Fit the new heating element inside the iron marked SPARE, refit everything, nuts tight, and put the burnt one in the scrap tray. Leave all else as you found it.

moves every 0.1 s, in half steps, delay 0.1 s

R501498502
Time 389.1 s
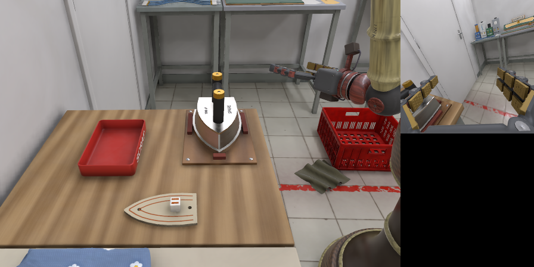C535 R557588453448513585584526547132e577477392

R503498501
R507498500 B502499500
R512496497 B504498500
R514496496 B507498500
R516498495 B508497500
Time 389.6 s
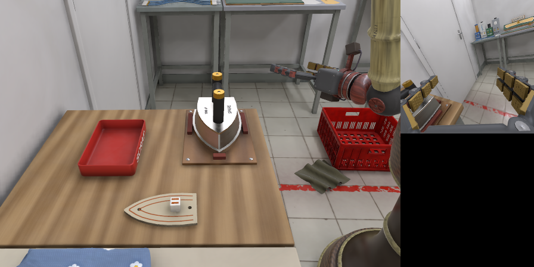C535 R558588453448513585584526547132e576477392

R522498493 B510496500
R525498491 B512496500
R528496491 B514496500
R528498489 B515495500
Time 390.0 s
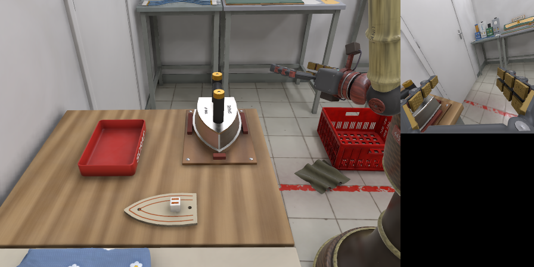C535 R558588453448513585584526547132e573477391

R530498488 B515494500
R533498488 B516494500
R533496488 B516494500
R533496488 B516494500
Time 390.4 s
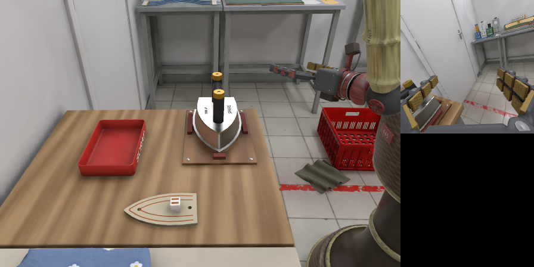C535 R558588453448513585584526547132e568479389

R530498488 B516494500
R531498489 B515494500
R528498489 B514495500
R528496491 B513496500
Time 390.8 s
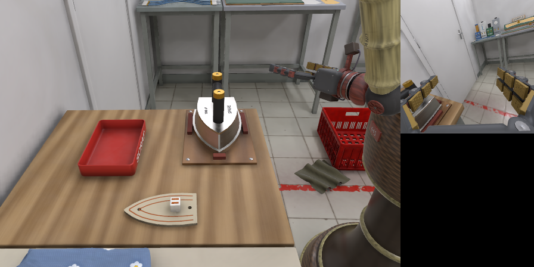C535 R557588453448513585584526547132e564480386

R525496491 B512496500
R522498493 B511496500
R516500495 B509497500
R513498498 B506498500
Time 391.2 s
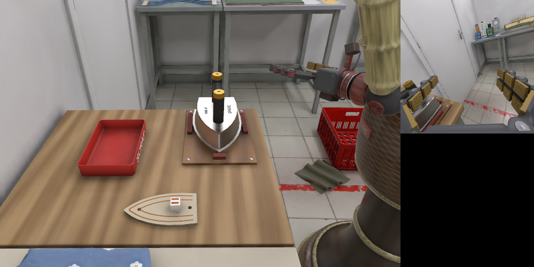C535 R557588453448513585584526547132e561481383

R511496498 B504498500
hold
R503498501
hold
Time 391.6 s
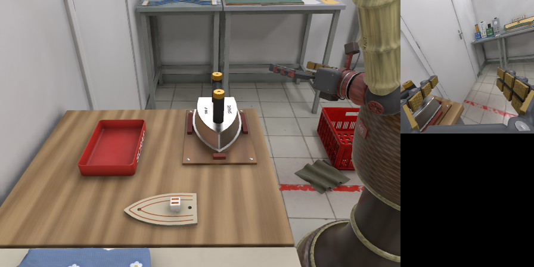C535 R557588453448513585584526547132e560482382

hold
R498494501494500502460
R496490501487502506460
R489484498478504510460
R483480497469506511500
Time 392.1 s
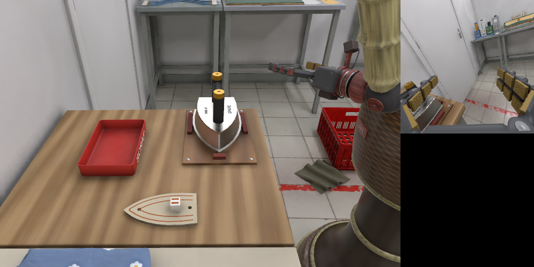C535 R556587453448515584584530546132e561479383

R476478496464508511500
R475478498463508512460
R473482496462510515460
R473482496461512514460
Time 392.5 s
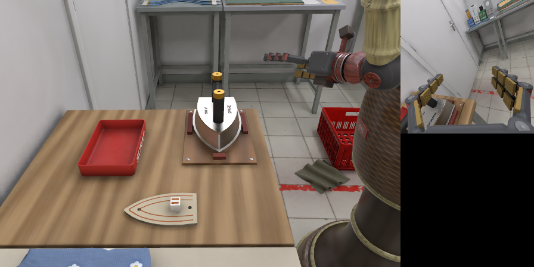C535 R552584452451530582583546533110e568461390

R472482494463514512460
R472482494464514511460
R472484494464516511460
R471484495464516511467
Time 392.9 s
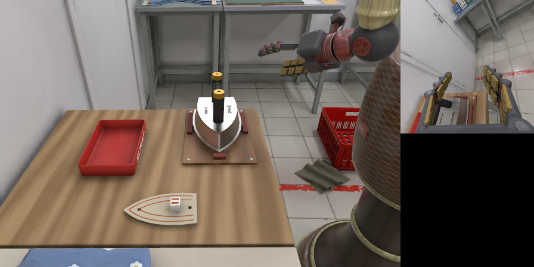C535 R546580450455548575579560509068e580442399

R471486495464518511500
R472486494463518510500
R471486495465520509500
R470486494465522509500
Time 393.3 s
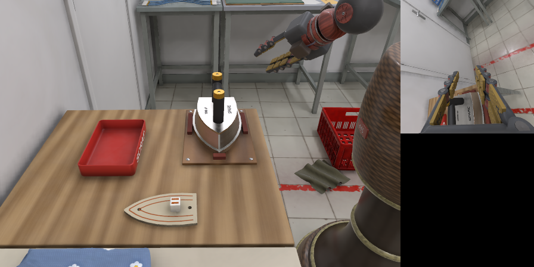C535 R540579449459561568575565487040e587434405

R470488494467522507500
R470488494467524507500
R472488494467524505500
R472488494467526505500
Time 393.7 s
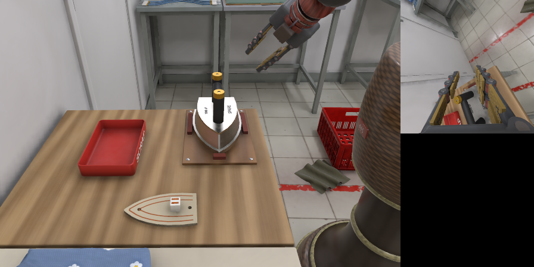C535 R534576447465573558567563461040e593428409

R471490495469526504500
R471490495469526504500
R471490495469528501500
R472490494469528501500
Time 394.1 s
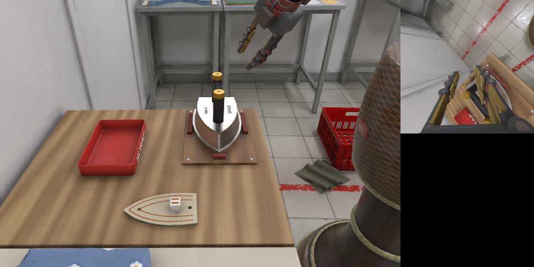C535 R527575446472584546556553437040e594424413

R471492493471530500500
R471494495471530500500
R470494494473530499500
R470494494473532496500
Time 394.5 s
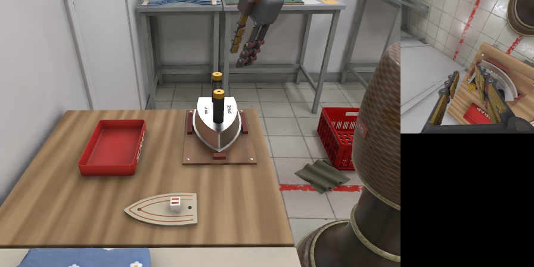C535 R520573444481593531539536415040e590422418

R470494491473532496500
R471496493473532496500
R471498493474532493500
R471502493476532492500
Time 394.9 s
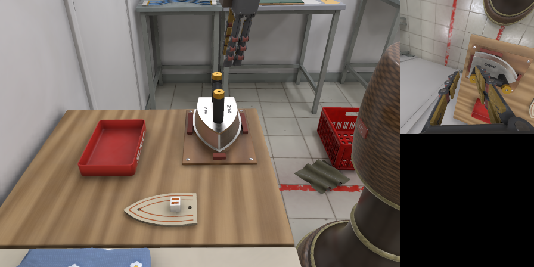C535 R514573443489597519522521405040e587423420

R473506491477532491500
R478510493479530490500
R485510495483524492500
R493510497488516496500
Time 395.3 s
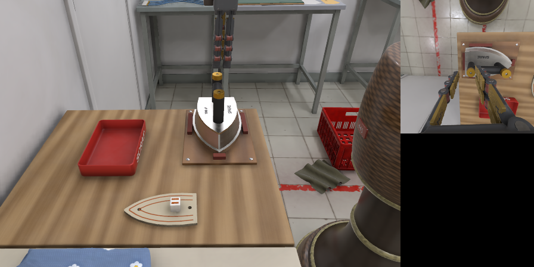C535 R508574441498600505502505400040e579428424

R500504500494508499500
hold
hold
hold
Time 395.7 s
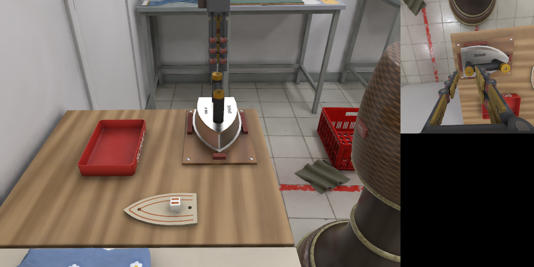C535 R507576441500600500494500400040e577430426

hold
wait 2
R504494502
hold
hold
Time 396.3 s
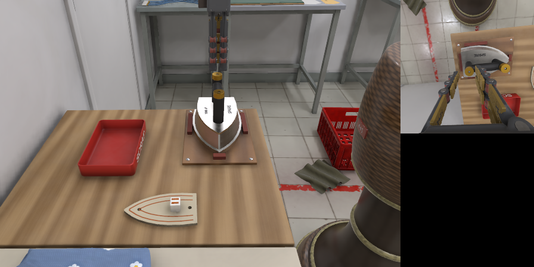C535 R507576441500600500494500400040e577430426

hold
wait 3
Re497508499
R503496501e502512499
Re503516498
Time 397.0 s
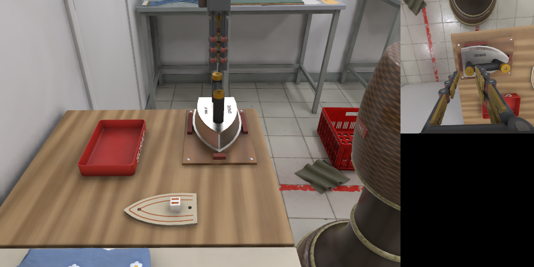C535 R507576441500600500494500400040e578430426

Re504516499
R503496501e506520498
Re508522497
Re509524496
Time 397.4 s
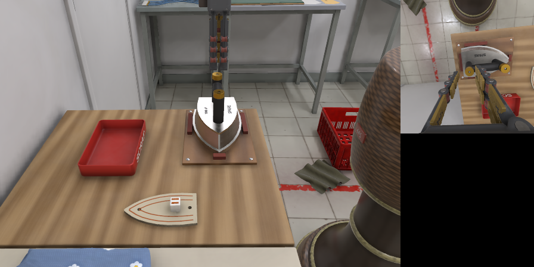C535 R507575441500600500494500400040e580432426

Re512526497
Re512530497
Re514532496
Re514532496
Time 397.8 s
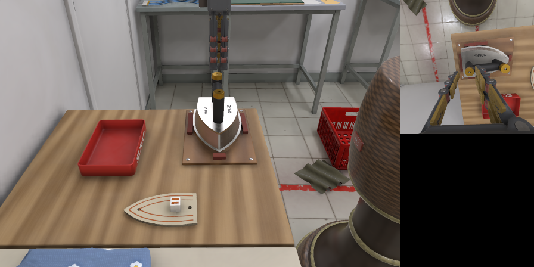C535 R507576441500600500494500400040e584436425

Re514532496
Re512534497
Re512534497
Re512534497
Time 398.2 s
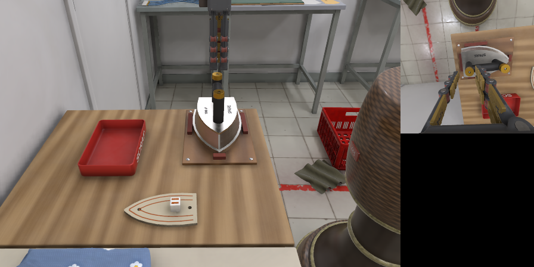C535 R507575441500600500494500400040e588442424

Re512534497
Re511536498
Re511536498
Re509536496
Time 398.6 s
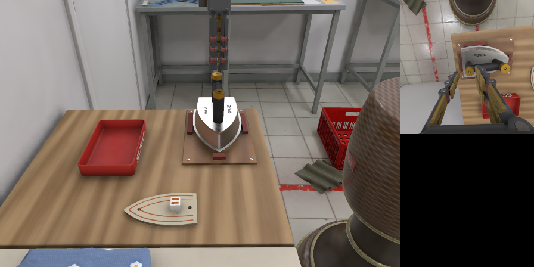C535 R507575441500600500494500400040e593448423

Re508536497
Re508536497
Re508538497
Re508540497
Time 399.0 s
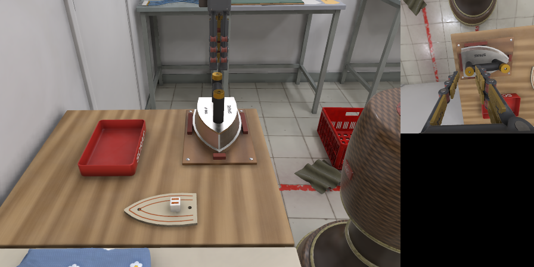C535 R507575441500600500494500400040e596454422

R501498502e508540497
Re506540498
Re506540498
Re506540498
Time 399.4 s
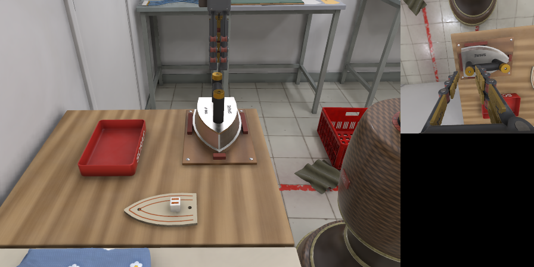C535 R507575441500600500494500400040e600461422

Re506538498
Re502532499
Re499524498
Re496520501
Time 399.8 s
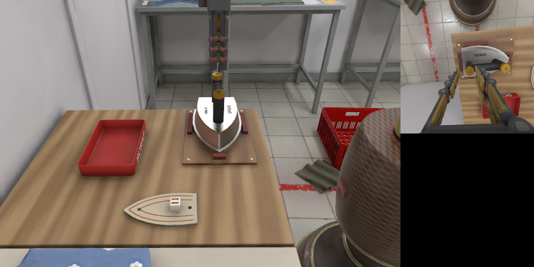C535 R507575441500600500494500400040e603468421

R503500501
Re494514502
hold
hold
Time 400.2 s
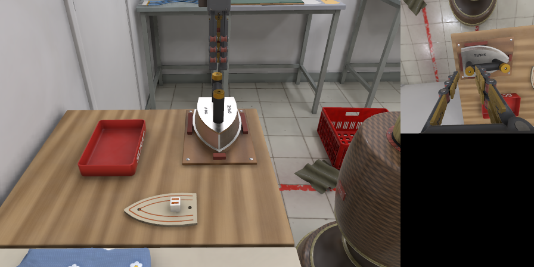C535 R507575441500600500494500400040e604471421

hold
hold
R498512494
R495526489500502500473
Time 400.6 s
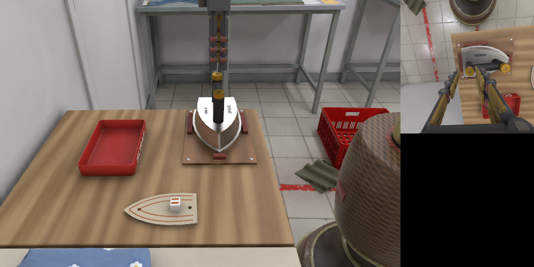C535 R507576441500600500494500400040e603471421

R496536491
R501530497501500502500
R504518499
hold
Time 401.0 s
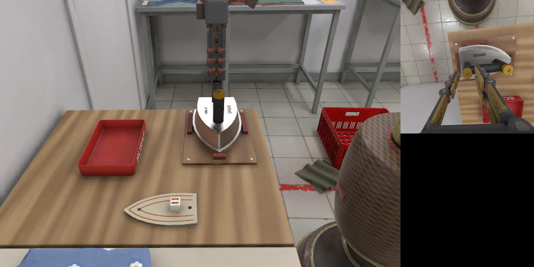C535 R506582439500600500494500400035e601472421

hold
hold
hold
hold
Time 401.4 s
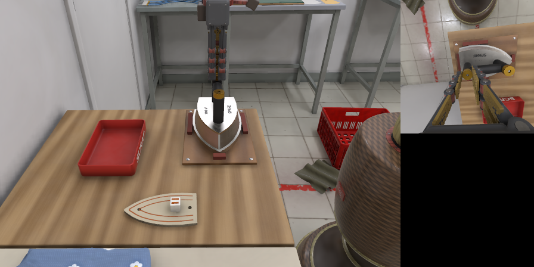C535 R507583439500600500494500400024e601472421

R500496500500456500500
R500496500499412498500
R500496500499386498500
R500496500497384499500
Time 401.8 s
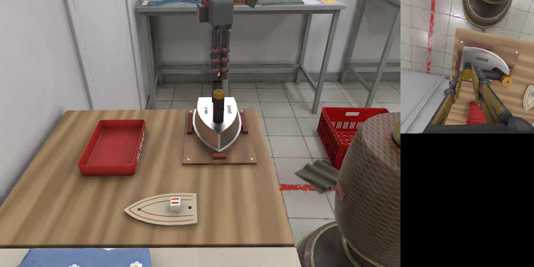C535 R507583439500600500540500409023e601472421

R500496500498384501500
R500496500497384499500
R500496500499384498500
R500496500498384501500
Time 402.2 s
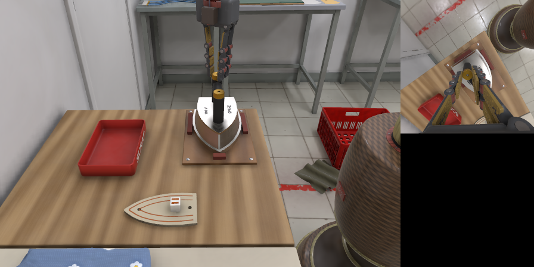C535 R506583439500600500590500456023e601472421

R501496502498384501500
R501496502500384500500
R501496502500384500500
R501496502500384500500
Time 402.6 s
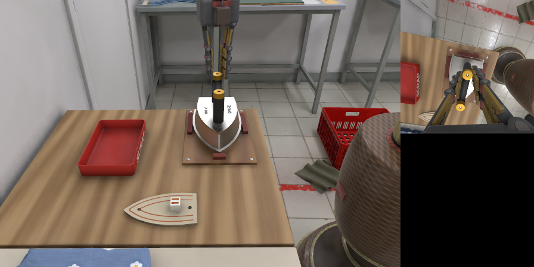C535 R507583439500600500594500534023e601472421

R501496502499384498500
R501496502500392500510
R501496502500430500508
R500496500500470500500
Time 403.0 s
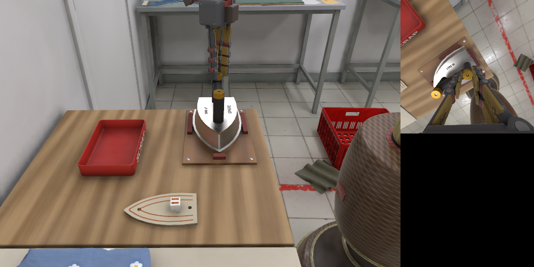C535 R507583439500600500545500589023e601472421

hold
hold
R501496502
R503498501499508503500
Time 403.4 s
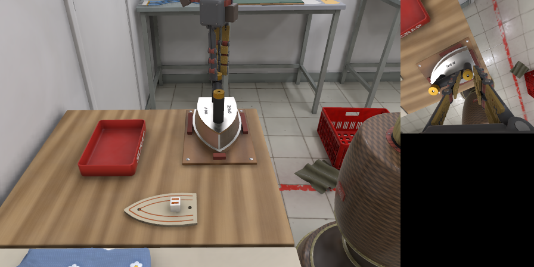C535 R506583439501600500540500592031e601472421

R504496502501546502500
R504496502500590500500
R501496502500616500500
R501498502501620502500
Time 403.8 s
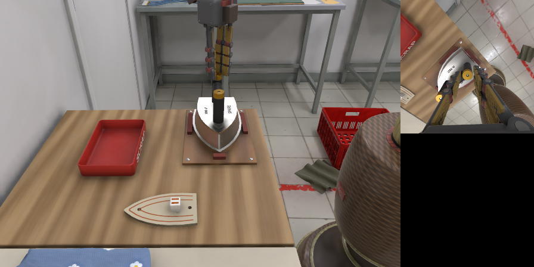C535 R506582439500600500579500561031e601472421

R501498502501620502500
R503498501500620500500
R503498501500622500500
R503498501502622499500
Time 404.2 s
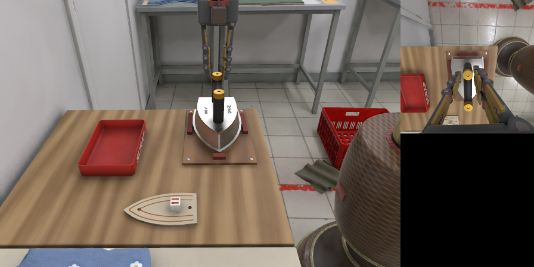C535 R506583439500600500598500482031e601472421

R503496501503620501500
R503496501501620502500
R503496501501620502500
R504498502500622500500
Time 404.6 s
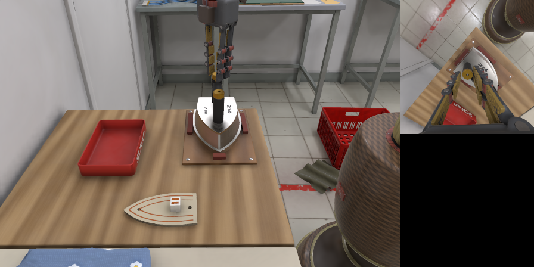C535 R506582439500600500561500421031e601472421

R501498502500622500500
R501498502500622500500
R503496501501620502500
R503496501501620502500
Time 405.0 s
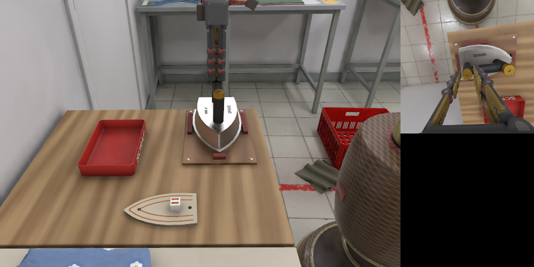C535 R506583439500600500482500402031e601472421

R503496501501620502500
R503496501500620500500
R503498501500620500500
R502498499500622500500
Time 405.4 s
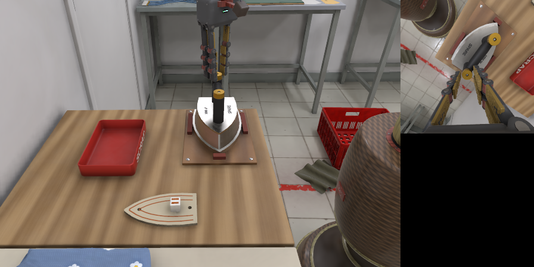C535 R507582439500600500410500456031e601472421

R502498499501622502500
R502496499501620502500
R503496501501620502500
R503496501500622500500
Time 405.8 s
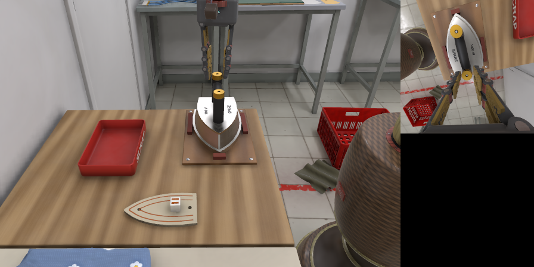C535 R506582439500600500404500527031e601472421

R503498501500622500500
R501498502500620500481
R500496500501620502500
R500496500501614502500
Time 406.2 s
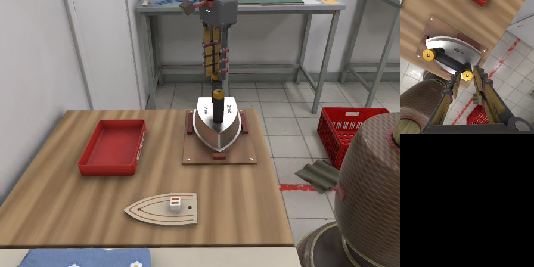C535 R506583439500600500456500590031e601473421

R503496501500574500500
R503498501500530500500
hold
hold
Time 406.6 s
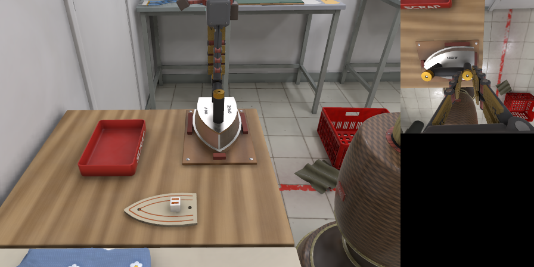C535 R506582439500600500498500600023e601473421

R503496501500500500500
hold
hold
R503496501500454500500
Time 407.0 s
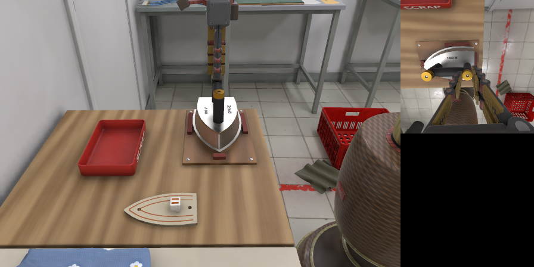C535 R506582439500600500498500600023e601473421

R503496501500408500500
R503496501500380500500
R503496501499380498500
R501496502499380498500
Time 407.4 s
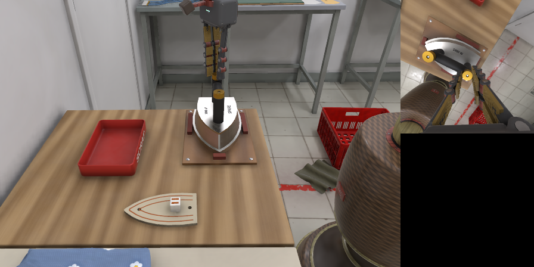C535 R507582439500600500433500575023e602473420

R502496503499380498500
R502496503499378498500
R501496504499378498500
R501496504499378498500
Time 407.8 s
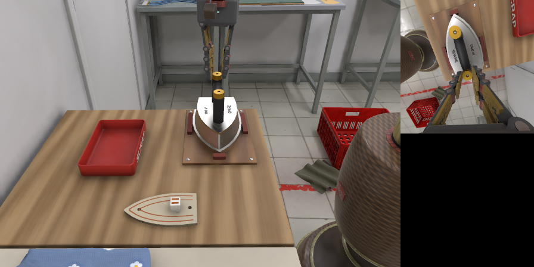C535 R507582439500600500401500511023e602473420

R499496503499380498500
R499496503499380498500
R499496503500380500500
R499496503500378500500
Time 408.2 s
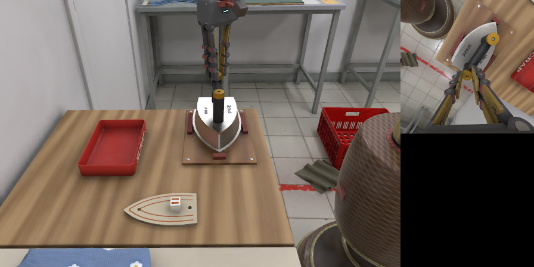C535 R507582439500600500425500434023e601473421

R499496503498378501500
R497496502498378501500
R497496502498380501500
R498496501498380501500
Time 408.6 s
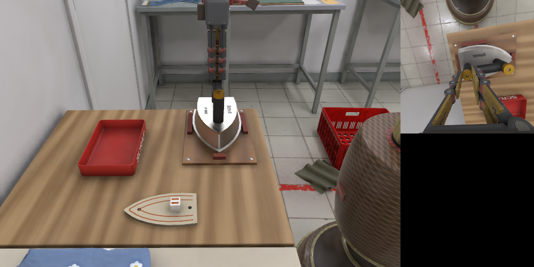C535 R507582439500600500510500400023e601473421

R497496499498380501500
R497496499497378499500
R497496499497378499500
R499496498497380499500
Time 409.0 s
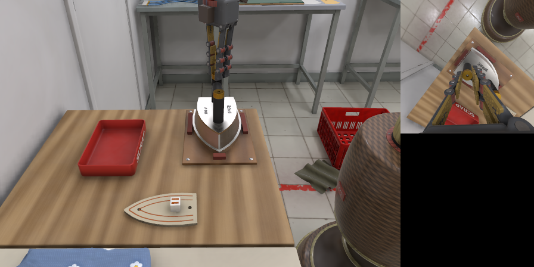C535 R507582439500600500574500433023e601473421

R499496498498380501500
R499496498497380499500
R501496497497378499500
R501496497497378499500
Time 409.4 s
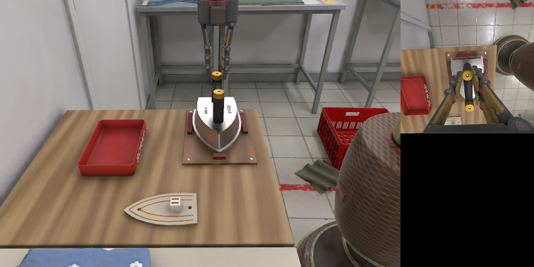C535 R506582439500600500600500509023e601473421

R501496497500380500500
R502496496500380500500
R503496498500386500510
R503496498499424498508
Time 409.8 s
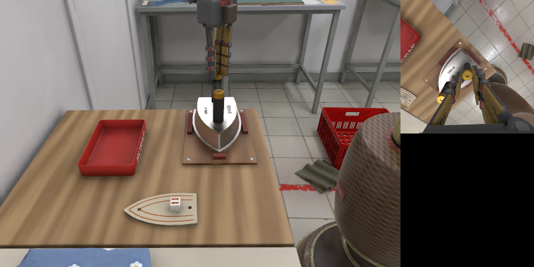C535 R506582439500600500560500580023e601473420

hold
hold
hold
hold
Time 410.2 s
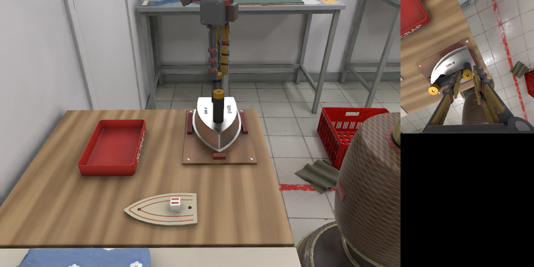C535 R506582439500600500540500592031e602473420

R501498502498508501500
R501498502500546500500
R501496502501590502500
R501496502501614502500
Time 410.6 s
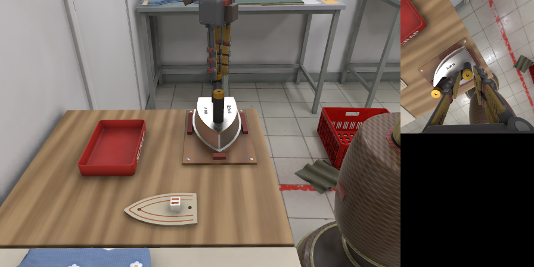C535 R506582439501600500557500582031e601473421

R503496501501620502500
R503498501500622500500
R501498502500622500500
R501498502500620500500
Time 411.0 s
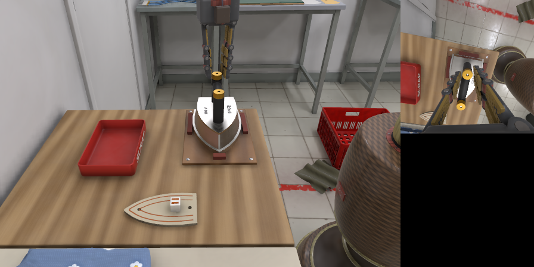C535 R506582439500600500599500513031e602473420

R501498502503620501500
R503496501503620501500
R503496501501622502500
R504496502500622500500
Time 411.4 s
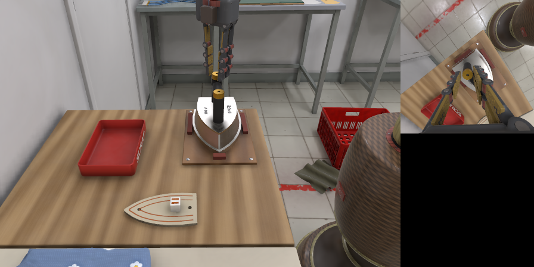C535 R506582439500600500569500427031e602473420

R504498502500620500500
R501498502500620500500
R503496501501620502500
R503496501501622502500
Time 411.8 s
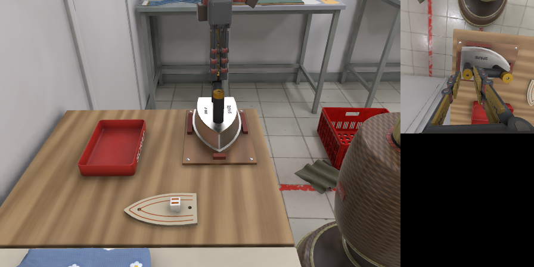C535 R506582439500600500503500400031e602474421

R504496499501622502500
R503498501500620500500
R503496501500620500500
R503498501500620500500
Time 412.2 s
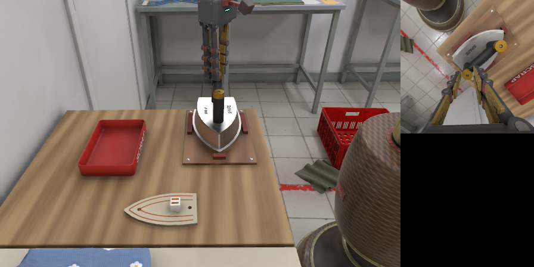C535 R507582439500600500421500439031e602474421

R503496501501622502500
R503496501501622502500
R503496501501620502500
R503498501500620500500
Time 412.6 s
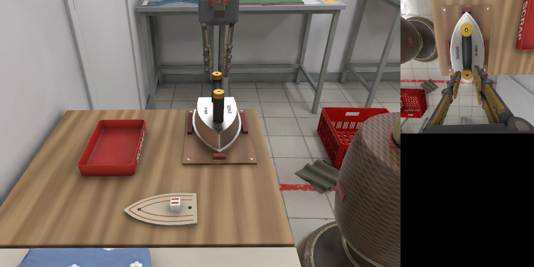C535 R507582439500600500402500518031e602474420

R502498499500620500500
R502498499500622500500
R502496499501620502486
R503496501501620502500
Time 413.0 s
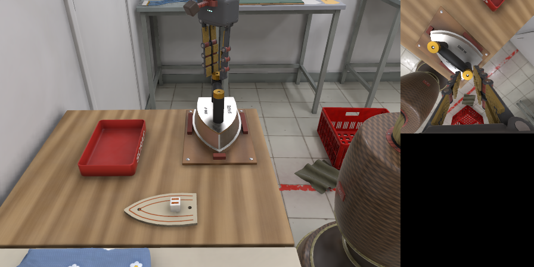C535 R507582439500600500447500585031e602474420

R503496501501614502500
R501498502500576500500
hold
hold
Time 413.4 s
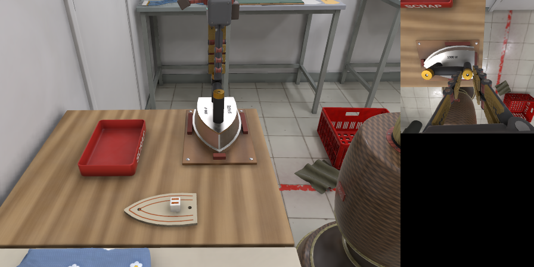C535 R507582439500600500499500600024e602474420

hold
hold
R503498501500500500491
hold
hold
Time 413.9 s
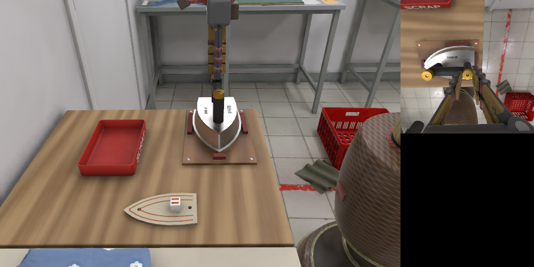C535 R507582439500600500499500600023e602474420

R503498501500454500500
R503498501500406500500
R503496501500380500500
R503496501499380498500
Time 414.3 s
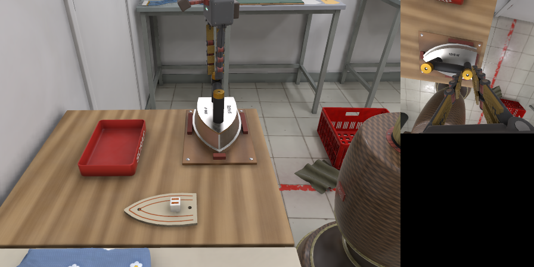C535 R507582439500600500469500595023e602474420

R501496502499380498500
R501496502499380498500
R503496501497378499500
R503496501497378499500
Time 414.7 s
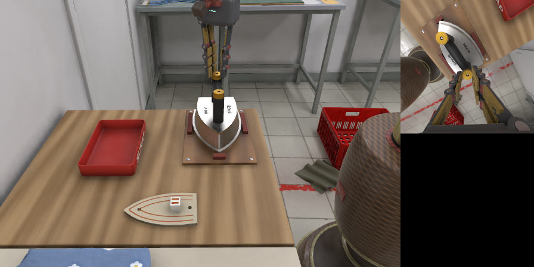C535 R507582439500600501405500532023e602474420

R503496501499380498500
R503496501499380498500
R503496501499378498500
R503496501499378498500
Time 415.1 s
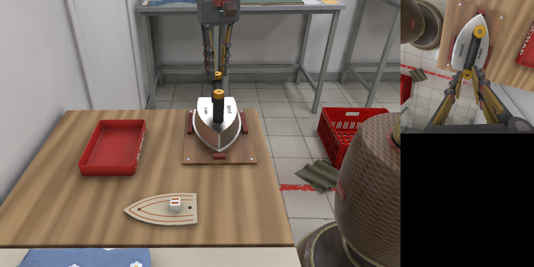C535 R507582439499600500408500460023e603474420

R503496501499380498500
R502496499499380498500
R502496499499378498500
R502496499499378498500
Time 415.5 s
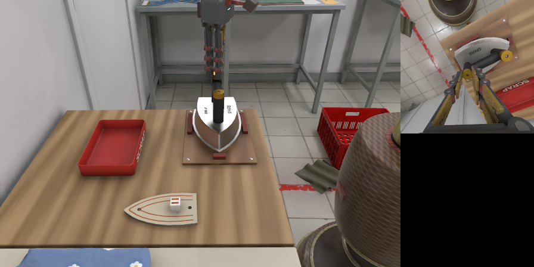C535 R507582439500600500468500405023e602474420

R503496501499378498500
R503496501499380498500
R503496501499380498500
R503496501499380498500
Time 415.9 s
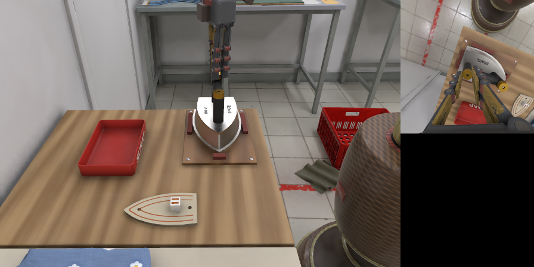C535 R506582439500600500549500413023e602474420

R503496501499378498500
R503496501499378498500
R503496501499378498500
R503496501499380498500
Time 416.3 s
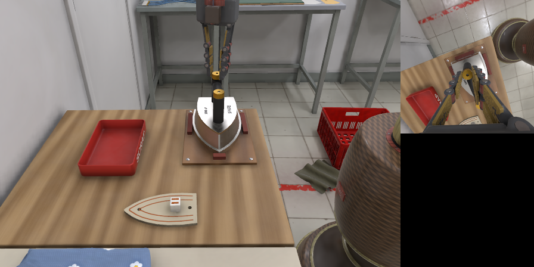C535 R506582439500600500598500478023e602474420

R503496501499380498500
R503496501499378498500
R503496501499378498500
R503496501499386498510
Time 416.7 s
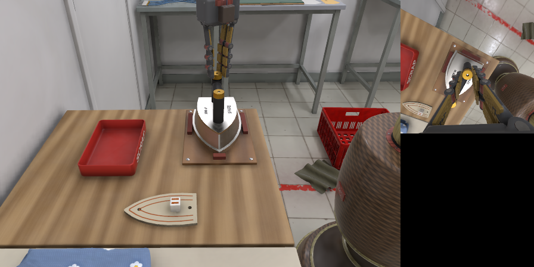C535 R506582439500600500575500566023e602474420

R503496501500426500508
R503496501500468500500
hold
hold
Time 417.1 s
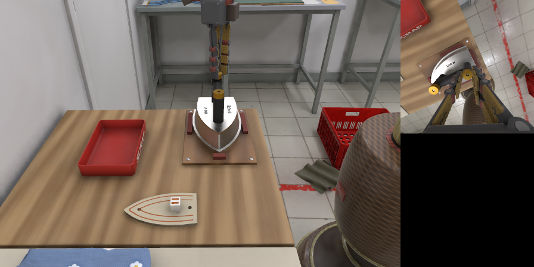C535 R507582439500600500540500592023e602474420

hold
hold
hold
R501498502500508500500
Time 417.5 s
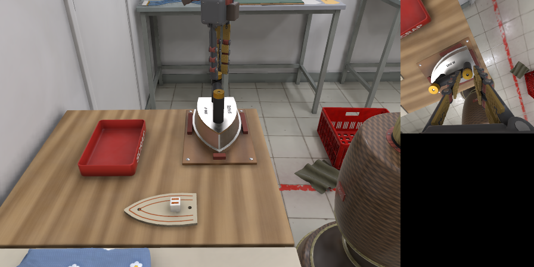C535 R507582439500600500540500592031e602474420

R501498502500548500500
R501498502500590500500
R503496501501614502500
R503496501501620502500
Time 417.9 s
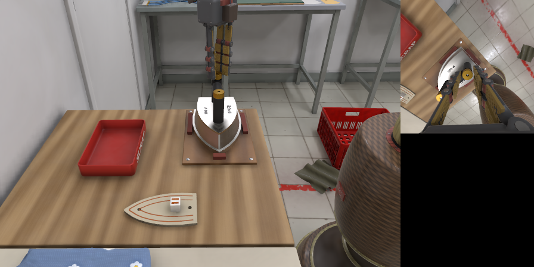C535 R506582439500600500573500569031e602474420

R503496501501622502500
R501498502500622500500
R501498502500620500500
R501498502500620500500
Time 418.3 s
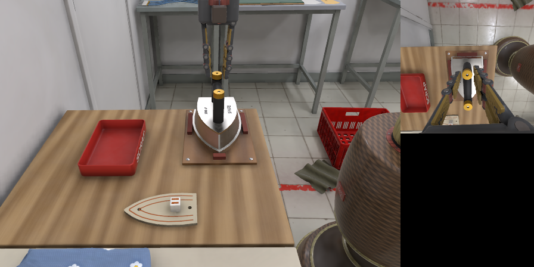C535 R506582439500600500598500482031e602474420

R501496502502620499500
R501496502502622499500
R503496501501622502500
R503496501501620502500
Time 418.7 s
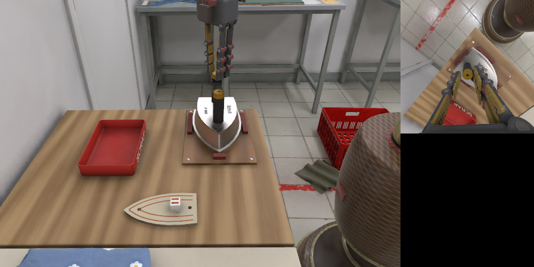C535 R506582439501600500561500421031e602475421

R504496502501620502500
R503498501500620500500
R503498501500622500500
R503496501500622500500
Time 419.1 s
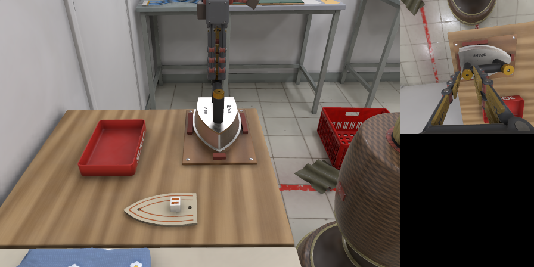C535 R507582439500600500482500402031e602474420

R503496501501620502500
R503496501501620502500
R503498501500620500500
R503498501500622500500
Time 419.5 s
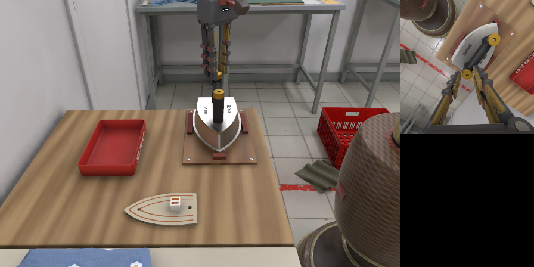C535 R507582439500600500415500447031e603474420

R502498499500622500500
R502496499501620502500
R503496501501620502500
R503498501500620500500
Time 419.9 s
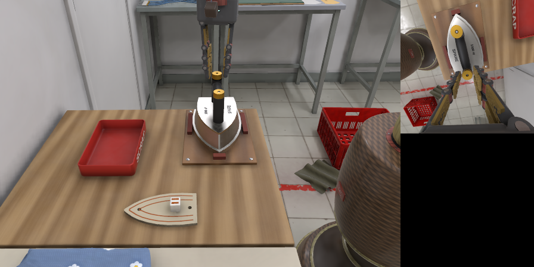C535 R507582439500600500407500537031e603474420

R501498502500622500500
R500498500500620500486
R500496500503620501500e491498501
R503496501503614501500
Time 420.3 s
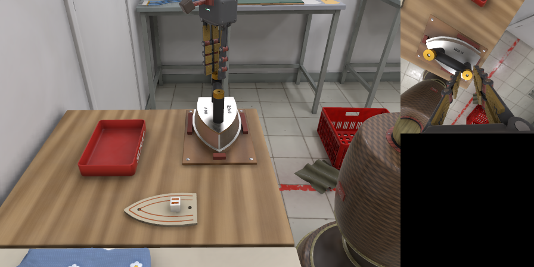C535 R506582439500600500456500590031e602475420

R503496501500576500500
R503500501
hold
hold
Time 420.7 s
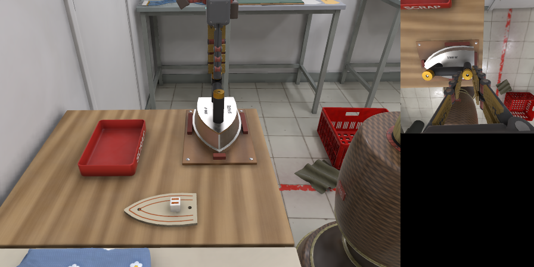C535 R506582439500600500499500600024e602474421

hold
R503498501501500502492
hold
hold
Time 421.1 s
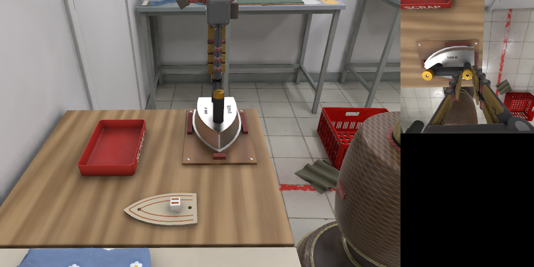C535 R506582439500600500498500600023e602474420

R501498502500454500500
R503498501500406500500
R503498501499380498500
R501498502499380498500
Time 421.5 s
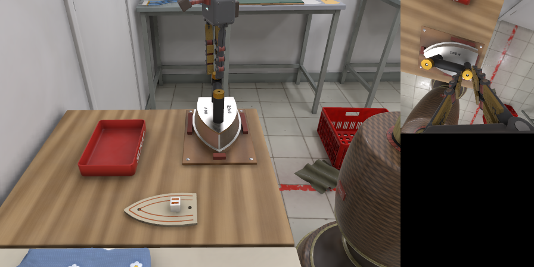C535 R507582439500600500459500591023e602474420

R501498502499380498500
R501498502498380501500
R501498502497378499500
R501498502497378499500
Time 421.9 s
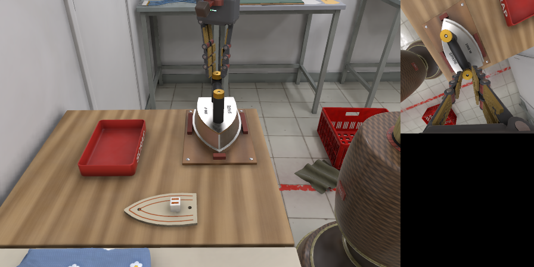C535 R507582439500600500405500532023e602474420

R501496502499378498500
R501496502500380500500
R501496502500380500500
R501496502498380501500
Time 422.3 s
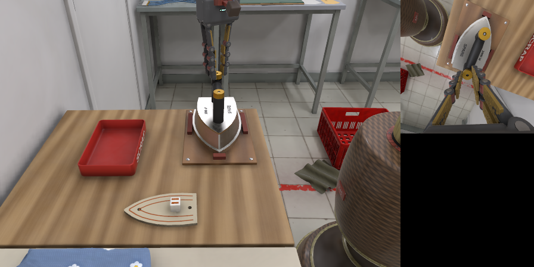C535 R507582439500600500413500450023e602474420

R499496503497378499500
R498496501499378498500
R500496500500378500500
R500496500498380501500
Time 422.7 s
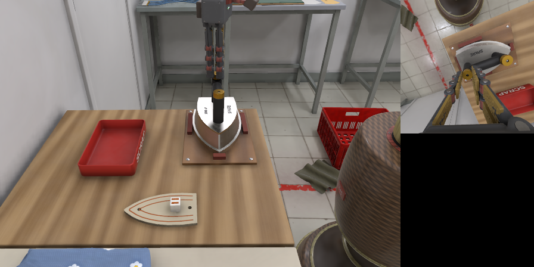C535 R507582439501600500489500401023e602474420

R500496500498380501500
R500496500498380501500
R500496500498378501500
R500496500497378499500
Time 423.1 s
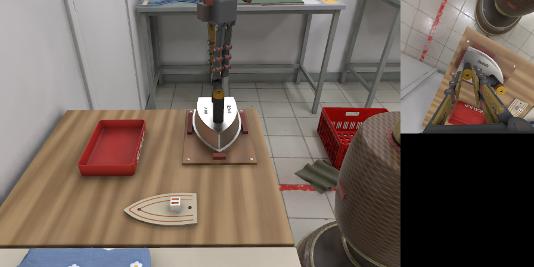C535 R507582439500600500566500425023e602474420

R500496500499378498500
R500496500499380498500
R502496499498380501500
R502496499497380499500
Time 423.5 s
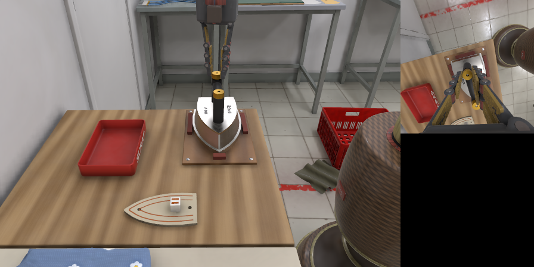C535 R506582439500600500599500489023e602474420

R502496499499378498500
R502496499500378500500
R502496499498378501500
R502496499498388501510
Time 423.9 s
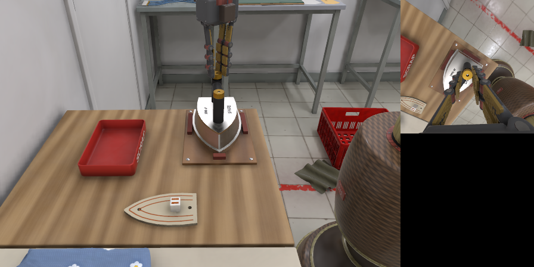C535 R506582439500600500567500574023e602474420

R503496501500426500508
R503496501500468500500
hold
hold
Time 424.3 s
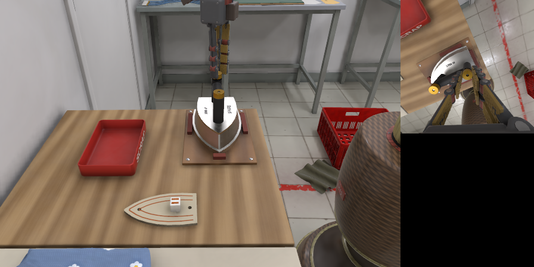C535 R506581439500600500539500592023e602474420

hold
R503498501500508500500
R501498502500548500500
R500498500500590500500
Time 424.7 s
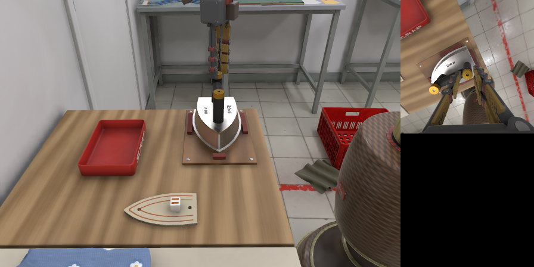C535 R506581439500600500543500590031e602474420

R501496502501614502500
R501496502501620502500
R503496501501622502500
R503498501500622500500
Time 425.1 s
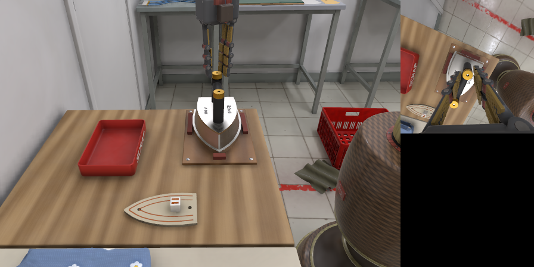C535 R506581439500600500594500534031e602474420

R501498502500620500500
R501498502500620500500
R501496502503620501500
R503496501503622501500
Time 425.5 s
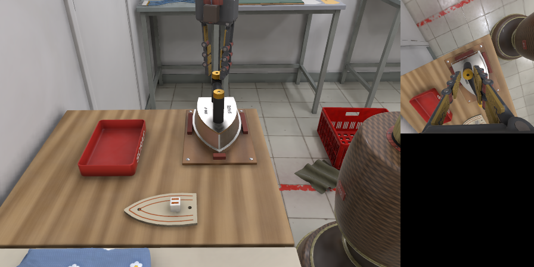C535 R506582439500600500588500453031e602475421

R503496501501622502500
R503498501500620500500
R504496502500620500500
R501496502500620500500
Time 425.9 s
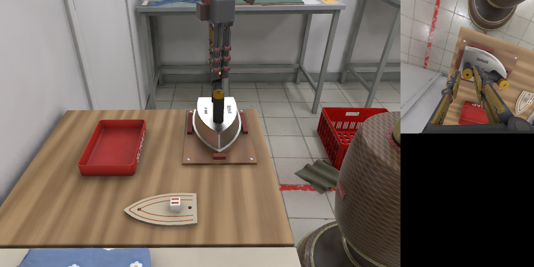C535 R506581439500600500524500403031e602475420

R503496501501622502500
R503498501501622502500
R503498501501620502500
R503496501500620500500
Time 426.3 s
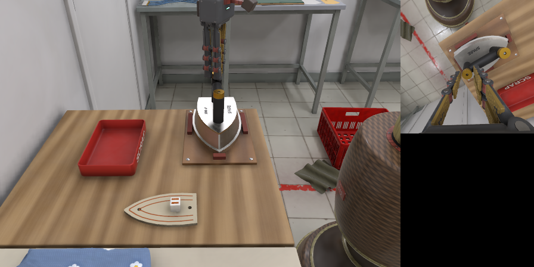C535 R506581439500600500444500417031e602475420

R503496501500620500500
R503496501500622500500
R503498501501620502500
R502498499501620502500
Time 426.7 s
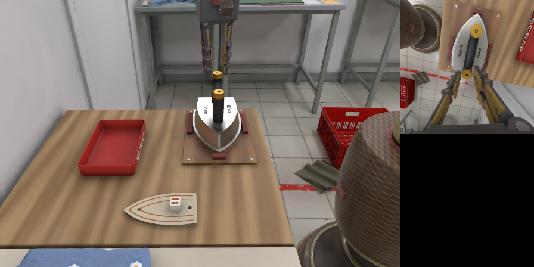C535 R506581439500600500401500486031e602475420

R502498499501620502500
R502496499500622500500
R501496502500622500500
R501498502500620500486
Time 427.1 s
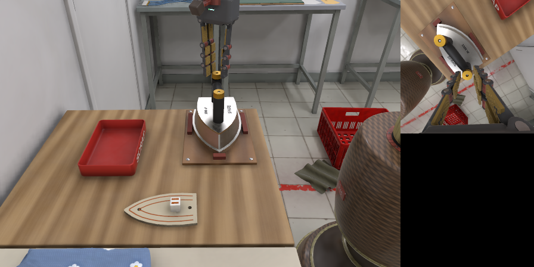C535 R506581439500600500423500564031e603475420

R501498502501620502500
R502498499501614502500
R502496499500576500500
hold
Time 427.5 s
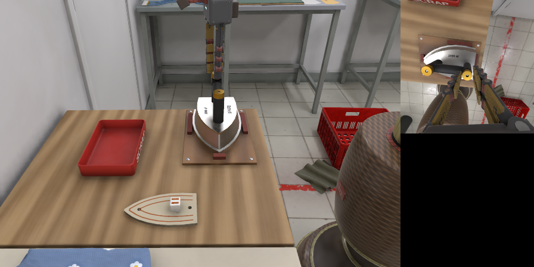C535 R506581439500600500492500600026e602475420

hold
hold
hold
R503496501500500500490
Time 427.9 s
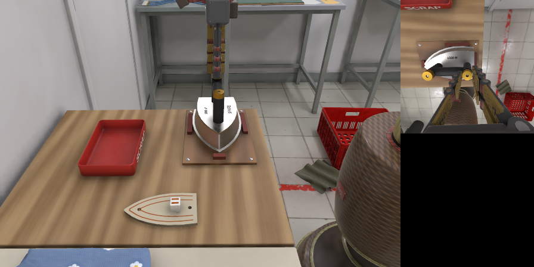C535 R506581439500600500498500600024e602475420

hold
hold
R503496501500454500500
R503496501500408500500
R503496501500380500500
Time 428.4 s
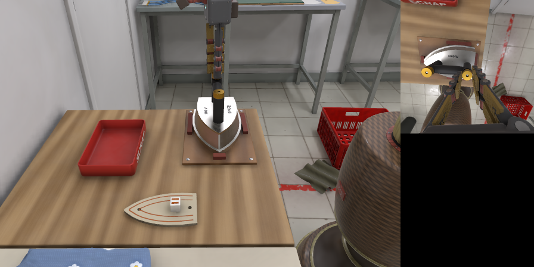C535 R506581439500600500479500598023e602475420

R503496501500380500500
R503496501499380498500
R502496503497380499500
R502494503497378499500
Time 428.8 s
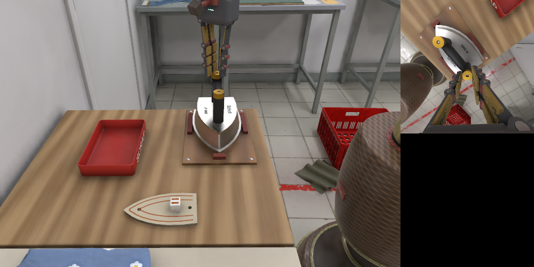C535 R506581439500600500414500550023e602475420

R502494503498378501500
R501494504500380500500
R499494503500380500500
R498494504500380500500
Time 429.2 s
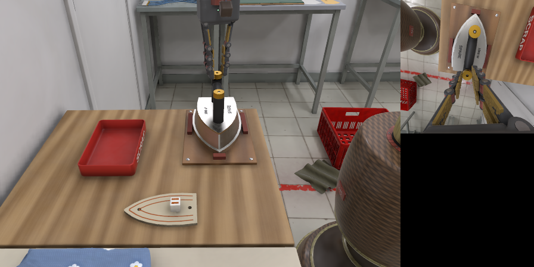C535 R507581439500600500405500470023e603475420

R498494504500378500500
R498494504500378500500
R498494504500378500500
R497494502498380501500
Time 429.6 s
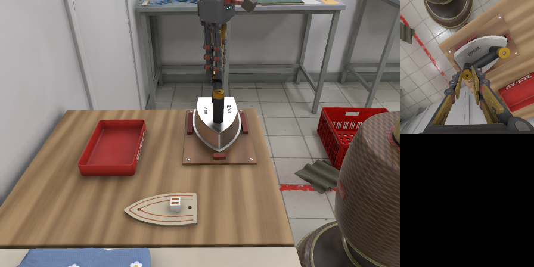C535 R507581439500600500459500409023e602475420

R497492502498380501500
R497492502498380501500
R496492501498378501500
R496492501498378501500
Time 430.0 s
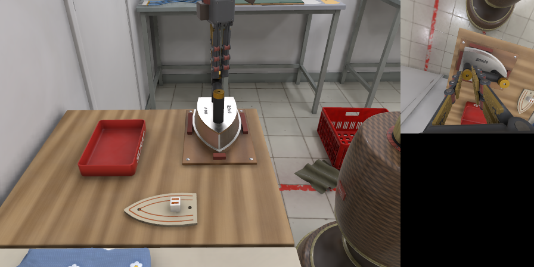C535 R507581439501600500540500408023e602475420

R497492499498380501500
R497492499497380502500
R497492499497380502500
R497492499498378501500
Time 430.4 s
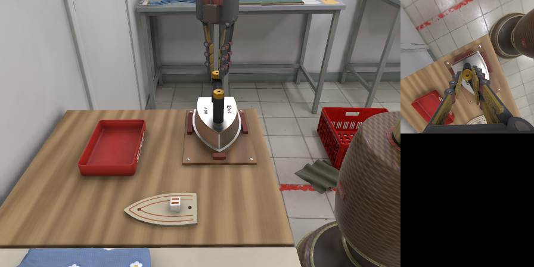C535 R507581439501600500595500468023e602475420

R499490498498378501500
R499490498498380501500
R499490498497380499500
R501490497498380501500
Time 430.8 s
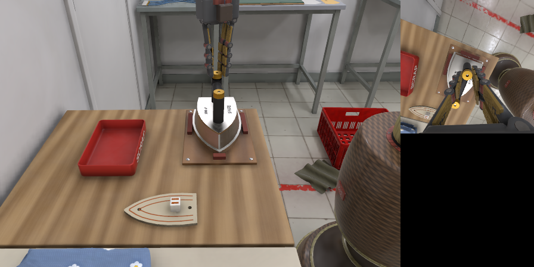C535 R506581439500600500587500549023e602475420

R502494499500386500500
R502496499500426500500
R502498499500468500500
hold
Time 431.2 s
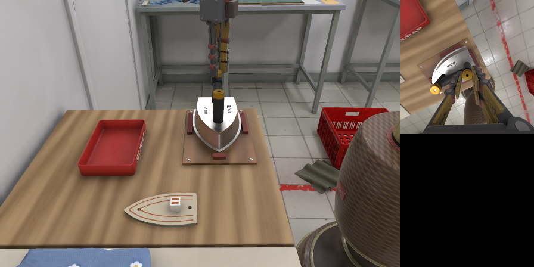C535 R506580439500600501541499591023e603475420

hold
hold
R502490499
R502480499498504501500
R500464500498512501500
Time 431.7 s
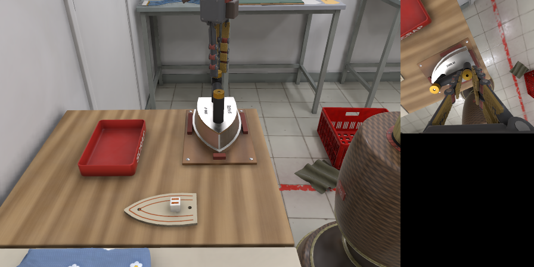C535 R506580439500600501540499592023e603475420

R498452497500520500500
R484456487500526500500
R470470472500528500500
R454492459500532500500
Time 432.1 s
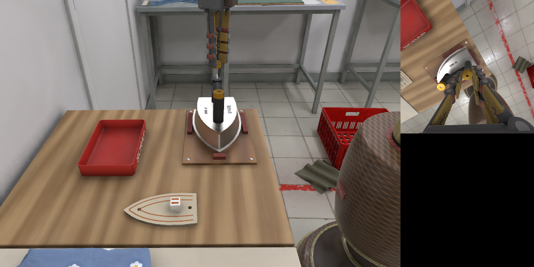C535 R504572437500600500553500585023e602474419

R445508452500536500500
R443522449500538500500
R444530451498540501500
R448536453499540503500
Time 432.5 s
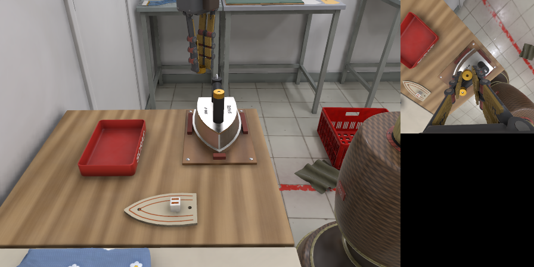C535 R494574429501600500570499572023e595477418

R449540455499540503500
R453546457499538503500
R454552459498538501500
R459556462500538500500
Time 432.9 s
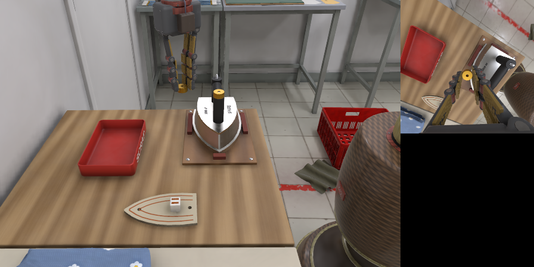C535 R482584418500600500588500547023e581485414

R461560466501540502500
R466564470499540503500
R474568474499540503500
R480570480499538503500
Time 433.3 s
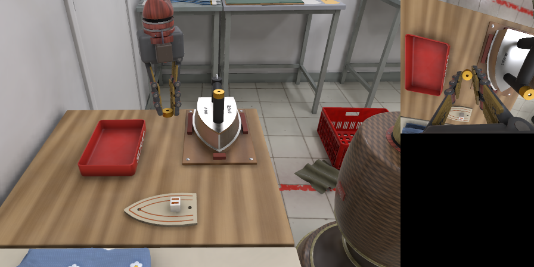C535 R474597411501600500598499521023e572492412

R486572485500536500500
R492560491500530500500
R496546498499524503515
R501528502
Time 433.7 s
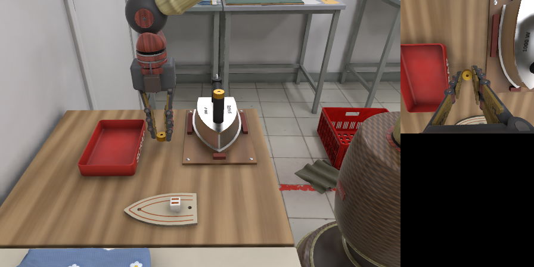C535 R471611408501600500600499498023e566498411

R504518502
R503506501500500500500
hold
hold
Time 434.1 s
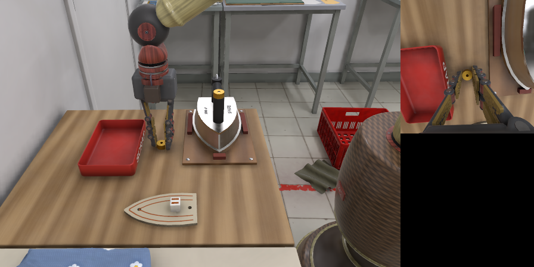C535 R471615408500600500600500494025e565499411

R501496502
hold
hold
hold
R501488502500506500500
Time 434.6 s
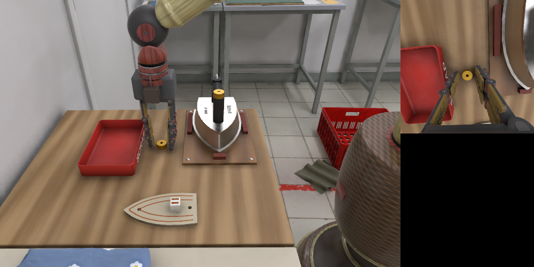C535 R471615408500600500600500494038e565499411

R503478501500512500500
R504462502500522500500
R506452501500532500500
R507442503500538500500
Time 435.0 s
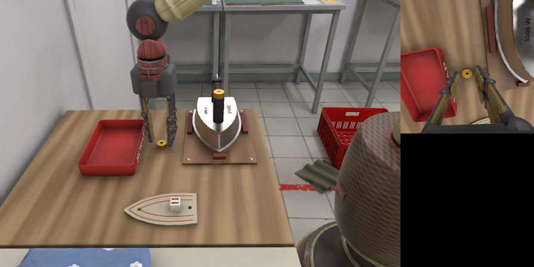C535 R471610408500600500599500483038e566498411

R511440502500540500500
R518440505500540500500
R520442506500540500500
R526444507500538500500
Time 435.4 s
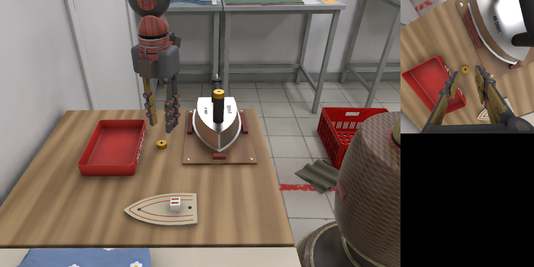C535 R473599408500600500590500457038e571493411

R529446507500538500500
R533448507500540500500
R536450508500540500500
R540454507500540500500
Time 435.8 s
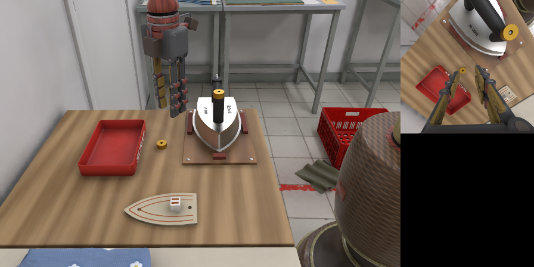C535 R480588409500600500573500431038e580486411

R542456509500538500500
R545460511499538498500
R547462510499540498500
R550466510500540500500
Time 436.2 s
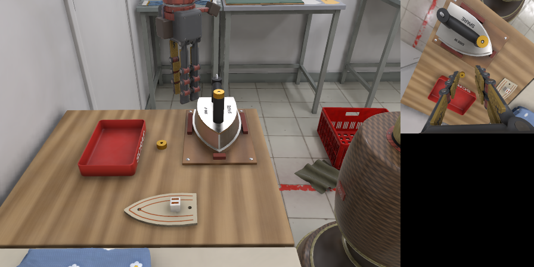C535 R487581411500600499554500416038e587482412

R552468509502540499500
R554472510502538499500
R554476510499538498500
R554488510499538498500
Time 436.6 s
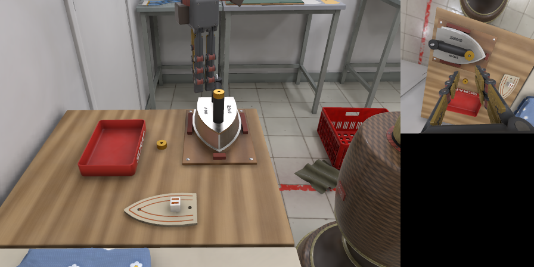C535 R499575413500600500526500403038e599475413

R552496509500536500500
R536506508500528500500
R520510506500518500500
hold
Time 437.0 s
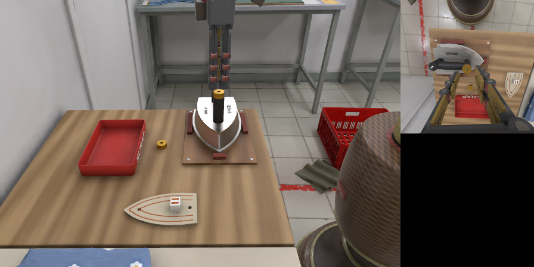C535 R506576414499600500507500400038e605473413

hold
hold
hold
R503496501500502500500
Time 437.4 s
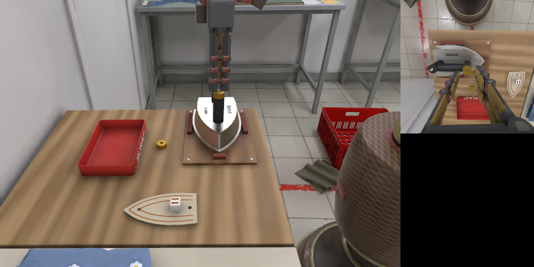C535 R506577414500600500505500400038e605473413

R503500501
R504510502
R507520503500498500474
R507524503
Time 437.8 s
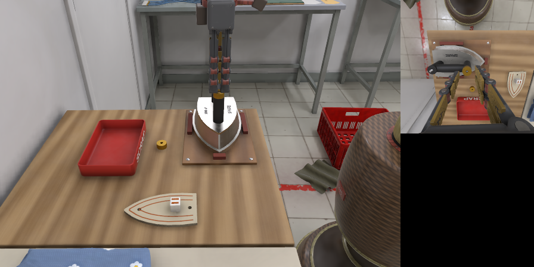C535 R506578414500600500504500400038e605474413

R504522502500500500500
R501512502
hold
hold
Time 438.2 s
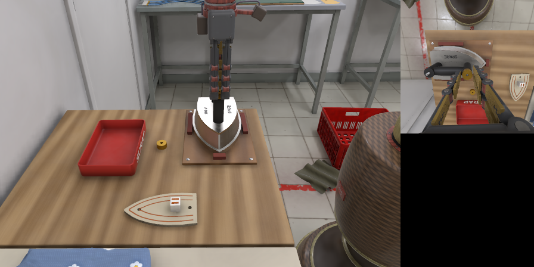C535 R507582414500600500505500400026e604474413

hold
hold
hold
R503496501499454498500
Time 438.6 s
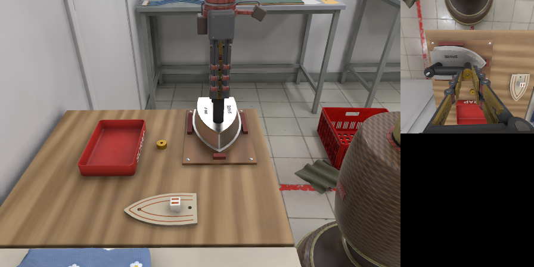C535 R507582414500600500505500400023e604474413

R503496501499408498500
R503496501497382499500
R503496501497382499500
R503496501497382499500
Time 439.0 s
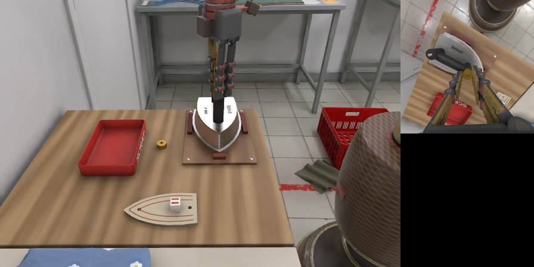C535 R507582414500600500560500420023e604474413

R503496501499382498500
R503496501499382498500
R501496502499382498500
R501496502499382498500
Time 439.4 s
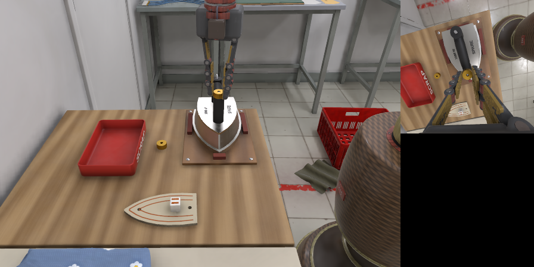C535 R507582414500600500599500489023e604474413

R501496502499382498500
R501496502499382498500
R501496502499382498500
R501496502499380498500
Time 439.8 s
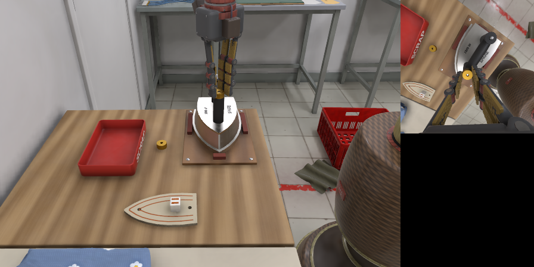C535 R507582414500600500576500565023e604474413

R501496502498388501510
R501496502498426501508
hold
hold
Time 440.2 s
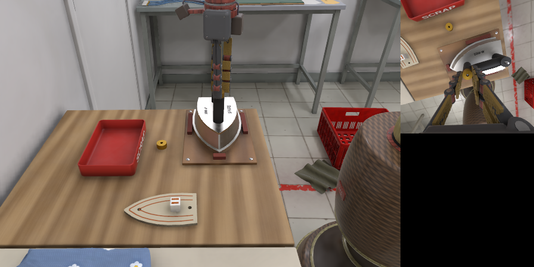C535 R507582414501600500523500597024e604474413

hold
hold
R503496501500508500500
R501496502500546500500
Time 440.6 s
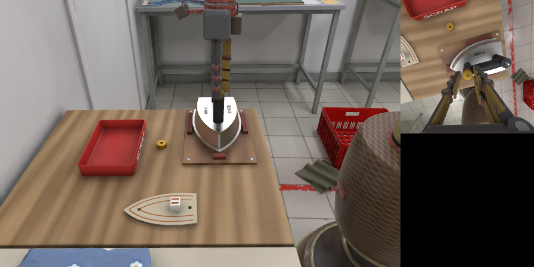C535 R507582414500600500524500597031e604474413

R501498502501588502500
R502498503501614502500
R504498502500620500500
R502496503500622500500
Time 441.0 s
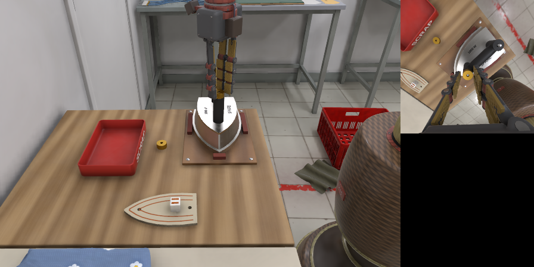C535 R507582414500600500574500567031e604474413

R501496502502622499500
R501496502502622499500
R503498501501620502500
R504498502501620502500
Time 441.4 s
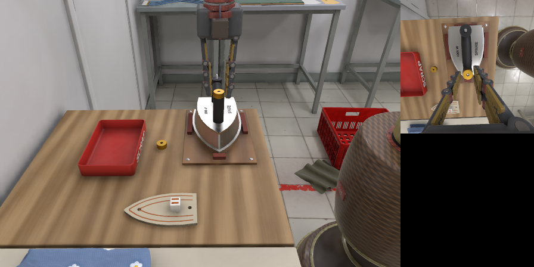C535 R506582414501600500599499490031e604475413

R504496502500620500500
R502496503500622500500
R502498503500622500500
R504498502502620499500
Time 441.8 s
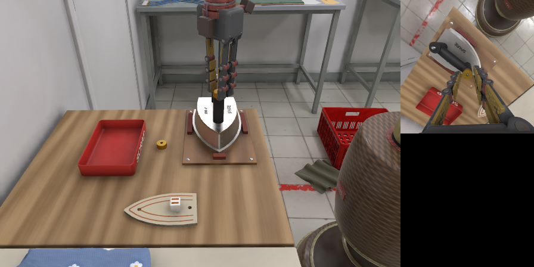C535 R507582414500600500559500419031e604474413

R503496501502620499500
R503496501501620502500
R501496502501622502500
R504496502501622502500
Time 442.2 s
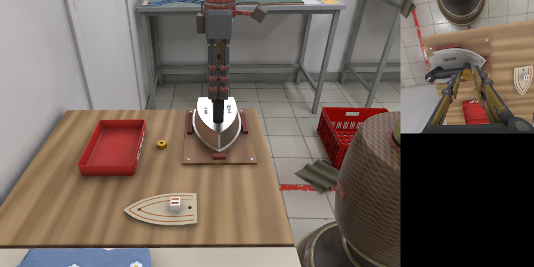C535 R507582414500600500470500405031e604474413

R501496502500620500500
R503498501500620500500
R503496501500620500500
R503496501500622500500
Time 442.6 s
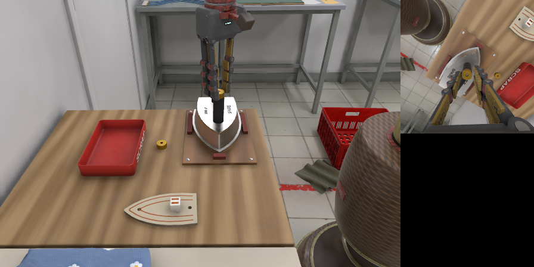C535 R507582414500600500414500449031e604474413

R503496501501620502500
R501498502503620501500
R503498501502620499500
R501496502500622500500
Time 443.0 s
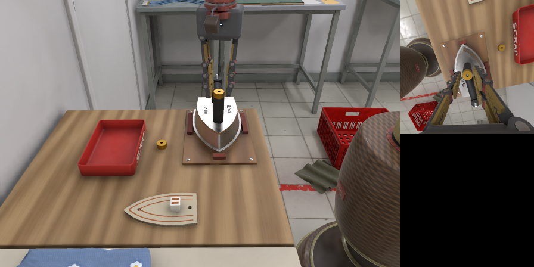C535 R507582414500600500405500530031e604474413

R501496502501622502481
R501496502501620502500
R503498501501612502500
R501498502500574500500
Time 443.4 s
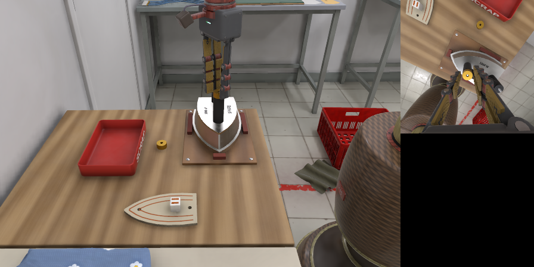C535 R507582414500600500466500594028e604475413

R503498501500532500500
R503496501
hold
hold
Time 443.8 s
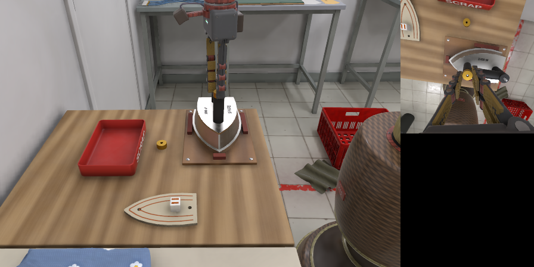C535 R507582414500600500480500598023e604475413

hold
hold
R503496501500454500500
R503496501500408500500
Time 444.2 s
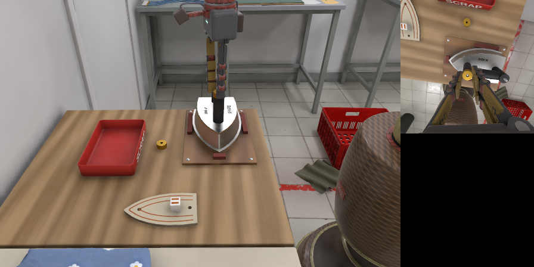C535 R507582414500600500479500598023e604475413

R503496501498380501500
R502496503497380499500
R502496503497380499500
R502496503499380498500
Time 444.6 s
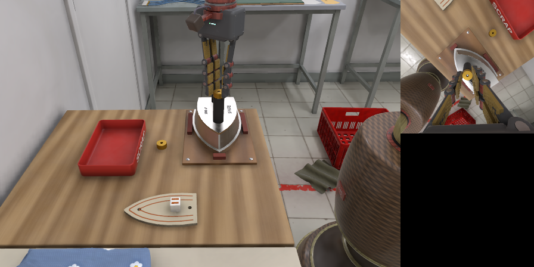C535 R507582414500600500415500553023e604474413

R501496502499378498500
R501496502499378498500
R499496503499378498500
R499496503499380498500
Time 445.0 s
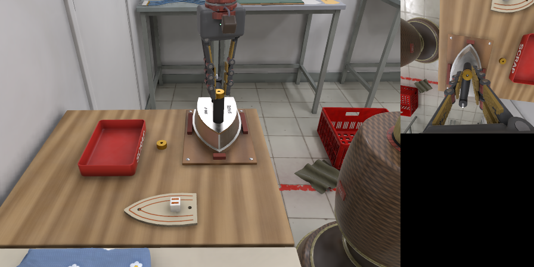C535 R507582414500600500404500472023e604474413

R499496503499380498500
R499496503499378498500
R498496501498378501500
R498496501498380501500
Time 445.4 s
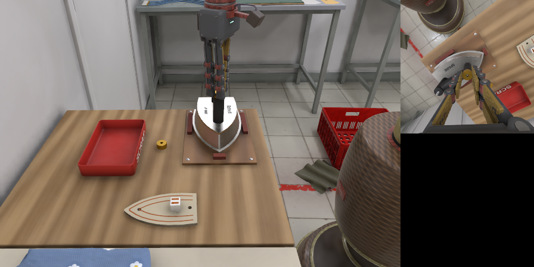C535 R507582414501600500466500406023e604475413

R498496501498380501500
R498496501497378499500
R498496501497378499500
R500496500497378499500
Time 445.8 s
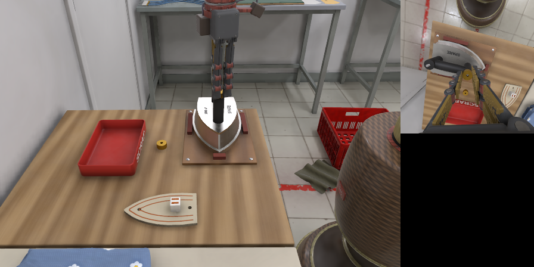C535 R507582414501600500547500412023e604475413

R500496500498380501500
R500496500497380499500
R500496500497380499500
R500496500497378499500
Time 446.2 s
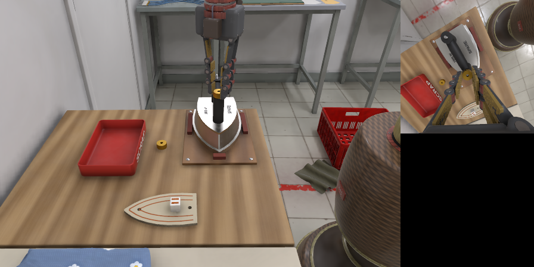C535 R507582414500600500594500466023e604475413

R502496499497378499500
R502496499497378499500
R502496499497380499500
R502496499499380498500
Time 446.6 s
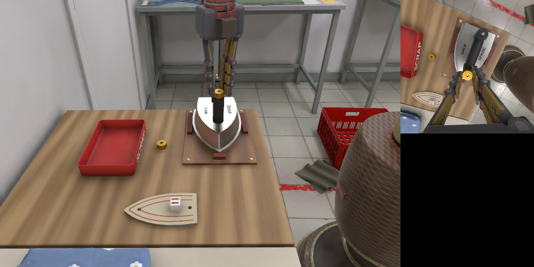C535 R506582414500600500588500547023e604475413

R502496499499380498500
R503496501497386499510
R503496501498424501508
hold
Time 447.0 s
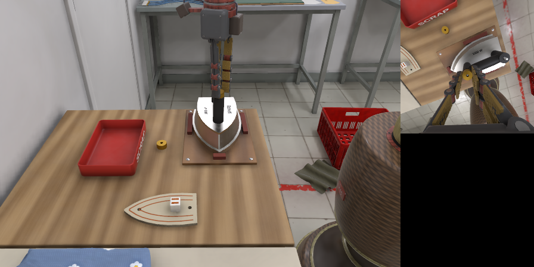C535 R506582414500600500528500596023e604475413

hold
hold
R503496501500500500500
R503496501500508500500
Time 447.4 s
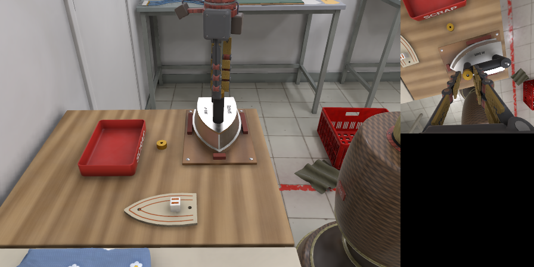C535 R507582414500600500523500597031e604475413

R501496502500546500500
R502496503500590500500
R502498503500616500500
R502498503500620500500
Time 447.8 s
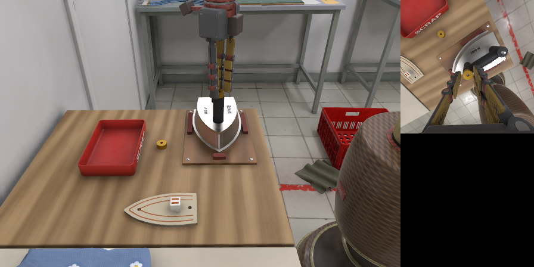C535 R507582414500600500559500581031e604475413

R501498502501620502500
R501496502503620501500
R503496501502620499500
R504496502500622500500
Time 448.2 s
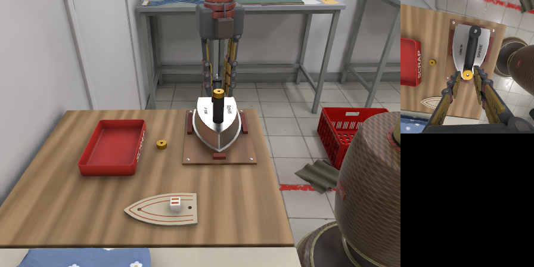C535 R506582414500600500599500511031e604475413

R502498503501622502500
R502496503501620502500
R504496502500620500500
R504496502500622500500
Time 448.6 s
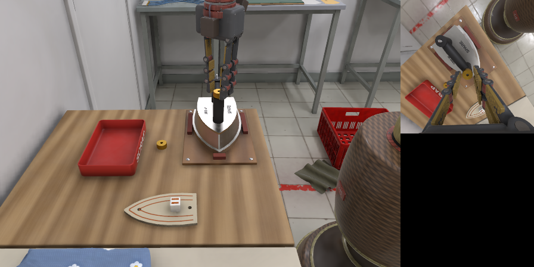C535 R507582414500600500575500434031e604475413

R504498502500622500500
R501498502501620502500
R501496502502620499500
R503496501502620499500
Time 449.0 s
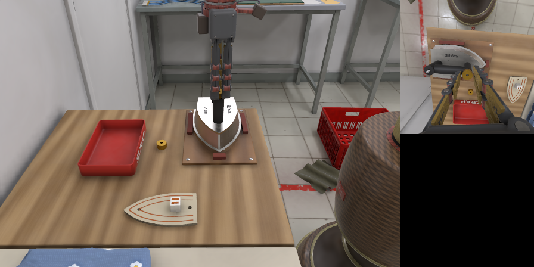C535 R507582414500600500501500400031e604475413

R504496502500620500500
R504498502501622502500
R504496502501622502500
R503496501501620502500
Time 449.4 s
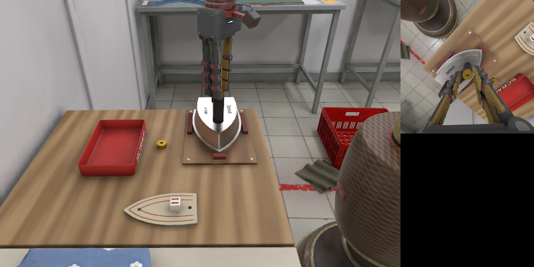C535 R507582414500600500426500433031e604475413

R503496501500620500500
R503496501500620500500
R501498502500622500500
R501498502501622502500
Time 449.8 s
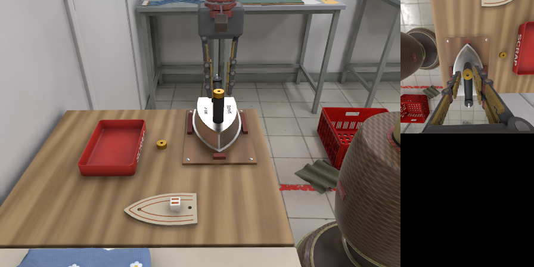C535 R507582414500600500400501509031e604475413

R503498501501620502500
R503496501503620501486
R503496501500620500500
R501496502500614500500
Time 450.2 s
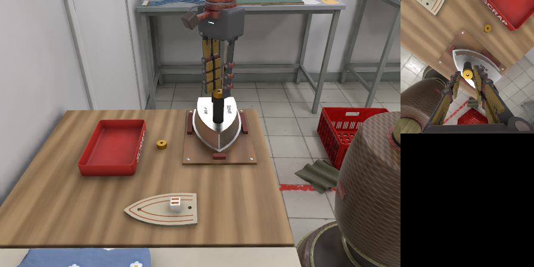C535 R507582414500600500449500586031e604475413

R501498502500574500500
R501496502500532500500
hold
hold
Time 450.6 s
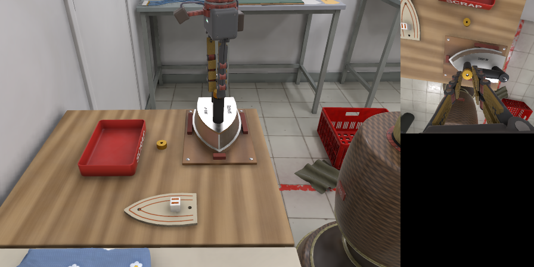C535 R507582414501600500480501598023e604475413

R503496501500498500491
hold
hold
R503496501500454500500
R503496501498408501500
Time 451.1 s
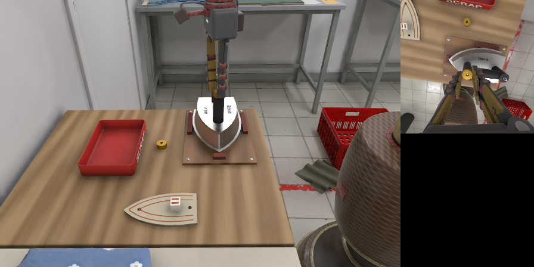C535 R507582414501600500478501598023e604475413

R503496501498382501500
R503496501498380501500
R503496501497378499500
R503496501497378499500
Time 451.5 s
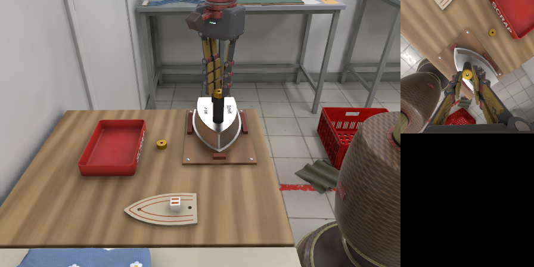C535 R507582414500600500415500553023e605475413

R503496501499378498500
R503496501499380498500
R503496501499380498500
R503496501499380498500
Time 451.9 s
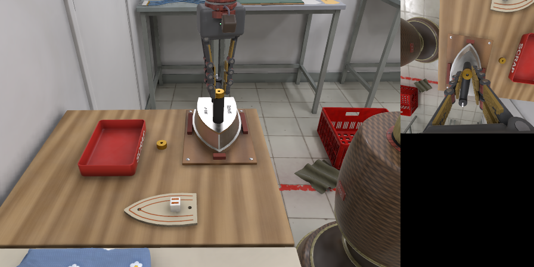C535 R507582414500600500404500472023e605474413

R503496501498378497500
R503496501498378497500
R503496501499380498500
R503496501499380498500
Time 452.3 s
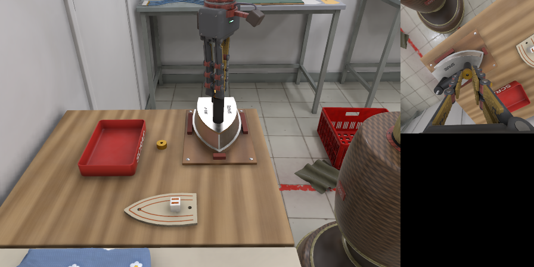C535 R507582414500600500457500410023e604475413

R503496501499380498500
R503496501499378498500
R504496502497378499500
R504496502497378499500
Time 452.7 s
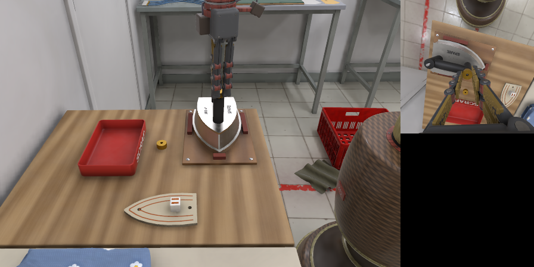C535 R507582414500600500547500412023e604475413

R504496502499380498500
R504496502499380498500
R504496502499380498500
R504496502499380498500
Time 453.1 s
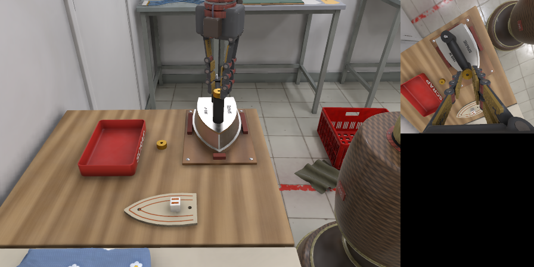C535 R507582414500600500594500466023e605475413

R503496501499378498500
R501496502499378498500
R501496502499378498500
R501496502499380498500
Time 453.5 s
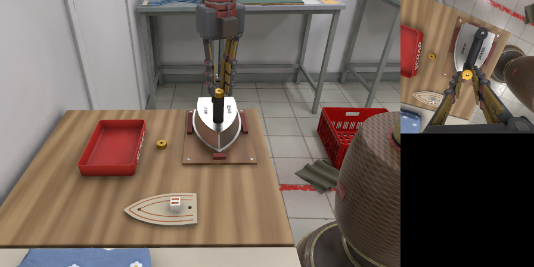C535 R507582414500600500588500547023e605475413

R501496502499380498500
R501496502500388500510
R501496502500424500508
hold
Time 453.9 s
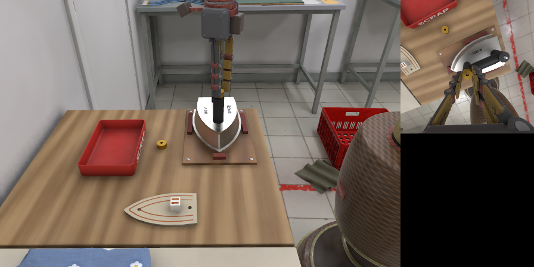C535 R507582414500600500525500597023e604475413

hold
hold
hold
R504496502498508501500
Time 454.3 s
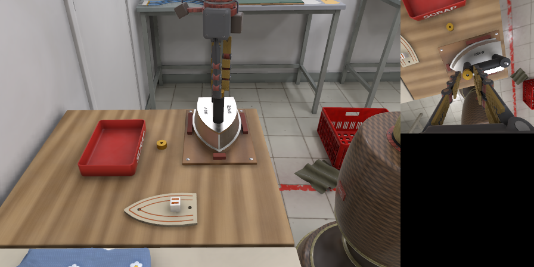C535 R507582414501600500523500597031e604475413

R504496502500546500500
R504496502500590500500
R501498502501616502500
R501498502501620502500
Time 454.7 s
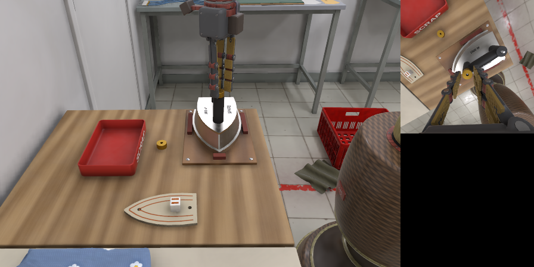C535 R507581414501600500559500581031e604475413

R501496502500620500500
R503496501500620500500
R502496503502622499500
R504498502503622501500
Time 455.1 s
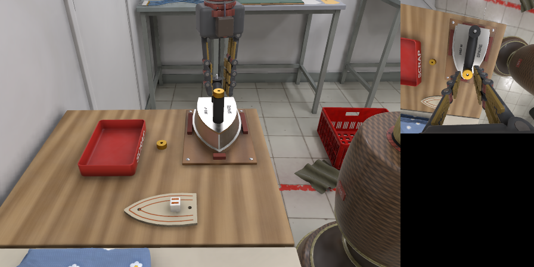C535 R507582414500600499599500511031e604475413

R502498503501620502500
R503498501501620502500
R502496503500620500500
R501496502500622500500
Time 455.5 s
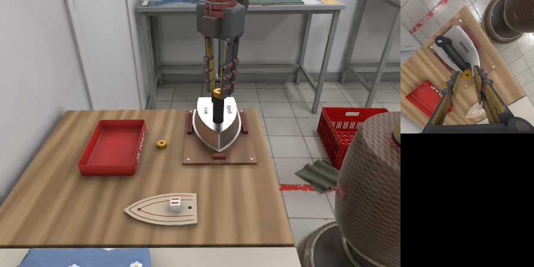C535 R507582414500600500567500426031e604475413

R502496503500622500500
R503496501500620500500
R504496502500620500500
R503498501501620502500
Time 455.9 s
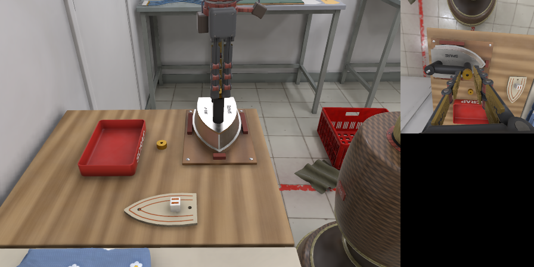C535 R507581414500600500501500400031e604475413

R503498501503622501500
R503498501500620500500
R503496501500620500500
R504496502500620500500
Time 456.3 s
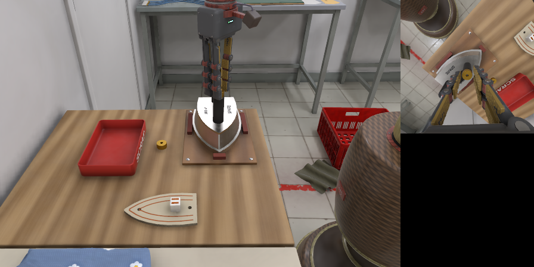C535 R507582414500600500426500432031e604475413

R503496501501622502500
R501496502501622502500
R503498501500620500500
R503498501500620500500
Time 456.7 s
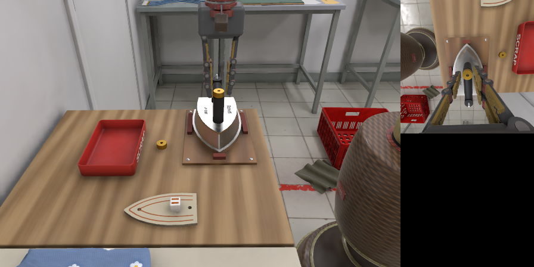C535 R507581414500600500400500510031e605475413

R501498502500620500500
R501496502501622502486
R501496502503622501500
R503496501502614499500
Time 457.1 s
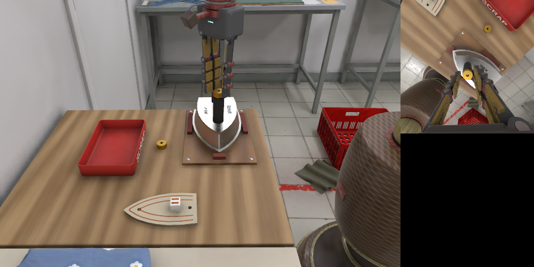C535 R507582414500600500441500581031e604475413

R503496501500574500500
hold
R501496502
R503496501500500500500
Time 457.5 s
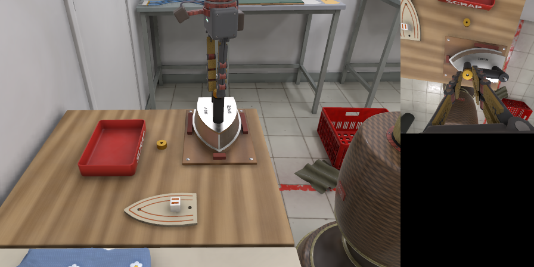C535 R507582414500600500480500598024e604475413

hold
hold
R503496501500500500492
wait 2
R503496501498454501500
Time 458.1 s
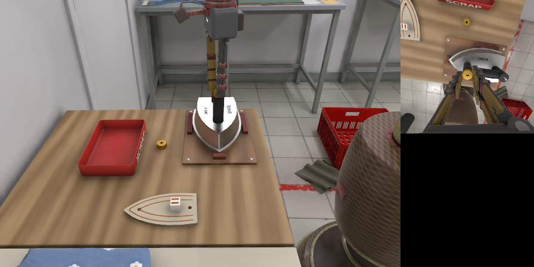C535 R507582414500600500480500598023e604475413

R503496501498406501500
R503496501498380501500
R503496501499380498500
R503496501499380498500
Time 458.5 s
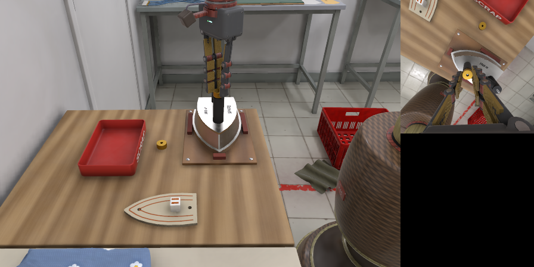C535 R507582414500600500435500576023e605475413

R503496501497378499500
R503496501497378499500
R501496502497378499500
R501496502499380498500
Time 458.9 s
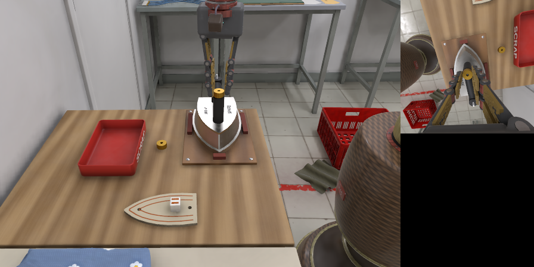C535 R507581414500600500400500503023e605474413

R500496500499380498500
R502496499499380498500
R502496499499378498500
R502496499499378498500
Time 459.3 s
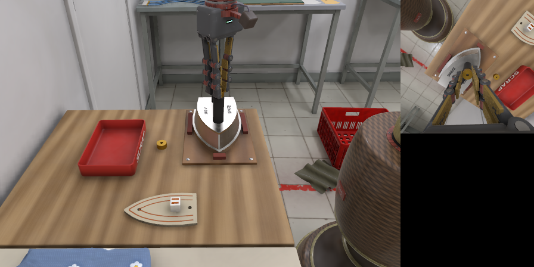C535 R507581414500600500431500428023e605475413

R502496499499378498500
R502496499497380499500
R502496499497380499500
R502496499497378499500
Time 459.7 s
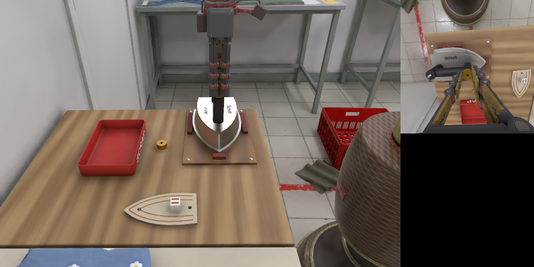C535 R507581414500600500507500400023e604475413

R502496499497378499500
R502496499497378499500
R502496499497380499500
R502496499499380498500
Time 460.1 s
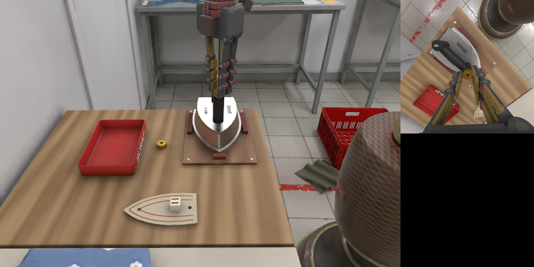C535 R507581414500600500579500439023e604475413

R502496499499380498500
R503496498499378498500
R504496499497378499500
R504496499497378499500
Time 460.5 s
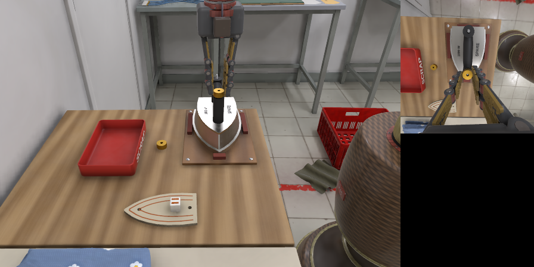C535 R507581414500600500598500517023e604475413

R503496501499380498500
R503496501499380498500
R503496501499386498510
R503496501499424498508
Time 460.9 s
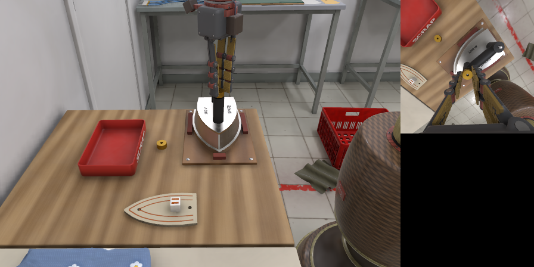C535 R507581414500600500553500585023e604475413

hold
hold
R503496501498500501500
hold
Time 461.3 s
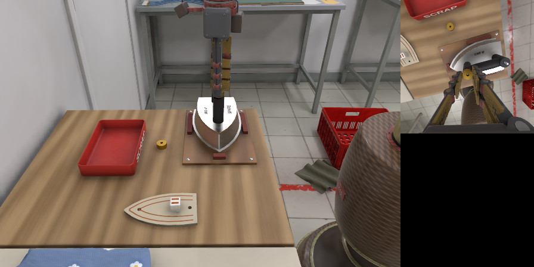C535 R507581414501600500522500598027e604475413

R502496503500508500500
R501498502500548500500
R501498502501590502500
R501498502501614502500
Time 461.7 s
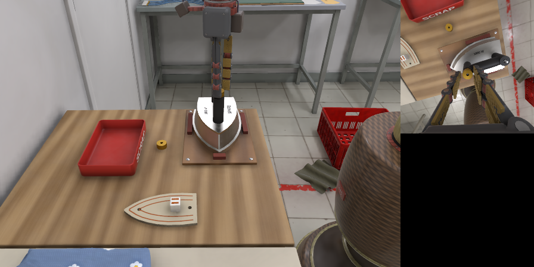C535 R507581414500600500533500594031e604475413

R504496502500620500500
R504496502500622500500
R502498503502622499500
R501498502502620499500
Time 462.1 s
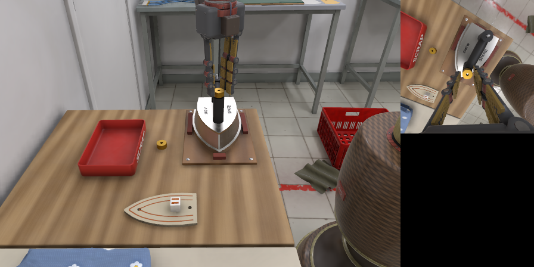C535 R507581414500600499591500541031e605475413

R501498502501620502500
R501496502501620502500
R504496502501620502500
R504498502500622500500
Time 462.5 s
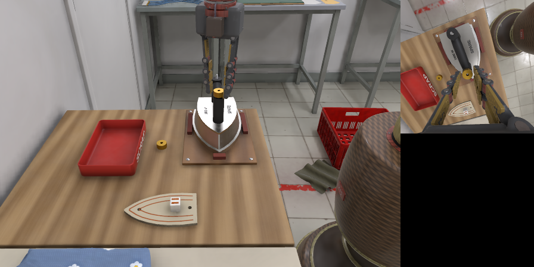C535 R507581414500600500592500460031e605475413

R502498503500622500500
R502496503500620500500
R504496502500620500500
R503496501500620500500
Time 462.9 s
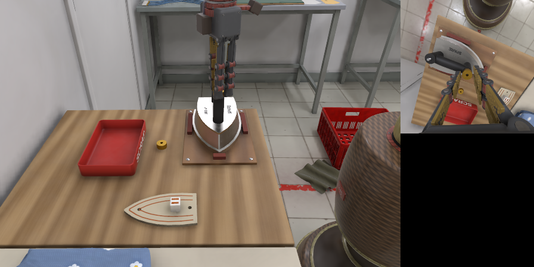C535 R507581414500600500532500405031e605475413

R503498501502622499500
R501498502502622499500
R503498501501620502500
R504496502501620502500
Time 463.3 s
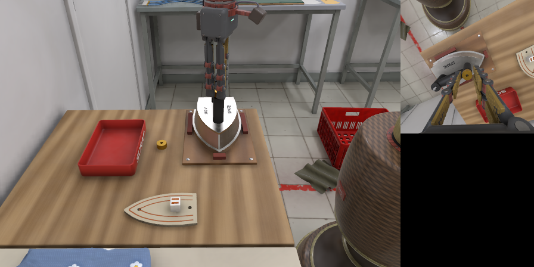C535 R507582414501600500451500413031e604475413

R504496502501620502500
R501498502500622500500
R501498502500622500500
R503498501500620500500
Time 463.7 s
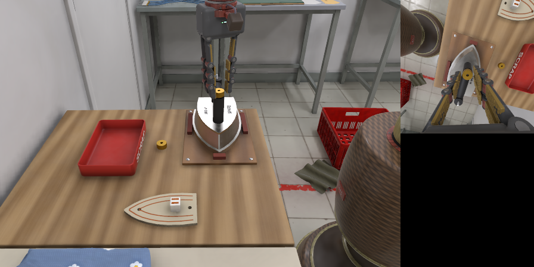C535 R507581414500600500402500478031e605475413

R503496501501620502500
R503496501501620502500
R501496502501622502486
R501498502500622500500
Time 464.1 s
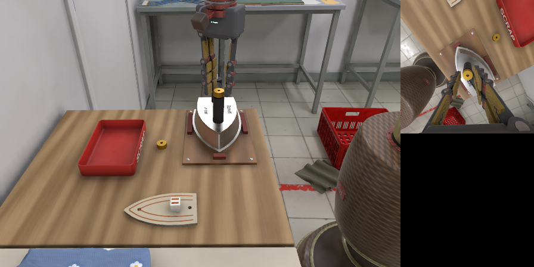C535 R507581414500600500418500558031e605475413

R501498502500614500500
R503498501500574500500
hold
hold
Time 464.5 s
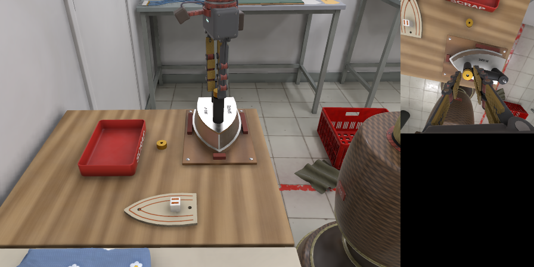C535 R507582414500600499478501597029e605475413

R503496501500500500500
hold
hold
R503496501500500500492
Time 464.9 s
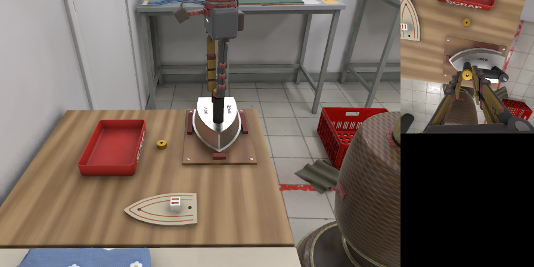C535 R507582414500600500480500598023e605475413

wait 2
R503496501500452500500
R503496501499406498500
R503494501499382498500
R503494501499382498500
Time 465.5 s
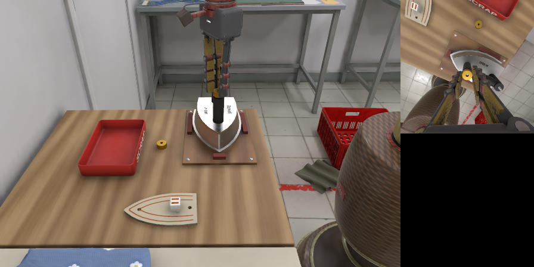C535 R507582414500600500443500582023e604475413

R503494501497382499500
R503494501497380499500
R504494502497380499500
R504494502497380499500
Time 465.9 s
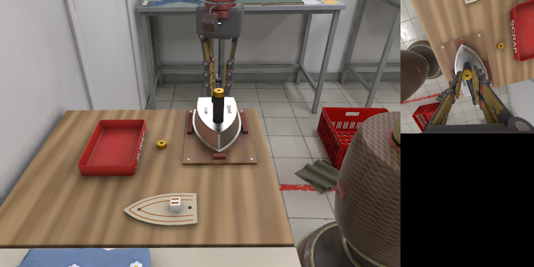C535 R507582414500600500401500514023e605475413

R504494502499380498500
R503494501499380498500
R503494501499382498500
R501492502499382498500
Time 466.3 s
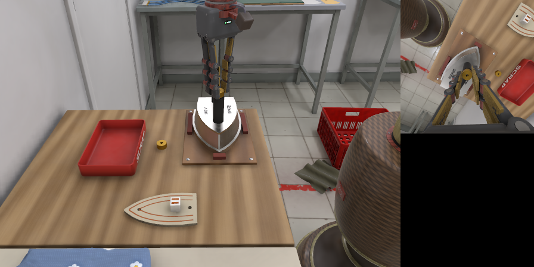C535 R507582414500600500422500437023e605475413

R501492502499380498500
R501492502499380498500
R501492502499380498500
R501492502498380501500
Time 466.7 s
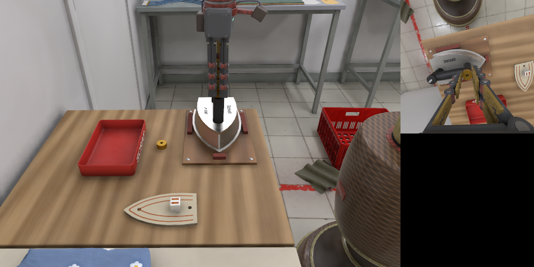C535 R507582414501600500504500400023e604475413

R501492502498380501500
R501492502498382501500
R501492502499382498500
R501492502499380498500
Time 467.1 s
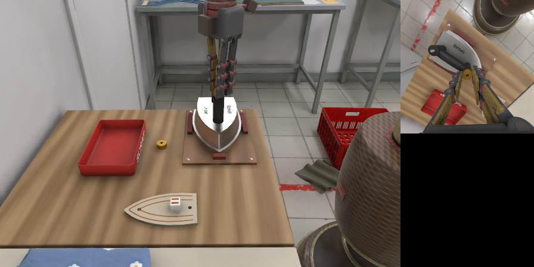C535 R507582414500600500569500427023e605475413

R500490500497380499500
R500490500497380499500
R502490499498380501500
R503490501498380501500
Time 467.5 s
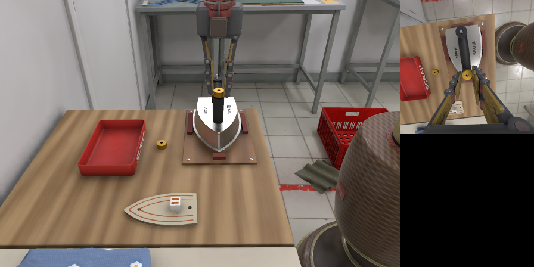C535 R507581414501600500600499502023e604475413

R503490501498380501500
R503490501497382499500
R503494501499382498500
R503500501499388498500
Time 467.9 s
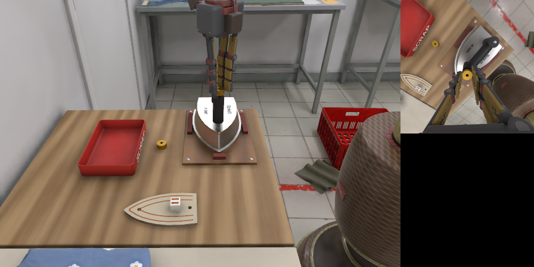C535 R507580414500600500567500574023e605474413

R503498501500426500500
R503496501498468501500
hold
hold
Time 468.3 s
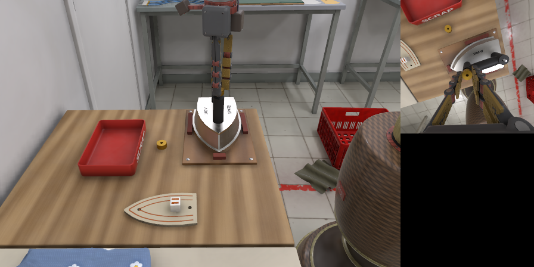C535 R507580414500600500529500596023e605474413

hold
R503490501500502500500
R503482501500504500500
R501464502500512500500
R497454499500518500500
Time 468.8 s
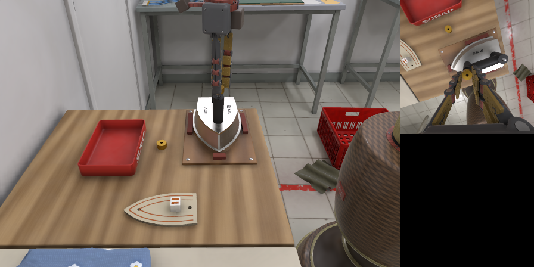C535 R507579414500600500531500595023e605474413

R483460492500522500500
R468480480500524500500
R449506469500530500500
R440524463500536500500
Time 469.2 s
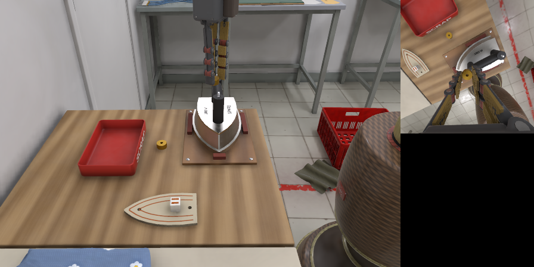C535 R502573411500600500545500589023e604474412

R437540462500540500500
R441544465499540503500
R445550467499538503500
R448552467499538503500
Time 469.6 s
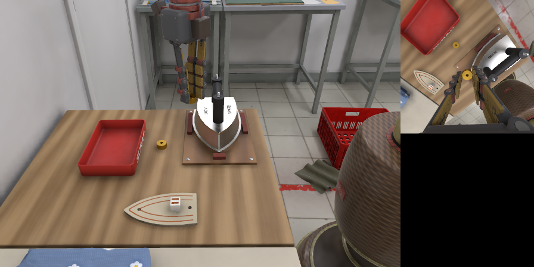C535 R488582402501600500570499571023e587482409

R450558468499540503500
R451562470499540503500
R456566474498540501500
R460568476500538500500
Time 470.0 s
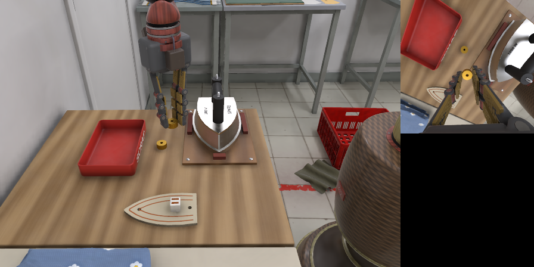C535 R479594397501600500585499552023e578488407

R467570479501538502500
R474572481501538502500
R485562491499532503500
R493546497499524503515
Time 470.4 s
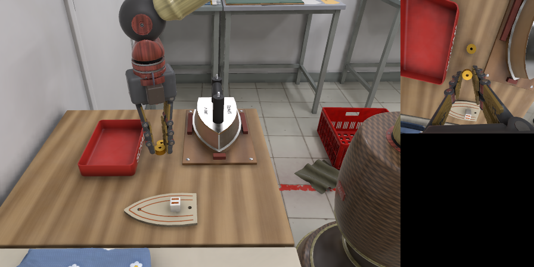C535 R472609392501600500596499528023e568497404

R501528502
R503518501
hold
R501500502
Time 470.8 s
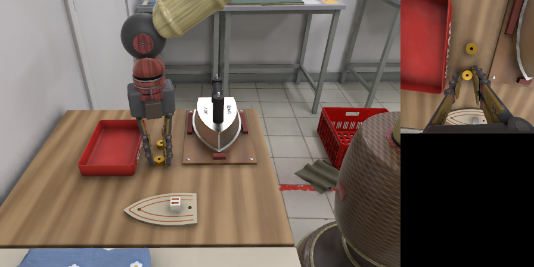C535 R471615392500600500598500521026e565500403

hold
hold
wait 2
R501496502500502500500
hold
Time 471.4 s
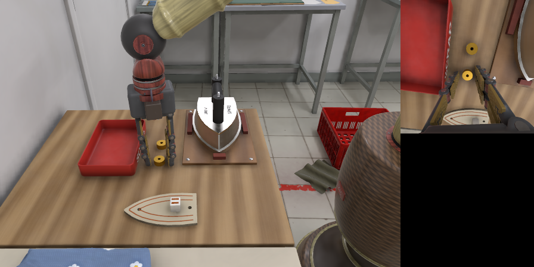C535 R471615392500600500598500521038e565500403

hold
hold
R503480501498500501506
R504460502499500503500
R505426504501502509500
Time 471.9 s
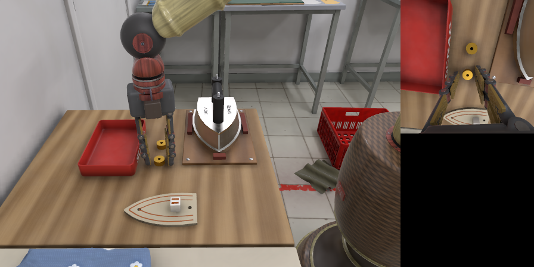C535 R471614392500600500598500520038e565500403

R510402508502506518500
R518386512503508522500
R530384521501510523500
R543392529501510523500
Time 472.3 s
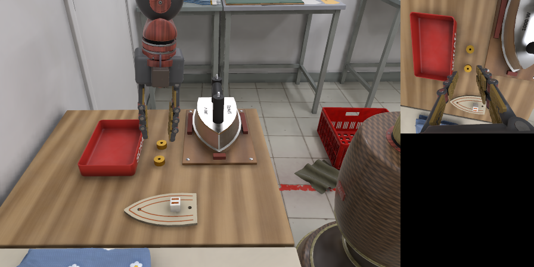C535 R473595393488599501598512516044e577490404

R554404539501508523500
R568418549501508523500
R579434556500508522500e617446522
R590452561500508522500
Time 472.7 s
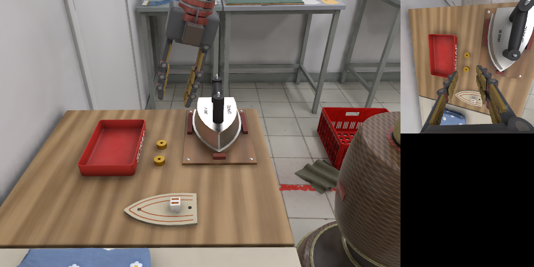C535 R487575403470595503595530509044e607474410

R592468564500508522500
R596488566500508522500
R594500567500508522500
R590516565500508522500
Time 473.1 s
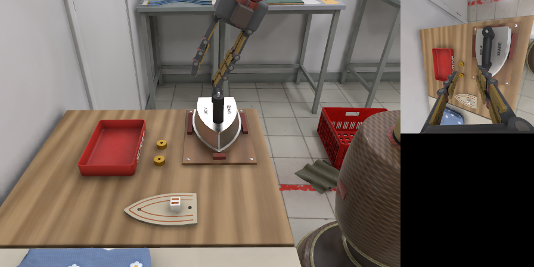C535 R506572416454589504589545504044e633469413

R578526561499508520500
R550530544500506514500
R523526528501504509500
R503516512
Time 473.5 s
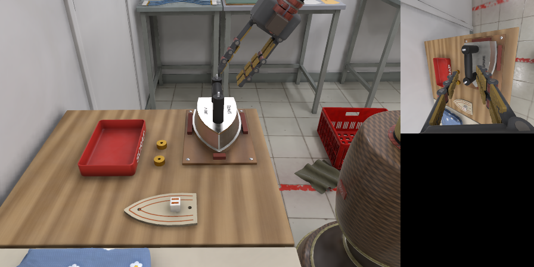C535 R516577425445583506583555501044e645470412

hold
hold
hold
hold
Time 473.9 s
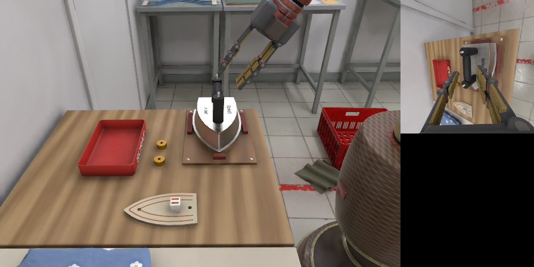C535 R516579425445583506583556500044e645470412

R494510502e488514500
R485526503498502501500
R472550504
R463554505500502500470
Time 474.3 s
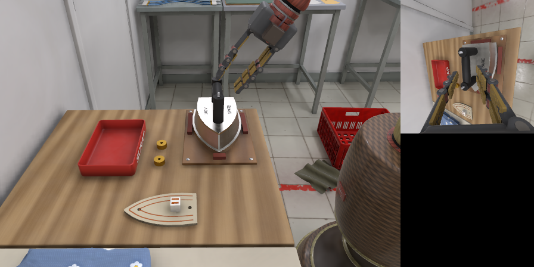C535 R514583426445583506583556499044e643472412

R467550505
R481530503
R494510502
hold
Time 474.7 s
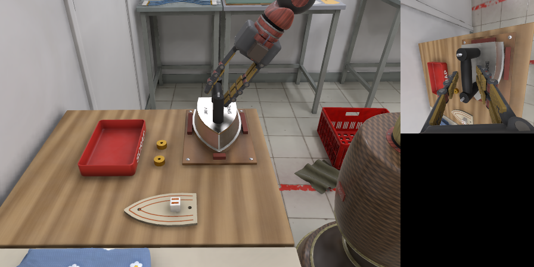C535 R508591426445583507583555499042e631473414

hold
hold
hold
hold
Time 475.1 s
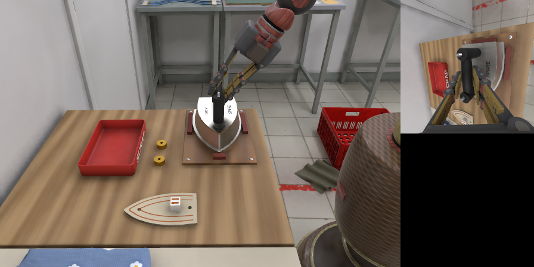C535 R508591426445583507583556499025e631473414

hold
R501484502
R501468502500502500500
R501446502
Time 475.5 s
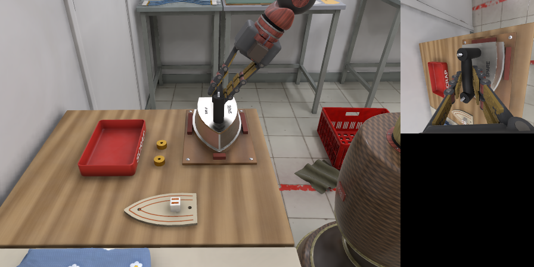C535 R508591426445583507583555499024e631473414

R503434501
R503430501
R501430502
R501432502
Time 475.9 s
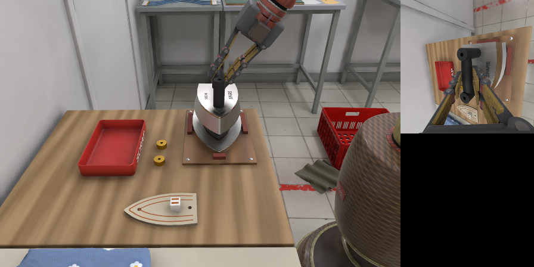C535 R508579426445583507583555499024e637472413

R501432502
R501434502
R501434502
R502440503
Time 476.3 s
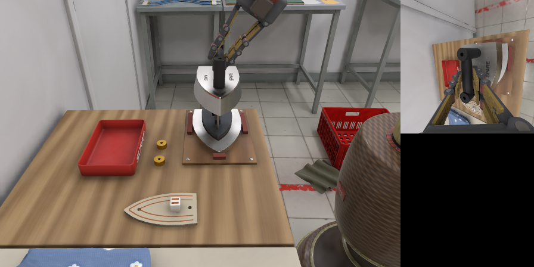C535 R508566426445583507583555499024e642470413

R502450503
R502470503
R501486502
hold
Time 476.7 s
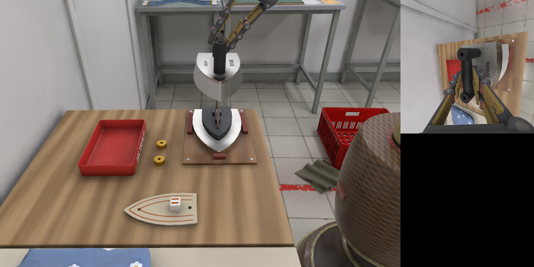C535 R508559426445583507583555499024e645470412

hold
hold
R505490485
R505486463
R507480431
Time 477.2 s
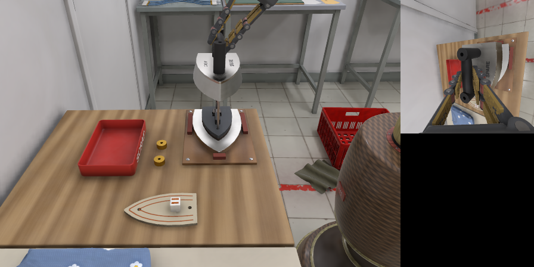C535 R508559425445583507583555499024e645470412

R510482405500500500500
R513486389
R512496383
R513510384
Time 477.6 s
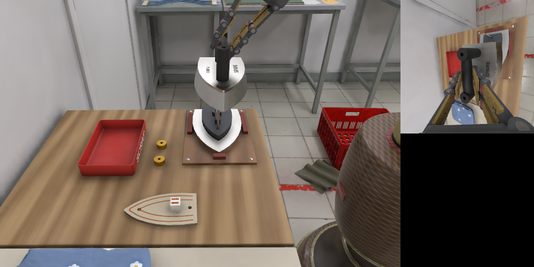C535 R509556408445583509583555499024e647470413

R512524387499498498500
R514542393
R511558400
R511574411
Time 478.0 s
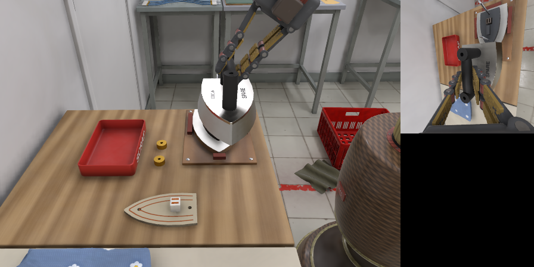C535 R511561385446583509584555499024e642470413

R510586424500498500500
R509598441
R509602456
R507596474
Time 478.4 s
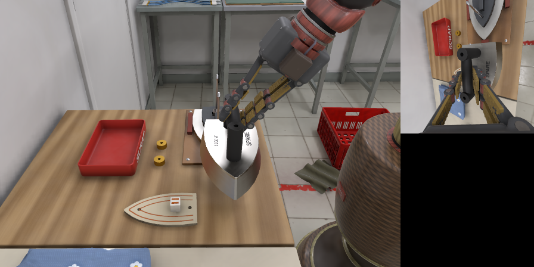C535 R512578369445583509584555500024e632473407

R506580487499500498520
R503556498
R504532502
R502510503
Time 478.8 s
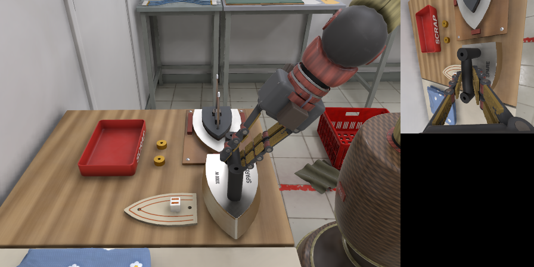C535 R513595364446584509584554499024e624477402

hold
R504498502
hold
hold
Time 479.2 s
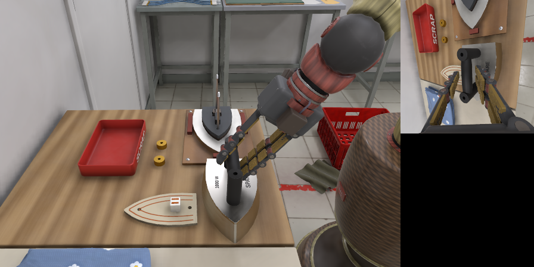C535 R513597365446584509584554499044e624478402

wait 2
R510486501
R519470500
R529452497500500500500
R536442500501500497486
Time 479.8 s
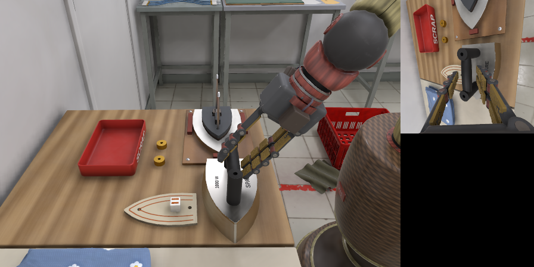C535 R515593364446584509584554499044e628476404

R530442516499500491500
R518448538497500485500
R501456571497500478500
R489460593497500473500
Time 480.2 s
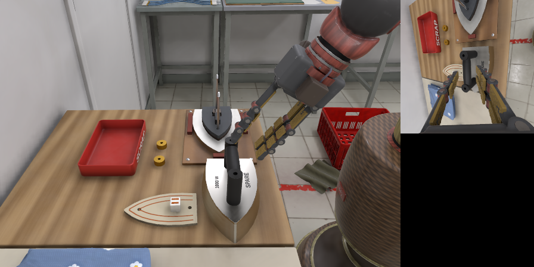C535 R520583369452587507587549499038e634472408

R484468606496500472500
R480472609496500472500
R476478609496500472500
R473482608497500471500
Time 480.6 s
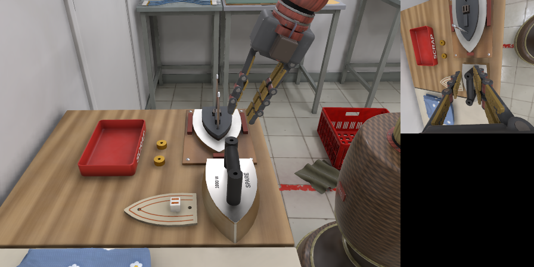C535 R517578386467594505594533499030e632470410

R471486610499500472500
R471490610497500473500
R474494606497500473500
R475500597498500475500
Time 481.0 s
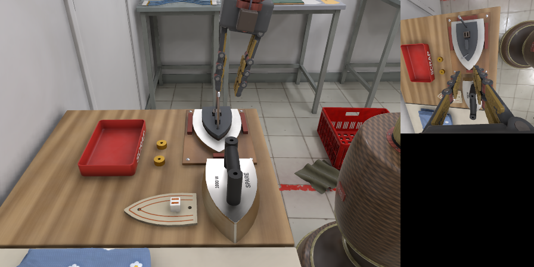C535 R511575407485599501599515499030e619471411

R482506574500498481500
R490510547500500488500
R497504521501500494500
hold
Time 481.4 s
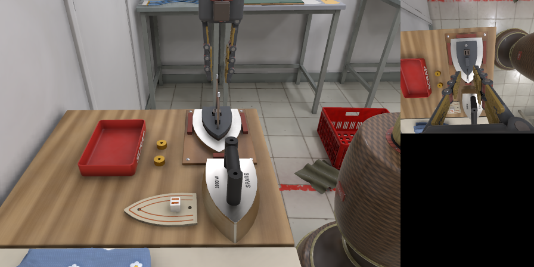C535 R507576422500600499600500499030e607474415

hold
hold
hold
R502516503
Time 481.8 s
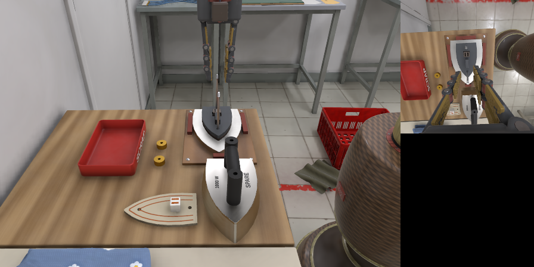C535 R507577423500600500600500499030e605474415

R504538502
R504570502498500501500
R503590501
R506602501499500503500
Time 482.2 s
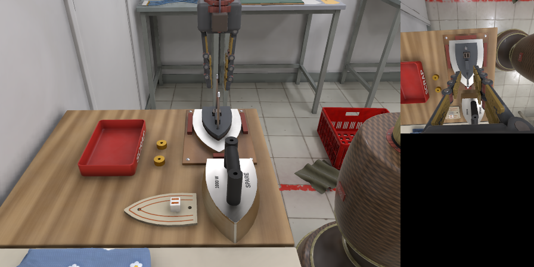C535 R507586423500600499600500499030e602477416

R503594501499500503470
R504568499
R503542501
R503516501
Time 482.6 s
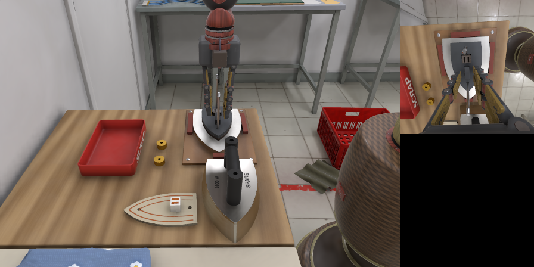C535 R507603423500600499600500499030e597480416

hold
hold
hold
hold
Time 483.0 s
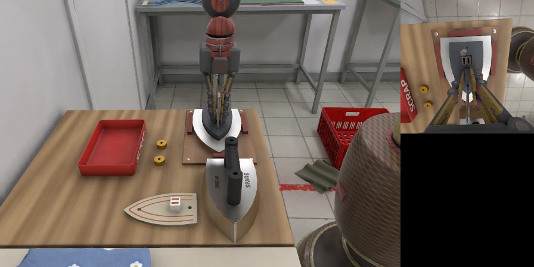C535 R507605423499600499600501499014e596480416

hold
R501484502
R502470499
R500448500
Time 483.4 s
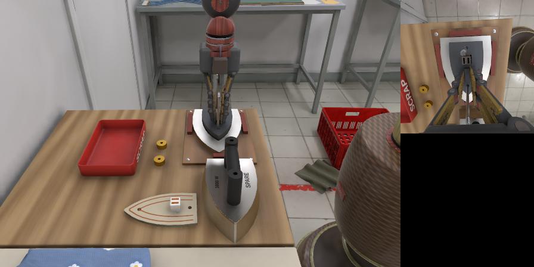C535 R507605423499600499600501499013e597480416

R501436502
R501430502
R501428502
R501430502
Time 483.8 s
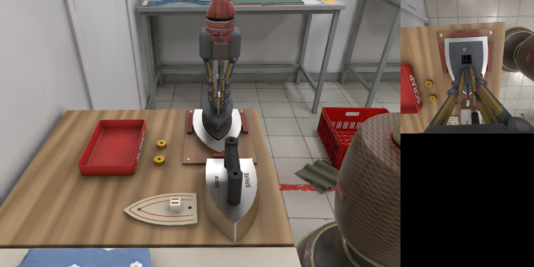C535 R507595423499600499600501499013e600478416

R499432503
R501436502
R501436502
R501442502
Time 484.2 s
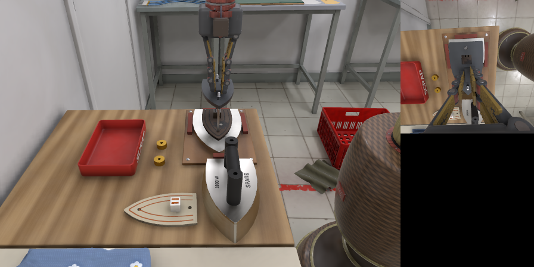C535 R507583423499600499600501499013e605475416

R501452502
R501470502
R501484502
hold
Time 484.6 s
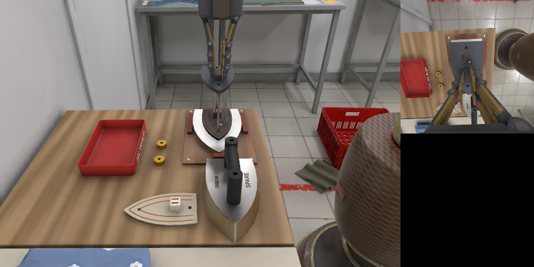C535 R507574423499600499600501499013e607474415

hold
hold
R486490507
R465488513
R432494520
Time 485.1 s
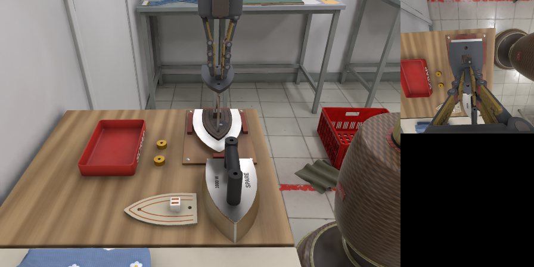C535 R506574423499600499600501499013e606474416

R408508527
R397530529
R403552527
R420572524
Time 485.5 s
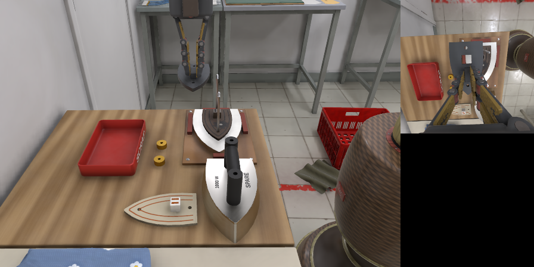C535 R489576428500600499600500499013e590481418

R432584520
R447596518
R458602513
R472592509
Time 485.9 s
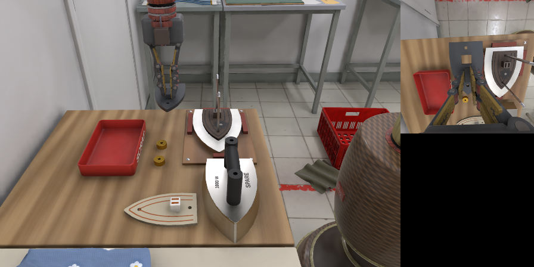C535 R473597432500600499600500499013e571495421

R486580504501500502516
R497552502
R503530501
R503506501
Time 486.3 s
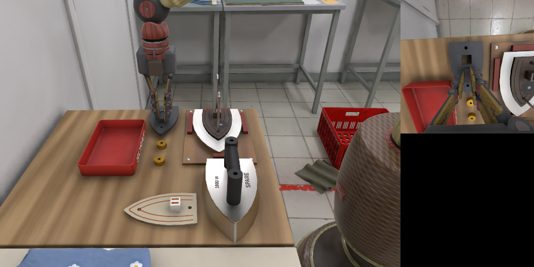C535 R469613433500600499600500499013e566500422

hold
hold
hold
hold
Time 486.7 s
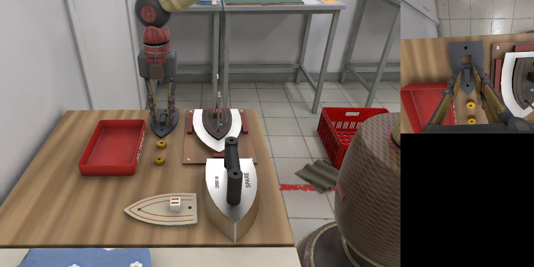C535 R469613433499600499600501499030e565500422

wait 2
R501482502
R503464501500500500508
R506432501
R517412501
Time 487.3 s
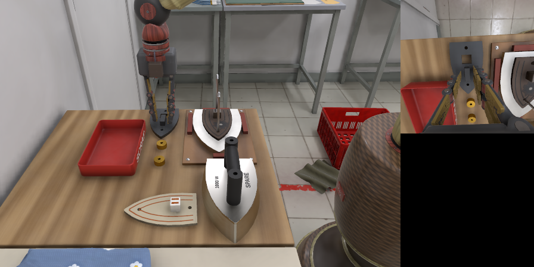C535 R469610433499600499600501499030e566499422

R532398501
R548400500
R565408501
R578420499
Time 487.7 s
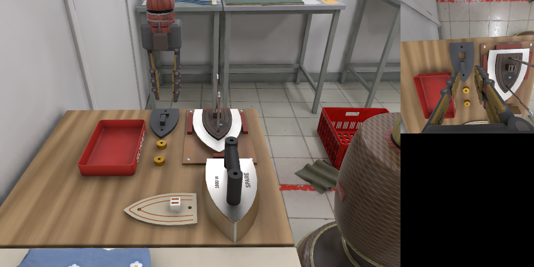C535 R475592433499600499600501499038e575491421

R592434497
R597444499
R600460499
R593474499
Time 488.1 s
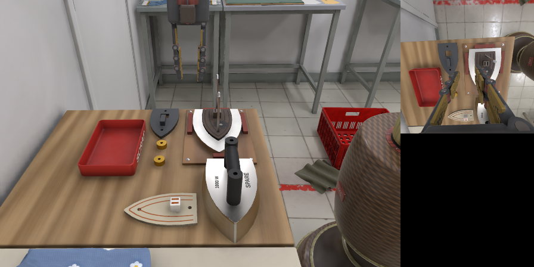C535 R494577432498600499600502499038e598477419

R571492499
R543506500
R520508501
hold
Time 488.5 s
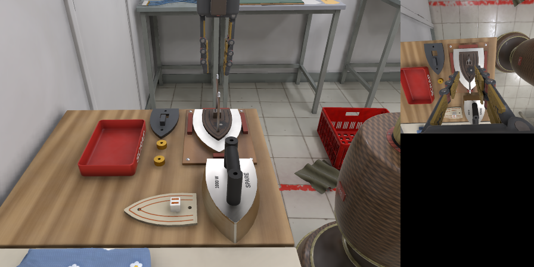C535 R506576432498600499600502499038e605475418

hold
hold
hold
R501516502
R501540502
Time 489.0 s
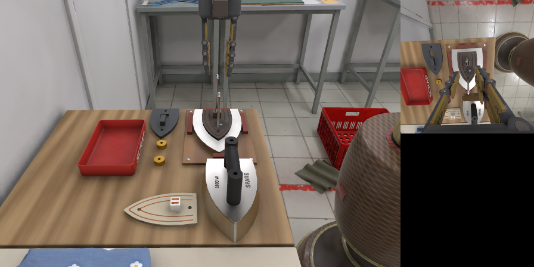C535 R507577432499600499600501499038e606474418

R504576502
R507596503
R507608503
R503600501500500500474
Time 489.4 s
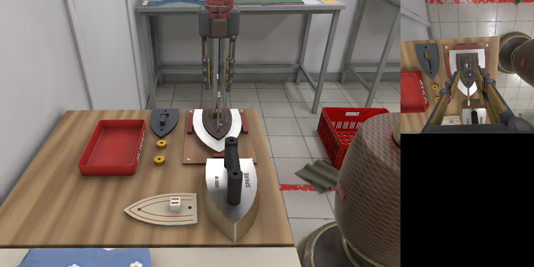C535 R507590432500600499600500499038e601477419

R502574499
R502548499
R503518501
hold
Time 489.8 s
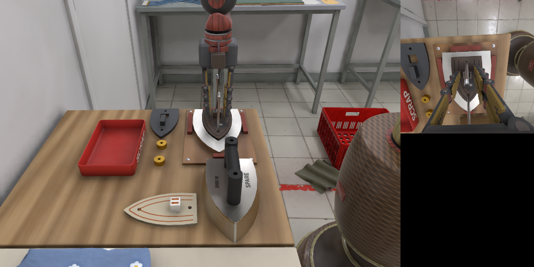C535 R507607432500600499600500499027e594482420

hold
hold
hold
hold
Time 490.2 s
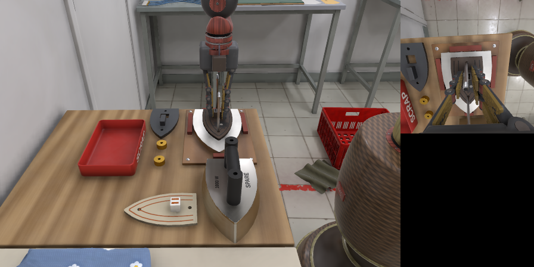C535 R507608432500600499600500499021e594482420

hold
hold
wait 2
R500480500
R502466499
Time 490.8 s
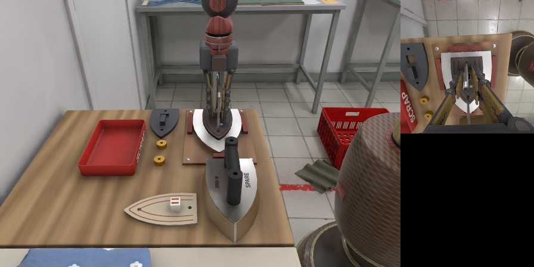C535 R507607432500600499600500499021e595481420

R502448499
R503440501
R501434502
R501434502
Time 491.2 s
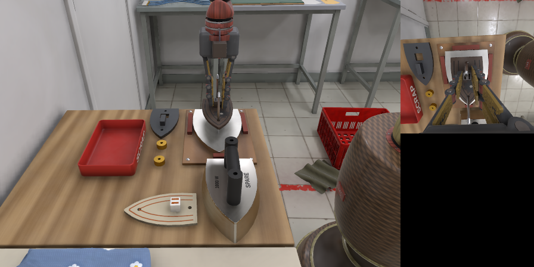C535 R507598432499600499600501499021e598479419

R503436501
R501436502
R501434502
R501436502
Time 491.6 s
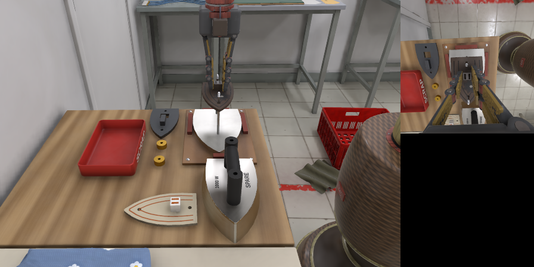C535 R507585432499600499600501499021e603476418

R501444502
R501454502
R503472501
R503486501
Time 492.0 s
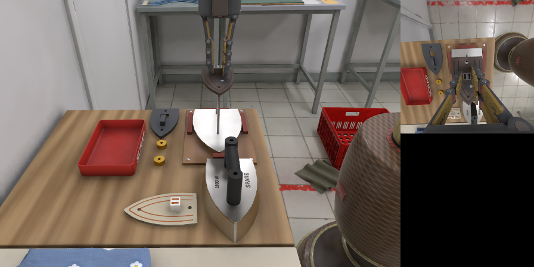C535 R507575432500600499600500499021e606474418

hold
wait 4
R503498501
hold
hold
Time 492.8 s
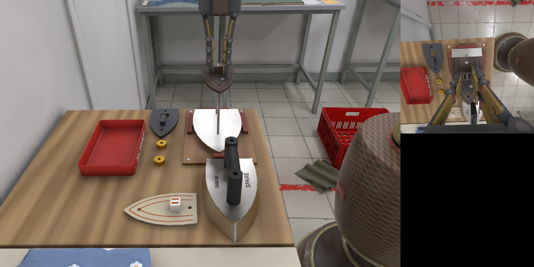C535 R507575432500600499600500499021e606474418

hold
R488494496
R468492492
R437496481
R413504473
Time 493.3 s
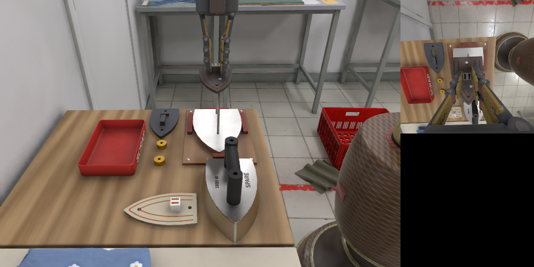C535 R503574431500600499600500499021e601476418

R400514465
R396520465
R399526466
R399532466
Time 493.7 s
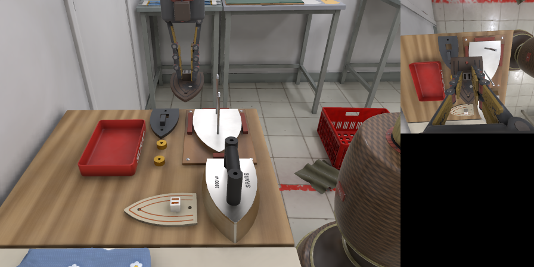C535 R485577425501600500600499499021e586483417

R402538466
R403542468
R404546470
R407550470
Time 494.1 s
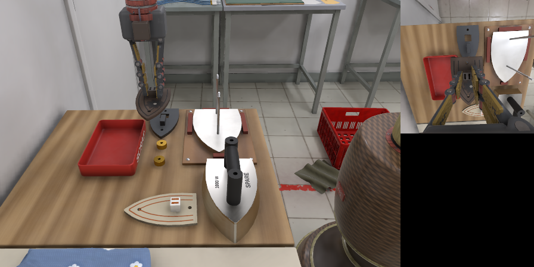C535 R465585418501600500600499499021e567496415

R412556471
R423560474501500502500
R447552482
R472536490
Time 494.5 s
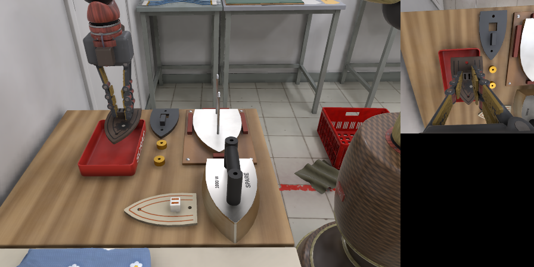C535 R446597412501600500600499499021e551514412

R493514500
hold
hold
hold
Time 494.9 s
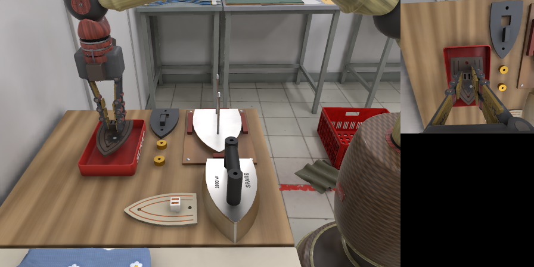C535 R443602410500600500600500500021e547519411

R501498502
R502504503
R503516505498500501500
R504530507497498499500
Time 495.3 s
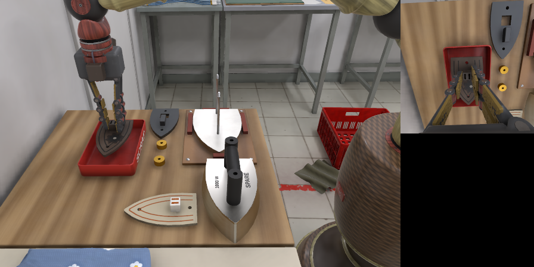C535 R442603410500600500600500500021e547520412

R502540506
R502540503500500500517
R503532501500500500500
R503514501
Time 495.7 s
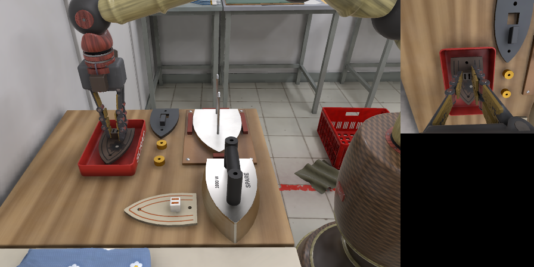C535 R442612411501600499600499500021e546522412

hold
hold
hold
hold
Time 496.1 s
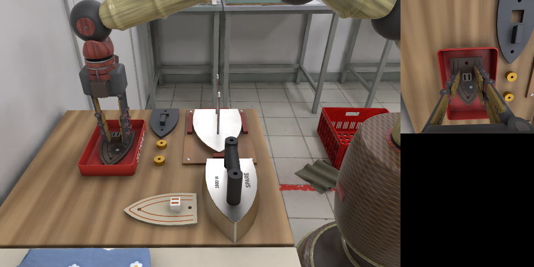C535 R442613411501600499600499500038e545523412

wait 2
R504482502
R503464501500502500500
R504438499498512501500
R507424496500522500500
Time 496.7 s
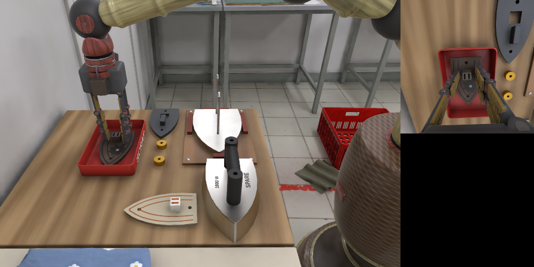C535 R442610411501600499600499500038e546522412

R512418490500532500500
R518424481500538500500
R527434468500540500500
R535444458500540500500
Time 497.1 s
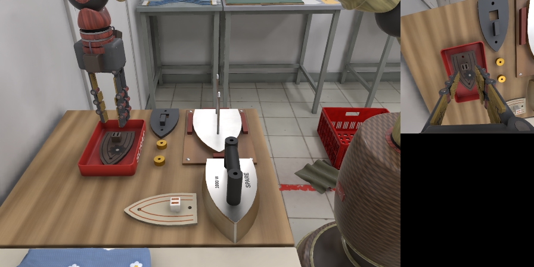C535 R444596409500600499598499480038e549516411

R541458449500540500500
R545470444500540500500
R548484442502540499500
R549492439500538500500
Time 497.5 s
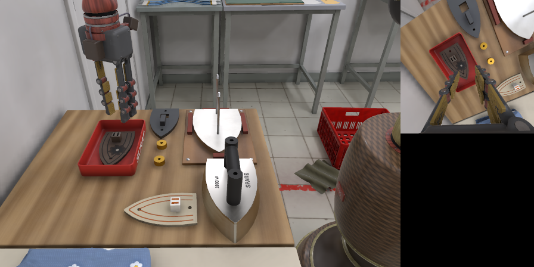C535 R451587399500600499589500454038e556507407

R550500438500538500500
R549504439500540500500
R550508441499540498500
R548514442499540498500
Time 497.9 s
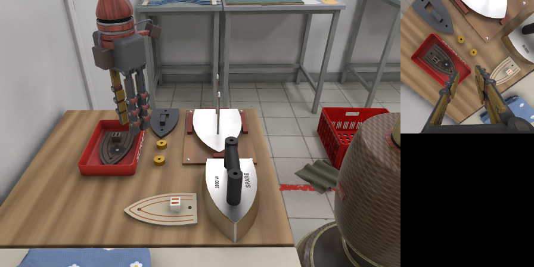C535 R461588386499600500573500431038e564500401

R548516442500540500500
R547520443500540500500
R545522442498540501500
R545528444498540501500
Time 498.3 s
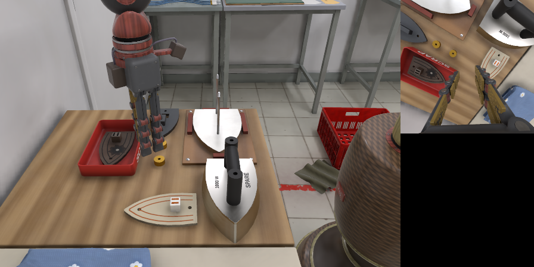C535 R471592373499600500548500412038e571495395

R545530444500538500500
R544532447499538498500
R540536452497538499500
R536538457498536501500
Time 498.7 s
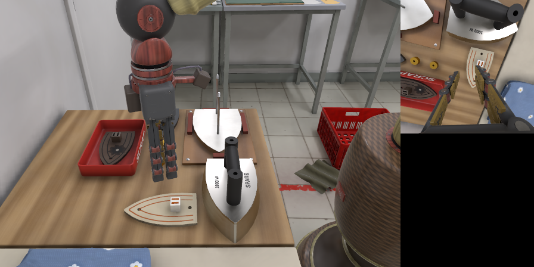C535 R479598363499600500526500403038e574494392

R526532471500528500500
R515524483500518500500
R507512496498510501500
hold
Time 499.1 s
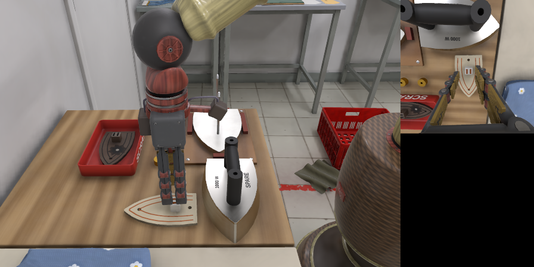C535 R484606356499600500505500400038e575495389

hold
hold
hold
R499512498
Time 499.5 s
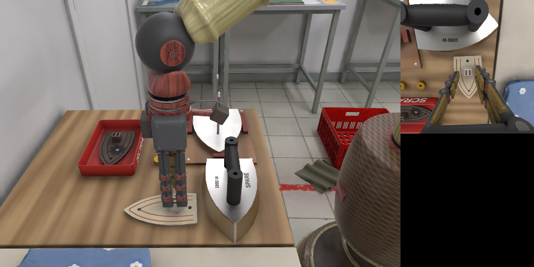C535 R484606356499600499504499400038e576495389

R499524498499500498474
R499532498
R500526500500500500500
R504514502
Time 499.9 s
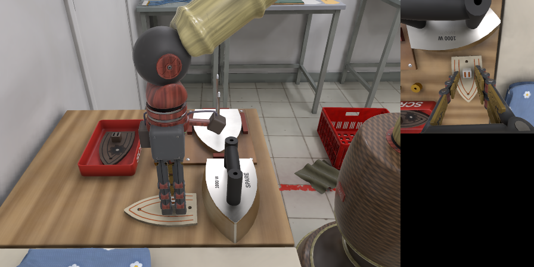C535 R483611355500600499504499400036e573497388

R504504502
hold
hold
hold
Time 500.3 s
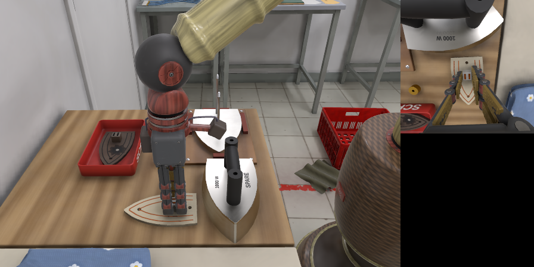C535 R483613355499600499504499400022e573498388

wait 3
R501494502
hold
hold
R504480502500496500500
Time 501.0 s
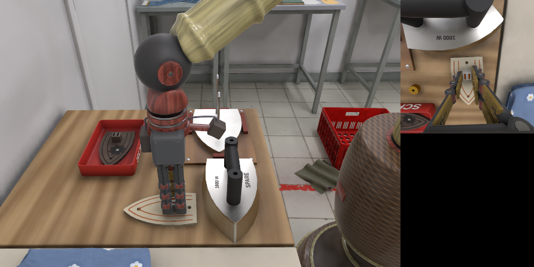C535 R483613355499600499504499400021e573498388

R503462505500490500500
R505438516500478500500
R509424528500468500500
R514418543500460500500
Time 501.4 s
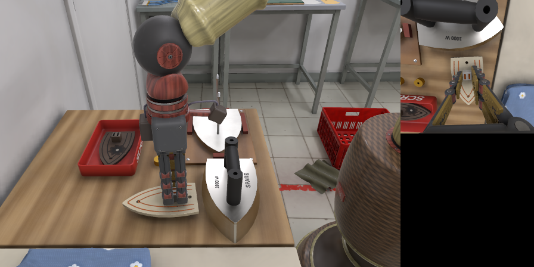C535 R484605357500600499514499401021e575495389

R518422557500458500500
R520430568500458500500
R523436571500458500500
R523444576502458499500
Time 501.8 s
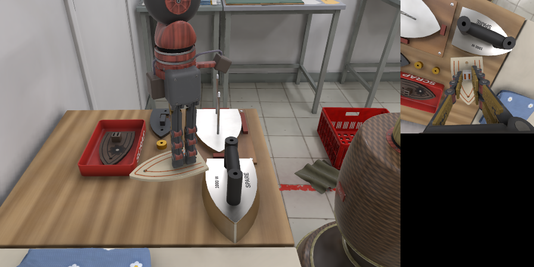C535 R487591368499600499542499409021e582488395

R525448579502458499500
R526454581502458499500
R526456583500458500500
R527460585502458499500
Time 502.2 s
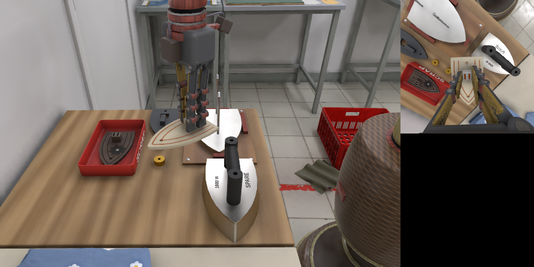C535 R492581384499600499567500425021e590482402

R528462587502458499500
R528466587502458499500
R528470587500458500500
R529474588500458500500
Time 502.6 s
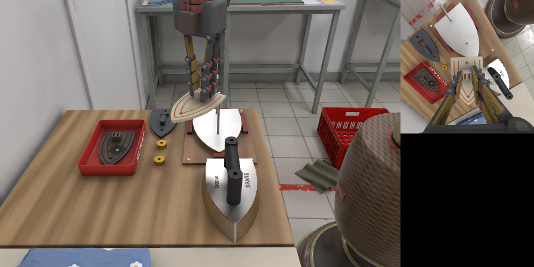C535 R497575401500600499585500448021e597478409

R530476590501458502500
R529482591503458501500
R527488590502458499500
R527500585502460499500
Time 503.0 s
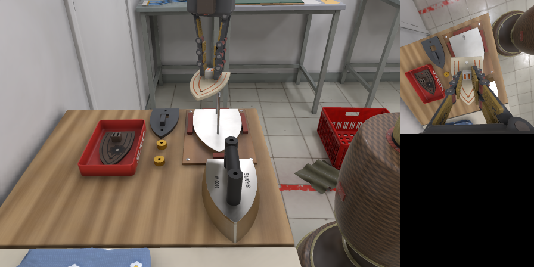C535 R503571421499600499598500479021e604475415

R524510577500464500500
R520520552500472500500
R510522527500482500500
R503514508
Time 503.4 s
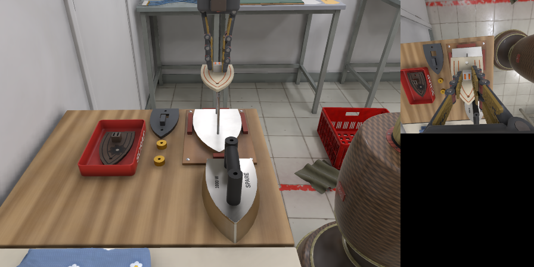C535 R507575432500600499600500499021e606475418

hold
hold
hold
hold
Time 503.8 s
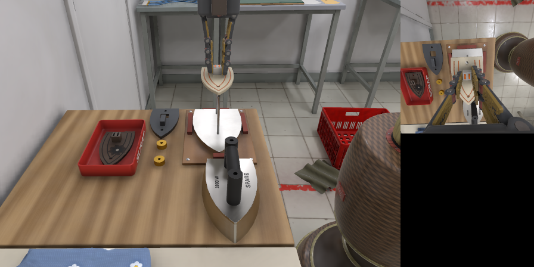C535 R506576432499600499600501499021e606475418

R503502498502500499500
R502506496
R503510498
R503510501
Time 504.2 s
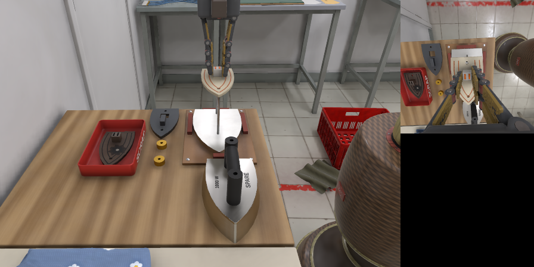C535 R506577432500600500600500499021e605475418

R504512502
R503510501
hold
hold
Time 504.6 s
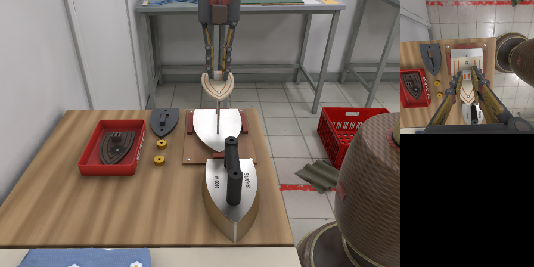C535 R507580432500600500600500499021e604475418

hold
R503512501
R503530501
R503554501
R500564500
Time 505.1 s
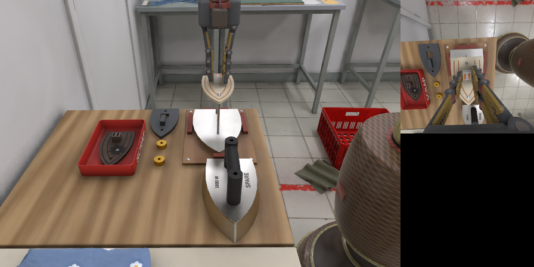C535 R507583432500600500600500499021e603476418

R502570499
R502568499
R503566498
R503562498500500500517
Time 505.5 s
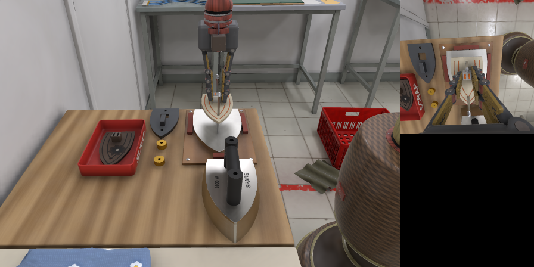C535 R507597432500600500600500499021e598479419

R503548498
R504532499
R502512499
hold
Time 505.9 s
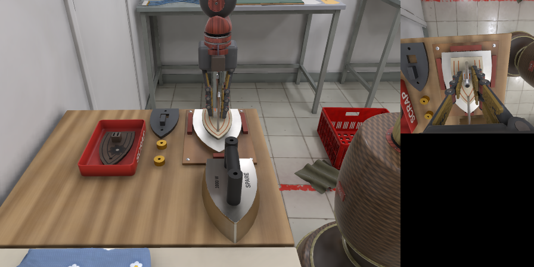C535 R507608432500600501600500499022e594482419

hold
hold
hold
hold
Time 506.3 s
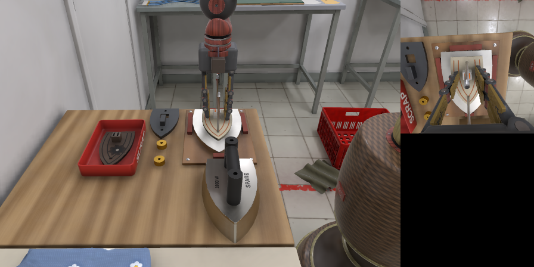C535 R507608431500600500600500499038e594482419

hold
R503480501
R503458501
R501424502
R501398502
R501384502
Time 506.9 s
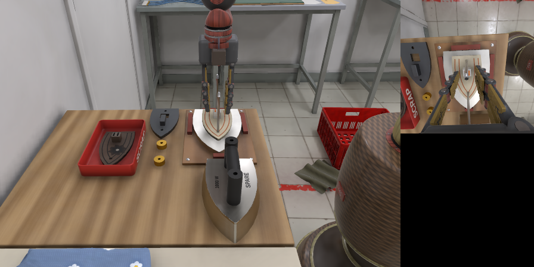C535 R507601431500600500600500499038e597480419

R499384503500500500492
R492406503
R481434503
R454474503
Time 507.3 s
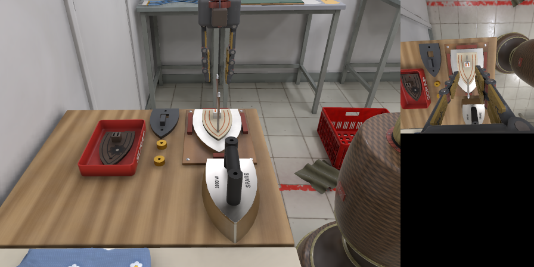C535 R506579432500600501600500499038e604475418

R430504505
R411536506
R405554505498500501500
R407570504
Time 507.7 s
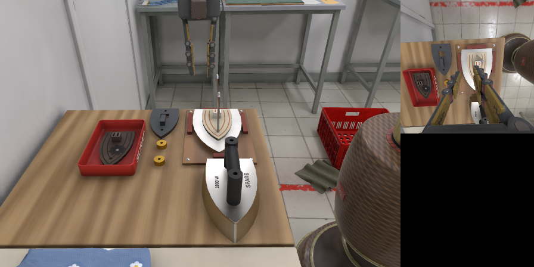C535 R494578432501600500600499499030e593480419

R412576505
R423584503
R435586502
R458572501
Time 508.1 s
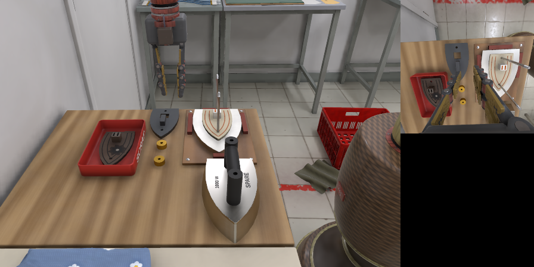C535 R475594433501600500600499499030e574492421

R481552500
R496524501499500506500
hold
hold
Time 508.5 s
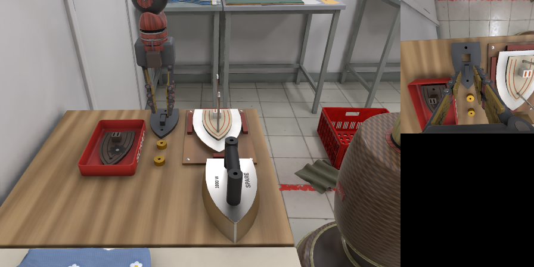C535 R469606433500600499600500499030e567498422

hold
hold
hold
R503512501
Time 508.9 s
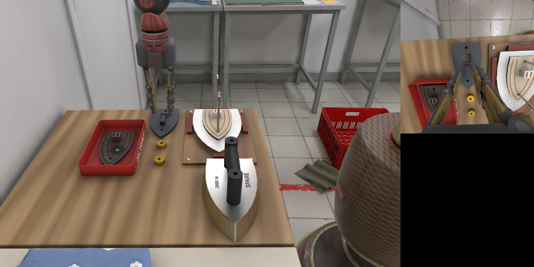C535 R469606433499600499600501499030e567498422

R503526501500500500470
R503536501
R501528502
R503514501
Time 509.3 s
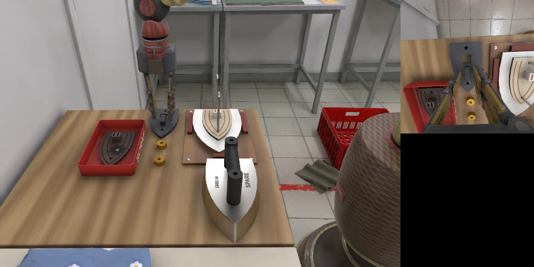C535 R469610433499600499600501499030e566500422

hold
hold
hold
hold
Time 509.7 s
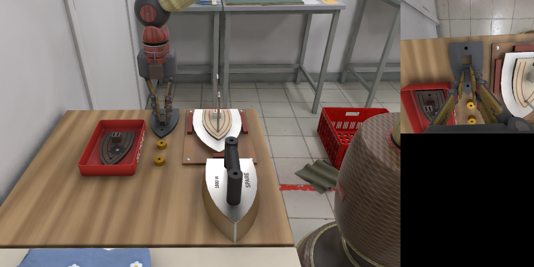C535 R469613433499600499600501499014e565501422

hold
R503480501
R503458501
R507420500
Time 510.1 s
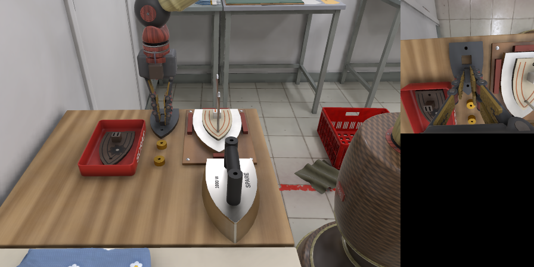C535 R470612433500600499600500499013e566500422

R518388498
R532374494
R547380488
R564394484
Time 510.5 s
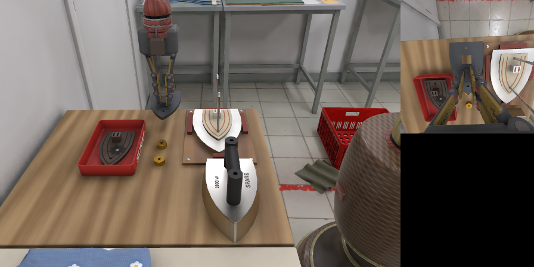C535 R474592432499600499600501499013e576490420

R578406480
R593424478
R602440474
R605464474
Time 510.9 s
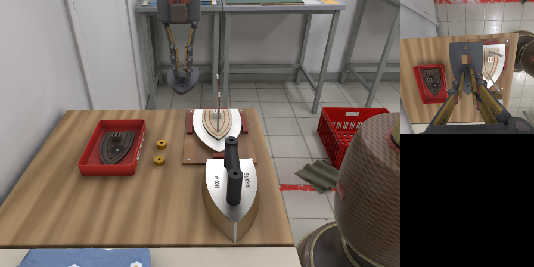C535 R487577428499600499600501499013e590481418

R596482475
R568502484
R536510493
R512508500
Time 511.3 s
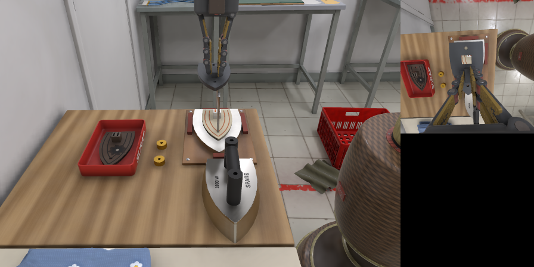C535 R506573423498600499600502499013e606474416

hold
hold
hold
hold
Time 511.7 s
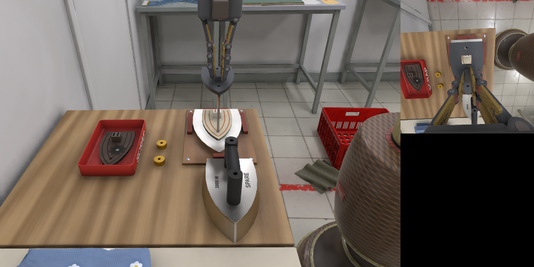C535 R507575423499600499600501499013e607474416

hold
hold
R501496502
hold
hold
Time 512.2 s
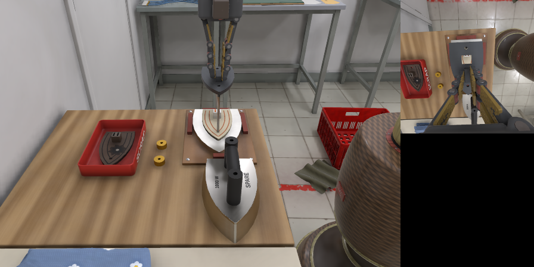C535 R507576423499600499600501499013e607474416

hold
R504500502
R504506502502500499500
R504512502
R501510502
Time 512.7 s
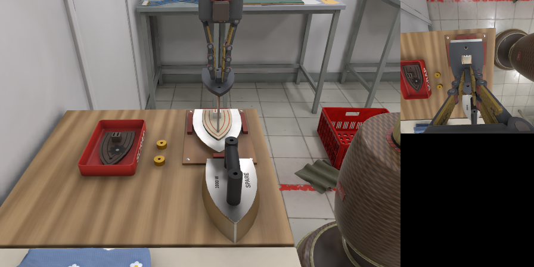C535 R507577423500600499600500499013e606474416

R501504502
hold
hold
hold
hold
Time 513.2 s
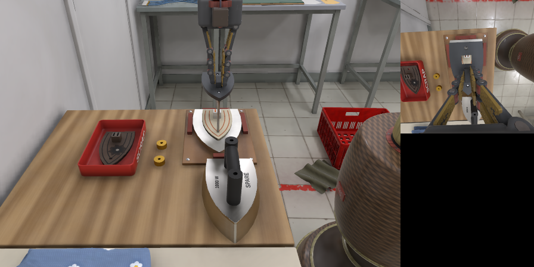C535 R507579423500600500600500499013e605475416

R503510501
R503530501
R504554502
R501562502
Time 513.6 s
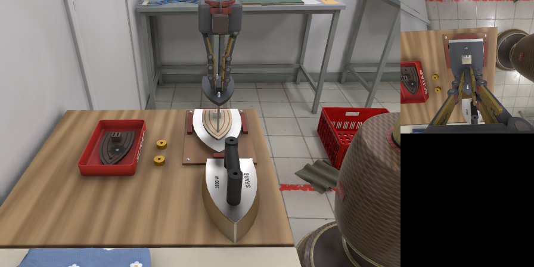C535 R507585423500600500600500499013e603476416

R504570502
R503566501
R506556501
R503544501500500500516
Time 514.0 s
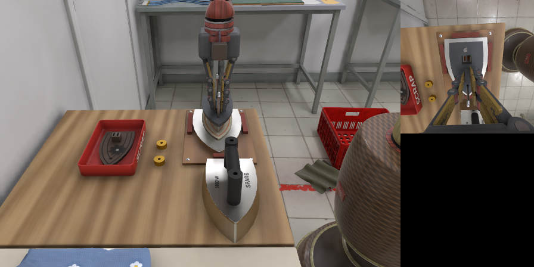C535 R507599423500600500600500499013e599479416

R504530502
R504522502
R503508501
R503504501
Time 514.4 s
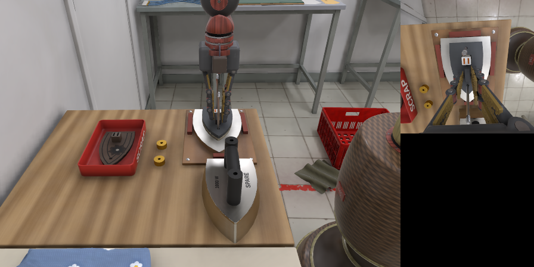C535 R507605423500600500600500499022e596481416

hold
hold
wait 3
R503482501
R501460502
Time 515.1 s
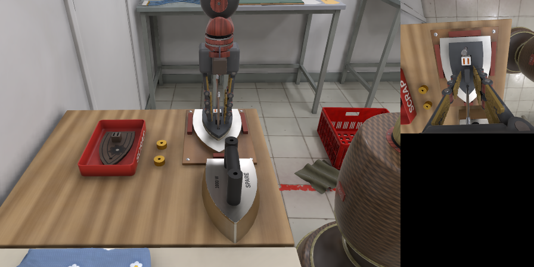C535 R507606423500600500600500499030e596481416

R501424502
R501400502
R501388502
R503394501500500500514
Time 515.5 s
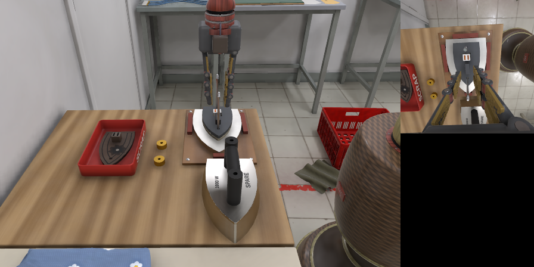C535 R507590423500600500600500499030e601478416

R503414491502500506500
R510438475500500512500
R520460444502500518500
R531472415502500525500
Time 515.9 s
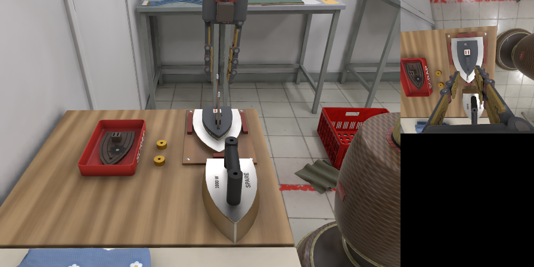C535 R509574418493600501600507499043e613472414

R536484395503502529500
R538496389503502529500
R535506389503502529500
R533514390503500529500
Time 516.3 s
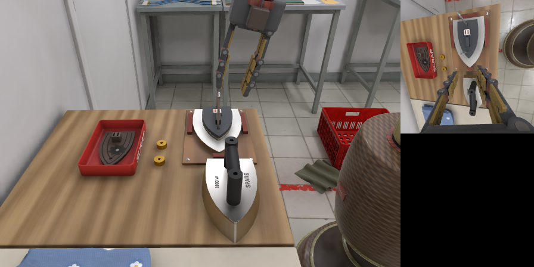C535 R515573399475597503597525498044e627470411

R531518391501500531500
R531522391501500531500
R526528394501500528500
R520534403500500526500
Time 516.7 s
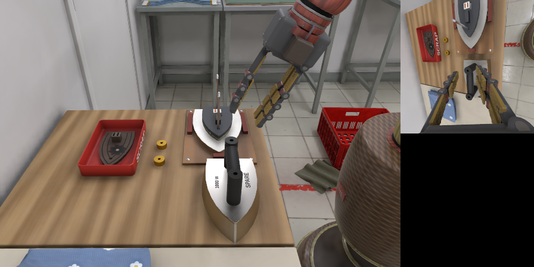C535 R521577377455589506589545498044e638471411

R510534431500500522500
R503528460500500514500
R497514485
hold
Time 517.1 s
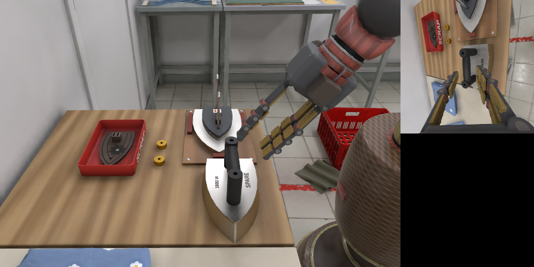C535 R522584364444583507583556499044e636474408

hold
hold
hold
R493512504498500501500
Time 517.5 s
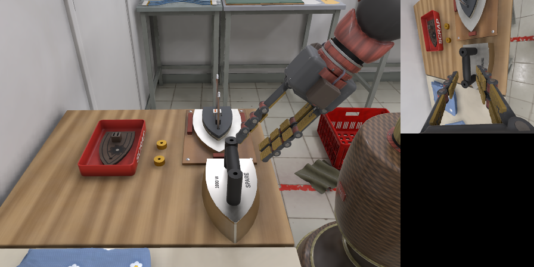C535 R522584364444583507583556499044e636474408

R482526505
R468548506
R463556505500500500470
R468550506
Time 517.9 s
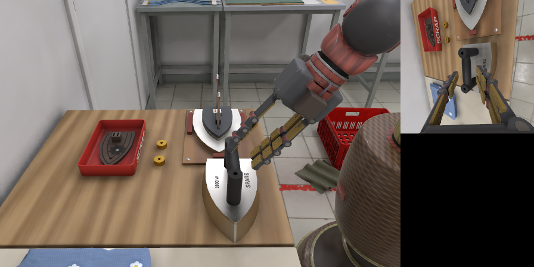C535 R517591364444583507583556498044e631475406

R480530506
R492510503
hold
hold
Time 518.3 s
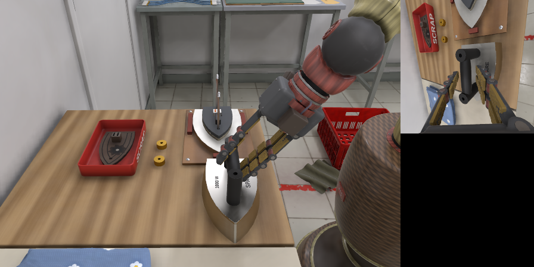C535 R513597365444583507583556498040e625478402

hold
hold
hold
hold
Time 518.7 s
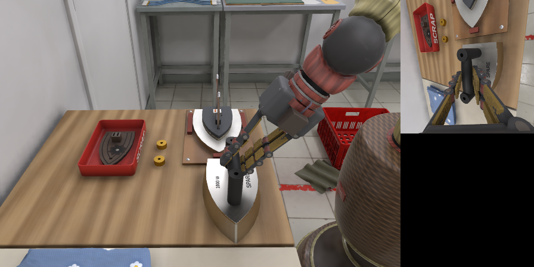C535 R513597365444583507583556498024e625478402

R504484502
R503462505
R500426512
R499396524
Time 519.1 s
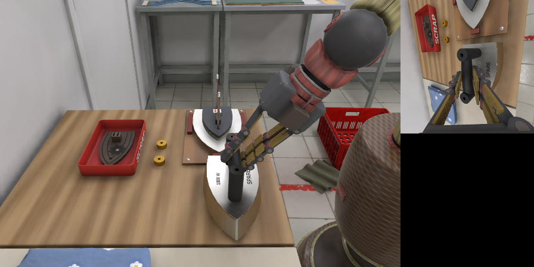C535 R513593365444583507583556498024e626477403

R499384542
R497388557
R494400571
R491410582
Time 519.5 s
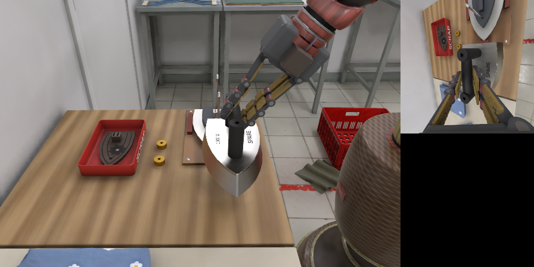C535 R513573374444583506583556498024e636472409

R492420594501500502500
R495430601
R495442609
R492454613
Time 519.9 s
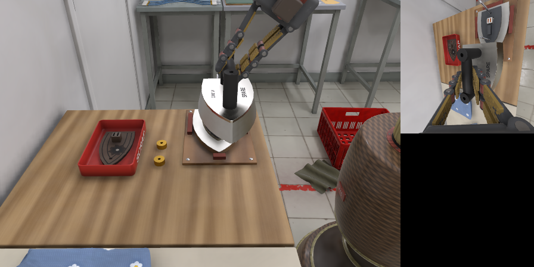C535 R511558392444583506583556499024e645469413

R492468615
R493482617
R494502611
R494522597
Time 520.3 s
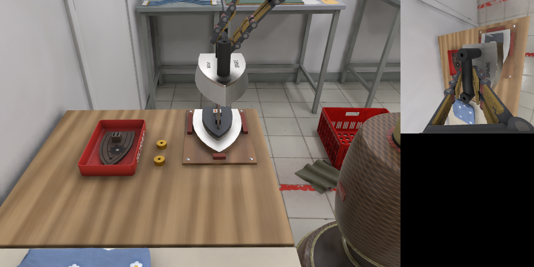C535 R509554418444583506583556499024e648469412

R499546568
R501560538500500500500
R503558515
R503544505
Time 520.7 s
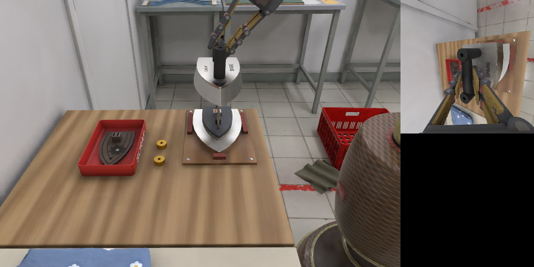C535 R508565427444583506583556499024e643469412

R503522501
hold
hold
hold
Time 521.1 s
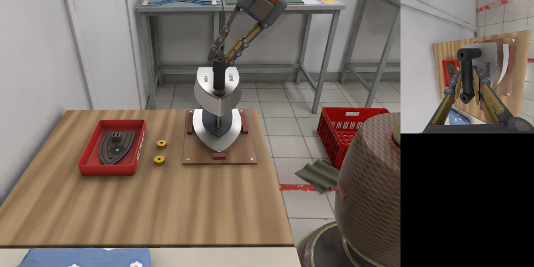C535 R508569427444583506583556499024e642469413

hold
R503500501501500502500
R503506501
R503510501503500501500
R503510501
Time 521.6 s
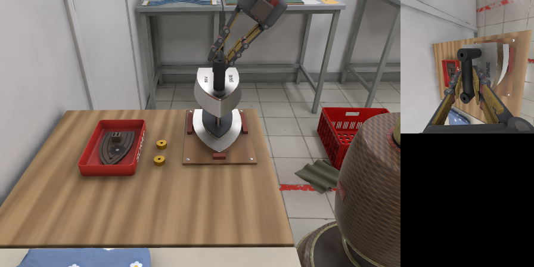C535 R508570427443582506582557499024e642470413

R503510501
R504510502
R504508502
hold
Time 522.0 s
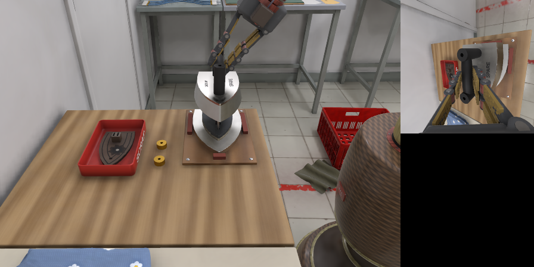C535 R508573427444582507583556500024e640470413

R504494502
hold
hold
R502508503
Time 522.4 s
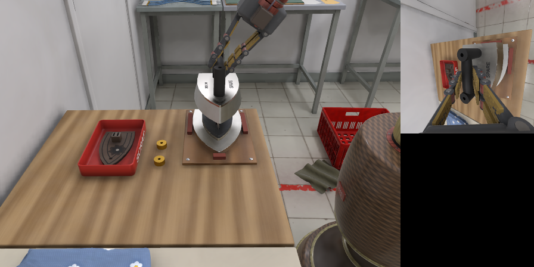C535 R508573427444582507582557500024e640470413

R502524503
R504546502
R502558503
R504560502
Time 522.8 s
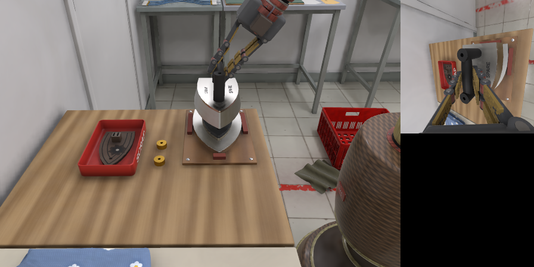C535 R508578427443582507582557500024e638470413

R504556502500500500520
R504542502
R504526502
R504508502
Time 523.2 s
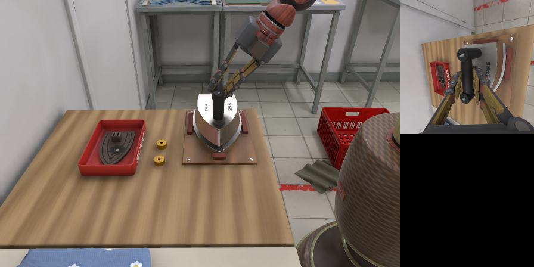C535 R508590427444582507582557500024e631472414

hold
hold
hold
hold
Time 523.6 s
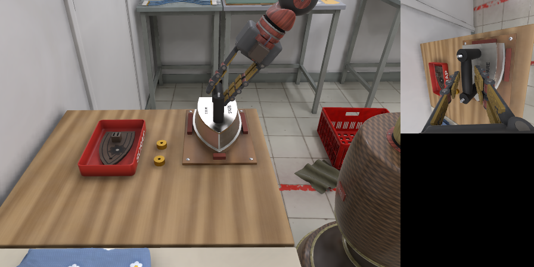C535 R508591427444582507582557500040e631472414

hold
hold
R512484500
R523466499
R543434496501496497500
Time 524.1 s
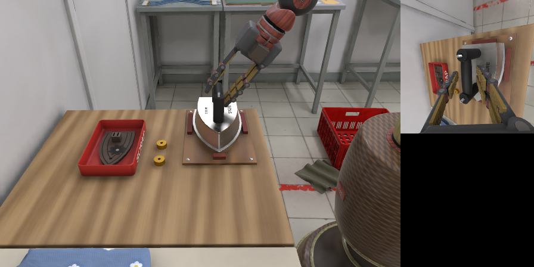C535 R509590427444582507582557500044e634472413

R558412493503492491494
R556394490505488485500
R545396485506486480500
R515410478504486481500
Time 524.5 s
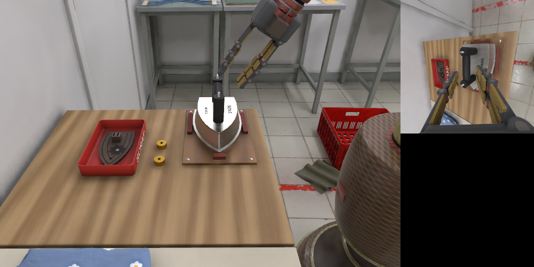C535 R518576425447585506585552505044e647470412

R485432474503488483500
R447466470503488483500
R420492466505484482500
R403520468504482481500
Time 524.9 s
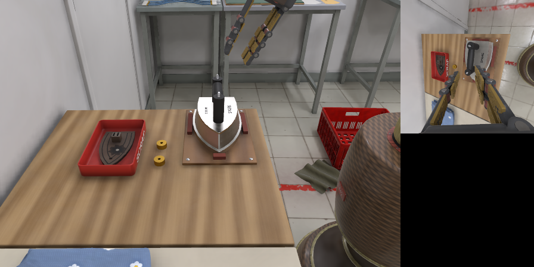C535 R514562419459591505590540515038e638468413

R398538469504482481500
R401554474504482481500
R405564476502480482500
R413574480500480481500
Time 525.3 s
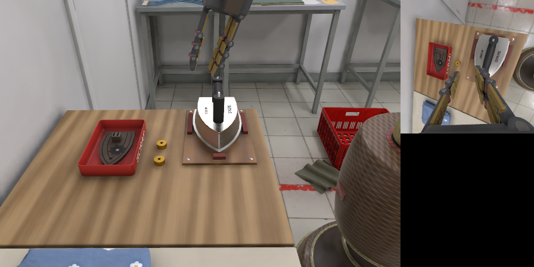C535 R494571413473596504593525528038e609473412

R420582483500480481500
R428590485500480481500
R438596486501480483500
R453602490499482484500
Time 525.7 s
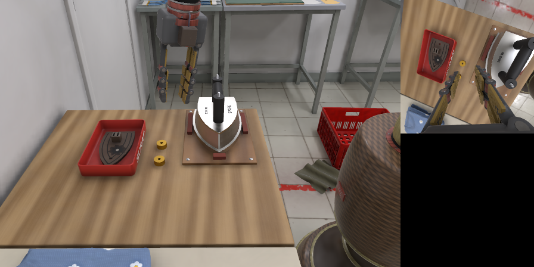C535 R479586409485599501591513539038e588482411

R467602493499482484500
R482582498498486487500
R493554500499490491500
R501522502
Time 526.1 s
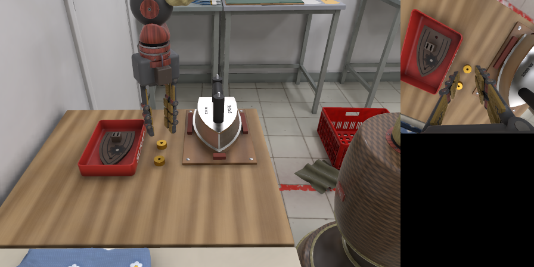C535 R471607407499600500586501551038e568497410

R504504502498498501500
hold
hold
hold
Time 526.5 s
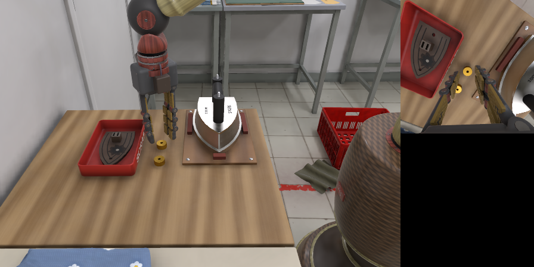C535 R471609407499600499585501552038e568497411

R503510501
R503520501500500500475
R503526501
R501520502
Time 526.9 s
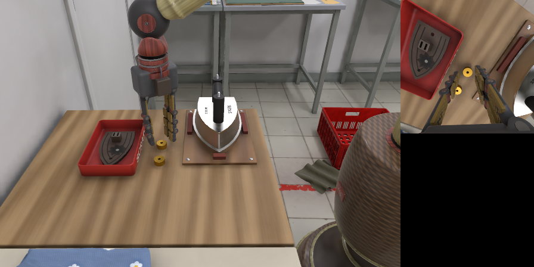C535 R471612407499600499585501552038e567498411

R503512501
hold
hold
hold
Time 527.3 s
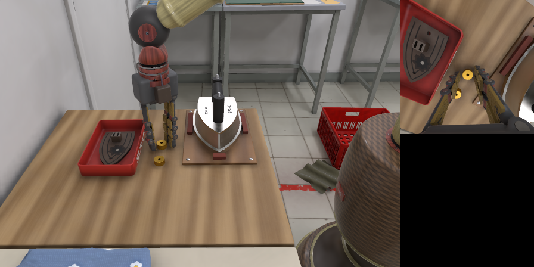C535 R471615407499600499585501552031e566499410

hold
hold
hold
R502480503500498500500
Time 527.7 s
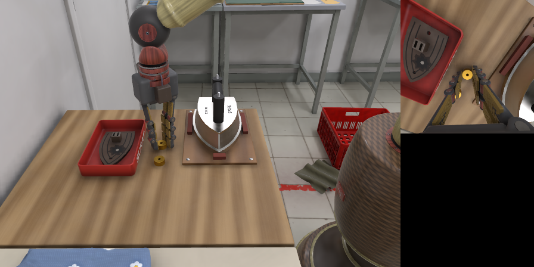C535 R471615407499600499585501552023e566499410

R502460503500494500500
R506428506500488500500
R514404510500482500500
R526390521500480500500
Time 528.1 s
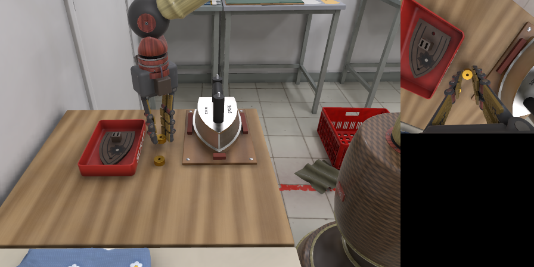C535 R471609408499600499583501556023e568497411

R537392531500480500500
R551402541499480498500
R559412547499478498500
R571424554501478497500
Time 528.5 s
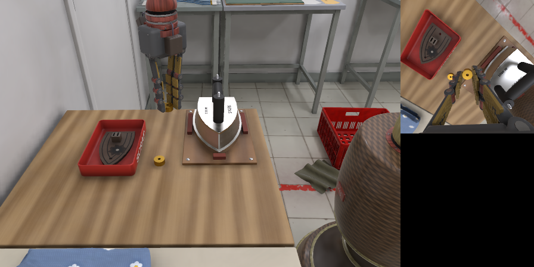C535 R478588413499600499574502567023e579487413

R580436560502478499500
R586450566502478499500
R588462569499478498500
R587480567501480497500
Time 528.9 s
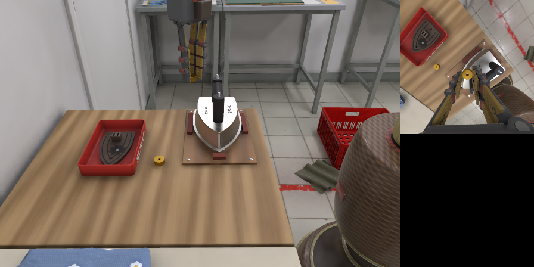C535 R493575424498600499563502578023e595478416

R581496562501482497500
R558512545502486499500
R534518526502490499500
R514516510
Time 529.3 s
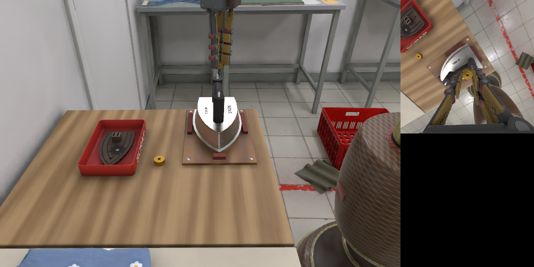C535 R508574436499600499553502585023e607473419

hold
hold
hold
hold
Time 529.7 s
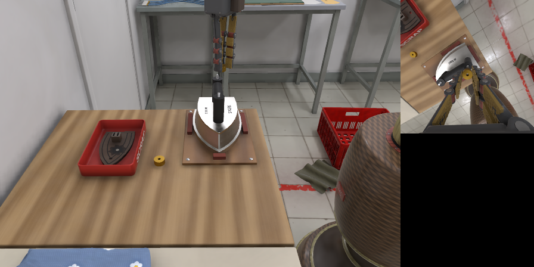C535 R509576437500600500551500586023e607473419

hold
R493506507498500501500
R487516513
R489522512
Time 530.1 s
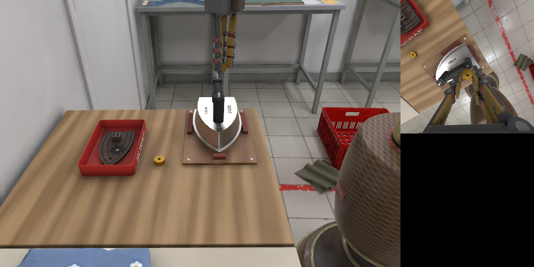C535 R508577438499600499551501586023e606474420

R495520508
R501514502
R503512501
R503508501
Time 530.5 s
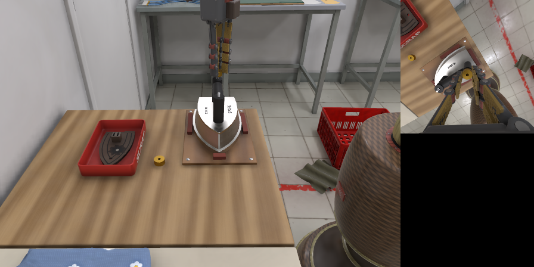C535 R507581439499600499551501586023e604475420

hold
hold
R501500502500546500500
R501500502500592500500
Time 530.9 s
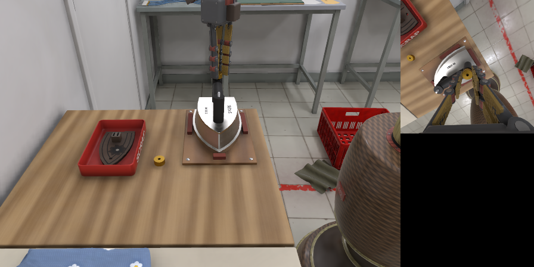C535 R507582439499600499552501585023e604475420

R501500502500616500500
R502500503499618498500
R502500503499620498500
R504500502499620498500
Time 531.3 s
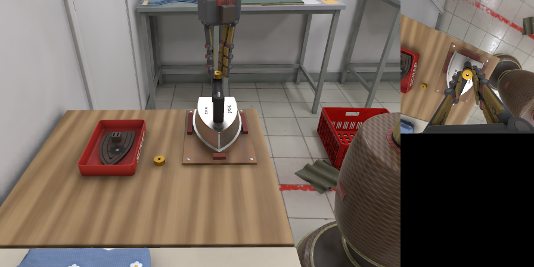C535 R507582439499600499594501534023e603475420

R504500502500620500500
R505500504499620498500
R505500504499620498500
R507500503499620498500
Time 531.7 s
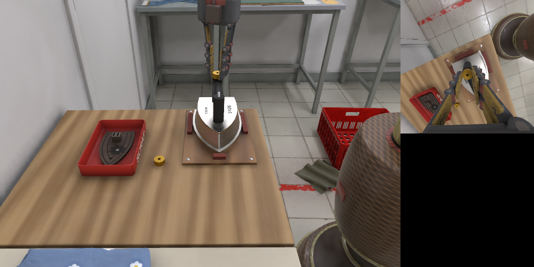C535 R507582439498600499589501454023e604475420

R507500503501620497500
R507500503499620498500
R508500502499620498500
R507500500499620498500
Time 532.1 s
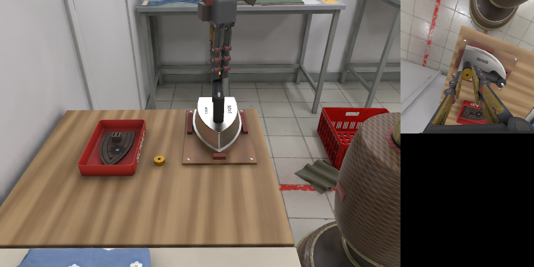C535 R507582439498600500527500404023e604475420

R507500500498620497500
R507500500498620497500
R507500500497620499500
R506500498497620499500
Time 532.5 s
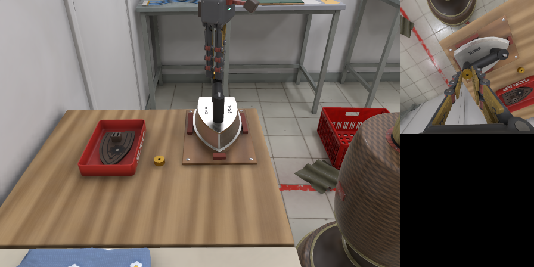C535 R507582439499600500439499420023e604475420

R506500498499620498500
R506500498499620498500
R505500497499620498500
R505500497499620498500
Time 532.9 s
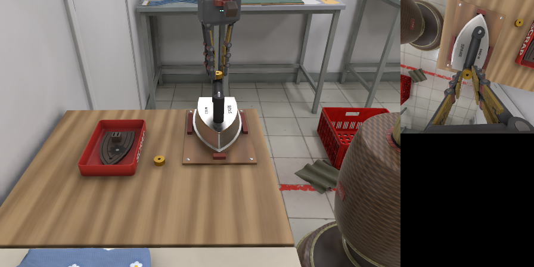C535 R507582439499600500402499480023e604475420

R503500498499620498500
R503500498497620499500
R503500498497620499500
R503500498499620498500
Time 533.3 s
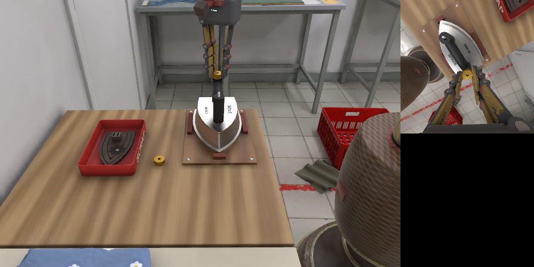C535 R507582439499600500418499558023e604475420

R502500499499620498500
R502502499499612498510
R502502499500574500508
R502502499500532500500
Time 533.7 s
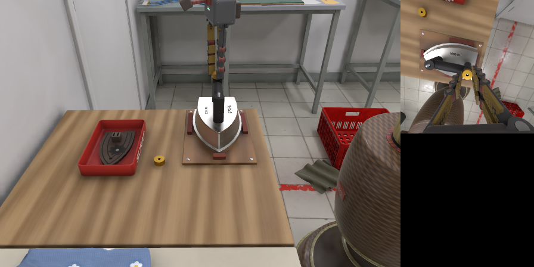C535 R507582439499600500493500600023e604475420

hold
hold
hold
R503494501500492500500
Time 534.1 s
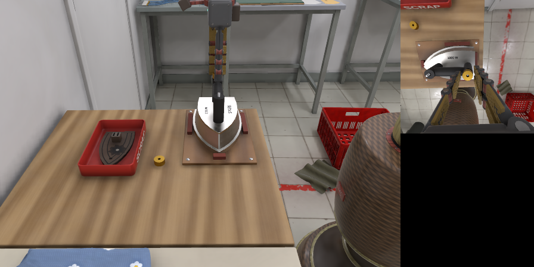C535 R507583439499600500499500600031e604475420

R503496501500454500500
R501496502500410500500
R503496501498386501500
R504496502498380501500
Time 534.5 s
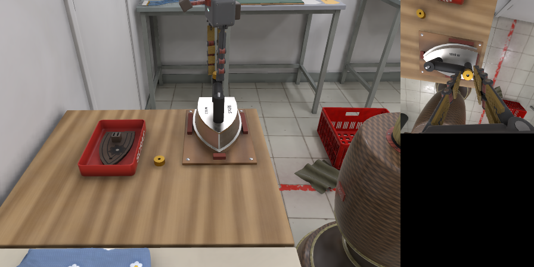C535 R507583439499600500470500595031e604475420

R504496502500380500500
R502498503500378500500
R501498502500378500500
R501498502500380500500
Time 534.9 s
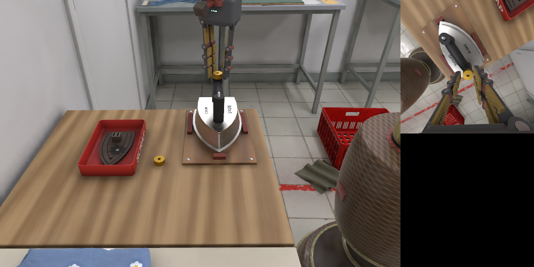C535 R507582439499600499409500542031e604475420

R503496501501380502500
R503496501498380501500
R503496501500378500500
R501496502500378500500
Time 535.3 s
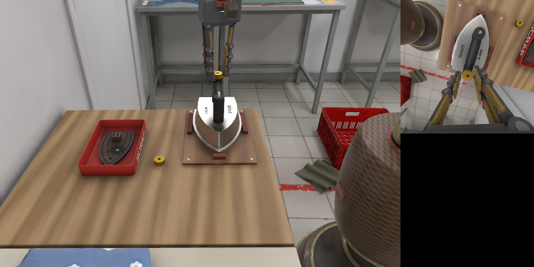C535 R507582439499600499408499461031e604475420

R501496502501378502500
R501496502498380501500
R501496502500380500500
R501498502500380500500
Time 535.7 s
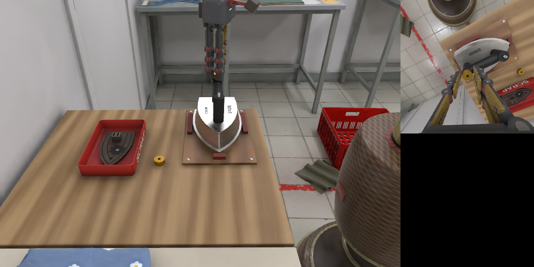C535 R507582439499600499478499403031e603476421

R500496500501380502500
R502496499498380501500
R503496501500378500500
R501498502500378500500
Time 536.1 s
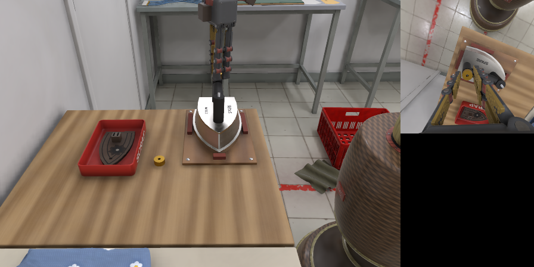C535 R507582439500600499557499418031e603476420

R500496500501378502500
R500496500499380503500
R503496501499380503500
R503496501500380500500
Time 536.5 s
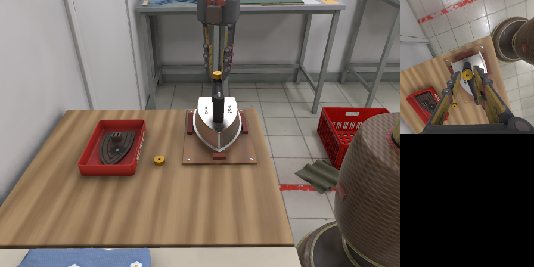C535 R507582439499600499597501478031e603476420

R503496501500380500500
R502498499500380500486
R503498501500378500500
R503496501501386502500
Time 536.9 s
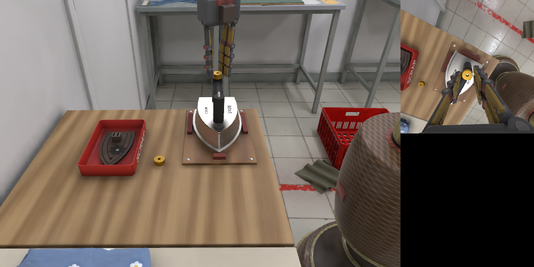C535 R507582439500600499582501557031e603476420

R503496501499426503500
R503496501498470501500
hold
hold
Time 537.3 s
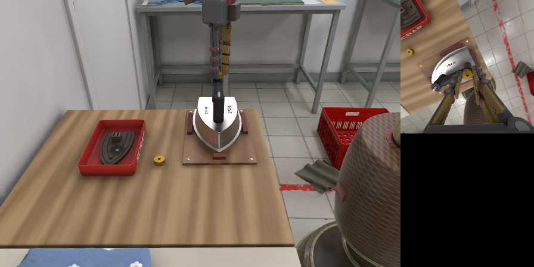C535 R507582439499600499541501591024e604476420

R503496501500500500500
hold
R503496501500500500492
hold
hold
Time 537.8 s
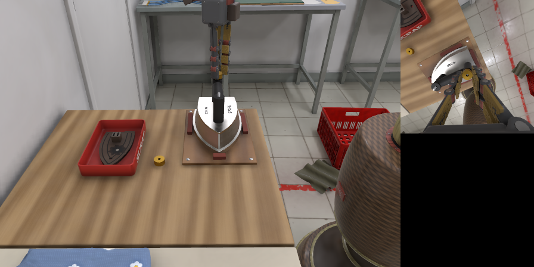C535 R507582439499600499541501591023e604476420

R503496501500546500500
R503498501500592500500
R503498501500620500500
R501498502499620498500
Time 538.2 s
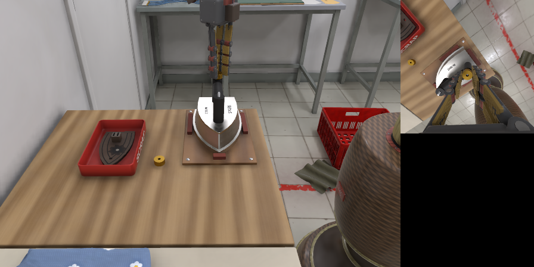C535 R507582439499600499566502575023e604475420

R503498501499620498500
R503498501499622498500
R503498501502622499500
R503498501501622497500
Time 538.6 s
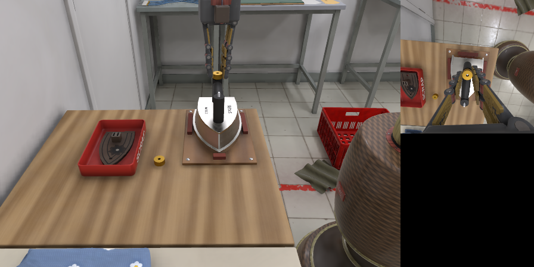C535 R507582439499600499600501502023e604476420

R503498501499620498500
R504498502499620498500
R503498501500620500500
R503498501500622500500
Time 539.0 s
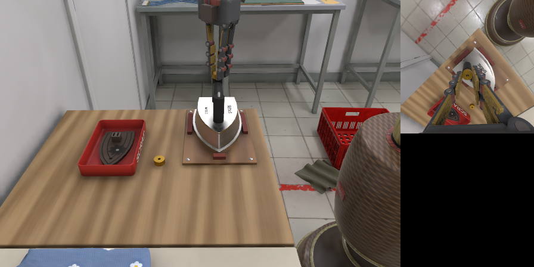C535 R507582439499600499569500427023e604476420

R503498501500622500500
R503498501499622498500
R503498501499620498500
R503498501500620500500
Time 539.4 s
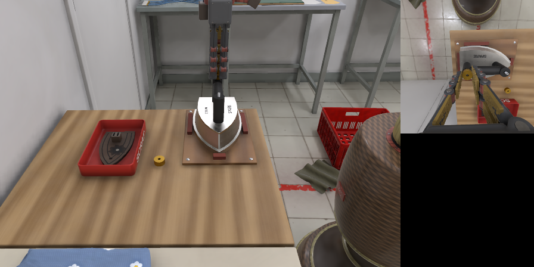C535 R507582439499600499492499400023e604476420

R503498501500622500500
R503498501500622500500
R503498501500622500500
R503498501500620500500
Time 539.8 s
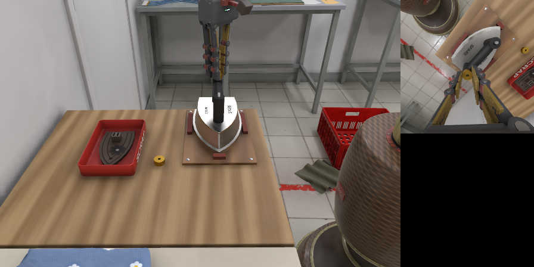C535 R507582439499600499420499440023e604476420

R503498501500620500500
R503498501500620500500
R503498501500622500500
R503498501499622498500
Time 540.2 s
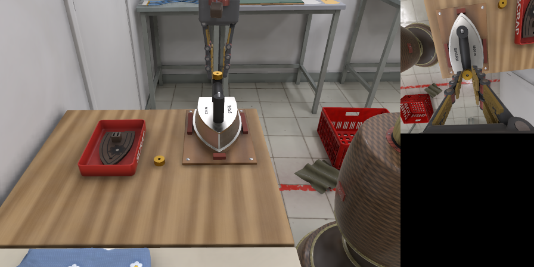C535 R507582439499600499402499518023e604476420

R503498501499622498500
R503498501500620500500
R503498501500620500500
R503498501499614498510
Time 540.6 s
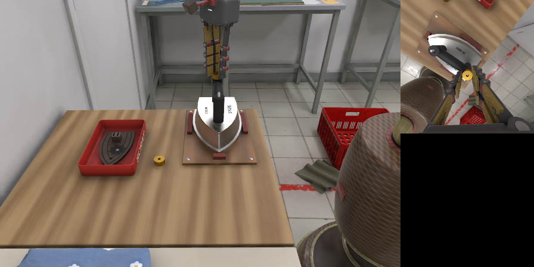C535 R507582439499600499448500585023e604476420

R503498501500576500508
hold
hold
R503498501499500498500
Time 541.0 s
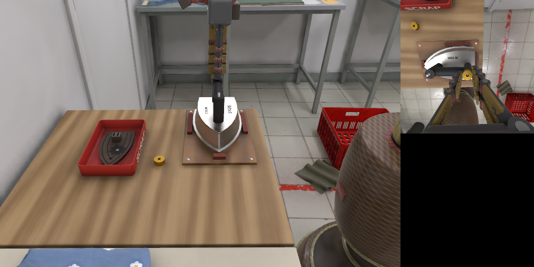C535 R507582439499600499500501600023e604476420

hold
R501496502500492500500
R501496502501452502500
R503496501501410502500
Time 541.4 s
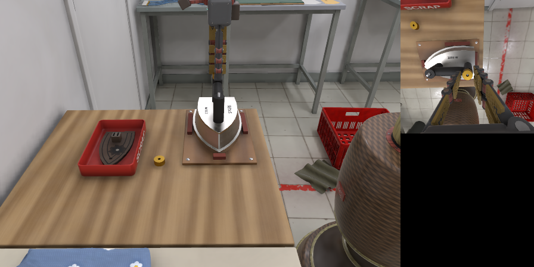C535 R507582439500600499498501600031e603476420

R503496501500386500500
R503496501500380500500
R503498501500378500500
R503498501498378501500
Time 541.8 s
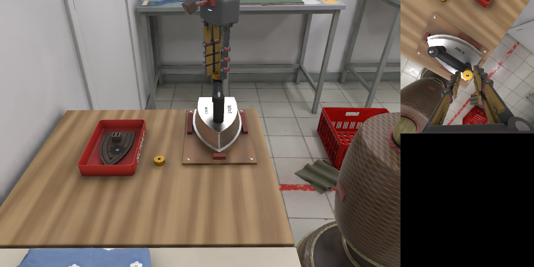C535 R507582439499600499434500575031e604476420

R503498501498380501500
R502496503500380500500
R502496503500380500500
R501496502500378500500
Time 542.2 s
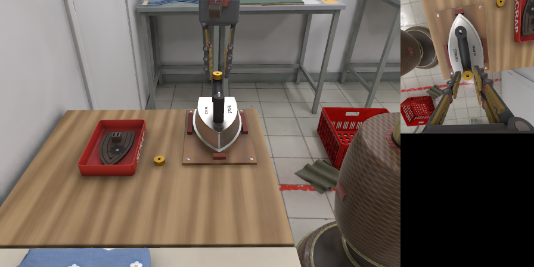C535 R507582439499600499400499491031e604476420

R501498502500380500500
R501498502501380502500
R501496502499380503500
R503496501498378501500
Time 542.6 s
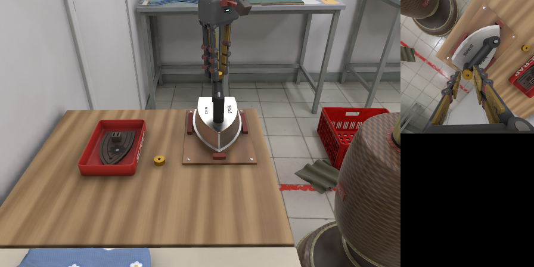C535 R507582439500600499432499427031e603476420

R503496501500378500500
R501498502500378500500
R501498502501380502500
R501498502501380502500
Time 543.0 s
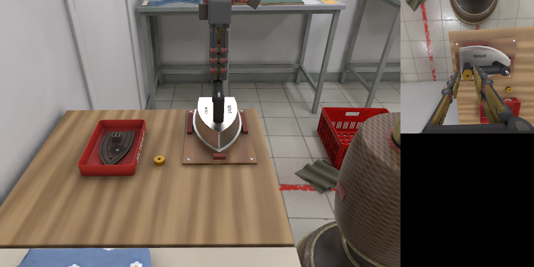C535 R507582439499600499509499400031e603476420

R503496501500380500500
R502496499500380500500
R500498500500380500500
R500498500499378503500
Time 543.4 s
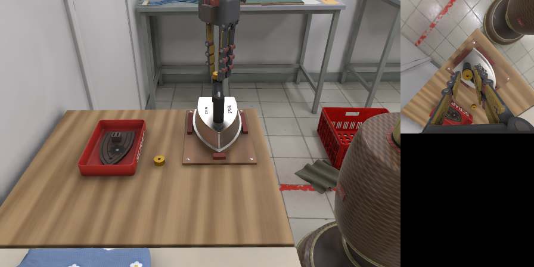C535 R507582439499600499585500448031e603476420

R503496501498378501500
R503496501500380500500
R503496501501380502500
R503498501501378502486
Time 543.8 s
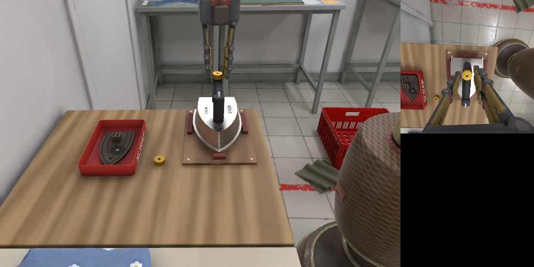C535 R507582439500600499598501519031e603476421

R503496501500378500500
R503496501500388500500
R502496499498426501500
R503498501
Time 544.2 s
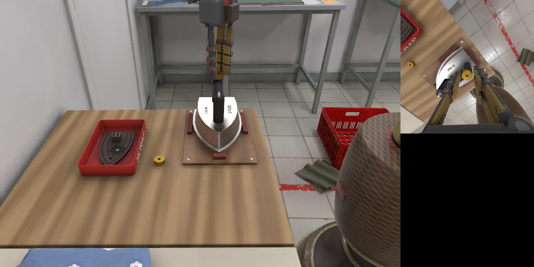C535 R507582439500600499547501589029e603476420

R503498501500494500500
hold
hold
R504498502500500500491
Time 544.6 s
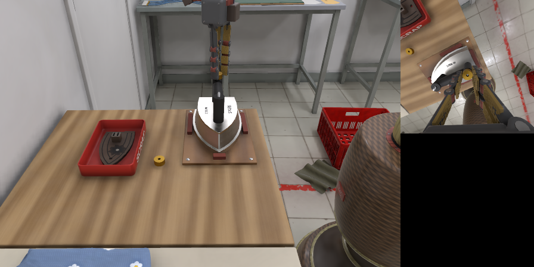C535 R507582439499600499541501591023e603476420

hold
hold
R504498502500548500500
R502498503500594500500
R502498503500620500500
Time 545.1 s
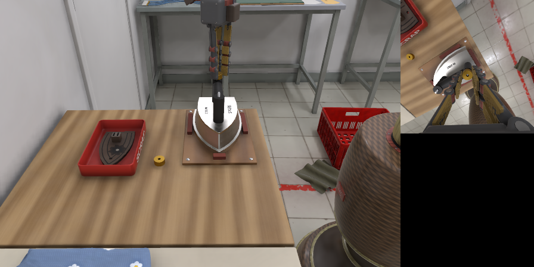C535 R507582439499600499558501582023e604476420

R502498503500622500500
R504498502499622498500
R504498502499622498500
R504498502499624498500
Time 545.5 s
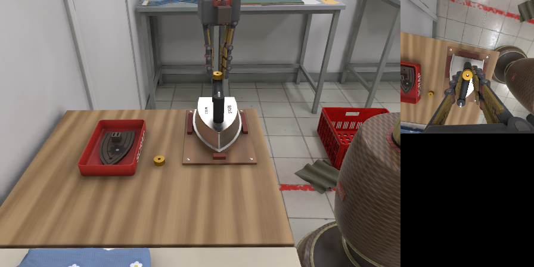C535 R507582439499600499599501513023e604476420

R504498502499624498500
R504498502499622498500
R504498502499622498500
R504498502499622498500
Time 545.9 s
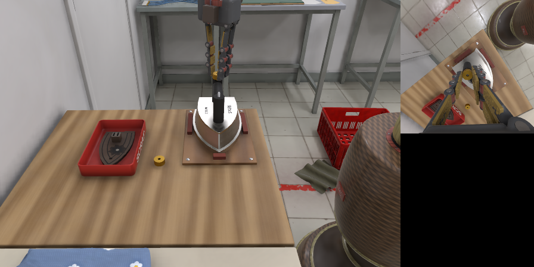C535 R507582439498600499576501435023e604476420

R504498502499622498500
R504498502499620498500
R504498502499620498500
R504498502499620498500
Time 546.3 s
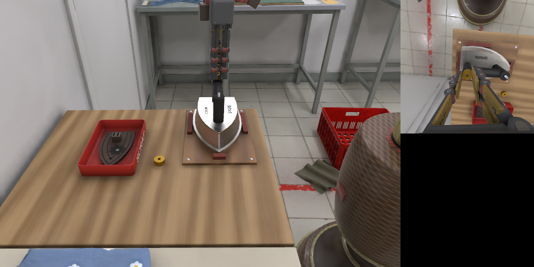C535 R507582439499600500502500400023e604476420

R504498502499622498500
R504498502497622499500
R503498501498622501500
R503498501500620500500
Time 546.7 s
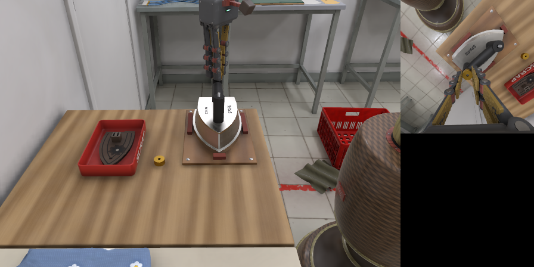C535 R507582439499600499420499440023e604476420

R503498501500620500500
R503498501500622500500
R503498501499622498500
R503498501499620498500
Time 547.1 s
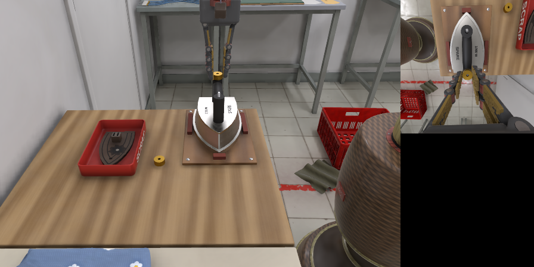C535 R507582439499600499400499509023e604476420

R503498501499620498500
R503498501500622500500
R501498502499622498500
R501498502499622498500
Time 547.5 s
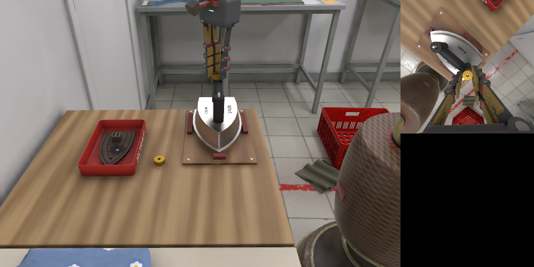C535 R507582439499600499440500580023e604476420

R502498503499614498510
R502498503500574500508
R502498503500530500500
hold
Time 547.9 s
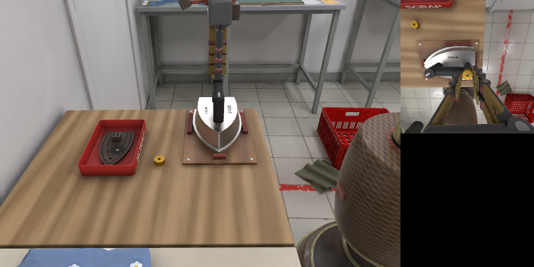C535 R507583439499600499499501600026e604476420

R503496501500500500500
hold
R502496499500492500500
R503498501500454500500
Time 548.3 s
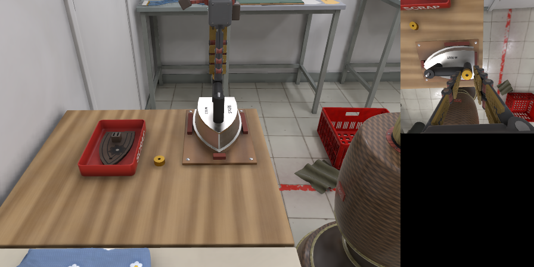C535 R507582439499600499498501600031e604476420

R501498502500410500500
R503496501500384500500
R503496501500380500500
R503496501498380501500
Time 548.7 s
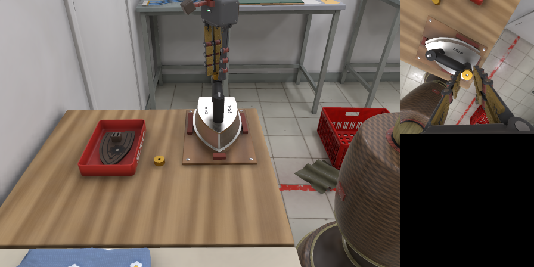C535 R507582439500600499442500582031e603476420

R501496502498380501500
R501496502498378501500
R501498502501378502500
R503498501501380502500
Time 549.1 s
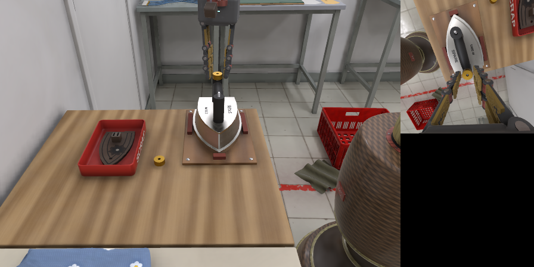C535 R507582439499600499400499502031e603476420

R503496501501380502500
R503496501500380500500
R501496502500378500500
R501498502500378500500
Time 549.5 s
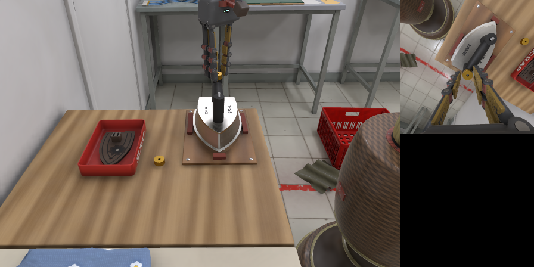C535 R507582439499600499432499427031e604476420

R501496502500380500500
R501498502500380500500
R501496502500380500500
R501498502498378501500
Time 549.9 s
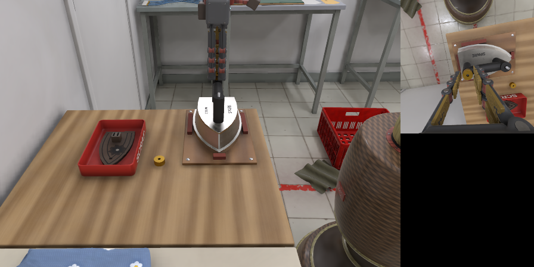C535 R507582439500600499508499400031e603476421

R501496502498378501500
R503496501501380502500
R503496501501380502500
R502496499501380502500
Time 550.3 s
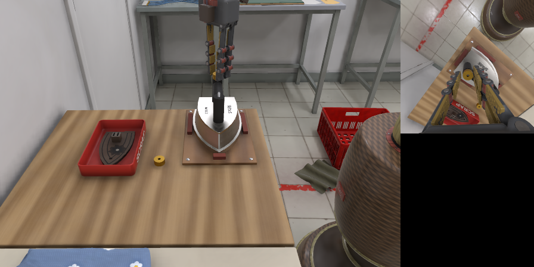C535 R507582440499600499573500431031e603476421

R500498500500378500500
R500498500500378500500
R503498501500380500500
R503496501498380501500
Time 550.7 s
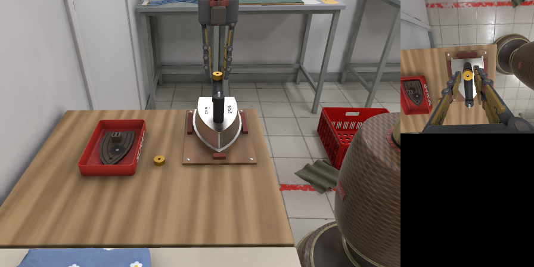C535 R507582439500600499600500509031e603476420

R504496499498380501486
R503496501499378503500
R503496501501386502500
R503496501500426500500
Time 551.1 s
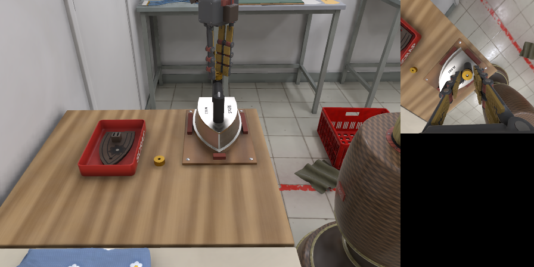C535 R507582439499600499561502580031e603476421

R503498501500470500500
R501498502
hold
R501498502500500500500
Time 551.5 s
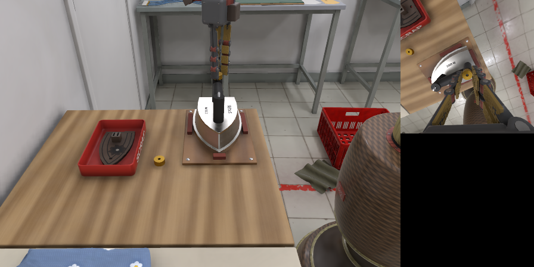C535 R507582439499600499541501591023e603476420

R501498502500500500491
hold
hold
R501498502500546500500
R501498502500594500500
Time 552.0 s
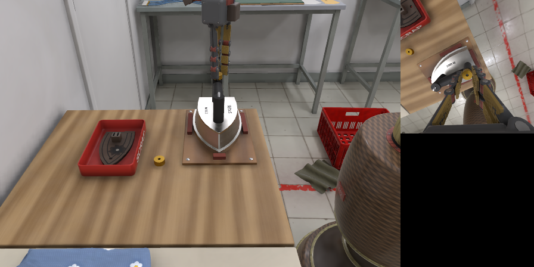C535 R507582439499600499542501591023e603476420

R501498502500620500500
R501498502500622500500
R502498503500622500500
R502498503499622498500
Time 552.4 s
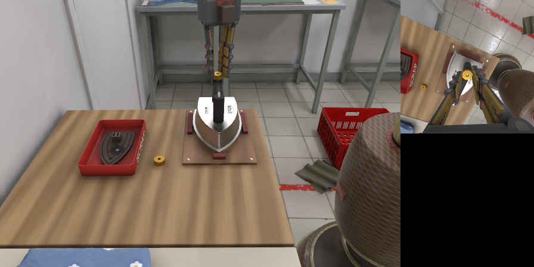C535 R507582439499600499597501523023e604476420

R502498503499622498500
R502498503499622498500
R502498503502622499500
R502498503502622499500
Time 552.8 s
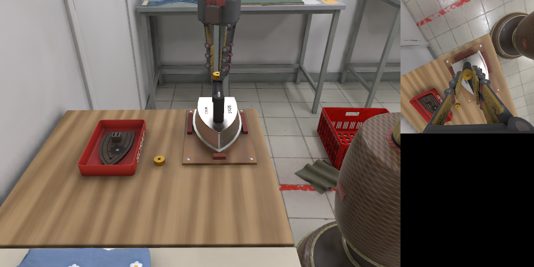C535 R507582439499600499582500443023e604476420

R502498503499622498500
R502498503500624500500
R502498503500624500500
R502498503500622500500
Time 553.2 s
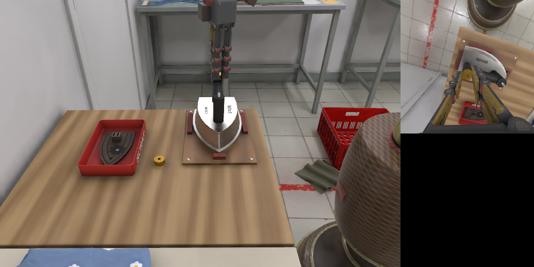C535 R507582439499600499513499401023e604476420

R502498503500622500500
R502498503499622498500
R502498503499622498500
R504498502500622500500
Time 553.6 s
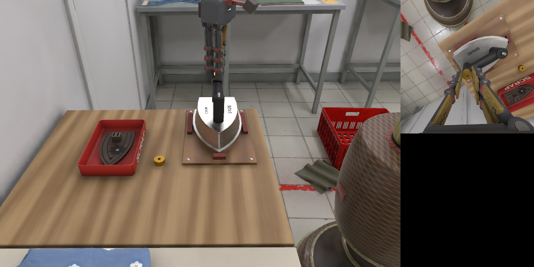C535 R507582439499600499443499418023e603476420

R504498502500622500500
R504498502500622500500
R504498502500622500500
R504498502500622500500
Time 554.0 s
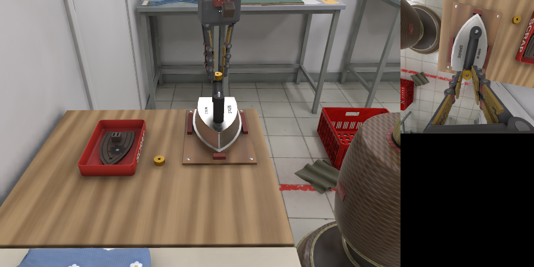C535 R507582439499600499400499497023e604476420

R504498502499622498500
R504498502499622498500
R503498501499622498500
R503498501501622497500
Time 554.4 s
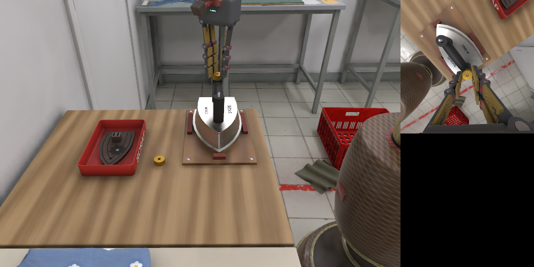C535 R507582439499600499424500565023e604476420

R501498502499620498500
R501498502499612498510
R501498502500574500508
R501498502500532500500
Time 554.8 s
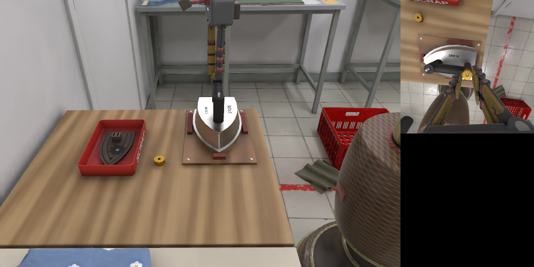C535 R507582439499600499493501600023e604476420

hold
hold
hold
R503496501500492500500
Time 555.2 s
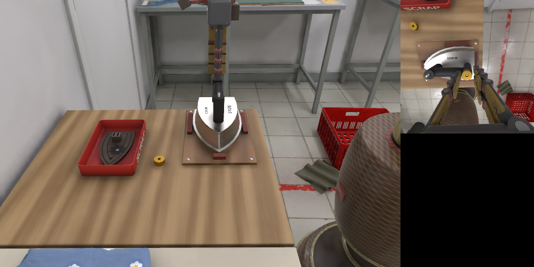C535 R507583439499600499499501600031e603476420

R503498501500456500500
R503498501500414500500
R503498501500390500500
R503496501500386500500
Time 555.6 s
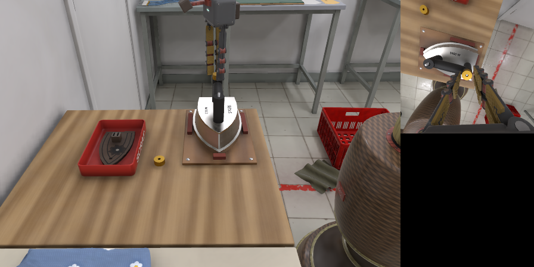C535 R507583439499600499453500588031e603476420

R503496501500386500500
R503496501498384501500
R503498501498384501500
R504498502500384500500
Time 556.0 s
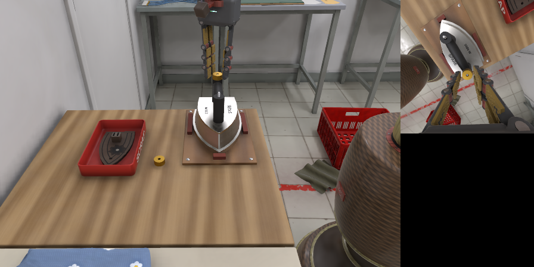C535 R507582439499600499407500537031e603476420

R502498503501384502500
R501496502501384502500
R503496501500386500500
R503496501500386500500
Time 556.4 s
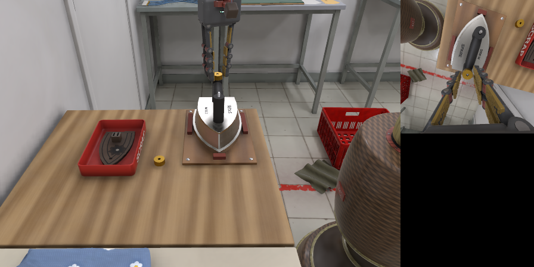C535 R507583439499600500409499459031e604476420

R501498502500384500500
R501498502500384500500
R501498502500384500500
R501496502498386501500
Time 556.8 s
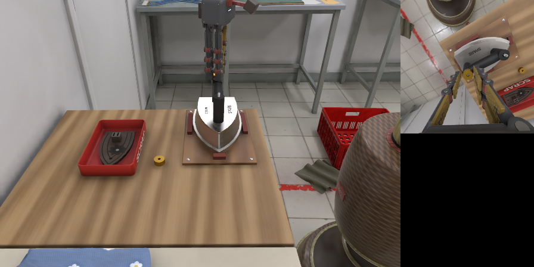C535 R507583440499600499465499406031e603476420

R503496501498386501500
R503496501500384500500
R502498499501384502500
R500498500501384502500
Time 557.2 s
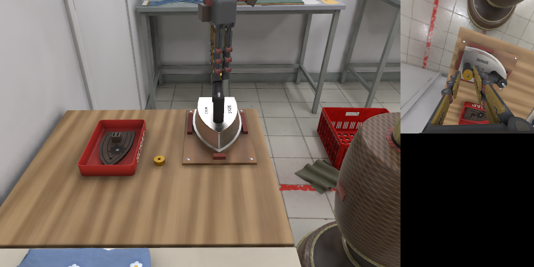C535 R507582440500600499543499410031e603476421

R502498499500384500500
R503496501500384500500
R503496501500386500500
R501496502499386503481
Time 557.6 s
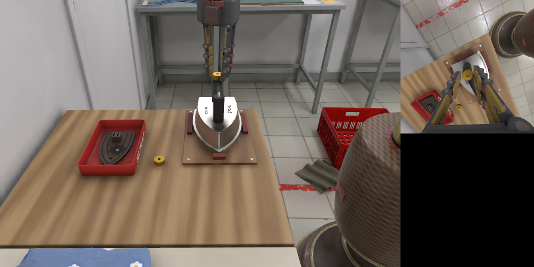C535 R507583439500600499595500468031e603476420

R502498499498384501500
R503498501500392500500
R503498501500428500500
hold
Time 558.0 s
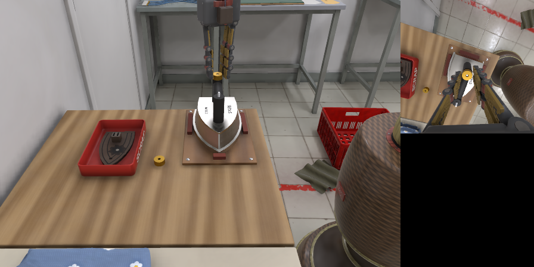C535 R507583439500600499591501542025e603476421

hold
hold
hold
hold
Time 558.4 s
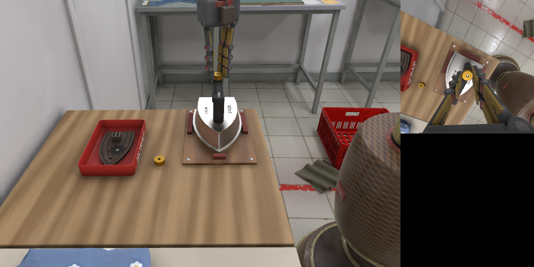C535 R507583439499600499588501547023e603476421

R503496501500546500500
R503496501500592500500
R503496501500618500500
R503496501500620500500
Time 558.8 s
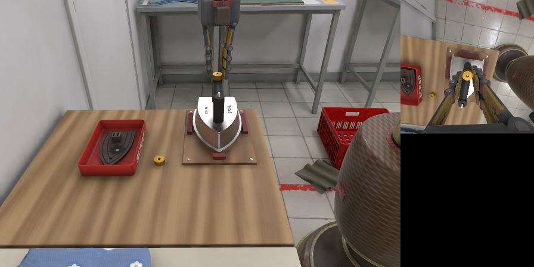C535 R507583439499600499600501509023e603476420

R503496501499620498500
R503496501499620498500
R503496501499620498500
R503496501500620500500
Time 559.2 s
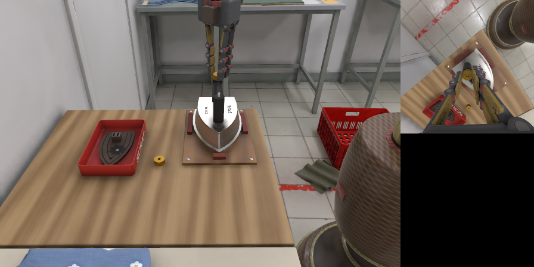C535 R507583439499600499574500433023e603476420

R503496501500620500500
R503496501499620498500
R501496502499620498500
R501496502500620500500
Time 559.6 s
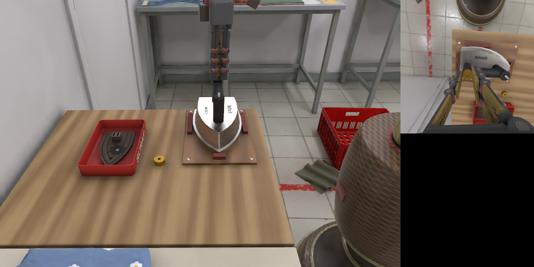C535 R507583439499600499501499400023e604476420

R503496501500620500500
R501496502500622500500
R502496503500622500500
R502496503500614500500
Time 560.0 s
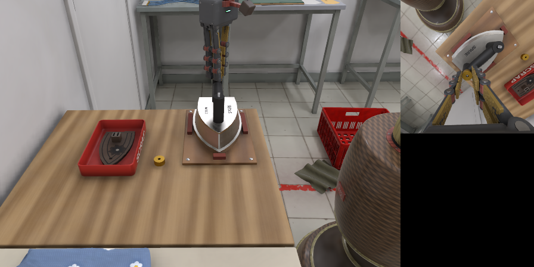C535 R507583439500600499427499431023e603476420

R502496503500578500500
hold
hold
R501496502501502502500
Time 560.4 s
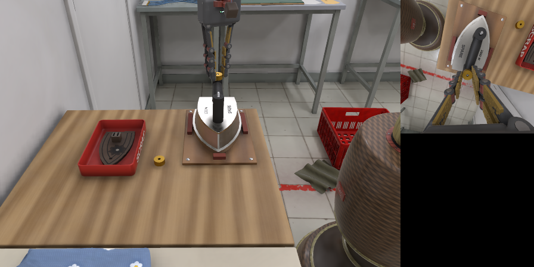C535 R507583439500600499405499468023e603476421

hold
hold
R501496502500502500510
R501496502500502500508
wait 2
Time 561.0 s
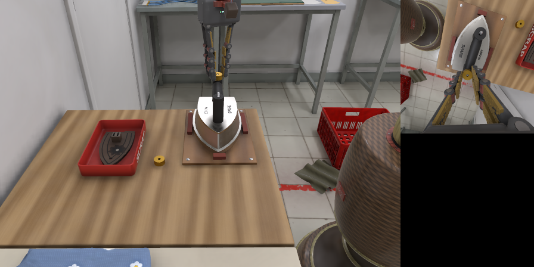C535 R507583439500600499405499469023e603476421

hold
hold
hold
hold
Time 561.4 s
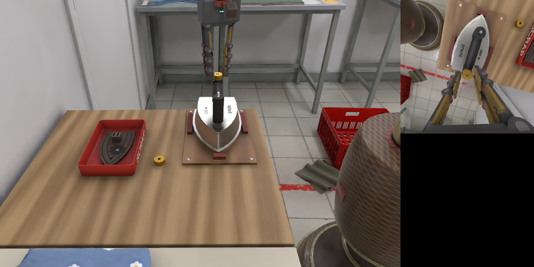C535 R507583439499600499405499469031e603476421

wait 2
R503484501500494500500
R502470499500486500507
R495452492500478500500
R488446482500472500500
R470454462500466500500
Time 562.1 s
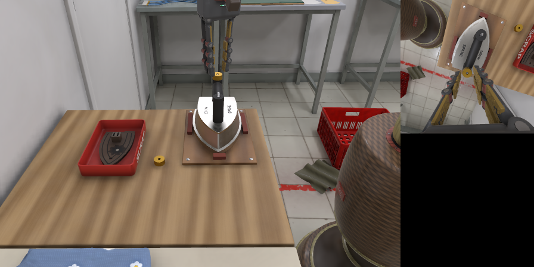C535 R507578439500600499408499462031e604475420

R458470444500462500500
R451490432500460500500
R448504429498460501500
R451516429498460501500
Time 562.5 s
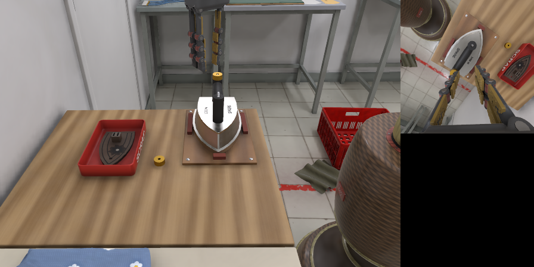C535 R499571429500600500420500440038e600476417

R451522432499460503500
R453530435499460503500
R454536437498460501500
R455540439498460501500
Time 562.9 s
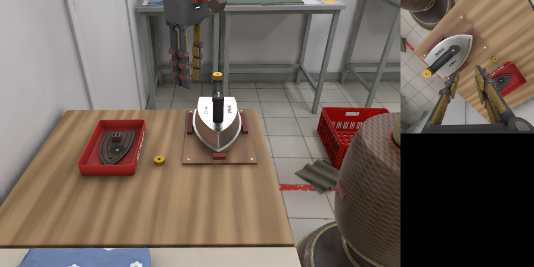C535 R489576415499600500440499420038e591481413

R456546440498460501500
R461550444499460503500
R463556448499458503500
R468560454498458501500
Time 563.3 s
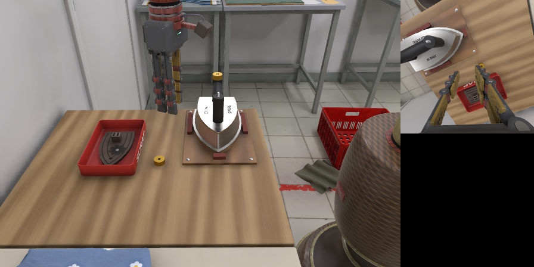C535 R479586402500600499465499406038e580487409

R471568459498460501500
R476572468498462501500
R485572477499464503500
R492558488499470503500
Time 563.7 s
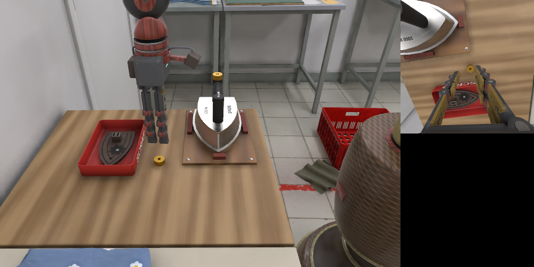C535 R473600393500600499493499400038e571494405

R498538497499480503500
R500514500498490501500
hold
R504496502500500500500
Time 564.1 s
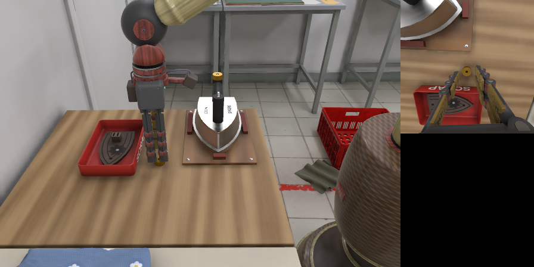C535 R471609391499600499509499400038e568498404

hold
hold
R499508503
R501520504500500500474
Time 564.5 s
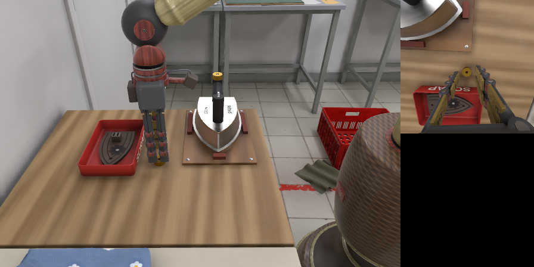C535 R472609391499600499508499400038e568498404

R501528504
R501524502
R501512502
hold
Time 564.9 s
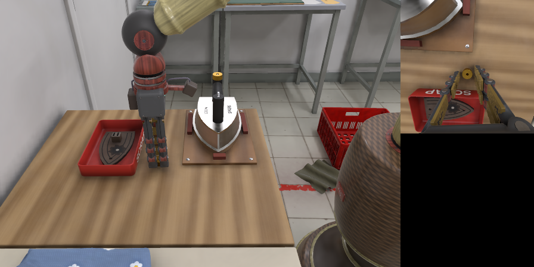C535 R471614392500600499508499400033e566500404

hold
hold
R503496501
hold
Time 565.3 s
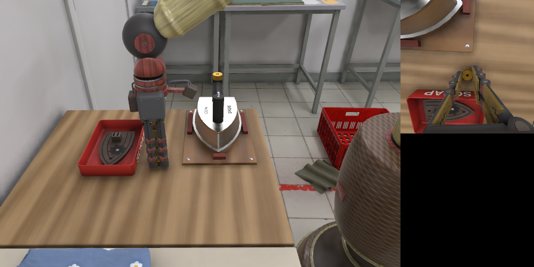C535 R471615392499600499508499400023e566500404

hold
R501482502500494500500
R502466503500488500500
R508438505500478500500
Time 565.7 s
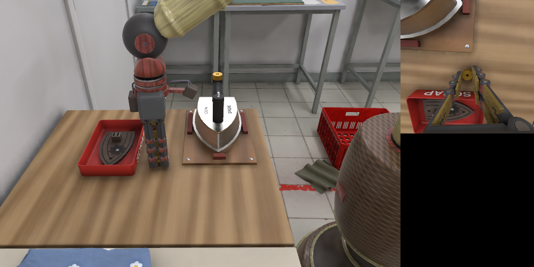C535 R471614392500600499510499400023e566500404

R517418511500470500500
R527406516500464500500
R537406524500462500500
R546412527500462500500
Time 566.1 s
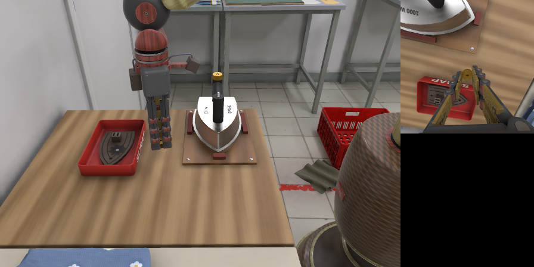C535 R474600393499600499528500404023e573494405

R552416533500460500500
R562426536501460497500
R567432540501460497500
R573442543502462499500
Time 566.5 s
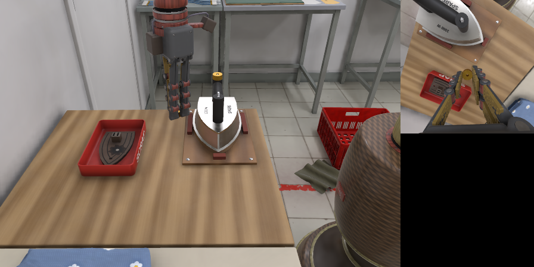C535 R484584399498600499553500415023e585484408

R577450545500462500500
R577464545500464500500
R569478543501468497500
R549498530501476497500
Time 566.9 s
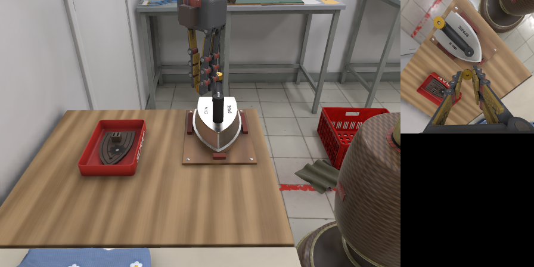C535 R498574408498600499574501432023e601476411

R527510516501484497500
R512512507
hold
hold
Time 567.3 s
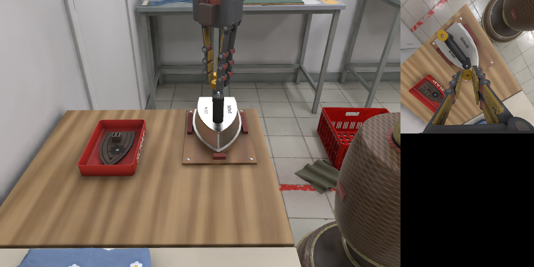C535 R505576412499600499582500442023e605475412

hold
hold
R507506510
R511516517
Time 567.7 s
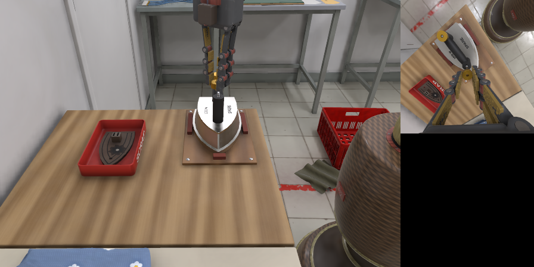C535 R505575412499600499581500442023e605475413

R511520517
R507518510
R502516503
R503514501
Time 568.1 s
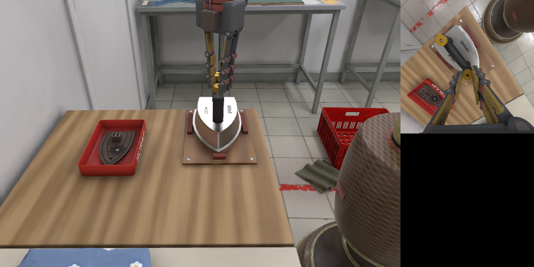C535 R506579414499600499581500442023e606475413

R503506501
R504500502
hold
hold
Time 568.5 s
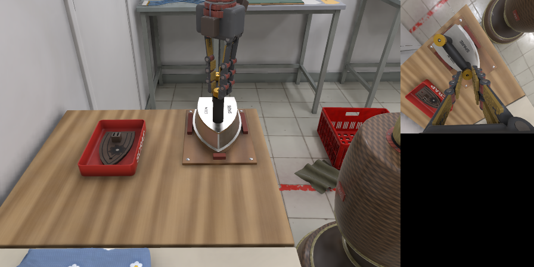C535 R506582414499600499581500442023e605475413

R502496503500542500500
R502496503500586500500
R502496503500610500500
R504496502500612500500
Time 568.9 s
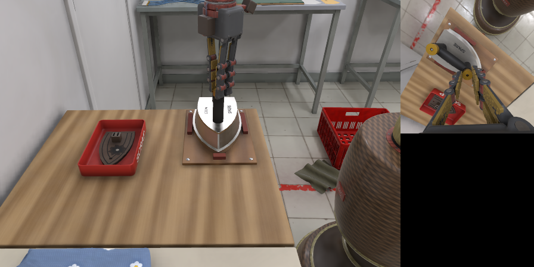C535 R506582414499600499555500416023e605475413

R504496502500612500500
R504496502500612500500
R504496502500612500500
R504496502500614500500
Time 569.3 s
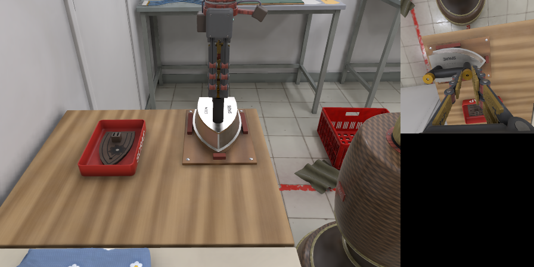C535 R507582414499600499481499402023e605475413

R504498502500614500500
R503498501500612500500
R503498501500612500500
R503498501500612500500
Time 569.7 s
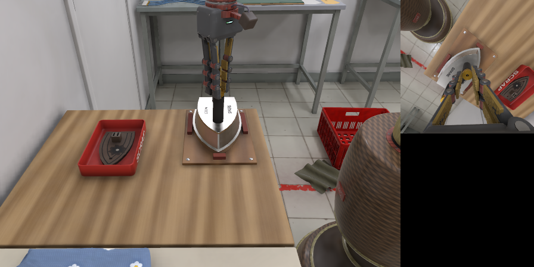C535 R507582414499600499412499452023e605475413

R503498501500614500500
R503498501500614500500
R503498501500612500500
R503498501500612500500
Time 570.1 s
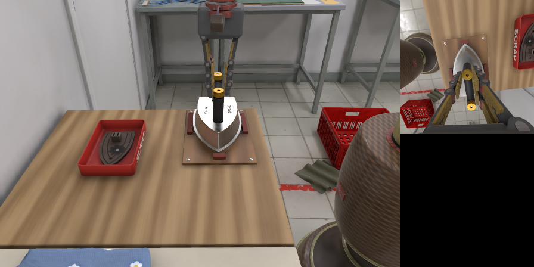C535 R507582414499600500402499519023e605475413

R503498501498612501500
R503498501498614501500
R501498502500612500500
R501498502499606498510
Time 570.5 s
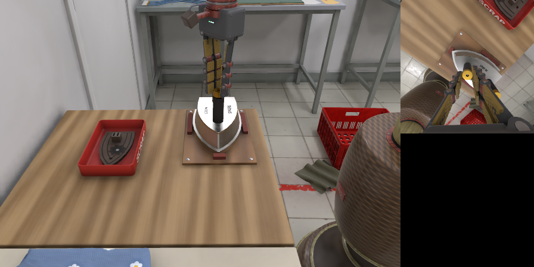C535 R507582414499600499443500582023e605475413

R501498502500570500508
hold
hold
hold
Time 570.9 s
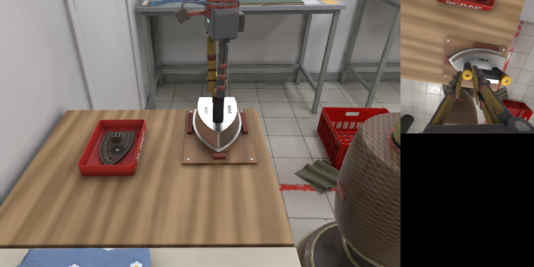C535 R507582414499600500480500598023e605475413

hold
R503496501498492501500
R504496502500454500500
R504496502500412500500
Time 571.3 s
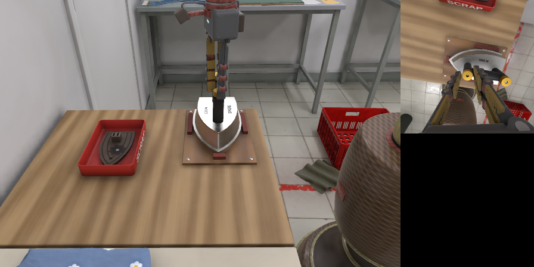C535 R507582414499600499469500595031e605475413

R503496501500386500500
R501496502500380500500
R502496503500378500500
R502496503500378500500
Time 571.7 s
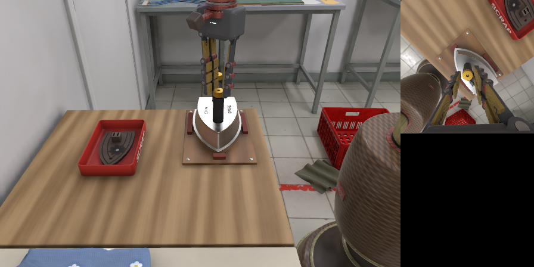C535 R507582414499600500415499553031e605475413

R504496502500380500500
R503496501500380500500
R501498502500380500500
R501498502500378500500
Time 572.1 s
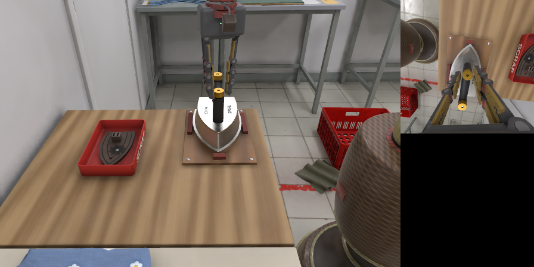C535 R507582414499600500404499472031e605475413

R502498503500378500500
R502496503500380500500
R502496503500380500500
R501496502500380500500
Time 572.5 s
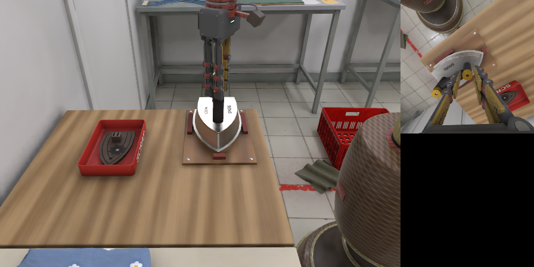C535 R507582414499600499456499410031e605475413

R501496502500378500500
R501496502500378500500
R501496502500380500500
R501498502500380500500
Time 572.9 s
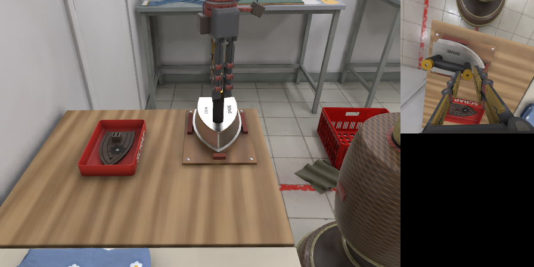C535 R507582414499600499538500407031e605475413

R500498500500380500500
R502496499498378501500
R503496501499378503500
R504496502501380502500
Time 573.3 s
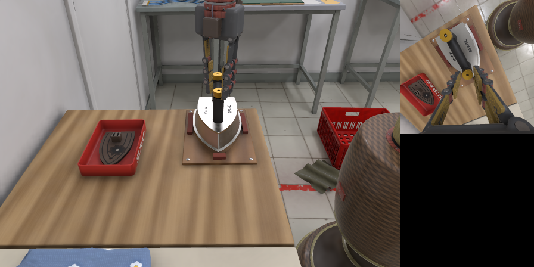C535 R506582414500600499594500466031e605475413

R504496502501380502500
R500496500500380500500
R501496502500378500500
R503498501500378500486
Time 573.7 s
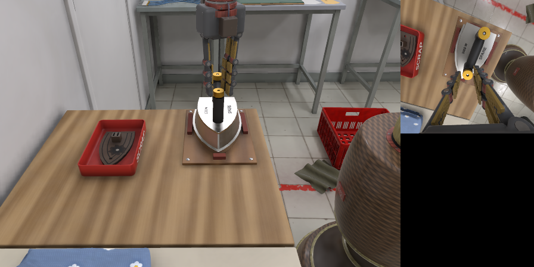C535 R506582414499600499589501547031e605475413

R503498501500380500500
R503496501500388500500
R501496502500426500500
R501496502500468500500
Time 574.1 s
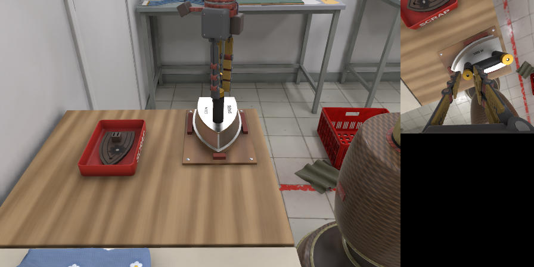C535 R506582414499600499525501597030e605475413

hold
hold
R503496501
hold
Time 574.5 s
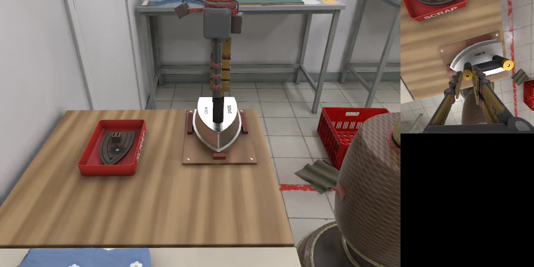C535 R506582414500600500523501597023e605475413

R503496501498500501492
hold
hold
R503496501500546500500
R503496501500594500500
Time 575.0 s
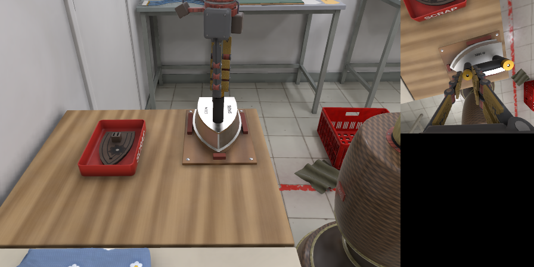C535 R506582414499600499524501597023e605475413

R503496501500620500500
R503496501500622500500
R503496501498622501500
R503496501498622501500
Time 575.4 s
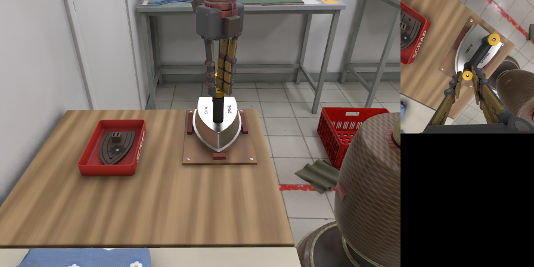C535 R506582414499600500587501550023e605475413

R503496501498622501500
R503496501500622500500
R503498501498622501500
R503498501498622501500
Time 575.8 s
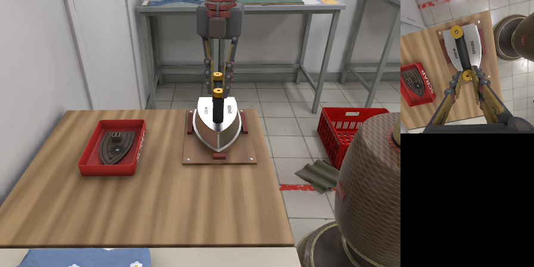C535 R507582414499600500595501469023e605475413

R502498499498622501500
R502498499499622498500
R502498499498620501500
R502498499498620501500
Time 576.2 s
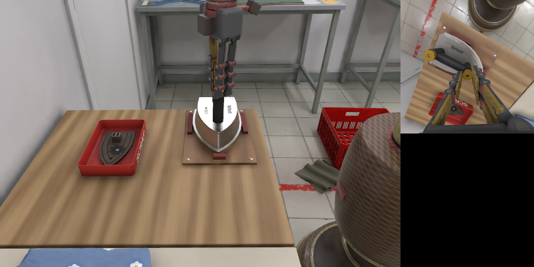C535 R507582414500600500541500409023e605475413

R500498500498622501500
R500498500498622501500
R500498500498622501500
R500498500498620501500
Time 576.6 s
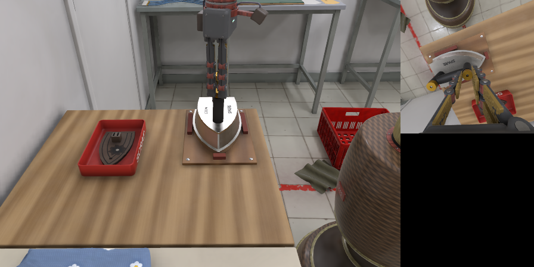C535 R507582414499600500459500409023e605475413

R500498500498620501500
R500498500498620501500
R501498502498622501500
R501498502498622501500
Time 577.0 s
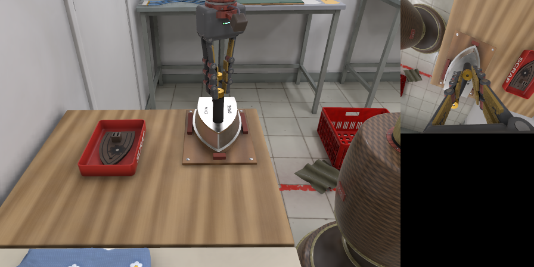C535 R507582414500600500405500468023e605475413

R501498502498622501500
R501498502500622500500
R501498502500620500500
R501498502500620500500
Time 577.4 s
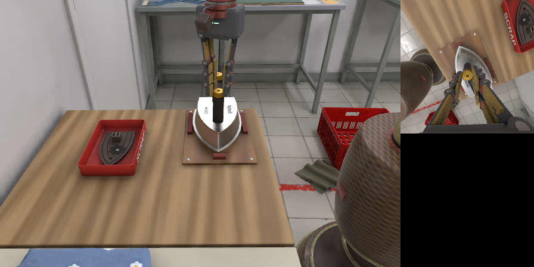C535 R507582414500600499413500550023e605475413

R501498502500622500500
R501498502500614500510
R501498502500574500508
R503498501500532500500
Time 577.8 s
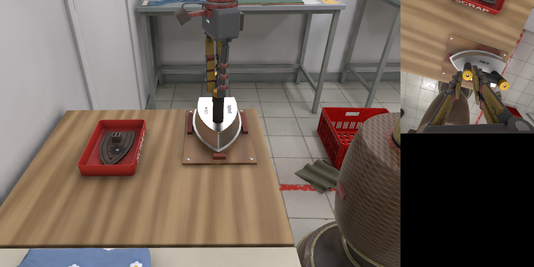C535 R506582414499600499475501597023e605475413

hold
hold
hold
R502496503500492500500
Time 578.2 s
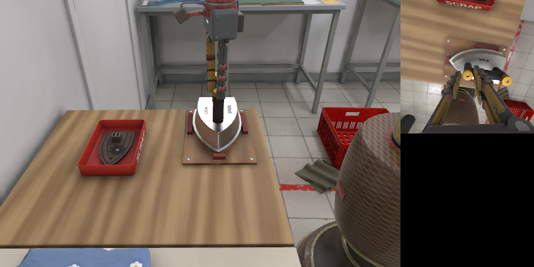C535 R507582414499600499481501598031e605475413

R502496503500452500500
R501496502501410502500
R503496501501384502500
R504496502500380500500
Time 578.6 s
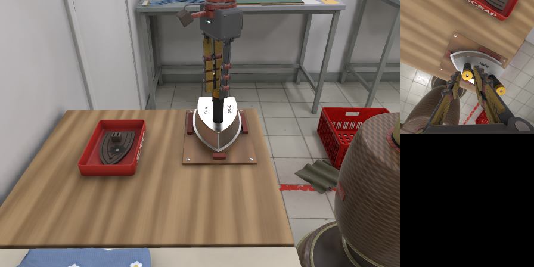C535 R506582414499600500444500583031e605475413

R504498502500380500500
R502498503500380500500
R502496503500378500500
R502496503500378500500
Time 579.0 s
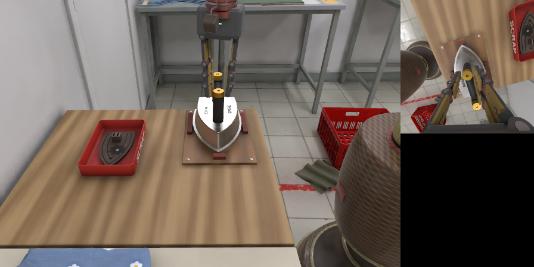C535 R507582414499600500401499514031e605475413

R502496503500380500500
R503498501500380500500
R501496502500380500500
R501496502500378500500
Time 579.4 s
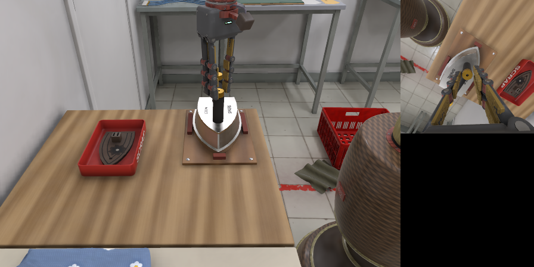C535 R507582414499600499423499436031e605475413

R502496503500378500500
R502498503500380500500
R501498502500380500500
R501496502500380500500
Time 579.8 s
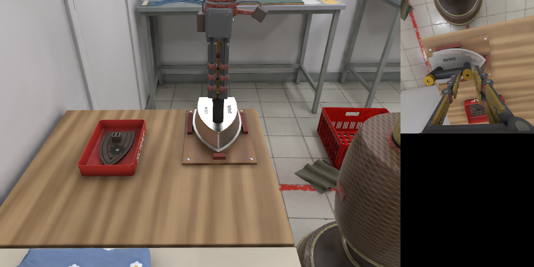C535 R507582414499600499506499400031e605475413

R501496502501378502500
R501496502501378502500
R503496501500380500500
R503496501500380500500
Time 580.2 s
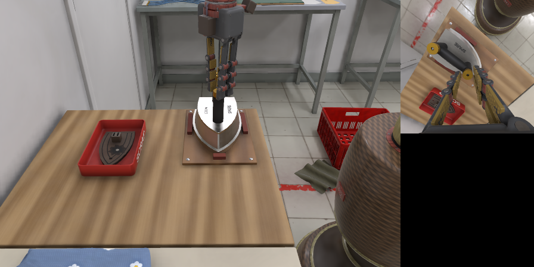C535 R506582414499600499578500438031e605475413

R501498502500380500500
R501496502500378500500
R503496501500378500500
R503496501500380500500
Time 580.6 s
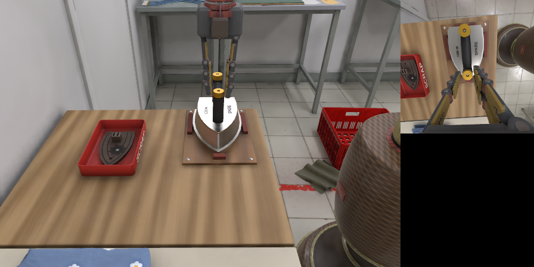C535 R506582414500600499599500517031e605475413

R503496501499380503500
R501496502498380501486
R504496502500378500500
R504498502500386500500
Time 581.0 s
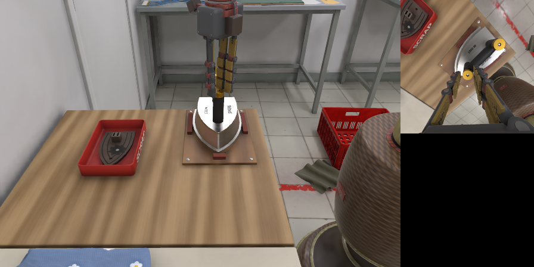C535 R506582414499600499562501578031e605475413

R503498501501426502500
R501496502500470500500
R503496501500494500500
hold
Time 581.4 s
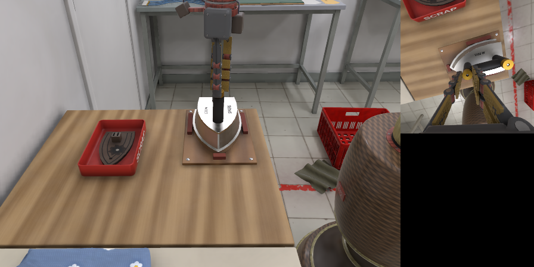C535 R507582414499600500523501597024e605475413

hold
hold
R502498503500500500492
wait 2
R501498502500548500500
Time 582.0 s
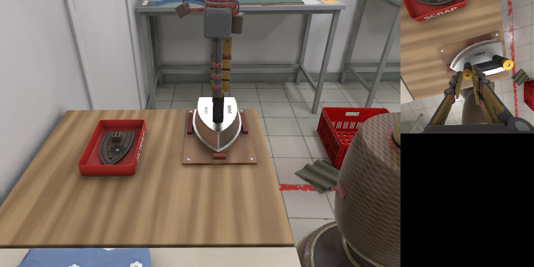C535 R507582414499600499523501597023e605475413

R501498502500594500500
R502498503500620500500
R502498503500620500500
R502498503500620500500
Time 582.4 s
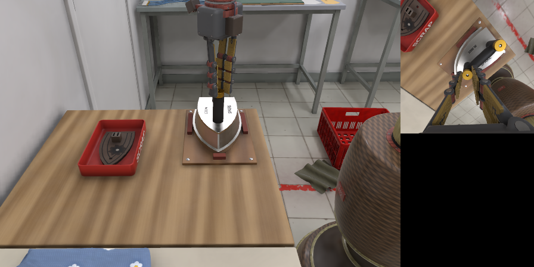C535 R506582414499600499575501566023e605475413

R502498503500620500500
R502498503500622500500
R502498503500622500500
R502498503500620500500
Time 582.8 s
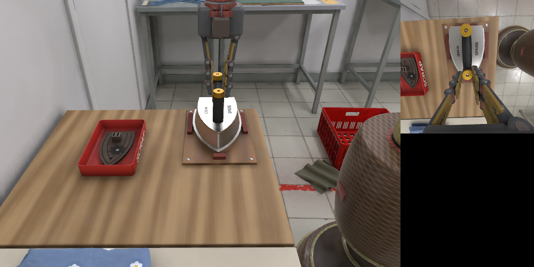C535 R506582414499600500599501489023e605475413

R502498503498620501500
R502498503498622501500
R502498503500622500500
R501498502500620500500
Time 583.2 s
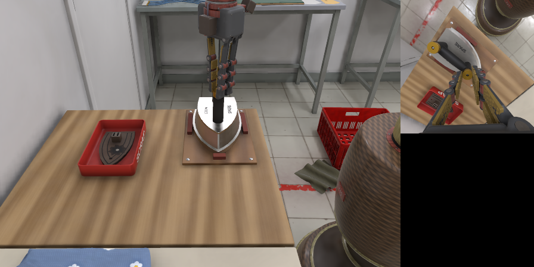C535 R507582414499600499558500419023e605475413

R501498502500620500500
R501498502500622500500
R501498502500622500500
R501498502500620500500
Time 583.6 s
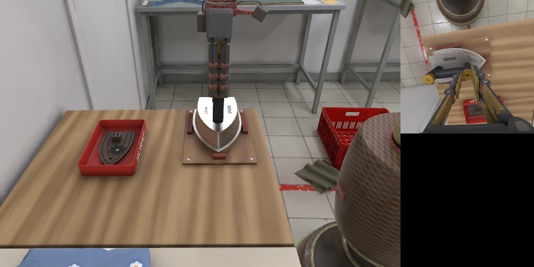C535 R507582414499600500479499402023e605475413

R503498501498620501500
R503498501498622501500
R501498502500622500500
R501498502500622500500
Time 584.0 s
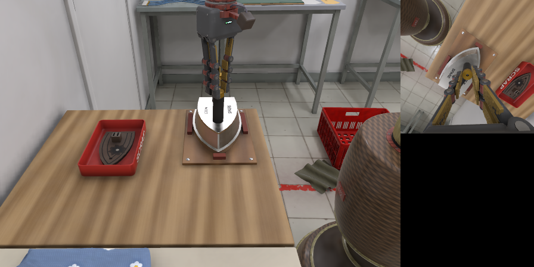C535 R507582414499600499413499450023e605475413

R501498502500620500500
R501498502500620500500
R501498502500620500500
R501498502500622500500
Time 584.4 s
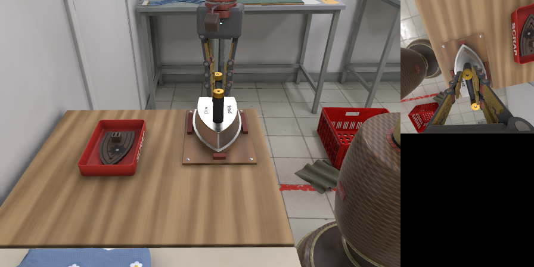C535 R507582414499600499405500531023e605475413

R501498502500622500500
R501498502500622500500
R501498502500614500510
R501498502500574500508
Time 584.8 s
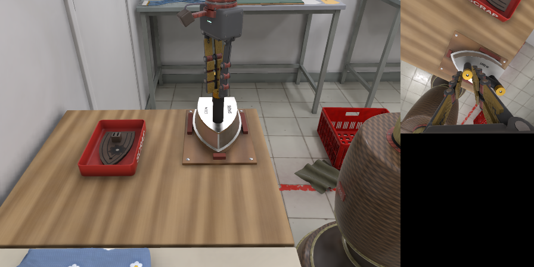C535 R507582414499600499459500591023e605475413

R501498502500530500500
hold
R504496502500500500500
hold
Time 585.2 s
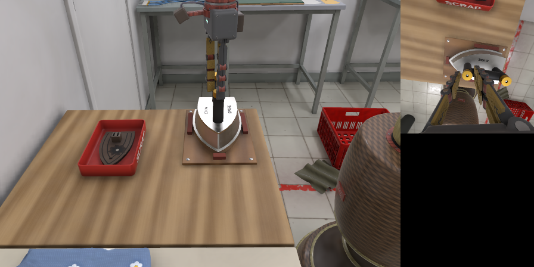C535 R506582414499600499481501598033e605475413

R504496502500492500500
R501498502500454500500
R501498502500410500500
R503496501500384500500
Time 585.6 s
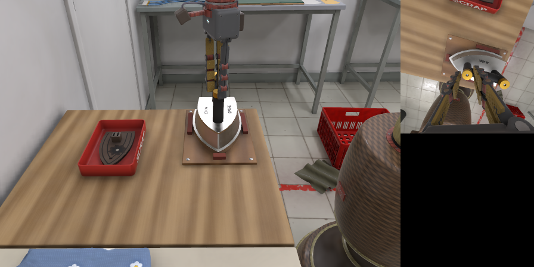C535 R506582414499600499453500588031e605475413

R504496502500380500500
R504496502498380501500
R502498503498380501500
R501498502500378500500
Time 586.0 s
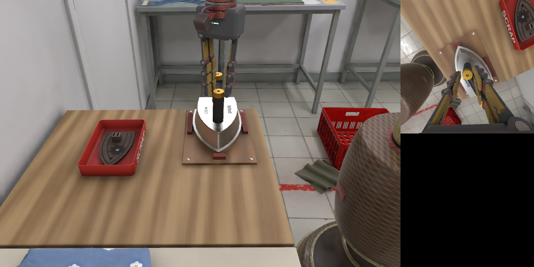C535 R507582414499600499406500535031e605475413

R501498502501378502500
R503496501501380502500
R504496502500380500500
R502496503500380500500
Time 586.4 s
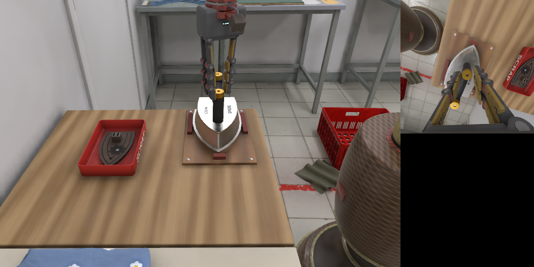C535 R507582414499600500411499454031e605475413

R499498503500378500500
R501498502500378500500
R503496501500380500500
R503496501500380500500
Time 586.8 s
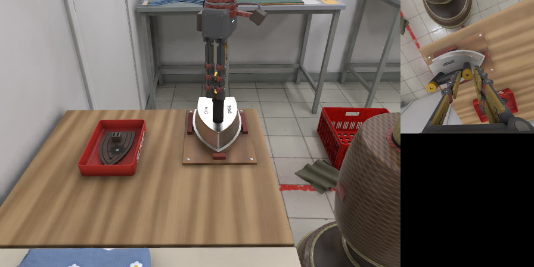C535 R507582414499600499476499403031e605475413

R501496502500380500500
R501498502500378500500
R501498502501378502500
R501496502501380502500
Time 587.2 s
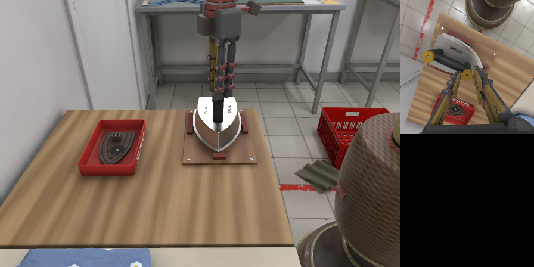C535 R506582414500600499556500417031e605475413

R503496501500380500500
R503496501500380500500
R501498502500380500500
R501496502500378500500
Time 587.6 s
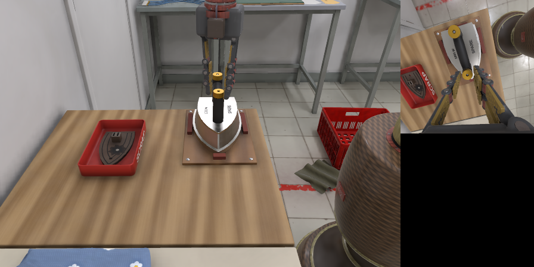C535 R506582414499600499599501485031e605475413

R503496501500378500500
R503496501498380501500
R503496501498380501486
R504498502501380502500
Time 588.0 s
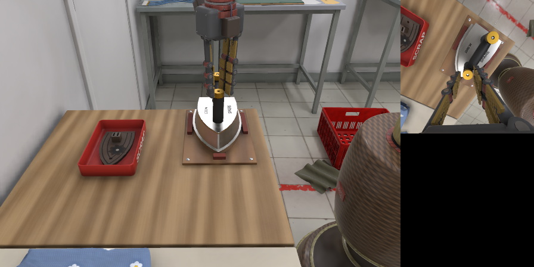C535 R506582414499600499577501563031e605475413

R503498501501386502500
R503498501500426500500
R501496502500468500500
hold
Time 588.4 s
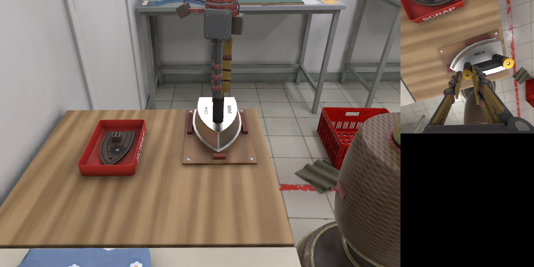C535 R507582414499600500523501597024e605475413

hold
hold
R502496499498502501492
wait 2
R502496499500548500500
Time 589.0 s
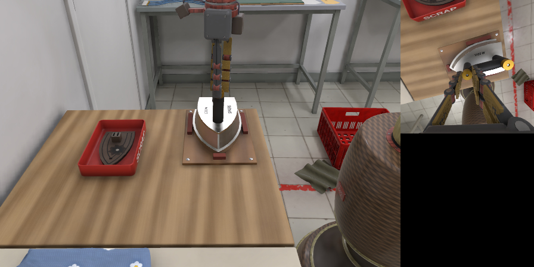C535 R507582414499600500523501597023e605475413

R502496499498594501500
R502496499498620501500
R500496500498622501500
R501496502497622499500
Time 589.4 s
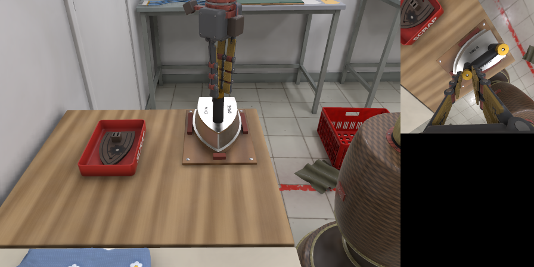C535 R507582414499600500567501574023e605475413

R501496502498624501500
R501496502498624501500
R501496502500622500500
R501496502498622501500
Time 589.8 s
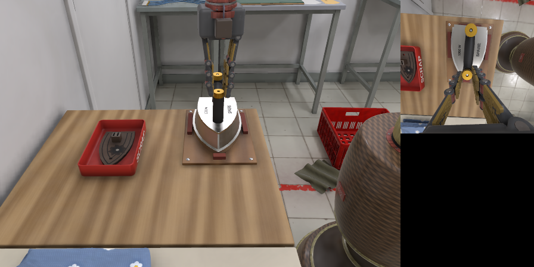C535 R507582414499600500600501500023e605475413

R501496502498622501500
R501496502498620501500
R501496502500620500500
R501496502500620500500
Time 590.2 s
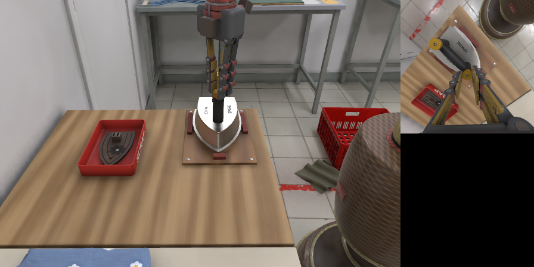C535 R507582414499600500559500419023e605475413

R503498501498622501500
R503498501498622501500
R503498501498622501500
R503498501500620500500
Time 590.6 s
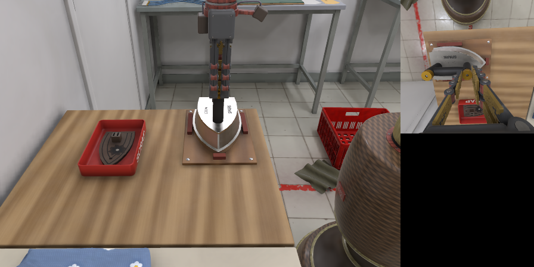C535 R507582414499600500489499401023e605475413

R503498501500620500500
R503498501498620501500
R503498501498622501500
R503498501498622501500
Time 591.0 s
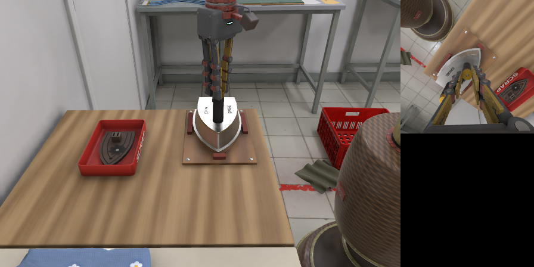C535 R507582414499600500419499441023e605475413

R503498501498620501500
R503498501498620501500
R503498501498620501500
R503498501498622501500
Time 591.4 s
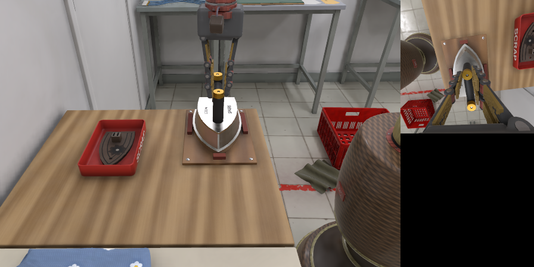C535 R507582414499600500402499520023e605475413

R503498501498622501500
R503498501500622500500
R503498501500612500510
R503498501500574500508
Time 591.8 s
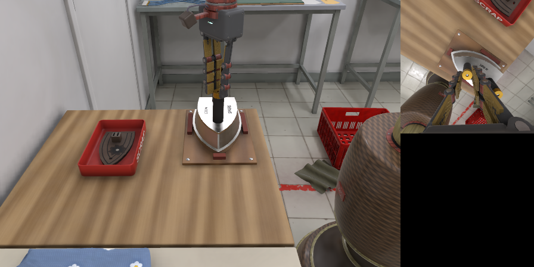C535 R507582414499600500450500586023e605475413

R503498501498532501500
hold
hold
R501496502
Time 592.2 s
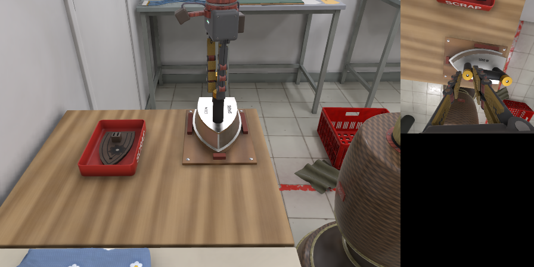C535 R507583414499600499481500598031e605475413

R501496502500492500500
R501496502500454500500
R503496501500414500500
R504496502500390500500
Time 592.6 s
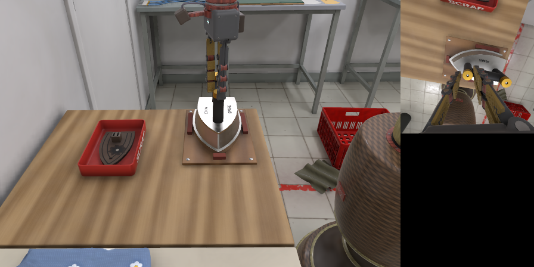C535 R506582414499600499462500592031e605475413

R504496502500384500500
R502498503500384500500
R501498502500384500500
R501498502500384500500
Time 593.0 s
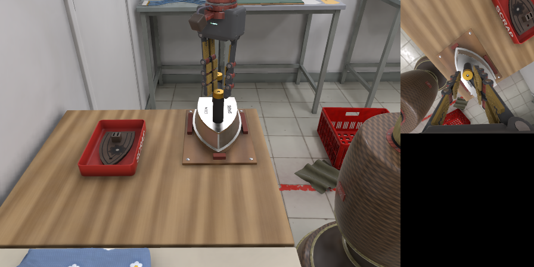C535 R507582414499600499407500538031e605475413

R504496502500384500500
R504496502500384500500
R502496503500384500500
R501498502500382500500
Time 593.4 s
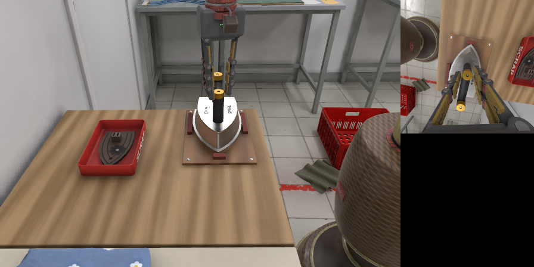C535 R507582414499600499405499469031e605475413

R501498502500382500500
R501496502500384500500
R502496503498384501500
R502496503498384501500
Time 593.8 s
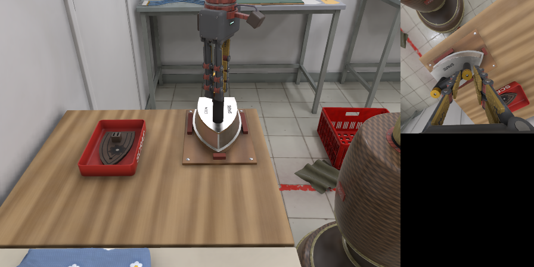C535 R507582414500600500457499410031e605475413

R504498502500384500500
R501496502501384502500
R500498500501384502500
R501496502500384500500
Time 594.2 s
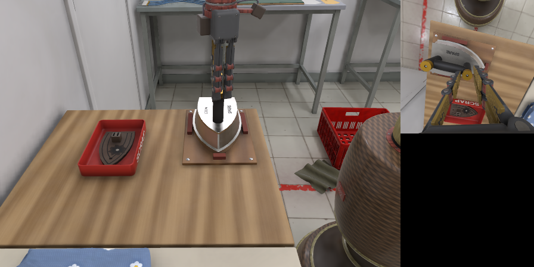C535 R507582414499600499535500406031e605475413

R503498501500384500500
R501496502500384500500
R503496501500384500500
R503496501500384500500
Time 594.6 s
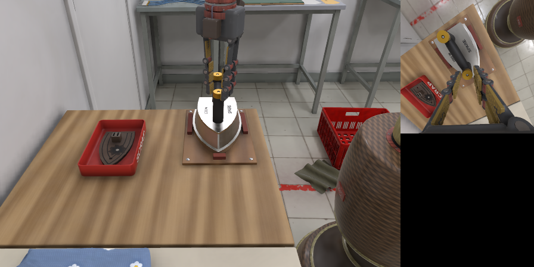C535 R506582414499600499592500460031e605476413

R503498501501384502500
R503498501501384502500
R503496501500384500481
R503496501500384500500
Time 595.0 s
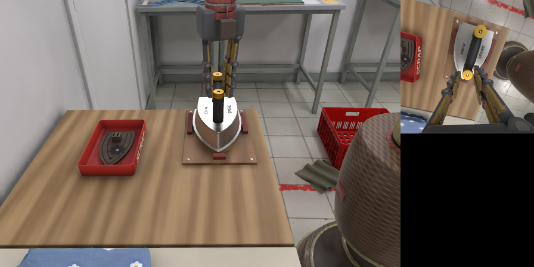C535 R507582414499600500592501539031e605475413

R502498503500390500500
R502498503500428500500
R504496502500470500500
R503496501
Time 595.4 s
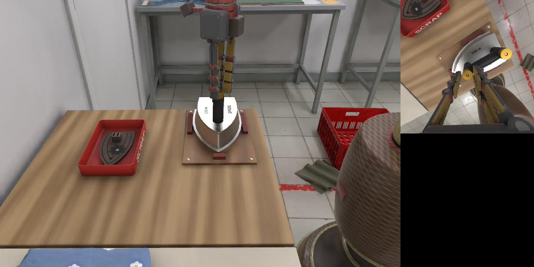C535 R507583414499600500544500590025e605475413

R503496501498500501500
hold
hold
hold
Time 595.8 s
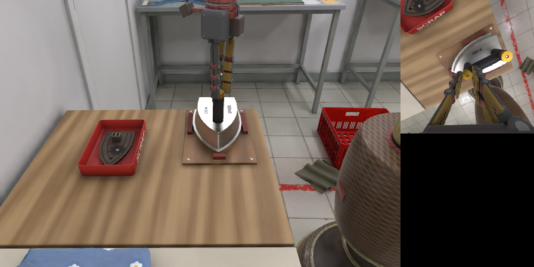C535 R507583414499600499543501590023e605475413

R503496501500544500500
R503496501500588500500
R503496501500614500500
R503496501499616498500
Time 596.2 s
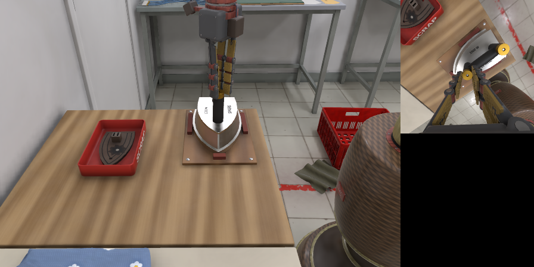C535 R507583414499600500566501575023e605475413

R503496501497616499500
R503496501498616501500
R503496501500616500500
R503496501500616500500
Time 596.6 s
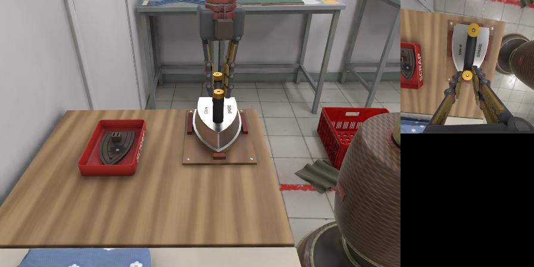C535 R507583414499600499600501505023e605475413

R503496501498616501500
R503496501498616501500
R503496501498616501500
R503496501498616501500
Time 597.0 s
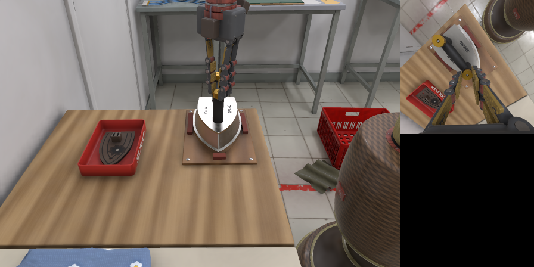C535 R507583414499600500574501432023e605475413

R503494501498616501500
R503494501499616498500
R503494501499616498500
R503494501498614501500
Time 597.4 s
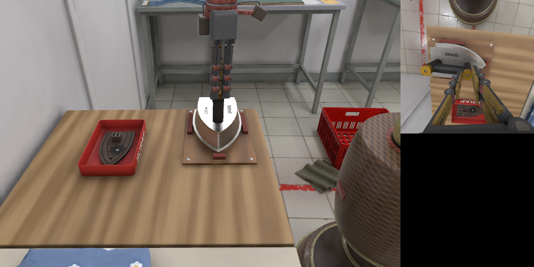C535 R507583414499600500493500400023e605475413

R503494501498614501500
R503494501498614501500
R503494501498616501500
R503494501498616501500
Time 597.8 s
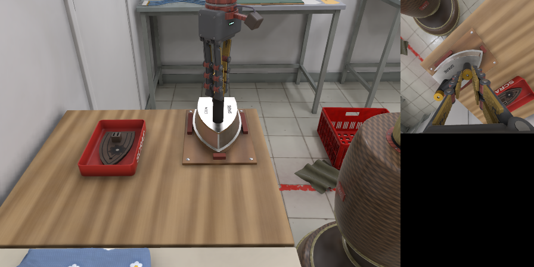C535 R507583414499600500424499435023e605475413

R503494501498614501500
R503494501498614501500
R503494501500616500500
R504494502500616500500
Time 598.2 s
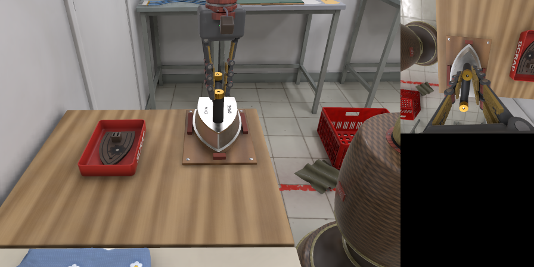C535 R507583414499600499400499497023e605475413

R504494502500618500500
R504496502500612500500
R503496501500574500500
hold
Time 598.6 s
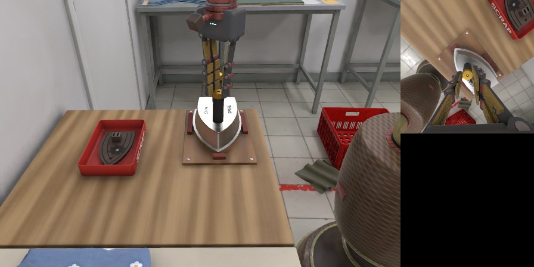C535 R507582414499600500427499568024e605475413

hold
hold
R506496501499502498510
R506496501499502498508
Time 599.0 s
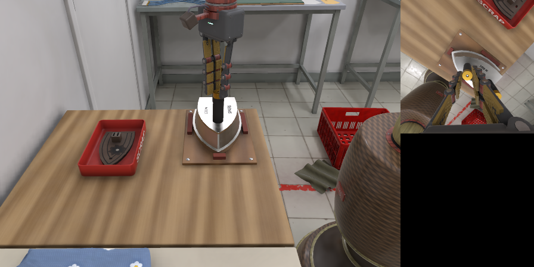C535 R506582414499600500437500578023e605475413

hold
R506496501500500500500
hold
hold
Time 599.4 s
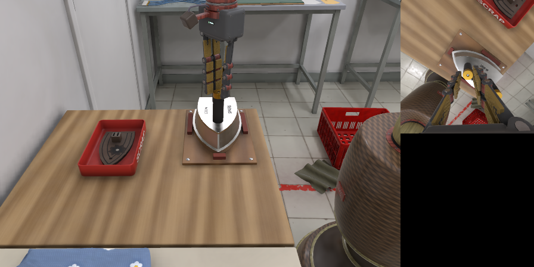C535 R507582414499600499437500578031e605475413

hold
hold
hold
hold
R502484503
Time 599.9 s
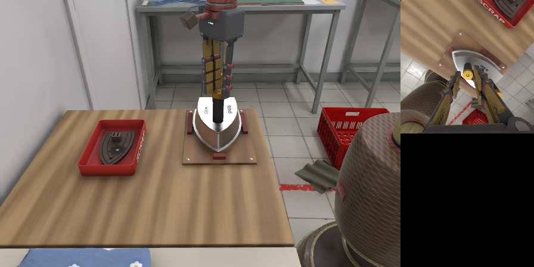C535 R507582414499600499437500578031e605475413

R502470503499500503539
R504452502500500512500
R510442501501500523500
R522436500502500532500
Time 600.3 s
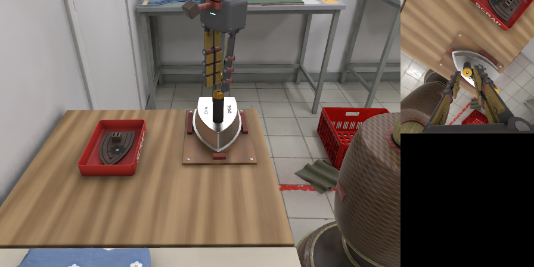C535 R507577414494600500438497578031e608474413

R534440501500500536500
R543450500500500536500
R549456502500500536500
R550462500501500535500
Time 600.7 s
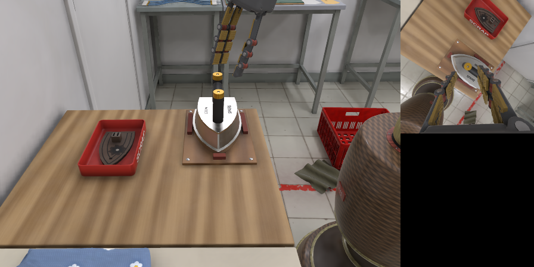C535 R515565414467594500441479578060e638469413

R550466500502500532500
R539476501501500523500
R525484502500500514500
R511492502
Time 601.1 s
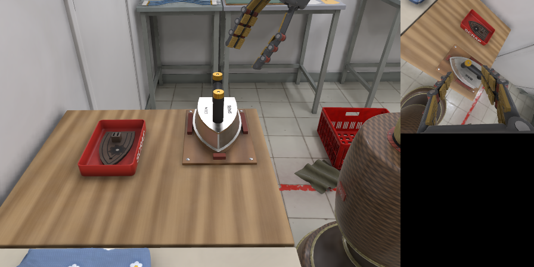C535 R523560414451587501446469578070e655470412

hold
R501496502500500500500
hold
hold
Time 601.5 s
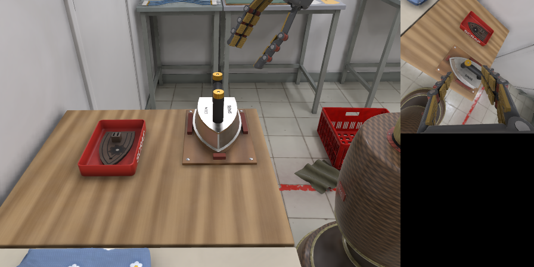C535 R523560414450587501446468578070e657471412

hold
hold
hold
hold
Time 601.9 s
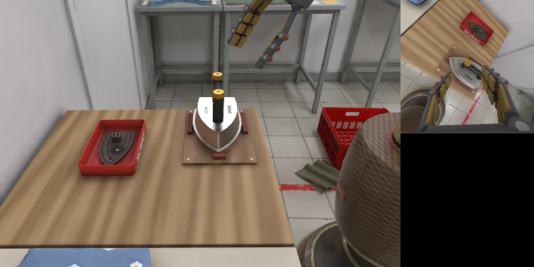C535 R523560414450587501446468578070e658471412

hold
hold
hold
hold
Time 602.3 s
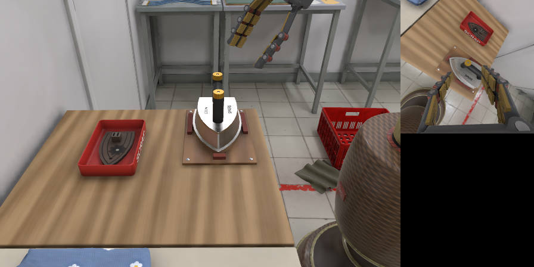C535 R523560414450587501446468578070e658471412

done
